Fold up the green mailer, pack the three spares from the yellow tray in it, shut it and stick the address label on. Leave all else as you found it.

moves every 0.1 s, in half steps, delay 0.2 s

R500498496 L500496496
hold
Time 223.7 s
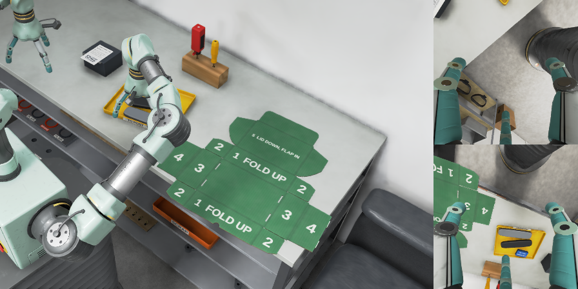C547 R464766529500600500428500569142t500418647i571541647m429541647e490715463 L371755574500600500572500431142t500582647i571459647m429459647e311702537

hold
hold
hold
L501498498
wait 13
R501492498 L500492496
R501480498e497486503 L500480496e503484503
R499464497e497468503 L500462496e503466503
R500444496e497450503 L499442497e506448502
R500430496e495440502 L499428497e507436498
R500432496e495440502 L500430496e506438500
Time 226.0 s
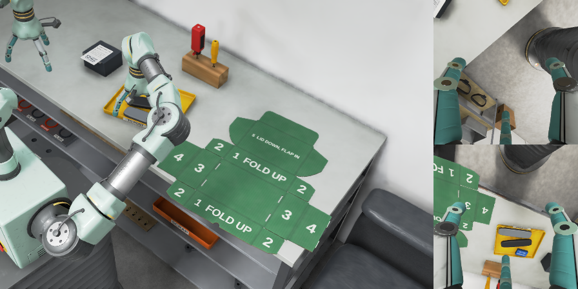C547 R464763529500600500428500569142t500418647i571541647m429541647e489711463 L371752574500600500572500431142t500582647i571459647m429459647e311698537

R500434496e494442504 L500434496e506440502
R499444497e498446506 L501442496e505444504
R501442498e499446504 L501442498e505444504
R501442498e499446504 L501442498e505444504
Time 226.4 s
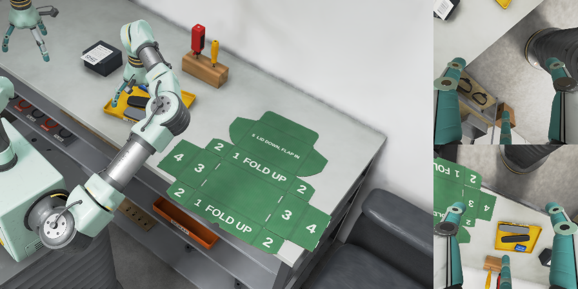C547 R464752529500600500428500569142t500418647i571541647m429541647e489702463 L371742574500600500572500431142t500582647i571459647m429459647e311689536

R501444496e499448504 L500444496e502446505
R500454496e502454505 L500454496e501452509
hold
hold
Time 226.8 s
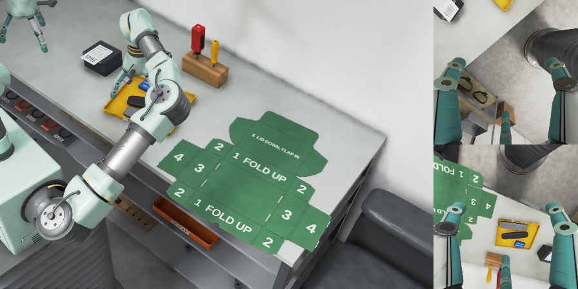C547 R464744529500600500428500569142t500418647i571541647m429541647e489693463 L371733574500600500572500431142t500582647i571459647m429459647e311680536

hold
hold
hold
L500494496
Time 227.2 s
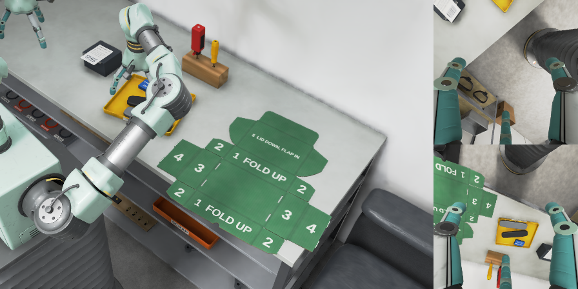C547 R464742529500600500428500569142t500418647i571541647m429541647e490691464 L371731574500600500572500431142t500582647i571459647m429459647e311678537

hold
R502500490t500504500i497498500m503498500 L500494496500496500500t500496500i496502500m504502500
R514526467504498501500t500512500i490494500m510494500 L500496496500476500500t500488500i489506500m511506500
R529556440505496504500i490494500m510494500 L500496496500454500500t500488500i490506500m510506500
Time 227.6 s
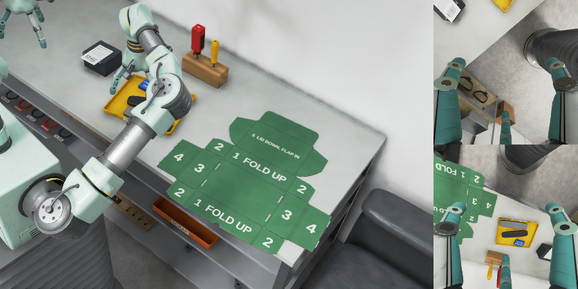C547 R464741529500600500428500569142t500419647i570540647m430540647e490691463 L371731574500600500572500431142t500581647i570459647m430459647e311678537

R540582417507494505500t500510499i491495499m509495499 L501496496500436500500t500490500i491506500m509506500
R546592406508494507500t500507499i491495499m509495499 L502496494502426501500t500494500i491506500m509506500
R545596402508494507500t500505500i490495500m510495500 L501496496502424501500t500495500i490505500m510506500
R545596402508494507500t500505500i489494500m511494500 L499496497500422500500t500495500i490505500m510505500
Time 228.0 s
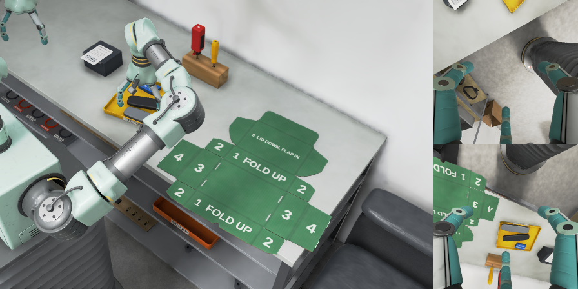C547 R469752519498600503426497567117t500433646i557533647m443533647e502699454 L371731574500600500589500454117t500567647i558467647m442467647e311678537

R543596403506494507500t500506500i489494500m511494500 L497496497500422500500t500494500i490505500m510505500
R543594403506494507500t500508500i490494500m510494500 L497498497500422500500t500493500i491505500m509505500e504502506
R545596404506494507500t500508500i490494499m510494499 L499498497500422500500t500492500i496502500m504502500
R545596402508494507500t500509500i490494495m510494495 L500498496500424500500t500491500i496502500m503502500
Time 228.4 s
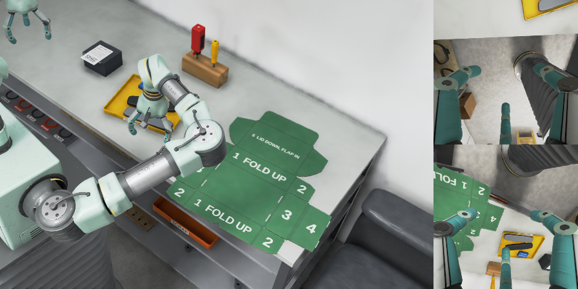C547 R476768504494600507424491565093t500440646i545526646m455526646e515711440 L371731574500600500600500494095t500560647i546473647m454474647e311678536

R545596402508494507500t500509500i490494491m510494491 L501496496500422500500t500491500m502501500
R545596402508494507500t500509500i488493487m512493487 L501496496500426500500t500498500i492505499m508505499
R545596402506494507500t500511496i494496493m506496493 L500496496502446501500i499501500m501501500
R545596404506494507500t500512492i496498495m504498495 Lt500497500i497502500m503502500
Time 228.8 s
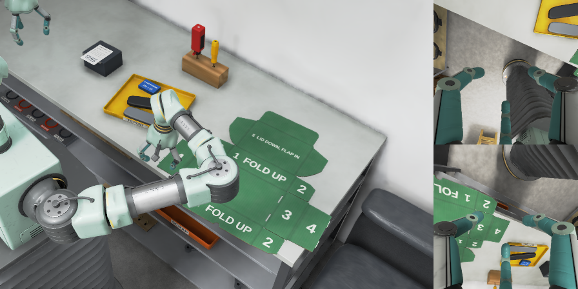C547 R483783490490599511423486562065t500451646i531518638m469518638e523723422 L371731574500600500594500535082t500551647i541476647m458476647e311678537

R547596404506492507500t500512489i498499498m502499498 L499496497500488500500t500497499i503499500m497498500
R543592407506494507500t500511492i498499498m502499498 L499496497500496500500t500497500
R532566431t500510498i492495495m508495495
R517536459504498501500t500499501i499499500m501499500 Li501499500
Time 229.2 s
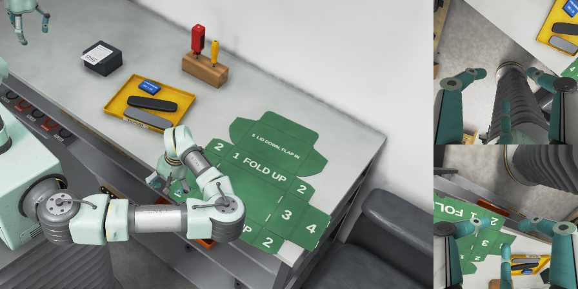C547 R490798475486598514421480558048t500466636i527516633m473516633e526734402 L371731574500600500588500548080t500549646i541477647m459476647e311678536

R506512483t500499497 L499498497
Rt500500496
Rt500504497i494497497m506497497
Rt500500499i501501500m499501500
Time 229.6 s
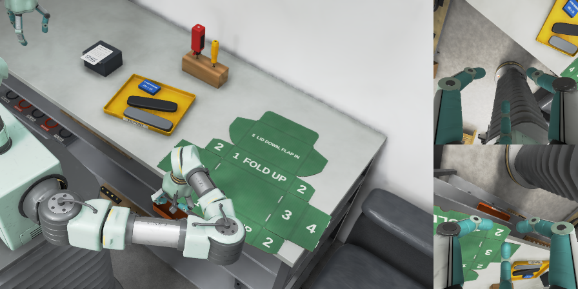C547 R493803470485598515421479557043t500469634i525514633m475514633e525736396 L371731574500600500588500548081t500549647i542476647m458476646e311677536

Rt500500499
Rt500499500
R499496497 L500496496
R499494497 L498494495
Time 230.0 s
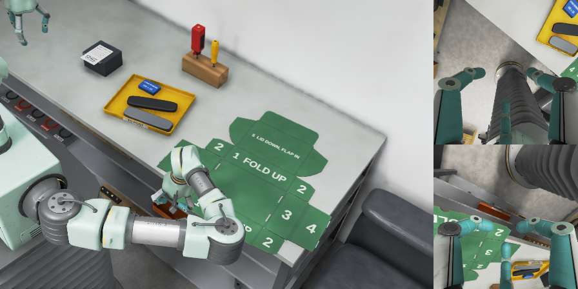C547 R493803470485598515421479557043t500470632i525515632m475515632e525736396 L371731574500600500588500548081t500549647i542476647m458476646e311678536

L498494495
hold
hold
hold
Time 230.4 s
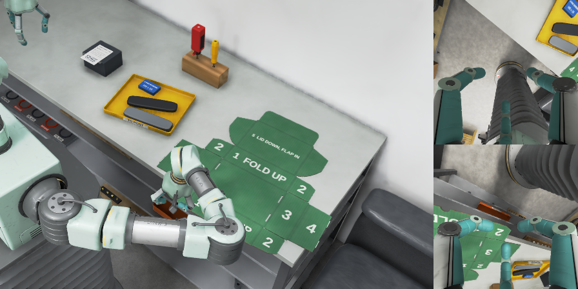C547 R493803470485598515421479557044t500470633i526515632m474515632e525736396 L371730574500600500588500548081t500549647i542476647m458476646e311677536

hold
B503497499
B509490497
B517481495
B525471493
B532463491
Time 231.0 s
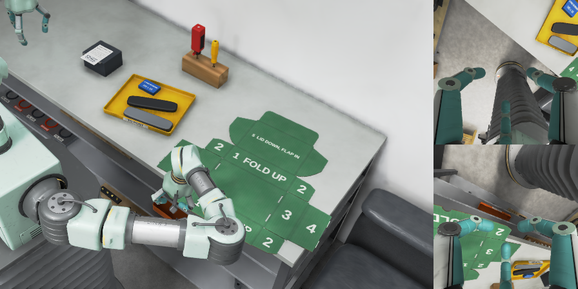C547 R495802470486598515421480558044t500470633i526515632m474515632e530736394 L373730574501600500588499547081t500549647i542476647m458476646e317677537

B538456489
L504496495 B542451487
B544448486
B545448486
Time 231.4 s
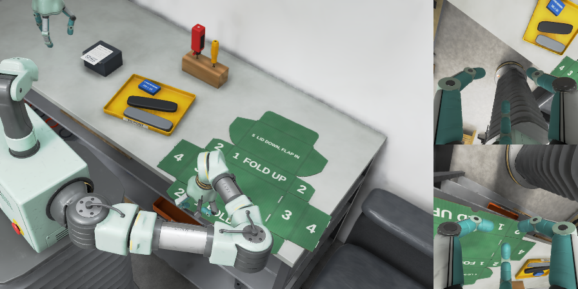C547 R518803465486598515423479560044t500470633i526515632m474515632e551736389 L399730573500600500589500545081t500549647i542476647m458476646e343677537

B545448487
B543451487
B539455488
B533461490
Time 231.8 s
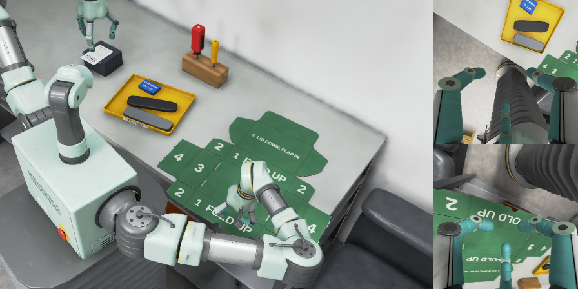C547 R547803459486598516425479563044t500470633i526515632m474515632e577736381 L433730570500600500591500541081t500549647i542476647m458476646e374677537

B527468492
B520477494
B512486496
hold
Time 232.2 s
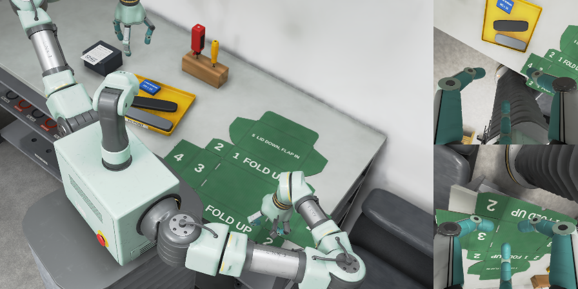C547 R568803453486598517427479565044t500470633i526515632m474515632e594736375 L457730567500600500592500539081t500549647i542476647m458476646e394677536

hold
hold
hold
hold
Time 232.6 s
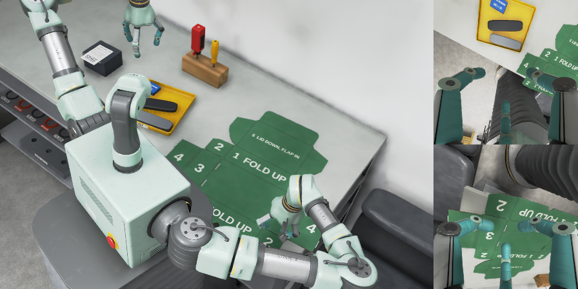C547 R570803452487598517427479565044t500470633i526515632m474515632e595736374 L460730567500600500592500539081t500549647i542476647m458476646e396677536

hold
hold
hold
hold
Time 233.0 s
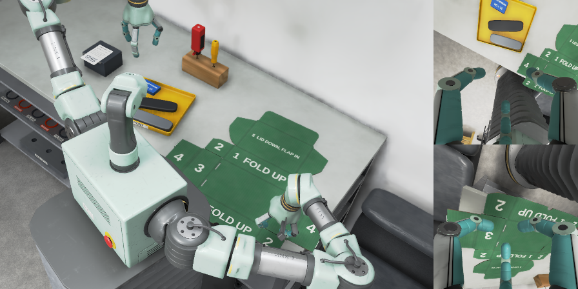C547 R571803452487598516427479565044t500470633i526515632m474515632e595736375 L460730567500600500592500538081t500549647i542476647m458476646e397677536

hold
hold
hold
hold
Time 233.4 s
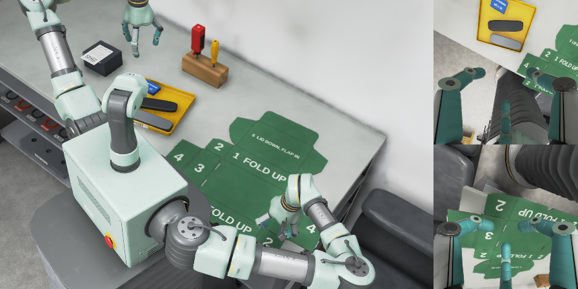C547 R570803452487598517427479565044t500470633i526515632m474515632e595736375 L460730567500600500592500539081t500549647i542476647m458476646e396677536

hold
L494498500501496498500
L488502504501492496500
L480506508500486494500
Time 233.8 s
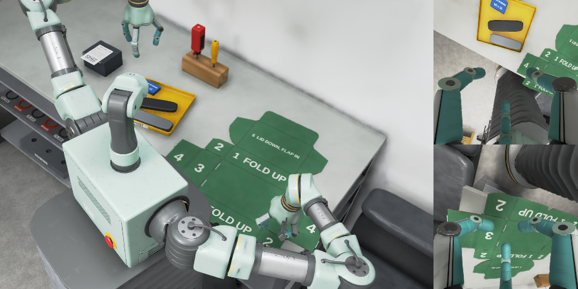C547 R571803452487598517427479565044t500470633i526515632m474515632e595736375 L460730567500600500592500539081t500549647i542476647m458476646e396677536

L474510512501482492500
L469514514502476490500
L466520517500470489500
L464528521499466487500
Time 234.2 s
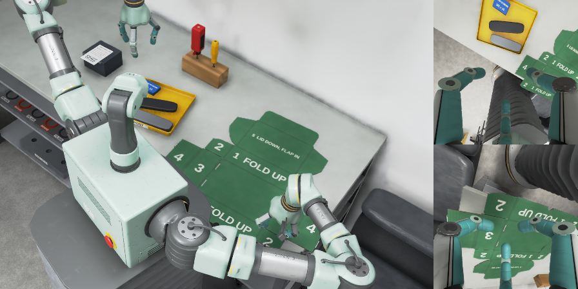C547 R571803452487598517427479565044t500470633i526515632m474515632e595736375 L457732569504600501588496547081t500549647i542476647m458476646e392681536

L466534522497462484500e452572514
L468542522498458482500
L475550522497454480500
L485558522493454478500
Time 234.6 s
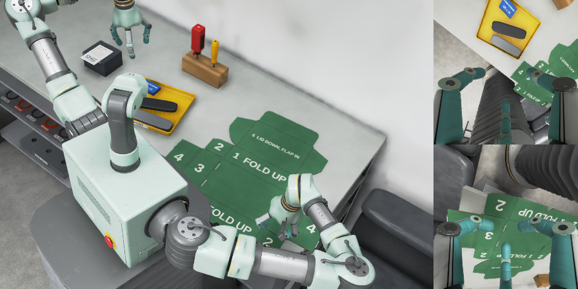C547 R571803452487598517427479565044t500470633i526515632m474515632e595736375 L452737573512599501577490563081t500549647i542476647m458476646e384691538

L499564519492454476500e471614526
L518568515488454474500e486624533
L538572512486452474500e500634539
L560574505484452475500e518630543
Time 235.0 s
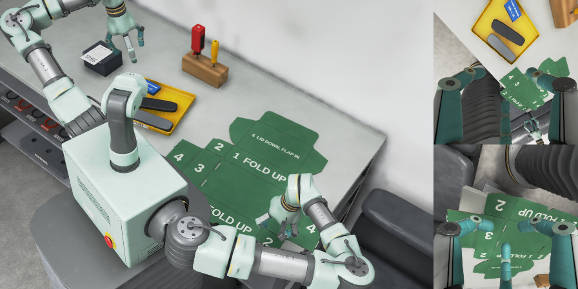C547 R570803452487598517427479565044t500470633i526515632m474515632e595736375 L451747577524597502557484581081t500549647i542476647m458476646e378709541

L584578497479452477500e540636547
L606580486474452479500e563632554
L626582472466450483500e586628556
L638580458461450490500e604618554
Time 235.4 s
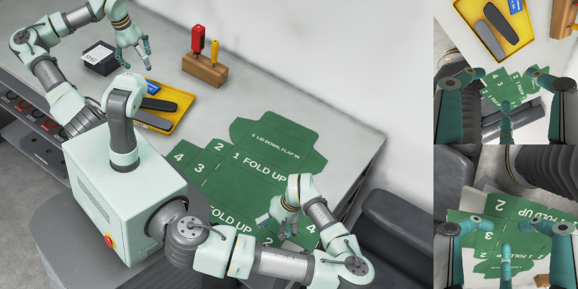C547 R570803452487598516427479565044t500470633i526515632m474515632e595736375 L463759578537593500532488594081t500549647i542476647m458476646e382729548

L643578443458450497500e620602551
L643576427455452507500e628586546
L639574415456452514500e628566539
L631570406458454521500e635554533
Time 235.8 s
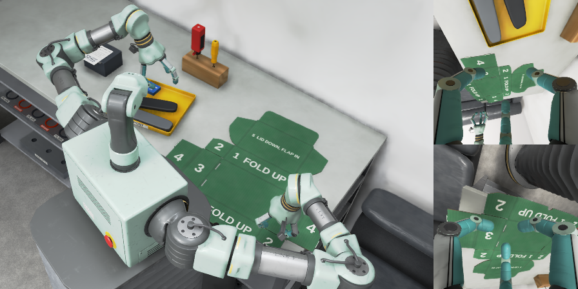C547 R571803452487598516427479565044t500470633i526515632m474515632e595736375 L484772570541591490505509600081t500549647i542476647m458476646e398746556

L623566399461454524500e633542526
L616562394466456528500e638536520
L607556391471456532500e638526513
L599550390478458535500e640516508
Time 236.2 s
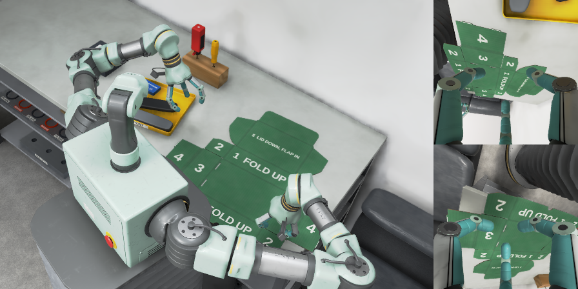C547 R571803452487598516427479565044t500470633i526515632m474515632e595736375 L505784556534592479479529593081t500549647i542476647m458476646e419754561

L588542390485458535500e636506502
L579538393492460533500e629496497
L570532398497462531500e625490491
L562528404502464529500e620484487
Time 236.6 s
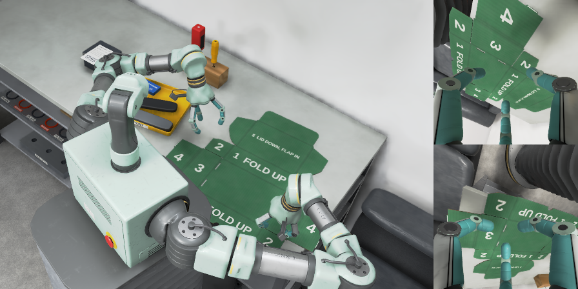C547 R571803452487598516427479565044t500470633i526515632m474515632e595736375 L519791539522595476453532582081t500549647i542476647m458476646e440755562

L553526411507464526500e613478484
L543522420510466525500e606480480
L536520428513468522500e598478477
L529516438515470518500e588474477
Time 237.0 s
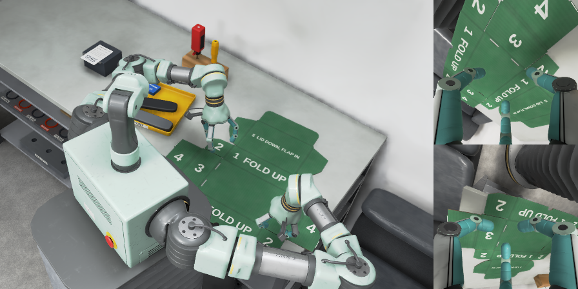C547 R571803452487598517427479565044t500470633i526515632m474515632e595736374 L528796525511598481434521572081t500549647i542476647m458476646e457753560

L522516446516472515500e579472476
L519512456517476513500e568472478
L515510461515478510500e559476479
L512508468514482507500e553480479
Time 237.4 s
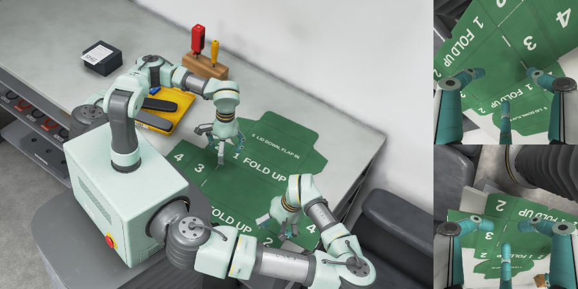C547 R571803452487598517427479565044t500470633i526515632m474515632e595736374 L533799516504599490422509562081t500549647i542476647m458476646e470748557

L507506475513484505500e540484483
L504504482509488504500e531486486
L502502488507492503500
L501500492504494501500
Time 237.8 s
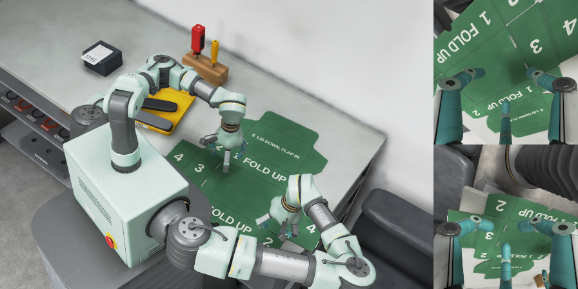C547 R571803452487598517427479565044t500470633i526515632m474515632e595736374 L535801512501600498416501555081t500549647i542476647m458476646e477745554

hold
hold
hold
hold
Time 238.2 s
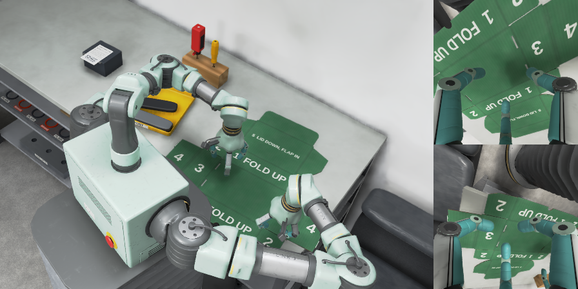C547 R571803452487598517427479565044t500470633i526515632m474515632e595736374 L535801511500600500415500552081t500549647i542476647m458476646e479745553

hold
L497498501
L497498503
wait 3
L497542503
L496584505
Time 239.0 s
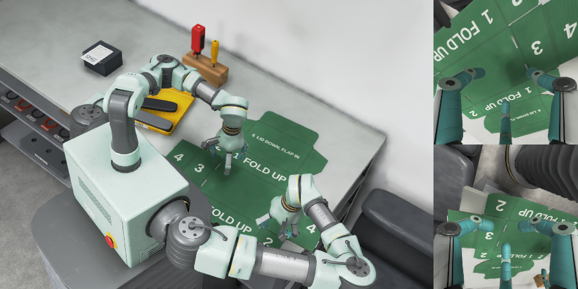C547 R571803452487598517427479565044t500470633i526515632m474515632e595736374 L535801511500600500415500552081t500549647i542476647m458476646e479745553

L495618507
L495620507
L496596505503500499500
L496568500
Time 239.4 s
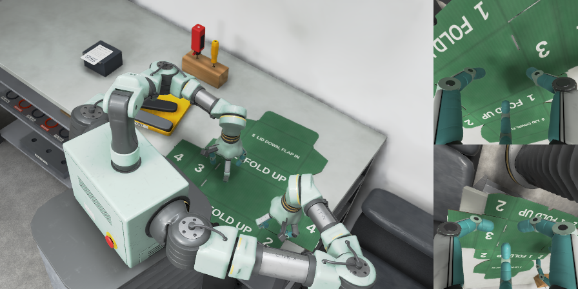C547 R571803452487598517427479565044t500470633i526515632m474515632e595736374 L535816512499600500415500552081t500549647i542476647m458476646e477754552

L496546499
L498536499501502498500
L505524508500506500500
L513514518500512500500
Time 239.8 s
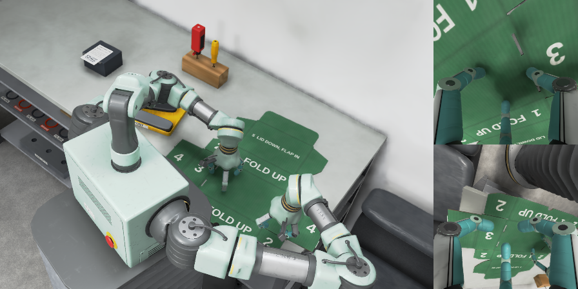C547 R571803452487598517427479565044t500470633i526515632m474515632e595736374 L535826512500600501415500552081t500549647i542476646m458476646e476760550

L521514525500516500500i500499501
L525512531500520500500
L527512531500520500500m498498501
L523512530502520501500i498500501
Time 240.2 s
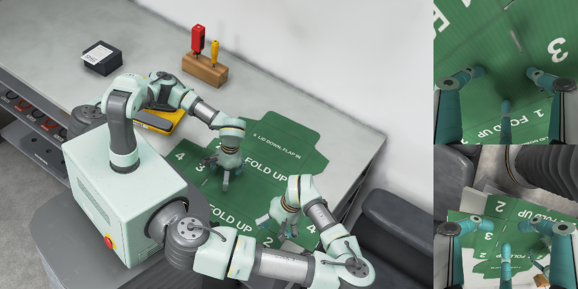C547 R571803452487598517427479565044t500470633i526515632m474515632e595736375 L537826515500600500419500558081t500549647i544475646m460477646e477759550

L517512523503516499500i497501501m497497502
hold
Li496502501m495496502
Lt500500499i494503501
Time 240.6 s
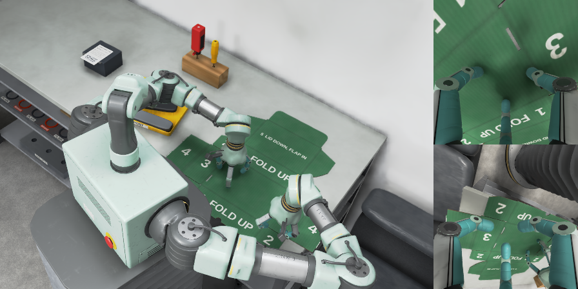C547 R571803452487598517427479565044t500470633i526515632m474515632e595736375 L541826518500600500424501565081t500549647i546474646m462478646e478758550

L498514506502500501500i493503501m492495501
Li492504501m492494501
Lm491494500
L505514510502506501500i491504500
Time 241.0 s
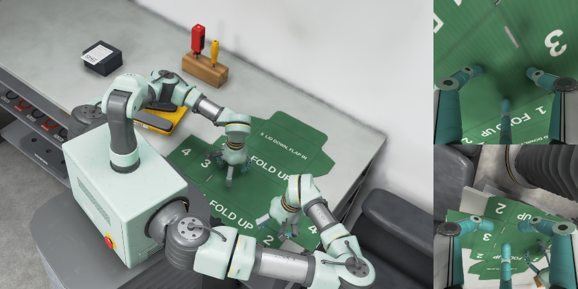C547 R571803452487598517427479565044t500470633i526515632m474515632e595736375 L541826518501600499425501566082t500549646i546474647m460477647e478758550

L513514518504514501500t500500501i490504500m492494501
L521512525504520501500i489505500m493495501
L524512526504524501500t500499501i495503501m498498501
L526514527504524501500t500495500i495504500m507503500
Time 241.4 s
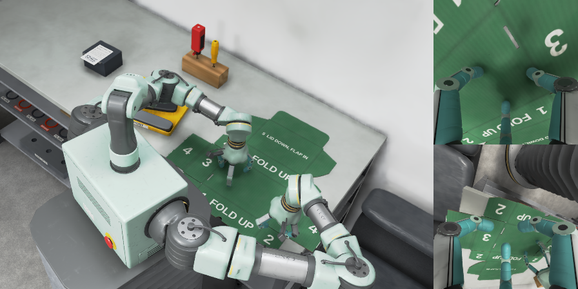C547 R571803452487598517427479565044t500470633i526515632m474515632e595736375 L543826520501600499428501570084t500549646i543474646m455475647e479757550

L524514526502524501500t500492499i493505499m513506499
L526514527502524501500t500493499i492505499m511505499
L524512528502524501500t500498500i492504500m504502500
L518512522t500502501i496502501m498500501
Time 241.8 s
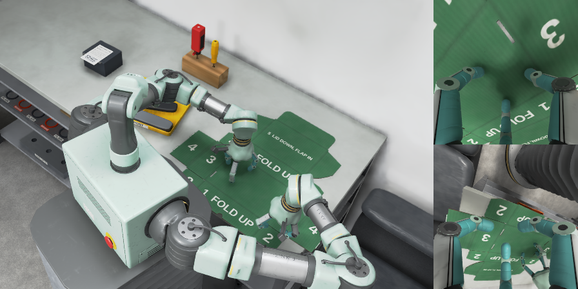C547 R571803452487598517427479565044t500470633i526515632m474515632e595736375 L548826524501600499437501578072t500543646i541476646m465478646e482755549

Lt500503501i498501501m496498501
Lt500503501i500500501m496497501
Lt500504501m495497501
Li501500501m495496501
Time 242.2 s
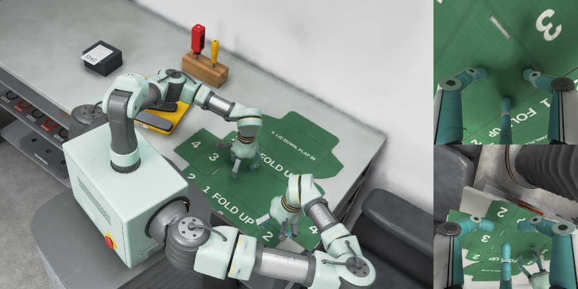C547 R571803452487598517427479565044t500470633i526515632m474515632e595736375 L550826526500600500443500582070t500543646i539477646m465480646e484754548

Li501499501m495496501
L497512503502504501500t500504500
L502512501500510500500i501499501m495497501
L507514498500518500500i501499501
L510514495501522498500
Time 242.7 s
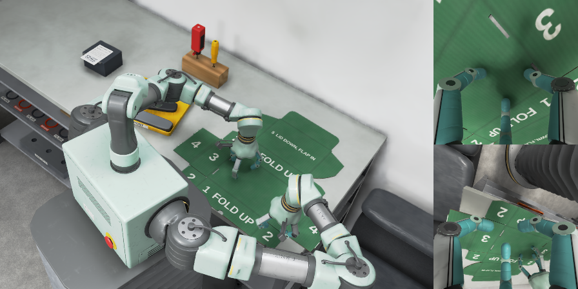C547 R571803452487598517427479565044t500470633i526515632m474515632e595736375 L550826526500600500444500583073t500546646i540477646m464479646e484754548

L513514494503524499500
L514514492503524499500
L514514492502524501500i500499501
L514514492502524501500
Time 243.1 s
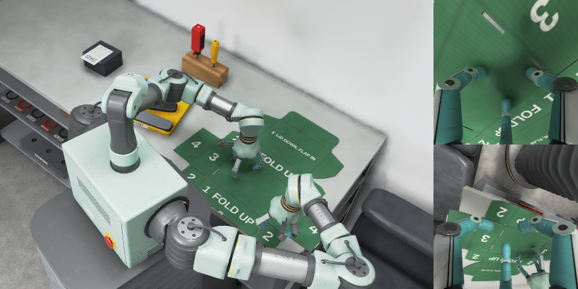C547 R571803452487598517427479565044t500470633i526515632m474515632e595736375 L552826526500600500454500589076t500548646i542478646m462480646e486754547

L512514492502524501500
L509514493
hold
L499514497503506499500
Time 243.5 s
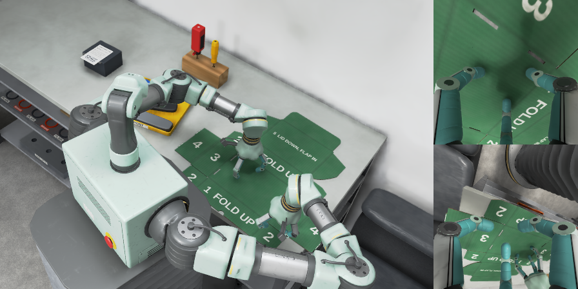C547 R571803452487598517427479565044t500470633i526515632m474515632e595736375 L555826525500600500465500594077t500548646i543476646m462481645e489753545

hold
hold
hold
R513538505500492500500 L496500499t500492498i493503501m505500499
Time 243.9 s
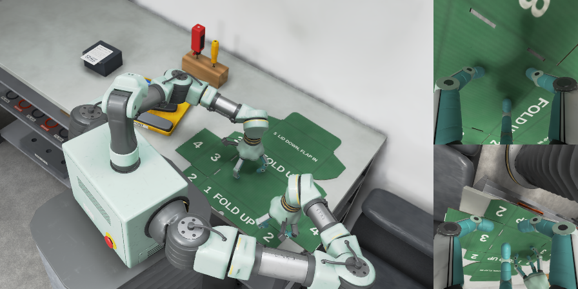C547 R571803452487598517427479565044t500470633i526515632m474515632e595736375 L555826524500600500467500594078t500548646i543476646m461480646e489753545

R529578509500484500500 L496484499t500484496i483508498m514506496
R542614514498476499500 L496468499t500477493i472514494m525512492
R544620512498476499500 L497456501503498499500t500476491i468518489m528516487
R531588507498480499500 L490464498501490498500t500484492m520511489
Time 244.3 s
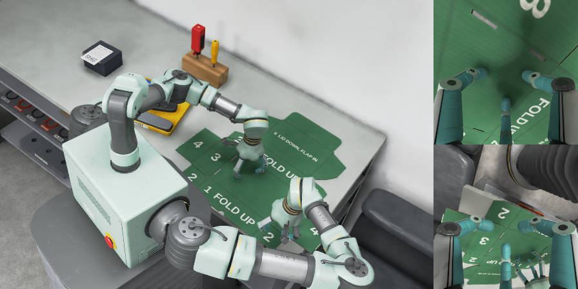C547 R574812453485598516423479560044t500470633i526515632m474515632e595740376 L555825524500600500467500595049t500533642i529483644m473485642e489752545

L488480498500488500500t500512500i513493497m487492498
R504516501 Lt500511498i513492495m486492498
Lt500506496i512493496
R497500501 Lt500498495
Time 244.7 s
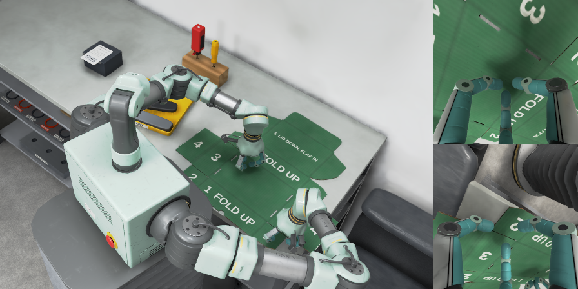C547 R579823454484598513418479554044t500470633i526515632m474515632e595746379 L554821524500600500463500593036t500529638i522488637m479488635e488749546

Lt500499497
L496498499500498500500
L494500498500494500500
L489504496498486499500
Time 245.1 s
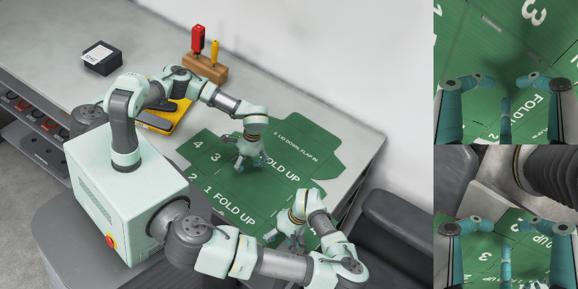C547 R579823454484598513418479554044t500470633i526515632m474515632e595746379 L554821524500600500462500592040t500528633i524486633m476486632e488749546

L484510496498478499500
L480514497498470499500
L478516496500466500500
L476516495500464500500
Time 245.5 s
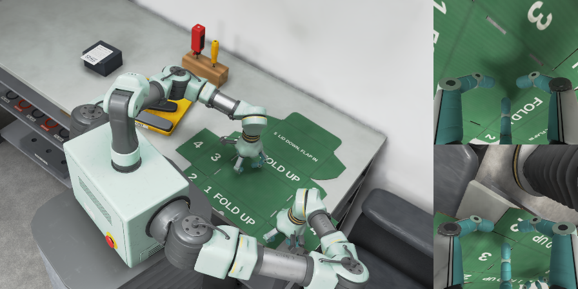C547 R578823454484598513418479554044t500470633i526515632m474515632e595746379 L553822524500600500453500588040t500528632i524486633m476486632e487751547

L476516495500464500500
L474518495500464500500
L476518495500462500500
L478518496500466500500
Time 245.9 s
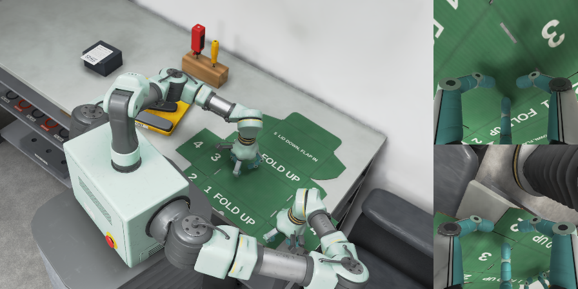C547 R579823454484598513418479554044t500470633i526515632m474515632e595746379 L549825523500600500437500578040t500528632i524486633m476486632e484755548

L484522498500476500500
L488526498500486500500
L494530498
L496528499
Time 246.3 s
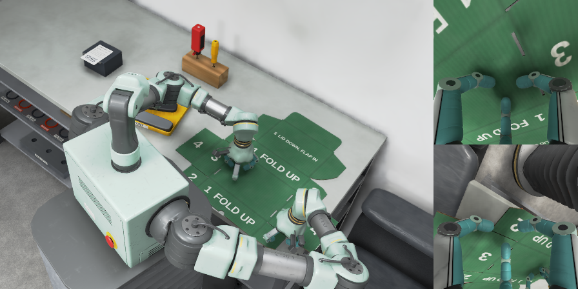C547 R579823454484598513418479554044t500470633i526515632m474515632e595746379 L547829522500600500426500567040t500528632i524486633m476486632e482758548

L496524499
R497498501
Lt500499502m500499502
hold
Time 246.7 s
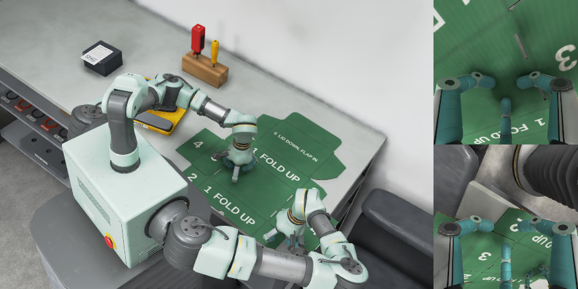C547 R578823454484598514418480554044t500470633i526515632m474515632e595746379 L547830522501600500425500566040t500529631i525487631m476487631e482759547

Li500499503m500499503
Lt500499503
Li499498503
Li499498503
R499498502 Li499498503m499498503
R499500504 Lt500499503
Li499498504
Lm499498504
Lt500499503i499497504
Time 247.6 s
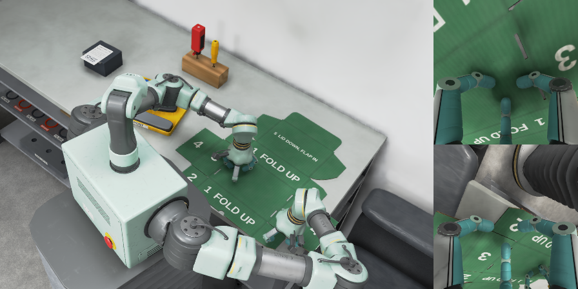C547 R578823454484598513418480554044t500470633i526515632m474515632e595746380 L547830522500600500425500566040t500528632i524487632m476486632e482759547

R500498500
Li500497503
hold
R499514502499500497500 L496526499
R499534504498500495500 L496528499
R492540510496500494500 L496530499
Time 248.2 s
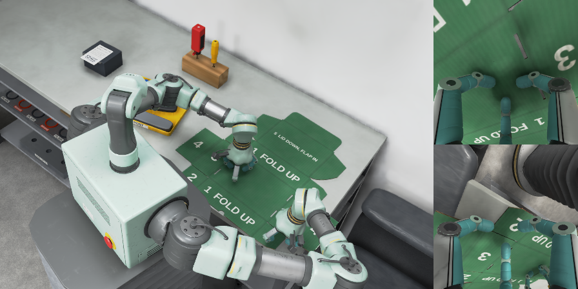C547 R578824454485598513418480554044t500470633i526515632m474515632e595746380 L547829522500600500425500566039t500528633i524487633m476486633e482759548

R485528516
R480512520 L496532499i500496503m498497503
R480502518501502503500
R484492513508500512500
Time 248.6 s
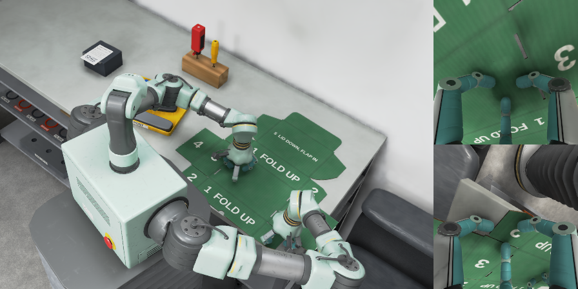C547 R577829456487598512418483554044t500470633i526515632m474515632e595749383 L547829522500600500425500566040t500528633i524486633m476486633e482759548

R491484507519500522500 Lt500500502
R494474504527498531500t500504499
R497462503532500535500t500507498 Lm498497503
R493452508526500529500t500508497
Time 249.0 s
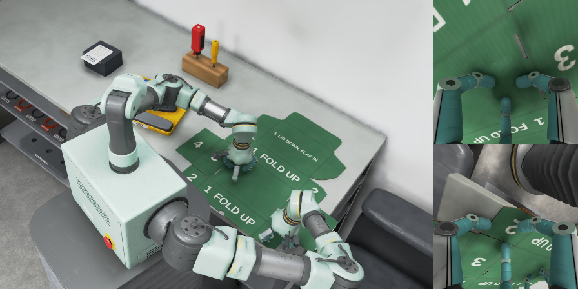C547 R575827457479596518420473553048t500464634i526515632m474515632e594750380 L547829522500600500425500566040t500528633i524487632m476486632e482759547

R486444514519500518500t500510497 Li500495503m497497503
R474438524508498507500t500511496
R461434537501498498500t500511496 Lm497496503
R447438551496498494500t500511497
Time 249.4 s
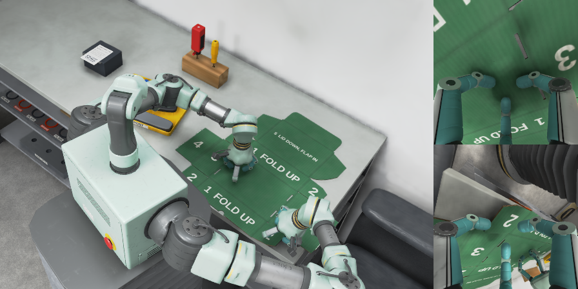C547 R575819457469591529424458550047t500465633i526515632m474515632e593749373 L547829522500600500425500566040t500528632i524487632m476487632e482759548

R435446559494498493500t500509499e514474576
R427464564492498493500t500505502 Li500495504
R424480566492498493500t500500504 Li500495504
R424500566492498493500t500497505
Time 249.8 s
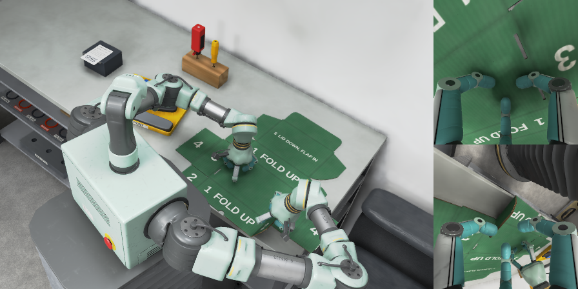C547 R566810465472593526422463551039t500478628i526515632m474515632e596745382 L547829522500600500425500566040t500527632i524486632m476486632e482759547

R427518564493500495500t500494505 Lm497497504
R431538560t500493505
R439554554498500499500t500493503
R451568546t500495501 Lt500501503m496497504
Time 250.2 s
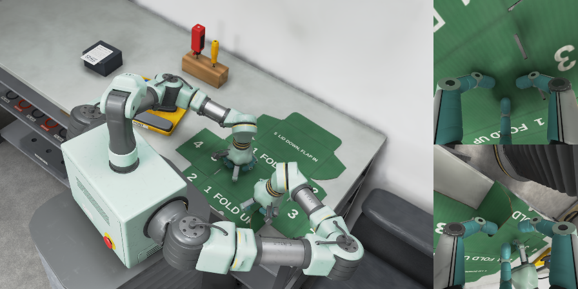C547 R555811475475594522421467552042t500474633i526515632m474515632e595747398 L547829522500600500425500566040t500527632i524486632m476486632e482759547

R463578535501500503500t500496501
R500554530500502500500t500497500 Li500495504
R547512528495506496500 Li500495505
R589476531493508491500 Lm496497505
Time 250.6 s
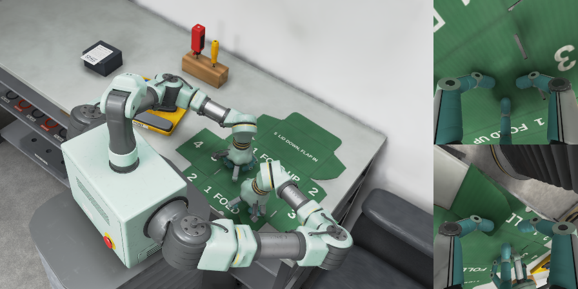C547 R549822481475594522421467552045t500469634i526515632m474515632e593755406 L547829522500600500425500566040t500527632i524486632m476486632e482759547

R611460533491510490500e509444522
R620470532493508491500t500501499
R625486530495508490500t500502499
R630500529500508489500 Lt500502504
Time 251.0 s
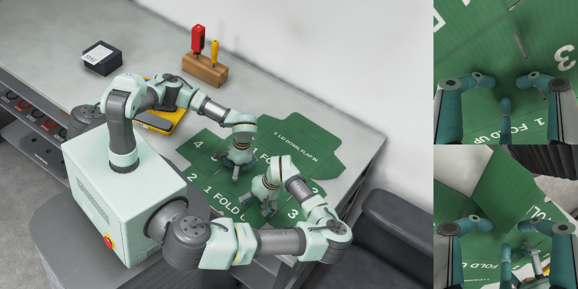C547 R564818486480596519422473557045t500468634i526515632m474515632e594749409 L547829522501600500425500566040t500528632i524486632m476486632e482759547

R631510528502508490500
R633514528502506490500 Li501494505
R633514528502506488500 Lt500502503m495496504
R633516528502506488500
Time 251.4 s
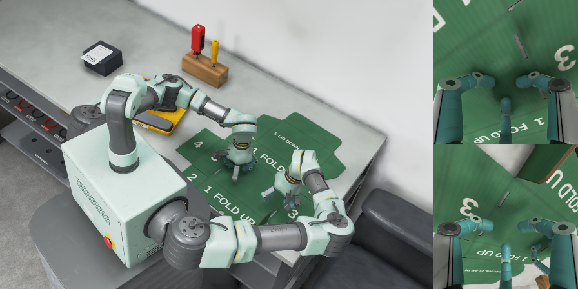C547 R584819491486597519423477560044t500469633i526515632m474515632e593747411 L547829522501600500425500566039t500528633i524486632m476486633e482759548

R631516528502506488500
R624518527502506490500
R614522526502506490500
R588530520503506493500 Li501493505
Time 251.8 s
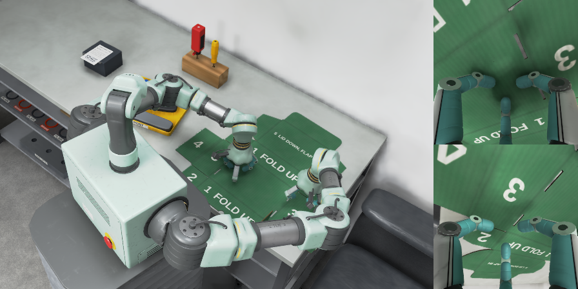C547 R605822496492598521424481562044t500469633i526515632m474515632e592748418 L547829522501600500425500566040t500528633i524486632m476486632e482759548

R559542514
R531538507
R513526505 Lt500502502
hold
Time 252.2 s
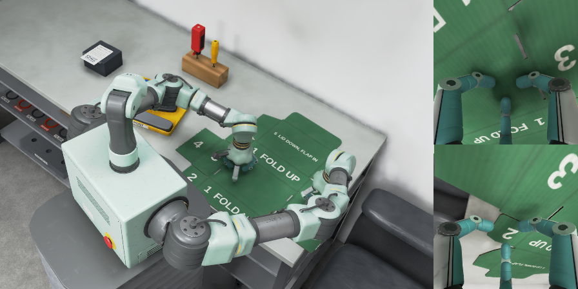C547 R616827498495597522425482563044t500469633i526515632m474515632e588751425 L547829522501600500425501566040t500528633i524486632m476486632e482759548

hold
Lm494495505
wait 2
R494500504 Li502492505
R485500511
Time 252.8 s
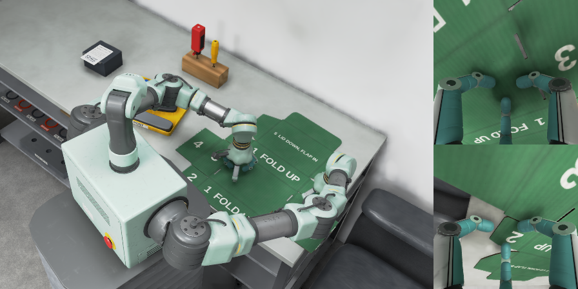C547 R617829499496597522425483563044t500470632i526515632m474515632e587752426 L547829522501600500425501566040t500528632i524486632m476486632e482759548

R478500518
R478498519502500501500
R484492513509498510500
R491486507519496522500t500502500
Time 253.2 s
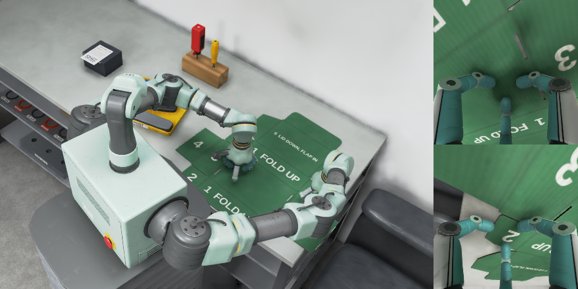C547 R615828500496598522425483564045t500468633i526515632m474515632e587752427 L547829522501600500425501566040t500528632i524486632m476486632e482759548

R494474504529494532500 Lm494494505
R495464502532494535500t500507498 Li502491505
R491452507526494529500
R484444513t500509497
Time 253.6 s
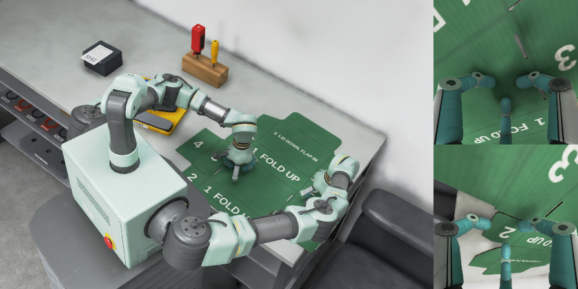C547 R614825501484593532427467559048t500464635i526515632m474515632e588754424 L547829522501600500425501566040t500528632i524486632m476486632e482759548

R471438526508498507500t500510496
R459436536500500500500t500510496
R444440547495500496500t500510497 Lt500501502i503491505m493493505
R431448558493500495500t500508499
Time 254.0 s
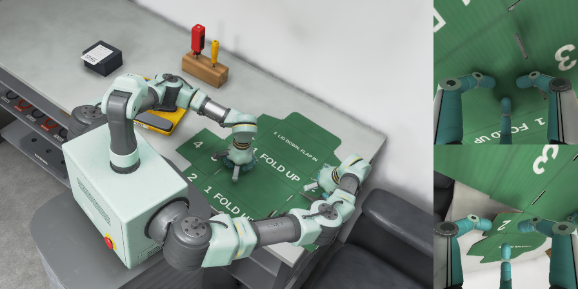C547 R613816502478590538428459556045t500468631i526515632m474515632e590750421 L547829522501600500425501566040t500528632i524486632m476487632e482759548

R422464565492502493500
R422482567492502493500t500500503 Li503491505
R424502567492502493500t500497504
R427520564493502495500t500495505
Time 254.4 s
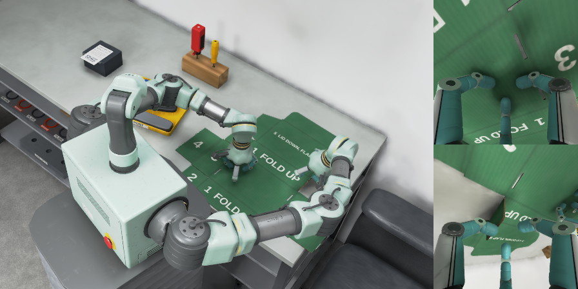C547 R602808512482592534427464558039t500478628i526515632m474515632e589745426 L547829522501600500425501566040t500527632i524486632m476486632e482759548

R433540560t500494505 Li504491505
R440558552t500493504
R452570544t500495502
R462580533502500501500t500496501 Li504492506
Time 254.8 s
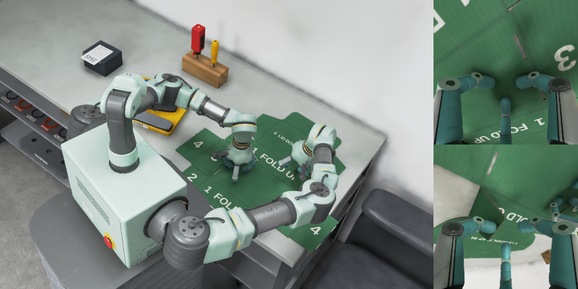C547 R591813521484594531427468560043t500472633i526515632m474515632e584747435 L547829523501600500425501566040t500527632i524485632m476486632e482759548

R470552495497500501500t500497501
R474506450490498498500 Lt500503503m493494506
R481466408484498498500t500499500
R492450384482500497500
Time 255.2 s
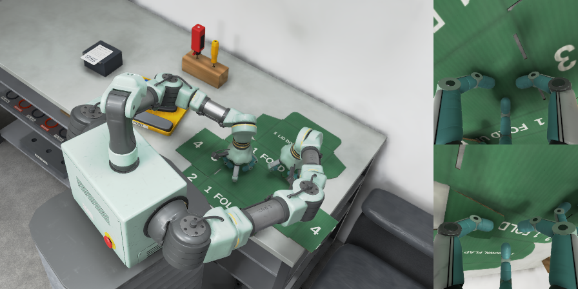C547 R586822522484594530426468560045t500468634i526515632m474515632e582752437 L547829523501600500425501566040t500527632i524485632m476486632e482759548

R509460373481500499500t500500499
R528472369483502500500t500501499 Li505492506
R543486369482502502500t500502499 Lm492494506
R553494370484502503500
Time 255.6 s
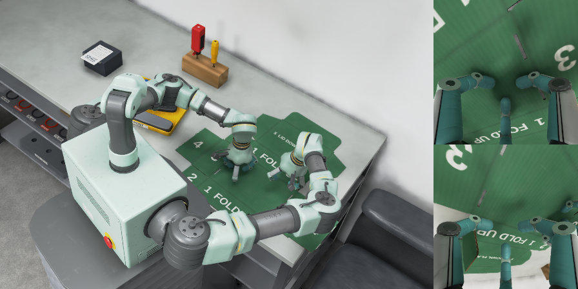C547 R586816504486597521426475562045t500468633i526515632m474515632e590745422 L547829522501600500425501566040t500527632i524486632m476486632e482759548

R564506374
R574514382491500501500
R584524389494500500500
R589530392494500498500 Lt500503503i505492507
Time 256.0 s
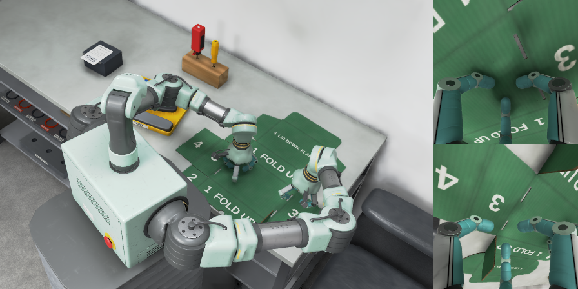C547 R595816484485598515427479565044t500470633i526515632m474515632e595743407 L547829522501600500425501566040t500528632i524486632m476486632e482759548

R589534399
R584538407497500497500
R567546429497500497500 Li506492507
R546556451
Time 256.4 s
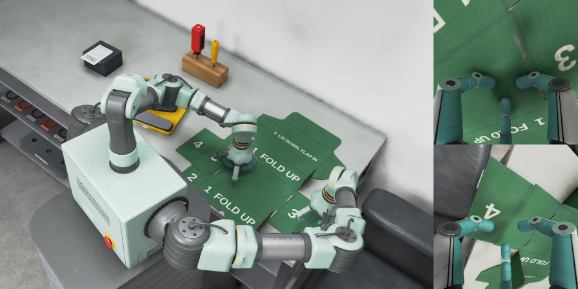C547 R609821468486598513427481565044t500470633i526515632m474515632e596744396 L547829522501600500425501566040t500528632i524486632m476486632e482759548

R524548475 Lm492493507
hold
hold
Lt500503502
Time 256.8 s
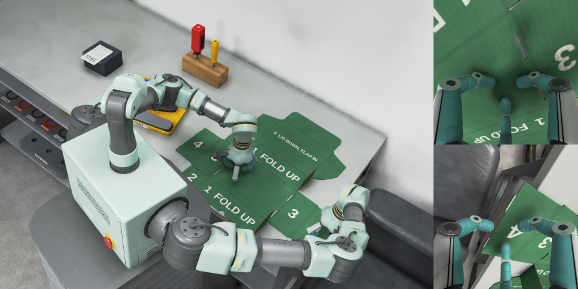C547 R615828461487598512426482565044t500470633i526515632m474515632e596747394 L547829522501600500425501566040t500528632i524486632m476486632e482759548

hold
Lm491493506
Li507491506
R493500508 Lm491492506
R485500516
R479500522
R479500522501500503500 Lt500502502
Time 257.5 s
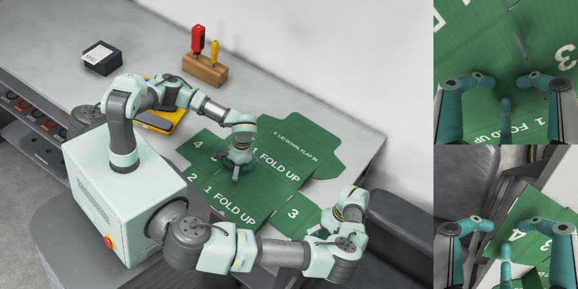C547 R615829462487598512426482565044t500470633i526515632m474515632e595748394 L547829522501600500425501566040t500528632i524486632m476487632e482759548

R485492516508500512500
R493484508519500522500 Li507490506m491491506
R496472505527500531500t500503499
R497462503530500535500t500505498
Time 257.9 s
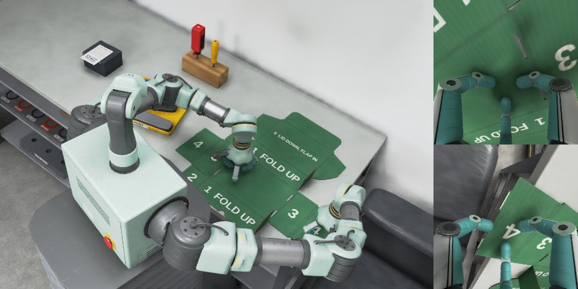C547 R613828464485598513427480565046t500467634i526515632m474515632e595748394 L547829522501600500425501566040t500528632i524486632m476487632e482759548

R493450506526500529500t500506497
R487444512t500507497
R477438521t500508497 Li508490506m490491506
R464432534t500509497
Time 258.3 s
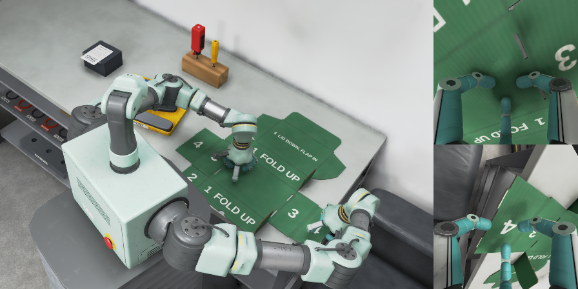C547 R612823464470591527432460561047t500465634i526515632m474515632e595749390 L547829522501600500425501566040t500528632i524486632m476487632e481759548

R452434544t500509498 Li508489507
R442442553t500509498 Lm490490507
R435458561t500507500 Lt500501503
R432472562t500503502
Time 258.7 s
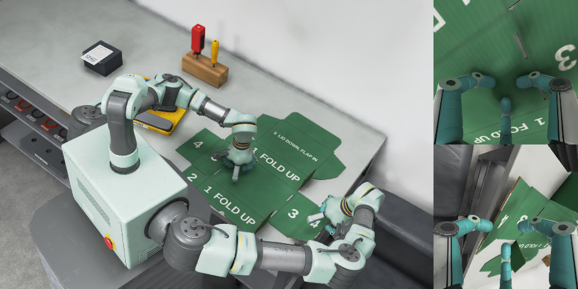C547 R608812468468590529433457561043t500471630i526515632m474515632e596744390 L547829522501600500425501566040t500528632i524486632m476486632e481759548

R467480530t500500503
R520486482t500497504 Lm490491506
R561506446t500496503 Lt500503502
R575534432t500496502
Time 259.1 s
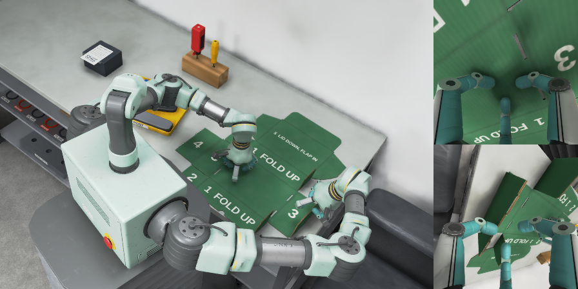C547 R600807475468590528433457560040t500476631i526515632m474515632e596743393 L547829523501600500425501566040t500527632i524485632m476485633e482759548

R565574439t500496501 Li509491507
R552604453t500497500 Lm489491506
R533598470 Lt500503502
R518564485 Lm489491506
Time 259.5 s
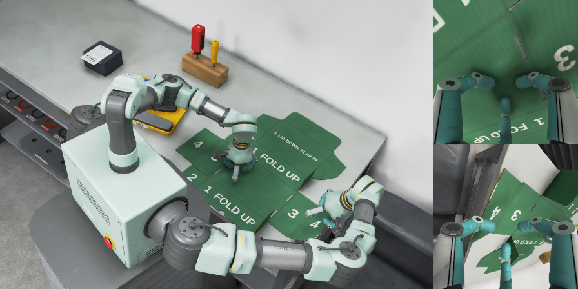C547 R611813466467590529433456560043t500471633i526515632m474515632e596747389 L547829523501600500425501566040t500527632i524486632m476486632e481759548

hold
R503508499
Lt500503502
Lm490492506
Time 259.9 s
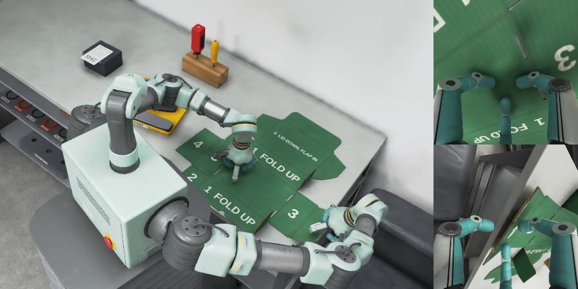C547 R614824463467590529433456560044t500470633i526515632m474515632e595751390 L547829522501600500425501566040t500528632i524486632m475485632e482759548

hold
hold
L499500502500500500500
Lm492493506
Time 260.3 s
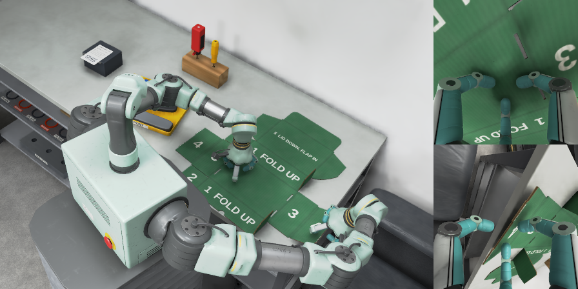C547 R614824463467590529433456560044t500470633i526515632m474515632e595751390 L547829522501600500425501566041t500528632i524486632m474485632e482759548

L500500500i509490507m492494506
Lt500499500
Lt500498499i507493504m495499504
Li507494503m496500503
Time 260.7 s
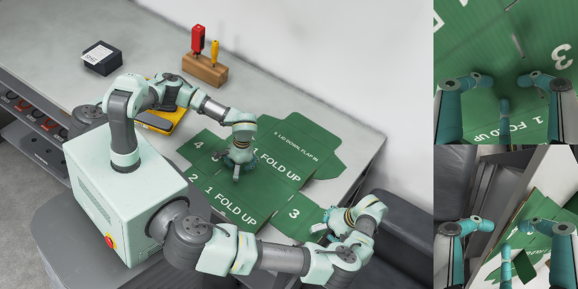C547 R614824463467590529433456560044t500470633i526515632m474515632e595751390 L547828523501600499425502566047t500530634i526483635m472481635e481759548

Li506496502m497501502
Li505498501m498501500
L497498501500500500500i504499501m499502500
Li503500500m500502499
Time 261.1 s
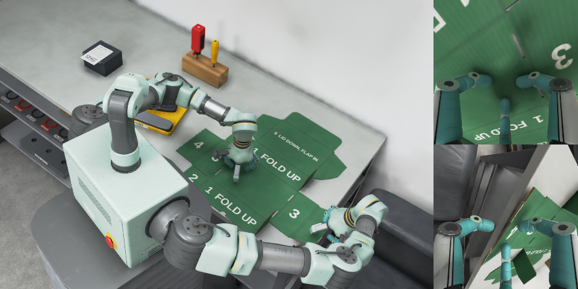C547 R614824463467590529433456560044t500470633i526515632m474515632e595751390 L547828523502600500425502566048t500528633i528481636m472482636e481759548

Li502500500m501503499
Li500502500m503502498
Lt500502499i501501499m502501497
R476494519 Li500502499
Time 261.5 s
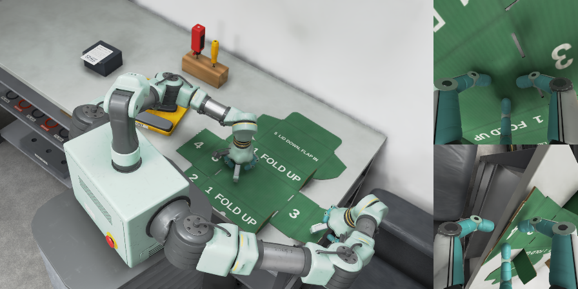C547 R614824463467590529433456560044t500470633i526515632m474515632e595751390 L547828523502600499425502566047t500528633i529482635m472485635e481759548

R443492549 Li498502498
R418474572 Li497502498
R411452578
R418422570
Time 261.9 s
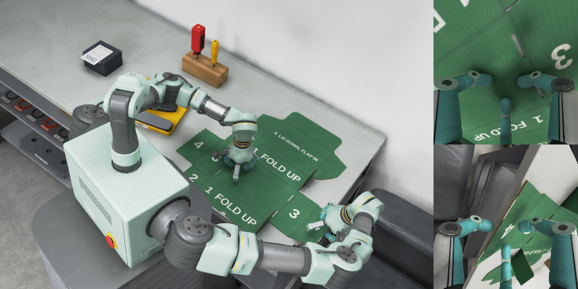C547 R608823468467590529433456560044t500470633i526515632m474515632e595751391 L547828523502600500425501566046t500530632i528484634m473485633e481759548

R428402561
R429398559
R425404564t500500499
R415420573
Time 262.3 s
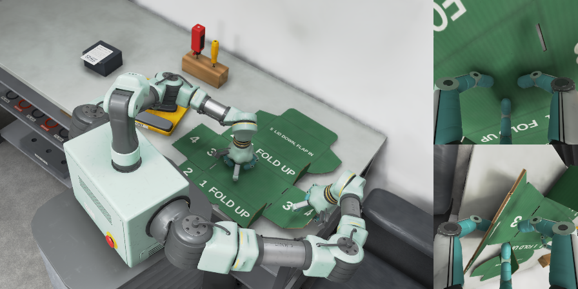C547 R597811478468590529433457560045t500469633i526515632m474515632e596745394 L547828523502600499425502566045t500530632i526485633m473485633e481759548

R409434579501498498500t500501499
R418426572493498491500t500502499 Lm500499500
R434400556484498481500
R453406540479486471500t500503499
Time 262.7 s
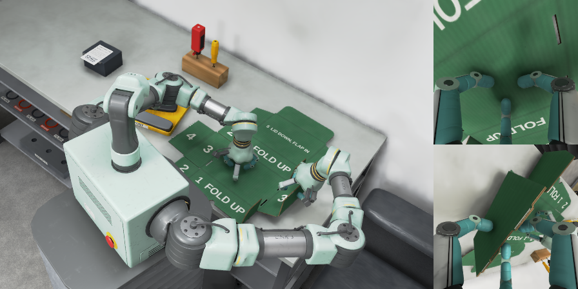C547 R584799490468591528432458560045t500468633i526515632m474515632e596740403 L547828523502600499425502566044t500530632i526485632m474485632e481759548

R464442527482464468500
R468494522486442469500
R473534520491424473500t500499500
R475554521493414474500
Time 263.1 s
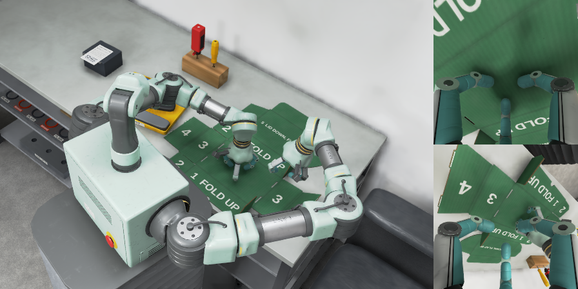C547 R578789495480597516419475553043t500471632i526515632m474515632e594728416 L547828523502600499425502566045t500530632i526485633m474485632e481759548

R475564521495410474500t500499501
R473568520495410474500 L497492497501502503500
R473570520496412475500 L493484495
R475578516496422477500 L488468515499502497500
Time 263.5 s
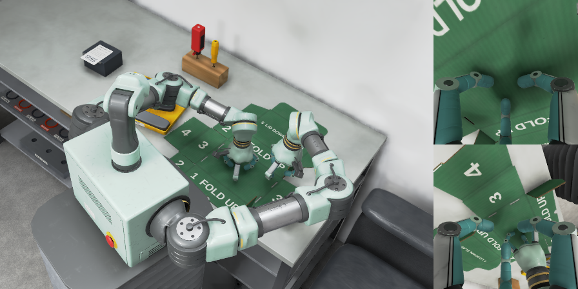C547 R574798498489599505401489510044t500470633i526515632m474515632e590728427 L547828523501600500425501566045t500530632i526485633m474485632e481758548

R481592512498436482500 L479456550493500489500
R485610507498456489500 L478456588490500481500
R490628503 L480468616491500478500
R496620500 L484486629496502477500
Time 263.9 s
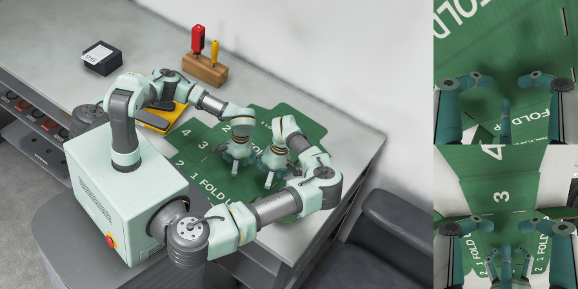C547 R571812501499600500404499473044t500470633i526515632m474515632e586733434 L545823528505600497425506566045t500530632i526485633m474485632e476756552

R498594499 L490498635500502478500
R499564497 L491506638501502479500
R499544497 L493508638502500477500
R497530497 L494506613503500482500
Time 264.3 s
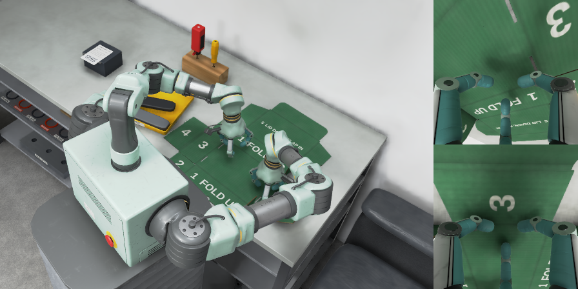C547 R571829501500600500405499468044t500470632i526515632m474515632e584744437 L544822549517598495427516567045t500530632i526485633m474485632e463756557

L496504573
hold
Rt500499502i500500503
Rm499499503
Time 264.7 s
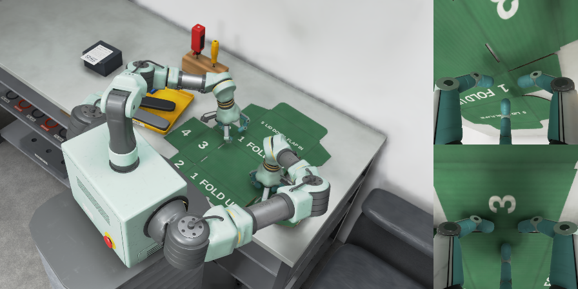C547 R571830501501600501405501469044t500470631i527515630m474516631e584745437 L543823563525597496429521567045t500530632i526485633m474485632e459757558

Rt500499503
Ri500499504m499499504
hold
Rt500499503i499500505
Rt500499503m498499504 L505500498
Ri499500505m498499504
Rt500498503
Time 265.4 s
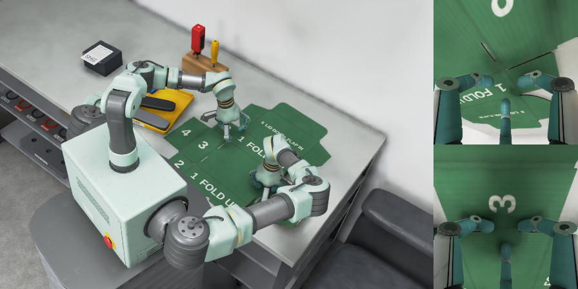C547 R571830501500600501405500469044t500470632i527515631m475515631e583745437 L543823564525597496429521567045t500530632i526485633m474485632e459757558

Rt500498503i499500505m497499504
hold
R500528496i499501505m497500504
hold
R500526496t500498503m496500504
R500514496
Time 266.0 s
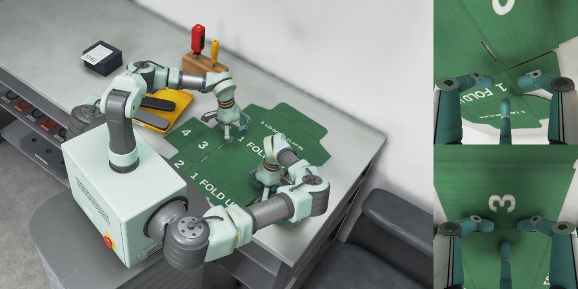C547 R571829501500600500405500468044t500470633i526515632m475515632e583745437 L543823564525597496429521567045t500530632i526485633m474485632e460757558

R500502496t500498503
R500490496
R497480503i500502503
R482472525m496501502
R469468548501502498500t500500499m498501500
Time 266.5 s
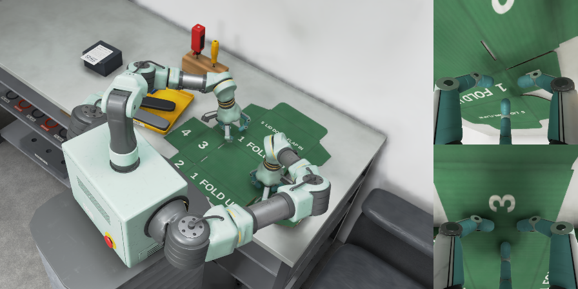C547 R571829501500600500405500468044t500469635i525515635m474514635e584743437 L544824564525597496429521567045t500530632i526485633m474485632e459757558

R470470568t500501498i501500498m502501498
R483478575t500501498i500499497m503500497
R508488580500502500500t500501498i500499497
R530494580
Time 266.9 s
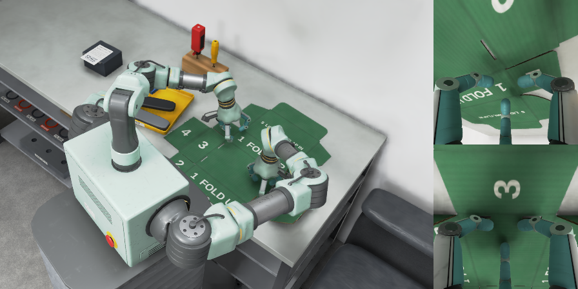C547 R567825509500600500405500469046t500469634i526516635m472515635e579742445 L543823564525597496429521567045t500530632i526485633m474485632e459757558

R544500576
R548500565
R547500535
R544498502
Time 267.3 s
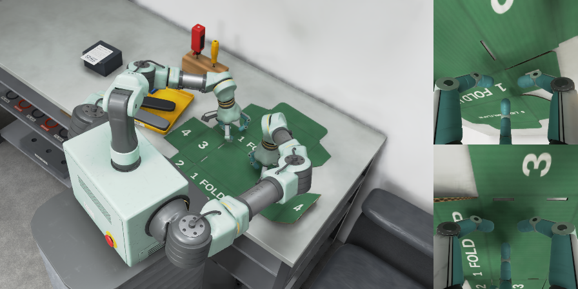C547 R572824522500600499405500470044t500470632i526515633m474515633e569744456 L544823564525597496429521567045t500530632i526485633m474485632e459757558

R543498471
R543498454
R542496445
R541496443
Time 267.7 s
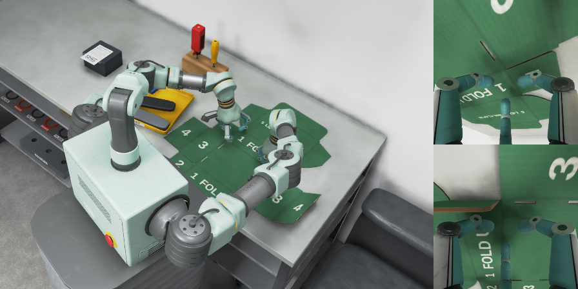C547 R579825523500600499405500470044t500470632i526515633m474515633e570744455 L543823564525597496429521567045t500530632i526485633m474485632e459757558

R541496443
R541496443
R541498441
R538498444t500500501
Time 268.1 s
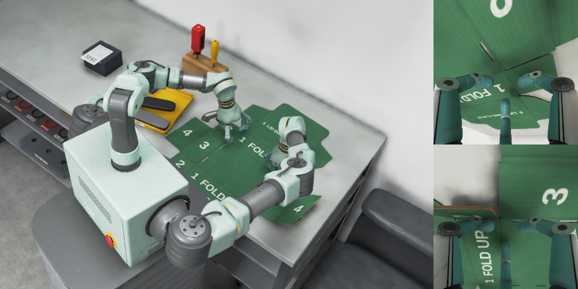C547 R585824515500600500405500470044t500470632i526515633m474515633e577743447 L544823564525597496429521567045t500530632i526485633m474485632e459757558

R526498459
hold
Rt500499500
hold
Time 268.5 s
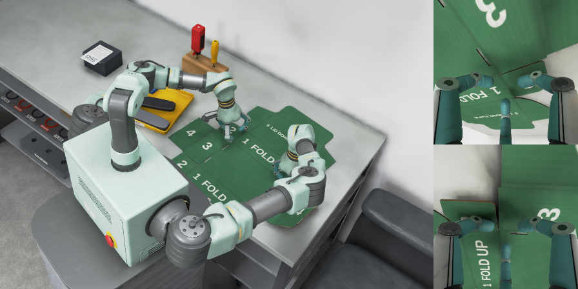C547 R591824508500600500405500470044t500470633i526515633m474515633e581742441 L544823564525597496429521567045t500530632i526485633m474485632e459757558

hold
hold
hold
hold
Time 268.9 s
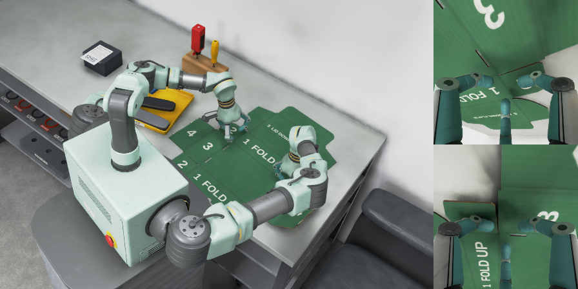C547 R591824507500600500405500470044t500469633i526515633m474515633e582742441 L543823564525597496429521567045t500530632i526485633m474485632e459757558

R498498493t500501500
hold
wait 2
R500496496
hold
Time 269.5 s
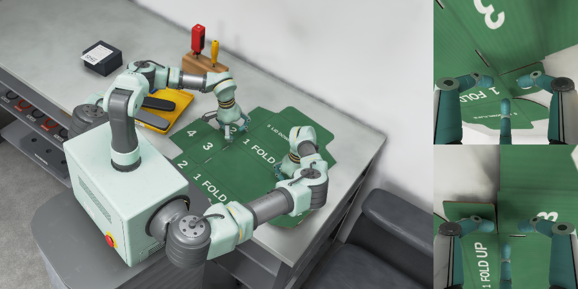C547 R591824507500600500405500470044t500470633i526515633m474515633e582742440 L543823564525597496429521567045t500530632i526485633m474485632e459757558

Rt500499500
hold
R496484499 L491498514502502501500
R492458504 L476498540503506503500
R489434507 L465500564505508504500
R486420510502502501500 L464506568505508504500
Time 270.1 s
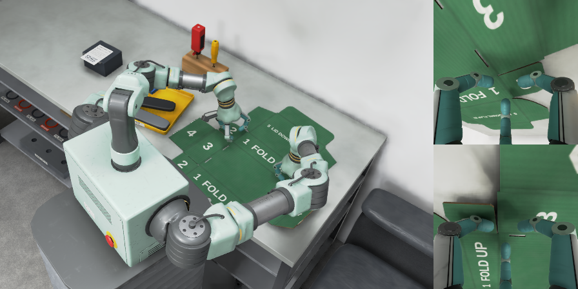C547 R591823507500600500405500470044t500470633i526515633m474515633e582741440 L542824566524597496429520568045t500530632i526485633m474484632e458757559

R491424507503506503500 L471516553503506503500
R500438500504514506500 L484530530
R514458492505524508500 L497530507502502501500
R526474486507534509500 L514522486
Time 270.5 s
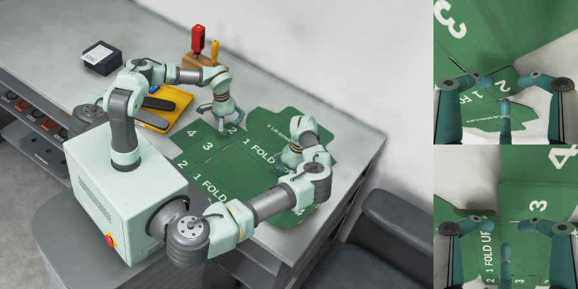C547 R590812508499600501404499472044t500469633i526515633m474515633e583734439 L538826575522597497432518571045t500530632i526485633m474485632e457756559

R533488480508542512500 L526508471
R537492480510544512500 L536502460
R536496477510546514500 L542500452t500500501
R538496478510546514500 L547500449i498501499m502501499
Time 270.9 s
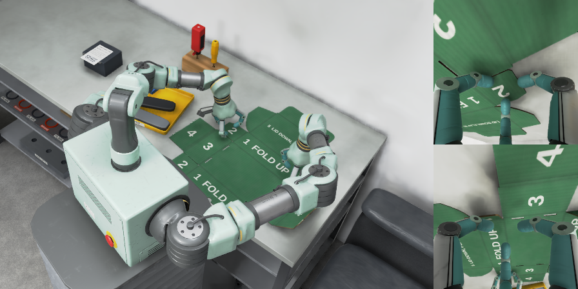C547 R594809507494600506401495491044t500469633i526515633m474515633e586734435 L541829573522597498432517571045t500530632i526485632m474485632e460758558

R538496478510546514500 L547500447t500498500i495503498m505503498
R537496480510544512500 L547500447t500495498i492505496m508505496
R538496478510544512500 L532496461t500496499m506504497
R536496479510544512500 L506490489t500502501i504497502m496498502
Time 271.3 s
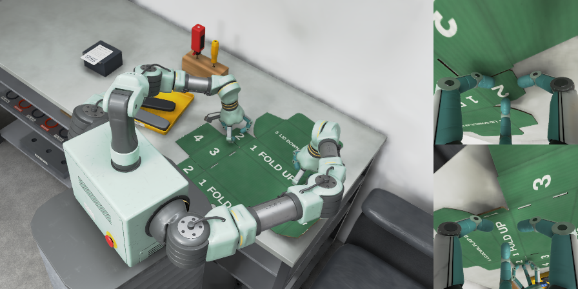C547 R600808504489599513402487516044t500469633i526515633m474515633e589736429 L548829566522598498432517571037t500529632i522487631m478487631e466759555

R536496477510546512500 L486476510t500504502
R534494478510546514500 L479456511500500500500
R534494478510546514500 L484450485500500504500t500501500
R536494479510546514500 L494460447501500509500
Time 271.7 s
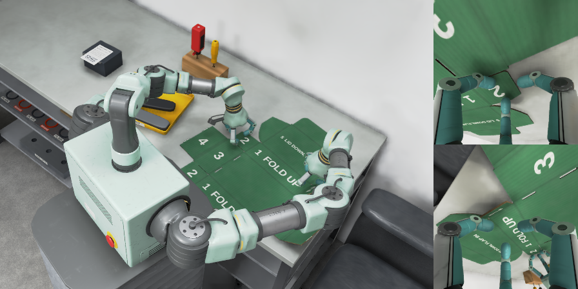C547 R606808501486597521410479538044t500469633i526515633m474515633e591739422 L548827565522598498432517571043t500531633i525485632m475485632e466758556

R536496479510544512500 L499482410501500515500
R536498477510544512500 L503496384502502518500
R530496481509538510500 L503506371503502520500
L501510366503502520500
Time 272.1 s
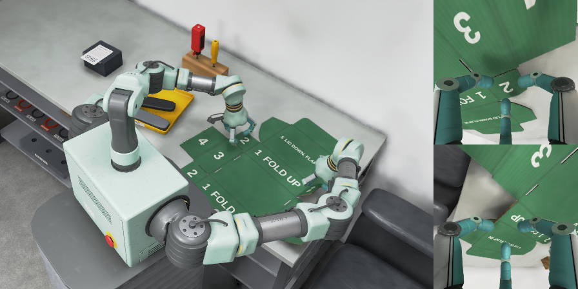C547 R612808499485594530424470557044t500469633i526515633m474515633e593741416 L548822555516599498431513571044t500530632i526485632m474485632e468755556

R507496494503512503500 L501510366503500520500
L500510368503500520500
L499508389502500518500
L499506427
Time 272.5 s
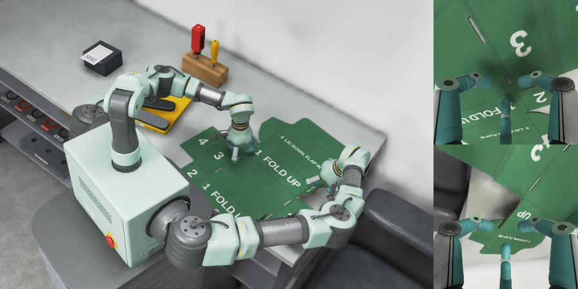C547 R614807497486593534431466564044t500469633i526515633m474515633e594742414 L548824534505600500431504572044t500530632i526485632m474485632e477755551

hold
hold
L497498497
hold
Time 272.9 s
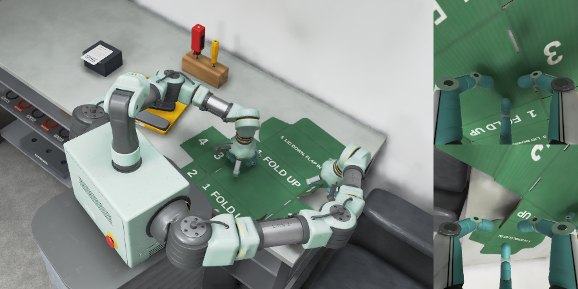C547 R614808497486593534431466564044t500469633i526515633m474515633e594742414 L548825525500600500430500572044t500530632i526485632m474485632e482756548

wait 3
R496496500 L496496500
hold
hold
L496496499
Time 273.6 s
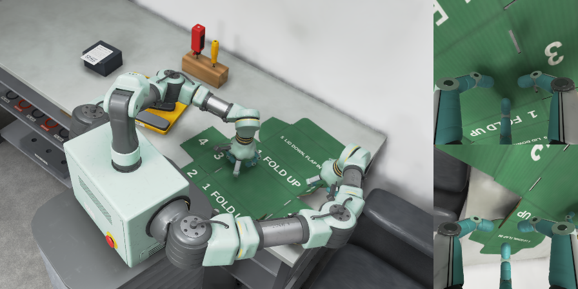C547 R614807498486593534431466564044t500469633i526515633m474515633e593742414 L548825525500600500430500572044t500530632i526485632m474485632e482756548

hold
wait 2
R489512494503502503500 L495510492500504500500
R483526487507504505500 L491522484500508500500
R477540483508504507500 L491530484
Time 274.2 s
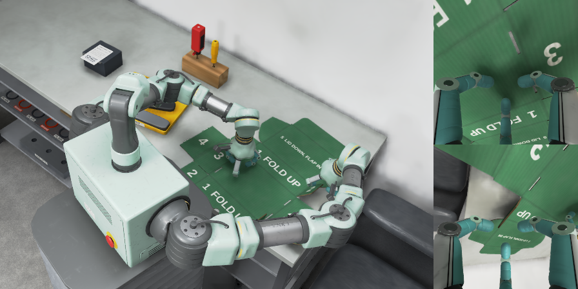C547 R614807498486593534431466564044t500469633i526515633m474515633e593742414 L548825525500600500430500572044t500530632i526485632m474485632e482756549

R477542483510504508500 L493530489
R476542491510504508500 L498528495
R477538500510502508500 L496526499
R483526506 L496526499
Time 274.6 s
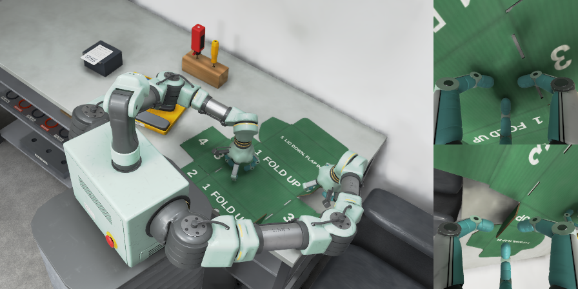C547 R611813496483591538434461564044t500469633i526515633m474515633e594748408 L547829523500600500433500574044t500530632i526485632m474485632e482759548

hold
R496504505501500503500 Lt500499502m500499502
Li500499503m500498503
Lt500499503
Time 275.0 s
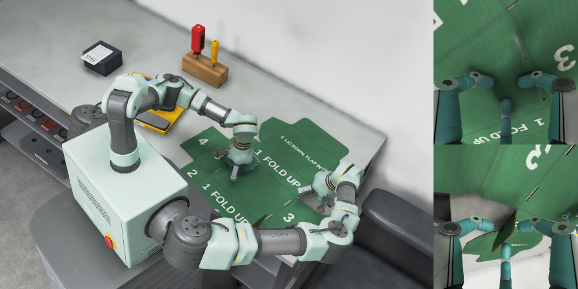C547 R609817496481589541435457563044t500469633i526515633m474515633e593751408 L547830523501600500433500574044t500531631i526486630m474486631e482759547

Li500499504
Lt500499503m499498504
Lt500499503i500498504
R502500501 Lt500499503i500498504m499497504
Lt500499503i500498504
hold
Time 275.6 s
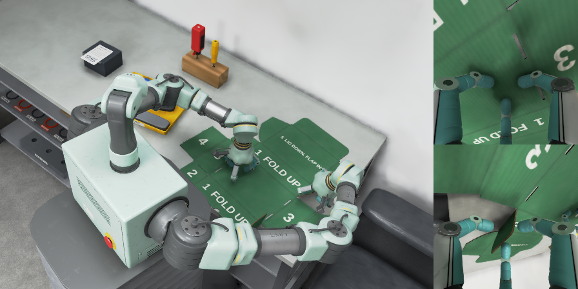C547 R609818496480589541436456563044t500469633i526515633m474515633e593752409 L547830523500600500433500574044t500531632i526486631m474486632e482759547

Lt500499503i501498504m499497504
hold
Li501497504m499496504
Lt500499503
Li501497504m498496503
R495490509499500497500
R483474522495500496500
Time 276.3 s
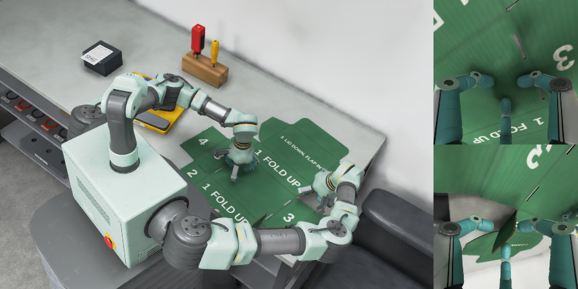C547 R609818496480589541436456563044t500469633i526515633m474515633e593752409 L547829523501600500433500574044t500530633i526485632m475485633e482759547

R469460537492500493500
R455454552490502492500 Li501497504m497496503
R447460561490502492500
R441472567490502492500 Lt500500502
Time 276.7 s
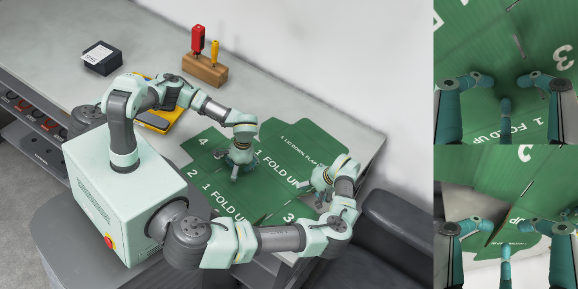C547 R605813501483591539435460564044t500469633i526515633m474515633e593748412 L547829523500600500433500574044t500529633i526485632m474485633e482759547

R439490571492502493500
R437506571492502493500 Lt500501502m497495503
R441526566t500501500
R446544559
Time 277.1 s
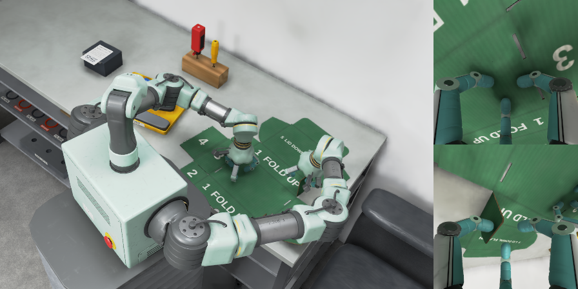C547 R596811511487593534434466567044t500469633i526515633m474515633e590745423 L547829523500600500433500574044t500529633i526485632m474485632e482759547

R456562548500500500500 Lm496495503
R466576539
R470558506499498502500
R468512460491498501500 Li501497504
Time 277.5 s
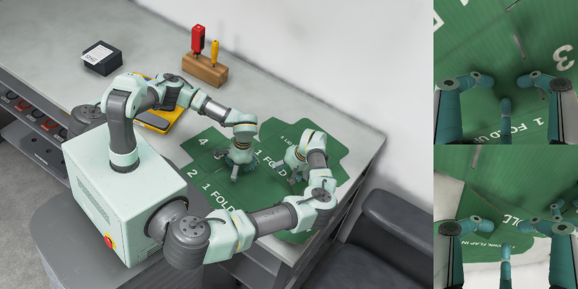C547 R589819520488594533434467567044t500470633i526515633m474515633e585750432 L547829523500600500433500574044t500530633i526485632m474485632e482759547

R470468414485498501500
R477444385480500501500 Lt500502503m496495504
R491444369482500502500
R507452362483502504500
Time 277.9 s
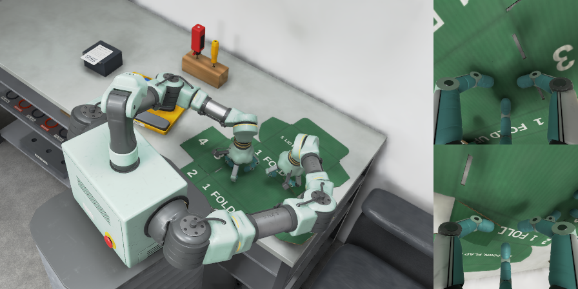C547 R584818511488595528433471569044t500470633i526515633m474515633e589748425 L547829523500600500433500574044t500530633i526485632m474485632e482759547

R523458359487502506500 Li502496505
R535462360490502509500e528464378 Lm495495504
R549462363496502511500e522468374 Li502496504
R562462367503500514500e514472371 Lt500502502
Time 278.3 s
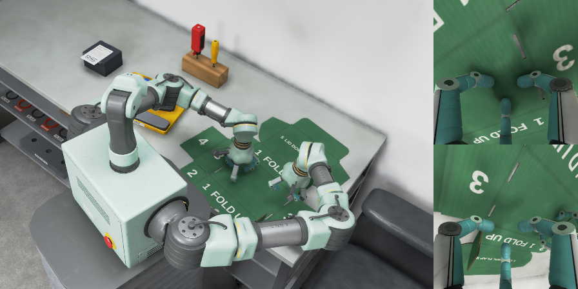C547 R586811489486597521434475571044t500470633i526515633m474515633e595741408 L547829523500600500433500574044t500530633i526485632m474485632e482759547

R573464374510500514500e506480370
R581466381513500516500e498490375
R581488392516500515500 Lm495494504
R574526406517500517500 Li502495505
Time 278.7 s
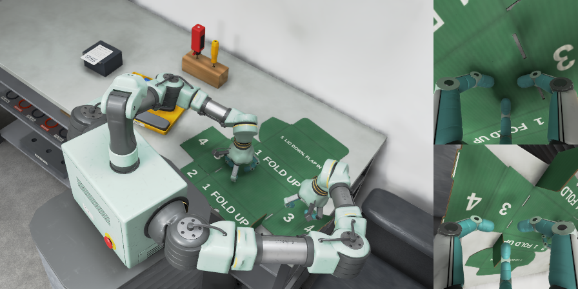C547 R597806469479595524437468571044t500470633i526515633m474515633e597737387 L547829523501600500433500574044t500530633i526485632m474485632e482759547

R556550429516500515500
R535544458
hold
Li503494505
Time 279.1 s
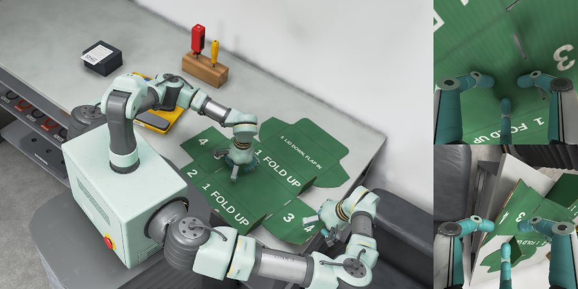C547 R607810456471590532440457567044t500470633i526515633m474515633e595742375 L547829523500600500433500574044t500530633i526486632m474485632e482759547

hold
hold
R475526527 Lm494493504
R453550553
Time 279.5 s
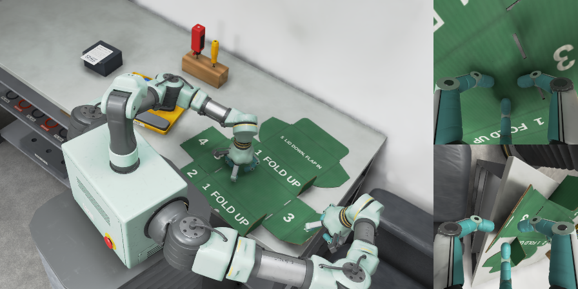C547 R607811456471590533440456567044t500470633i526515633m474515633e595742375 L547829523501600500433500574044t500530632i526485632m474485632e482759547

R431552577
R426528583 Li503493505
R431478577 Lt500502503
R441436567
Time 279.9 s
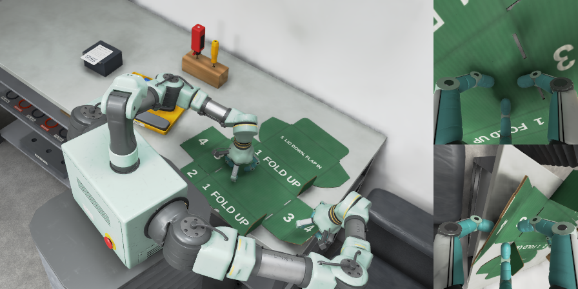C547 R599818465471590532440456567044t500470633i526515633m474515633e595747381 L547829523501600500433500574045t500530632i526486632m474484632e482759547

R441412566
R437410571
R429422580
R423434586t500501499 Li503492505m495495505
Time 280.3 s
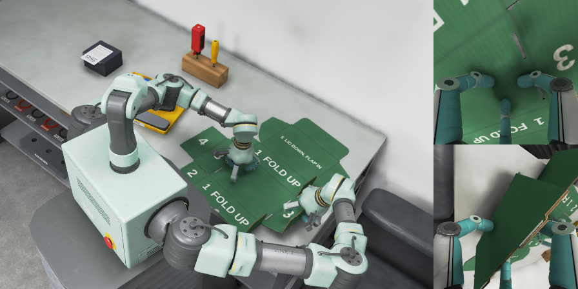C547 R590807475471590533440456567045t500469633i526515633m474515633e596743387 L547829523501600500433500574045t500530633i526486632m473484632e482759547

R433428577493500495500
R445414561485500488500t500502499 Li504492505
R465388542478500479500e493394583 Lm496496505
R475382527473496475500e485380586
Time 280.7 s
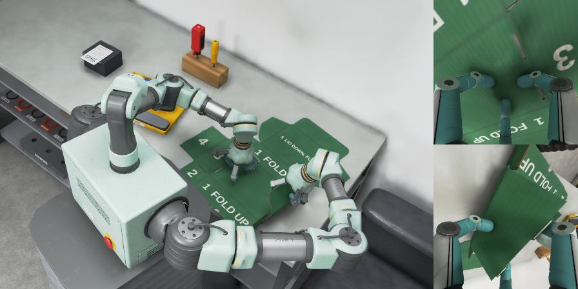C547 R579796487473591530439459568045t500469632i526515633m474515633e596737399 L547829523501600500433500574045t500530633i526485632m473484632e482759547

R482420521476478472500
R482478519482456474500 Lm496497504
R484528520488438476500t500500501
R483550522491430478500 Lt500503502i504492505
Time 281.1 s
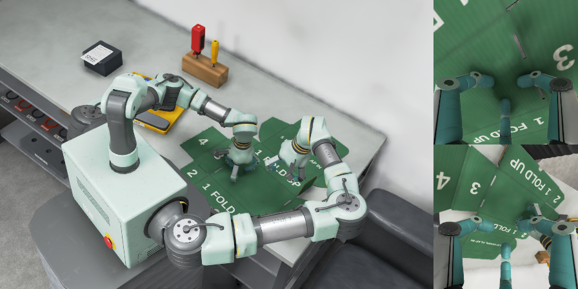C547 R576783491485597517429477566044t500471632i526515633m474515633e594721411 L547829523501600500433501574045t500530633i526485632m473484633e482759547

R483556522491426478500 Lm496498504
R482554519493430478500t500499500 Li504491505
R486540514496448483500
R493522508497470490500 Lm496498504
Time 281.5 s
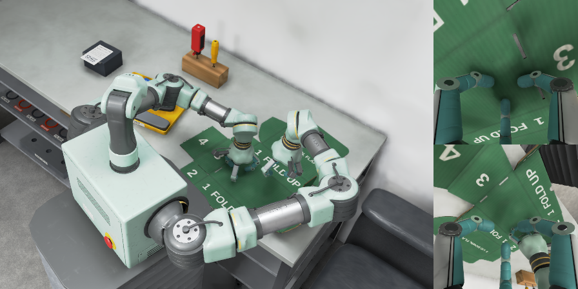C547 R573791494492599507407490535044t500470633i526515633m474515633e591721421 L547829523501600500433501574045t500530633i526486632m473484633e482759547

hold
hold
hold
Li505491505m497498504
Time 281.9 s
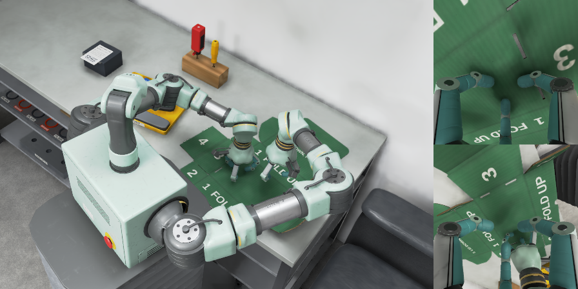C547 R572794494496600505403495522044t500469633i526515633m474515633e590721424 L547829523501600500433501574045t500531633i526485632m473484633e482759547

R497506501500496500500 L496522500
R490538509497472497500 L496498500m497498504
R482578519494446493500 L493472506500500500500
R478612524493432491500 L489454536494500493500
R478628524495434492500 L488442572489500485500t500499499m497500501
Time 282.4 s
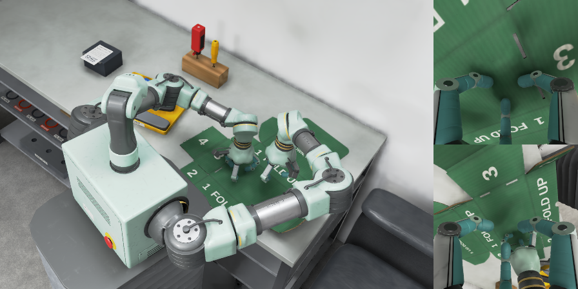C547 R572798496496600504401496512044t500469633i526515633m474515633e589723427 L547829523500600500433500574049t500532634i527481635m473483635e482758548

R482636515496452494500 L489450605488500481500t500498498i498505497m502502497
R486636508498470495500 L494470624491500478500i496508496
R493614502 L502490633496502477500i496507496m503501497
R496586499 L507502635498502478500
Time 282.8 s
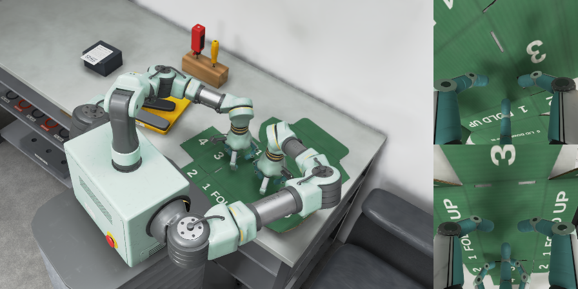C547 R569819499499600499402499482044t500469633i526515633m474515633e586735435 L546821536509599494434510574049t500531633i528481635m472484634e472755554

R499558497 L508508638500502478500
R499540497 L509510629501500479500
R500528496 L505506596i500501500
Rt500500501 L503504555
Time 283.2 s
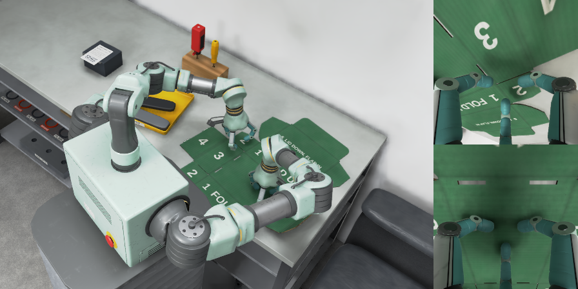C547 R569830499500600500402500480044t500470632i526515631m474515631e584742437 L548822557520598493436519575045t500531633i526484633m474484633e466756557

R500526496499500502500t500500501i498499501m502499501 L502502522501500496500
Rt500503500i495497499m505497499
Rt500506498i490494497m510494497
Rt500505499i492495498m508495498
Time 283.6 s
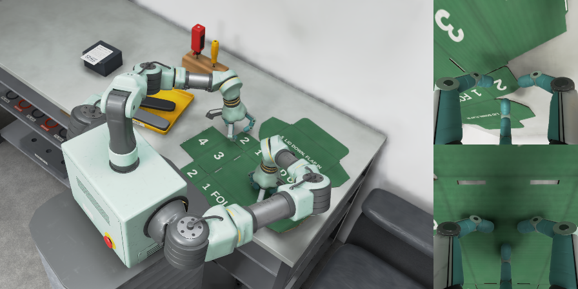C547 R569830499500600501402501480042t500470630i525514630m476515630e584742437 L548823564524597494437521575045t500531633i527485633m474484633e465757557

Rt500503501i497498500m503497500
Rt500500503i502501503m498501503
R493520491t500498504i505503504m495502504 L501504498
R492524493m494503504 L503514497502500501500
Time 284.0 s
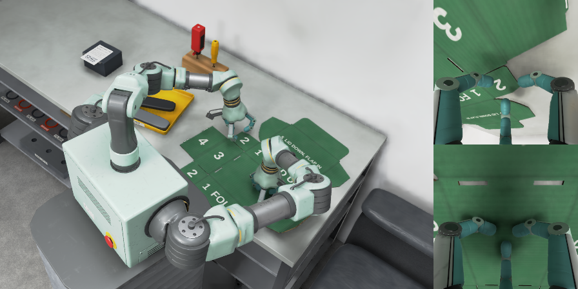C547 R569831500501600501402501480029t500474628i518510627m483511627e584743437 L548823565524597494437521575045t500531633i527485633m474484633e465757557

R492528493t500497504i506504504m493503504 L504526495503500503500
R492530493i507504505 L506532496505500504500
R492532493m493503505 L509528493505500504500
Rt500496505 L516518487
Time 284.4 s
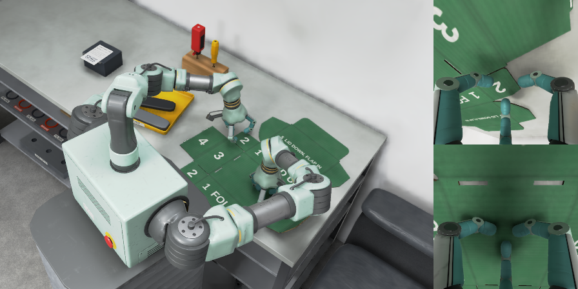C547 R570831500501600501402501480029t500474627i518510627m482511627e584743437 L548826564523597495437519575045t500531633i527485633m474484633e466758556

Rm492504505 L518508481
L518502479498500499500
L515494482490502492500
L509486488478504483500
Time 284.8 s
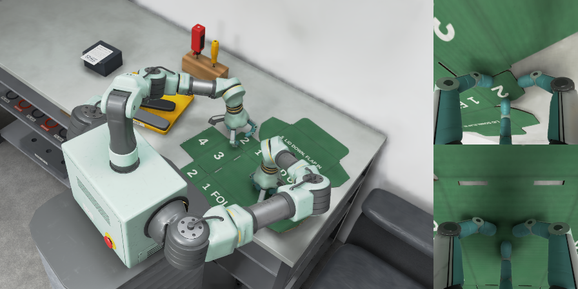C547 R570831500501600501402501480029t500474627i518510627m482511627e584743437 L551829562522597496436517575046t500531633i526485633m474484633e469759554

Ri507504506 L503476493471506474500t500497500
L502464494466506470500t500494499
L505452493471506474500
L512444485479504482500t500491497
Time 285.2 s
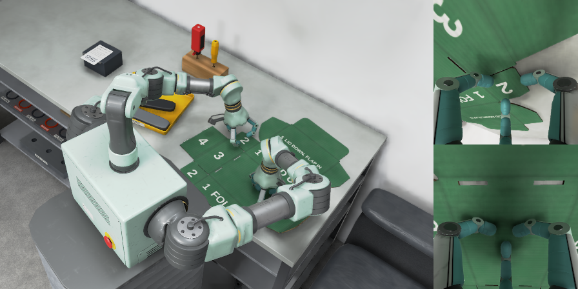C547 R569831500501600501402502480029t500474627i518510627m482511627e584743437 L551826561532594485440532573049t500536635i526485633m474484633e465761555

L520438475491502490500
L534436461499502497500t500490496
L546438447503500503500t500490497
L557446434506500507500t500491498
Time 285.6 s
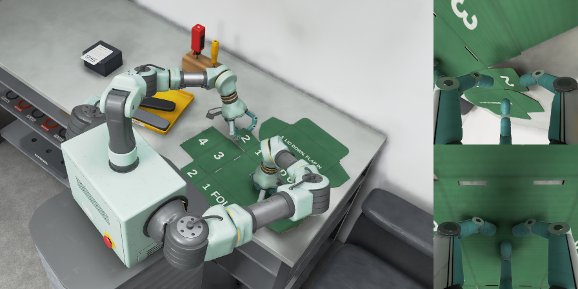C547 R569831500502600501402502480029t500474627i518510627m482511627e584743437 L552817560538590478444541571047t500533632i526485633m474484633e462759557

L565460424507500509500t500494500
L566478420507500509500t500499503
L566496420508498507500t500502504
L562516425506498507500t500505505
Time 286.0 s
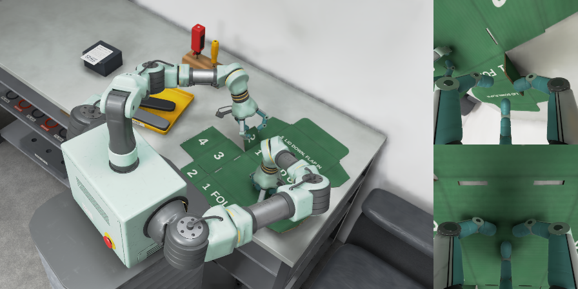C547 R570831500501600501402501480029t500474627i518511627m482511627e584743437 L562809550534592481442536573040t500522628i526485633m474484633e472754555

L558534430t500506505
L554552437t500506504
L546564447t500505502
L535578458499500497500
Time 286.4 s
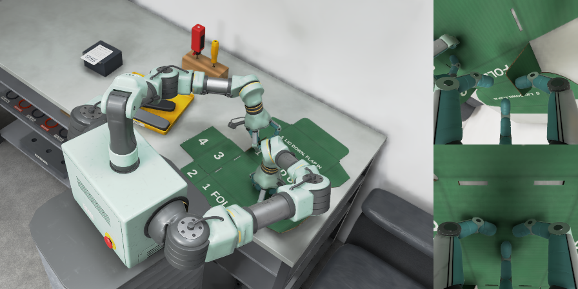C547 R570831500501600501402501480029t500474627i518511627m482511627e584743437 L571813539532594484441533574043t500528633i526485633m474484633e482756549

L505562470499500502500t500503500
L459522478501500509500
L417482482503502514500t500501499
L389464484504502517500
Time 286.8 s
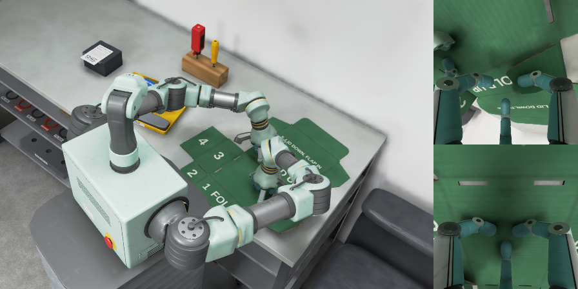C547 R570831500501600501402501480029t500474627i518511627m482511627e584743437 L573823533531594484440532573046t500531634i526485633m474484633e485761545

L378468484503504516500t500500499
L371484484503506514500
L369500485502508511500t500499500
L366508486503508510500t500499500
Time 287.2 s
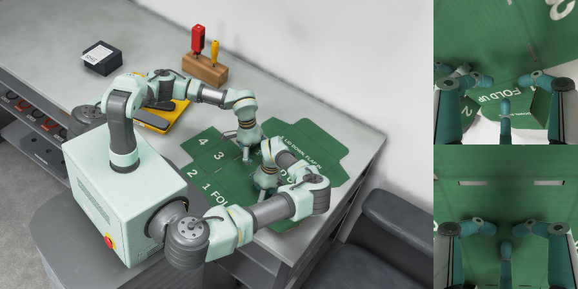C547 R570831500501600501402501480029t500474627i518511627m482511627e584743437 L555818531523596486439526575046t500532633i526485633m474484633e473758553

L366514486501508509500e402498534
L366516486501508509500e401492531
L366516486501508509500e401494525
L366516486502508507500e401494520
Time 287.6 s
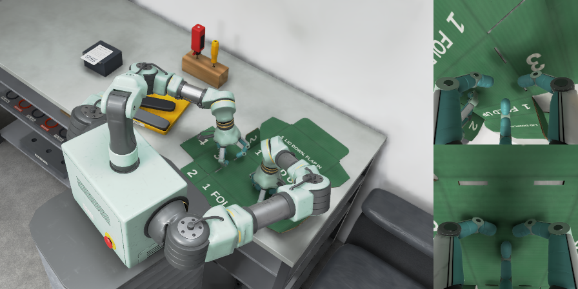C547 R570831500501600501402501480029t500474627i518511627m482511627e584743437 L534820529518597486441522578045t500531633i526485633m474484633e457757559

L371516486502508507500e403498515
L381520487502508507500
L404528488502506507500
L435540491
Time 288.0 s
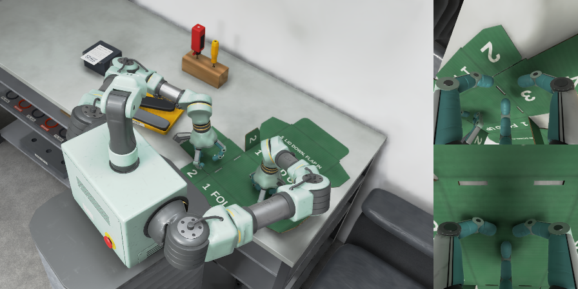C547 R570831500501600501402502480029t500474627i518511627m482511627e584743437 L514823526514598487444519581045t500531633i526485633m474484633e442757562

L464540493
L484528496499502502500
hold
hold
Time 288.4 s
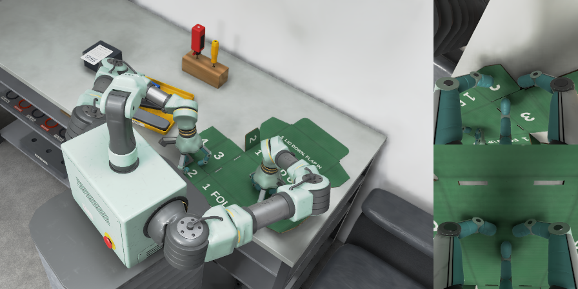C547 R570831500501600501402501480029t500474627i518510627m482511627e584743437 L505828525512598487445517582045t500531633i526485633m474484633e435759561

hold
L501500498
hold
L503502499
hold
L504502500
hold
L503502499
hold
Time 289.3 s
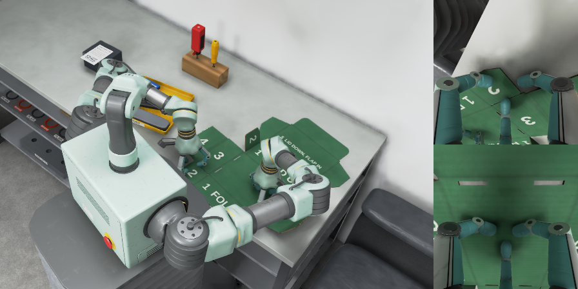C547 R569831500501600501402502480029t500474627i518510627m482511627e584743437 L505829525511598487445517582045t500530632i526485633m474484633e436759561

hold
L511502489
L518502481
L522500476499500497500t500500501
L519498477495500496500
L513492483486500486500
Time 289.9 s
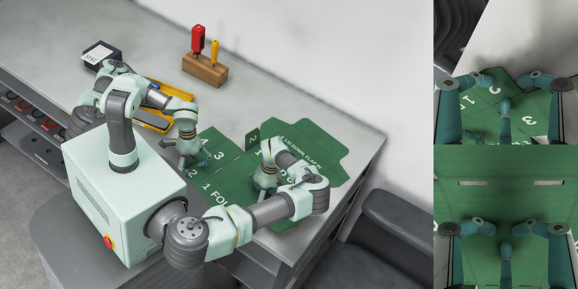C547 R569831500501600501402502480029t500474627i518510627m482511627e584743437 L507829524512599487445517582045t500530632i526485633m474484633e438760561

L509484488474502478500
L507474492466502470500t500494499
L507462492464502470500t500492499
L511450489473502475500t500489497
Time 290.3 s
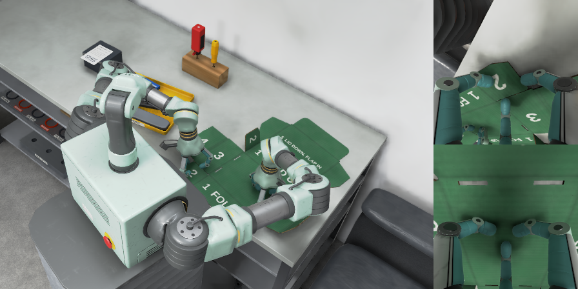C547 R569831500501600501402502480029t500474627i518510627m482511627e584743437 L508827522518597481446526580049t500537634i526485633m474484633e432761560

L518440481t500487496
L531436469496502494500t500486495
L541436458502502501500t500487495
L546440451506500507500t500501500e583480507
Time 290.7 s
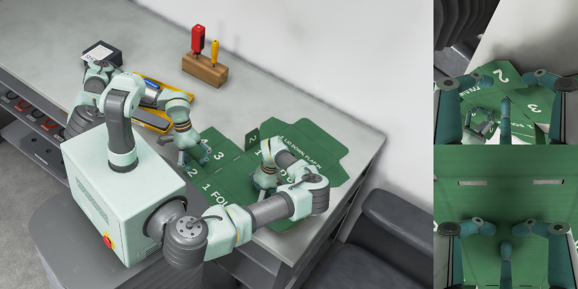C547 R569831500501600501402502480030t500474627i519510627m481511627e584743437 L509820521529590468451542576045t500531633i526485633m474484633e427760560

L551446442510500508500t500505501
L557462434510500508500t500505502
L561480429510500508500
L563502428508500507500
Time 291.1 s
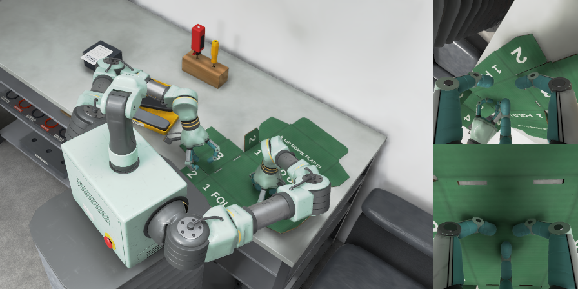C547 R570831500501600501402501480030t500474627i519510627m481512627e584743437 L516811513526592471450538577044t500529632i526485633m474484633e441757561

L563520429506500507500
L558540436
L551556444
L538572455498500499500
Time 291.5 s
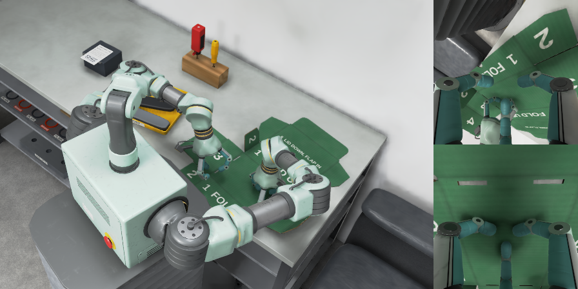C547 R570831500501600501402501480030t500474627i519510627m481512627e584743437 L526811502522594475448533579045t500530633i526485633m474484633e458760558

L532574471
L531538514502496501500e517512489
L535492560506492507500
L531458599509490510500
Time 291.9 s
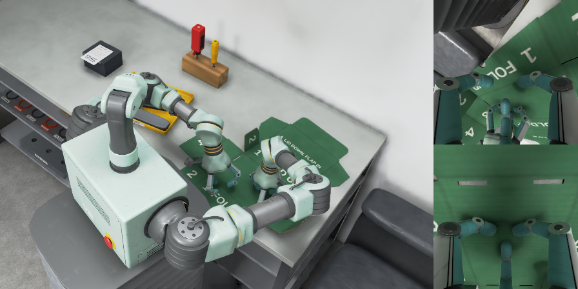C547 R570831500501600501402501480030t500474627i519510627m481512627e584743437 L532822496522594475448533579045t500530633i526485633m474484633e464767553

L522450619510488512500
L503462629508488512500
L488474634507488511500
L472488637505488508500
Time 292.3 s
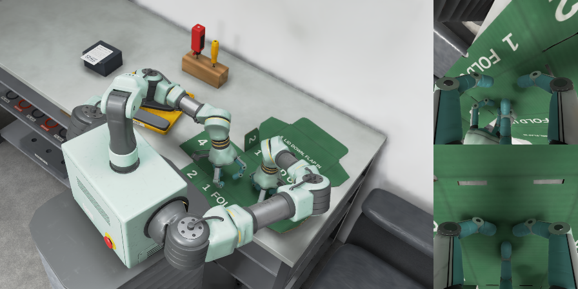C547 R570831500501600501402501480030t500474627i519510627m481512627e584743437 L536818510518596480442527577045t500530633i526485633m474484633e464758556

L461496637504488508500
L450506633504490506500
L438516626
L427526620503498503500
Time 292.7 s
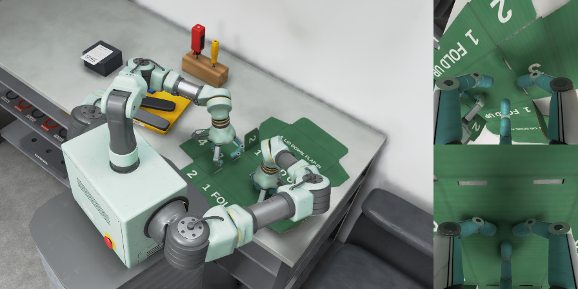C547 R570831500501600501402501480030t500474627i519510627m481512627e584743437 L532816531515598484436522574045t500530633i526485633m474484633e455753560

L420532615503500503500
L423536608503500503500
L430540596503500503500
L448548570503500503500
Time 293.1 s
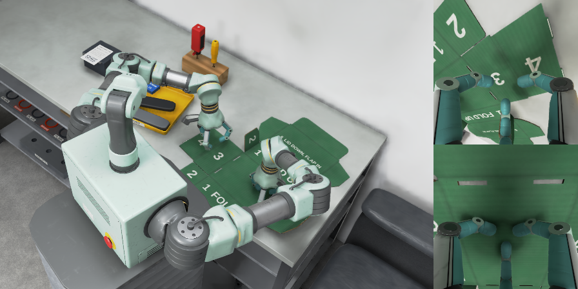C547 R570831500501600501402501480030t500474627i519510627m481512627e584743437 L521819550513598485435520573045t500530633i526485633m474484633e442752563

L466554545
L485542522
hold
L499508504
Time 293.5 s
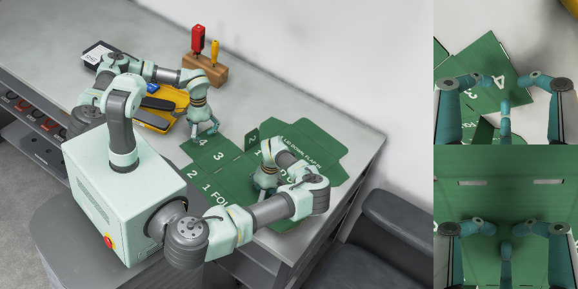C547 R570831500501600501402501480030t500474627i519510627m481512627e584743437 L513827561512598487435518574045t500530633i526485633m474484633e437754562

L500502500
hold
hold
L497478480500502500500t500502501
L493458455500504500500
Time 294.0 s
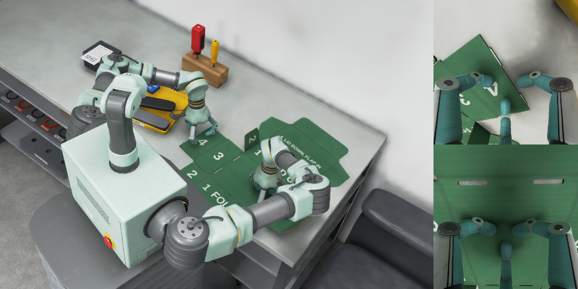C547 R570831500501600501402501480030t500474627i519510627m481512627e584743437 L512829562512598487435517574044t500529632i526485633m474484633e437755562

L485456420501506498500
L479470390501510498500e480488503
L474490369501512498500t500499500
L473498362501514498500
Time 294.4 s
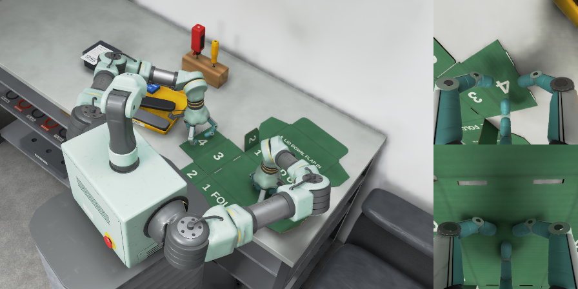C547 R570831500501600501402501480030t500474627i519510627m481512627e584743437 L510824553512598487437517575045t500531633i526485633m474484633e434753563

L475504367501512498500
L477510378501512498500
L484524406
L490536436500506500500
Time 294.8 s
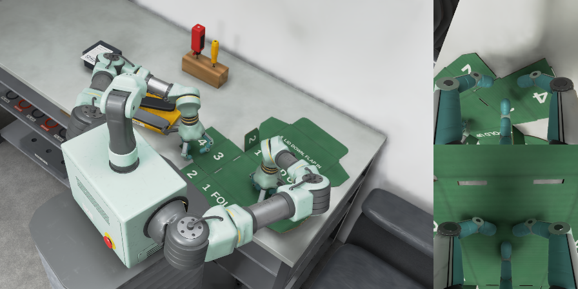C547 R570831500501600501402501480030t500474627i519510627m481512627e584743437 L506824532512598488442517580045t500530633i526485633m474484633e434755562

L496532466
hold
hold
L501502498
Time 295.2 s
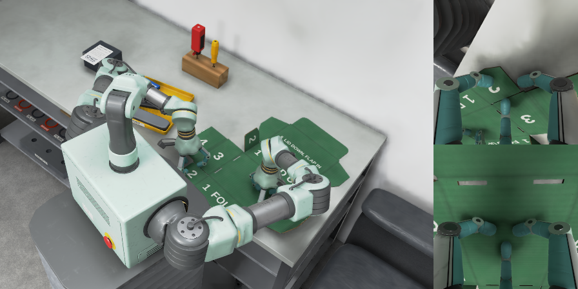C547 R570831500501600501402501480030t500474627i519510627m481512627e584743437 L505829524512598488444517581045t500530633i526485633m474484633e436759561

Lt500501500
L501502498
L501502496
L508502490
L515502482
L522500476498500499500
L524498475495500496500
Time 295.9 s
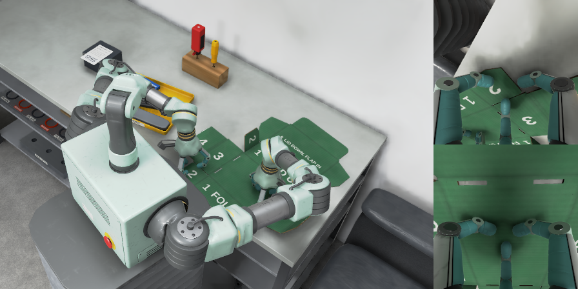C547 R570831500501600501402501480030t500474627i519510627m481512627e584743437 L505829523512599488444517581045t500530632i526485633m474484633e437759561

L518492481485500488500t500499501
L513484488474502478500
R492532493 L509474493466502470500t500492500
L508464495465502468500t500489499
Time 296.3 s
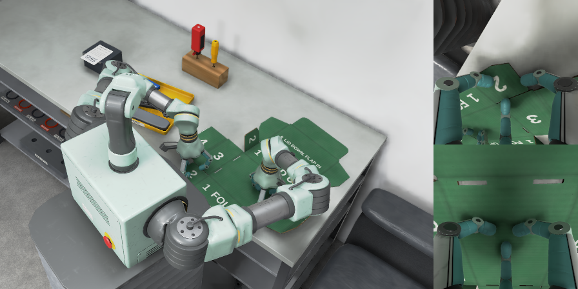C547 R569831500501600501402502480030t500474627i519510627m481512627e584743437 L507828521514598485444521580050t500537633i526485633m474484633e436761560

L512452490474502473500t500487498
L520444482485502484500t500485496
L533436470496502492500t500483494e525480507
L543436459502502501500t500483494
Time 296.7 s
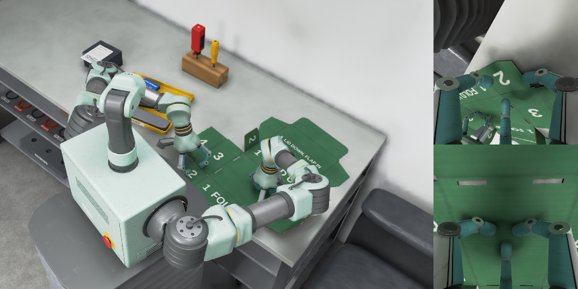C547 R570831500501600501402502480031t500474627i519510627m481512627e584743437 L507823520527591470448540575051t500539637i526485633m474484633e426760560

L545442453506500507500t500500499
L548448445508500507500t500506501
L556464436510500508500
L563480429510500508500
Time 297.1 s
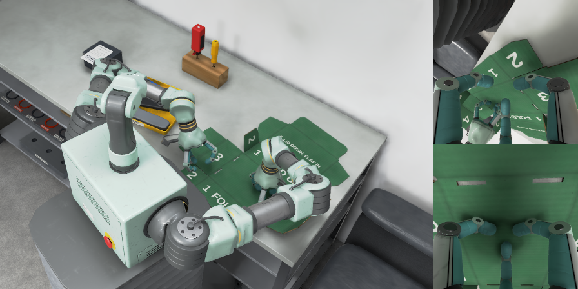C547 R570831500501600501402501480031t500474627i520510627m481512627e584743437 L514813514527592470449540576041t500525631i526485633m474484633e437757561

L565500428508500507500
L564516432506500507500
L557538438
L551554444e572536467
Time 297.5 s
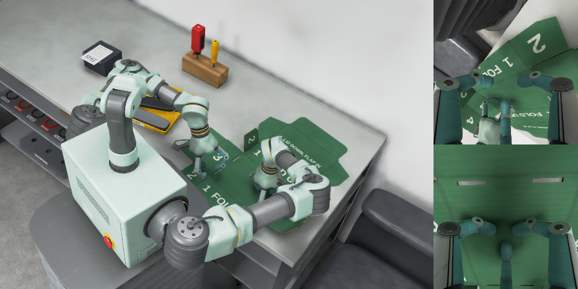C547 R570831500501600501402501480031t500474627i520510627m481512627e584743437 L523811504523594475447534578045t500530632i526485633m474484633e455759559

L540570455498500499500
L531572473
L530536516502496501500
L533492561506494507500
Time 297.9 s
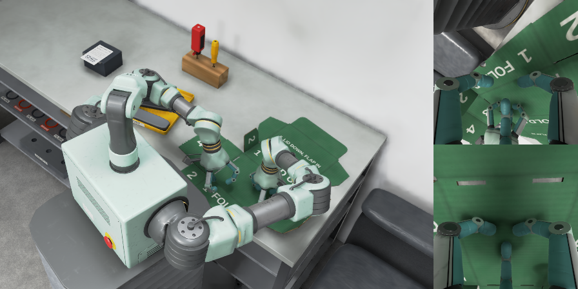C547 R570831500501600501402501480031t500474627i520510627m481512627e584743437 L531819495522594476447533578045t500530632i526485633m474484633e465765554

L529458600509490510500
L519450620508488512500
L501462629508488512500
L486474634507488511500
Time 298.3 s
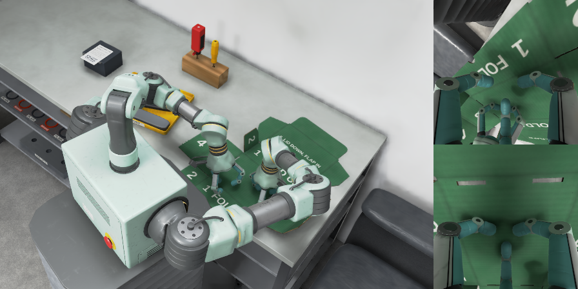C547 R570831500501600501402501480031t500474627i520510627m481512627e584743437 L536819504520596479443529577045t500530632i526485633m474484633e465760555

L472488637505488508500
L461496637504488508500
L448506632504490506500
L436516626
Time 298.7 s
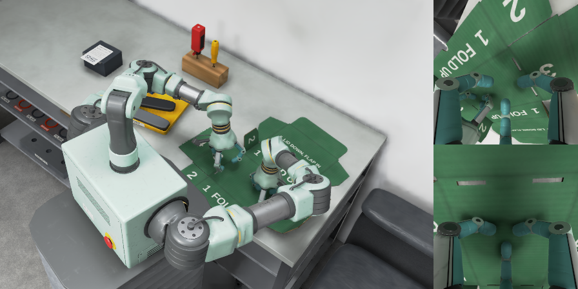C547 R570831500501600501402501480031t500474627i520510627m481512627e584743437 L533815525516597483437523574045t500530632i526485633m474484633e457754560

L425526619503498503500
L420532615503500503500
L421536607503500503500e431494508
L428540595503500503500e440494505
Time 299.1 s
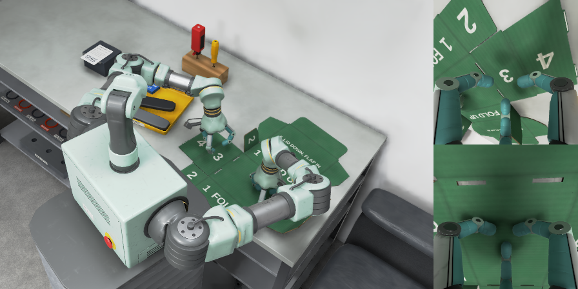C547 R570831500501600501402501480031t500474627i520510627m481512627e584743437 L523818545514598485434520572045t500530632i526485633m474484633e445752562

L446548570503500503500
L466554545
L483542522
hold
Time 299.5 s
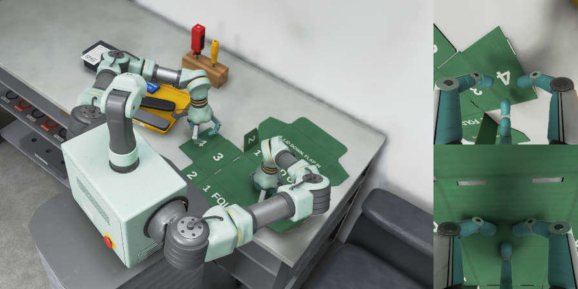C547 R570831500501600501402501480031t500474627i520510627m481512627e584743437 L513825559512598487434518573045t500530632i526485633m474484633e437752563

hold
L500502500
hold
Lt500501501
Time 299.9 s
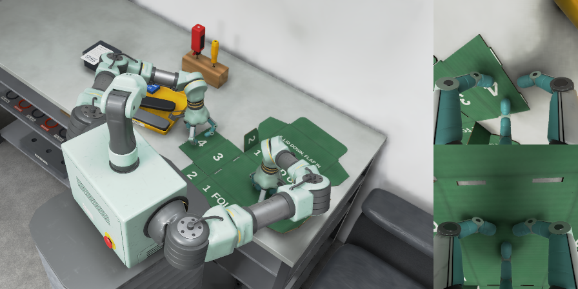C547 R570831500501600501402501480031t500474627i520510627m481512627e584743437 L511829561512598487434517573044t500529632i526485633m474484633e436754563

L501500498
L504500489497498497500
L506500479492496493500t500502501
L508504478487496489500
L509508482486496486500
L507510488t500501502
hold
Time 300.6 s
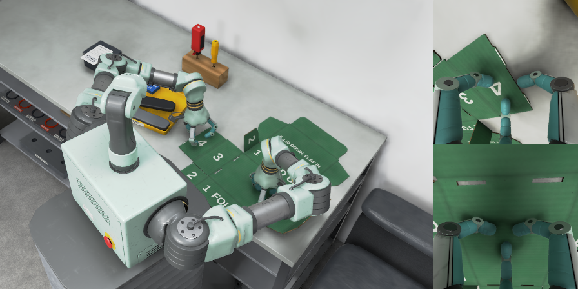C547 R570831500501600501402501480031t500474627i520510627m481512627e584743437 L512829559516597484433522571045t500530632i526485633m474484633e435755562

hold
Lt500499502
hold
Lt500498502
L504514491496502499500
L507514488502502505500
L507514486510502512500t500498502
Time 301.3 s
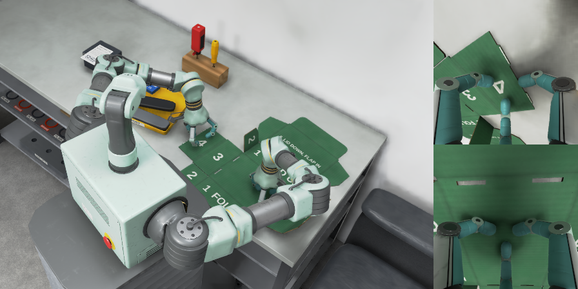C547 R570831500501600501402502480031t500474628i520510627m481512627e584743437 L512828558518597483433525570046t500531632i526485633m474484633e434755562

L509514486510500512500
hold
Lt500498502
hold
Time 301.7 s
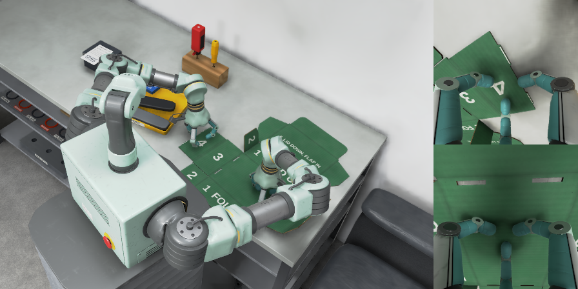C547 R570831500501600501402502480031t500474627i520510627m481512627e584743437 L513829558512599488432517571045t500531632i526485633m474484633e438754562

L504510489496502499500t500497502
hold
L504508489494502498500t500496502
L504500491485502488500
L503492493474502478500
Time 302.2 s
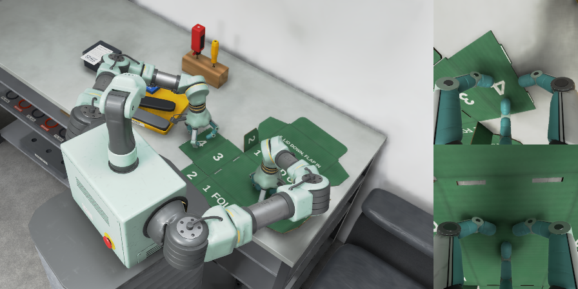C547 R570831500501600501402502480031t500474628i520510627m481512627e584743437 L513829558512599489432516571046t500532633i526485633m474484633e438754562

L500482494464500470500t500495500
L500476494461500466500
L503472493469500474500t500493499
L508470490t500493497
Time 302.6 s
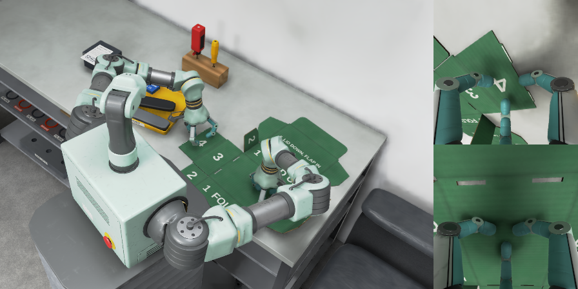C547 R570831500501600501402501480031t500474627i520510627m481512627e584743437 L513826558523594476435534568047t500533635i526485633m474484633e431756562

L509476488t500491496
hold
Lt500490496
Lt500490495
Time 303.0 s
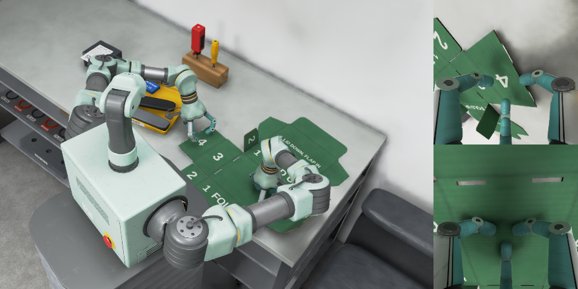C547 R570831500501600501402502480031t500474627i520510627m481512627e584743437 L512823558530590469438543565047t500533635i526485633m474484633e428756562

Lt500490495
hold
Lt500491497
hold
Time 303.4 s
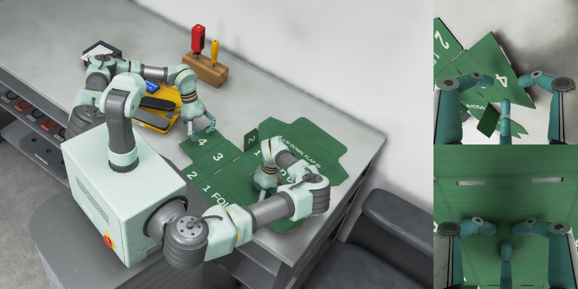C547 R570831500501600501402502480031t500474627i520510627m481512627e584743437 L512823558530590469438543565045t500531632i526485633m474484633e428755562

L509496486
L513482483t500491499
L518464479
L529448468
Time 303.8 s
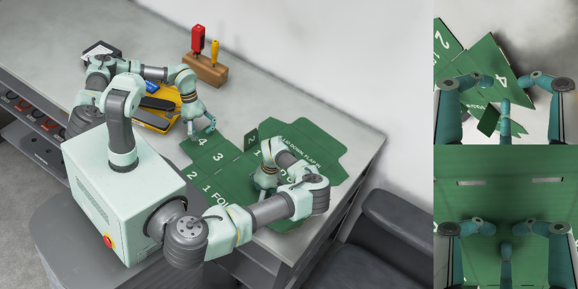C547 R570831500501600501402501480031t500474627i520510627m481512627e584743437 L512822558530590469438543565045t500530632i526485633m474484633e428755562

L540438457
L551440444t500492499
L558448436t500494501
L562464431t500499503
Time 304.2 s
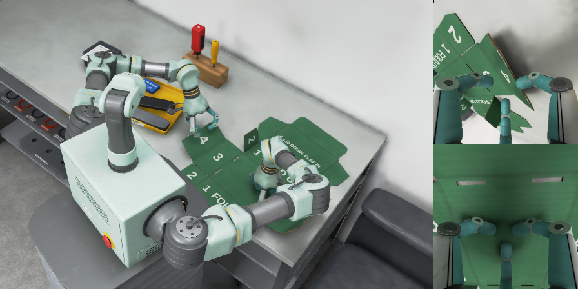C547 R570831500501600501402502480031t500474628i520509627m481512627e584743437 L516813554530590469438543565041t500524629i526485633m474484633e430752563

L555476439t500503505
L518482479t500506505
L475488522t500507505
L440492541502502501500t500508504
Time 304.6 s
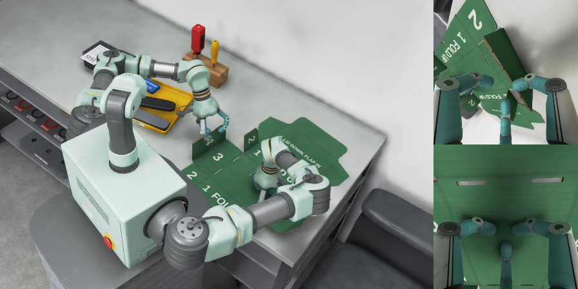C547 R570831500501600501402501480031t500474627i520510627m481512627e584743437 L524808545530590469438543566040t500522631i526485633m474484633e437752563

L426496532506502502500t500507502
L425504489509506505500t500504500
L430512446514508509500t500501499
L435518412517512511500t500499498
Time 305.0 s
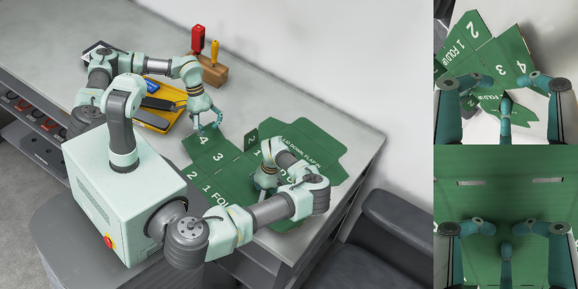C547 R570831500501600501402502480031t500474627i520510627m481512627e584743437 L514807550529591470438541567045t500531634i526485633m474484633e428749563

L440524397519512511500
L453536397519512511500
L470550403519512513500e534516500
L494570414520510516500e566530499
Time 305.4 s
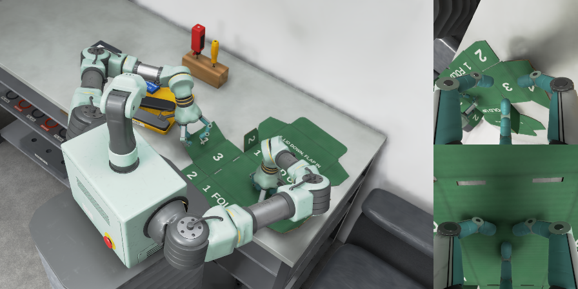C547 R570831500501600501402501480031t500474627i520510627m481512627e584743437 L504811536522595478441531574045t500530633i526485633m474484633e423750563

L513580426518510515500
L517564449513506511500
L511538470
hold
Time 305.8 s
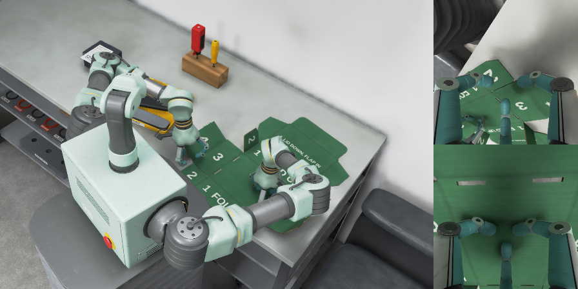C547 R570831500501600501402501480031t500474627i520510627m481512627e584743437 L504822524513598486443519580045t500530633i526485633m474484633e434755562

L501504496
hold
hold
hold
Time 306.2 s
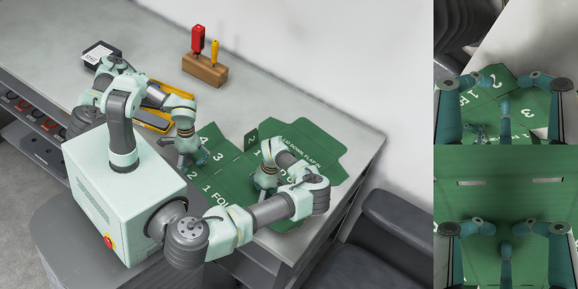C547 R570831500501600501402501480031t500474627i520510627m481512627e584743437 L505824523512598487443518580045t500530633i526485633m474484633e436756562

hold
hold
hold
L499498502
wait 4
L504518495502500501500
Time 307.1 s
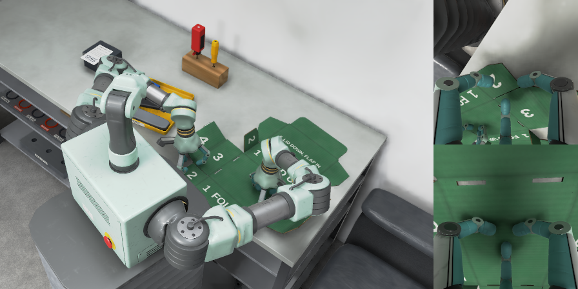C547 R570831500501600501402501480031t500474627i520510627m481512627e584743437 L504824523512598487443518580045t500530633i526485633m474484633e436756562

L508534490
L514540486
L517530483
L517516483
L515508482
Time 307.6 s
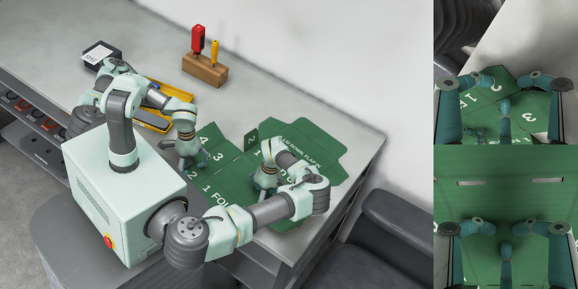C547 R570831500501600501402501480031t500474627i520510627m481512627e584743437 L506829522512599488443517580045t500530632i526485633m474484633e438759561

hold
Lt500498502
Lt500496502
Lt500495502
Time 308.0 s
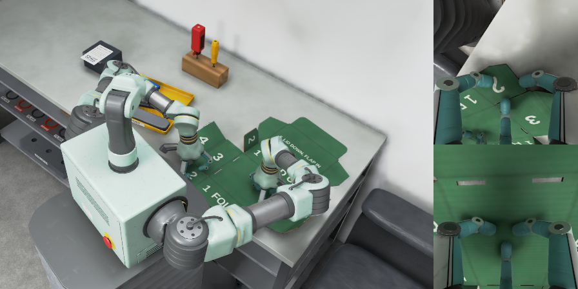C547 R570831500501600501402502480031t500474628i520509627m481512627e584743437 L507829520511599489442516580047t500534631i526485633m474484633e440760561

Lt500494502
L507508492t500493502
Lt500492502
L511508489
L511508487498502499500t500491501
hold
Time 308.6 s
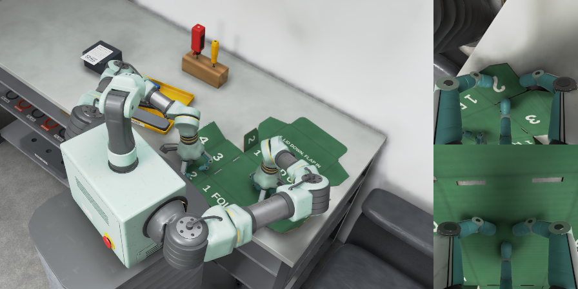C547 R570831500501600501402502480031t500474628i520509627m481512627e584743437 L507829520511599490442515580047t500533633i526485633m474484633e441760561

Lt500490500
Lt500489499
Lt500488499
Lt500487499
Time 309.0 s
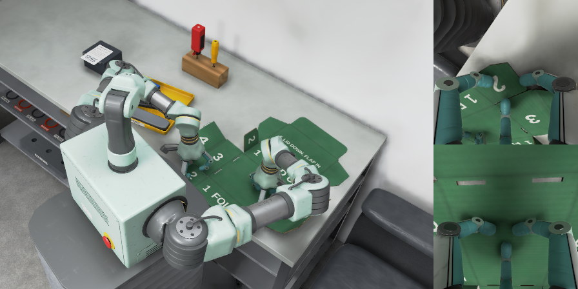C547 R570831500501600501402502480031t500474628i520509627m481512627e584743437 L507829520510599491441513580047t500534634i526485633m474484633e442760561

Lt500487498
Lt500487498
L511508489495504496500t500486497
L509504488493504495500
L508502490488504491500t500485497
L508498490482504485500t500485496
L508492490476504478500
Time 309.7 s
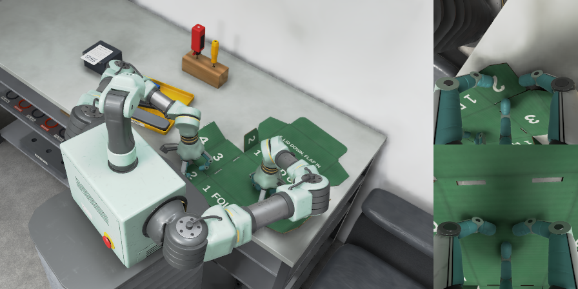C547 R570831500501600501402502480031t500474627i520509627m481512627e584743437 L507829521511599490441515580046t500532634i526485633m474484633e441760561

L508488490472504472500
L508482490470504472500t500486495
L508476495470502472500t500488494
L508472495479502477500
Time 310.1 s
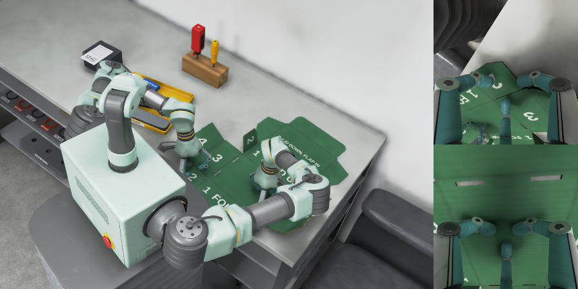C547 R570831499501600501402501480032t500474628i521509627m481512627e584743436 L507827520521595478444530577044t500529634i526485633m474484633e431761560

L512470492
L512476490t500490495
hold
Lt500493498
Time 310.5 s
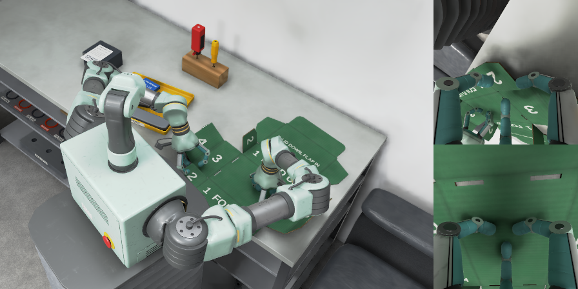C547 R570831499501600501402502480032t500474628i521509627m481512627e584743436 L507823520529591470447542574042t500526631i526485633m474484633e424760560

Lt500495500
Lt500497501
Lt500498502
L512498490t500498502
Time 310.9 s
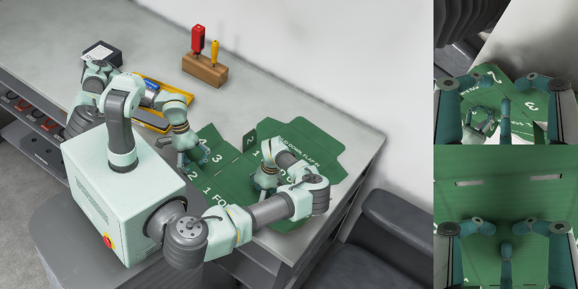C547 R570831499501600501402502480032t500474628i521509627m481512627e584743436 L507822520530591470447542574041t500525629i526485633m474484633e424760560

L516486485498500499500t500499502
L525470479498496499500
L533456468502496501500t500497501
L543450460504498501500
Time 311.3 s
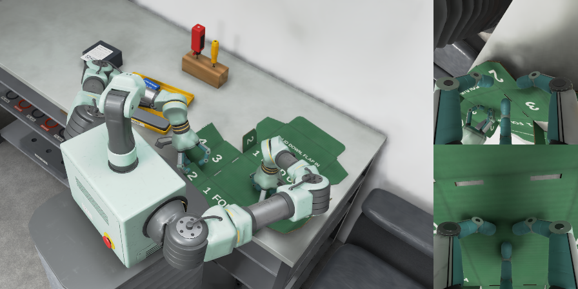C547 R570831499501600501402502480032t500474628i521509627m481512627e584743437 L508821519530591470446542573045t500530632i526485633m474484633e425760560

L553452449505502504500e585490506
L560460441505502504500e599490503
L565476435506504507500t500496503e608500498
L563492434506502507500t500501506e609506489
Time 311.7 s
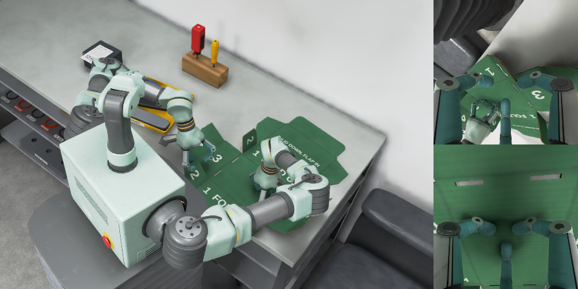C547 R570831499502600501402502480032t500473628i521508627m481512627e584743437 L513812514528592474444538574041t500525628i526485633m474484633e435757562

L558506436505502508500t500506508
L555516439t500511509
L553522443503500503500t500509505
L549528448t500506502
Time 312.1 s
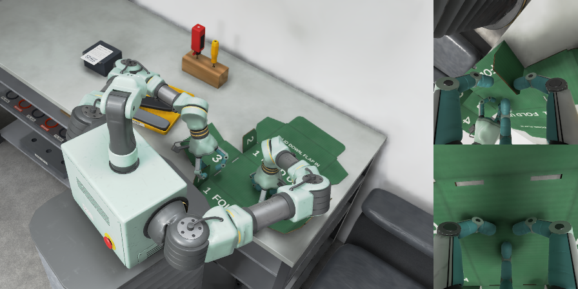C547 R570831499501600501402501480032t500474628i521509627m481513627e584743437 L523812504524594476444533576043t500527634i526485633m474484633e452758560

L545542453502500501500t500504501
L539552459t500502499
L532562467498500499500
L525562479t500499498
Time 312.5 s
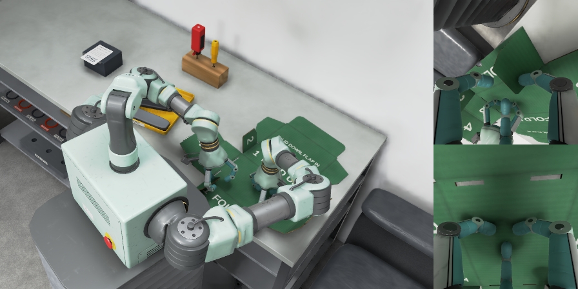C547 R570831499501600501402501480032t500474628i521509627m481513627e584743437 L530817497523595478443532576047t500533636i526485633m474484633e463763555

L526524516501496503500
L528480555505494508500t500498499
L528448592507490511500
L517440609507488511500t500499500
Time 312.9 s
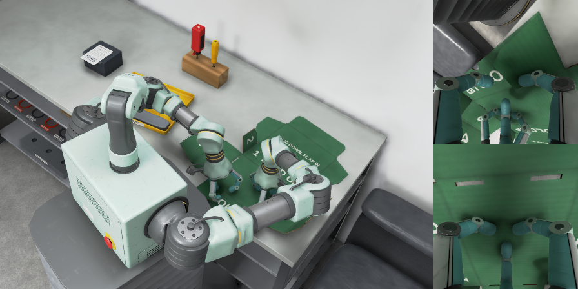C547 R570831499501600501402501480032t500474628i521509627m481513627e584743437 L534823497522595478442531575046t500532634i526485633m474484633e466766553

L499452621505488510500t500499500
L482462628502488507500t500499499
L470474632500488504500e432456534
L459478632497488501500
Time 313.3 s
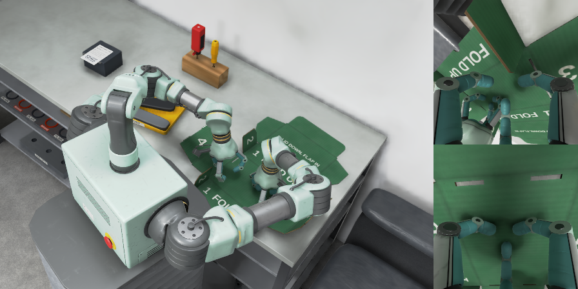C547 R570831499501600501402501480032t500474628i521509627m481513627e584743437 L536815515518597482436525572045t500531633i526485633m474484633e462757557

L446480627494492498500
L434480620490494492500
L420478615487498489500
L416482610484498485500
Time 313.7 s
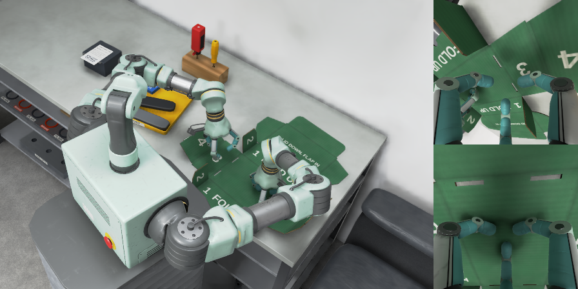C547 R570831499501600501402501480032t500474628i521509627m481513627e584743437 L528812535519596481432527568045t500530633i526485633m474484633e448752562

L418498600485500484500
L425522587486500486500
L440560569490500488500
L453586551491500490500
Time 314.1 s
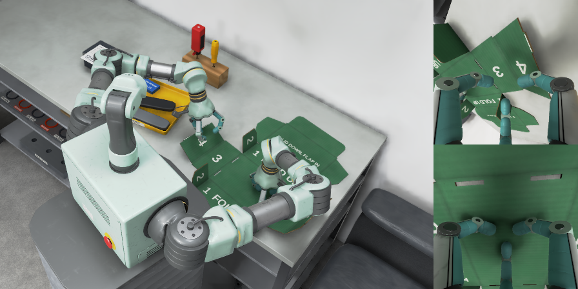C547 R570831499501600501402501480032t500474628i521509627m481513627e584743437 L515811551527592473435538565045t500530633i526485633m474484633e429751563

L472578530
hold
L496518505
hold
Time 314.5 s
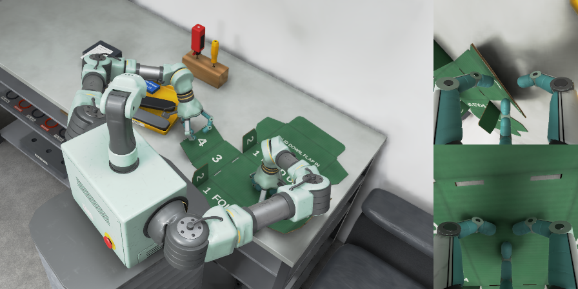C547 R570831499501600501402501480032t500474628i521509627m481513627e584743437 L509822557531590469436544563045t500530633i526485633m474484633e423756561

hold
hold
L531502469
L558502441
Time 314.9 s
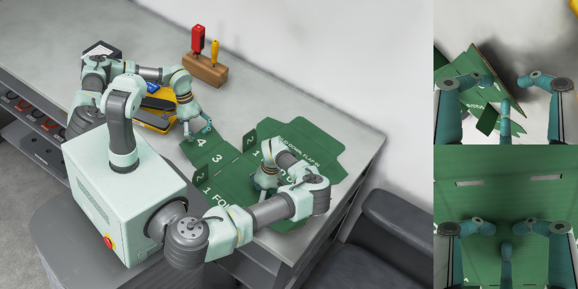C547 R570831499501600501402501480032t500474628i521509627m481513627e584743437 L509823557531590469436544563045t500530633i526485633m474484633e423756561

L580484419
L581458421
L571428430
L561408440
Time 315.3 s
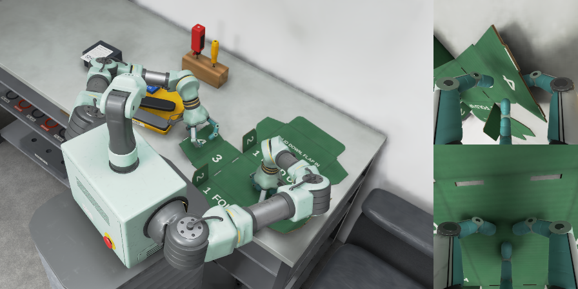C547 R570831499501600501402501480032t500474628i521509627m481513627e584743437 L519821548531590470436544563045t500530633i526485633m474484633e431758561

L559404439
L566410433e573466504
L576426424e586474498
L580438419499500502500t500497499e596474493
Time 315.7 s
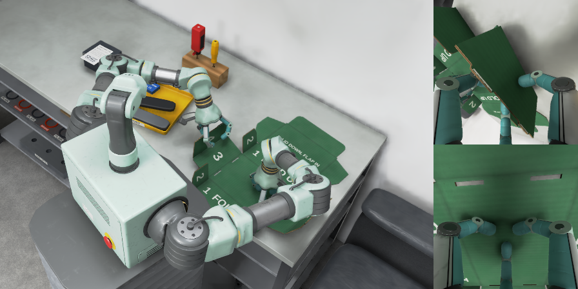C547 R570831499501600501402501480032t500474628i521509627m481513627e584743437 L528807538531590470436544563046t500532633i526485633m474484633e440754562

L570432428505500508500
L555414444513500516500
L538390461522500521500m500501500
L521382474527500525500
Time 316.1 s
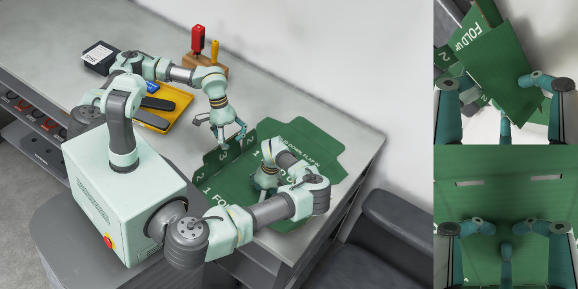C547 R570831499501600501402501480032t500474628i521509627m481513627e584743437 L539796527528592472435540564045t500530632i527485633m474484633e455748562

L483424470528498521500
L447482459529498515500
L418532450528498511500t500501501
L405554445528498506500
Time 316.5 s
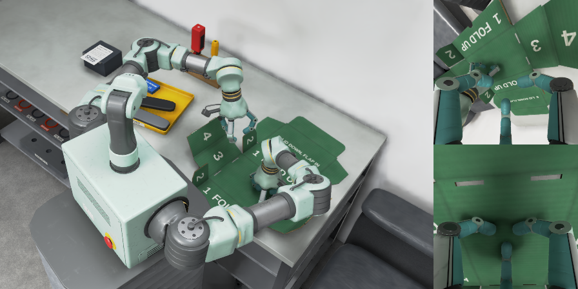C547 R570831499501600501402501480032t500474628i521509627m481513627e584743437 L539783522517598486431522569044t500529632i527485633m474485633e466733560

L401562444528498506500
L404564443526498503500
L410566445524498505500
L420566451522498504500
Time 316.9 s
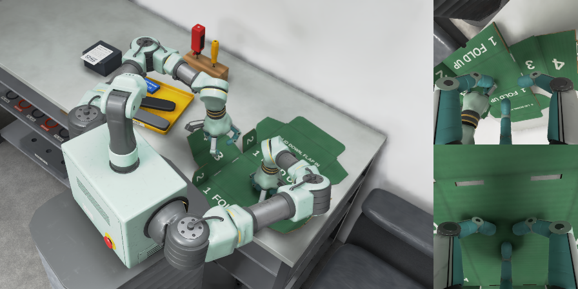C547 R570831499501600501402501480032t500474628i521509627m481513627e584743437 L524792514514599502429509570045t500530633i527485633m474485633e465735560

L441570465516498504500
L461570479510500502500
L481552489506500502500
L491530496
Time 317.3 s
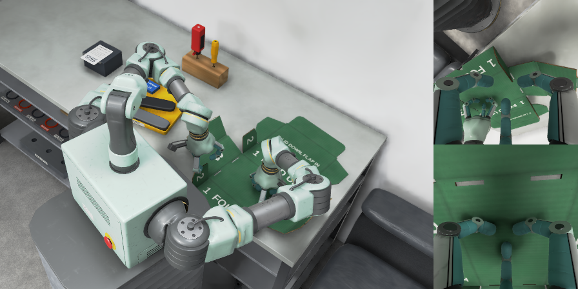C547 R570831499501600501402501480032t500474628i521509627m481513627e584743437 L514803507512599512429501570045t500530633i527485633m474485633e468741559

hold
hold
hold
hold
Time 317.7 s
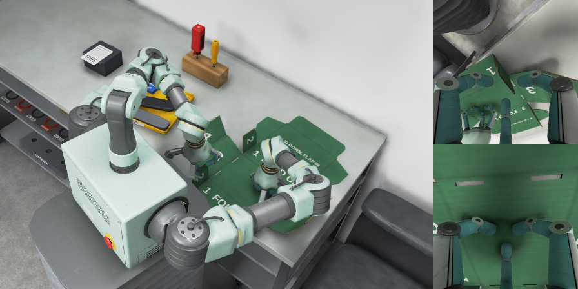C547 R570831499501600501402501480032t500474628i521509627m481513627e584743437 L512807507512598513429499570045t500530633i527485633m474485633e468743558

R489502496t500496505i505506506 L506512496t500494500i495503500m504502500
R488478498t500495505i506506506m492503506 L508526490498500499500
R472472511505498510500t500494505i507507506m492504506 L508538490t500494500i495503500m504502500
R459474530513496516500m494503504 L503538493t500496500i495503500m504503500
R448478542520494520500 L498526495i495503500m504503500
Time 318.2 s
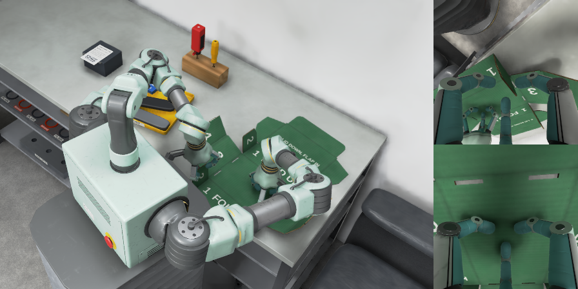C547 R568829500500600500402500479043t500470632i525514632m475515632e584742437 L514810506512599512429500570035t500524633i522487633m477487633e469746558

R442482547524492522500 L495514496t500497500i495503500m504503500
R441488548524492522500 Lt500497500i495503500m505502500
R446492548522492521500 L498502499t500497500i495503500m505502500
R459504536518496515500 Lt500496500i495503500m505502500
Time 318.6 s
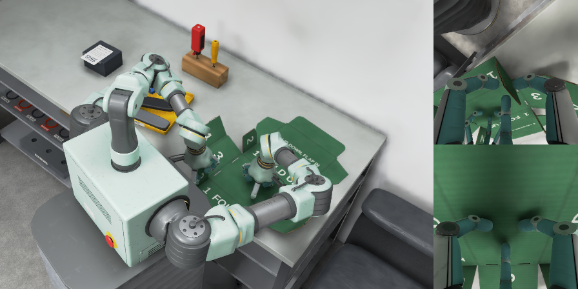C547 R560827507488599511404491475048t500467633i528516633m472516633e584745436 L513814506512599512429500570025t500521633i517491633m482490633e469748557

R476514519 L498502499t500496500i495503500m504503500
R490524503 L498500499t500496500i495503500m504503500
R497528497502500501500 L498500499t500495499i495503499m504503500
R498532493 L498500499t500495499i495503499m505502500
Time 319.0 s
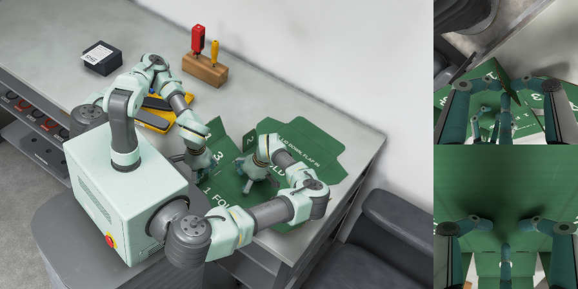C547 R555828512482597518405487473048t500468633i527516633m472516633e583749436 L513814506512599512429500570013t500516633i511494633m487493633e469749557

R498540493i501500501 Lt500495500i495503500m505502500
R499540491t500499502 L499502502t500501500i495503500m505503500
Rt500498504i502499504 Lt500501500m505503500
Ri503498505 L501504503t500499499i499502498m503502499
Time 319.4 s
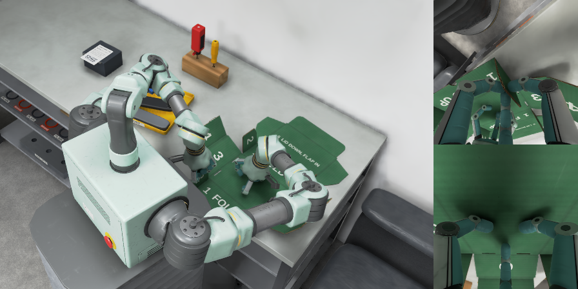C547 R555829512483597519405488472047t500469630i526518630m472516633e583750437 L513814506512598512429500570004t500512633i506495634m492495633e469749557

Rt500497506 L503502503t500494497i494504494m505503495
Rt500496506i504497506 L513496511497500503500t500490494i489506490m509505491e496488505
Ri504496507 L524488522496500505500t500488493i486508487m512507488
Rt500495507 L537484533493500506500
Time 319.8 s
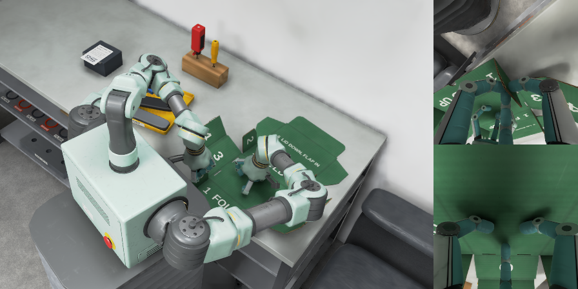C547 R555829512483597518405489472047t500470630i526518630m472516633e582750437 L513815506512599512429500570002t500512632i506496633m494496632e468749557

Rt500494507i505496507 L544484538493500506500t500490494i487509489
Ri506496507 L546490543493500508500m511508490
Rt500494506 L548494544493500508500
Rt500494506i507496506 L549502546493500508500
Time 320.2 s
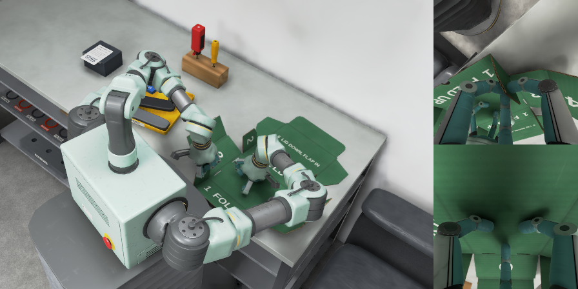C547 R555828512484597518405489472047t500469632i526517632m472516633e582750437 L518812511509599508429500570001t500511631i505495632m494496632e468746558

Rt500494506 L549510546493500506500
Ri508496507 L546518543493500506500
Rt500493506 L544524542493500506500
Ri509496507 L541530539493500506500
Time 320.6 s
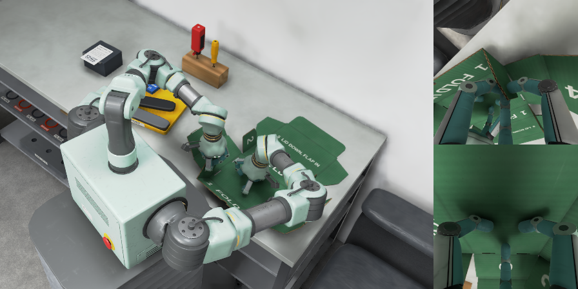C547 R555828512484597518405489472047t500469633i526517632m472516633e582749437 L525812517505600504429500570001t500511631i505495632m494496632e468745558

L540534536495500509500
Rt500493506i510496507 L535540532495500509500
Rt500492506 L532542529495500507500
Ri511496507 L522534521
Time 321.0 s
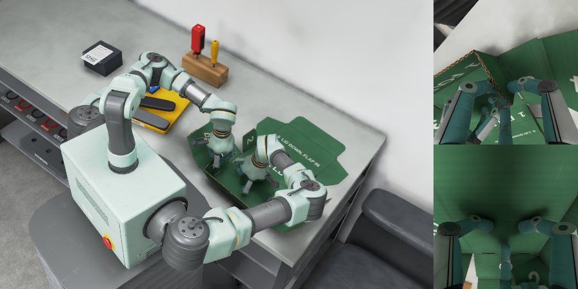C547 R555828512484597518404489472047t500469633i526516632m472516633e582749437 L531816522500600500429500570000t500511632i505496632m494496632e471747557

L513522511497500501500
Ri512497507
hold
Rt500492506
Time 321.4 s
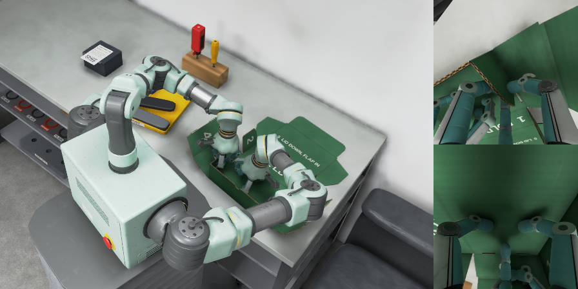C547 R555828512484597518404489473047t500468633i526516632m472516633e582749437 L533820525499600498428500570000t500511632i505496632m494496632e472749556

Ri513497507
R498540493t500489508i516499509m498501503 Lt500493496i490507492m509506493
R498526493t500489507i517499509m498501502 L501502503t500498499i496502498m503502498
R500510496i518499509 L501500503t500501500i501500500m499500500
R500494496t500489505i519500509 L501496503t500502500i502499500m498499500
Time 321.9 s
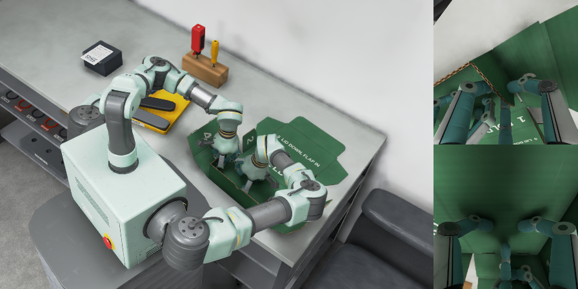C547 R555828512484597518404489473048t500468634i526515633m471517635e582749437 L533820525499600498429500570001t500511632i505496632m494496632e472749556

R504476495t500490503i520502508 L502488501t500504500i503498500m497498500
R520444480t500493501i519503506 L498452499t500504500i503498500m496498500
R539414463t500499499i517504504 L495412496t500508500i509495499m492496500
R556388453502502501500t500506499i504503500 L504392489499500497500t500505501i508496500
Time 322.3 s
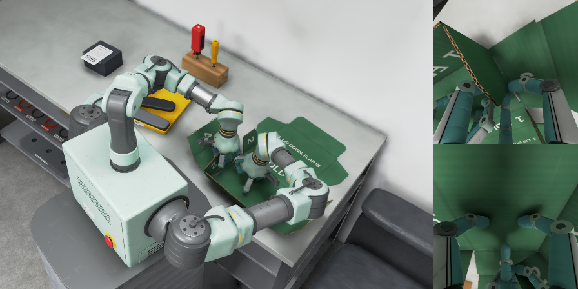C547 R555825512482597517405487473062t500458638i539515641m471517635e584747436 L534819526499600498429500570008t500515632i508494632m491494632e472748556

R568384451501506498500t500507498i489501495 L521402478496500494500t500502501
R582400462497514497500t500505499i485500494 L553436460492500488500
R600422478492522493500i488500495 L584470448487500484500
R618446493489534489500 L600502437484500481500i501500500m499500501
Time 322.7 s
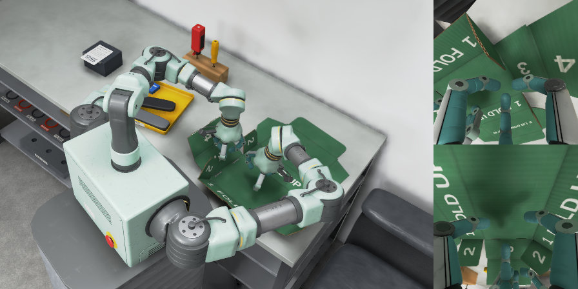C547 R565808505483597518404488475057t500465636i536517638m471517635e590736427 L536804523502600497429503570021t500519633i516490632m485491632e473740557

R632464502486542486500 L604524434484500481500
R640474509484548485500 L592548430485500484500
R643478513483550483500 L582568430489500485500
R643480513483552483500 L573584429492500488500
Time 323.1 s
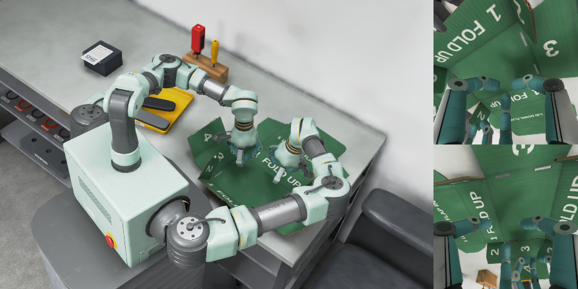C547 R585802505492599514400493496053t500465636i531517636m471517635e590729427 L553806513511599488429516569022t500519633i516490632m484491633e483746551

R636482513485548484500 L566594431493500491500
R599486509488536487500 L561594435493500491500
L551590442
R519494501 L534574459496500494500
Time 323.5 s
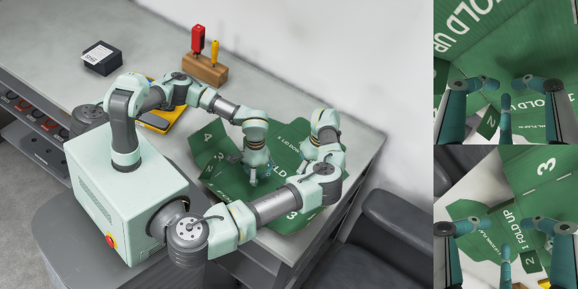C547 R607799507502600506402501522053t500465636i531517636m471517635e585728437 L564820503516597483431523568022t500519633i517490632m484491633e491757542

L515558478
L501546492
L493546497
L493546495t500503502
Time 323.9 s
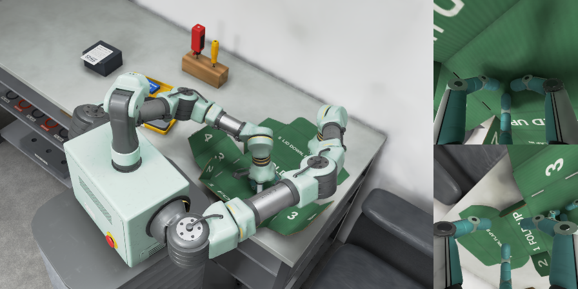C547 R610798507505600505403503525053t500465636i531517636m471517635e583727439 L569828498518597483431525568021t500517631i517490632m484491633e494764536

Lt500504504
Lt500507506
Lt500508508
Lt500509508
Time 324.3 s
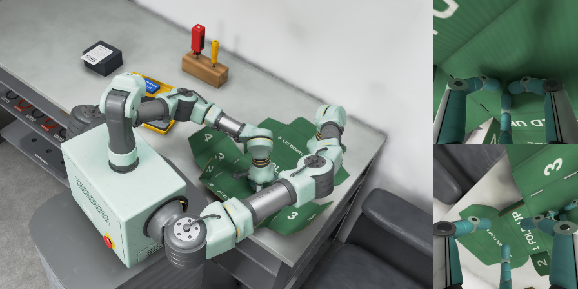C547 R609798507505600505403504525053t500465636i531517636m471517635e583728439 L568829499517597485431523568019t500514628i517490632m484491633e495763535

L496540494t500510509
Lt500510509
Lt500511509
R503500499 Lt500511509
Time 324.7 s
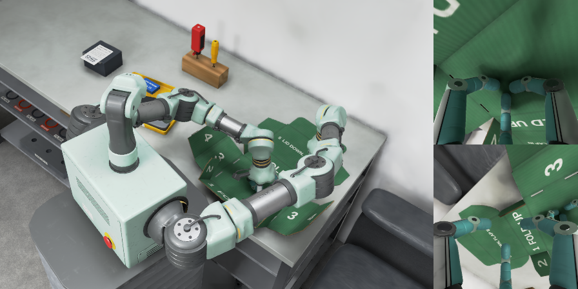C547 R609798507505600505403504525053t500465636i531517636m471517635e583728439 L569829498516598485430522568020t500516630i517490632m484491633e496763535

R503502499 Lt500512509
hold
Lt500512509
hold
hold
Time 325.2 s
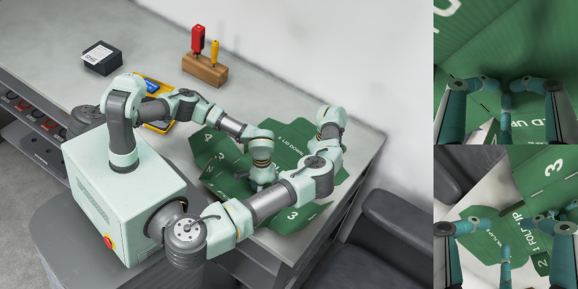C547 R610799507505600505403504525053t500465636i531517636m471517635e583728439 L569829498516598485430522568021t500517630i517490632m484491633e496763535

Rt500503505i502501502m504498502 Lt500512508
Ri506503502
Rt500504505i509505502m504498502
Rt500509501i509506502m504498502
Rt500511499i509506501m504498502
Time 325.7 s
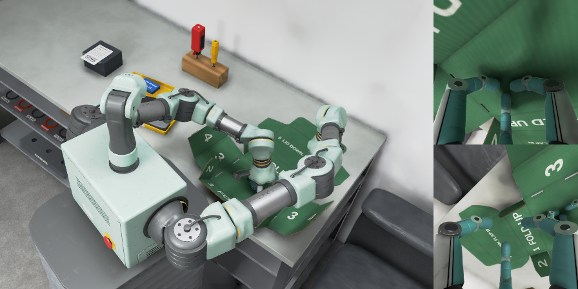C547 R610799507505600505403504525053t500468641i535520638m474515637e583728439 L569829498516598485430522568021t500517630i517490632m484491633e496763535

Rt500511499i509506501m504498502 Lt500511507
Ri510505501m504498502
Rt500502501i510505500m504497501
Rt500499502i510505499m504497501
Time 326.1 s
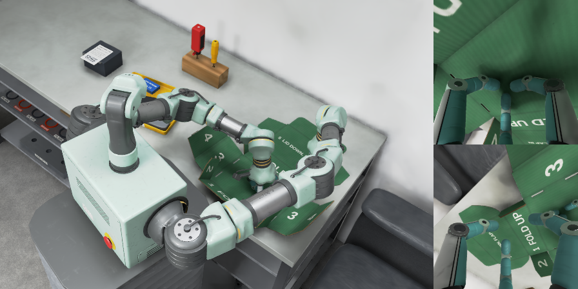C547 R610799507505600505403504525050t500480641i546527639m478513640e583728439 L569829498516598485430522568021t500517630i517490632m484491633e496763535

Ri510506499m503498501
Rt500499502i509506499m502499502 Lt500510507
Rt500499501i507504499m500500502
Rt500498502i506503500m499501502 Lt500510506
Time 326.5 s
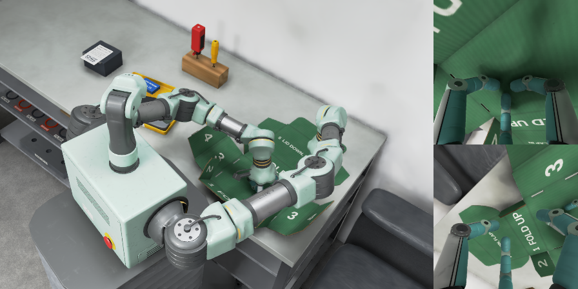C547 R610799507505600505403503525057t500479643i558533639m481511642e583728439 L569829498516598486430522569021t500517630i517490632m484491633e496763535

Rt500498502i505503500m498501502
R503502499t500496502i505503500m497502503
R509516493t500496502i505503500m497502503 Lt500509506
R515532489i505503500
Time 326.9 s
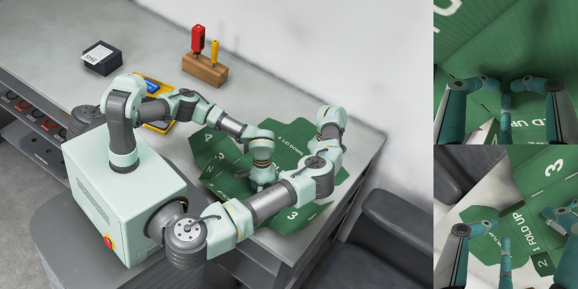C547 R610799507505600505403503525065t500476645i564537639m479512644e583728439 L569829498516598486430522569021t500518630i517490632m484491633e496763535

R516546487t500499501i505503500
R512552492i505503500 L493542497t500508506
R506554496i505503499
R503550499i505503499
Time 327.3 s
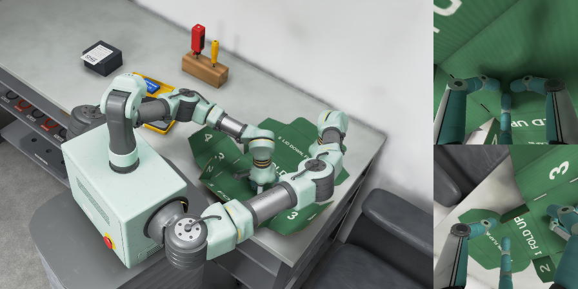C547 R612804505505600505403503525073t500473647i570540639m477513646e584732439 L569829498516598486430521569021t500517630i517490632m484491633e496763535

R500536500i505503499
R500520500 Lt500507507
Ri505503499
Ri505503499
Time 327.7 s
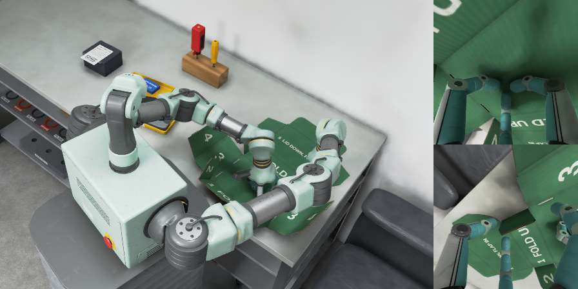C547 R612811505505600505403503525077t500474647i576543638m477513646e583736439 L569829498516598486430521569021t500517629i517490632m484491633e496763535

Ri505503499
Ri505503498 Lt500507506
Rt500510500i505503498m506496501
Rt500510501i505503498m507496501
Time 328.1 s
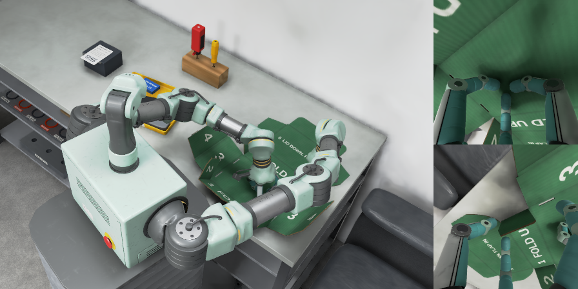C547 R612811505505600505403504525082t500474647i582547637m477513646e583736439 L569829498516598486430521568020t500516629i517490632m484491633e496763535

Rt500511500i504503498m508495500
Rt500514498i504503498m510494498
Rt500515495i505503497m511494496
Rt500512496m511494496
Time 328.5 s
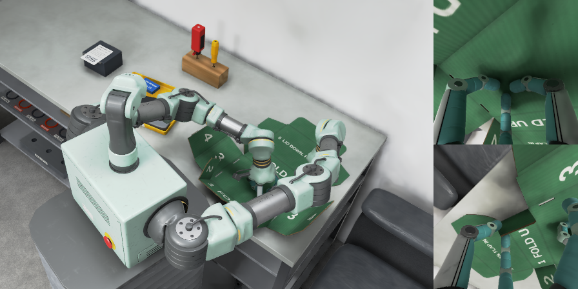C547 R612811505505600505403504525071t500487647i587551634m486508647e583736439 L569829498516598486430521568020t500516629i517490632m484491633e496763535

Rt500508497i505502497m510494496
Rt500511495i504502497m510493495
Rt500513494i504502497
Rt500515492i504503496
Rt500515491
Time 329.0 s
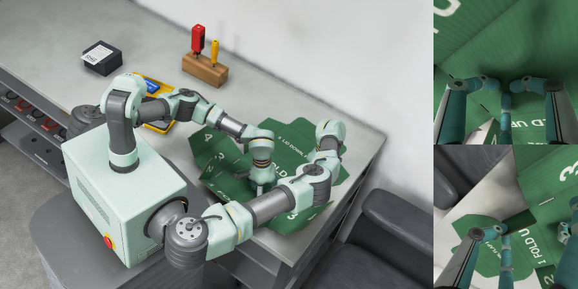C547 R612811505505600505403504525066t500496645i594554630m491507646e583736439 L569829498516598486430521568020t500516629i517490632m484491633e496763535

Rt500515490
Rt500514489
hold
hold
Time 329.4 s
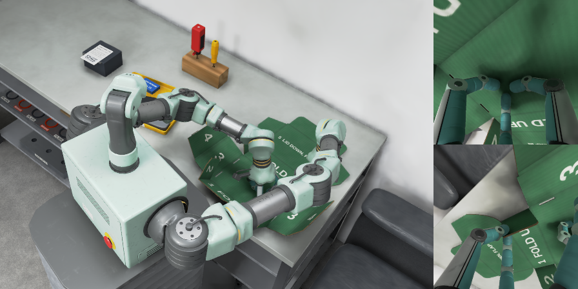C547 R612811506505600505403504525067t500499644i596556628m491509646e583736439 L569829498516598486430521568020t500516629i517490632m484491633e496763535

hold
R491496490503500499500
R481490482505500498500
R472484472506502496500
R467484468505502498500
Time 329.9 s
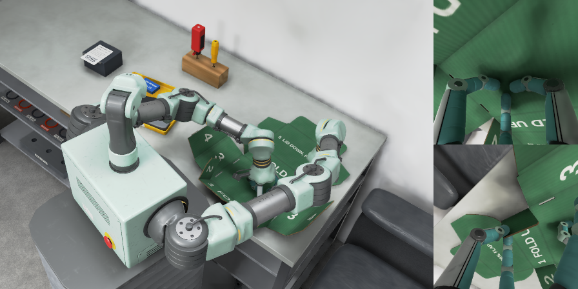C547 R612810505505600506403504525067t500499643i596556628m491510646e585735437 L569829498516598486430522568020t500516629i517490632m484491633e496763535

R464488465504504501500
R463492467500504504500
R462494464496504509500
R462498464493504512500
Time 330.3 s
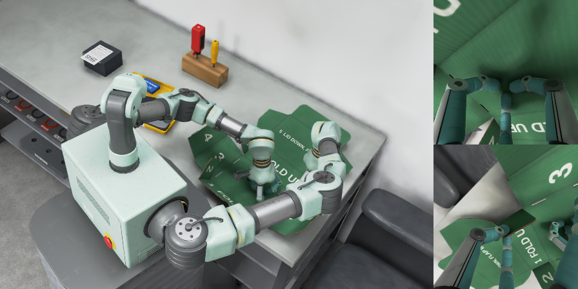C547 R607807501507599509404505526068t500498643i596556628m490509646e589732428 L569829498516598486430521568020t500516629i517490632m484491633e496763535

R462504464492506516500
R462508464493508519500
R464512465492508521500
R464516465492510521500
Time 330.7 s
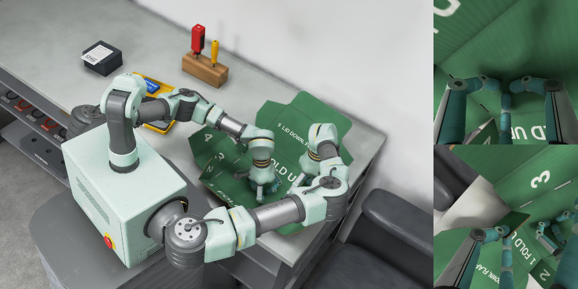C547 R602806497502600508404500529068t500499643i596556628m490509646e591731424 L569829498516598486430522568020t500516629i517490632m484491633e496763535

R466520466494510521500e507508481
R466522466495512519500e508512479 Le482528502
R468524467495512519500
R467526468493512519500
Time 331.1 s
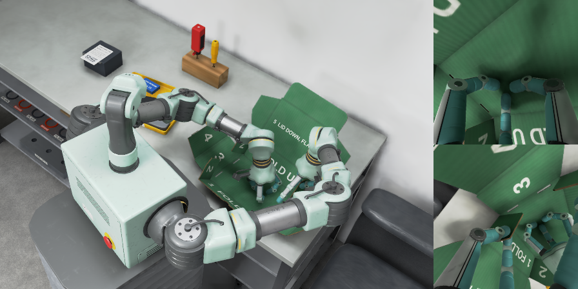C547 R596807492492600505406491534068t500501641i596556628m490510647e592732421 L569829498516598486430522568020t500516629i517490632m484491633e496763535

R469528469492512516500
R470530472487512517500
R472530477483512517500
R477526481478512518500 L493536495
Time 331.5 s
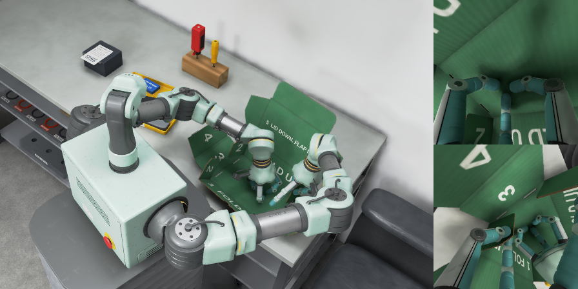C547 R591811488484599504410484540069t500501641i596556628m490511647e593734418 L569829498516598486430521568020t500516629i517490632m484491633e496762535

R483520487482508515500 L493508495
L493480495
L495474496t500507506
hold
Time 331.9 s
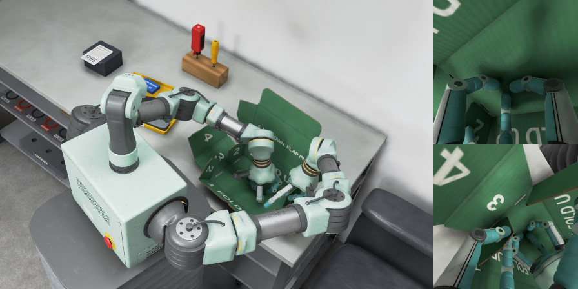C547 R588814485476597496414480546069t500502641i596556628m490511647e592736421 L569829498516598485431522569021t500517630i517490632m484491633e496762536

hold
L494490498t500498499
Lt500497497
Lt500497497
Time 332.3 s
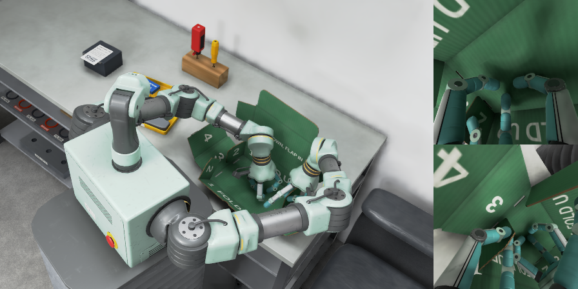C547 R588814485475597495414480547070t500503640i596556628m490512647e592736421 L569826498518597482431525568025t500523635i517490632m484491633e494761537

hold
hold
L496496499
hold
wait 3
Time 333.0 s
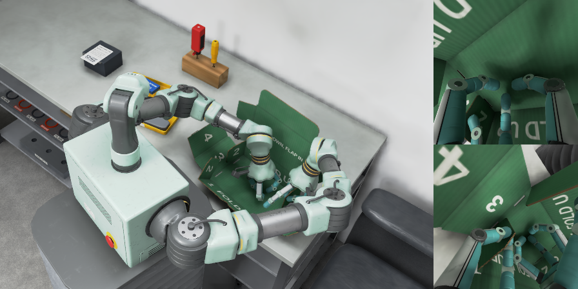C547 R588814485475597495414480547070t500503640i596556628m490512647e592736421 L568826498518597482431526568023t500520632i517490632m484491633e494761538

L475466516503500503500t500508500i508496500m492495500
L454434532506502507500t500511501i510495500m490494500
L434404546510502508500
L427396547511502511500t500504500
L420400547513502511500
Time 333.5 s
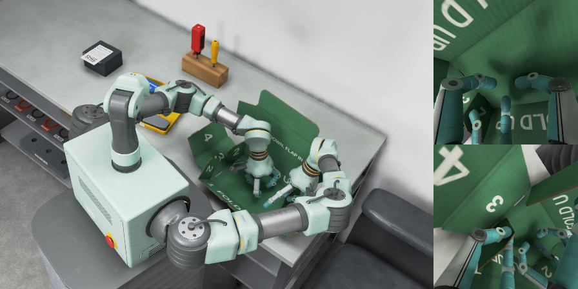C547 R588814485474597495414480547070t500503640i596556628m490512647e592736421 L563819501516597484431522569041t500529633i525486632m476486633e491756542

L415410545515502512500
L400430539515502510500
L387448534518500509500
R497502497 L375464530521500508500
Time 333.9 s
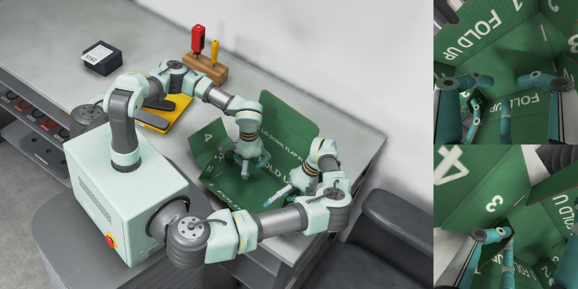C547 R588814485474597495414480547070t500503640i596556628m490512647e592736421 L550804509511599491431514571044t500530633i526485633m474485633e484743550

L374476530521498506500
L389492523517500506500
L413508516513500505500
L445510509
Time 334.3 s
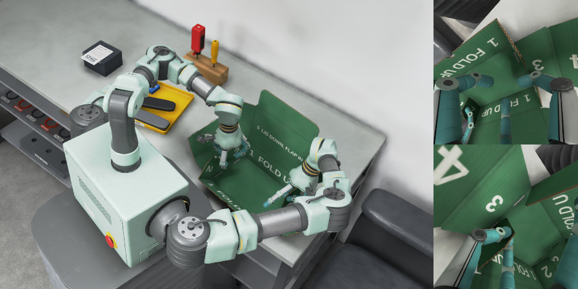C547 R587814485475597495414480547070t500503640i596556628m490512647e592736421 L531800514507600502430504571044t500530633i526485633m474485633e473737557

L473508505506500502500
hold
hold
hold
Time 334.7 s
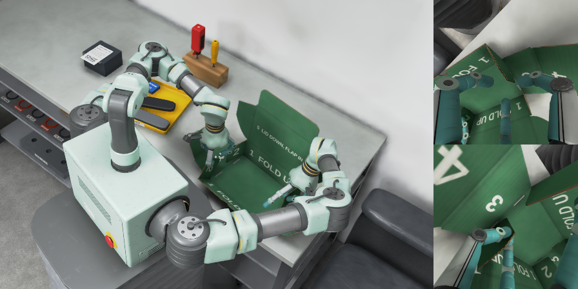C547 R587814485475597495414480547070t500503640i596556628m490512647e592736421 L524802515506600506430500572045t500530633i526485633m474485633e469737559

hold
hold
L500516496500498500500t500494500i496502500m505503500
L500532494
L500546496t500494500i496502500
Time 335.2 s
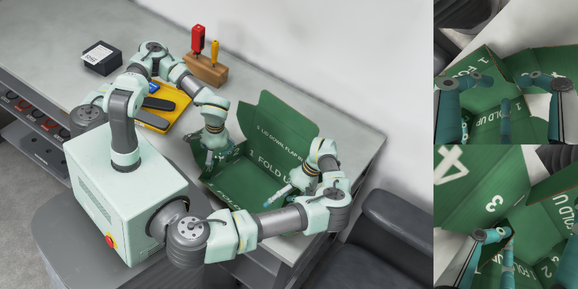C547 R587814485475597495414480547070t500503640i596556628m490512647e592736421 L524802515506600506430500571043t500529633i526485632m474485633e469738559

L499546497t500496500i496502500m505503500
L496534499i496502500m505503500
Lt500498500i496502500m505503500
Lt500497500i496502500m505503500
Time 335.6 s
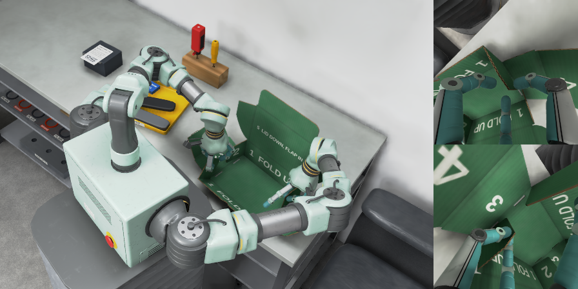C547 R587814485475597495414480547070t500503640i596556628m490512647e592736421 L524809515505600506429500571030t500522633i521488633m481489633e469742558

L498502499t500497500i496502500m505503500
Lt500496500i496502500m505503500
L497500501t500496500i496503500m505503500
L497500501t500496500i496503500m505503499
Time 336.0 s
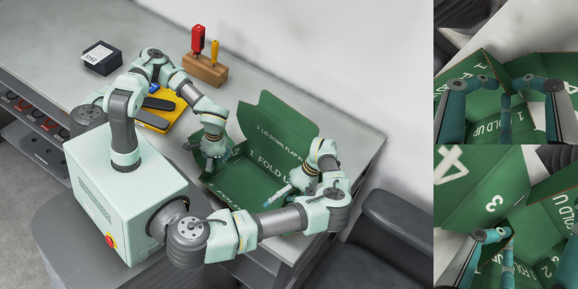C547 R587814485475597495414480547070t500503640i596556628m490512647e592736421 L524810515506600506430500571020t500519633i516490633m486492633e469743558

Lt500496500i496503500m505503499
L498500499t500496500i496502500m505503500
L498500499t500495500i495502500m504502500
Lt500495500i495502500m504502500
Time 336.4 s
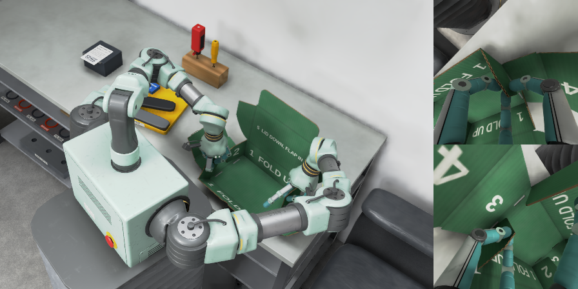C547 R587814485475597495414480547070t500503640i596556628m490512647e592736421 L524811515506600506430500571009t500514633i512493633m492495633e469743558

L498500499t500500499i496503500m500500499
Lt500501499i495503499
L498502499i495503499
L506508507497500501500t500496498i497502497m504503497
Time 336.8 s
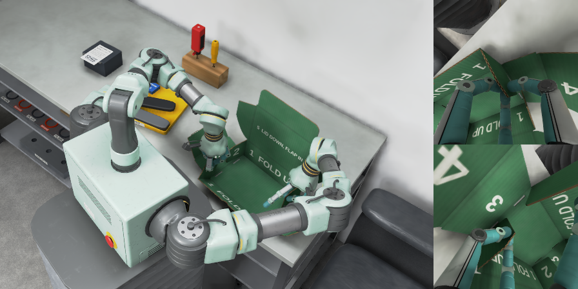C547 R587814485475597495414480547070t500503640i596556628m490512647e592736421 L524811515506600506430500571004t500513633i508495633m493496633e469744558

L514514514497500503500t500492496i493505493m509505494
L525516520496500505500t500489493i489507489m514507489
L528518523496500505500t500489493m513508489
L530522522495500507500t500490494
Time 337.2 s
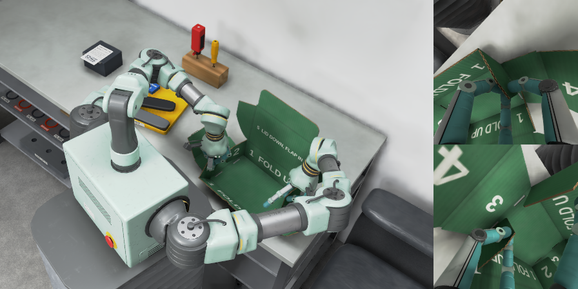C547 R587814485475597495414480547070t500503640i596556628m490512647e592736421 L526812517505600504430500571001t500511632i506495632m494496632e469744558

L528524523493500506500m512509490
L526526522m512508490
L524528522494500504500
L525532520496500505500
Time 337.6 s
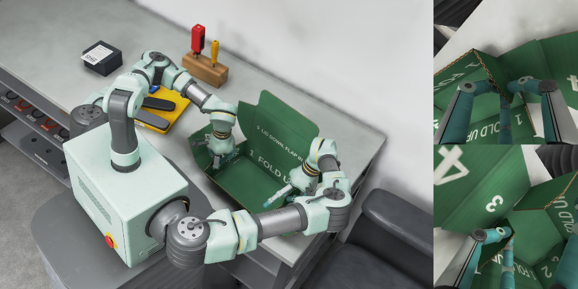C547 R587814485475597495414480547070t500503640i596556628m490512647e592736421 L531815521501600501430500571001t500511631i506495632m495496631e471746557

R497502497500500500500 L523532517496500505500
R496502492505502493500 L517524511
R495502490511502487500
R494502487518502481500 L504506501500500500500
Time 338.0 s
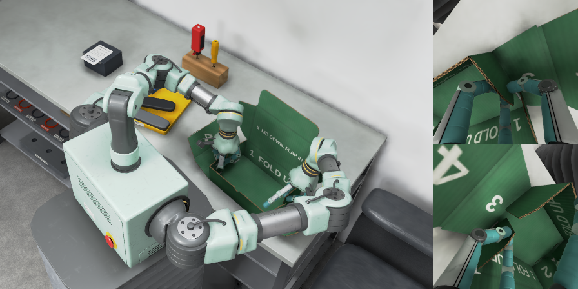C547 R587814485475597495414480547070t500503640i596556628m490512647e592736420 L534819523499600499429500571001t500511632i506496632m495496631e473748555

R493500489521502478500 L500502500
R495502492521502478500
R496502494521500478500t500495503i502500499
R495506496515500482500t500492505
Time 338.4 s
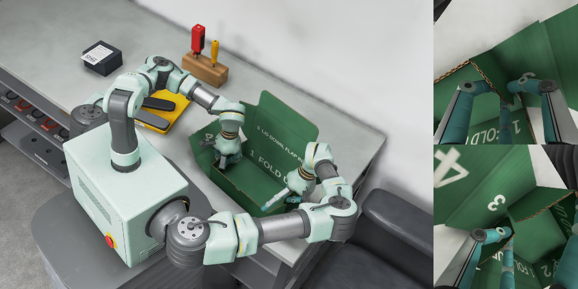C547 R587814484485599505413484546072t500503640i598558626m490512647e594735413 L535820524499600498429500571000t500511631i506496632m495496631e473748555

Rt500490506i499496503
R499508497t500492504i498495504
Rt500498501
Rt500506496
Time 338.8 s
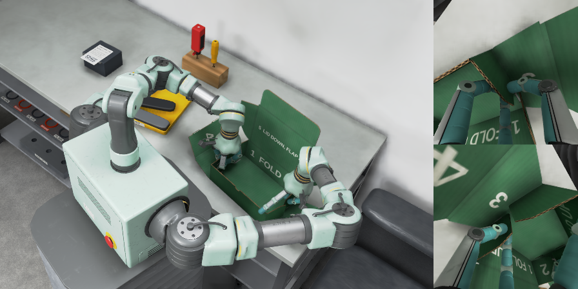C547 R587814483491599511412487545074t500492646i603559621m493506646e595735409 L535820524499600498429500571000t500511631i506496632m496496631e473749555

hold
L498498499
hold
hold
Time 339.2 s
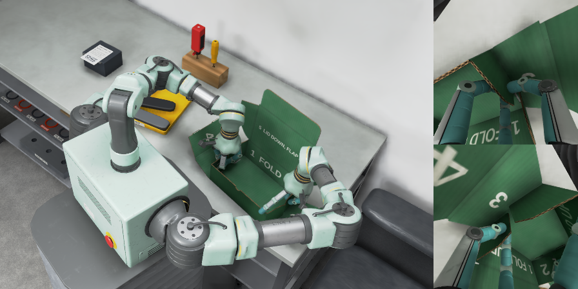C547 R587814483490599511412486545073t500493645i602558622m493506645e595735409 L535820524499600498429500571000t500511632i506496632m495496631e473749555

hold
Lt500492495i490506492m510507492
L499498497t500497498i496503497m504503497
Lt500501500i501500500m499500500
L499500497t500502500i502499500m497499500
Lt500503500i503498500m496498500
Lt500504500i504498500m496498500
Lt500511501i510495500m489494500
Lt500518502i517491501m482491501
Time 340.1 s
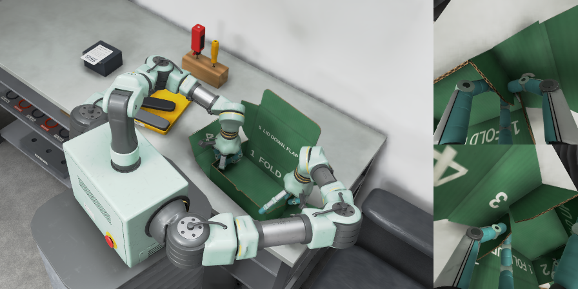C547 R587814483490599511412486545073t500493645i602558622m493506645e595735409 L535820524499600499429500571006t500513632i509494632m493494632e473749555

Lt500517504i517490503m481490503
Lt500511502
hold
hold
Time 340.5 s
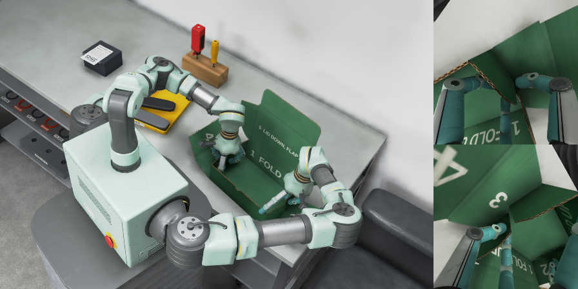C547 R587814483490599511412486545073t500493645i602558622m493506645e595735409 L535820524499600499429500571043t500531635i525485634m475485633e473749555

hold
Li501500500
L499496497
hold
L499492497
L498460499
L496420505499500497500
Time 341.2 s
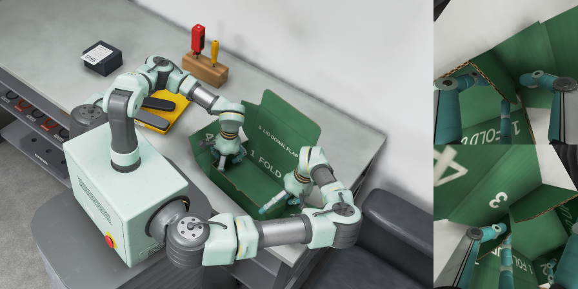C547 R587814483490599511412486545073t500493645i602558622m493506645e595735409 L535820524499600499429500571051t500534635i529483635m471483634e473749555

L490390522494500493500
L478384543488500487500
L462394567482500480500
L450410588478500475500
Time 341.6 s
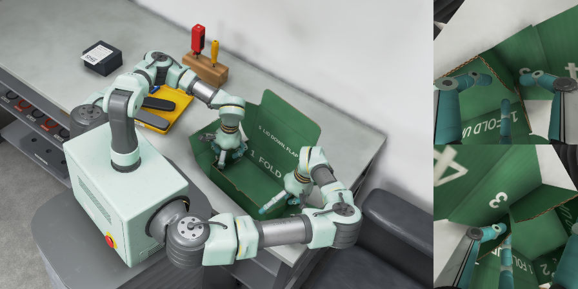C547 R587814483490599511412486545073t500493645i602558622m493506645e595735409 L534809525501600497430502571051t500534635i529483635m471483634e469741558

L435432600474500471500
L420456605474500471500
L410480603474500473500
L404500603474500473500
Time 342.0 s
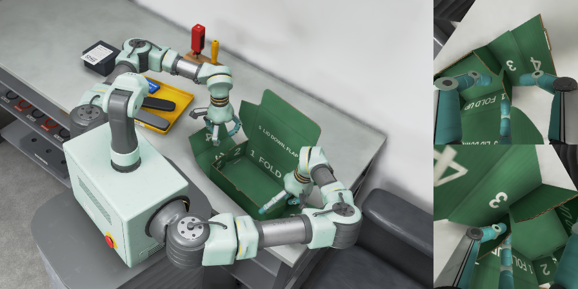C547 R587814483490599511412486545073t500493645i602558622m493506645e595735409 L527795538514598485431520570052t500534635i529483635m471483634e447738564

L407526595474500473500
L414550587474498473500
L436548562482498480500
R501506496504500495500 L463532535
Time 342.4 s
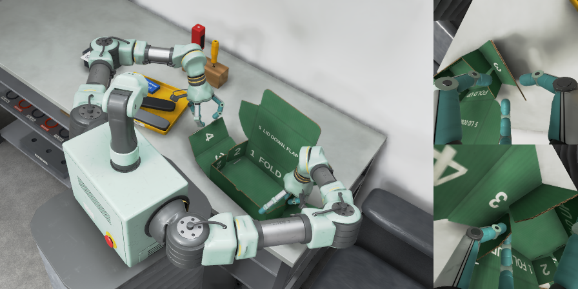C547 R587814484490599511412486545073t500493645i602557622m493506645e595735409 L513796554528592471436540565052t500534635i529483635m471483634e424743564

hold
L497502501
L499498497500500500500
L499498497
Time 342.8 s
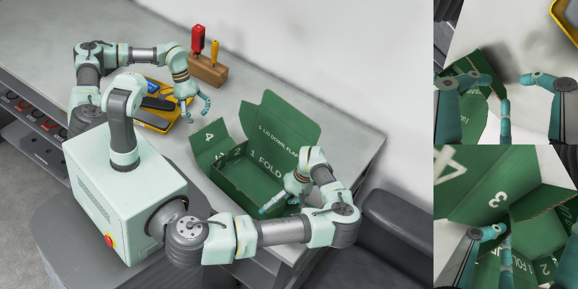C547 R587814484490599511412486545073t500493645i602557622m493506645e595735409 L506801560534588466438548562052t500534635i529483635m471483634e418745563

hold
L501500498
L503520497500502500500
L510546497498504499500
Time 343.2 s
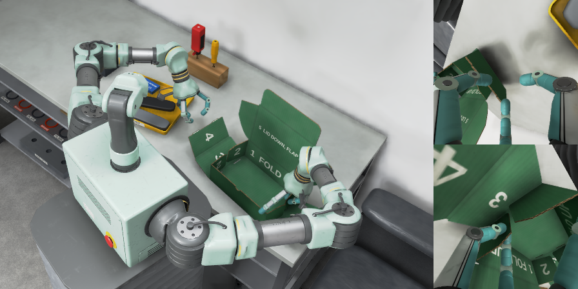C547 R587814484490599511412486545073t500493645i602557622m493506645e595735409 L506801560534587466438548562052t500534635i529483635m471483634e418745563

L512572496
L515582495497504497500
L531568475491504490500
L551544449482502480500
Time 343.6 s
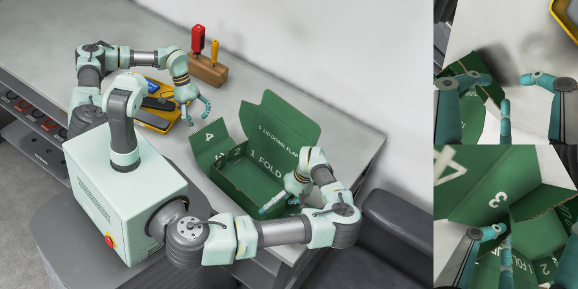C547 R587814484490599511412486545073t500493645i602557622m493506645e595735409 L508809560534587464439549562052t500534635i529483635m471483634e420749562

L567522429472500472500
L570512422467500468500e529552490
L563508429465500468500e525554486
L552506441463500467500
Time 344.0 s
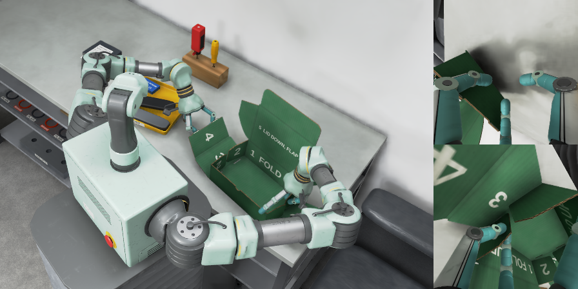C547 R587814484490599511412486545073t500493645i602557622m493506646e595735409 L515816553542579455446561558052t500534635i529483635m471483634e424757561

L548502445465500468500
L548498445467498468500
L542484452469498469500
L531470463469500469500
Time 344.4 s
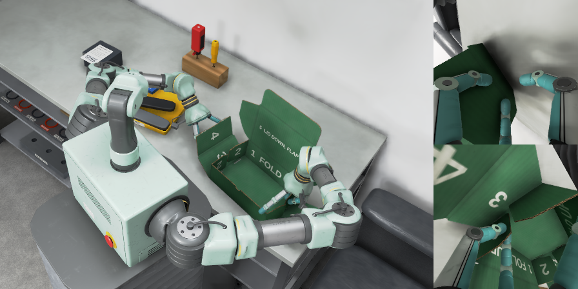C547 R587814484490599511412486545073t500493645i602557622m493506646e595735409 L524817543554561442458579544051t500534635i529484635m471483634e427766558

L527456467475500476500
L530450466i501498500
L538448456495500496500i501498501
L545452448506500507500
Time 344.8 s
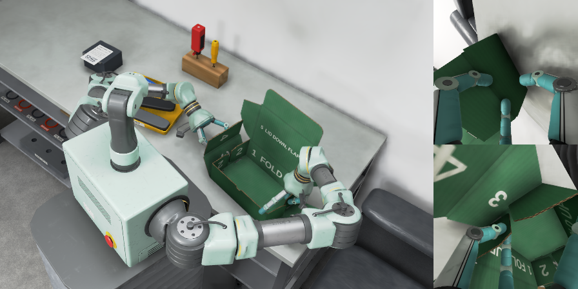C547 R587814483490599511412486545073t500493645i603556622m493506645e595735409 L530813537562542434471591531051t500534635i529484634m471483634e428771556

L549464444516500515500
Ri494501504 L551476444526500522500
Ri493503504 L541492453531500526500
Ri492504504 L527502467534500530500i501498501
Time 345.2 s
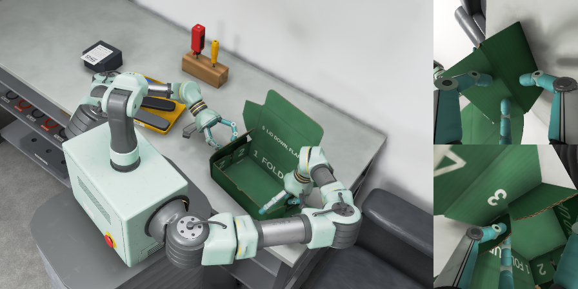C547 R587814483490599511412486545073t500493645i602557622m492505646e595735409 L537806530560546435468589533052t500534635i529483635m471483634e433767558

Ri492503504 L516512480535498532500
Ri493501505 L511516487535498532500
Ri495498505 L509522488535498532500
L508530490535500532500i501500501m499500501
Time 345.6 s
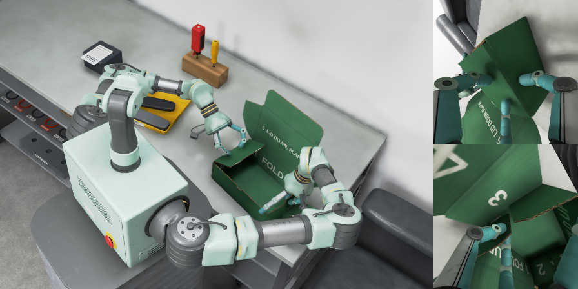C547 R587814483490599511411486544072t500493645i598560624m492505646e595735409 L541807525551565445455576548052t500534635i529482635m471483634e442760561

L505546491535500532500
L503564493533500532500i501501500
L500558496525500524500i500501500
L498540499i499501499m498502501
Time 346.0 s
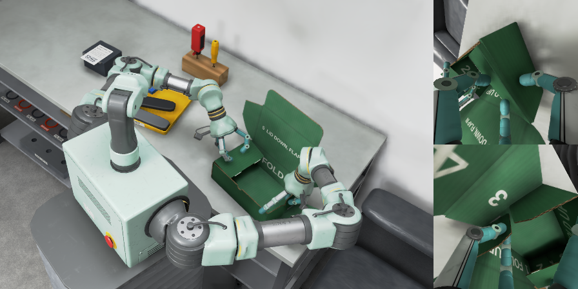C547 R587814483490599511411486544072t500493645i599560624m492505646e595735409 L542812524539582458444557560053t500534635i530482636m472481634e452754561

Lm499503501
hold
Lm499503501
Lm499503500
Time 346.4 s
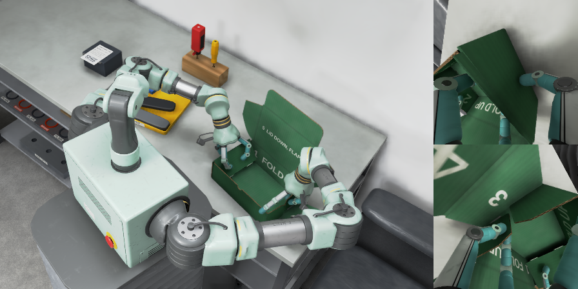C547 R587814483490599511412486544072t500493645i599560624m493506646e595735409 L542818524532588465440547564053t500534635i530482635m471481635e456754560

Lm499504500
hold
hold
hold
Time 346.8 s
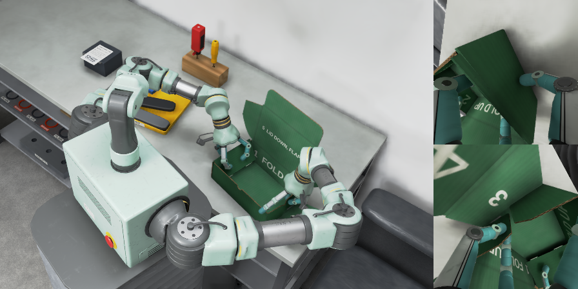C547 R587814483490599511412486545072t500493645i599560624m493506646e595735409 L542819524532588466440547564053t500534635i529483635m470483635e456754560

Ri499496503 L499502502509498499500t500498499i498502498m502503498
Ri500494503 L500504504520498499500t500495498i495503498m504503498
Ri500493503 L502504507526498499500m504503498
Ri500493503 L504504508530498500500i500500499m504503499
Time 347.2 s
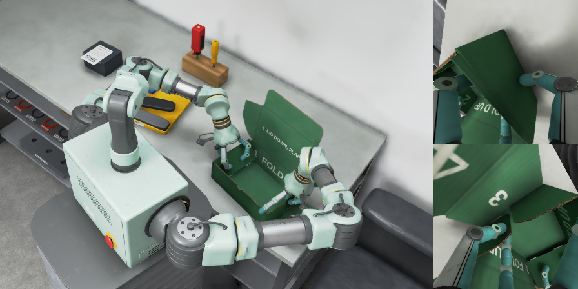C547 R587814483490599511412486545072t500493645i600560623m493506645e595735409 L542819524532589467439546565051t500533634i528483634m471483635e456754560

R501506498 L503504510530498499500i501500500m503502499
Ri498496503 L504506512532496499500t500499500
L502506511531496497500t500503501m501503499
L503506514529496496500t500501500i496504498m504505497
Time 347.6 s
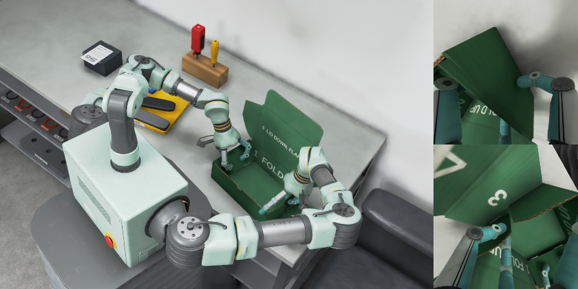C547 R587814483490599511412486546072t500493645i602556623m493506645e595735409 L543820526533593482439536571045t500529633i528482633m475483634e459751560

L503506514528496493500t500497499i491508496m508508495
L503508516526496493500t500492497i486510493m512510493
L501506515525496490500m510509493
L501506515525496490500t500492496i488510494m510509495
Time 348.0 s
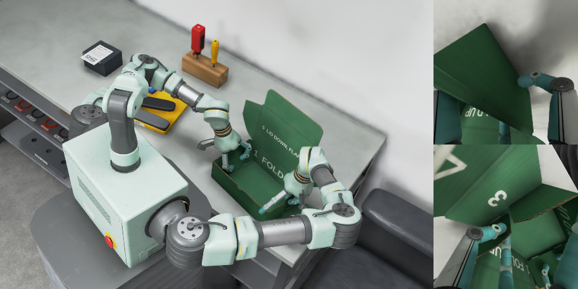C547 R587814484490599511412486546072t500493645i601557624m492505646e595735409 L544821528535594497439526575040t500529633i525483632m480486631e461751559

L501506513525496490500t500493497m508508496e510500497
L501506513523496489500t500493497i494507497
L500506511518498492500t500493498i495506498m507507496
L499506508510498495500t500493499i495506499m507507497
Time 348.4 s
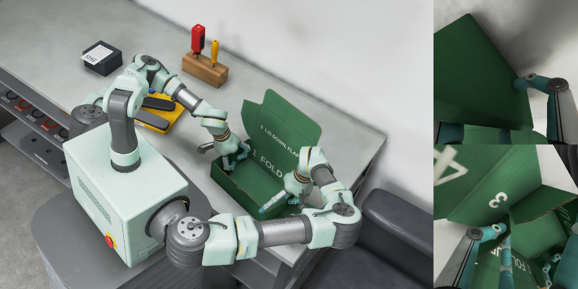C547 R587814484490599511412486546072t500493645i600557624m492505646e595735410 L545822530540591510438519576021t500522630i515489628m488490629e463751559

L495506507i495506499m507508496
L496508505t500494499i495506499m507508496
L497510503t500494499i494505498m507508495
L497512503t500494498i493506496m508507495
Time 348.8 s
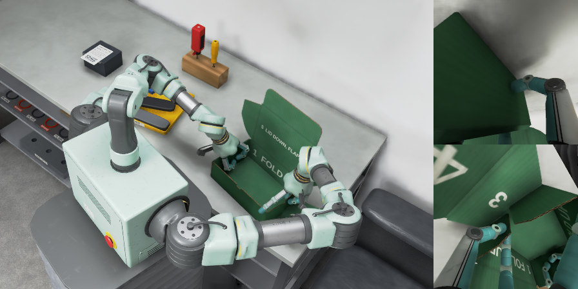C547 R587814484490599511412486546072t500493645i600557624m492505646e595735410 L545823531542589516438516577014t500517629i512491628m491492629e463751559

L497518501t500494498
L498524499
L496530499
L496536499
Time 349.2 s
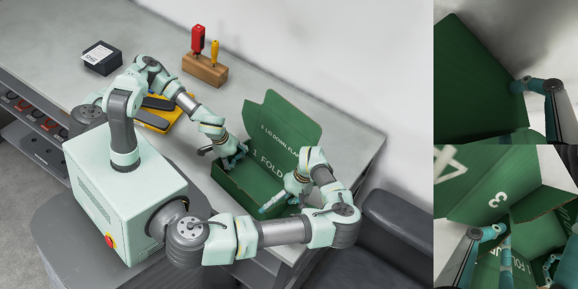C547 R587814484490599511412486546072t500493645i600557624m492505646e595735410 L545823532542589516438516577008t500515628i509493628m493493628e463752559

R503506497498498499500 L496538499
R505504498493498506500 L496540499
R507502498490496509500 L496538499
R508500501487496512500 L496542499
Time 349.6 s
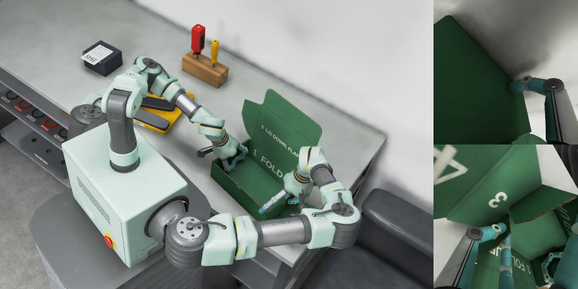C547 R587814484490599510413486546072t500492645i600557625m492505646e595736411 L545826532542589516437515577007t500516629i507493627m494493627e463753558

R507498503486496514500i498500501 L496546499
R507496505486498514500i497502501 L496548499
Ri496505500 L496546499
R500496504495500507500i498505499
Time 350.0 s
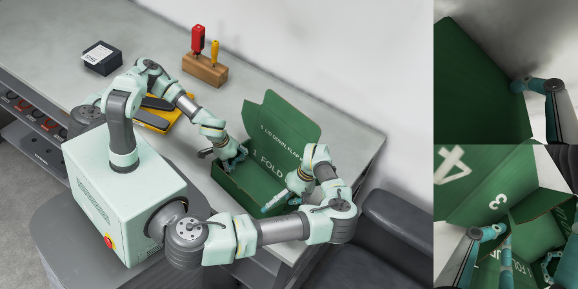C547 R587814483483598503413483547069t500493645i598555627m493506645e594736415 L545827532541590516437515576007t500517629i507494627m494494627e464754558

R501498503i502502498m506493496
Ri504499498
hold
hold
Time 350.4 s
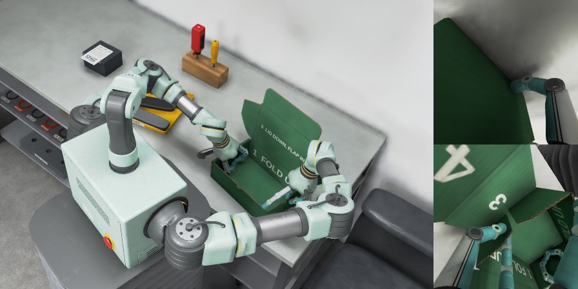C547 R588814484479598500414481547069t500493645i595558627m493506645e593736417 L545827532540590515437515576007t500517629i507494627m494494627e464754557

hold
hold
R500500504
hold
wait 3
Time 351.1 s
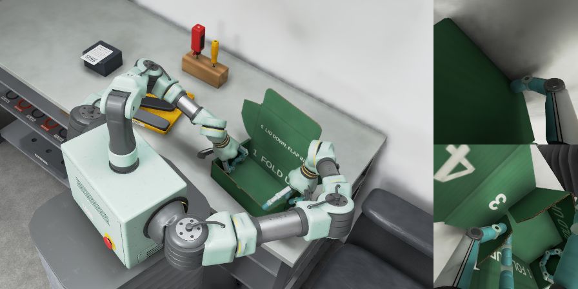C547 R587814484479598500414481547069t500493645i597557627m494506645e593736417 L545827532540590515437515576007t500517629i507494627m494494627e464754557

R501496503497500501500t500476502i467480519m506494487 L495532496496500505500t500496499i498502499m503503499e508510495
R501494503497500503500t500463502i464478520 L493522491492500516500t500501500i499500500m501500500
R501492503496500505500 L492512486488498527500t500502500i501499500m499499500
R500492500496500505500i481489504m501499497 L493498485488496532500t500503500i503498500m498498500
R499490497496500505500i487493501 L494484483487496534500t500504501i504498500m497498500
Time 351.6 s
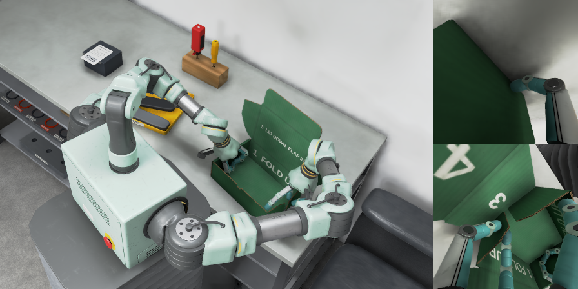C547 R588813484478598499414481547060t500467647i569540645m500501634e593736418 L544828531534593512436513576008t500518630i507494627m494494628e467752557

R497484497497500503500i489494500 L492476480487496534500t500508501i510495502m489494502
R495466496i489494500 L491486479488498532500t500513504i517491506m481491505
R495448496i490494500 L490504481489498528500i516492507m482492506
R498434495i489494500 L492524482491500524500t500507503i512494505
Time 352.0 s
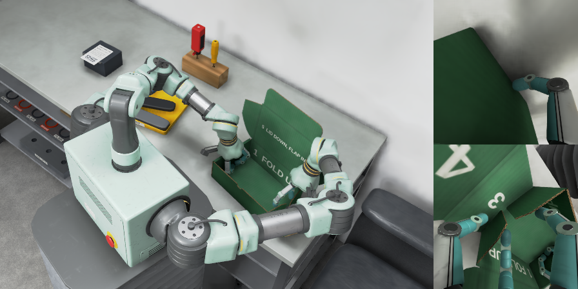C547 R588812484476597497414480548054t500456647i553530647m500500633e593734419 L543827528516598506432507573022t500524631i513491628m487490629e474748555

R501430492500504500500i489494499 L495530485493500519500i507497503
R504434482503512497500i490494495 L496526488494500515500t500501501m497499501
R509442469508522495500i490494491 L495524492496500511500i505497503
R512450456511532493500i494497494 Li506496504
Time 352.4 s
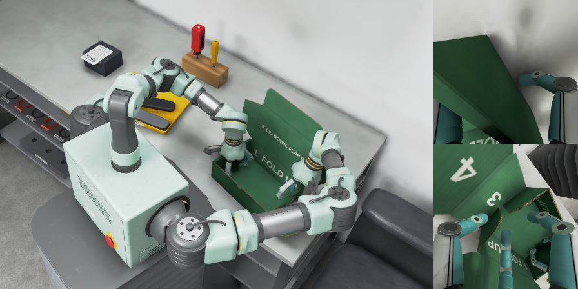C547 R588803484476597497415480548044t500456647i540523646m500500633e593728416 L542829526504600501432502573047t500534634i525486632m473484633e479749552

R518456447514538492500i496498494 L492522493i508495505m498498504
R522460440515540493500t500503498i497498495m487507502 Li509494506m497497505
R529466434517538496500t500509490i498498496m472516502 Li510493506
R545476425518530503500t500509489 Li511492506m497496505
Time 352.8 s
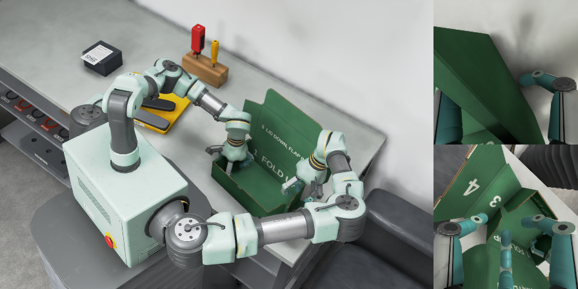C547 R590795477480598507423480561037t500456647i531518638m500500633e596725402 L542830526501600500432501573046t500534634i525487631m472485632e480749552

R564486415522520510500 Li511492507m496495506
R580500406523510517500m491505500 Li511492507
R588512401524504522500 Li512491507m496494506
R585536404526500522500t500500499 Lt500500499i512491507m495493506
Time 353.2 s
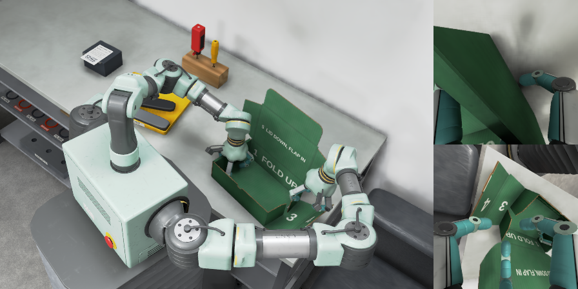C547 R598791466481596520434472569050t500466636i530517635m474515635e597727383 L542829526501600500432501573048t500534635i527485632m472485632e480749552

R576552415526500522500 Lt500501500i512491507m495493506
R552548441520500516500 Lt500501500m494493506
R529530468 Li511492507m493493506
Li510492507m493493506
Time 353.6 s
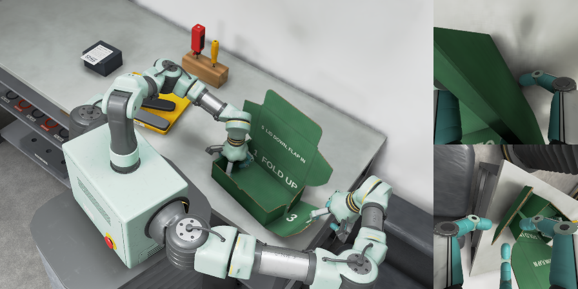C547 R611797452469589533439455565052t500466635i530517635m471517635e595734371 L542829525501600499432501573051t500534634i530483633m473484633e480749552

Lt500499500m492493506
Li508493507
Lm491494506
Li507495507
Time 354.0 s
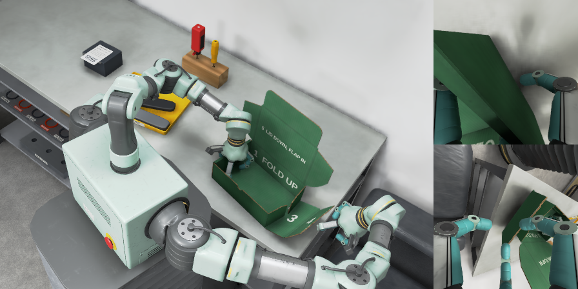C547 R613799449467587536440451563052t500466635i530517635m471517635e595736370 L542829525501600499432502573053t500534635i532481634m473482634e480749552

Li507495507m490495506
Li506495506
R497496503 Li506495506
Li506496506m490495505
hold
Lm489495505
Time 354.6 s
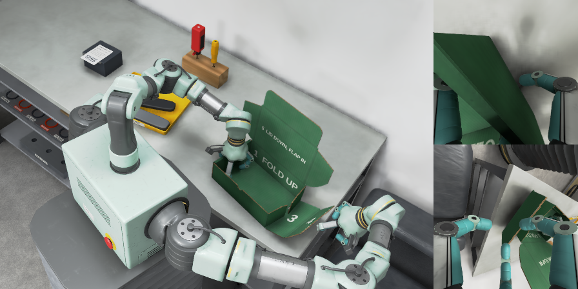C547 R613799449467587536440451563052t500466635i530517635m471517635e595736370 L542829525501600499432502573052t500533635i531482635m472483635e480749552

Li506496506
Li505496506
hold
R497516501 Lm489494505
R498548499501502503500 Li505497505
R497578497501504503500
R500598496501506503500 Lm489494504
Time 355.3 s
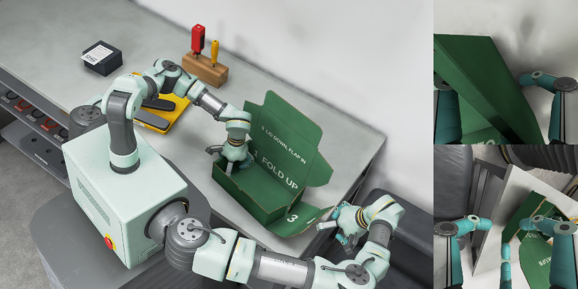C547 R613801449467587536440451563052t500466635i530517635m471517635e595737371 L542829524501600498432502573052t500533635i530482635m471483635e480749552

R488586510506506507500
R466558534514504514500e497542514 Lm488494504
R448528559523502519500
R437508572528500523500 Li505498505
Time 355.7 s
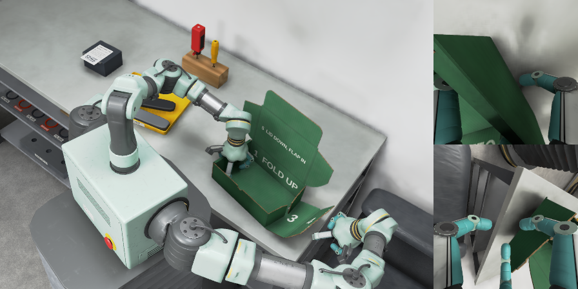C547 R611815450465585539444447564052t500466635i530517635m471517635e594744372 L542829524501600498432502573052t500533635i530482635m471483635e480749552

R440502569531500526500
R452502555532500529500
R466502539534500530500
R474502531534500530500 Lm488494505
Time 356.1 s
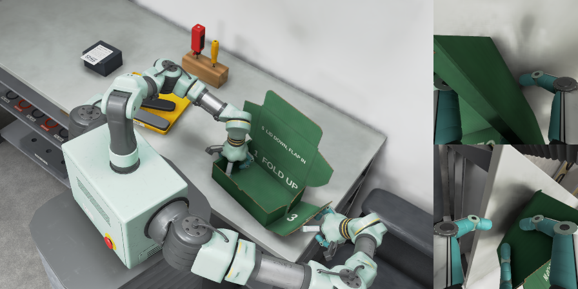C547 R602816461454572551452431554052t500466635i530517635m471517635e593750374 L542829524501600498432502573052t500534635i530482635m471483634e480749552

R473500533533500527500
R466498541531502526500
R460488545530500524500 Li505498505
R460472543528500523500
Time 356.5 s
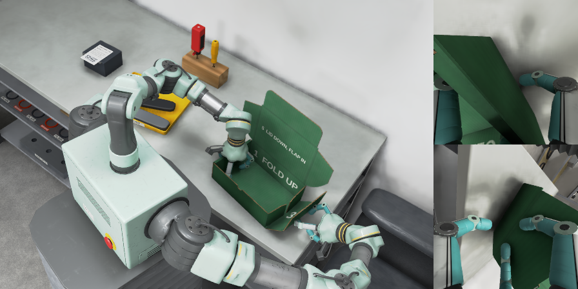C547 R597815466444554563464416541052t500466635i530516634m471516635e592758376 L542829524501600498432502573052t500534635i530482635m470483634e480749552

R462456544521500518500m500501500 Li505499505
R458446548511500511500
R451448556496500499500
R444460564482500485500i500501501m499501501
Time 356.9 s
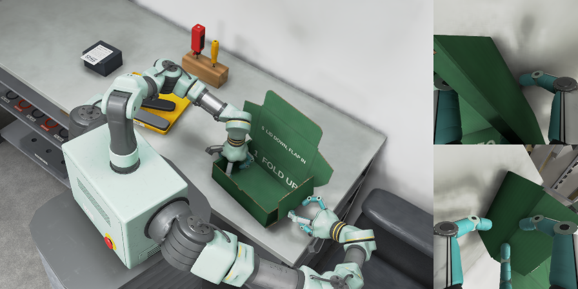C547 R591810473439540569474408530051t500466635i530516634m471517634e591762378 L542829524501600498432502573052t500534635i530483635m470483634e480749552

R447476561471500474500
R458494548466500470500 Lm490494506
R473506533463500467500 Li504498505
R482516521461500466500 Lm491495506
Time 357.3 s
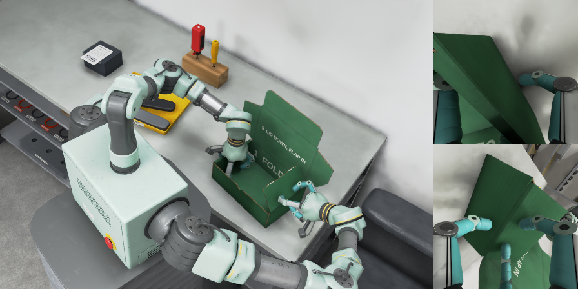C547 R583806482444553563465415540052t500466635i529517635m471517635e593756381 L542829524501600498432502573054t500534635i530483635m469482635e480749552

R485520516461500466500 Lm492495506
R485528516461500466500 Li503498505
R488542515461500466500
R489562511463500469500t500501501e504468574 Lm493495505
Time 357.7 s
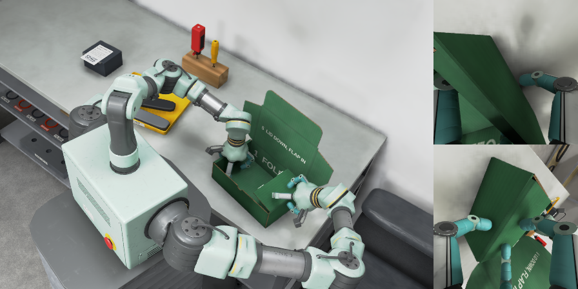C547 R582808484455574550451433555052t500466634i529518635m471518635e596746388 L542829524501600499432502573054t500533635i531483635m469482635e480749552

R493566508469500474500e501480566
R494550504t500502501m499499500 Lm493496505
R497528503m499499500 Li502498504m494496505
Ri501498500
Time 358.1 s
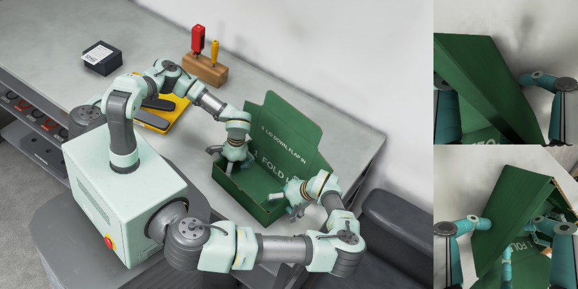C547 R581817485468587537442451565053t500465635i529518635m471518635e596742397 L542829524502600499432502573054t500533635i531483635m469482635e480749552

Rt500502500m499498500
Li501499504m494497505
Rt500502500 Lm495497505
hold
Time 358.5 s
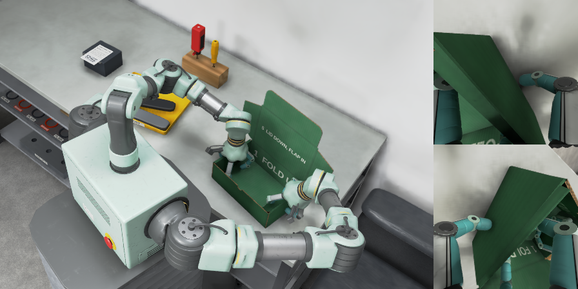C547 R581818484469588536442453566053t500466635i529517635m470517635e596741398 L542829524502600499432502573054t500533635i531483635m469482635e480748552

Rm500499500 Li500498504
R497506503500500496500t500500501i496497498m505497498
R500508504499500487500 Lm496497504
R505508504498502478500
R509508505497502473500t500501500i497498499m503498499 Li499498503m496498504
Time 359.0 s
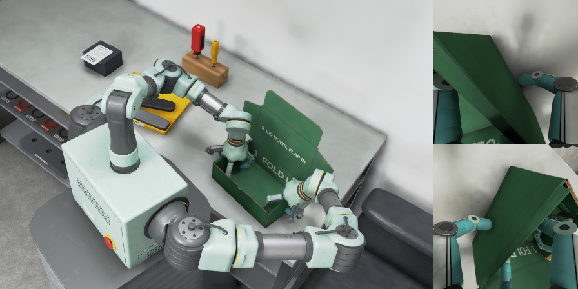C547 R581818484470589536441454566051t500466635i528517634m471517634e596741398 L542829524502600499432502573054t500533635i531483635m469482635e480748552

R509508505498502471500i497498499m498501500
R511508504499502470500t500501499i501500500m501499499 Lm497498504
R511508504499502470500t500505497i496496497m507496497 Li499499503
R512508502500502470500t500509495i491493494m512493494 Li498499503
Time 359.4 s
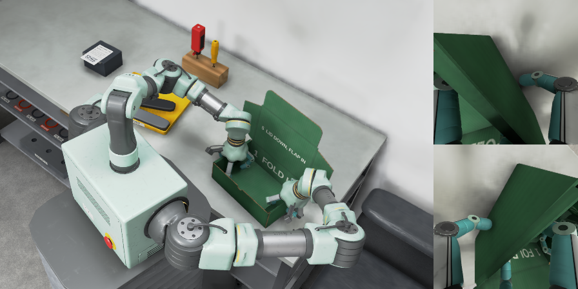C547 R583820485483592535436463567047t500466635i526517633m474515633e596738401 L542829524502600499432502573054t500533635i531483635m469482635e480749552

R511506504502504471500t500511494i487491492m514492492 Lm498499504
R511506504504504472500t500508496i489492494m510493494
R512506502505504474500t500509497i490492496m510492496
R514506503507504475500t500509497i494493498m507493497 Li497499503
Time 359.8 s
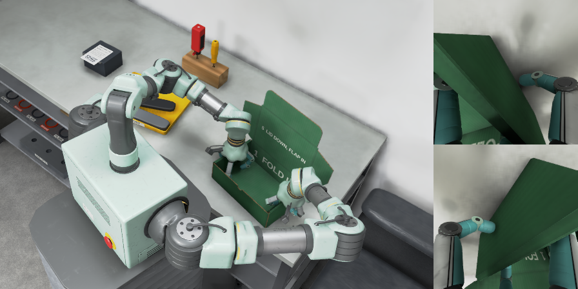C547 R585821486498593535432473568031t500473631i519514629m484512629e596736402 L542829524502600499432502573054t500533635i531483635m469482635e480749552

R516508504507504475500m506493497e500520496 Lm499499503
R513508505507504475500t500508497i495494498m506492496e498526499
R513508505506504479500t500508498i495494499m506492497e499524497 Lm500499503
R509508504t500507498i495494499m506492497e498522499 Li497499503
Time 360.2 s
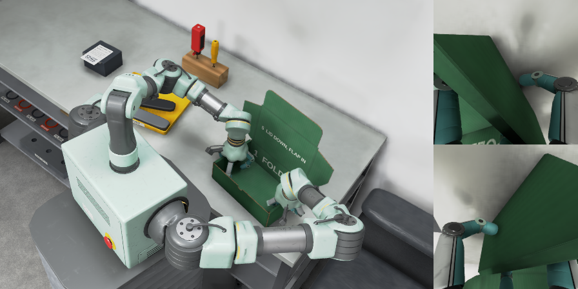C547 R587822486512591539430480568020t500478630i514510628m488509629e596738402 L542829524502600499432502573054t500533635i530483635m469482635e480749552

R508510501t500508498i495495499m506492497e499516497
R504510500501500498500e499514497 Lm501499503
R504512500t500508499i496495498m506492496e499510497
Ri494495496m507494495e499506502 Lm502500502
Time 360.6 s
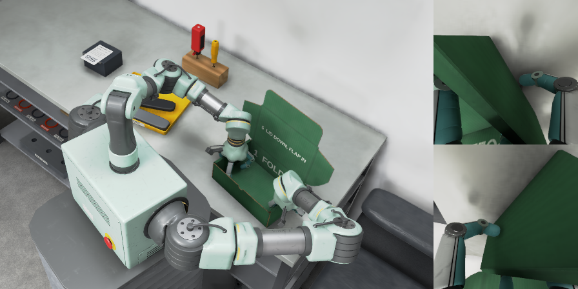C547 R588822486519589541430484569012t500482629i511507629m492507629e596740402 L542829524502600499432502573053t500533635i530483635m469483635e480749552

R502516501 Li497499502
R500524500e497522501
R500530500e496534499 Lm503499502
R500538500t500506498i496496498m505494497e494542498
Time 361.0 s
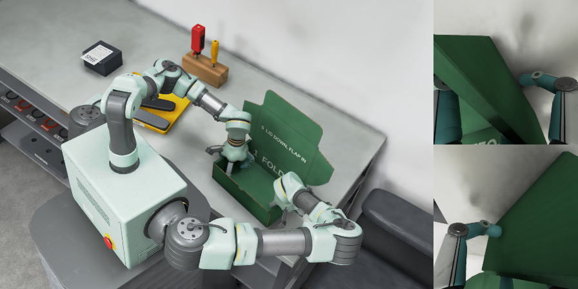C547 R589823486520589541429484569008t500484629i509507628m494507628e596741402 L543829524502600499432502573053t500533635i530483635m468483635e480749552

R498542499e494542498 Lm504500502
R498542499e494540500 Lm504500503
R498544499t500506498 Li496500503m505500503
R498544499i496497497
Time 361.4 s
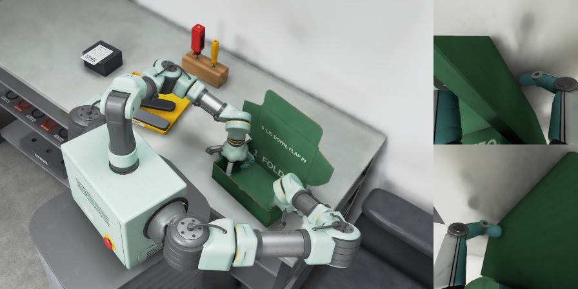C547 R589825486520589541430484569008t500484630i509506628m494506628e595744402 L542829524502600499432502573054t500534635i530483634m468483635e480749552

R498546499
R498550499 Lm506500502
R498548499 Li496500502
R498546499 Lm506500501
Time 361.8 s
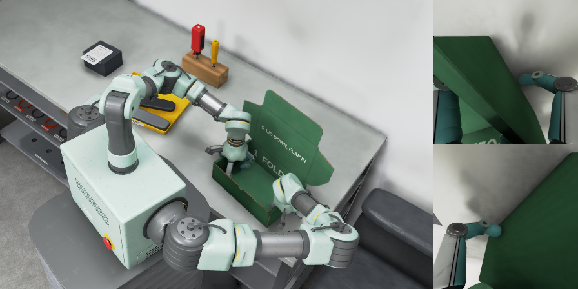C547 R589827487520590539430485570008t500483630i509505628m494506628e595745403 L542829524502600499432502573054t500534635i530483635m469483635e480749552

Lm505500501
hold
hold
R499532497t500504498i499499499m502498498 L493518506t500504506i506495513m495495513
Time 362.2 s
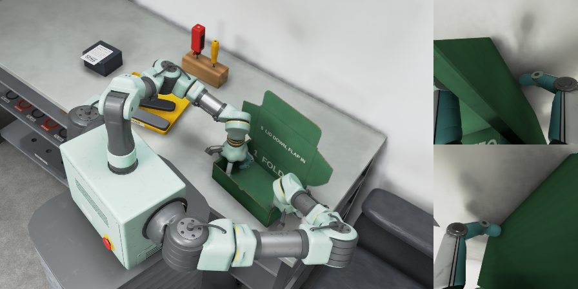C547 R589827487519590538430485570007t500482630i508505627m494505628e595746403 L542829524502600499432502573051t500533635i529482634m472483635e480749552

R499522497t500500499i499500500m501500500 L492510505t500515512i514491516m486491515
R499510497t500498500i501501500m499501500 L492502505t500519510i518489514m481488514
R500498500504498500500t500497500i503502500m498501500 L494502504i524486509m473485509
R497476501495500502500t500496500i504502500m496502500 L501492509503502503500t500507501i527486505m470485505
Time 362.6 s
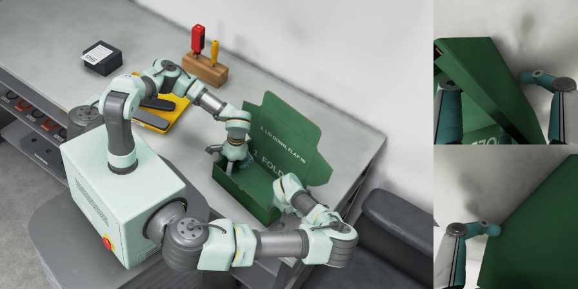C547 R588827487519591538430485570008t500481630i507505627m494505628e595746403 L542827525502600499432502573056t500543643i528482643m474482643e480747552

R494454500482502508500t500492502i509505502m489506502e502450529 L507476511503504503500i528486502m470486502
R489424496470502517500t500492502i511506504m487507503 L506442513t500501500i523489499m474489498
R485402490461500524500t500496502i510505504m488506504 L502400511t500501500i505499498
R482382480459496530500i507503503m492503503 L491372514500504500500i493505498m504504498
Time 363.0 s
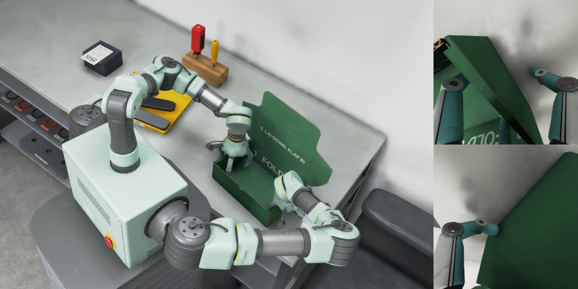C547 R588824487516593534431487571021t500475631i514509628m487509629e596740405 L543824526500600499432501574101t500553646i553468650m448468650e480745553

R484372475458486531500i505502502 L475374521500506500500i490506498m511507499
R493376472467466524500 L450406541500514500500i493504498m512506499
R505388474480442514500e495446509 L429442565500524500500e425450536
R516402474493422506500m499501500e495432485 L410474586500532500500m503501500
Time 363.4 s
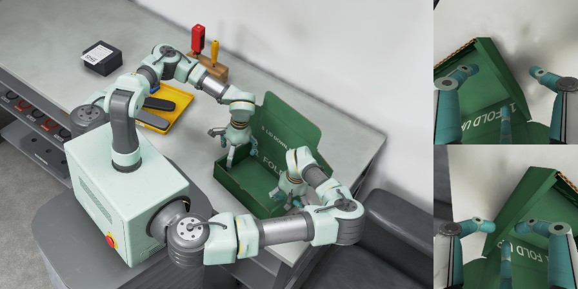C547 R586807483502599513430492571037t500473632i522513632m478513632e595725410 L541807529500600500434500575097t500554646i549472647m448471647e476732556

R524410475502408501500 L400488595500536500500m501501500
R529412473506402496500 L395494599500536500500
R529414473507400494500 L391498598500538500500
R529414473507400494500 L390504600500538500500
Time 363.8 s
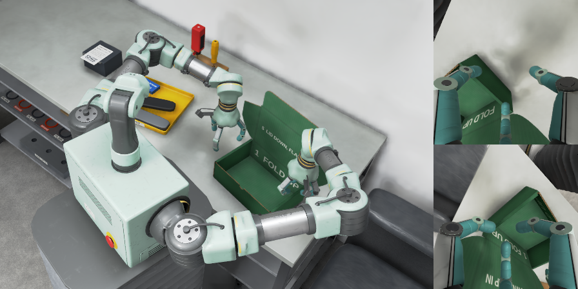C547 R589792479494600507408492538038t500473632i523513632m477514632e594714406 L528802542500600500447500585093t500554646i547473646m453472647e459727562

R531416473508400495500 L393508599500538500500
R533422480508400495500 L394516601500536500500
R535432485509398493500 L395520599502536501500
R539446498509398493500 L395522599502538501500
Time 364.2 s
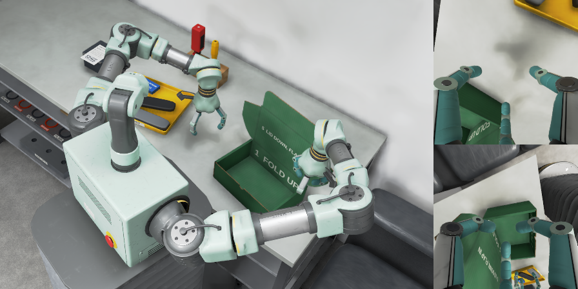C547 R594779475494600508401495485038t500473632i523513632m477514632e593707401 L511802558500600499466501594093t500554646i547473646m453473647e440727565

R542460507510400491500 L395524599502538501500
R547472518510400491500 L395526599500538500500
R550480521512400490500 L395526599500538500500
R551484523512400490500 L393526597500538500500
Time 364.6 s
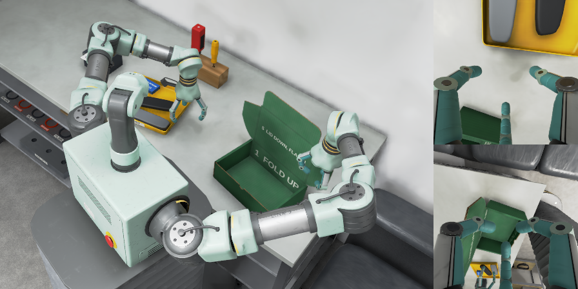C547 R600770475493599509423500436038t500473632i523513632m477514632e592704401 L495806574500600500485500599093t500554646i547473646m453473647e425728565

R550486525512400490500 L393526597502538501500
R552486526513400488500 L393526597502538501500
R550486525513402488500 L399524593502536501500
R538488529512412490500 L425518568502526501500
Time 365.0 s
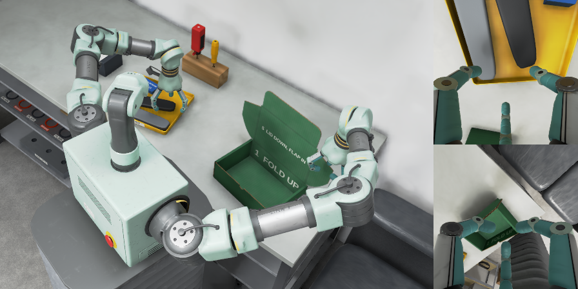C547 R608768480493599511466508406038t500473632i523513632m477514632e592704406 L478811589500600499505501600093t500554646i547473646m453473647e415730563

R521490536509426493500
R493494547507450494500
R472498552503472497500
R468500539e490506543 Le512494502
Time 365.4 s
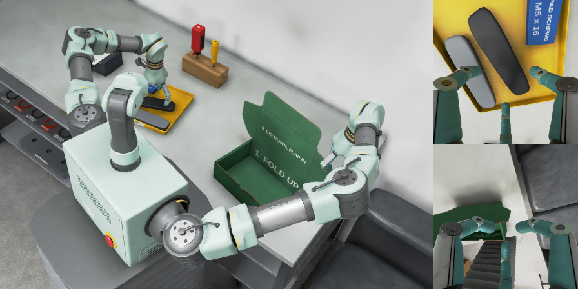C547 R613766485492599513512514402038t500473632i523513632m477514632e590705413 L467814600500600500519500598093t500554646i547473646m453473647e411732562

Re491500529
R489498507
hold
hold
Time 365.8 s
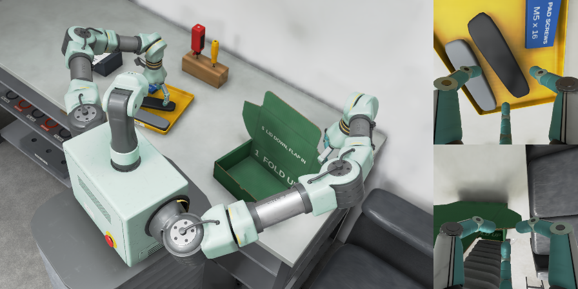C547 R610766492491599513521515403038t500473632i523513632m477514632e589705417 L467814600500600500519500598093t500554646i547473646m453473647e412731562

hold
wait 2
R500498494
R499498491 L500496496
hold
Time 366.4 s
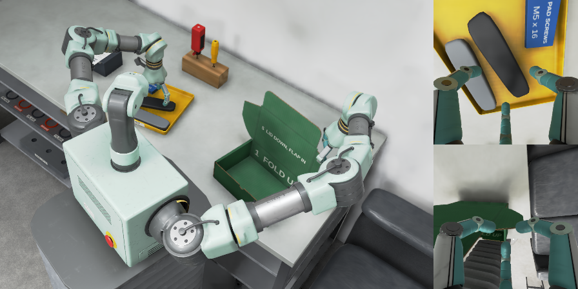C547 R609766492491599514520515403038t500473632i523513632m477514632e589705417 L467814600500600500519500598093t500554646i547473646m453473647e412731562

hold
R500496496
hold
hold
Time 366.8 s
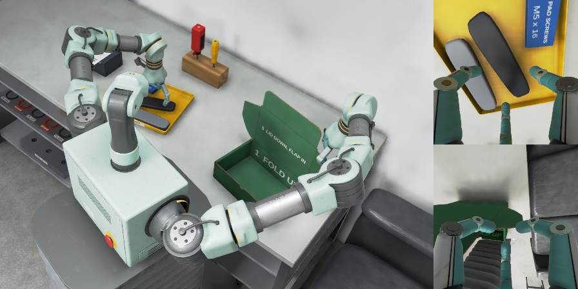C547 R609766491491599514520515403038t500473632i523513632m477514632e589704416 L467814600500600500519500598093t500554646i547473646m453473647e412731562

hold
L505516493t500496500i496502500m504502500
L506534489i494503500m506503500
L506546489t500498500i497502500m502501500
L505544493t500495500i494504500m506503500
L502538494t500499500i500500501m499500500
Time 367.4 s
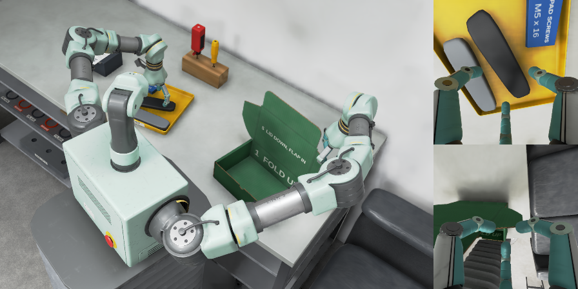C547 R609766491491599514520515403038t500473632i523513632m477514632e589704416 L468817599500600500519500598085t500551646i544475646m456475647e413732562

L501530496i501499500m499500500
L500520496m498499500
Li501499500
hold
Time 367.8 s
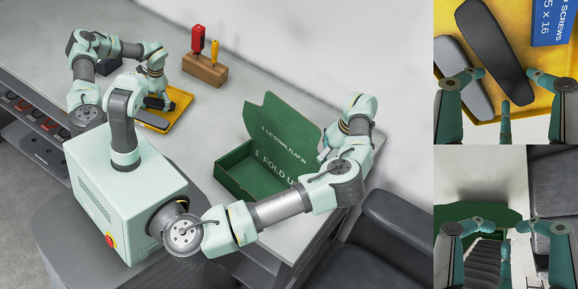C547 R609766491491599514520515403038t500473632i523513632m477514632e589704416 L468824599500600500519500598083t500549646i543475647m457475647e415735563

hold
hold
Lt500492497i493504498m507504497
Lt500488493i490506494m510506493
Lt500489493i490506492m510506492
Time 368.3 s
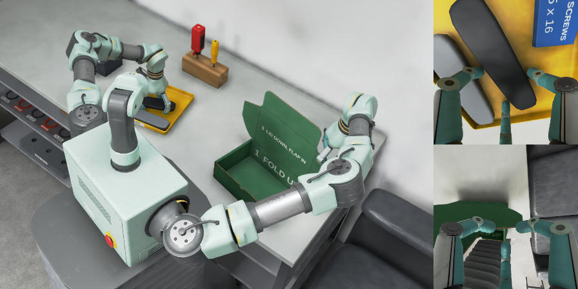C547 R609766491491599514520515403038t500473632i523513632m477514632e589704416 L468825599500600500519500598081t500548646i542475646m458476646e415735563

Lt500495502i494504501m506504502
Lt500490503i490507502m511508502
L499496497t500483501i484511501m518513500
Lt500483497i483511497m518513496
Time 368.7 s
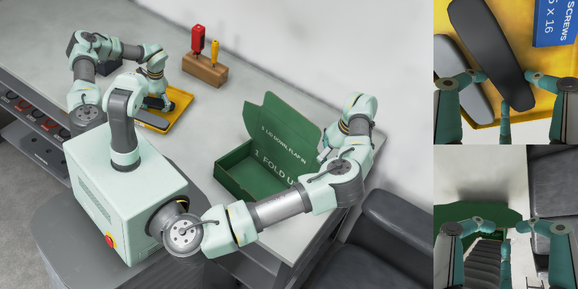C547 R609766491491599514520515403038t500473632i523513632m477514632e589704416 L468825599500600500519500598069t500543645i536479644m464478645e415735563

Lt500482494i485512495m516513494
L499500497i489511495m513514494
Lt500483495i489512496
L501484496
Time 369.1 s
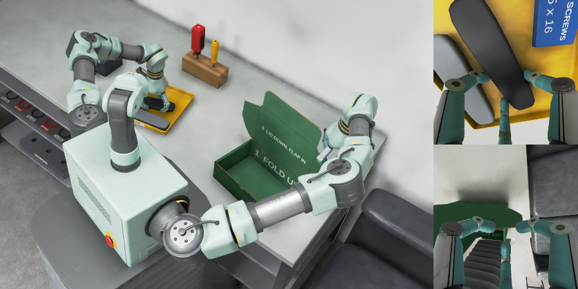C547 R609766491491599514520515403038t500473632i523513632m477514632e589704416 L468825599500600500519500598063t500543645i531480645m468479645e415735563

L502458494i490512496m511515495
L512436485500502500500
L529428468500506500500i491513496m511515495
L550436446500510500500
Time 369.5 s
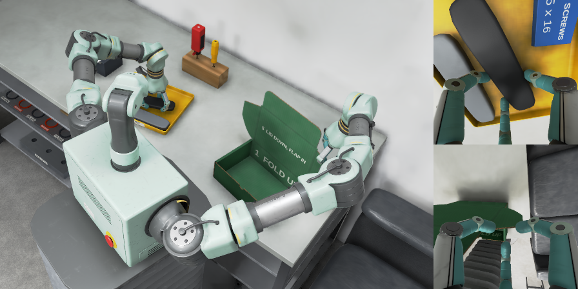C547 R609766491491599514520515403038t500473632i523513632m477514632e589704417 L468821598500600500519500598063t500544645i531480645m468480645e414733563

L572448422500514500500m510515495
L586458406500516500500
L596464397500518500500e562476510
L599466394500520500500i492513496m509516495e577480512
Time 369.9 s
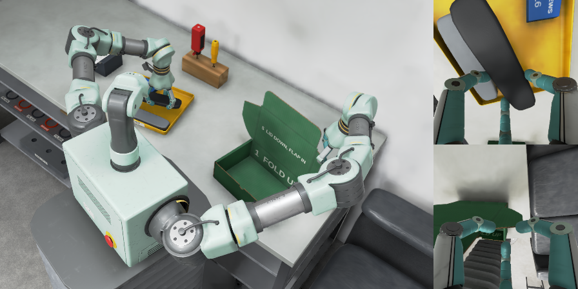C547 R609766491491599514520515403038t500473632i523513632m477514632e589704416 L478812589500600500525500597063t500544645i531481645m468480645e416730563

L600466392500520500500e584480510
L598468392500520500500e589486508
L598468392500518500500i494512497m509515496e597482504
L598468392500520500500
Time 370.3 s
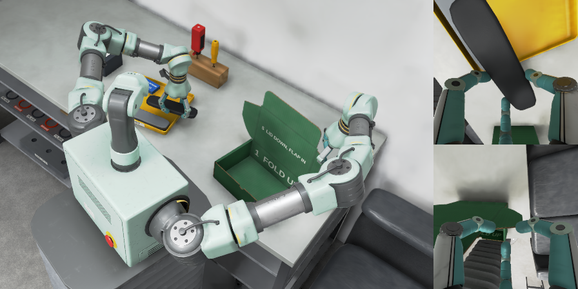C547 R610766491491599514520515403038t500473632i523513632m477514632e589704416 L494808573500600500535500593063t500545645i531481645m467481645e427727565

L598466392500520500500
L598468392498520499500
L599470394498520499500i495513497m508515496
L599474394498518499500
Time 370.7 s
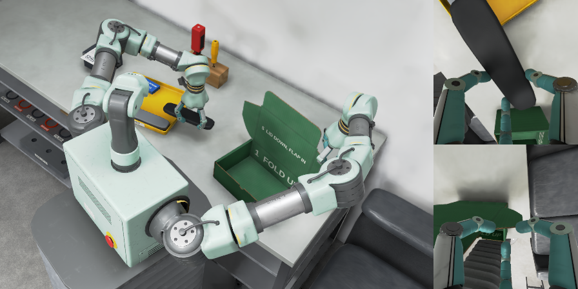C547 R610766491491599514520515403038t500473632i523513632m477514632e589704417 L509803556500600500545500589063t500545645i531482645m467481645e442724565

L600478392500520500500
L598484392500520500500
L601490390500520500500
L601494390500520500500
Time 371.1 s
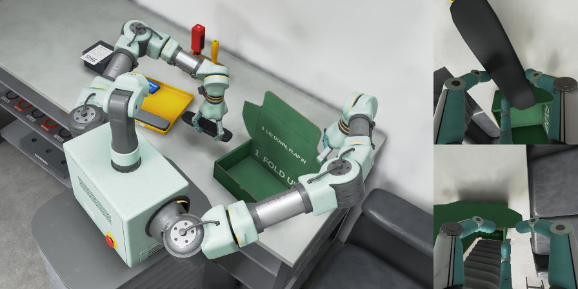C547 R610766491491599514520515403038t500473632i523513632m477514632e589704416 L526800540500600500554500584063t500545645i531482645m467482645e461722561

L601496390500520500500
L600496392500520500500
L598496392501520498500
L598496392499520497500
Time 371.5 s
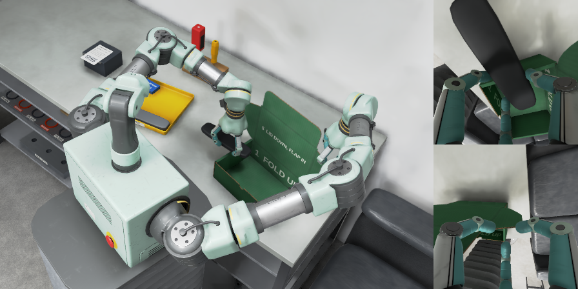C547 R610766491491599514520515403038t500473632i523513632m477514632e589704416 L542799524499600500563501577063t500545645i531482645m467482645e480723553

L598498393499518497500t500480495i496513497
L590508401500518500500
L579524414501516498500
R496498499 L559548434501512498500
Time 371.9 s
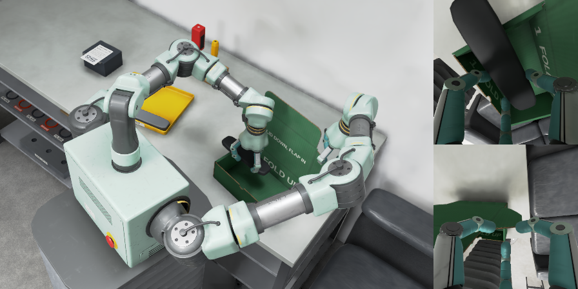C547 R610766491491599514520515403038t500473632i523513632m477514632e589704416 L558800507499600500571501571063t500545645i532482645m468482645e498724540

L538574456501508498500
L519594477
L506606489
L500598496
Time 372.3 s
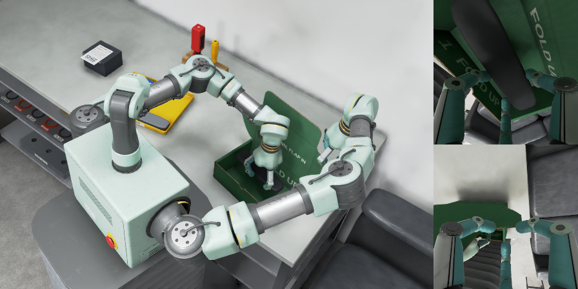C547 R610766491491599514520515403038t500473632i523513632m477514632e589704416 L566809499499600500575500566063t500546645i532483645m468482645e506731532

L498578499
L496552499
hold
hold
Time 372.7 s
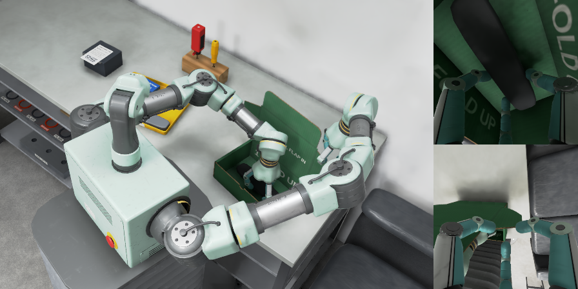C547 R610766491491599514520515403038t500473632i523513632m477514632e589704416 L566824498499600500575500566063t500546645i532483645m468482645e508741529

hold
hold
hold
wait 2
L495498502
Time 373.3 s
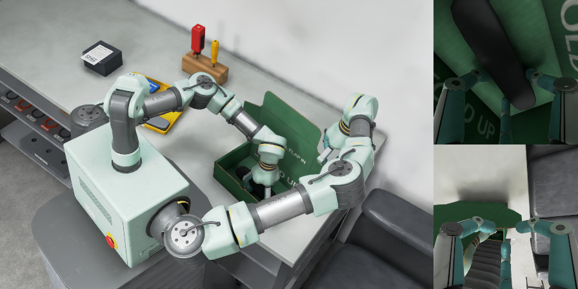C547 R610766491491599514520515403038t500473632i523513632m477514632e589704416 L566825498500600500575500566063t500546645i532483645m468482645e508742529

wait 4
Lt500484497i497509499m506510498
Lt500495499i499503499m502504499
L497496501t500501501i500500501m499500501
Lt500502501i502499501m498499501
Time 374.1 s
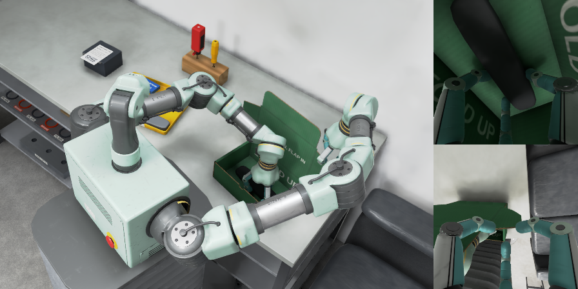C547 R610766491491599514520515403038t500473632i523513632m477514632e589704416 L566825498500600500575500566064t500546645i532482645m468481645e507742530

Lt500503501i503499501m497499501
Lt500503501i504498501m496498501
Lt500507500i511494501m489494501
Lt500505501i511494501
Lt500502500i509495500m492495500
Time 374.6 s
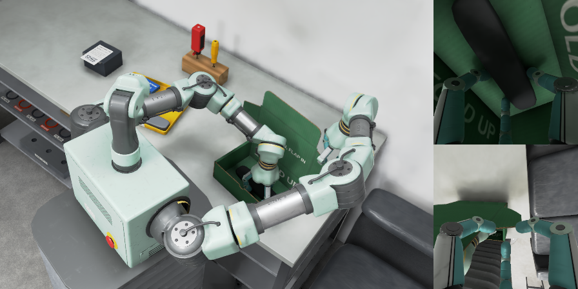C547 R610766491491599514520515403038t500473632i523513632m477514632e589704416 L566825498500600500575500566072t500550646i535480646m464479646e507742530

Li505497500
Lm498499500
hold
hold
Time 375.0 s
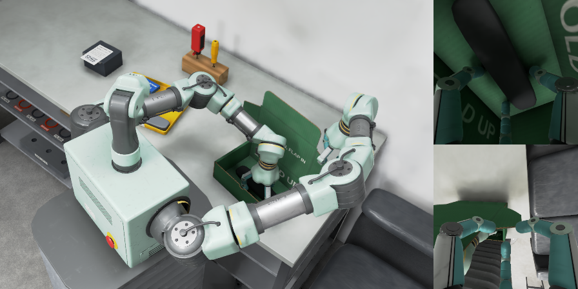C547 R610766491491599514520515403038t500473632i523513632m477514632e589704416 L566825498500600500575500566090t500554647i546474647m455474647e507742530

hold
L496492500
L496468500
L496440500
L496404500
L492382504
L477384517500498500500
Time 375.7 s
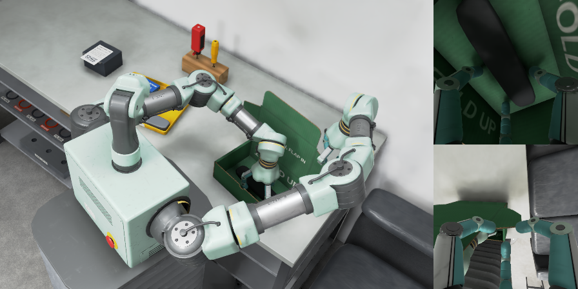C547 R610766491491599514520515403038t500473632i523513632m477514632e589704416 L566820498500600500575500566090t500554647i546474647m455474647e507737531

L454402532500496500500
L426436556499492502500
L402466574499490502500
L386486588499488502500
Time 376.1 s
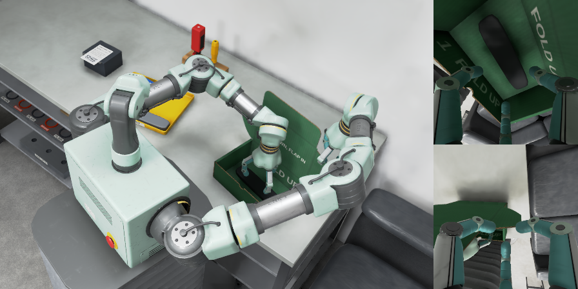C547 R610766491491599514520515403038t500473632i523513632m477514632e589704416 L562803501500600500574500567090t500554647i546474647m455474647e501726537

L380494592500488500500
L378496593500486500500
L378498591500486500500
L378498591500486500500
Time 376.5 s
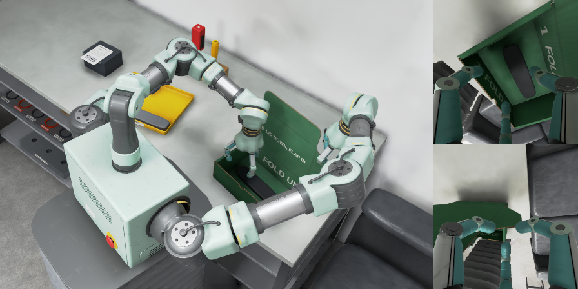C547 R610766491491599514520515403038t500473632i523513632m477514632e589704416 L546801514500600500570500572090t500554647i546474647m455474647e484723551

L378498591500488500500
L378498591500488500500e365490548
L378498591499488502500e364490539
L380500592499486502500
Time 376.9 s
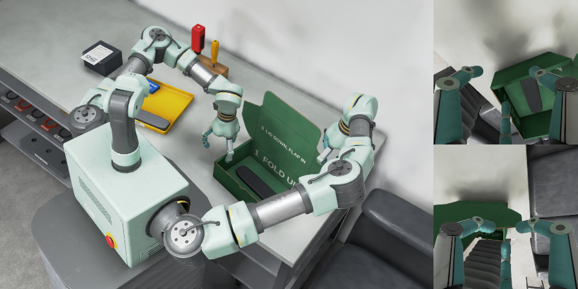C547 R610766491491599514520515403038t500473632i523513632m477514632e589704416 L527801529501600500564500577090t500554647i546474647m455474647e463723561

L381502590499486502500
L381508590500486500500
L382512588500488500500
L382520588502488501500
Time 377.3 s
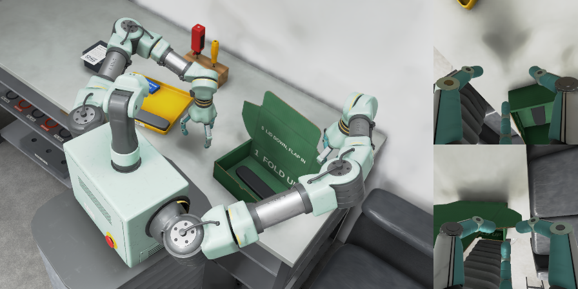C547 R610766491491599514520515403038t500473632i523513632m477514632e589704416 L508801543500600500559500581090t500554647i546474647m455474647e441722565

L383524589502488501500
L383530589502488501500
L383532589500486500500
L382532588499486502500e400520477
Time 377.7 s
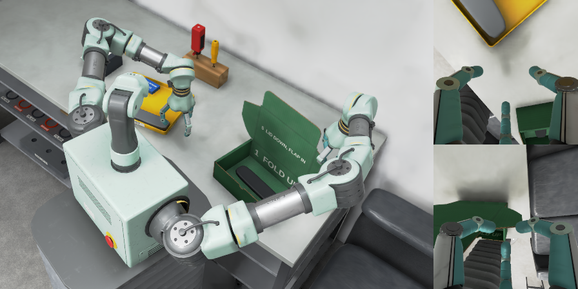C547 R609766491491599514520515403038t500473632i523513632m477514632e589705416 L490805558500600500553500585090t500554647i546474647m455474647e420725564

L382532588501486503500e409518475
L382532586502488501500e421514472
L390532583502488501500
L418522559
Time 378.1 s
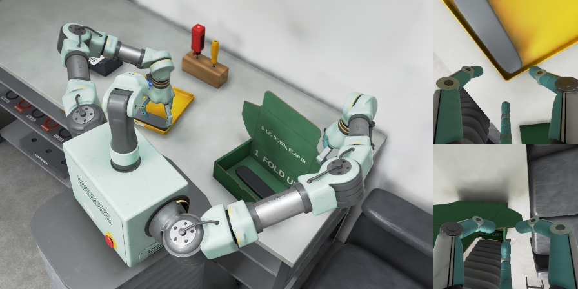C547 R609766491491599514520515403038t500473632i523513632m477514632e589704416 L471810572500600499547501588090t500554647i546474647m455474647e403729559

hold
hold
L496498500
hold
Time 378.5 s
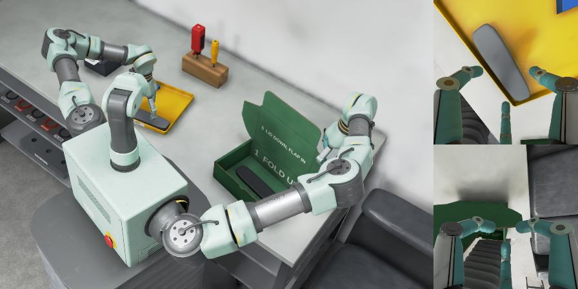C547 R609766491491599514520515403038t500473632i523513632m477514632e589704416 L459814581500600500543500590090t500554647i546474647m455474647e397730557

hold
hold
hold
L501496496
L502496494
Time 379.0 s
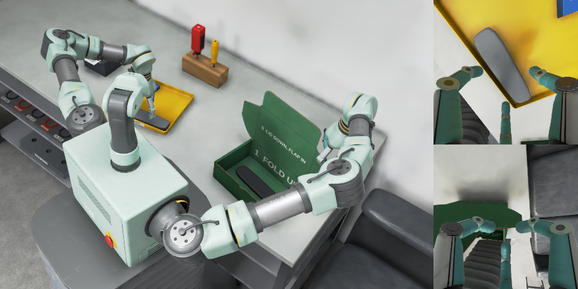C547 R609766491491599514520515403038t500473632i523513632m477514632e589704417 L459814581500600500543500590090t500554647i546474647m455474647e397730557

hold
L502496494
hold
hold
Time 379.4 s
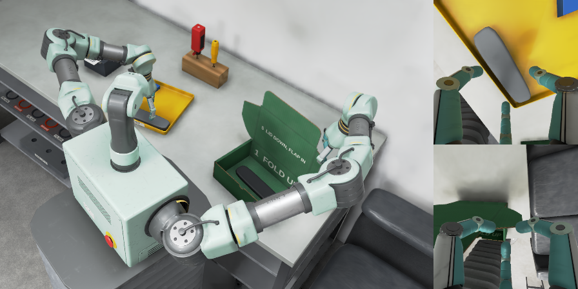C547 R609766491491599514520515403038t500473632i523513632m477514632e589704417 L459814581500600500543500590090t500554647i546474647m455474647e397730557

hold
L502518501
L503538503
L503548503
L503542503
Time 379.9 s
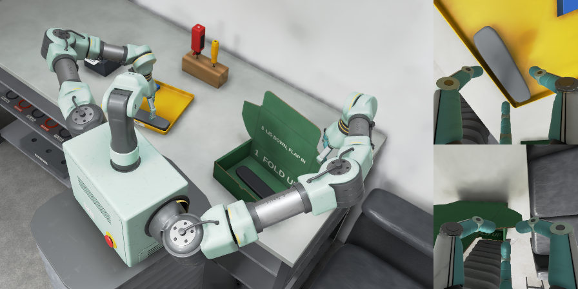C547 R609766491491599514520515403038t500473632i523513632m477514632e589704417 L459815581500600500543500590090t500554647i546474647m455474647e398731557

L505526508
L509512516
L511502523i500499500m499500500
L512498524m499500500
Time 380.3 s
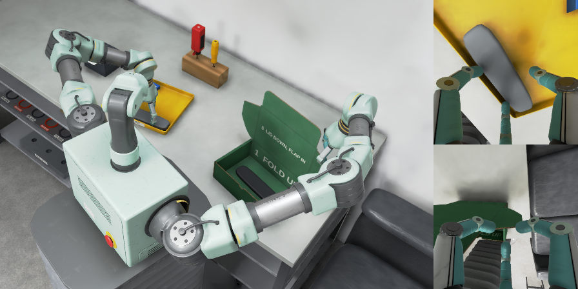C547 R609766491491599514520515403038t500473632i523513632m477514632e589704417 L460822582500600500543500590090t500554647i546474647m454474647e401732559

L508484518
L504474506
L501472498
L500480496
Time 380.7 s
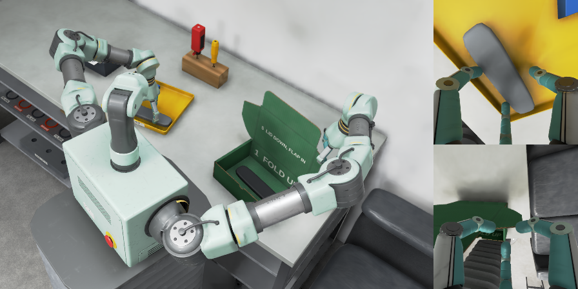C547 R609766491491599514520515403038t500473632i523513632m477514632e589704416 L461822586500600500543500590091t500553647i546473647m454473647e403732559

hold
hold
hold
L496502488
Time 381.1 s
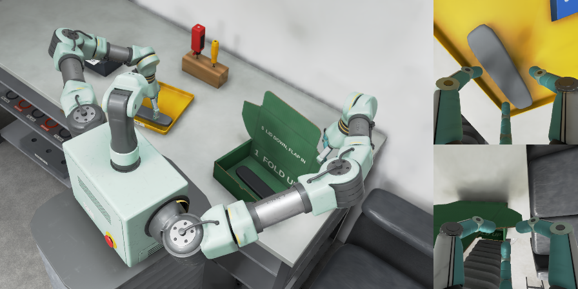C547 R609766491491599514520515403038t500473632i523513632m477514632e589704416 L462819586500600500543500590091t500553647i546473647m454474647e402731559

L491508479500498500500
L491514479
L493520485
L496522492
L500524496
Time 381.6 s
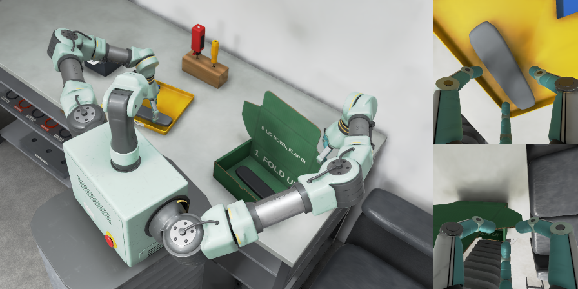C547 R609766491491599514520515403038t500473632i523513632m477514632e589704416 L461821584500600500542500591091t500553647i546473647m454474647e401732559

hold
hold
L499500497
L499498497
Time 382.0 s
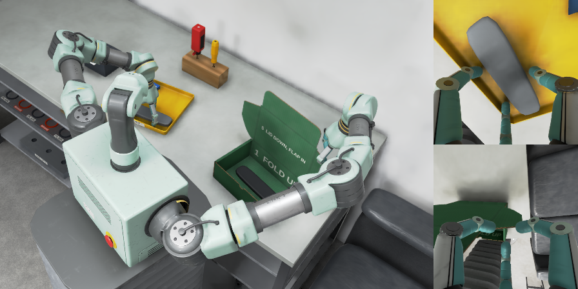C547 R609766491491599514520515403038t500473632i523513632m477514632e589704416 L460825583500600500542501591091t500553647i546473647m454474647e402733559

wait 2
Lt500496500i497502500m504502500
Lt500488497i490506497m510506497
Lm510506496
Lt500489494i490506493m510506493
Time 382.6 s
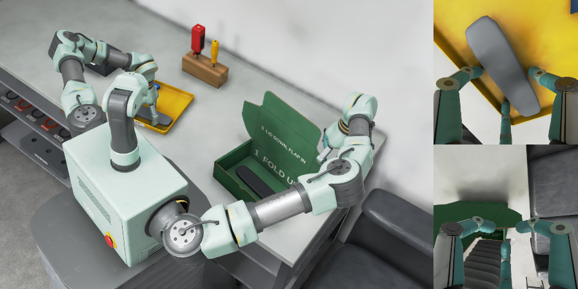C547 R609766491491599514520515403038t500473632i523513632m477514632e589704416 L460825584500600500542500591083t500549646i543475647m457476646e402733559

Lt500494500i494504500m506504500
Lt500489500i489508500m512508500
Lt500483499i483511498m518512498
Lt500482497i482512496m519513496
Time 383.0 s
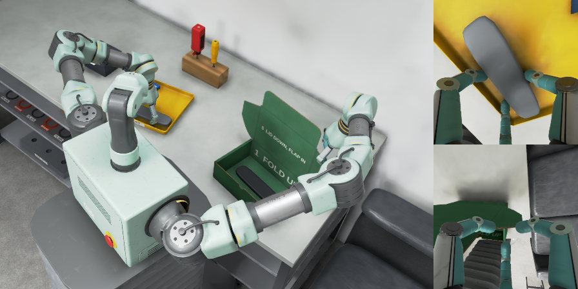C547 R609766491491599514520515403038t500473632i523513632m477514632e589704416 L460825584500600500542500591069t500544645i535478644m464478644e402733559

Lt500481495i485512494m515513494
Lt500482495i488513495m511512495
L499498497i489513495m510513495
hold
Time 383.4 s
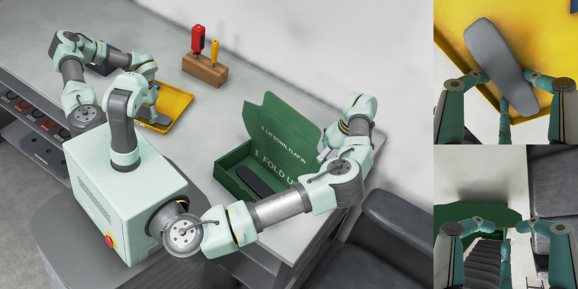C547 R609766491491599514520515403038t500473632i523513632m477514632e589704416 L460825584500600500542500591062t500543645i530479644m469480644e402733559

L499494497i490514495m510513495
L501472496
L505446493i491514495m509514495
L522430481502502501500
L541430464502504501500
L567440442500508500500i492514496m508514496e544476514
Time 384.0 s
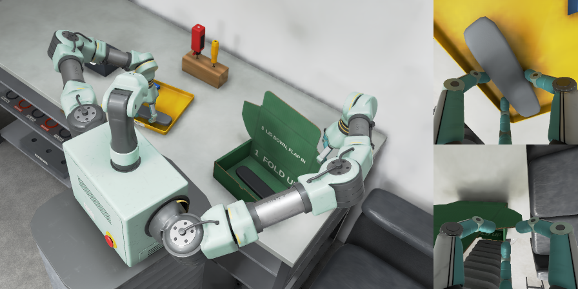C547 R609766491491599514520515403038t500473632i523513632m477514632e589704416 L461821583500600500542500591062t500544645i531480644m470481644e401732558

L587452428500510500500e563476521
L602460416500512500500e585474525
L606464411500512500500i493514496m507513496
L609464408500514500500
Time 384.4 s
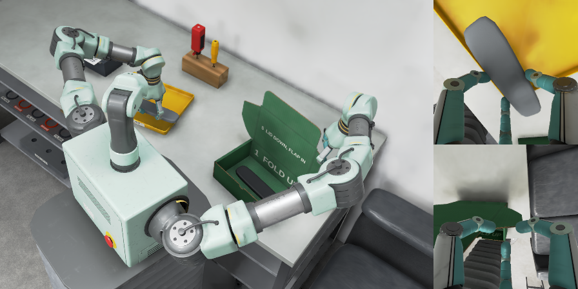C547 R609766491491599514520515403038t500473632i523513632m477514632e589704416 L471812575500600500546500589062t500545645i531481644m469482644e408728561

L609464408500514500500
L609464408500514500500i494514497m506514497
L609464408500512500500
L609464408500512500500
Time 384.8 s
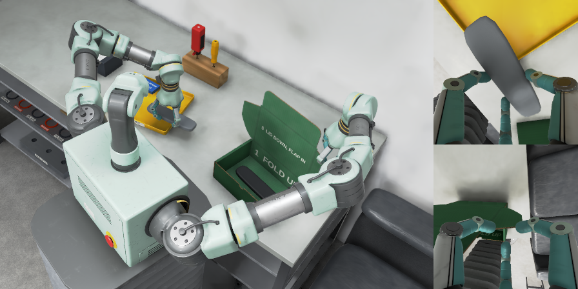C547 R609766491491599514520515403038t500473632i523513632m477514632e589704416 L488807562499600500552500585062t500545645i531481644m469482644e424725564

L607466408498512499500e630480495
L609470408498514499500
L609474408501514498500
L610480407501512498500
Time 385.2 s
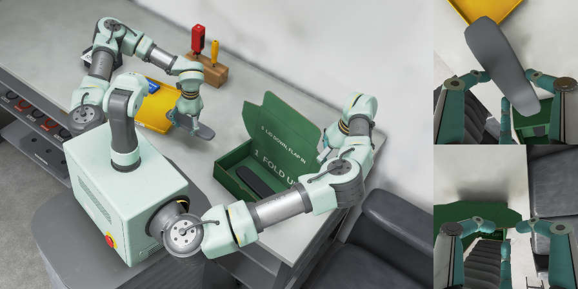C547 R610766491491599514520515403038t500473632i523513632m477514632e589704416 L505802548499600500557500582062t500545645i531481644m469482644e443722564

L610488407500512500500
L612492407500512500500
L612496407500514500500
L612496407501514498500
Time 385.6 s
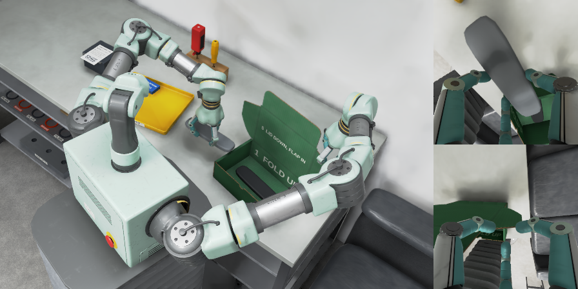C547 R610766491491599514520515403038t500473632i523513632m477514632e589704416 L523800534499600500563500578062t500545645i531481644m469482644e464721560

L610498407499514497500
L610496407499512497500
L609498408500512500500
L601506414500512500500
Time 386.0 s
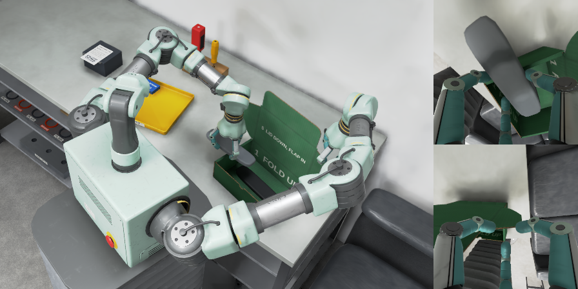C547 R610766491491599514520515403038t500473632i523513632m477514632e589704416 L541800520499600500569500573062t500545645i531481644m469482644e484722551

L591518423500512500500
L569540440
L550562459501506498500
L526584476
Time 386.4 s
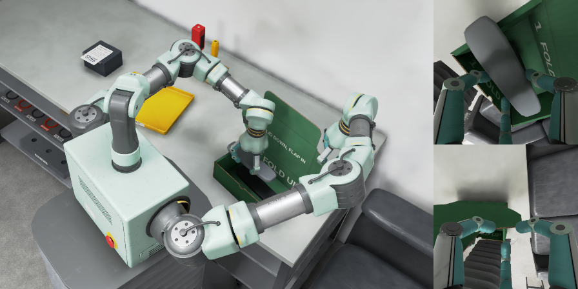C547 R610766491491599514520515403038t500473632i523513632m477514632e589704416 L557801507499600500573501568062t500545645i531481644m469482644e499725539

L511594489
L501582496
L498562499
L496536500
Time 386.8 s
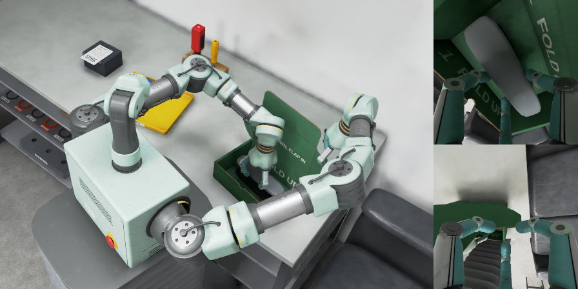C547 R610766491491599514520515403038t500473632i523513632m477514632e589704416 L562814503499600500574501567062t500545645i531481644m469482644e504735535

L496516499
hold
hold
Li494514497m505514497
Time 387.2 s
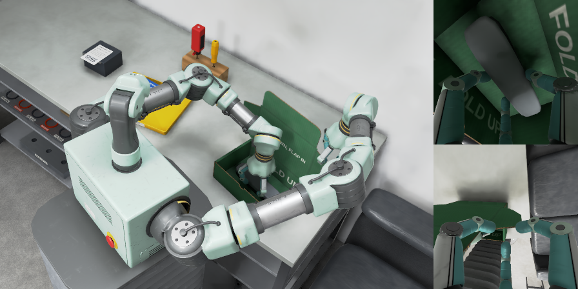C547 R610766491491599514520515403038t500473632i523513632m477514632e589704416 L562821503499600500574500567062t500545645i531481644m469482644e504738534

hold
hold
hold
L495498502
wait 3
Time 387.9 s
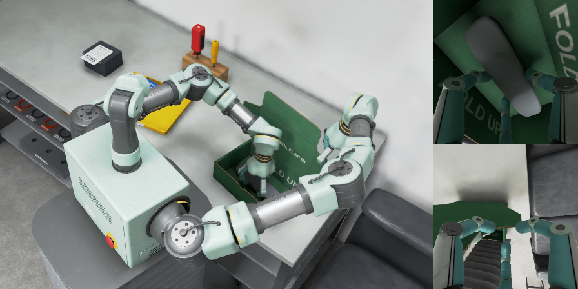C547 R610766491491599514520515403038t500473632i523513632m477514632e589704416 L562821503500600500575500567063t500545645i531481645m469482644e504738534

hold
Lt500484497i494507498m504510498
Lt500495499i499504499m501503499
Lt500501501i501500501m499500501
Lt500502502i502500502m498499502
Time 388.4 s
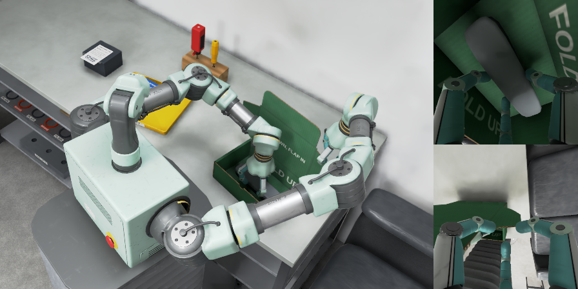C547 R610766491491599514520515403038t500473632i523513632m477514632e589704416 L562821503500600501575500567064t500546645i531481645m468482644e504738535

Lt500503501i503499501m497499502
Lt500503500i504499501m496498501
Lt500510500i515493501m487493501
Lt500512500i519491501m483491501
Lt500509500i515492500m486492500
Lm492495500
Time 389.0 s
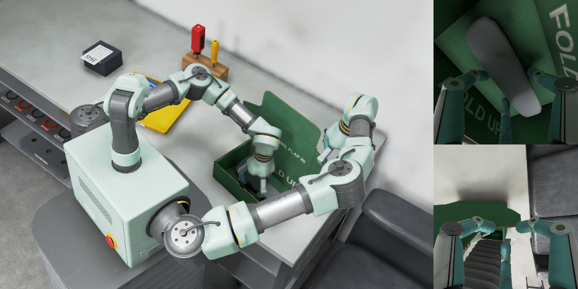C547 R610766491491599514520515403038t500473632i523513632m477514632e589704416 L562821503499600501574500567082t500554646i540476647m460477647e504738534

hold
Lm498499500
Li501499500
hold
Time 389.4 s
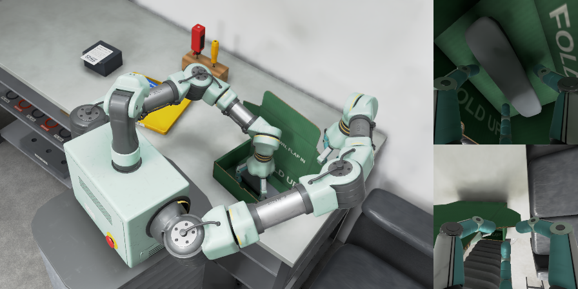C547 R610766491491599514520515403038t500473632i523513632m477514632e589704416 L562821503499600501574500567104t500561646i552470647m448470647e504738534

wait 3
L496496500
L496492500
L497470501
L497442501
L494410504
L485394511500496500500
L467404532500490500500
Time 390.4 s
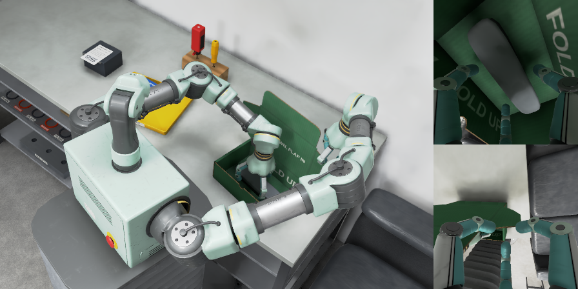C547 R610766491491599514520515403038t500473632i523513632m477514632e589704416 L562816503500600501574500567104t500561646i552470647m448470647e503733535

L445428556500482500500
L422460582498474499500
L410480599498470499500
L402492607500468500500
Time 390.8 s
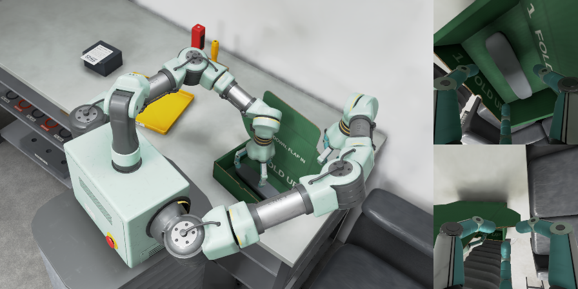C547 R610766491491599514520515403038t500473632i523513632m477514632e589704416 L557803509500600501571500571104t500561646i552470647m448470647e495724543

L399496610500468500500
L399496610500466500500
L399496610500466500500
L399498610500466500500
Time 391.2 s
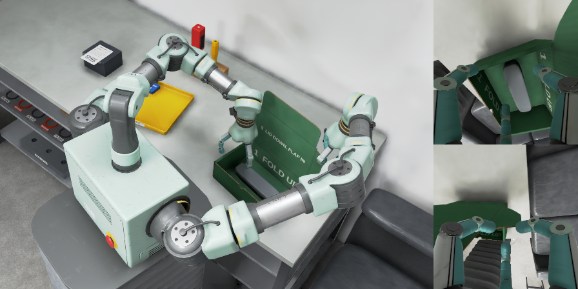C547 R610766491491599514520515403038t500473632i523513632m477514632e589704416 L542801525500600500557500582104t500561646i552470647m448470647e478724555

L397498609499466502500e387496541
L397498609499466502500
L398498607502466501500
L400498608502466501500
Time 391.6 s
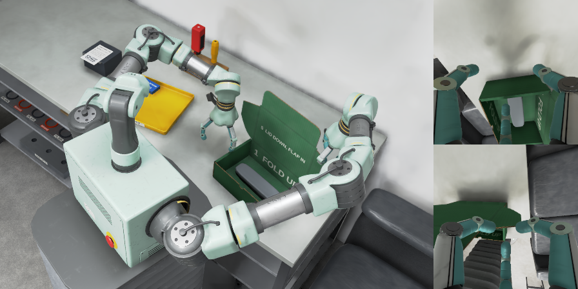C547 R610766491491599514520515403038t500473632i523513632m477514632e589704416 L527801542500600500541500591104t500561646i552470647m448470647e458723562

L400498608502466501500
L399498610500466500500
L400500608500468500500
L400504608500468500500
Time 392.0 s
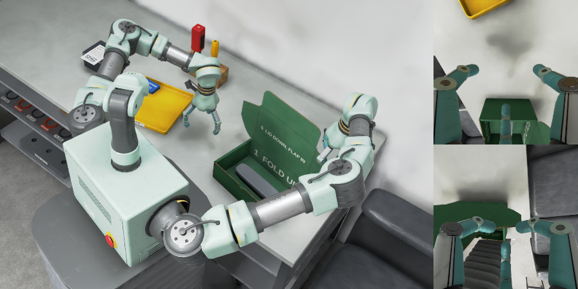C547 R609766491491599514520515403038t500473632i523513632m477514632e589704416 L511801560500600500524500597104t500561646i552470647m448470647e440724565

L400508608502468501500
L402514608502466501500
L402520607502466501500
L403522605500466500500
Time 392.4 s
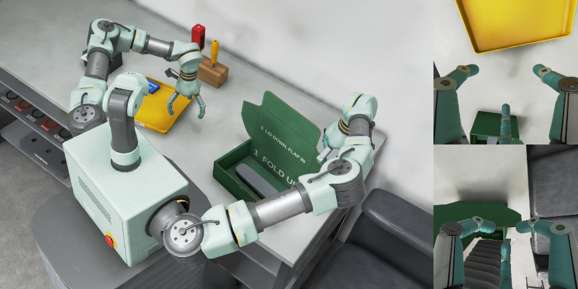C547 R609766491491599514520515403038t500473632i523513632m477514632e589704416 L495802577500600500506500600104t500561646i552470647m448470647e426726565

L403524605500466500500e463514495
L402524607500468500500
L401526606502468501500
L402524607502468501500
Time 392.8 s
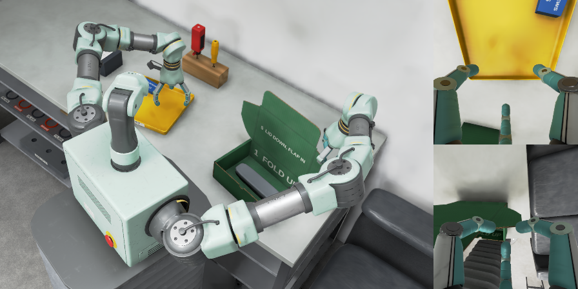C547 R609766491491599514520515403038t500473632i523513632m477514632e589704416 L480806594500600500488500599104t500561646i552470647m448470647e418728563

L401526604502466501500
L401526604502466501500
L407524600502468501500
L432514573502478501500
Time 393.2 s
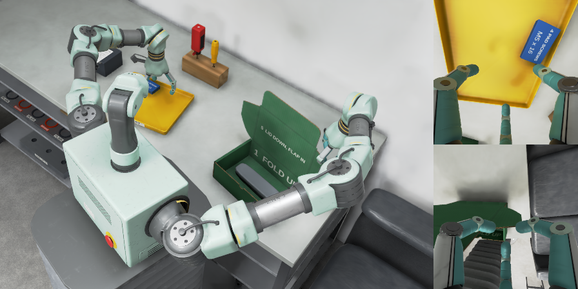C547 R609766491491599514520515403038t500473632i523513632m477514632e589704416 L465811611500600500470501596104t500561646i552470647m448470647e416731563

L461506541
hold
hold
hold
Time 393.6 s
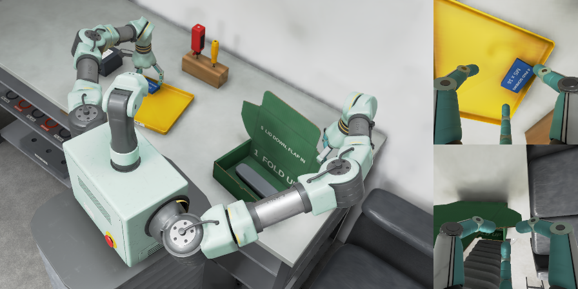C547 R609766491491599514520515403038t500473632i523513632m477514632e589705416 L454814622500600500459500591104t500561646i552470647m448470647e419734564

hold
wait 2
L500496494
L503496493
hold
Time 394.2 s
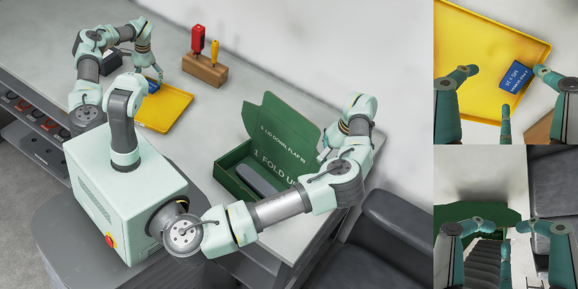C547 R609766491491599514520515403038t500473632i523513632m477514632e589704416 L454814623500600500459500591104t500561646i552470647m448470647e419734564

hold
hold
hold
L501516496
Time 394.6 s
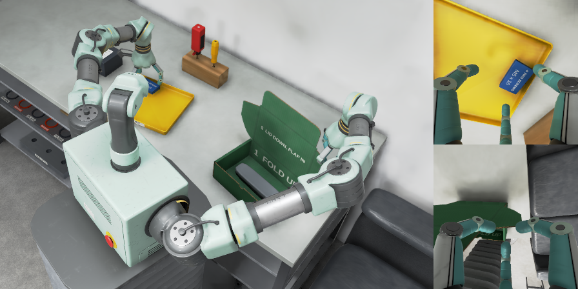C547 R609766491491599514520515403038t500473632i523513632m477514632e589704416 L454814622500600500459500591104t500561646i552470647m448470647e419734564

L501536496
L501548496
L501544496
L501538496
L501532496
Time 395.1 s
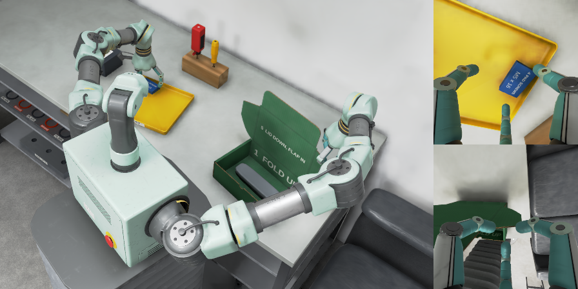C547 R609766491491599514520515403038t500473632i523513632m477514632e589705416 L455819622500600500459500591104t500561646i552470647m448470647e421738564

L500520496
hold
hold
hold
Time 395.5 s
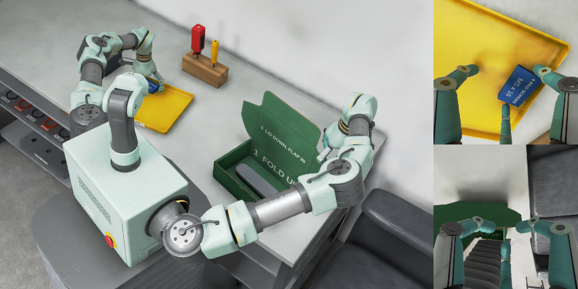C547 R609766491491599514520515403038t500473632i523513632m477514632e589704416 L455825622500600500459500591104t500561646i552470647m448470647e422740564

hold
Lt500494500i493504500m507504500
Li491505500m509505500
Li496502500m504502500
Li496502500m504502500
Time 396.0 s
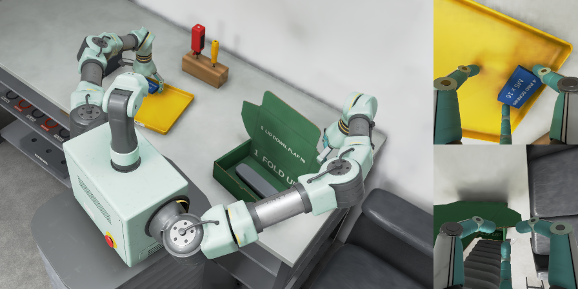C547 R609766491491599514520515403038t500473632i523513632m477514632e589704416 L455825622500600500459500591094t500556646i547473647m453473647e422740564

Lt500498500i498502500
hold
Lt500500501i498501500
Lt500496500i494503499m506504499
Lt500492500i490506499m511507499
Lt500491500i490506499m511507499
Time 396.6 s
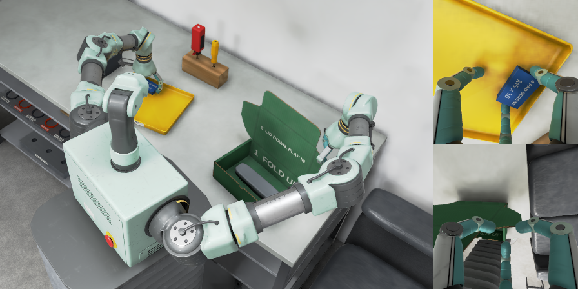C547 R609766491491599514520515403038t500473632i523513632m477514632e589704416 L455825622500600500459500591087t500555647i542476647m456474647e422740564

Lt500487499i490506498m512510498
Lt500490499i495503499m508510498
Lt500492499i500499500m505510499
Lt500495500i504497501m502510500
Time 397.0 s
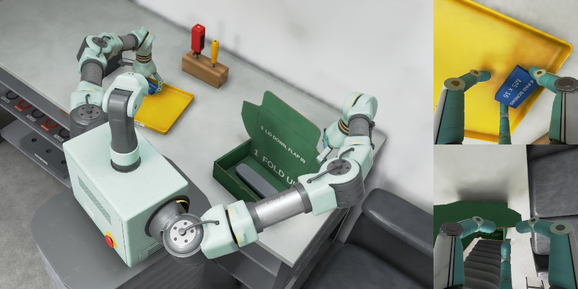C547 R609766491491599514520515403038t500473632i523513632m477514632e589704416 L455825622500600500459500591075t500552647i531482645m461473646e422740564

L501480496t500496500i506497501m501508500
L502454494t500497500i505497501m502506500
L513434483500504500500i504498501m502505500
L526430465500508500500
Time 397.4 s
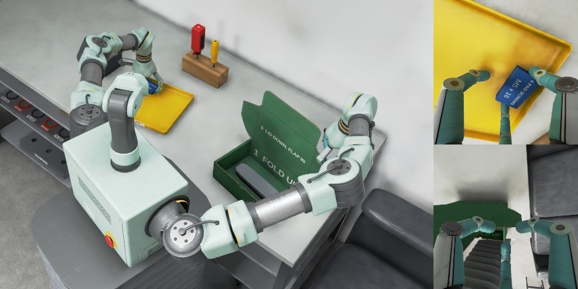C547 R609766491491599514520515403038t500473632i523513632m477514632e589704416 L455823622500600500459500591080t500553647i536479646m458474647e422739564

L548440439500516500500t500495500i500501500m504507499
L570454415500524500500t500493500i497502499m507508499
Re498502510 L587466398500530500500t500492500i496502499m508509499e498470499
L594472390500532500500
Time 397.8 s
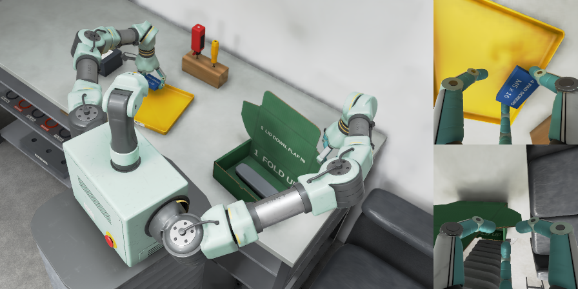C547 R609766491491599514520515403038t500473632i523513632m477514632e589704416 L461814615500600500465500594081t500553647i537479646m457474647e417733563

L596474386500534500500t500494500i499500500m507508499
L596474386500534500500i501499500m505507499
L597474385498534499500t500495500i502499501
L597474385498534499500t500496500m504506500
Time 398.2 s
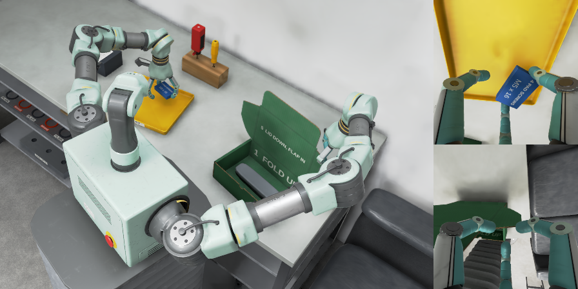C547 R610766491491599514520515403038t500473632i523513632m477514632e589704416 L476810599500600501483499598079t500553647i534480646m458474647e418729564

L597474385500534500500
L597476385500534500500t500495500m505507500
L596476386500534500500t500493499i498501499m507509499e581484505
L596476386498534499500t500492499i497502499m509510498e587482503
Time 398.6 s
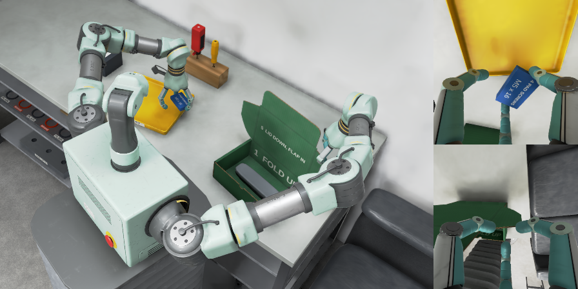C547 R609766491491599514520515403038t500473632i523513632m477514632e589704416 L492807581500600501501499600081t500553647i536479647m457474647e426727565

L598474387498534499500i497502499e594480499
L596474386500534500500t500493500i499501500m507509499
L596476386500534500500t500495500i502499500m504507499
L596476386500534500500t500496500i504498501m503506500
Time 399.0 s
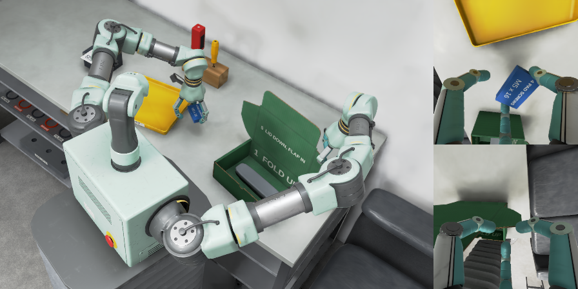C547 R609766491491599514520515403038t500473632i523513632m477514632e589704416 L507803564500600500519500598078t500553646i534481646m458474647e439724565

L598478387500532500500m502505500
L597482385498532499500t500496500
L597486385498534499500t500495500m504506499
L597490385498534499500t500493500i498501499m507508499
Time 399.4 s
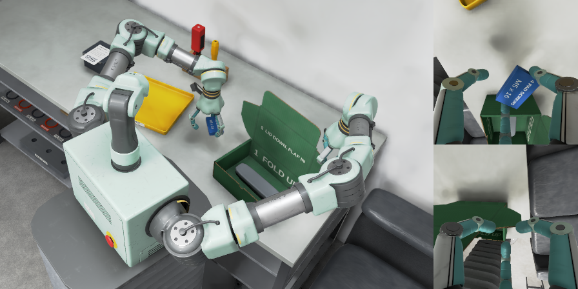C547 R610766491491599514520515403038t500473632i523513632m477514632e589704416 L523800547500600501537500593082t500554646i537479647m457474647e457722562

L596492386501534498500i497502499m508508499
L598494387501534498500m507508499
L596496386501534498500t500494500i499500500m506508499
L595500388500534500500t500495500i501499501m505507500
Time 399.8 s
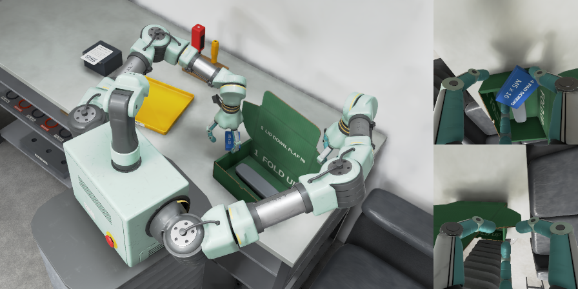C547 R610766491491599514520515403038t500473632i523513632m477514632e589704416 L538799529500600500553500585079t500553647i535480646m458474647e475722556

L588510396500530500500t500496500i502498501m504506500
L575526408500526500500
L556548431499520497500t500495500
L536570456499514497500t500493500i498501499m507508499
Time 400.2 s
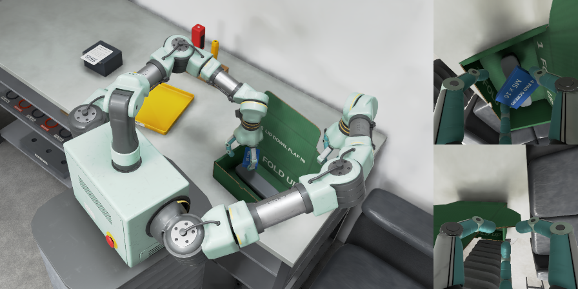C547 R610766491491599514520515403038t500473632i523513632m477514632e589704416 L553801513499600500567500574081t500553647i536479647m457474647e493723545

L517576477i498502499m507509499
L506568489
L501548496m506508499
Lt500495499i501500500m505508499
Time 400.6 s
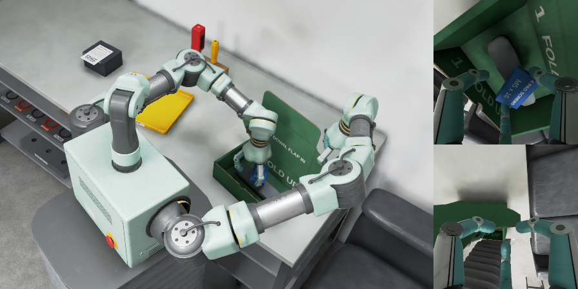C547 R610766491491599514520515403038t500473632i523513632m477514632e589704416 L558812507500600500571500570079t500553647i535480646m457474647e499731540

Li502499500m505507499
Lt500495500m504506500
L496498500t500496500
Li502498501m503505500
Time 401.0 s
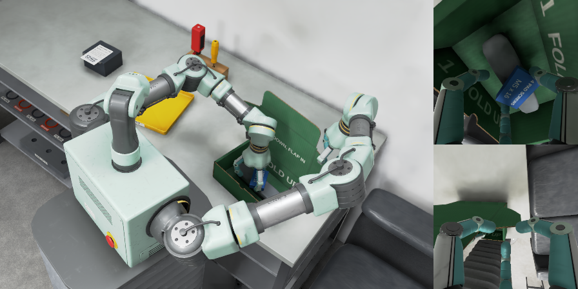C547 R610766491491599514520515403038t500473632i523513632m477514632e589704416 L558815507500600500571500570080t500553646i536480646m457474647e499734539

hold
Lt500498500i501500500m502503500
Lt500499500i499501499m501500500
Lt500502500i500501500m499499500
Lt500503500i502499501m497499500
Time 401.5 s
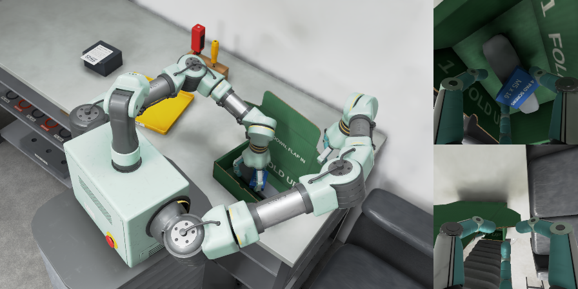C547 R610766491491599514520515403038t500473632i523513632m477514632e589704416 L558815507500600500571500570082t500554646i537479646m457474647e499734540

L498496499t500504500i504498501m496499500
Lt500507500i511494501m493497500
Lt500507500i514492500m492496500
Lt500503500i512493500
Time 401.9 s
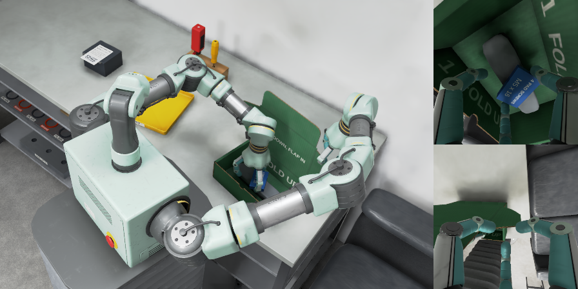C547 R610766491491599514520515403038t500473632i523513632m477514632e589704416 L558815507500600500571500570088t500557646i539478647m454472647e499734540

Lm497499499
hold
hold
hold
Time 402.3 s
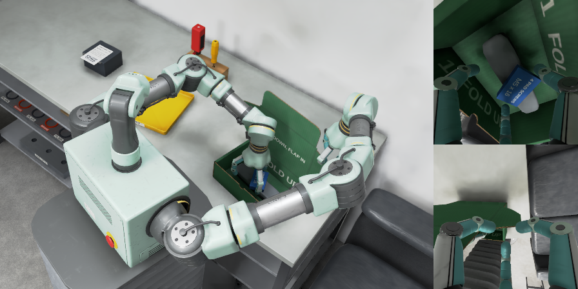C547 R610766491491599514520515403038t500473632i523513632m477514632e589704416 L558815507500600500571500570106t500562646i553470647m447469646e499734540

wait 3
L496496499
L496484499
L496462500
L497452501
hold
L498478499
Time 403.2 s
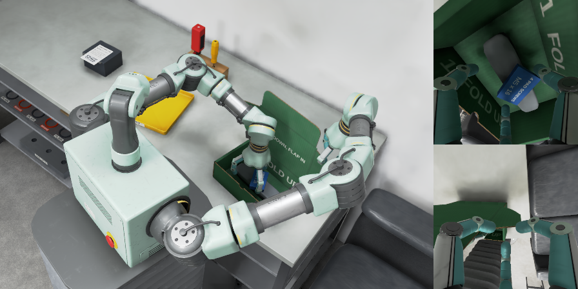C547 R610766491491599514520515403038t500473632i523513632m477514632e589704416 L558813507500600500571500570106t500561646i553470647m447469646e499731540

hold
hold
hold
hold
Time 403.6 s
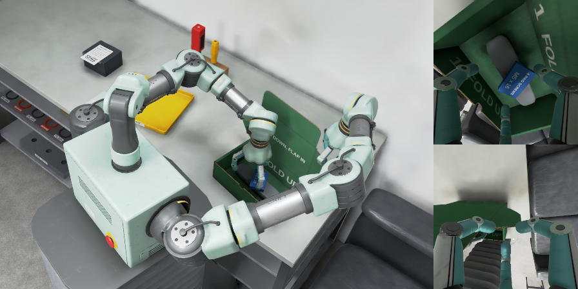C547 R610766491491599514520515403038t500473632i523513632m477514632e589704416 L558809507500600500571500570106t500561646i553470647m447469646e499730540

hold
L496498500
L495498502
hold
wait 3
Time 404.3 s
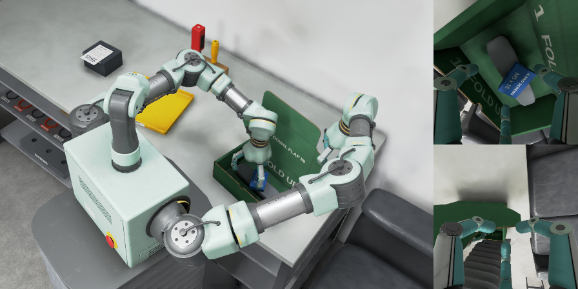C547 R610766491491599514520515403038t500473632i523513632m477514632e589704416 L558809508500600500571500570106t500561646i553470647m447469646e498730540

L488458508500498500500t500488500i494503499m508505500
L479420522500496500500t500485500i490505499m511507500
L463392548497492497500i490505500m511507500
L447392572495488496500t500495500i489506499m511506498
L437400589493484495500t500498500i489506495m511506493
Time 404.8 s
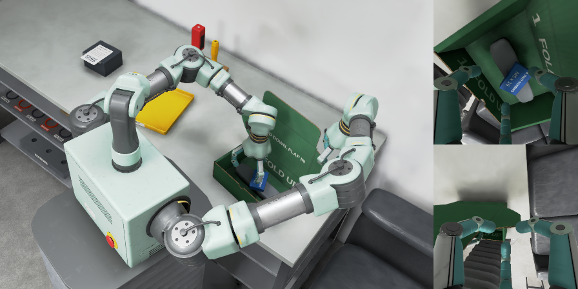C547 R610766491491599514520515403038t500473632i523513632m477514632e589704416 L556801510501600500570500571084t500548646i545474646m456475646e495724543

L431404598493482495500t500497500i490506492m510506491
L430406602493480495500t500491493i488507487m511506488
L430406602493482495500t500488489i490506490m509506492e396450544
L438412598493490495500t500488487i495503494m503502495
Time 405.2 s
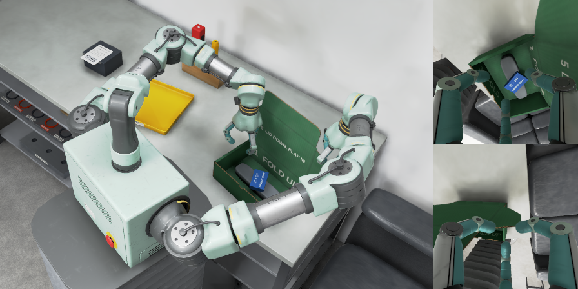C547 R610766491491599514520515403038t500473632i523513632m477514632e589704416 L546785525504600496563500577060t500543645i531482638m470483637e479715553

L449420590496504494500t500489492i497502498m502501499
L468436580498526493500t500493498m502501499
L487452568503550493500t500501505i495503498m505503498
L506466558505572491500t500505503i499501500m502501500
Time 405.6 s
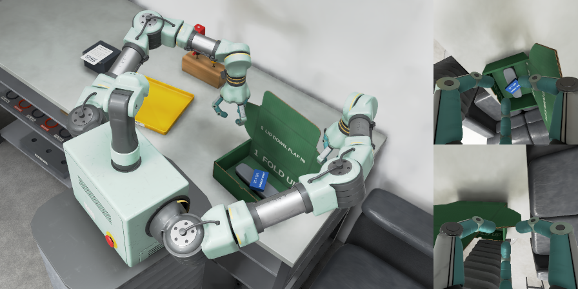C547 R609766491491599514520515403038t500473632i523513632m477514632e589704416 L537773540507600494563501578042t500529633i525486632m475485633e464708557

L519476552509588488500t500499498
L527480548509596486500t500496495
L530484545511602487500
L530484545511602487500
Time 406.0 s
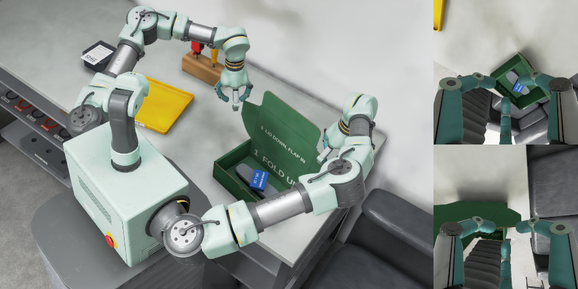C547 R610766491491599514520515403038t500473632i523513632m477514632e589704416 L540768549510599493589494545039t500529634i524487632m477487632e463706557

L531484542511602487500t500499500
L533486532509592488500
L537488516508578490500
L545494487507552494500
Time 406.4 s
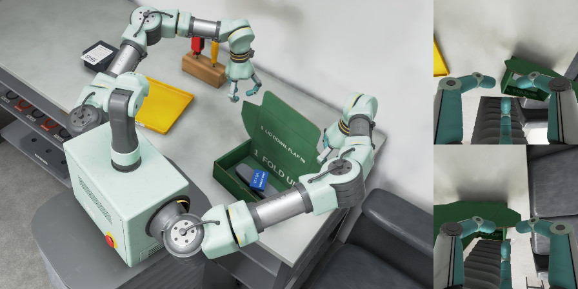C547 R610766491491599514520515403038t500473632i523513632m477514632e589704416 L545766556513599492599487493038t500527633i524487632m477487632e466706556

L550496463504530495500
L539498459
hold
L507498488
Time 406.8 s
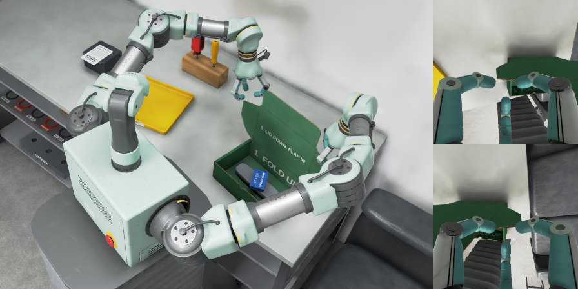C547 R610766491491599514520515403038t500473632i523513632m477514632e589704416 L552766553513599492594485470038t500527633i524487632m477487632e473706553

hold
hold
hold
R493518495501500496500t500505500i497498500m503498500 L498518499t500496500i497502500m503502500
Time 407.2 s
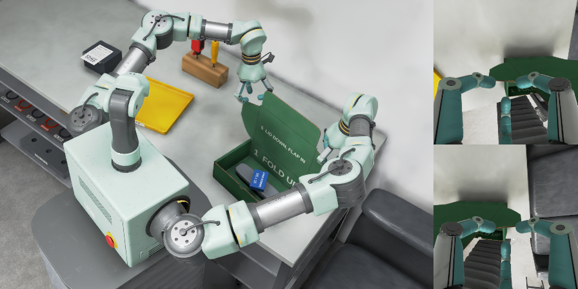C547 R610766491491599514520515403038t500473632i523513632m477514632e589704416 L553766552514599492594484470038t500527633i524487632m477487632e474706553

R489538494i496498500m504497500 L498538499t500495500i496502500m504502500
R489556494501500496500t500505500 L498558499i496502500m504502500
R493558495t500503500i496498500m504498500 L498560499t500497500i496502500m504502500
R497544497503500499500t500503500i496498500m504498500 L498544499t500497500i496502500m504502500
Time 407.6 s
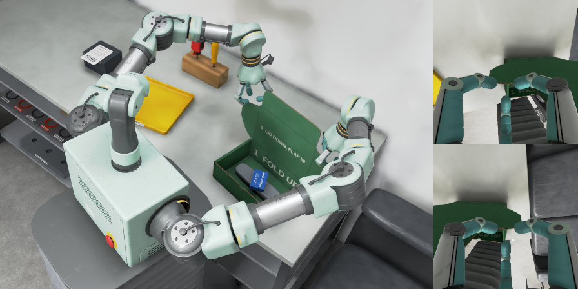C547 R609771490493599514521515403030t500478632i520512632m480512632e590706415 L553771552514599492594484470031t500523633i521488632m480488632e474709554

R497526497i496498500m504498500 L496526499t500497500i496502500m504502500
Rt500503500i496498500m504498500 L496510499t500497500i496502500m504503500
Rt500504500i496498500m504498500 Lt500496500i496502500m504503500
R496500499i496498500m504498500 L496502499t500496500i496502500m504503500
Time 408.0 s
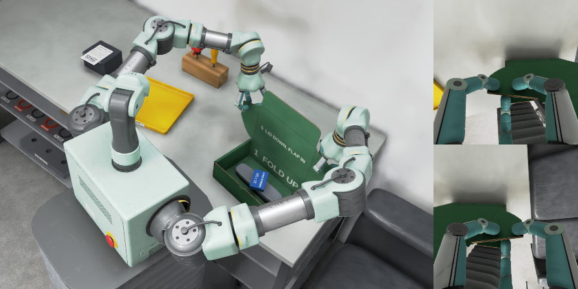C547 R609777490493599515521516404022t500481633i516510632m484509632e591709414 L553777552514599492594484470022t500520633i516491632m484491632e474712554

Rt500504500i496497500m504497500 Lt500496500i496502500m504502500
R498502499t500504500i496497500m504497500 L498502499t500496500i496502500m504502500
R496500499499504502500t500504500i496497500m504497500 L497500497498498499500t500496500i496502500m504502500
R489500494502520507500t500504500i496498500m504498500 L493500491492480499500t500495500i496503500m504502500
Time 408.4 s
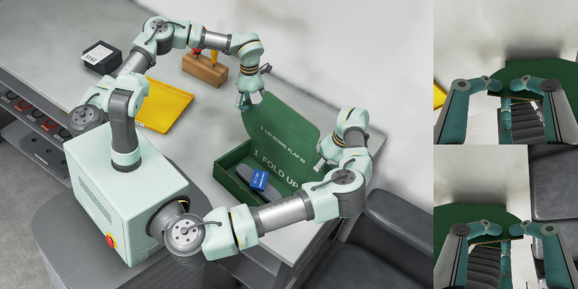C547 R609777490493599515521516404012t500485633i512507632m488507632e591710414 L553777552514599492594484470012t500515633i512493633m489494633e474712555

R483498489503540514500t500505500i496498500m504498500 L487498484485462499500t500495500i496503500m501500500
R478498483506554519500t500500499i499500500m501500500 L484498481480444497500t500495500i495503500m499500500
R475498482506562524500t500502498i494497496m505496496 L481498478477438498500t500501500i495502500
R473500486505564526500t500505495i489495491m510494491 L484498475475434497500t500499499i496501499m501501499
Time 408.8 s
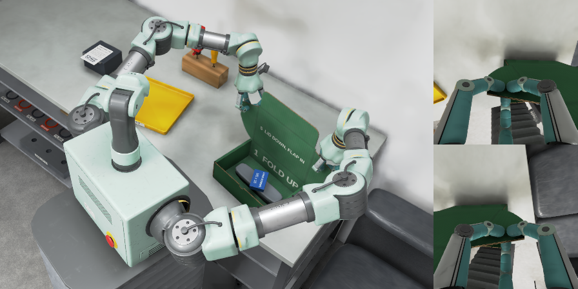C547 R607777489491598518504518402006t500490633i510505633m491506633e592710411 L552777550516598488597482485005t500509633i509496634m490494633e472714556

R470500489503566527500t500508494i486493489m513492489 L485500473473436498500t500496497i494502495m506505496
R469498491503566527500i487495490 L488498470472436500500t500491495i489505491m511508492
R466498494502564529500t500507496i487497492m512490490 L489498468471436502500t500490493i486506487m513510489
R465498496501564530500 L492498465470436501500
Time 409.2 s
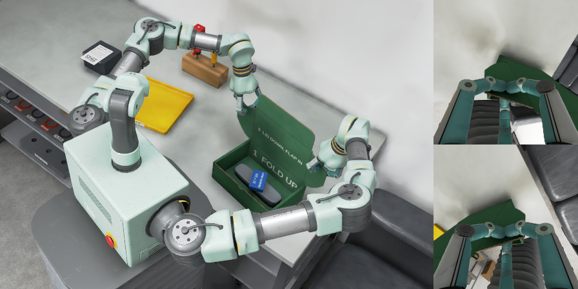C547 R603778487485596524468518407002t500492630i508501631m493507632e594713405 L550778547522596482596482522002t500507632i509498633m492492632e465717559

R464498499501562530500m510488490 L494498464470436501500i486505489m511512489
R463498503501562532500m510487489 L498498461467438503500i486505490
R461498507500562534500 L502498460466438504500i486505491m509514491
R460500509500560534500i488497492m509486490 L505500459466440504500
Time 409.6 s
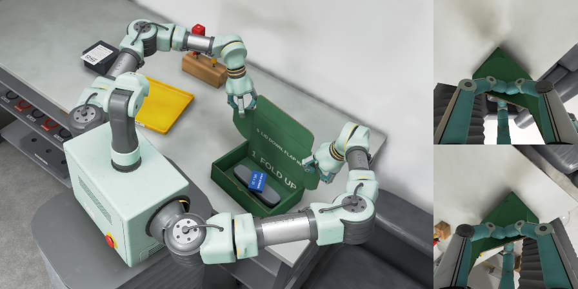C547 R599778486479593531436511424001t500492630i508501631m495509632e595716399 L548778543529593476582489556001t500507631i508498631m495490632e460721561

R460500511499560536500 L505500459466440506500m508515491e492520504
R462502511499558538500 L507502460464442506500
R463504512497556537500m512485487 L508504460463444508500i487504490m509516489
R463506508500550534500m514488486 L507506460464448504500
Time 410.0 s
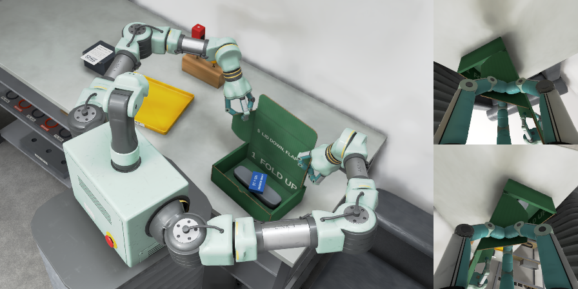C547 R594778487474588539413497450003t500491630i506501630m491509634e596719395 L548778538536589470559504581002t500508631i507499632m494490633e457724562

R460512500502544529500 L499512457470456501500
R452524484511528517500 L481524452482472491500
R447536471520514503500 L466538449494486481500m509518487
R444548462526502493500 L456550447503496474500
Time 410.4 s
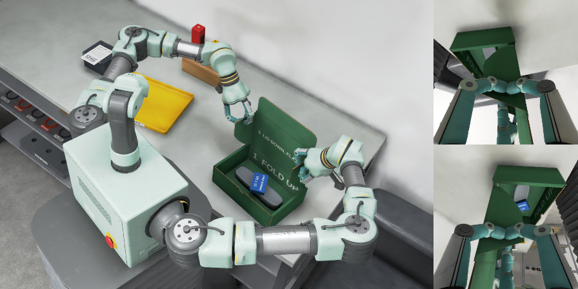C547 R589779488471584547405482474003t500491629i505502629m488508635e597723390 L548779533543583466536518591003t500508630i507500631m494489634e453728563

R445558458528498487500 L453560448509502471500
R450566462528496487500 L455570453509504471500t500491496m510519485
R455572466528494487500 L460576457511506472500
R455586466526494486500 L461592456510508474500t500490496m515511487
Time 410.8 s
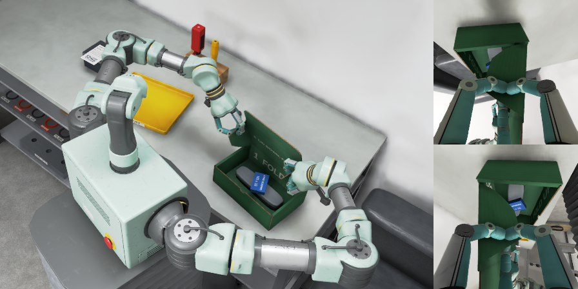C547 R582785482477577559404492473002t500492628i504502629m486503634e596729378 L542784526557577471536508593003t500508630i507500630m490492634e442735565

R459596467526494486500 L464600459510508474500
R466600472526494486500e487564461 L469604463510508474500
R470598476526494488500 L476600467509506476500
R478578483518494492500 L482580474506506483500
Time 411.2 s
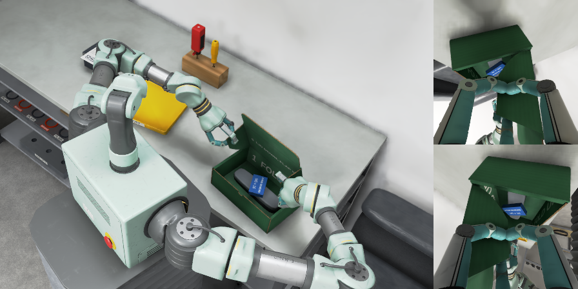C547 R577796478481569570405503470003t500493628i504504628m484498633e594738369 L537795522568569474539496592005t500508630i507499630m485495635e434745564

R486548491m517499490
Rm515498492 Lm512505491
Rt500505497i493493493 Lt500492495
R497508497 Lm512506491
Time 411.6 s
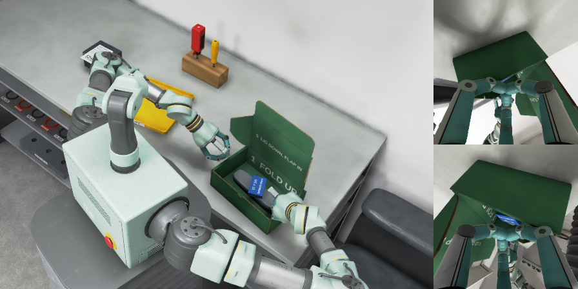C547 R574804476481564574405509469000t500494629i503505629m490499631e593743366 L536805519572564474541491591000t500506631i507497631m493497631e430753562

Rt500506497i492493493
R498498499500500500500m516498491 Li487507490
hold
Ri492493492
Li487506490
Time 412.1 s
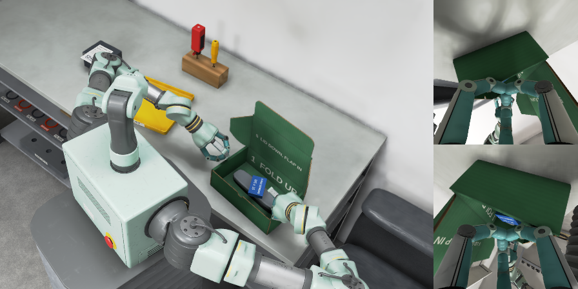C547 R574804476481565574406508468000t500494630i503504630m491499632e593743367 L536805519572564474541491591000t500506631i507497631m493497632e430754562

Rt500505496m515498490 Lt500493494i488506490m511505490
Rt500504497i493495493m514499491 Lt500494495i489505491m510505491
R498502499503500499500t500500499i498498497m509502496 Lt500498498i494502496m505501496
R497506497t500496501i502501500m504505499 Lt500502500i499499499m500499499
R497508497503502499500m504506499 Li499498499m500498499
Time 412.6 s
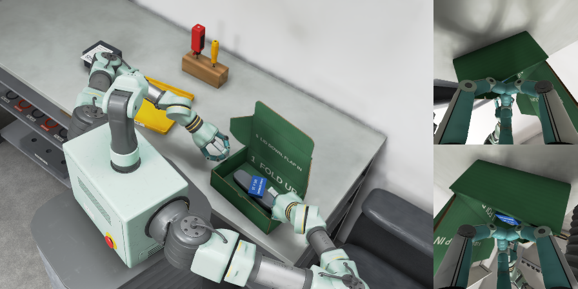C547 R574804476481564574406509468000t500494630i503505630m490499632e593743366 L536805519572564474541491591000t500506631i506497631m493496631e430753562

R497508497 Lm501499499
L499498497
R497508497502500501500t500503499i500499499m506500497 Lt500504501i503498501m498498501
Rt500507496i495496494m511498492 Lt500499502i499500502m502501502
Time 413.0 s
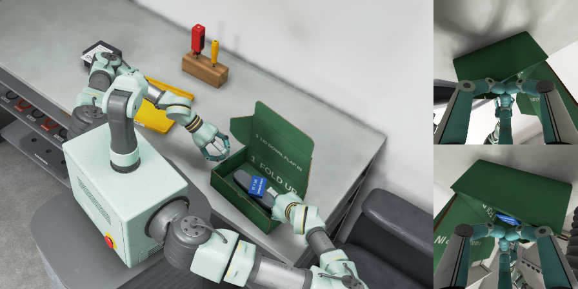C547 R574804476482564574405509469001t500490631i503505630m491503632e593744366 L535805519572564474541491591001t500508631i507495631m492495631e430753562

Rt500509495i493494492m513496490 Li499501501m502501501
Rt500505497i496496495m510498493
Rt500500501i501499499m504501498
Rt500498501i504501501m501503500 Lt500497497i495503496m506504496
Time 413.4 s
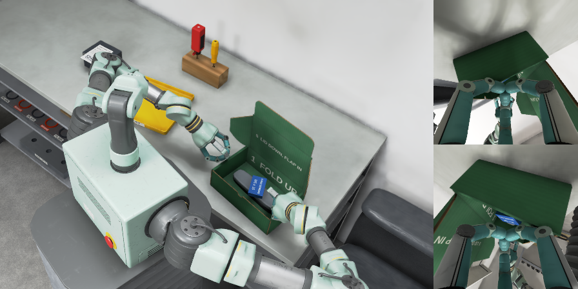C547 R574804476481564574406509468000t500493630i503505630m492502631e593744366 L535805519572564474541491591001t500507633i507495633m493495633e430754562

Lm505503496
L501498496t500499499i497501498m503502498
Rt500501500i503500501m503501499 Lt500499499i497501498
Rt500505497i499497497m507498495
Rt500508495i494495493m512496491
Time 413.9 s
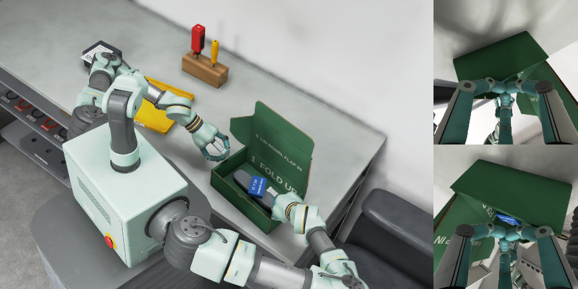C547 R574804476481564574406509468001t500491631i503505630m490503631e593743366 L536805519572564474541491591000t500507632i507495633m493495633e430754562

Lm503502498
Rt500502499i500498498m506499497
Rt500498501i505501501m501502500
Ri506501502m500502501 L498498499t500499499
R497506497t500492502i511505503m494506502 Lt500506500i503498499m497498499
Rt500485502i520509503m486510502 L498496499t500515500i512493500m488493500
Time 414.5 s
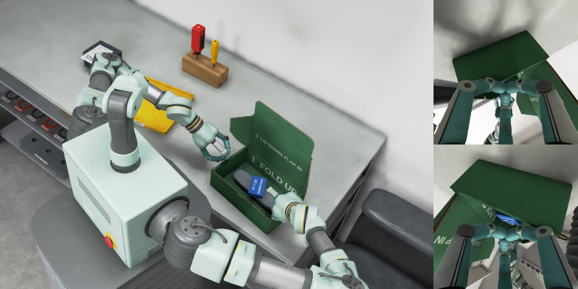C547 R574804477481564574406509468001t500491631i503505629m490503631e593743366 L536805519572564474541491591000t500507632i507496633m493495633e430754562

R498504495t500481501i523511503m482512501 L498494499t500519500i516490500m483491500
R498506495501500498500t500486501i524511504m486508501 Lt500515501i514492501m486492501
R500508494t500493500i522509504m493504500 L498494499502500501500
Ri521508505m499501500 L501494498m496498500
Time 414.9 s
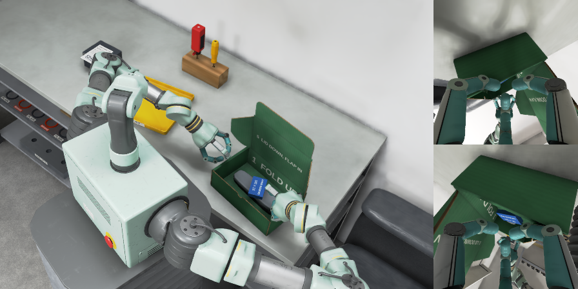C547 R574803477482565574406509468033t500473633i513511629m475514633e593743367 L535805519572564474541491591033t500525632i520488632m480488633e430753562

R500512494i520506505 L501494498
R497510486500498500500i519505505 L496490494501502503500
R483502470497494497500t500501500i518504504m501499500 L478484485504506506500
R472492455491490495500i517503504m501499500 L460476476507510511500
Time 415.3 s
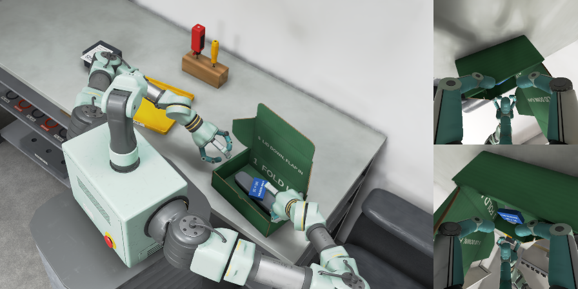C547 R574802477482566573406510468041t500471633i521516631m473515633e593742367 L535804519572565474541491591040t500528633i524486633m476486633e430753563

R467484445487488495500i515502503m501499500 L448472472509512516500
R474480445482492497500i510501502m501500500 L446470478507510522500
R489476449474498501500i500498500m502500500 L451474494503502531500
R506480455466504504500i490497498m501500500 L456480514499496538500e514440509
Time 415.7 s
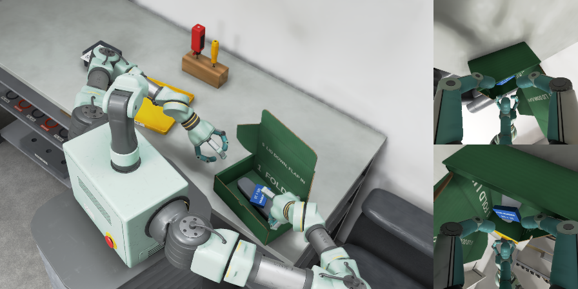C547 R570801470480571567408509463049t500472633i537517635m474514633e592739363 L529801516565571473547491588040t500528633i524486633m476486633e428748564

R520482458459508508500i488497498e506452517 L460484526497490544500e521442508
R525484460456512509500i490498498 L465484532496488545500
R527484461453514510500 L464484534495486547500
R527484461454514508500 L464484534495486547500
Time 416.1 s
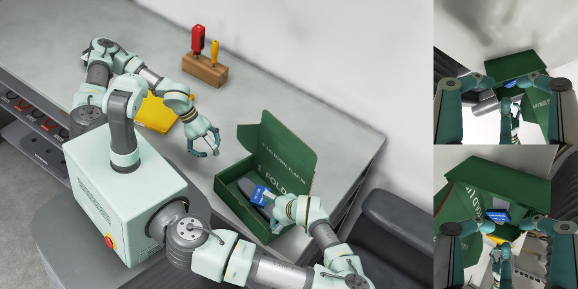C547 R572799462479582553406499465042t500472633i527515633m475514633e593732364 L522799519550583474544501590040t500528633i524486633m476486633e430739565

R527484461454514508500 L464484534497486548500
R526484465459512508500 L467486530497488544500
R518488475470508506500 L478488519497492531500
R509492486 L486492510
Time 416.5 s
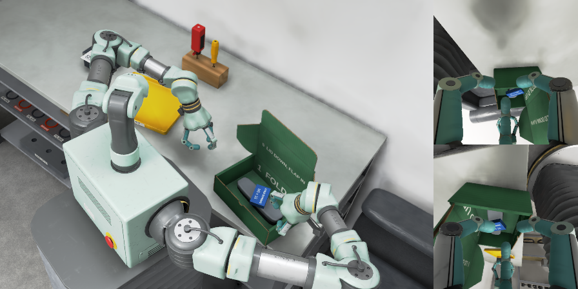C547 R577797456478592533404487474040t500472633i525514633m475514633e594726368 L516797524530592475535514592040t500528633i524486633m476486633e434733565

hold
hold
L498498499
hold
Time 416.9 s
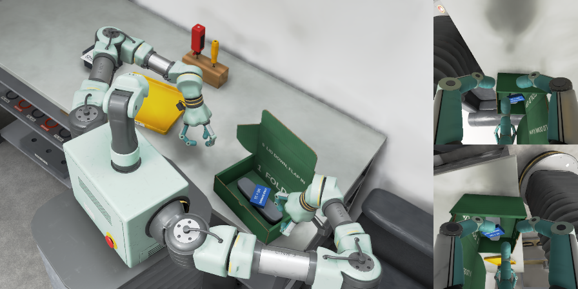C547 R578797454477594526404483477040t500472633i525514633m475514633e594725370 L514796525523594474533518593040t500528633i524486633m476486633e435731565

hold
hold
hold
R497498501
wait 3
R499516508493506489500
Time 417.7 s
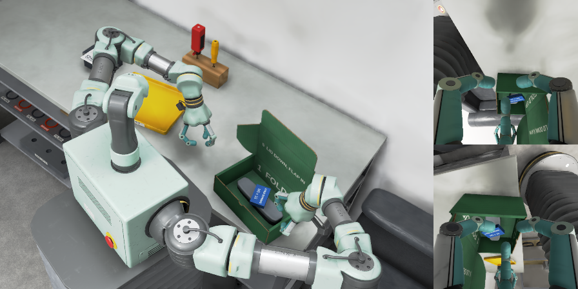C547 R578797455478594526404484477040t500472633i525514633m475514633e594725370 L514797525523594474533517593040t500528633i524486633m476486633e435731565

R500534517487510478500
R500550523483512470500
R500556523482512468500
R499560519486508475500e510506576
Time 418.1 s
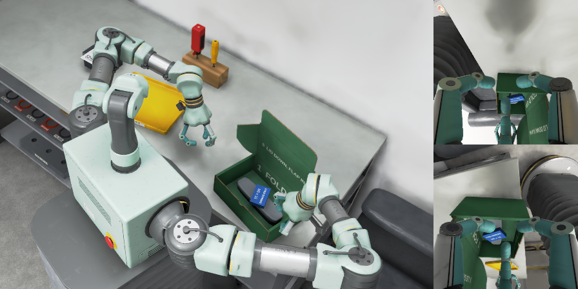C547 R579801456486597522402491481040t500472633i525514633m475514633e595724376 L514796525523594474533517593040t500528633i524486633m476486633e435731565

R498564510489506483500
R499564504492504488500
R498562499494502493500
R497544497
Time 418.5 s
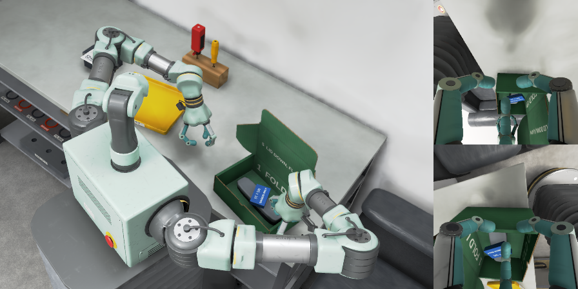C547 R579811459498599516401501485040t500472633i525514633m475514633e597726386 L514797526523594474533517593040t500528633i524486633m476486633e435731565

hold
R499508497
hold
hold
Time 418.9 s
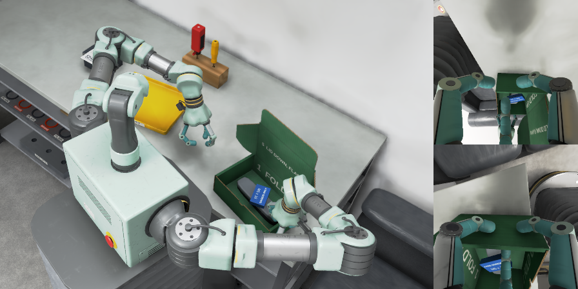C547 R579817459500599514401502486040t500472633i525514633m475514633e597729389 L514797525523594474533517593040t500528633i524486633m476486633e435731565

hold
Rt500506500i496498500m504497500
hold
Ri496498500m504497500
Rt500503500i496497500m505498500
Rt500502500i496497500m505498500
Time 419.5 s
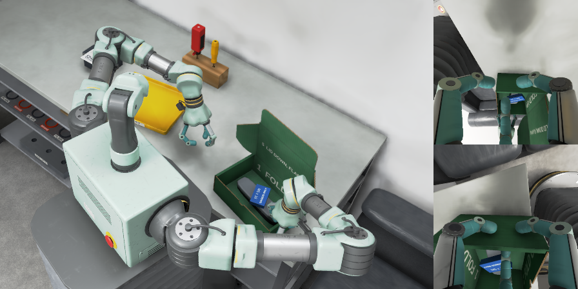C547 R579817459500599514401502486032t500477633i522513633m478512633e597729389 L514797526523594474533517593040t500528633i524486633m476486633e435731565

Rt500502500i496497500m505498500
Rt500503500i495498500m504497500
Rt500504500i495498500m504497500
Rt500504500i495498500m504497500
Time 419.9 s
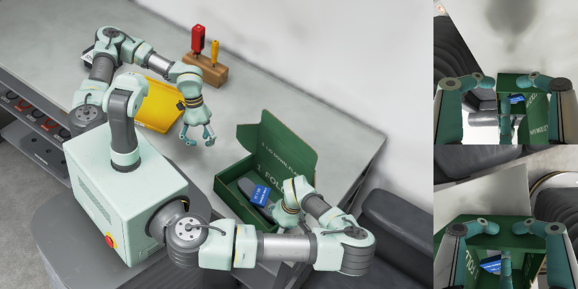C547 R579817459500599514401502486023t500480633i517510633m484510633e597729389 L514797526523594474533517593040t500528633i524486633m476486633e435731565

Rt500504500i495497500m505497500
Rt500504500i495497500m501500500
Rt500500499i494497499m500500499
Rt500499499i493497498
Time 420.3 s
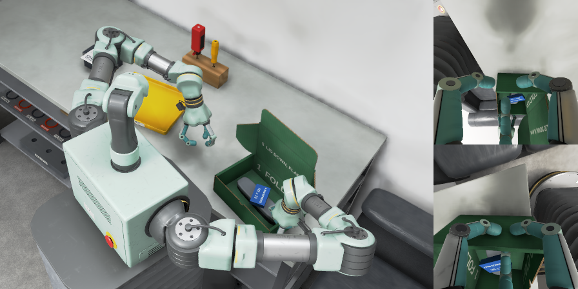C547 R579817458500599514401502486016t500484633i514507634m487507634e597729388 L514797525523594474533517593040t500528633i524486633m476486633e435731565

Ri493497498
Ri493498498
Ri493498498
Rt500501499i496500497m503499498
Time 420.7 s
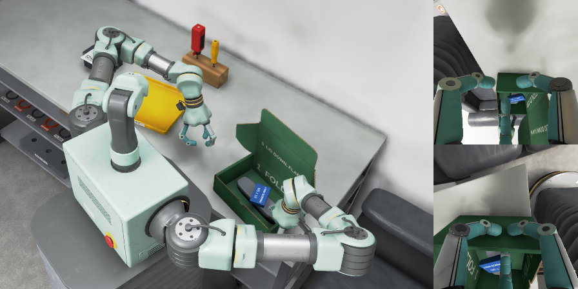C547 R579817458500599514401502486014t500483632i510504634m485508633e597729389 L514797525523594474533517593040t500528633i524486633m476486633e435731565

Rt500504498i493498495m507497496
Rt500506497i490496492m511495493
Rt500506497i489496492m511495493
Rt500505498i489496492m511495493
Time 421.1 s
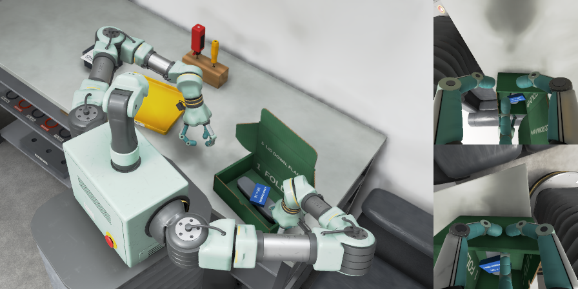C547 R579817459500599514401502486010t500486631i509502633m485507633e597729389 L514797525523594474533517593040t500528633i524486633m476486633e435731565

Ri490498494m511495493
Ri491499495
hold
Ri492500495
hold
R498498499501500498500m511494493
hold
L502488505502504501500
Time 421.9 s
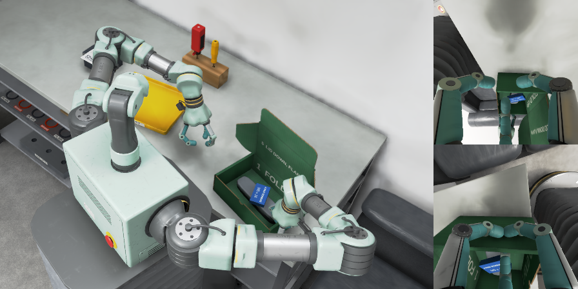C547 R579817459500599514401502486007t500488631i507500632m485507633e597729389 L514797525523594474533517593040t500528633i524486633m476486633e435731565

L508472518506508502500
R499496504500498500500i492501496 L514456531508512501500
R500498513 L518446537510516502500
R499498525 L518442539510516502500
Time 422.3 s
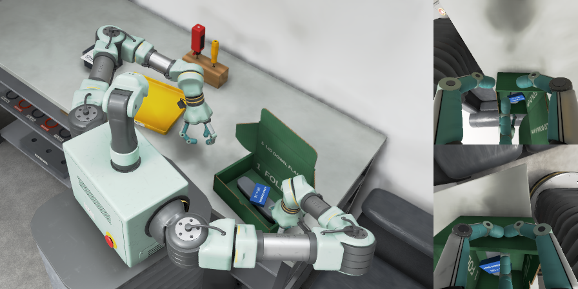C547 R579817459501599514401503486007t500488631i507500632m485507633e597729389 L515794528522594476535516592040t500528633i524486633m476486633e436729565

R498498540500498500500 L519442541510518502500
R496498550500496500500 L519442541509516504500
R497498554500496500500i491502496m511493492 L518442543509516504500
R496498556500496500500 L519442541509516504500
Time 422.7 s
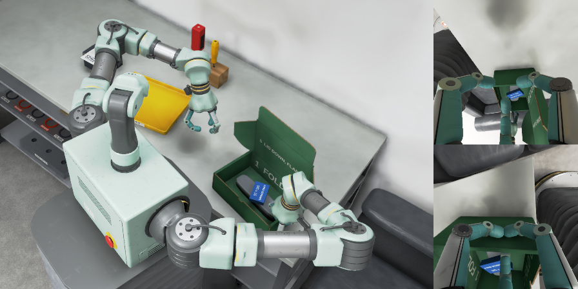C547 R579817464501599513401503485007t500488631i507500632m486507633e597729394 L518785534519596479544511589040t500528633i524486633m476486633e439723565

R496496556500496500500 L519442541510516502500
R496498556500496500500m510492492 L519442541510518502500
R496498556502496501500 L519440541510518502500
R496498545502496501500i491503496 L515450533508514501500
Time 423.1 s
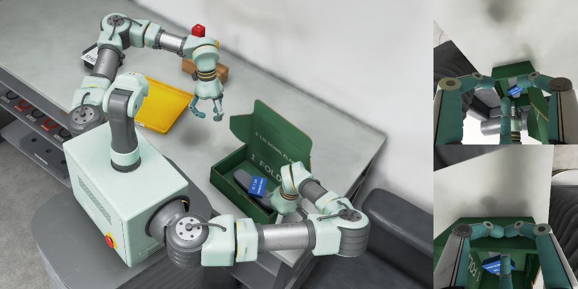C547 R579817473500599513402503482007t500489630i507500632m486507633e596730403 L521777541516597482551508586040t500528633i524486633m476486633e442717564

L509466521
R499496515t500503498i492503497
L499494502502502501500
Ri492504497
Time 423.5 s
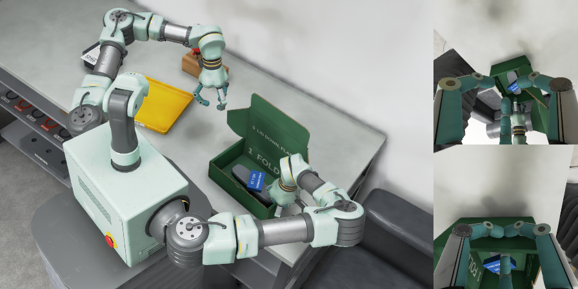C547 R579817479500599513402502481007t500489630i507500632m485507633e595731408 L523771546514598484556505583040t500528633i524486633m476486633e445713563

hold
L499496497
hold
Rt500503497
R500496496
Ri492505498
Rm510491492
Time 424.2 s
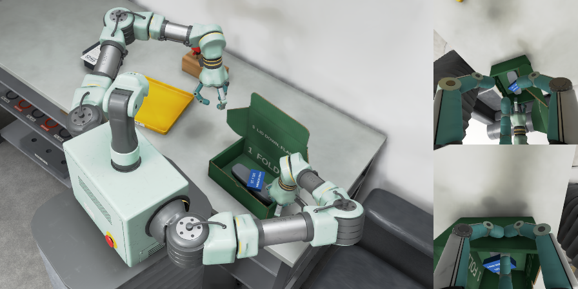C547 R579817479500599514402503481007t500489630i507500632m485507633e595731408 L523770546514598485557505582040t500528633i524486633m476486633e445712563

Rt500503498
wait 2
R499496497t500501499i497501499m506495496
R499494497t500500499i499500500m501500500
Rt500498500i501501500m499501500
R499492497t500497500i503502500m498501500
Rt500496500i504503499m497502499
R499490497t500492501i511508500m493504499
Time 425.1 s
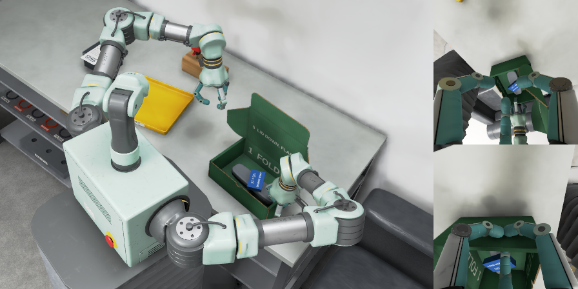C547 R579817479500599514402503481010t500487630i508500632m484508634e595730408 L523770546514598485557505582040t500528633i524486633m476486633e445712563

R496470494t500488501i515511500m490506499e499478504
R493446489t500490502i512510501m494504500
R495422474502492501500m498502500
R496410458504484501500
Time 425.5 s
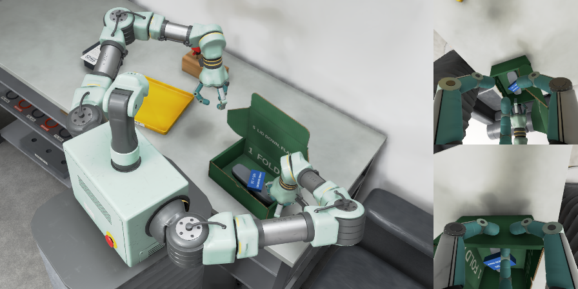C547 R579813478500599514402502481034t500475631i521510632m476513633e596727407 L523770546514598485557505582040t500528633i524486633m476486633e445712563

R505400442506474502500
R511394436507466503500t500499500i500501500 L500496496
R519386443508460501500i500501500
R527378457508456501500
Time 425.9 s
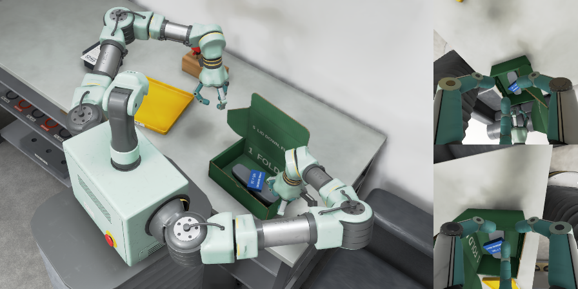C547 R579799471498599516405503470038t500473632i523513633m476513633e596719396 L523770546514598485557505582040t500528633i524486633m476486633e445712563

R529372473507454498500
R534372483508454496500 L501496498501504498500
R535384498510450497500 L510492497504522489500
R539404515512446496500 L520488497508544479500
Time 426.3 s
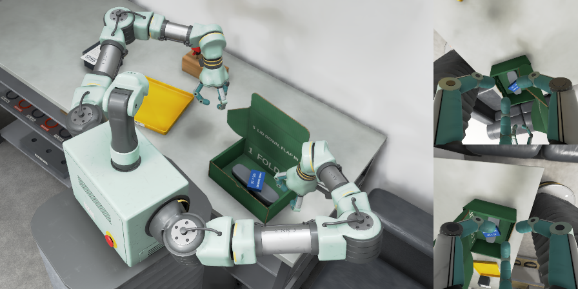C547 R584780466494598519414505448038t500473632i523514633m476513633e594709385 L523770546514598485557505582040t500528633i524486633m476486633e445712563

R543434540518440496500 L531482497512564473500
R547460562523436496500 L536482496514572469500
R545482579522438498500 L543482495514568469500
R540492588520444497500 L548484492512560473500
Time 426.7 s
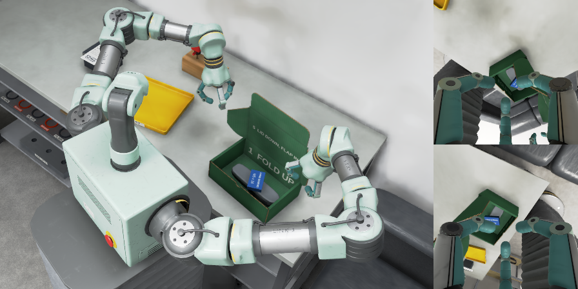C547 R590767470489596525434511426038t500473632i523514633m476513633e593706385 L528768546521597485577493563040t500528633i524486633m476486633e445712563

R525498588516460497500 L559490490508542479500
R510500583 L566494488505526487500
R502502558 L553496490
L531498492
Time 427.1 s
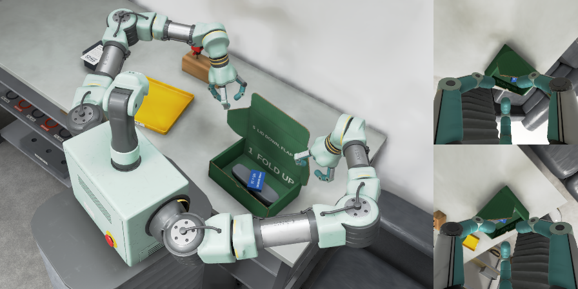C547 R595767484482594530454519413038t500473632i523514633m476513633e594708397 L537767545529594483590480540040t500528633i524486633m476486633e449713563

R498498510
hold
hold
hold
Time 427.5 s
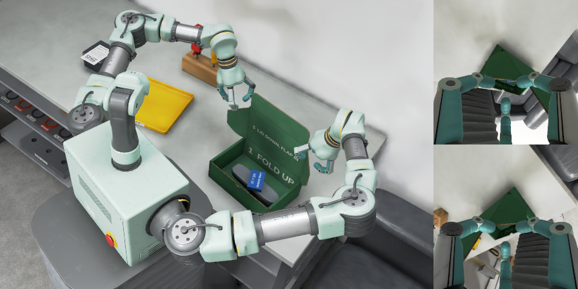C547 R595767489482594531455520413038t500473632i523514633m476513633e594709401 L541767544529594483590479538040t500528633i524486633m476486633e453713562

hold
hold
hold
R497500497 L498498499
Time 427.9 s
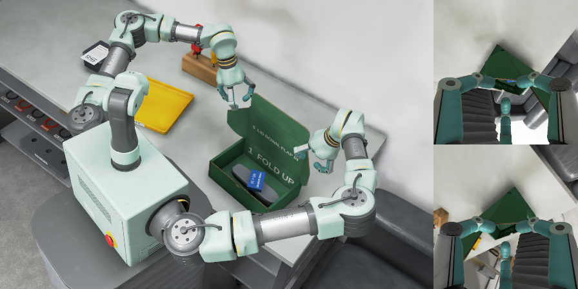C547 R595767489482594531455520413038t500473632i523514633m476513633e594709401 L541767544530594483590479538040t500528633i524486633m476486633e453714562

hold
hold
R498498499
hold
hold
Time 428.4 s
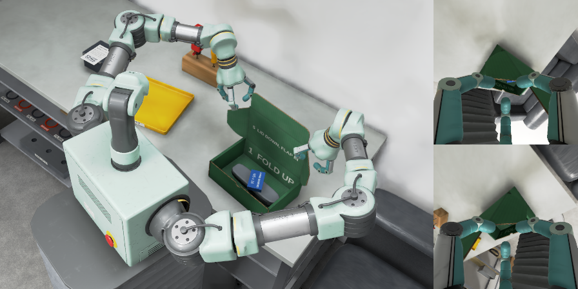C547 R595767489482594531455520413038t500473632i523514633m476513633e594709401 L541767544530594483590479538040t500528633i524486633m476486633e453714562

hold
R501512498t500505500i496497500m505498500 L499514497t500493499i496503500m504503500
R501528498500498500500 L501530498502502501500
R503542499t500505500i496497500 L502544501t500494500i496503500m504503500
R502546501t500503500i495498500m504497500 L504546501t500497500i495503500m504502500
R502548501t500503500i495498500m504497500 L501546503t500498500i495502500m505502500
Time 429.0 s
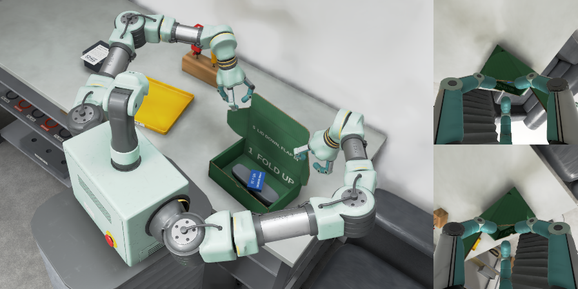C547 R595770489482594530456520413030t500477632i520511633m480512633e594711401 L541770544529594483590479538031t500522632i521488633m479488633e454715562

R502544501i495498500m504497500 L502544501t500498500i495502500m505502500
R500532500t500503500i496497500m505498500 L500532500t500497500i495503500m504502500
Rt500504500i496497500m505498500 L500518500t500496500i496503500m504503500
R498506499t500504500i496497500m505498500 L498506499t500496500i496503500m504503500
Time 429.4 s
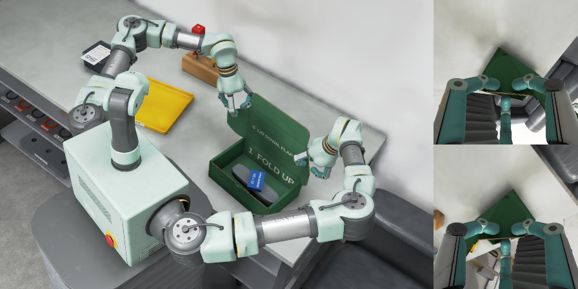C547 R596777489482594530456520412021t500480632i515509633m484509633e595715402 L542777545529594483590479537022t500520633i516490633m484490633e454719563

R499502497t500504500i495497500m504497500 L498502499t500496500i495503500m504503500
R499502497t500504500i495497500m504497500 L499502497t500496500i495503500m505503500
R499502497t500504500i495497500m500499500 Lt500495500i495503500m505502500
Rt500505500i495498499m499500499 L499500497t500495500i495503500m501500500
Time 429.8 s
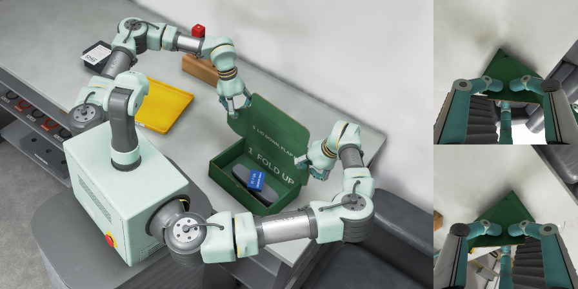C547 R596779489482594530456520412011t500485633i511506633m489506633e595716402 L542779545529594483590479537011t500515633i511494633m488494633e454720563

R498502499499502502500t500505500i494498499 L499502497498498499500t500495500i494502499
R492502499499514508500t500505500i499501499 L497502490492484499500t500499499i496501497m504502498
R485502499501526515500t500505500 L497502484483468500500t500496496i493503493m510506493
R480502497501538520500t500505500m501500500 L496502475474454501500t500493494i489505490m515509489
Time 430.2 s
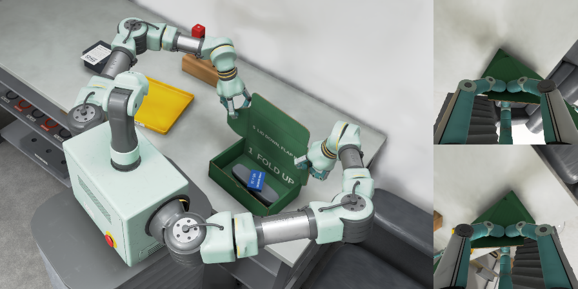C547 R596779489482594530456520413005t500490633i507503633m487506633e595716402 L542779545529594483590479538004t500510633i507497634m489494633e454721563

R478502496500542523500t500503498i494496496m506497497 L497502473470448500500t500492493i487505489m515509488
R475504497498546527500t500505495i489493492m511493493 L497502469468446501500t500491494i487504490m515509488
R473504498500548530500t500508492i485491488m515491488 L499502468468444501500i487504491
R470504501499550532500m515491489 L500504466465446502500i488502493m514510489
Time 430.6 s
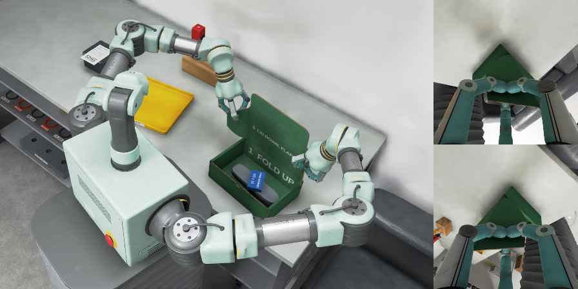C547 R593780489479592534438514423004t500493633i506504632m487508633e596718399 L541780542534592479579485560002t500509631i506499631m490494633e451724564

R468504501500552534500 L502504467465446502500t500492495
R468504501499552536500i488493490 L503506465463448501500
R465506502499552536500 L503508465463448501500m515512487
R467508503499552538500 L503508465463448503500
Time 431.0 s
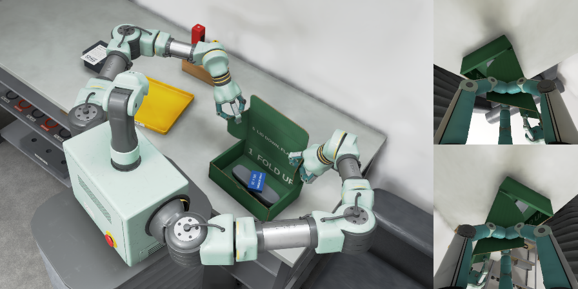C547 R589781490474588540418502443003t500493631i504503631m486508634e597722395 L542781537540588474557498582003t500509631i506499631m490492634e448729564

R465510502499550536500 L501512464463450501500i488500493
R462518494505542532500 L495520462467458496500i488500494m515514485
R458526486511532523500 L488526459476468491500t500492495i488504491m515512486
R465522485511518515500 L487524465485482490500
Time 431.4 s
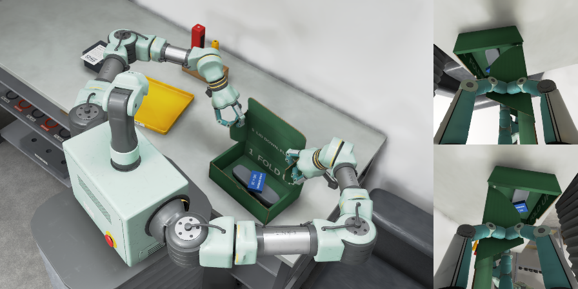C547 R585782490470583548407485468003t500493631i504503631m486508635e597726391 L542782533548583470533515593003t500509631i506499631m490491635e444734565

hold
R488506498503502503500
L500502494498500499500
Le506496500
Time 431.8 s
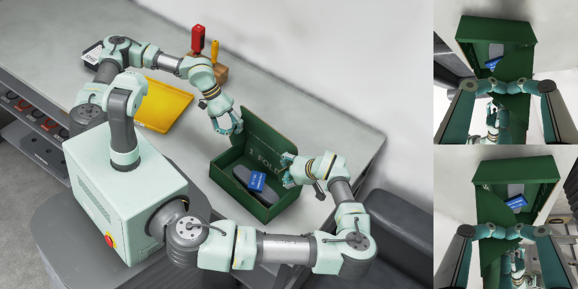C547 R580785488469578555405478477003t500493631i504503631m486508635e597730386 L541785528555578469523522595003t500509630i506499630m490491635e440739565

Re502498507
hold
hold
hold
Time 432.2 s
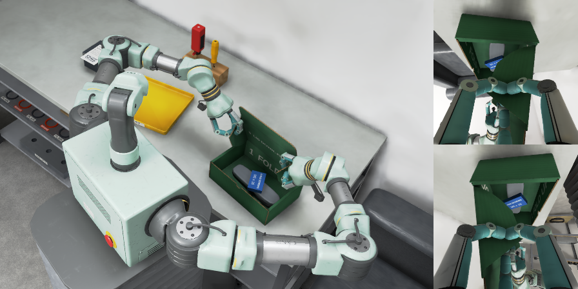C547 R580785488469578555405478478003t500493631i504503630m486508635e597730386 L541785528555578469522522595003t500509630i506499630m490491635e440738565

R490512488506500500500 L495512485500502494500
R484522479511502498500 L492524476502502490500
R479534471517502496500 L486534469504504484500
R476540472517500494500 L484540468506504483500
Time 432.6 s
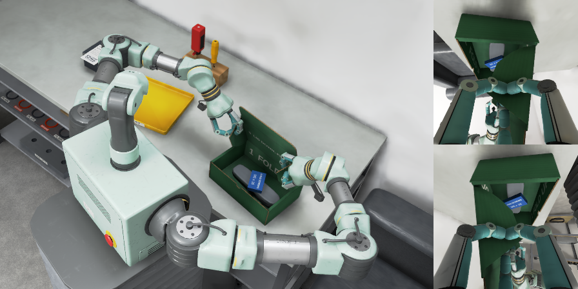C547 R579786488469577556405478478003t500493631i504503630m486508635e597731384 L540786527556577469522521595003t500509630i506499630m490491635e439739565

R476544474518498492500 L481544471507506481500
R477546476519496490500t500508495m516491487 L480546473510506480500
R479546477519494488500 L479548477511508481500
R482546480518492487500 L480548480513508481500
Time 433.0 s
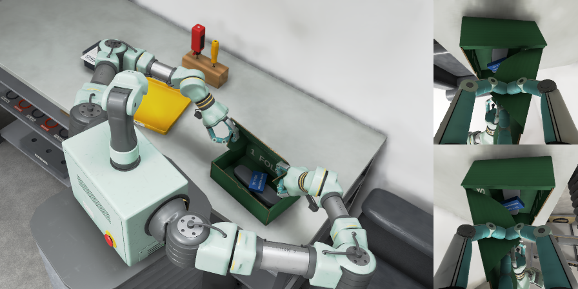C547 R576791484472573563404484477003t500493631i504503630m486508634e596736377 L538791523562573471525516595003t500509630i506499630m490491635e435744564

R487536484512492490500 L485536484
L491524490
R495508496503498499500m516494488
L498506495501502498500
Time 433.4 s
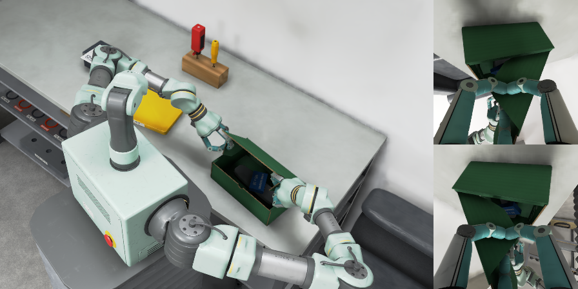C547 R574798481476568569404493472002t500493631i504503631m485505634e595740372 L536797521568568474529507595003t500509630i506499630m490491635e431749563

Lm516512485
hold
hold
R497506497502496501500 L498510495503504499500t500493496m515512485
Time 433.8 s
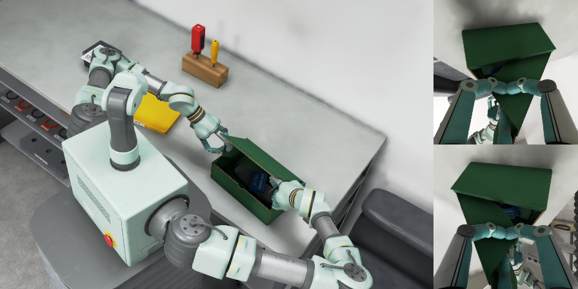C547 R574798481476568569404495472002t500493631i504503631m485505634e594740372 L535798521569568474530506595003t500509630i506499630m490491635e430750563

R496514492503494497500 L494516493504504495500t500499499i496500497m509508490
R497520490507492494500 L492522493507506494500t500510502i509493501m496501495
R498520489505492491500 L492522493507506492500t500516503i516488503m487496497
R499516491505492493500 L494516493508506495500t500518504i518486504m486494498
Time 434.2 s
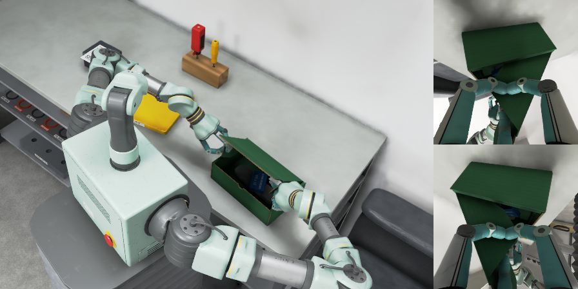C547 R574800480477567570405498470002t500493631i504503631m485505634e594741371 L535800521570567474531504595005t500511629i507499629m489491634e429751563

R499512491503492493500 L493506495508504496500t500513502i517487503m487494499
R501506492501492492500 L495498496507504498500t500506501i513490502m490496500
R503504493501492492500 L491494496507504498500t500501500i509493501m493497500
R500502494500494494500 L476486489510510502500i501499500
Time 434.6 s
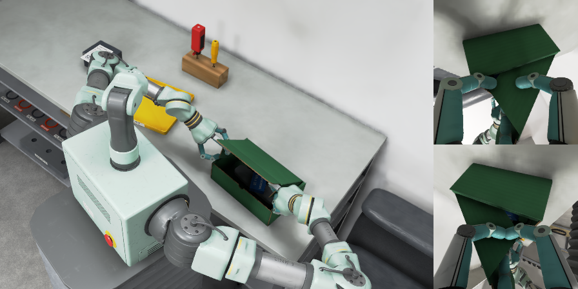C547 R575801479478567571406504467003t500493631i504503630m485505634e594742370 L534802520571566475534499594043t500529633i526484632m475485632e428752562

L456478479515514506500i497503500m498500500
R498500499 L443472475515518510500i495504500e484458509
Re504494508 L437470479516516515500m501501500
R498498499 L441472499508510524500m503502501
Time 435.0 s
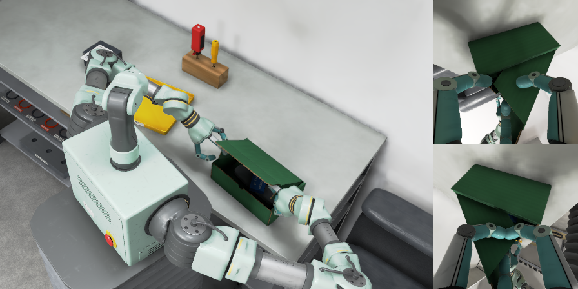C547 R575802478478567570407507464003t500493631i504503631m485505634e594742369 L529800518568569475539494592045t500528633i527484633m471484632e426749563

L447474521500504534500m504502501
L452474537495498543500m504501500
L453474545491494548500
L456472548490492550500
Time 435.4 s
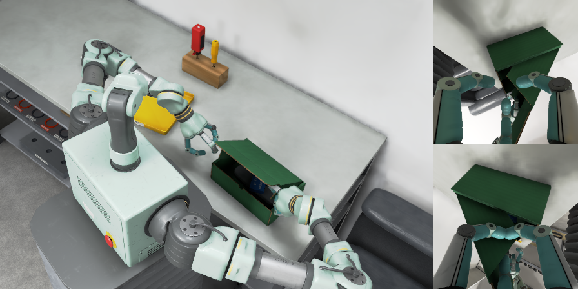C547 R575802478478567570407507464003t500493631i504503631m485505634e594741370 L520796519555579475544498590041t500528633i525486633m474486633e424741564

L463470548493494548500
L486464548499502542500
L513454550508510535500
L547442552517520528500e600432501
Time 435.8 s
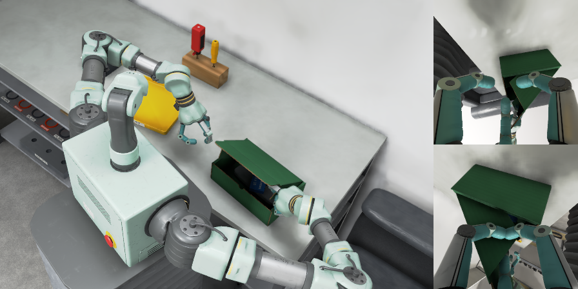C547 R575802479478567570407507464003t500493631i504503631m485505634e594741370 L513792527534590473539513591041t500528633i525486633m476486632e426733565

L575434551524528522500
L591434543528532517500
L600442529529532515500
L604462502527528514500
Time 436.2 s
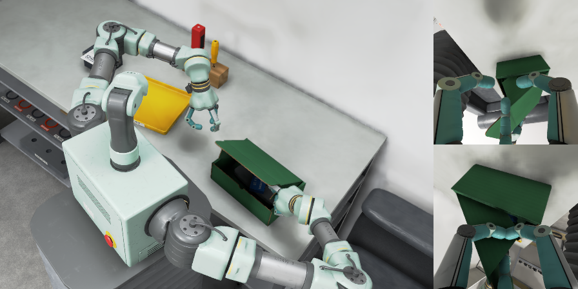C547 R575802479478567570407507464003t500493631i504503631m485505634e594741370 L522784536519596479549510587041t500528633i525486633m476486632e443723565

L609482477523526513500
L611504448519522511500
L613518427517520511500
L613528414516518508500
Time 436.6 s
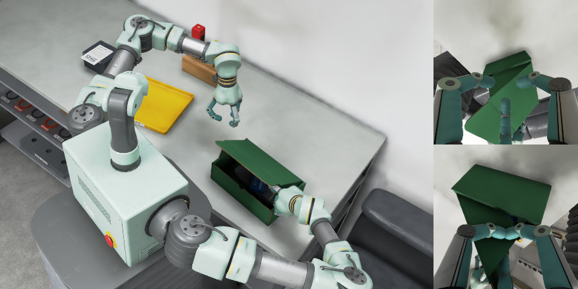C547 R575802479478567570407507464003t500493631i504503631m485505634e594741370 L539780535509599489561503579041t500528633i525486633m476486632e465715559

L613532410514516507500
L603534413512514507500
L590536418510514508500
L557540434509510505500
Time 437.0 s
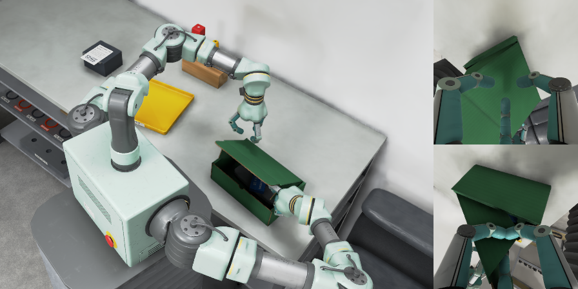C547 R575802478478567570407507464003t500493631i504503631m485505634e594741370 L557785522503600497568501573041t500528633i525486633m476486632e489716547

L525542450
L502534471
hold
hold
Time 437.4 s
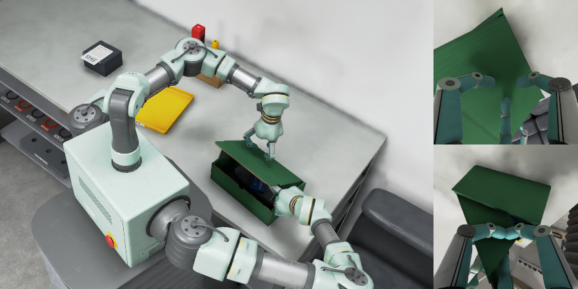C547 R575802478478567570407507464003t500493631i504503631m485505634e594741370 L564791513500600500571500570041t500528633i525486633m476486632e499719538

hold
L496498499
hold
hold
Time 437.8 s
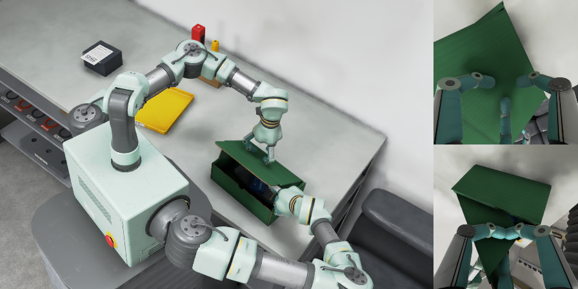C547 R575802478478567570407507464003t500493631i504503631m485505634e594741370 L564792513500600500571500570041t500528633i525486633m476486632e499720538

hold
Rt500501498i496497495m511497491
Rt500489502i509505500m500503496
Rt500483503i517509502m492508498
Rt500481504i518510503m490509499
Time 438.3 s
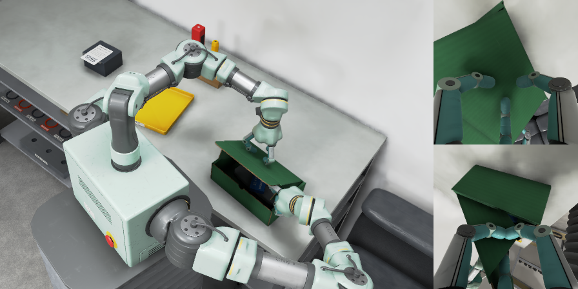C547 R575802478478567570407507464005t500491630i505503629m485506633e594741370 L564792513500600500571500570041t500528633i525486633m476486632e499720538

Rt500482503i514508502m491508500
Rt500486502i507504501m496503501
hold
Rt500495500 Lm500500501
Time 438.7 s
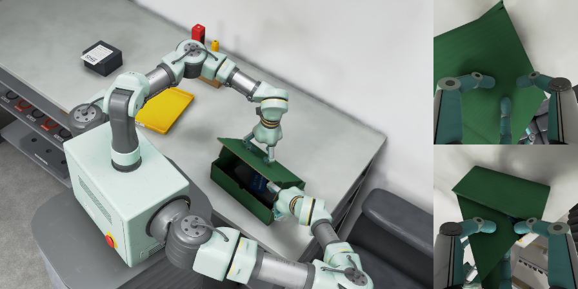C547 R575802478477567571407506464041t500469634i523513632m475515632e594741370 L564792513500600500571500570040t500528633i525486633m476486632e499720539

Rt500500498
Rt500502498
Rt500505499
Rt500506500
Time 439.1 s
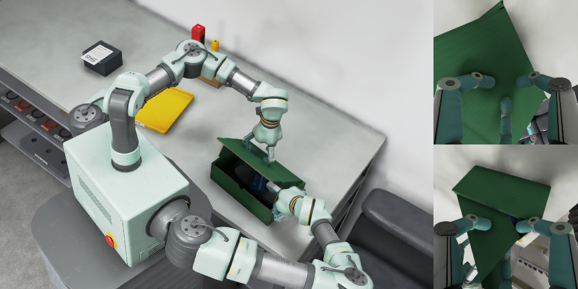C547 R575802478477567571407506464044t500466633i524513632m475514633e594741370 L564792513500600500571500570040t500528633i525486633m476486633e499720539

Rt500505500
Rt500504500
Rt500503500
Rt500503500
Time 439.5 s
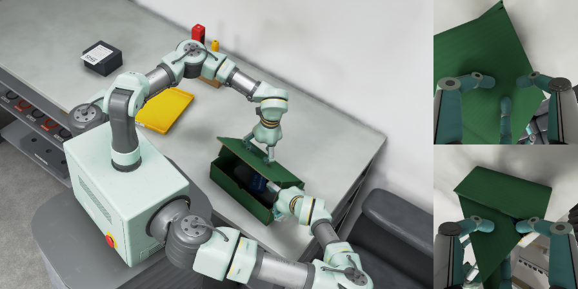C547 R575802478477567571407506464040t500471633i524513632m476514633e594741370 L564792513500600500571500570040t500528633i525486633m476486633e499720539

R496496500
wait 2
R496496500
Rt500499500
R494494498 Li499500500
R485486482497494497500 Lm500500499
R475476463495490492500
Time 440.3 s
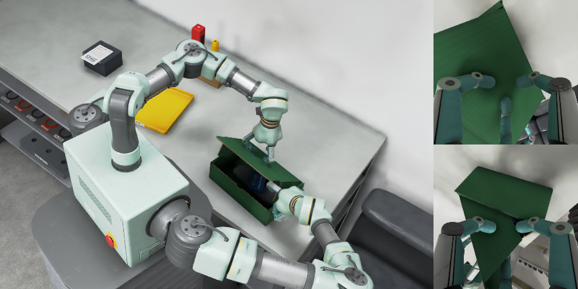C547 R575802478477567571407506464039t500473633i524513632m476514633e594741370 L564792513500600500571500570040t500528633i525486633m476486633e499720539

R470470448491486490500
R473470441486486491500
R487476444478492496500
R504482450468500501500
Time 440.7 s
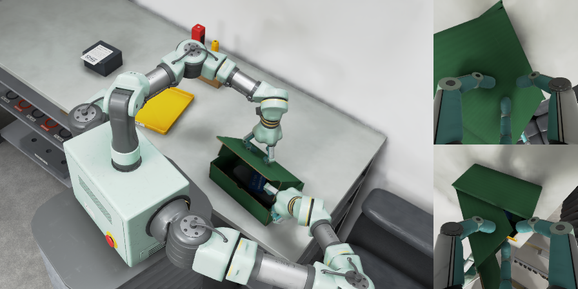C547 R572798472476571567409509458039t500473633i524514632m476514633e593737365 L564792513500600500571500570040t500528633i524486633m476486632e499720538

R519488454461506507500
R527492457456510509500
R531494456453512510500
R533494457453512510500 L496500499
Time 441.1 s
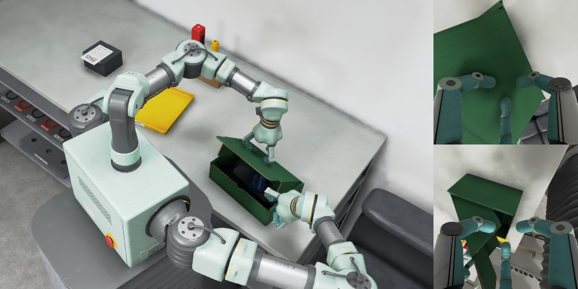C547 R574797463476581553409499459039t500473633i524514633m476514633e593732364 L564792513500600500571500570039t500528633i524486633m476486632e499720538

R533492457453514510500 L492512493
R532492461456512509500 L486526486
R522494470468510505500 L481538482i500499500m500500501
L477544481
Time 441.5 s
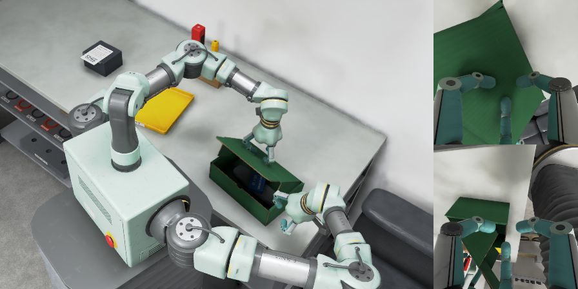C547 R580796456474591533407485467039t500473633i524514633m476514633e594727368 L563794512500600500571500570039t500528633i524487632m476486632e499720539

R503498493491502501500 L477546481500498500500
L479540482m499499501
R497496501 L492514493i501499501
L506482507
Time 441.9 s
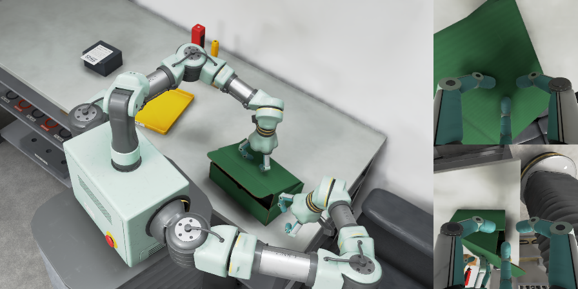C547 R581796454473593526406481471039t500473633i524514633m476514633e594725370 L560801509499600500571500571039t500528633i524486632m477487632e499725539

L518456520i501499501
L524444526
L526440529
L526440529
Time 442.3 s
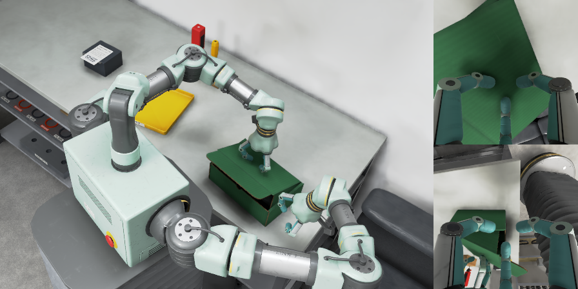C547 R581796454473593526406481471039t500473633i524514633m476514633e594725370 L562797511500600500570500571040t500528633i524486633m476486633e499722539

L527442529
L530446533
L535452537
L535460539
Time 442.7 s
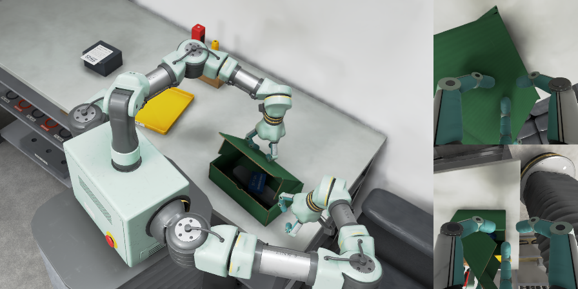C547 R581796454473593526406481471039t500473633i524514633m476514633e594725370 L567788515500600500571500571041t500528633i525486633m476486633e501717537

L526472529
L513484518i500501500
hold
hold
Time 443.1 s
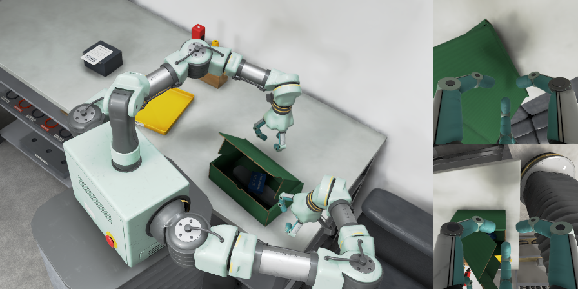C547 R581796454473593526406481471039t500473633i524514633m476514633e594725370 L572783520499600500570500571041t500528633i525486633m476486633e503715534

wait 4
R496496500
hold
hold
hold
R472462489499492487500t500504500i496498500m504497500 L521522529498500489500
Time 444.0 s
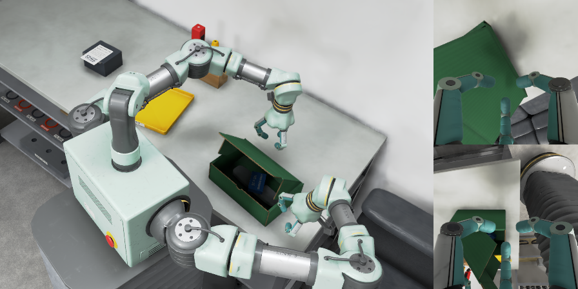C547 R581796454473593526406481471039t500473633i524514633m476514633e594725370 L572783521500600500571500571040t500528633i525486633m476486633e503715533

R448428479497482473500t500505500m505497500e493444495 L547548556497502480500
R428396471495476462500i496498500 L561576576495502473500
R421386466494472459500t500503500i496498500m505497500 L559592576495502473500
R418386467494472459500t500503500i496498500m505497500 L545608557495502474500
R419390472494472459500t500503500i496498500m505497500 L530622539496502477500
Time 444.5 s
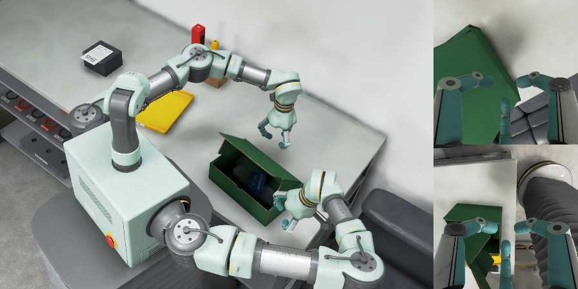C547 R574786451484596523407493463030t500477633i520512633m480512633e593715369 L580791528509600498571495570040t500528633i525486633m476486633e504724534

R417404493494474459500t500503500i496497500m505497500 L513632518497502480500
R418420519493476461500t500504500i496497500m505497500 L500634504497500484500
R419442557494480464500t500504500i496497500m505497500e481402649 L486616491498500489500
R420462589494482466500t500504500i495498500m505497500e469406687 L479588482
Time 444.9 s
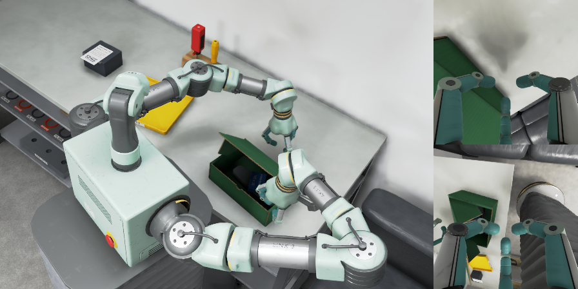C547 R563770447502598519414512450020t500481633i516509633m486508633e591701376 L585810534520598496571488570040t500528633i525486633m476486633e503740535

R419476615496486466500t500504500i495498500m505497499 L481552482
R417484625496486466500t500505500i495498500m505497499
R417486629496486466500t500505500i496497500m505497500 L492506493
R421490626497486467500t500505500i496497500m504498500
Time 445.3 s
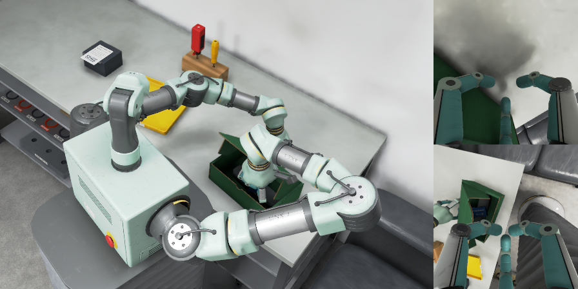C547 R551764460520597517423526441008t500486633i510506633m491505633e584687406 L583824532524597495570487570040t500528633i525486633m476486633e501747536

R442502611497490473500t500505500i495497500m503498500
R464514589499492480500t500505499
R485516556t500501499i498499498
Rt500503497i495497496m506497496
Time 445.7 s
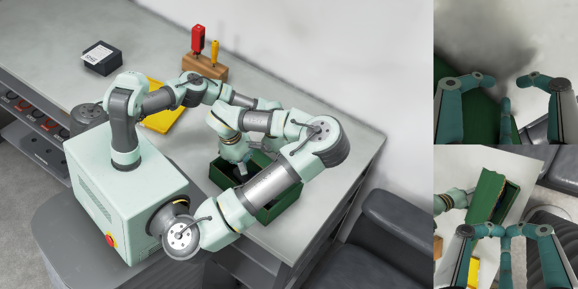C547 R540762480535592517433537436000t500491634i507504634m494503634e570681433 L583824532524597495570486570040t500528633i525486633m476486633e501747536

hold
Rt500504498
hold
hold
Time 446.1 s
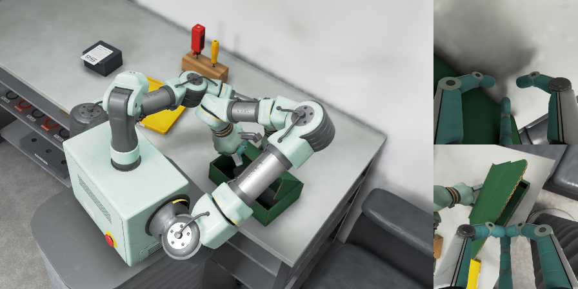C547 R540764485537591517435539435000t500491633i507503634m494503634e568682436 L583825532524597495570486570040t500528633i525486633m476486633e500747536

R505506504t500503498
R511516511
R513526511
R507532505m505498497
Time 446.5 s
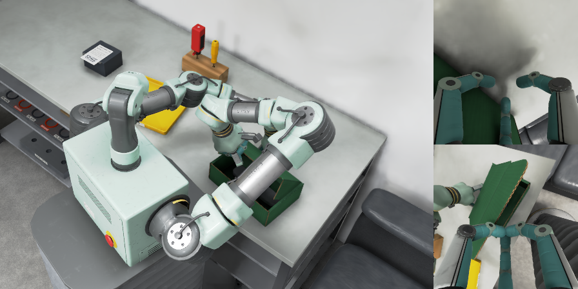C547 R540765486537591517435539435000t500492633i507503634m494503634e569683437 L583824532524597495570486570040t500528633i525486633m476486633e500747536

R498534495503500497500
R488536487507500494500
R481540482510500491500t500502499m505499497
R480544480510500491500t500505497i490495493m509496493
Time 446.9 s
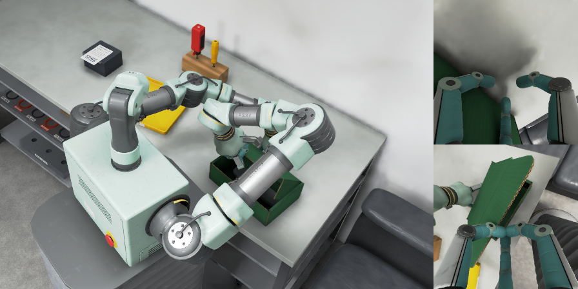C547 R541770486538591518435540435000t500492632i507504634m494503634e569686439 L583824532524597495570486570040t500528633i525486633m475486633e501747536

R481544482507500492500t500508494i486492488m514493488e484520537 Lm500499500
R485542484507500492500t500509493i484491487m515493487
R488540487507500492500m515493487 Lm500498499
R490538488507500494500t500508493i486492488
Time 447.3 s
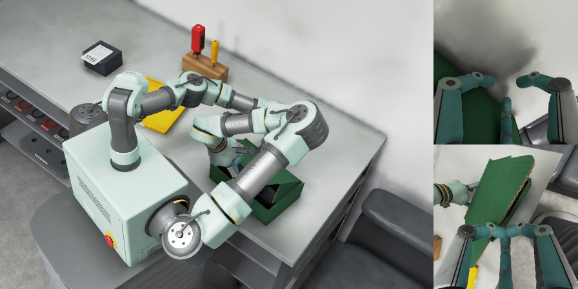C547 R538777483542588523437547437000t500493632i506503633m495503633e566688445 L583824532524597495570487570040t500528633i525486633m475487633e501747536

R493528491m513493488
Rt500507494i487492489 Lm500497500
Rt500507494 Lm500496501
R502504501500502500500i488492489m512493488 Li499499500
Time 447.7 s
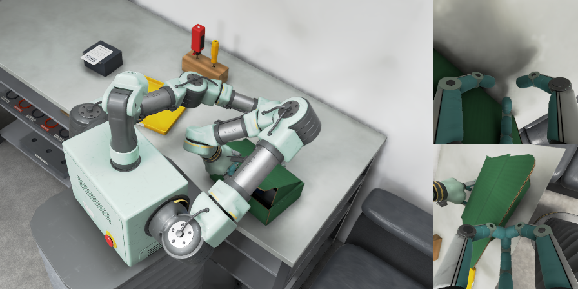C547 R536781482545586526439550439000t500493631i506503632m495503632e564691449 L583824532524597495570487571039t500528633i525487633m476488632e501747535

Rt500506494 Lm500495501
R504502501i489492489m511493489 Li499499499
R504502501m511493489
R504510500501500498500t500506495i490493490
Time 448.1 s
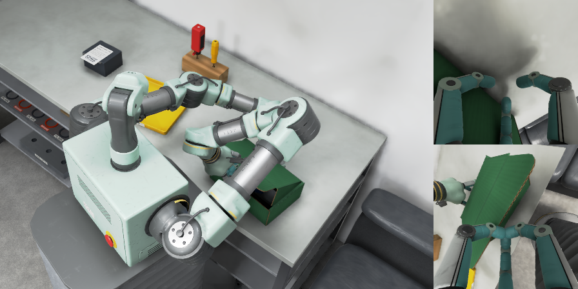C547 R536782482545585526439551439000t500493630i506503631m495503631e564691450 L583824532523597495569487571039t500528633i524486633m476487633e501747535

R506518500m510493490
R514522507501500498500t500505495 Lm500495500
R522518517i491493491 Li501499500
R523512519m509493491
Rt500504497 Lm499493500
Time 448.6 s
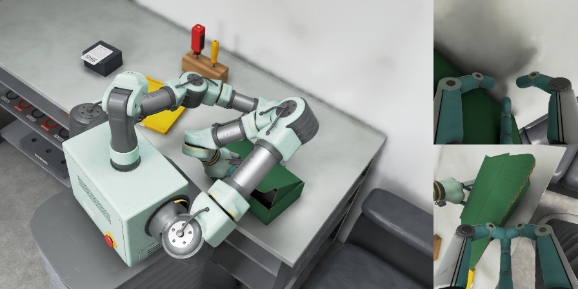C547 R536783482546585526440552439000t500493629i506503630m494503630e564692451 L583824533524597495569487571039t500528633i523487632m476488633e501747535

R515508512500502500500i492492492 Li501497501m499491500
Rt500503497i492492493m508493492
L493498485501506496500m498489501
R507504503 L495498490m498490501
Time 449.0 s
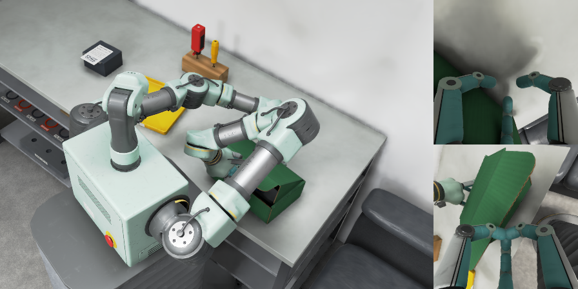C547 R538784483546584527440552439000t500493628i506503629m494504629e564693451 L583824533523597495569488572038t500528633i524487632m477489632e502747535

Ri493493493
Rt500504497 Li500501500
Rm507494492 Lm499495500
Lm499496500
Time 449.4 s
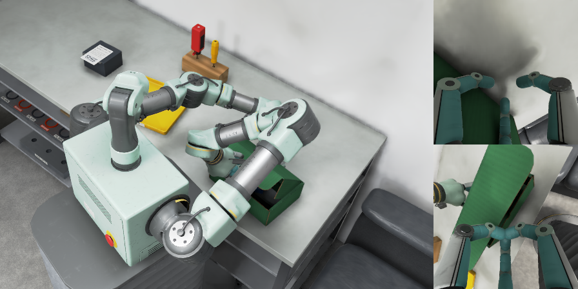C547 R539785484546585526440552439000t500492628i506502629m494503629e564693450 L583825533523597495569487571041t500528633i524485633m476483633e501747535

Rt500504497i494493493 Lm499497500
Rm507494493
Rt500503498 Lm499498500
hold
Lm499498500
Lm499498500
Lm500499500
hold
Rt500503498
hold
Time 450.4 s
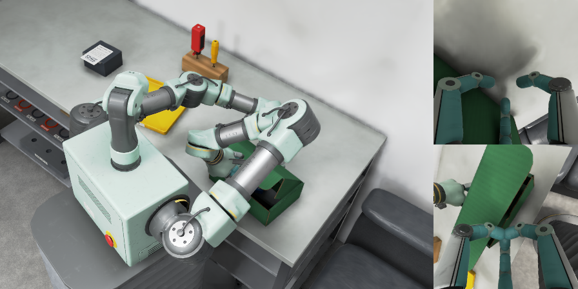C547 R539785484546585526440552439000t500491628i506501628m494502628e565693450 L583824532524597495570487570041t500528633i525486633m476486633e501747536

Lm500498500
hold
hold
Lm500499500
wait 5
Rm507494493 Lm500498500
hold
hold
Rt500502500i497496497m505496496
Rt500498502i501498500m500498500
Rt500492504i507502504m493502504
Rt500492504
Rt500493504i506502503
Rt500495504i502501502 Lm500497500
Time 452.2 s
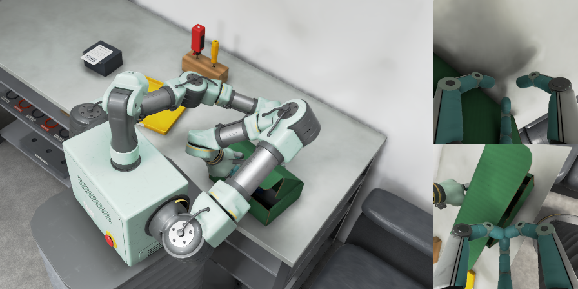C547 R539785484546585526440552439006t500488628i511502631m490502631e565693450 L583824532524597495570486570040t500528633i524486633m476486633e501747536

Rt500497504i500501501m500501501
Rt500493503i502503500m497503500
Rt500498501i497500497m503500497
Rt500502499i491497493m509496493
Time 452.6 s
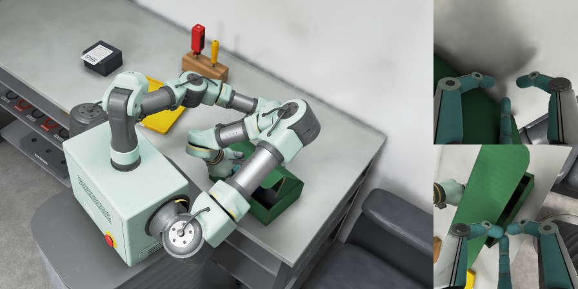C547 R539785484546585526440552439011t500487629i513504633m487504633e565693450 L583824532524597495570487570040t500528633i525486633m476486633e501747536

Rt500506497i487494490m514494490
Rt500506498i490495493m511495493
Rm507497496
Rt500502500 Lm500498500
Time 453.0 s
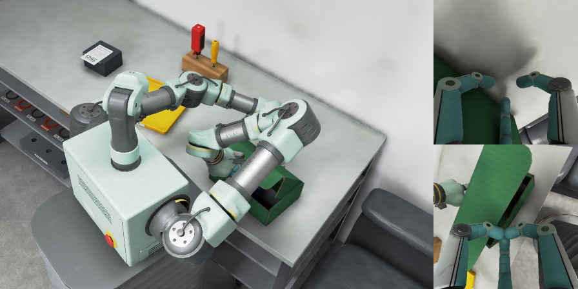C547 R539785484546585526440552440001t500490627i508502628m493501628e565694450 L583824532524597495570487570040t500528633i525486633m476485633e501747536

Rt500502500i492496495m508497495
Rt500503500
Ri491496495 Lm500499500
Rt500503499m508497495
hold
hold
Ri492495494
hold
hold
hold
Rm508497494 Lm499499500
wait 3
Ri493496494
hold
Rm507497494 Lm500498501
hold
R509506505t500502498
R520518516499500504500 Lm500498500
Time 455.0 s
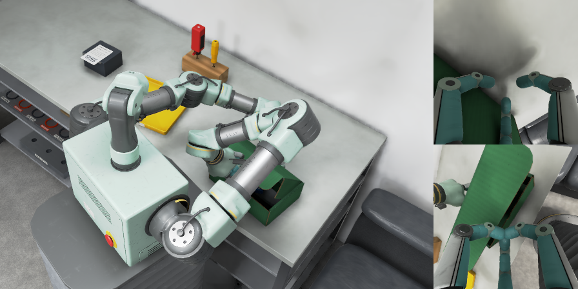C547 R539785484546585526440552439000t500491628i506502629m494502629e565694450 L583824532524597495570486570041t500528633i524486633m475486633e501747536

R529530526
R532540529t500502499i494496494
R533546527
R530552524503498503500
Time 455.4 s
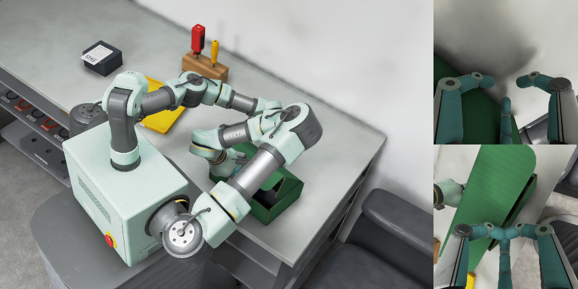C547 R542789487545585526439551439000t500491628i506502629m494502628e567697450 L583824532524597495570486570040t500528633i525486633m476486633e501747536

R528556521505496504500 Lm500498499
R530556522t500498502i499499499m502500499e526548495
R517538511t500494504i504502503m497504503
R496508492 Lm500497500
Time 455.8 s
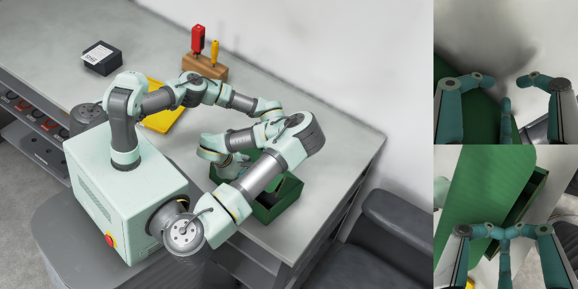C547 R546797491543586528439551439000t500491628i507502629m494502628e571704450 L583824532524597495570486570040t500528633i524486633m476486632e501747536

R478476475
R468456467t500502499i496498497m504498497
R471452470t500507496i490495492m510494492 L497474497501500503500
R477460476t500508496i489494492m511494492 L497440497502500505500
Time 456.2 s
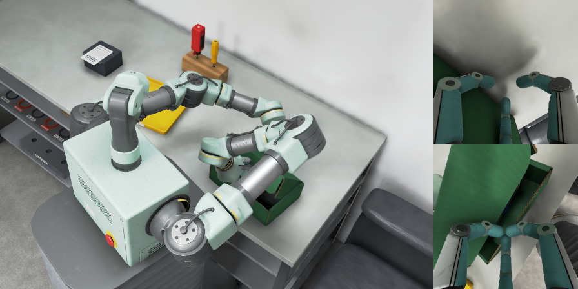C547 R545796489543586529439551439006t500487630i509503631m492505630e570703450 L583825532524597495570487570040t500528633i525486633m476485632e501747536

R486472486m508496494 L501402498503500510500m500499501
R493482491t500500501i497500499m502499499 L501378498504500512500m500500501
R496488494t500496503i502503503m497502503 L496372494503500516500m500502500
Ri502503502 L485376484504500517500
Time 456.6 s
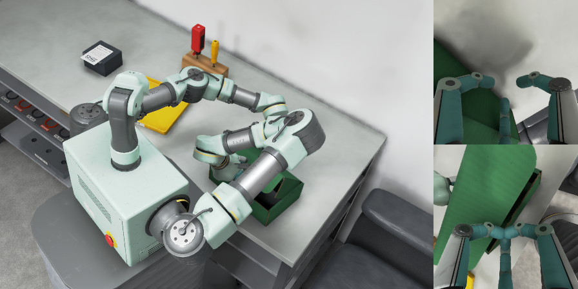C547 R542791486543586528439551439000t500490629i507501629m495502628e569699449 L583813532520598496570489570041t500528633i524486633m476484633e502739536

R497494497t500500503i500501503m499501504 L468392467504500518500
L447408448504498518500m500501500
Rt500503501i498499501m502499501 L429426433503498520500
Rt500504500i497499500m503498500 L418440422504498518500
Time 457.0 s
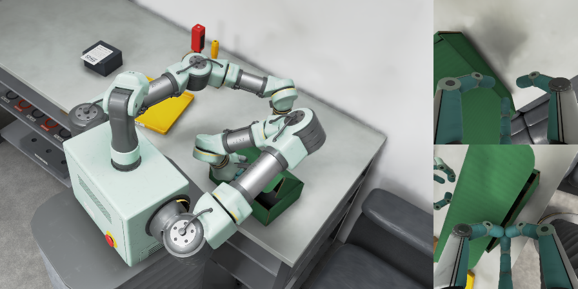C547 R542791486543586528439551439003t500489632i508503632m492504633e569699449 L579796529511599498571494570040t500528633i524486633m476486632e503726535

R497504497t500504500i497499500 L420464423504500517500
R495514496t500504500i497499500 L429488433502500511500
R495526496t500500499i499500499m502500499 L445508447501500509500
R498536499t500502498i496498497m505498497 L461520462
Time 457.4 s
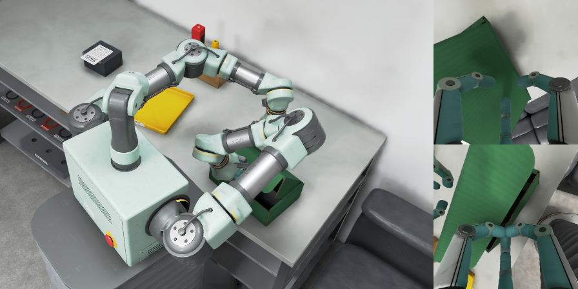C547 R542791486543586528439551439000t500492633i507503634m493503634e569699449 L567789517503600500571498571040t500528633i524486633m476486633e499718538

R503542503 L477520476
R508544507t500505497i493496495m507496494 L486516486
R510536508t500504498m506496495
Rt500502499i496498497m504498497
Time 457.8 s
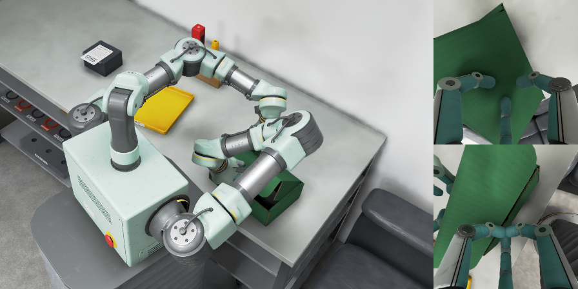C547 R542797486543586528439551439000t500492632i507503633m494504633e569704452 L562792512500600500571500571040t500528633i524486633m476486633e499719539

hold
hold
Rt500501499
Ri497498498
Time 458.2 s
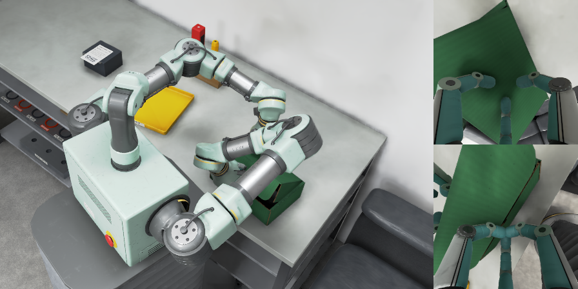C547 R543800487543586528439551439000t500492632i507503633m494503633e569707452 L562792512500600500571500571040t500528633i524486633m476486632e498719539

hold
Rm503497497
hold
L499498497i499499500
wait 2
R503508503
R507516509 L499498497m500499500
R512522513e506518500 Li500499500
R516524515e510518497
R516524515e507518498 L498502499
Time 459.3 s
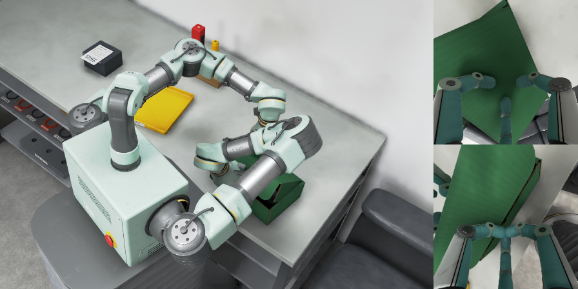C547 R543802488543586528439551439000t500492632i507503633m494503633e570708452 L562792512500600500571500571040t500528633i524486633m476486632e499719539

R516520515 L498504499
R513514511
R508506507t500501499
L498500499m500500501
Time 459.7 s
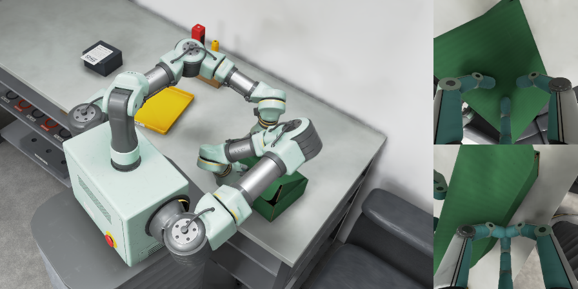C547 R546805490543586528439551439000t500492632i507503633m494503633e570711452 L562793512500600500571500571040t500528633i524486632m476486632e499719539

hold
Rm503498497 Li501500501
hold
L500502500m499500500
L513510511
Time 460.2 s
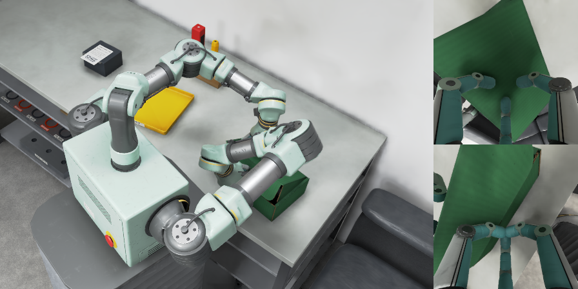C547 R547806491543586528439551439000t500492632i507503633m494503633e570711452 L562793512500600500571500571039t500528633i524486632m476486633e499720539

L528520521m499499500
Ri497499498 L541528533
L547532535
L548532537
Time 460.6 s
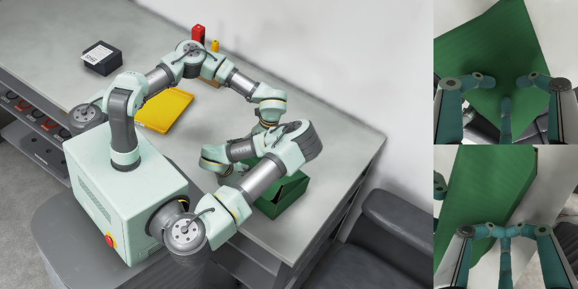C547 R547806491543586528439551439000t500492632i507503633m494503633e571711452 L565795514500600500571500571040t500528633i524486633m476486632e500722538

R500498500 L544530536i501499500
R504498506 L531522525
R512498513
R519500518 L507506505
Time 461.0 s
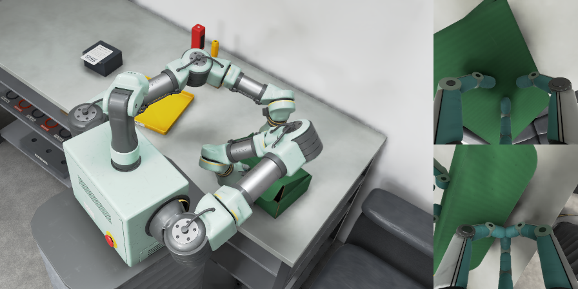C547 R547806491543586528439551439000t500492632i507503633m494503633e571711452 L572800520500600499571501571040t500528633i524486633m476486632e505726533

R521500518 L500502500m499500501
R516500515
hold
hold
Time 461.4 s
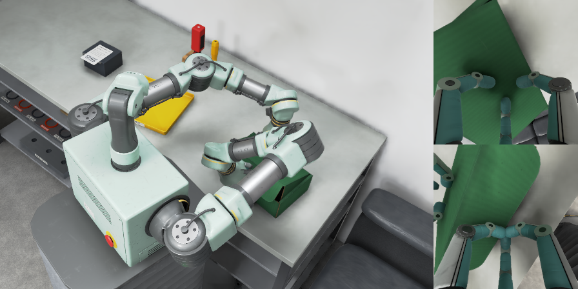C547 R549806494543586528439551439000t500492631i507503633m494503633e572711451 L574801522500600500571500571040t500528633i525486632m476486632e506727532

hold
Li500499501m499498502
hold
R495496496t500499500i498499498m503498498
R478490479t500493504i505503503m496502503
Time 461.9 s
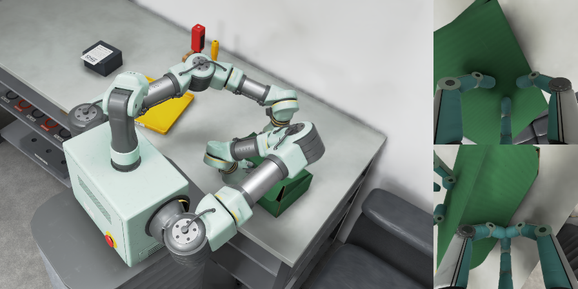C547 R550806494543586528439551439000t500492631i507503633m494504633e572712451 L574801522500600500571500571040t500528633i525486632m476487632e506727532

R457480456t500479510i519511509m481511509 L500496500i500498501
R440472439t500471511i529517511m471516510 L510482512500498496500m499498501
R433466432499498502500t500476508i526515508m474515507e477474515 L524462526500498494500m499498501
R444452443t500478502i516509503 L535446539499498491500i500501500
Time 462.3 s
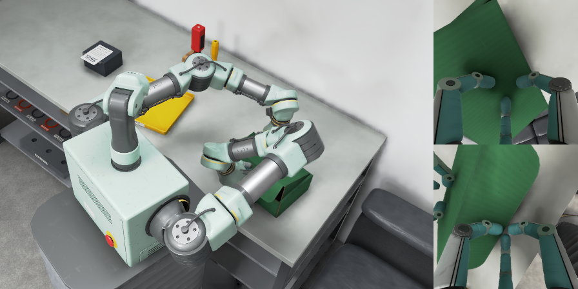C547 R546804489543586528439551439033t500475640i521512640m479512641e570710452 L574801522500600500571500571041t500528633i524485633m476485633e506727532

R458438459499498504500t500482501 L541440545500498489500i500501499m500501499
R479420477498496506500t500493498i502501500m498501500 L545452551501498485500
R495410492498496510500t500502499i500501500 L550468559503500480500
R511408506498496510500t500507500i499500500 L558496569506500472500
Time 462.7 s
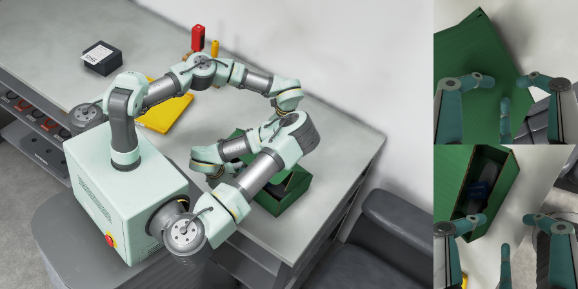C547 R538796482541586529439550438072t500451643i537521643m464521643e568703452 L581793529506600499570497572041t500528633i524486633m475486633e507724530

R521412518499496508500t500505501 L561522572506500466500
R532424533 L556548568508498462500
R541436543500498504500e521464444 L547568558507498464500
R549448552 L530588541505498470500
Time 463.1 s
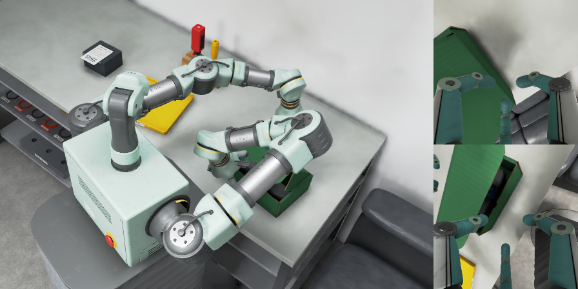C547 R541782484537589529438546436067t500458643i536521643m464520643e572694442 L591795540521598502568484571040t500528633i524486632m475486633e508729529

R554454556 L518604522503500475500
R557458558500500500500 L504614506500500483500
R556460557 L495614496500502487500
R549474551501500496500 L486596486498502495500
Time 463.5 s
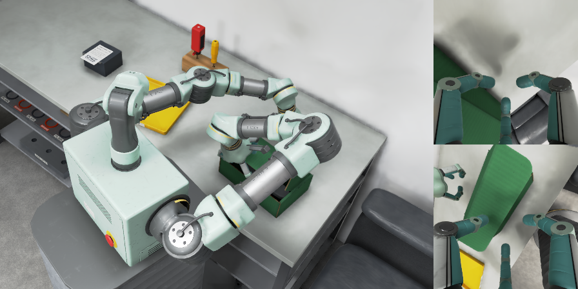C547 R549775493535589529438545436067t500458643i536521643m464520643e574690435 L595810545535594504565473571040t500528633i524486632m475486633e506741531

R540492541503500497500 L480570480495502502500
R525502524 L482540480
hold
hold
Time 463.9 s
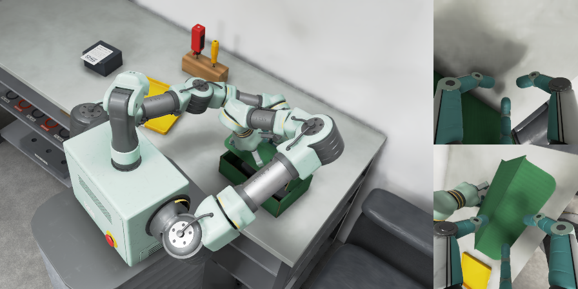C547 R556773500536589529438546436067t500458643i536521643m464520643e575690434 L594823543536593502565474571040t500528633i524486632m475486633e505749530

hold
hold
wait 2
R499498497 L495496496
L495494496
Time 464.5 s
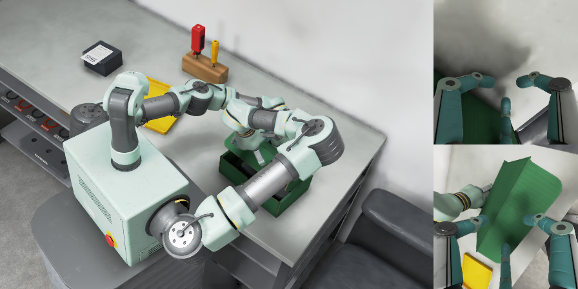C547 R556773501536588530438547437067t500458643i536521643m464520643e575691435 L593824543535594501566475571040t500528633i524486632m475486633e505750530

R499498497
L494494498
hold
hold
hold
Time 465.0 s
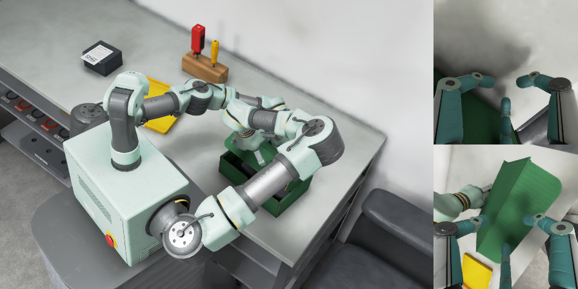C547 R557773501536588530438547437067t500458643i536521643m464520643e575691434 L593824543535594501565475571040t500528633i524486632m475486633e505750530

R499512497503500497500 L493496491499500504500
R501528498504500495500 L489496485497502507500
R500542500507500492500 L489496485
R503546503507500492500
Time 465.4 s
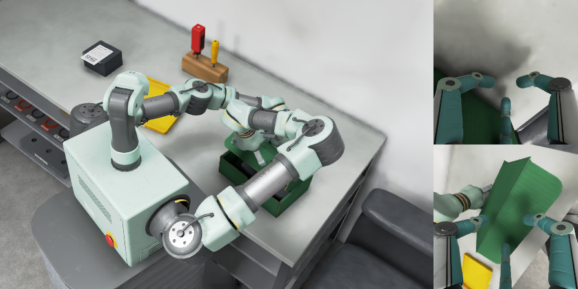C547 R557775501537588531439548437067t500458643i536521643m464520643e576692435 L593824542534594500566476571040t500528633i524486632m475486633e505749530

R504546506510500491500
R506544507510500491500
R509542510509500493500m501500501e500532522 Lm501499500
R514540514504500495500
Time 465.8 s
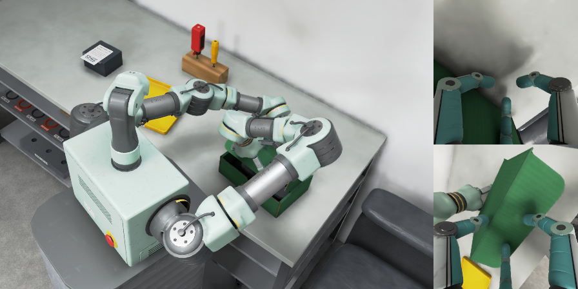C547 R558782502541584535441553439067t500458643i536521643m464520643e576697438 L592824541532595500567478571040t500528633i524486632m475487633e506749529

R519540518494500504500m500500501
R520538520487500512500
R516540515484500515500 Lm500498500
R510538508
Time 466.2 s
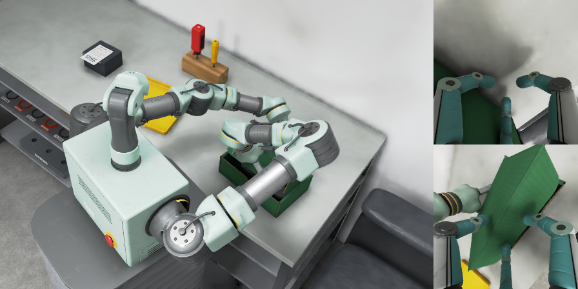C547 R560788504540585534441553439067t500458643i536521643m464522643e577701440 L592824541532595500567478571040t500528633i524486632m476487633e506749529

R503528503
Rm500497500 Lm500498500
Lm500498500
Rm500496500
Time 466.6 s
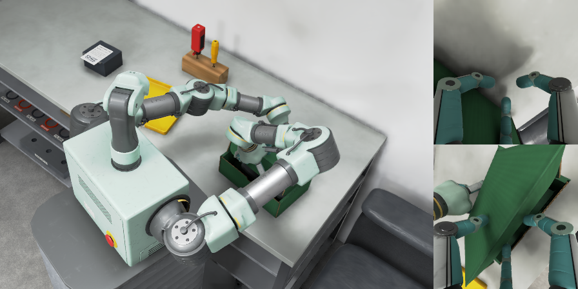C547 R561794505536589530439546436068t500458643i536521643m464523644e578705441 L592824541532595500567478571040t500528633i524486632m476487633e506749529

R500500500 Lm500497500
hold
R498502499m500495500
R493510495507502494500
R486522491511502489500
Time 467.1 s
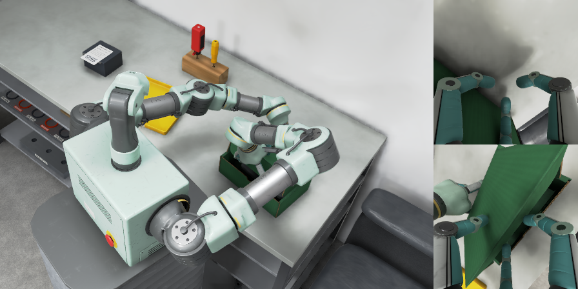C547 R561794505536588530439546436067t500458643i536521643m464522643e578705441 L592824541531595500567478571040t500528633i524486632m476486633e506749529

R483532487t500501501
R482534485504502495500
R484528485493500508500m500495500
R487520484482500519500
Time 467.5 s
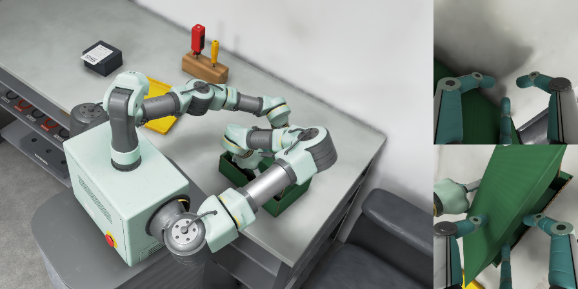C547 R559798504540585533441552439068t500457644i536521643m464521644e577708443 L592824541531595500567478571040t500528633i524486632m476486633e506749529

R490514488474500529500t500503499m501495500
R490508488470500534500t500504499e515514484
R491508490470500536500e511514489
R491510490468500535500t500504499 Lm500499500
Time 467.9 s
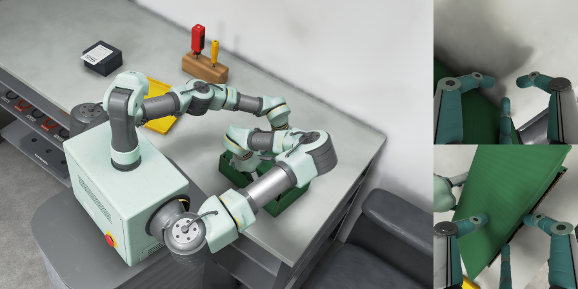C547 R557801501530592524436538433068t500457644i536521643m463520644e579710442 L592824541531595500567478571040t500528633i524486632m476485633e506749529

R490514492471500532500t500504499
R491516495474500529500m500502500 Lm500501500
R493520495481500523500t500504500m500503500 Lm500502500
R494520498485500516500
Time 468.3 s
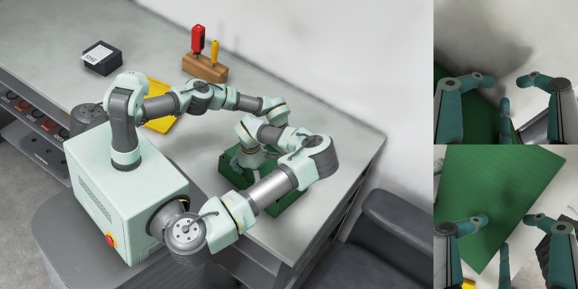C547 R556803500513599508431515429066t500459643i536521643m464517644e580713441 L592824541532595500567478571041t500528633i524486632m476484633e506749530

R497522497489500511500
R497520497490500509500
R499514497t500501500
hold
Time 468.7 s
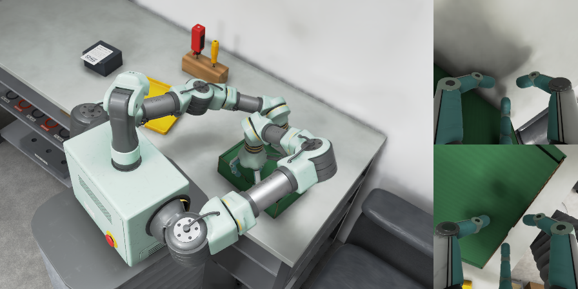C547 R555807499506600501430505428065t500461643i536521643m464520644e580716442 L592824541532595500567478571040t500528633i524486632m476486633e506749530

R497508497t500499500
hold
Rt500498501
hold
R497502497 L496490500
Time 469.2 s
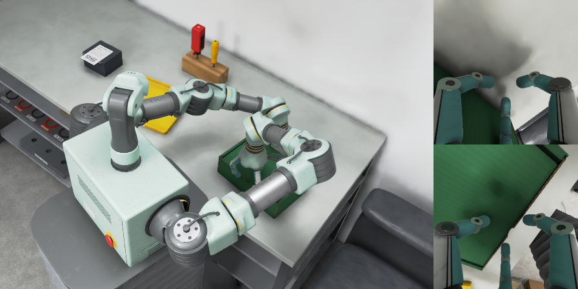C547 R555807500505600500430503429065t500461642i536521643m464520644e580717443 L592824541532595500567478571040t500528633i524486632m476486633e506749530

R497480497t500497502 L492454505499500502500
R499456497497502501500 L487410512500500504500
R508440496497510501500 L478376519502502507500
R513438494499520502500 L471366521503502510500
R511456493t500501499 L471400515501502509500
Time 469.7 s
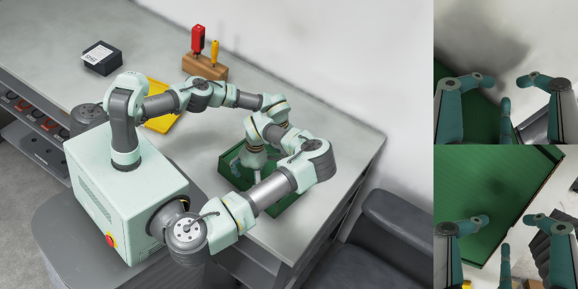C547 R555804499504600499430502429067t500458644i536521643m464520644e580714442 L591817542531595500567479571040t500528633i524486632m476486633e504742533

L480440508
hold
R503496499500502500500
hold
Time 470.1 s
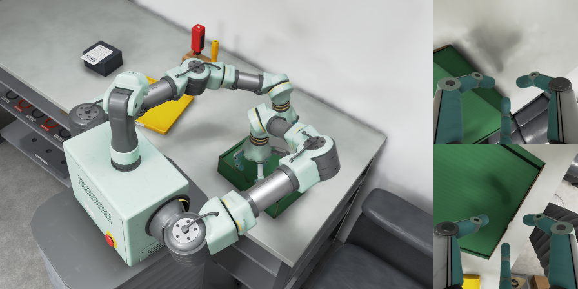C547 R557798499503600499424502435066t500459643i536521643m464520644e580711440 L588802545527596500569481570040t500528633i524486632m476486633e502734536

hold
hold
hold
R513496494502520501500t500505495i495497494m504498494 L473476509502500501500
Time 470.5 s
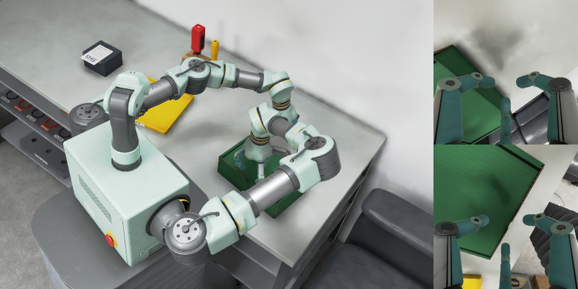C547 R557797499503600499424502435066t500459643i536521643m464520644e581711440 L588802545526596500569481570040t500528633i524486632m476486633e502734536

R531496490501542503500t500505494 L445458522504500501500
R545494487501560503500t500505494i496498494m504498494 L411454539508498501500
R551492485500566504500t500503496i497498494m504498494 L386466547509496499500
R551492485502568505500i496498495m504498495 L372484552511494498500
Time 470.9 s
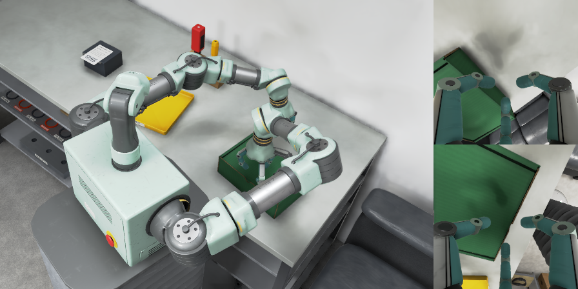C547 R561797498502600499414501448056t500464638i531518638m469518638e582712437 L582798548526597501569480570040t500528633i524486632m476486633e496729542

R552492485502568505500i496498496m504498496 L364494556510494495500
R552494485503570503500t500501498i496498498m504498498 L362500555510494495500
R554492486501568503500t500502497i496498499 L360502554510494495500
R553494484500568504500t500503497i496497500m505497499 L362500555510494495500
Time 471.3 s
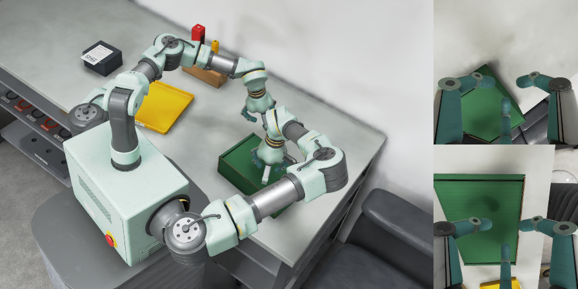C547 R569796496499600500401499483048t500466635i527516633m473515633e586713432 L562796557528596508566475571040t500528633i524486632m476486633e476725556

R553492484502568505500t500504499i496497500m505497500 L362500555512494496500
R553494484502568505500t500504500i496498500 L362502555512494496500
R553492484503568503500t500503500i496498500m504498500 L362502555512494496500
R555494484501568503500t500503500i496498500m504498500 L362502555510492495500
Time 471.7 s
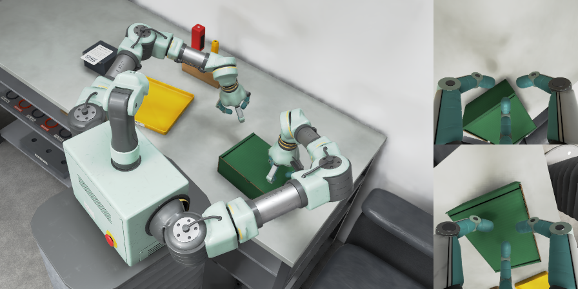C547 R578796494497600501402497520037t500470633i522513632m478512633e588715426 L540797566530594515563468571040t500528633i524486632m476486633e454724563

R555492484501568503500t500506500i496498500m505498500 L362502555510492497500
R555492484502568505500i496498500m504498500 L362502555510492495500
R551492485502566505500t500505500i496497500m504497500 L364500556512494496500
R537496486501548503500t500504500i496497500m504497500 L364502556512494496500
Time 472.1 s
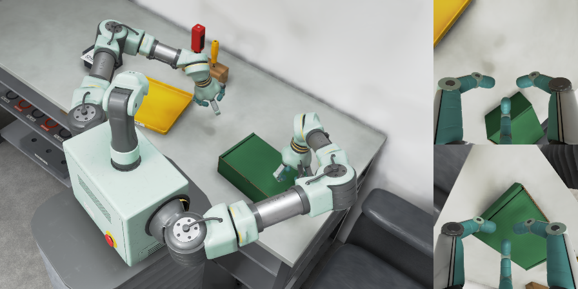C547 R586795492496600503416495554027t500476633i518510632m483510633e590717422 L519797575532592522559463572040t500528633i524486632m476486633e431726565

Rt500504500i496497500m504497500 L364500556512494496500
R507498494500510500500t500505500i496498500m505498500 L362502555510494495500
Rt500505500i496498500m505498500 L362502555510494495500
Rt500505500i496498500m505498500 L364502556512494496500
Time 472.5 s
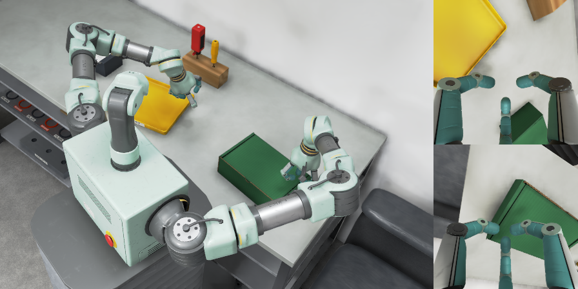C547 R591795491495600505429493570016t500481633i513507633m488507633e591717420 L497798584533590529556457571040t500528633i524486632m476486633e409728561

Rt500505500i496498500m505497500 L365502554512492496500
Rt500505500i496498500m504497500 L365504554512492496500
Rt500505500i496498500m505497500 L364506556512492496500
Rt500505500i496497500 L364508556512492496500
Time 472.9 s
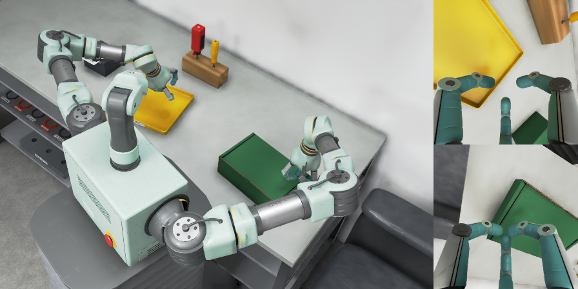C547 R591794491495600505429493571005t500487633i509505633m493504633e591718419 L476799594534587535552451570040t500528633i524486632m476486633e390731553

Rt500505500i496497500 L364512556512494496500
Rt500506499i496498499 L365514558512494496500e429516439
Rt500503498i496498497m504498497e497496507 L365516558513494494500e436518442
Rt500503497i495497496m506497496 L365518558511492493500
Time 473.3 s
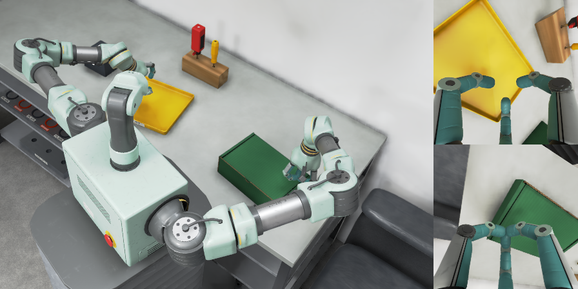C547 R591794491495600505429493570000t500492634i507504634m494503635e591718419 L455801603535584542548446568040t500528633i524486632m476486633e375733543

Rt500503497i494497496 L366516557511492493500
Rm505497496 L364518556512492496500
L366518557512494496500e470510465
L364518556512494496500e475514469
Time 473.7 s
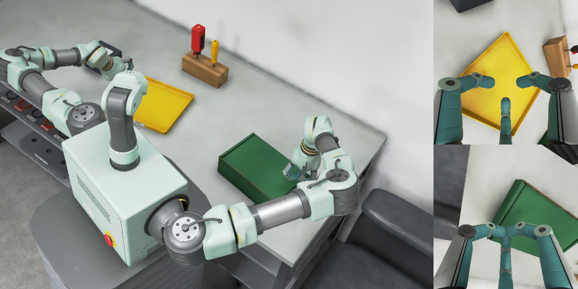C547 R591794491495600505429493571000t500492633i507503634m494503634e591717420 L434804612536580548544440567040t500528633i524486632m476486633e367736534

L366518557512494496500e483518477
L365516558513492494500e489524483
Rt500503498i496498497 L365516558513492494500e496530488
L369518558512492496500e505540498
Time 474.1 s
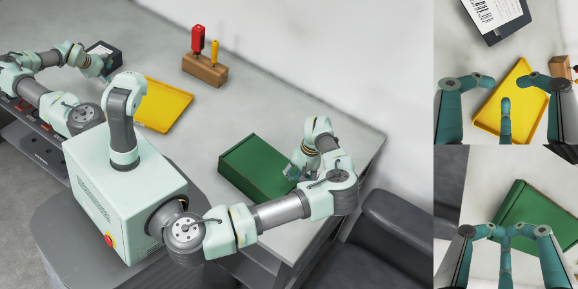C547 R591794491495600505429493570000t500492633i507503634m494503634e591717420 L413807622536576554540435565040t500528633i524486632m476486633e363738529

Rm504497496 L381520556512494496500
L414526553510496497500
L448530549507498498500
L476520536
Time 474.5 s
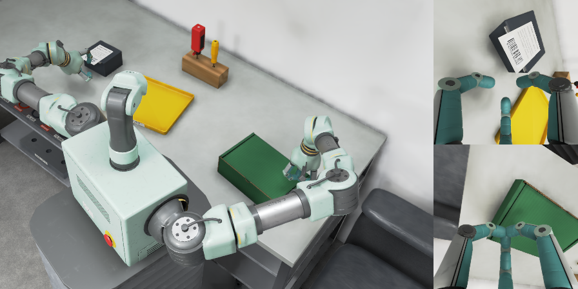C547 R591794491495600505429493570000t500492633i507503634m494503634e591717420 L393811631536572559536430562040t500528633i524486632m476486633e364745529

R501498498t500502498 L490508520
hold
Ri497498497
L500496496
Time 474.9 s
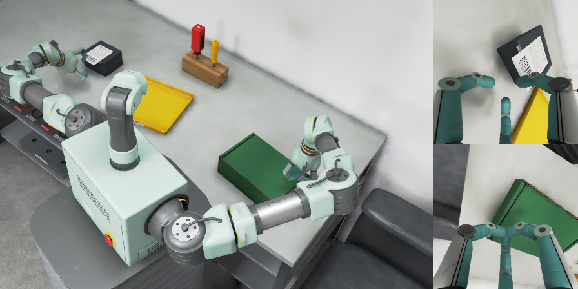C547 R591795491495600505429493570000t500492633i507503633m494503634e591717420 L390814636536571561536429561040t500528633i524486632m476486633e368748533

Ri497498497
Rm503498497
Le504490506
Le505480510
Le506474513
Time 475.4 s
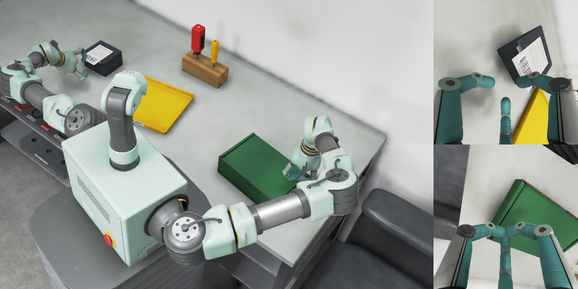C547 R591794491495600505429493570000t500492632i507503633m494503633e591717420 L390814636536571561536429561040t500528633i524486632m476486633e368748534

Le508470514
Le510470514
Le511470517
Le511472515
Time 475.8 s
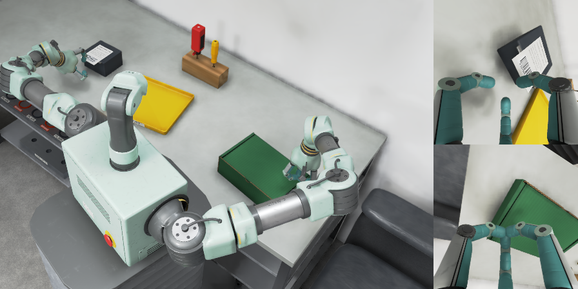C547 R591794491495600505429493570000t500492632i507503633m494503633e591717420 L390814636536571561536429561040t500528633i524486632m476486633e369744535

Rt500502499 Le511476515
Le511480515
Le512476513
hold
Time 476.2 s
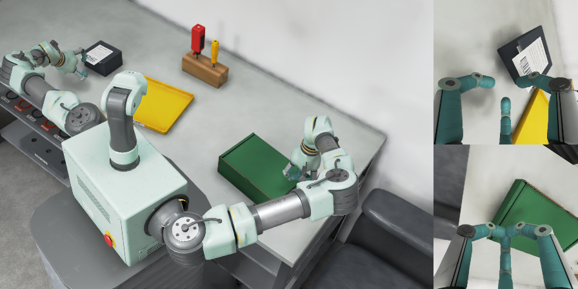C547 R591794491495600505429493570000t500492632i507503633m494503633e591717420 L390814636536571561536429561040t500528633i524486632m476486633e370740537

Le512480513
hold
Rm503498497 Le512482513
hold
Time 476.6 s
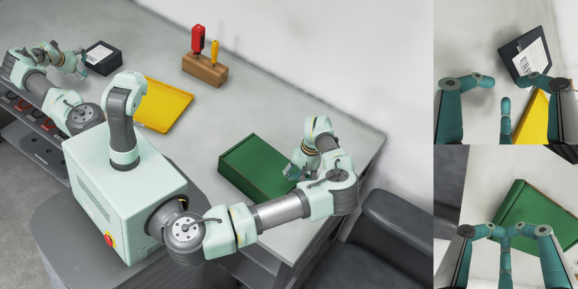C547 R591795491495600505429493570000t500492632i507503633m494503633e591717420 L390814636536571561536429561040t500528633i524486632m476486633e371737539

Le512484513
hold
Ri497498498 Le512486513
Rt500501499
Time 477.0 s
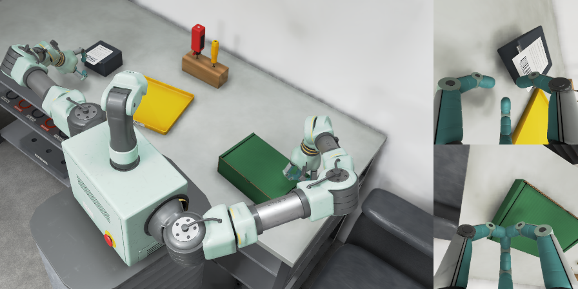C547 R591794491495600505429493570000t500492632i507503633m494503633e591717420 L390814636536571561536429561040t500528633i524486632m476486633e372735540

Re497502507 Le513490511
hold
Re497502507 Le513492511
Rt500502499
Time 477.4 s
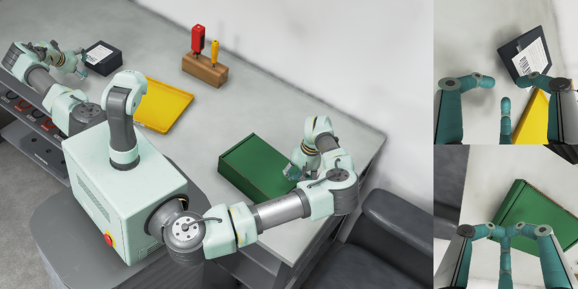C547 R591795491495600505429493570000t500491632i507503633m494503633e591717420 L390814636536571561536429561040t500528633i524486632m476486633e374733541

Re497502507 Le513492511
hold
hold
Re497502507 Le511496511
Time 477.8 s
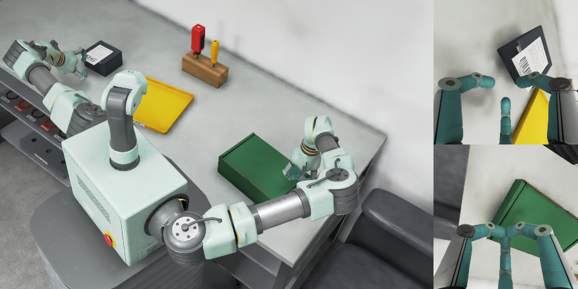C547 R591794491495600505429493570000t500491632i507503633m494503633e591717420 L390814636536571561536429561040t500528633i524486632m476486633e375732542

hold
hold
Re497502507 Le512496509
hold
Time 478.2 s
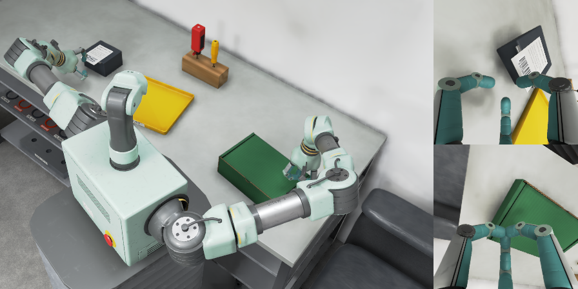C547 R591794491495600505429493570000t500491632i507503633m494503633e591717420 L390814636536571561536430561040t500528633i524486632m476486633e376731543

L500496500t500495500i496503500m504503500
L510496512
L518496526502498501500t500495500i496503500m504502500
L526498533t500497500i496502500m505502500
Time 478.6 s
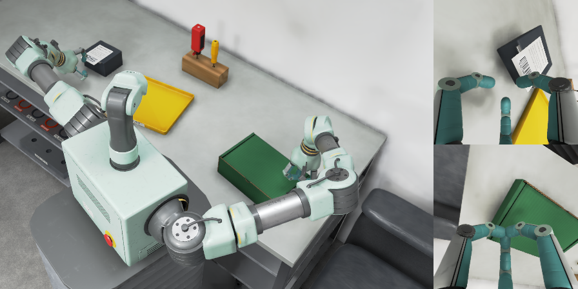C547 R591794491495600505429493570000t500491632i507503633m494503633e591716420 L390814636536571561536429561036t500526633i523487633m477487633e377730544

Ri498498498 L526496538t500497500i496502500m504502500
L526496538t500497500i496502500m504503500
L525496535t500503500i496502500m504503500
L519496524i496502500m504503500
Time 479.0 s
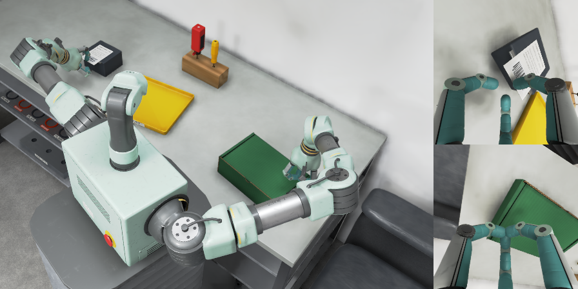C547 R591794491495600505429493570000t500491632i507503633m494503633e591716420 L394814642535571561536429561026t500521633i518490633m482490633e380735546

Li496502500m505502500
L503492503t500501500i496503500m505502500
L501490496i496503500m505502500
L500490496i496503500m505503500
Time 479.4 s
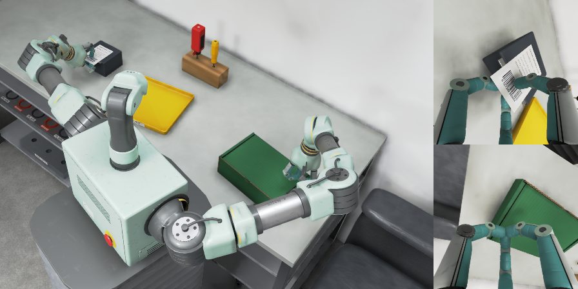C547 R591795491495600505429493570000t500491632i507503633m494503633e591716420 L397814646535571561535429561021t500524633i514492633m487493633e382738548

L500490496i495502500m504503500
L500492496i495502500m505503500
L501492498i495502500m505503500
L501490498i495503500
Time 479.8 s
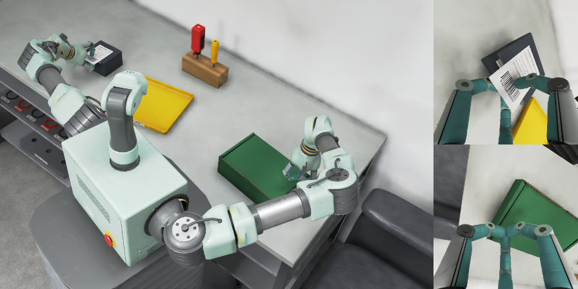C547 R591794491495600505429493570000t500491632i507503633m494503633e591716420 L397813646535571561535429561013t500524633i509495633m492496633e382738548

L503488499t500494499i497502497m503502497
L507480505498500499500t500490496i491505492m509504492
L512470513497500501500t500492500i497501498m503501498
L516458521496500500500t500495501i497501500
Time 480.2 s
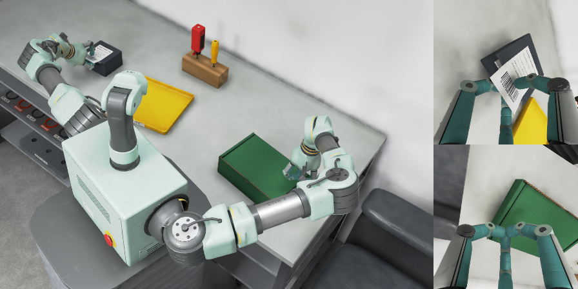C547 R591794491495600505429493570000t500491632i507503633m494503633e591716420 L397812647535571561536429561008t500521632i507497633m494497634e382738548

L518450526497500503500t500497502m502503498
L520444527497500503500t500496501
L520440527497498503500t500495501
L521438525495498502500t500495500
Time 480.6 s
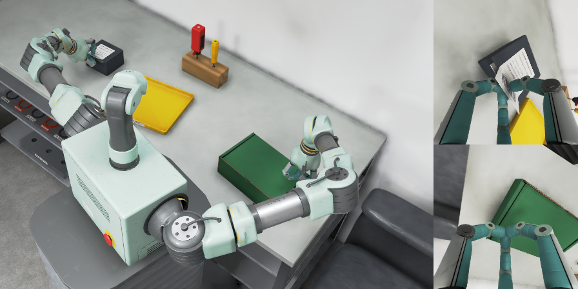C547 R591794491495600505429493570000t500491632i507503633m494503633e591716420 L400808650535573559536431563006t500514632i504498633m493488638e385739549

L518432522495498502500t500497497i494504495m510513490
L516430521495500502500t500493493i489508489m516517483
L514432514t500490490i483510483m519515480
L509430505500500500500t500490493i483508484m518512482
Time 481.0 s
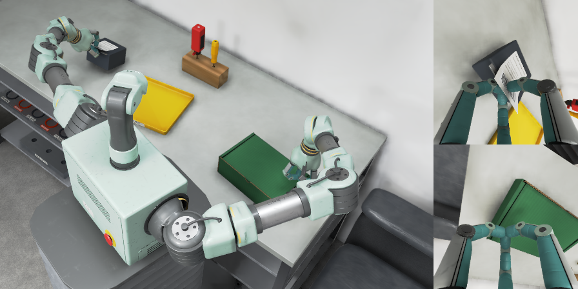C547 R591794491495600505429493571000t500491632i507503633m494503633e591716420 L403799655533575558537433565000t500510632i505499634m494494635e389738552

L503432497503500499500m517511483
L496446492
L496468492504500500500
L498484493503500499500
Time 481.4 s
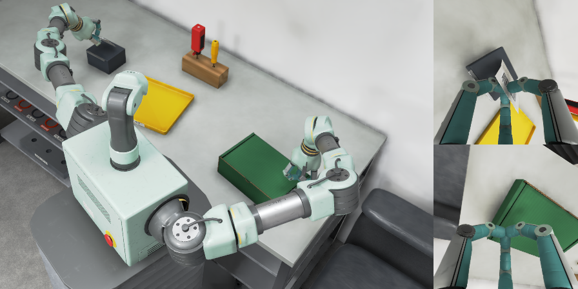C547 R591795491495600505429493570000t500491632i507503633m494503633e591716420 L404789657533575557537434565000t500511631i505499633m495496634e389735552

hold
L501496496
hold
L508496490500502500500
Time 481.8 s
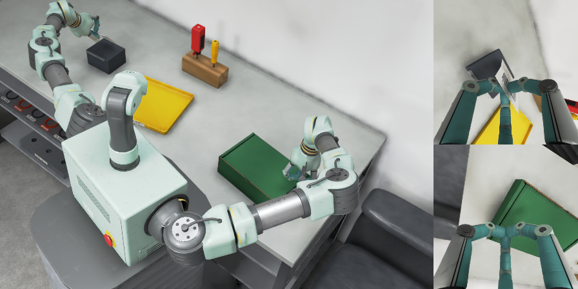C547 R591794491495600505429493570000t500491632i507503633m494503633e591716420 L404786656534574558537433564000t500511631i505499633m495496634e388735552

L534496466500512500500
L566494437500522500500
L592496413500530500500
L605496403500534500500
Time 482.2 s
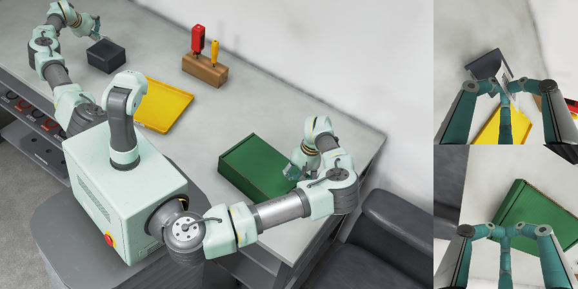C547 R591795491495600505429493570000t500491632i507503633m494503633e591716420 L406786655535574557538433563000t500511631i505499633m495496634e384733549

L609496398500536500500
L611496398500536500500
L611496398500538500500
L611496398500538500500
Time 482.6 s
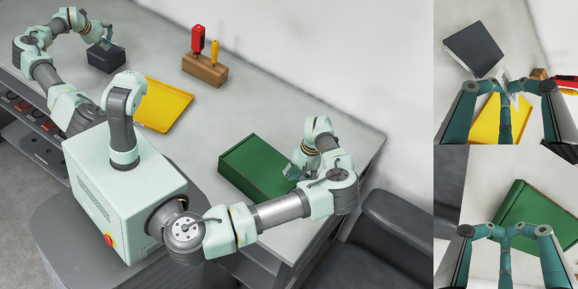C547 R591794491495600505429493570000t500491632i507503633m494503633e591716420 L422786640544574550549433556000t500511631i505499633m495496634e376728543

L611496398501538498500
L611496398499536497500
L610496400498536499500
L610496400498536499500
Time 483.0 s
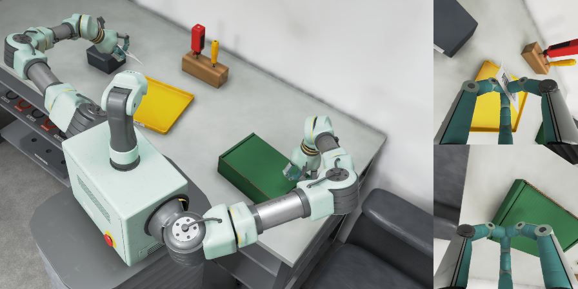C547 R591794491495600505429493570000t500491632i507503633m494503633e591716420 L440786625553574541559433544000t500511631i505499633m495496634e374725541

L610496400500536500500
L610498400500536500500
R499498497 L612496401500536500500
L612496401500536500500
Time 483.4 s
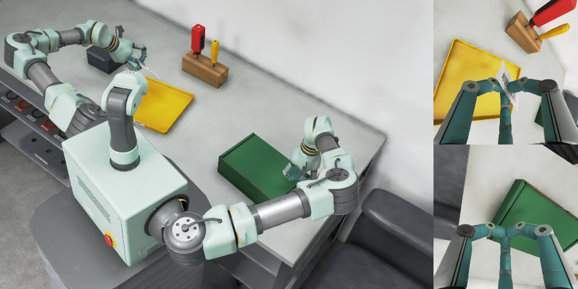C547 R591794491495600505429493570000t500491632i507503633m494503633e591716420 L458786610560574529567433533000t500511631i505499633m495496634e375726542

R496498499 L612496401501536498500
L610496400500536500500
R496500500 L610496400500536500500
R496500500 L610496400500536500500
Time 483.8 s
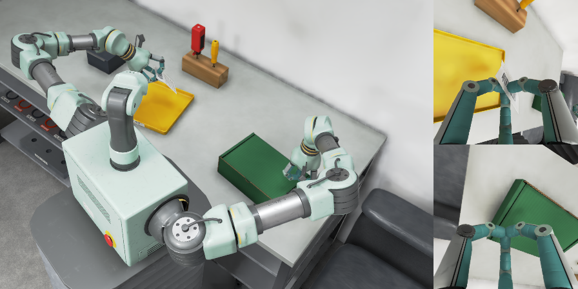C547 R591795491495600505429493571000t500491632i507503633m494503633e591716420 L476786594565574517572433519000t500511631i505499633m495496634e380730546

L610496400500536500500
R496498500 L612498401501536498500
L611496403501536498500
R496498500 L612496401500536500500
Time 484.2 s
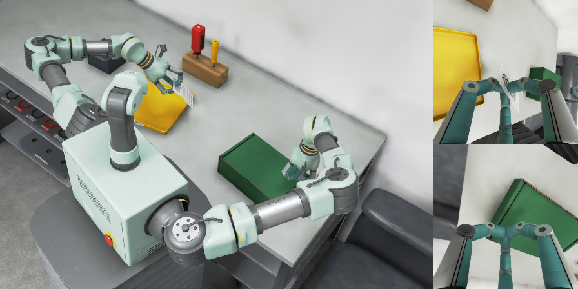C547 R590795492495600505429493571000t500491632i507503633m494503633e591717421 L493786579567575505574433505000t500511631i505499633m495496634e389737552

R496500500 L610496400500536500500
L612496401500536500500
R496500499500502500500 L610498400500536500500
R496498499 L612498401500534500500e624532527
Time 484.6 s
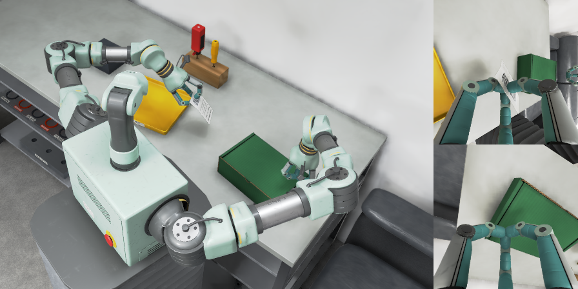C547 R590795492495600505429493570000t500491632i507503633m494503633e591717421 L511786564566574491574433490000t500511631i505499633m495496634e404744558

R496498499 L612498401500534500500
R496498500 L612496401501534498500
R496500500 L612496401500536500500
L612496401500536500500
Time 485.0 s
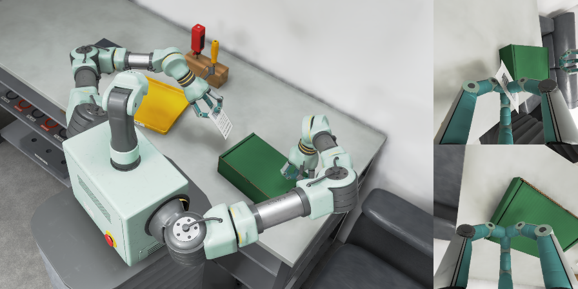C547 R589795493495600505430493571000t500491632i507503633m494503633e591717421 L528787549564574479571433477000t500511631i505499633m495496634e423749562

R496500499 L613496399500536500500
R496498499 L611496398500534500500
R496498499 L610498400501534498500
R496498500 L604500404501532498500
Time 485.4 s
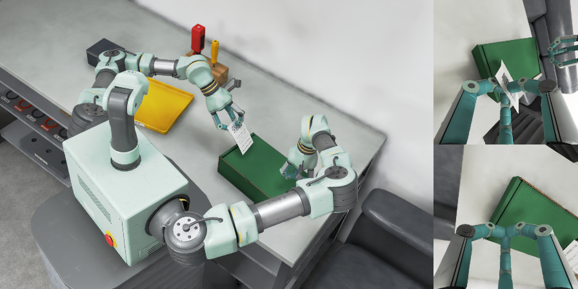C547 R589796493495600505430493571000t500491632i507503633m494503633e591717422 L546787533558574467565433464000t500511631i505499633m495496634e445752562

L591510417500526496500
L573522431496520494500
L547534455493512491500
R496498499 L522544476488506487500
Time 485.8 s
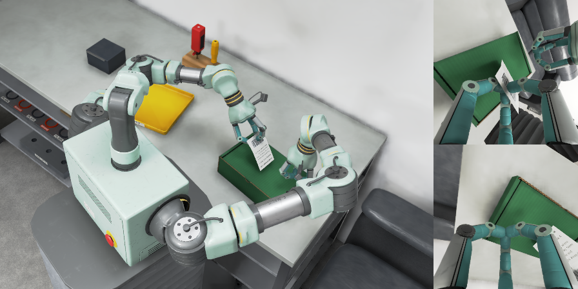C547 R589796493495600505430493571000t500491632i507503633m494503633e590717422 L562787519552574458557432453000t500511631i505499633m495496634e464754557

L498548499485502482500
Ri497498498 L485548511484500481500
L484534515489498485500
L488520510493498491500
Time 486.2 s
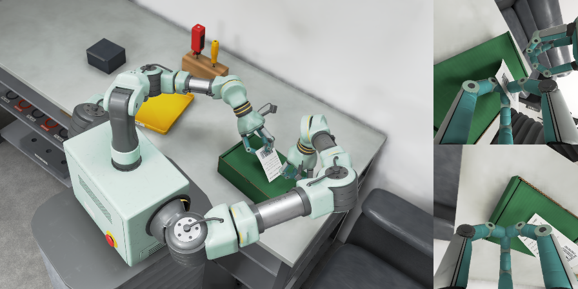C547 R588796493495600505430493571000t500491632i507503633m494503633e590717422 L566794515555567451550426455000t500511631i505499633m495496634e463762555

Rt500503499
hold
L499498497
Rt500502499
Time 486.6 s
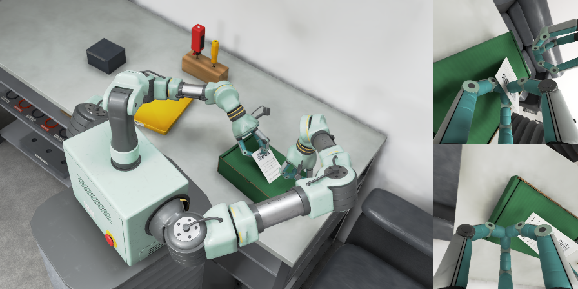C547 R588796493495600505430493571000t500492632i507503633m494503633e590717422 L565798517559562449547421459000t500511631i505499633m495496634e460766555

hold
hold
L500496496
L501498496
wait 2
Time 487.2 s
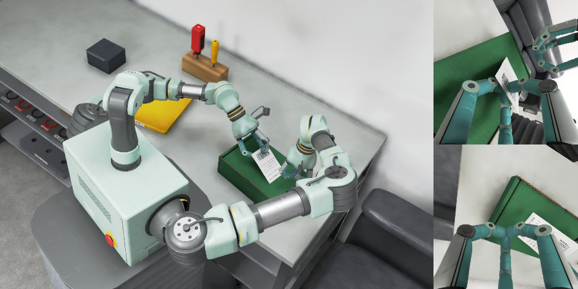C547 R588796493495600505430493571000t500492632i507503633m494503633e590717422 L565798517559562449547421459000t500511631i505499633m495496634e460766554

hold
R484508513 L496506500495502496500
R471518527 L492516504493502491500
R454528543 L489526507488500487500
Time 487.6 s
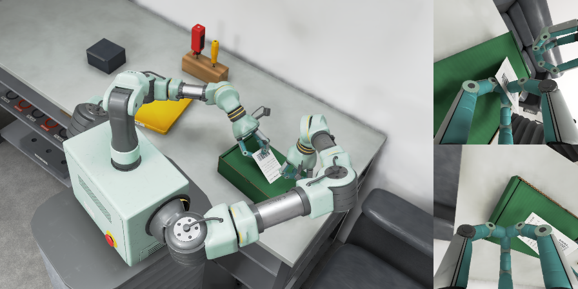C547 R588796494495600505430493571000t500492632i507503633m494503633e590717423 L565798517559562448546421459000t500511631i505499633m495496634e460766554

R449530549m503499498 L488526508489500485500
R449534549 L488526508488500487500
R453538545 L491522507490500488500
R461542537
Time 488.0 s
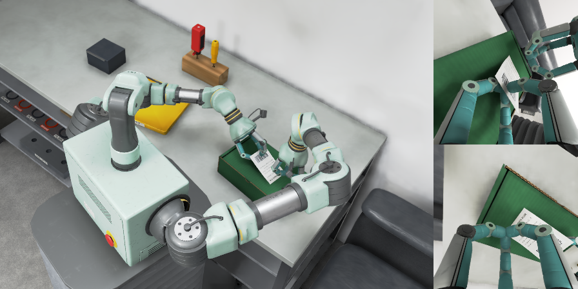C547 R581801501495600505430493571000t500492632i507503633m494503633e587721430 L564802518563554444540416464000t500511631i505499633m495496634e456772553

R469544527
R478540518502500501500
R485532511
R482520513 L499498497
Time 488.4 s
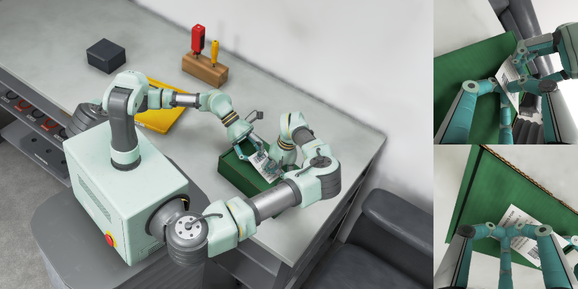C547 R576808506495600505430493571000t500492632i507503633m494503633e585726437 L563804519565550443537413467000t500511631i505499633m495496634e454775551

R479512516t500503498i495497496m505497496
R481510512t500507495i490494492m510495492
Rt500510494i486492489m514493489
R493508502
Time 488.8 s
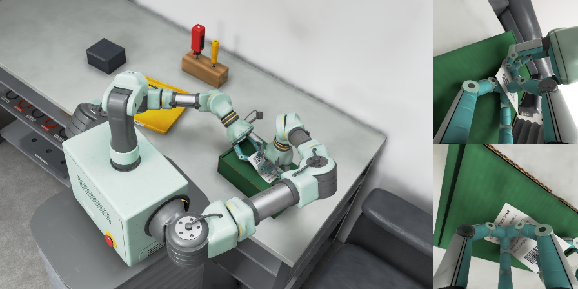C547 R574809509495600506430493571000t500492631i506502631m494502632e583727439 L563804519565550443537413467000t500511631i505499633m495496634e454775551

Rm514493490
hold
Ri486493490
Rt500511494m515493489 Lt500492495i487507489m513508488
L501496496502500501500t500497498i495502496m505503496
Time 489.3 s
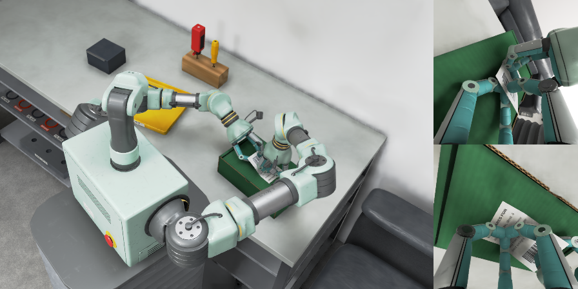C547 R573809509495600506430493571000t500492631i506502632m494501632e583727439 L563804519565550443537413467000t500511631i505499633m495496634e454775551

L501494496503500503500t500501500i501500500m499500500
L501494496504500506500t500502500i502499500m498499500
L501494498506500507500t500504500i503498500m498499499
L501492498506500507500t500505500i504498500m497498499
L499492502506500507500t500505501i510494500m494496499
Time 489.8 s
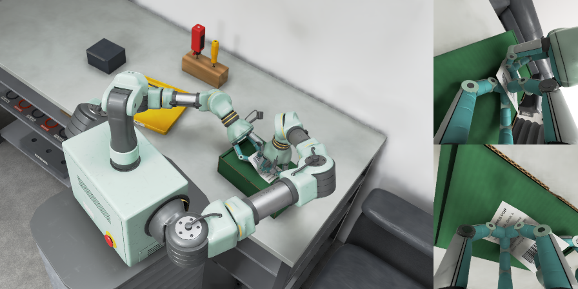C547 R573809509495600506430493571000t500492631i506502632m495501632e583727439 L563804519564552444539415465002t500512632i506498633m492495635e455774552

L490494509t500502501i510494500m495497499
L480494518t500499501i510494500
L473494526m498500499
L467494530i501499500
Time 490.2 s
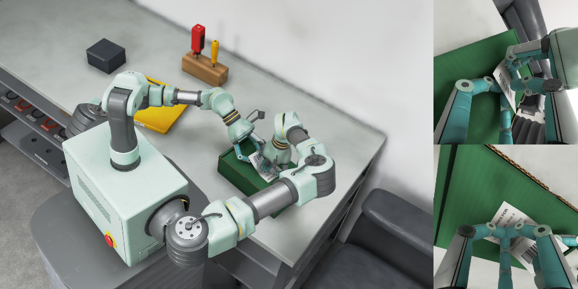C547 R573809510495600506430492571000t500493632i505502632m495502632e583727440 L563803519562556445542417463016t500517632i513492633m488492633e455772553

Ri486492489 L463494531i498501500m501502497
L462494533i496502500m502502496
L461494535498500499500m503502495
L461496537497500497500
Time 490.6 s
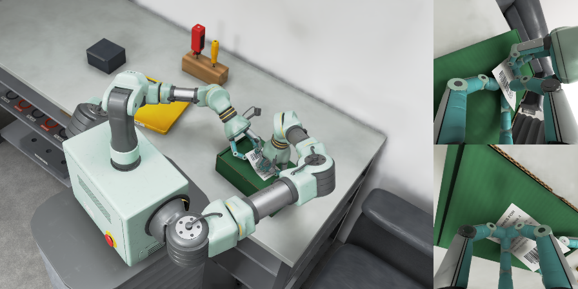C547 R572809510495600506430492571000t500493632i506503632m495503632e583727440 L559803523562556445542417463019t500515633i516491633m484491635e451771554

L463502535494500493500m501500499
L467508530491500490500m500499501
L477516521
R500510496 L488520510m500500501
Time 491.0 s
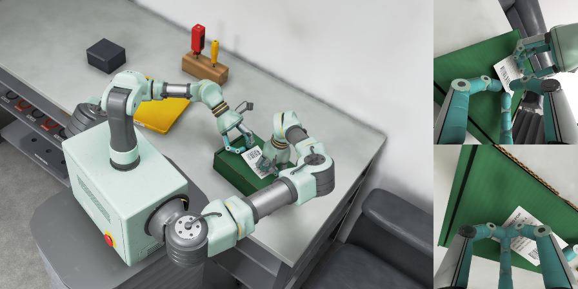C547 R572809510495600506430493571000t500493632i506503632m495503632e583727440 L552803529564554444540416465015t500515633i513492632m487493631e444771555

R486510508 L495518502
R472508524501500503500
R462508539 L499508497500500500500
R460508551503498503500 Li501496502
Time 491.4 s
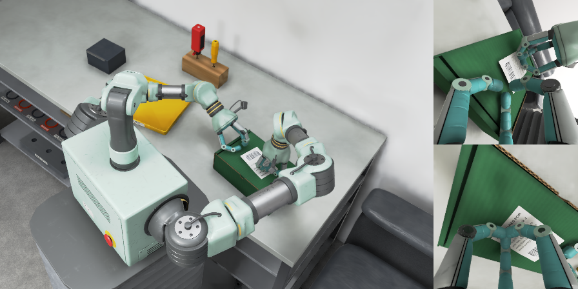C547 R572809510495600506430493571000t500493632i506503632m495502632e582728441 L550805531565550443537413467014t500515633i513495632m486493632e442773554

R466508558503498503500 Lm500498501
R469508561504500506500 L501506496i501495502
R465508559506500507500 Li501494502m501497501
R460508551506500507500
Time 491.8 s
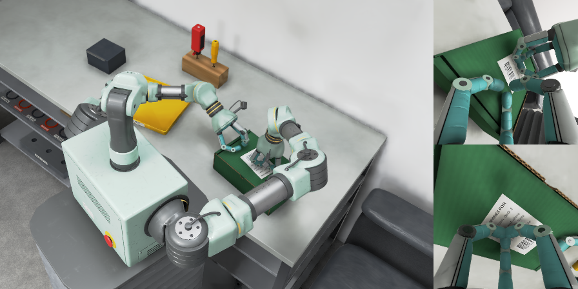C547 R567809518494600507430491571000t500493632i506502632m495502632e577729448 L550805531565550443537413467013t500515633i513495632m486494632e442773554

R457508524 Li501493502m501496501
R456508498 Li501492502
R458508476 Lm501496501
R462508464 Li501492503m501496501
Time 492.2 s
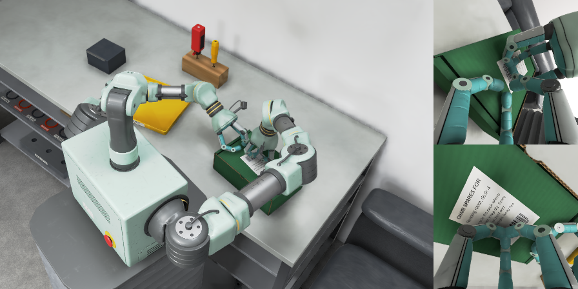C547 R561809525491599510430487571000t500493632i506503632m495502632e574731452 L550805531565550443537413467013t500515633i513495632m486494633e442773554

R485508456 Li501491503m501496501
R509508452497500501500
R532508448496500499500 Li502491502m501496500
R544508446494500498500
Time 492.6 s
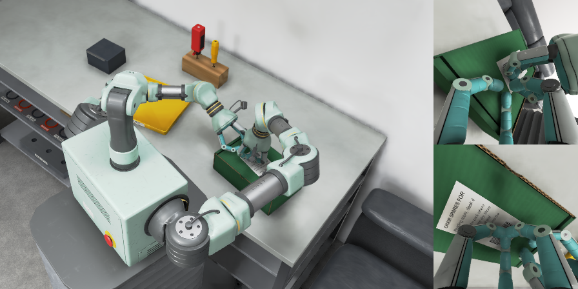C547 R556809521491599511430486570000t500493632i506503632m495503632e577730448 L550805531565550443537413467014t500515633i513494633m486493633e442773554

R548508445 Li502491502
R548508445494500498500 Li502491502m501496500
R548508445495500496500 Li501490502
R550508446495500496500
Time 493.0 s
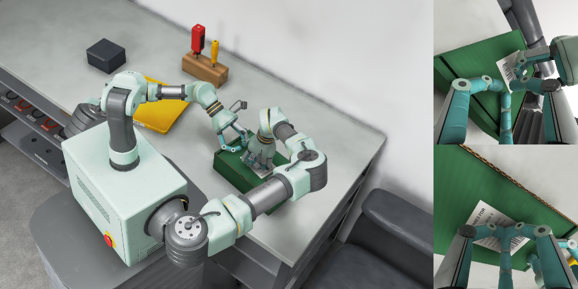C547 R562809514492599509430488570000t500493632i506503632m495503632e581729442 L550805531565550443537413466014t500515633i513493632m487492633e442773554

R550508446495500496500
R551508451 Li502490502
R547508471496500499500
R544508495
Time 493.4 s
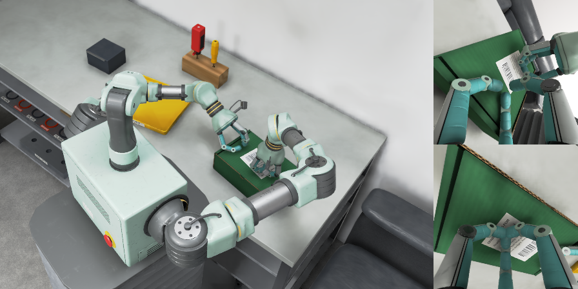C547 R569809507494600507430491570000t500494632i506503632m495503632e585727436 L550805531566550443537413466015t500515633i513493632m486492633e442773554

R541508515
R536506529 Lm501497501
R516508536
R491508541 Li501491503m500498501
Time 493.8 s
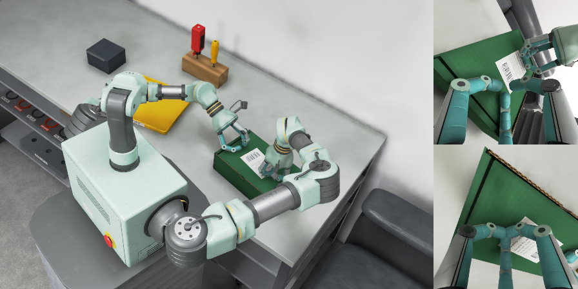C547 R576809506495600506430492571000t500493632i506503632m495503632e585728437 L551805531566550443537413466015t500515633i514492632m487491632e443773554

R469508544
R458508544 Li500491503
R465508532 Li500491502
R476508519
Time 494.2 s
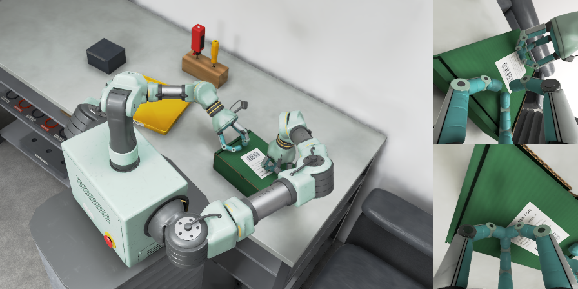C547 R575809512495600506430492571000t500493632i506503632m495502632e581729443 L551805531565550443537413466015t500515633i514492633m487491633e442773554

Lm500498501
hold
hold
R496490499 L499482497t500504500i504489501m497497500
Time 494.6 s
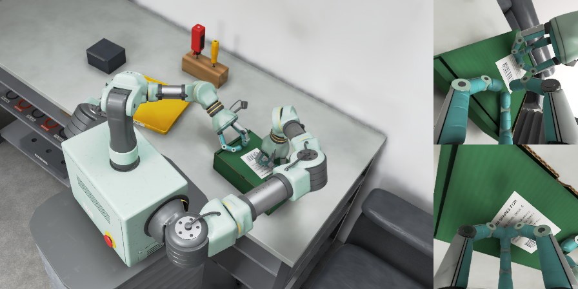C547 R572809516495600506430493571000t500493632i506503632m495502632e579729445 L551805531566550443537413466015t500515633i513492633m487492633e442773554

R493472502 L493456502499500504500t500513501i513484501m488492500
R481470516501500503500 L474442524505500508500t500518502i521480502m481488502
R467472532503502503500 L448440549513500516500i520486501m486493502
R453484545505502504500 L428446567520500520500i508501500m493498501
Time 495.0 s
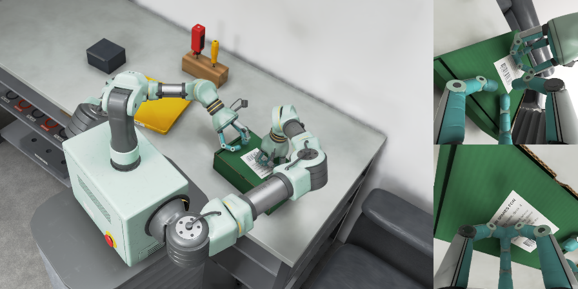C547 R571807517495600506430492571000t500493632i506503632m495502633e579727446 L550801532565551443538414466040t500526634i523479634m478485634e441770556

R448492549507502505500 L417454578522500525500i500508500
R446496552506502507500 L416458582522502525500i496509500
R451500552506502507500 L417458584524502528500
R464508538 L418460582524502528500
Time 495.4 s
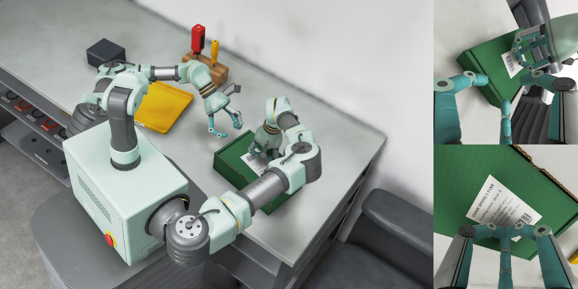C547 R563805524492599508430489571000t500493632i506503632m495503633e574728451 L538794544558564450548423457054t500534635i531481635m470483635e434758561

R478520519t500506496i490495493m510494493 L421460579522502525500
R490528505t500502499i496498498m504497497 L441470555516500519500
R496526499t500501499i497498498m503498498 L465480530
R497504497
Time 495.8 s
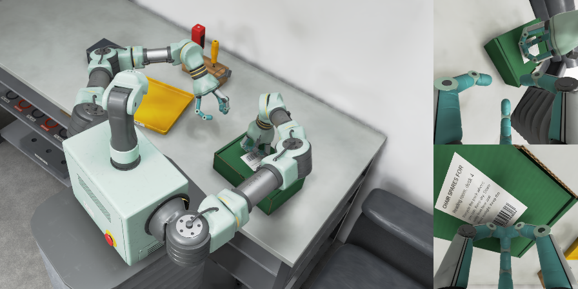C547 R559808529490599510431486571000t500493632i506503633m494503633e571731455 L525789557548577457557436448052t500534635i529483635m470483635e429748563

R495484492t500503498i495497496m506497496 L497496501
R476480478t500507495i490494492m511494491
R459482466t500511493i486492488m515492487
R461496466
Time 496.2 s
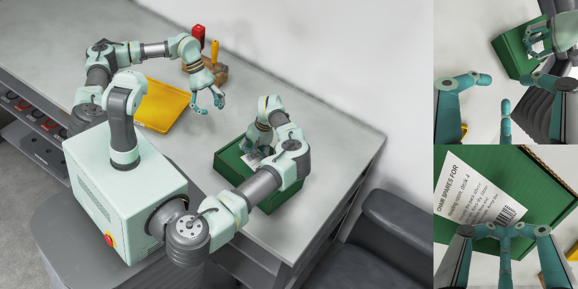C547 R558808529490599510431486571000t500492632i506503633m494502633e571731455 L524788559546579459559438448052t500534635i529483635m470483635e428746564

R473510475
R486520486i486492488m515492487
R494524493
R497518497
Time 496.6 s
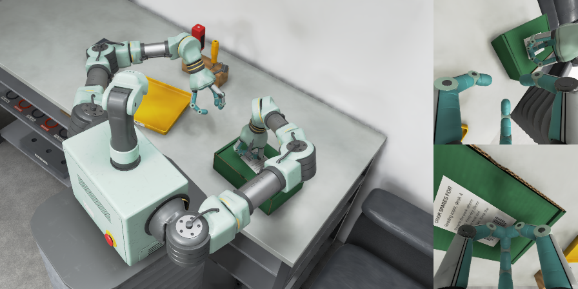C547 R553808525490599510431486571000t500493632i506503632m495503633e573730453 L524788558546579459559438447052t500534635i529483635m470483635e428746564

Rm515492488
hold
hold
hold
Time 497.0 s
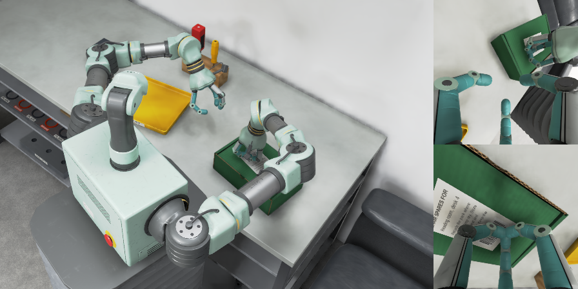C547 R553809525491599510431486571000t500493632i506503632m495503632e573731453 L524788558546579459559438447052t500534635i529483635m470483635e429746564

Ri486492489
L501498498
L503500499
hold
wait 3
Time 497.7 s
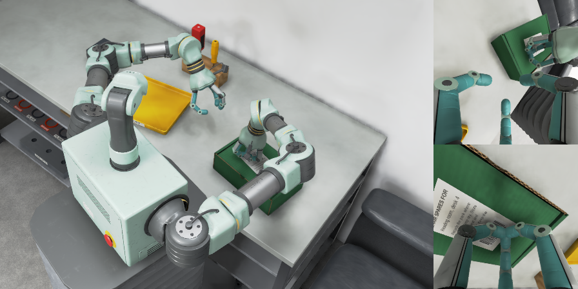C547 R553809525491599510431486571000t500493632i506503632m495503632e573731453 L524788559546579459559438447052t500534635i529483635m470483635e429747564

R500480496t500507495i489494491m512494490
R504452491t500494500i502502498m498502498
R528438470t500484502i517511502m483510502
R556436442501500498500t500479503i520512502m481511502
R578448416499500497500t500480503i521512503m479512503 L498494495
R590456408t500487501
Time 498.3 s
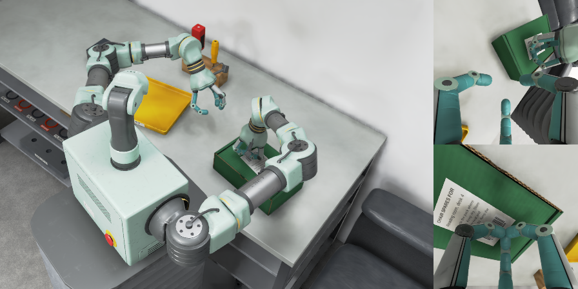C547 R555804523491599510431486571015t500483633i513508632m487507633e576726449 L524788559546579459559438448052t500534635i529483635m470483635e429747564

R595460405497500497500
R594462407
R593462407495500496500
R593462407
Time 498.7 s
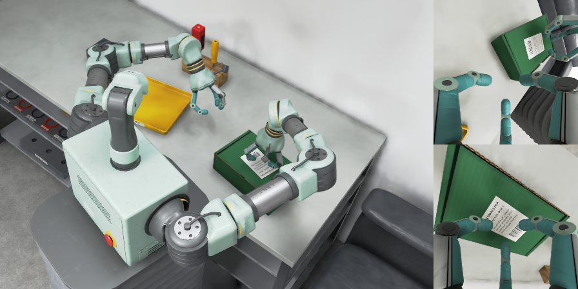C547 R569797510492599509431488571051t500467634i529517635m471516635e585720435 L524788559546579459559438447052t500534635i529483635m470483635e429746564

R593460407495500496500
R593460405
R593462405497500497500
R589464410496500499500
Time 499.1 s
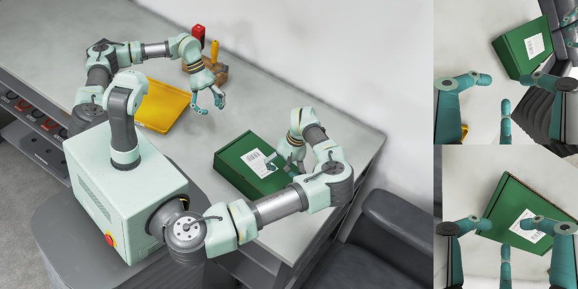C547 R584791496494600507431490572052t500466634i530517635m471517635e591715421 L524788559546579459559438448052t500534635i529483635m470483635e429747564

R565474435
R536482460
R513492483
hold
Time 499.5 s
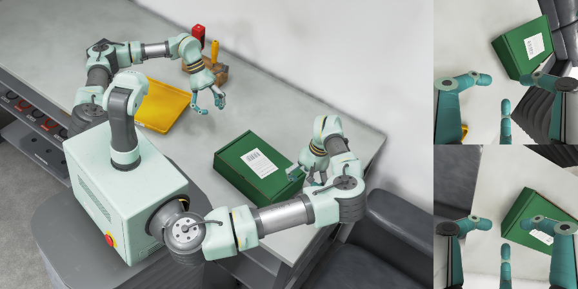C547 R597786483495600506431492572052t500466634i530517635m471517635e593712410 L524788559546579459559438447052t500534635i529483635m470483635e429747564

hold
hold
hold
hold
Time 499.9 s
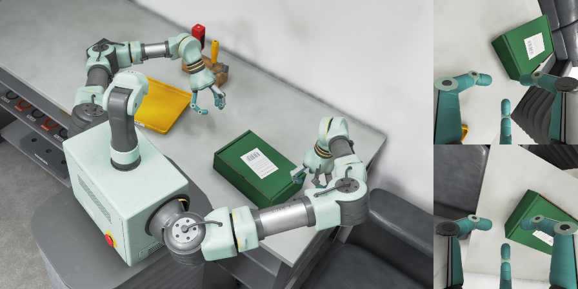C547 R598786482495600505431492572052t500466634i530517635m471517635e593712410 L524788559546579459559438448052t500534635i529483635m470483635e429747564

hold
hold
hold
hold
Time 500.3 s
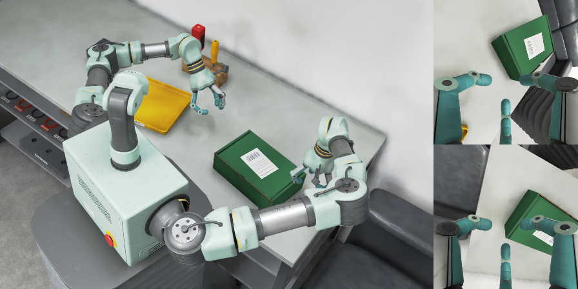C547 R598786482495600505431492572052t500466634i530517635m471517635e593712410 L524788559546579459559438448052t500534635i529483635m470483635e429747564

hold
hold
hold
hold
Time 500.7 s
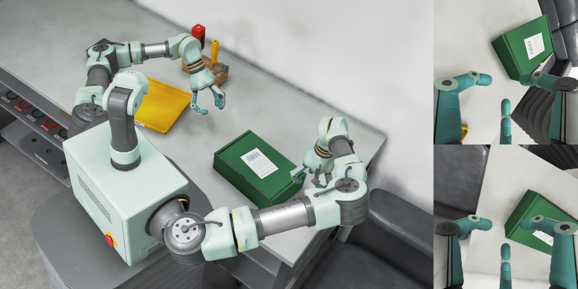C547 R598786482495600505431492572052t500466634i530517635m471517635e593712410 L524788559546579459559438448052t500534635i529483635m470483635e429747564

done
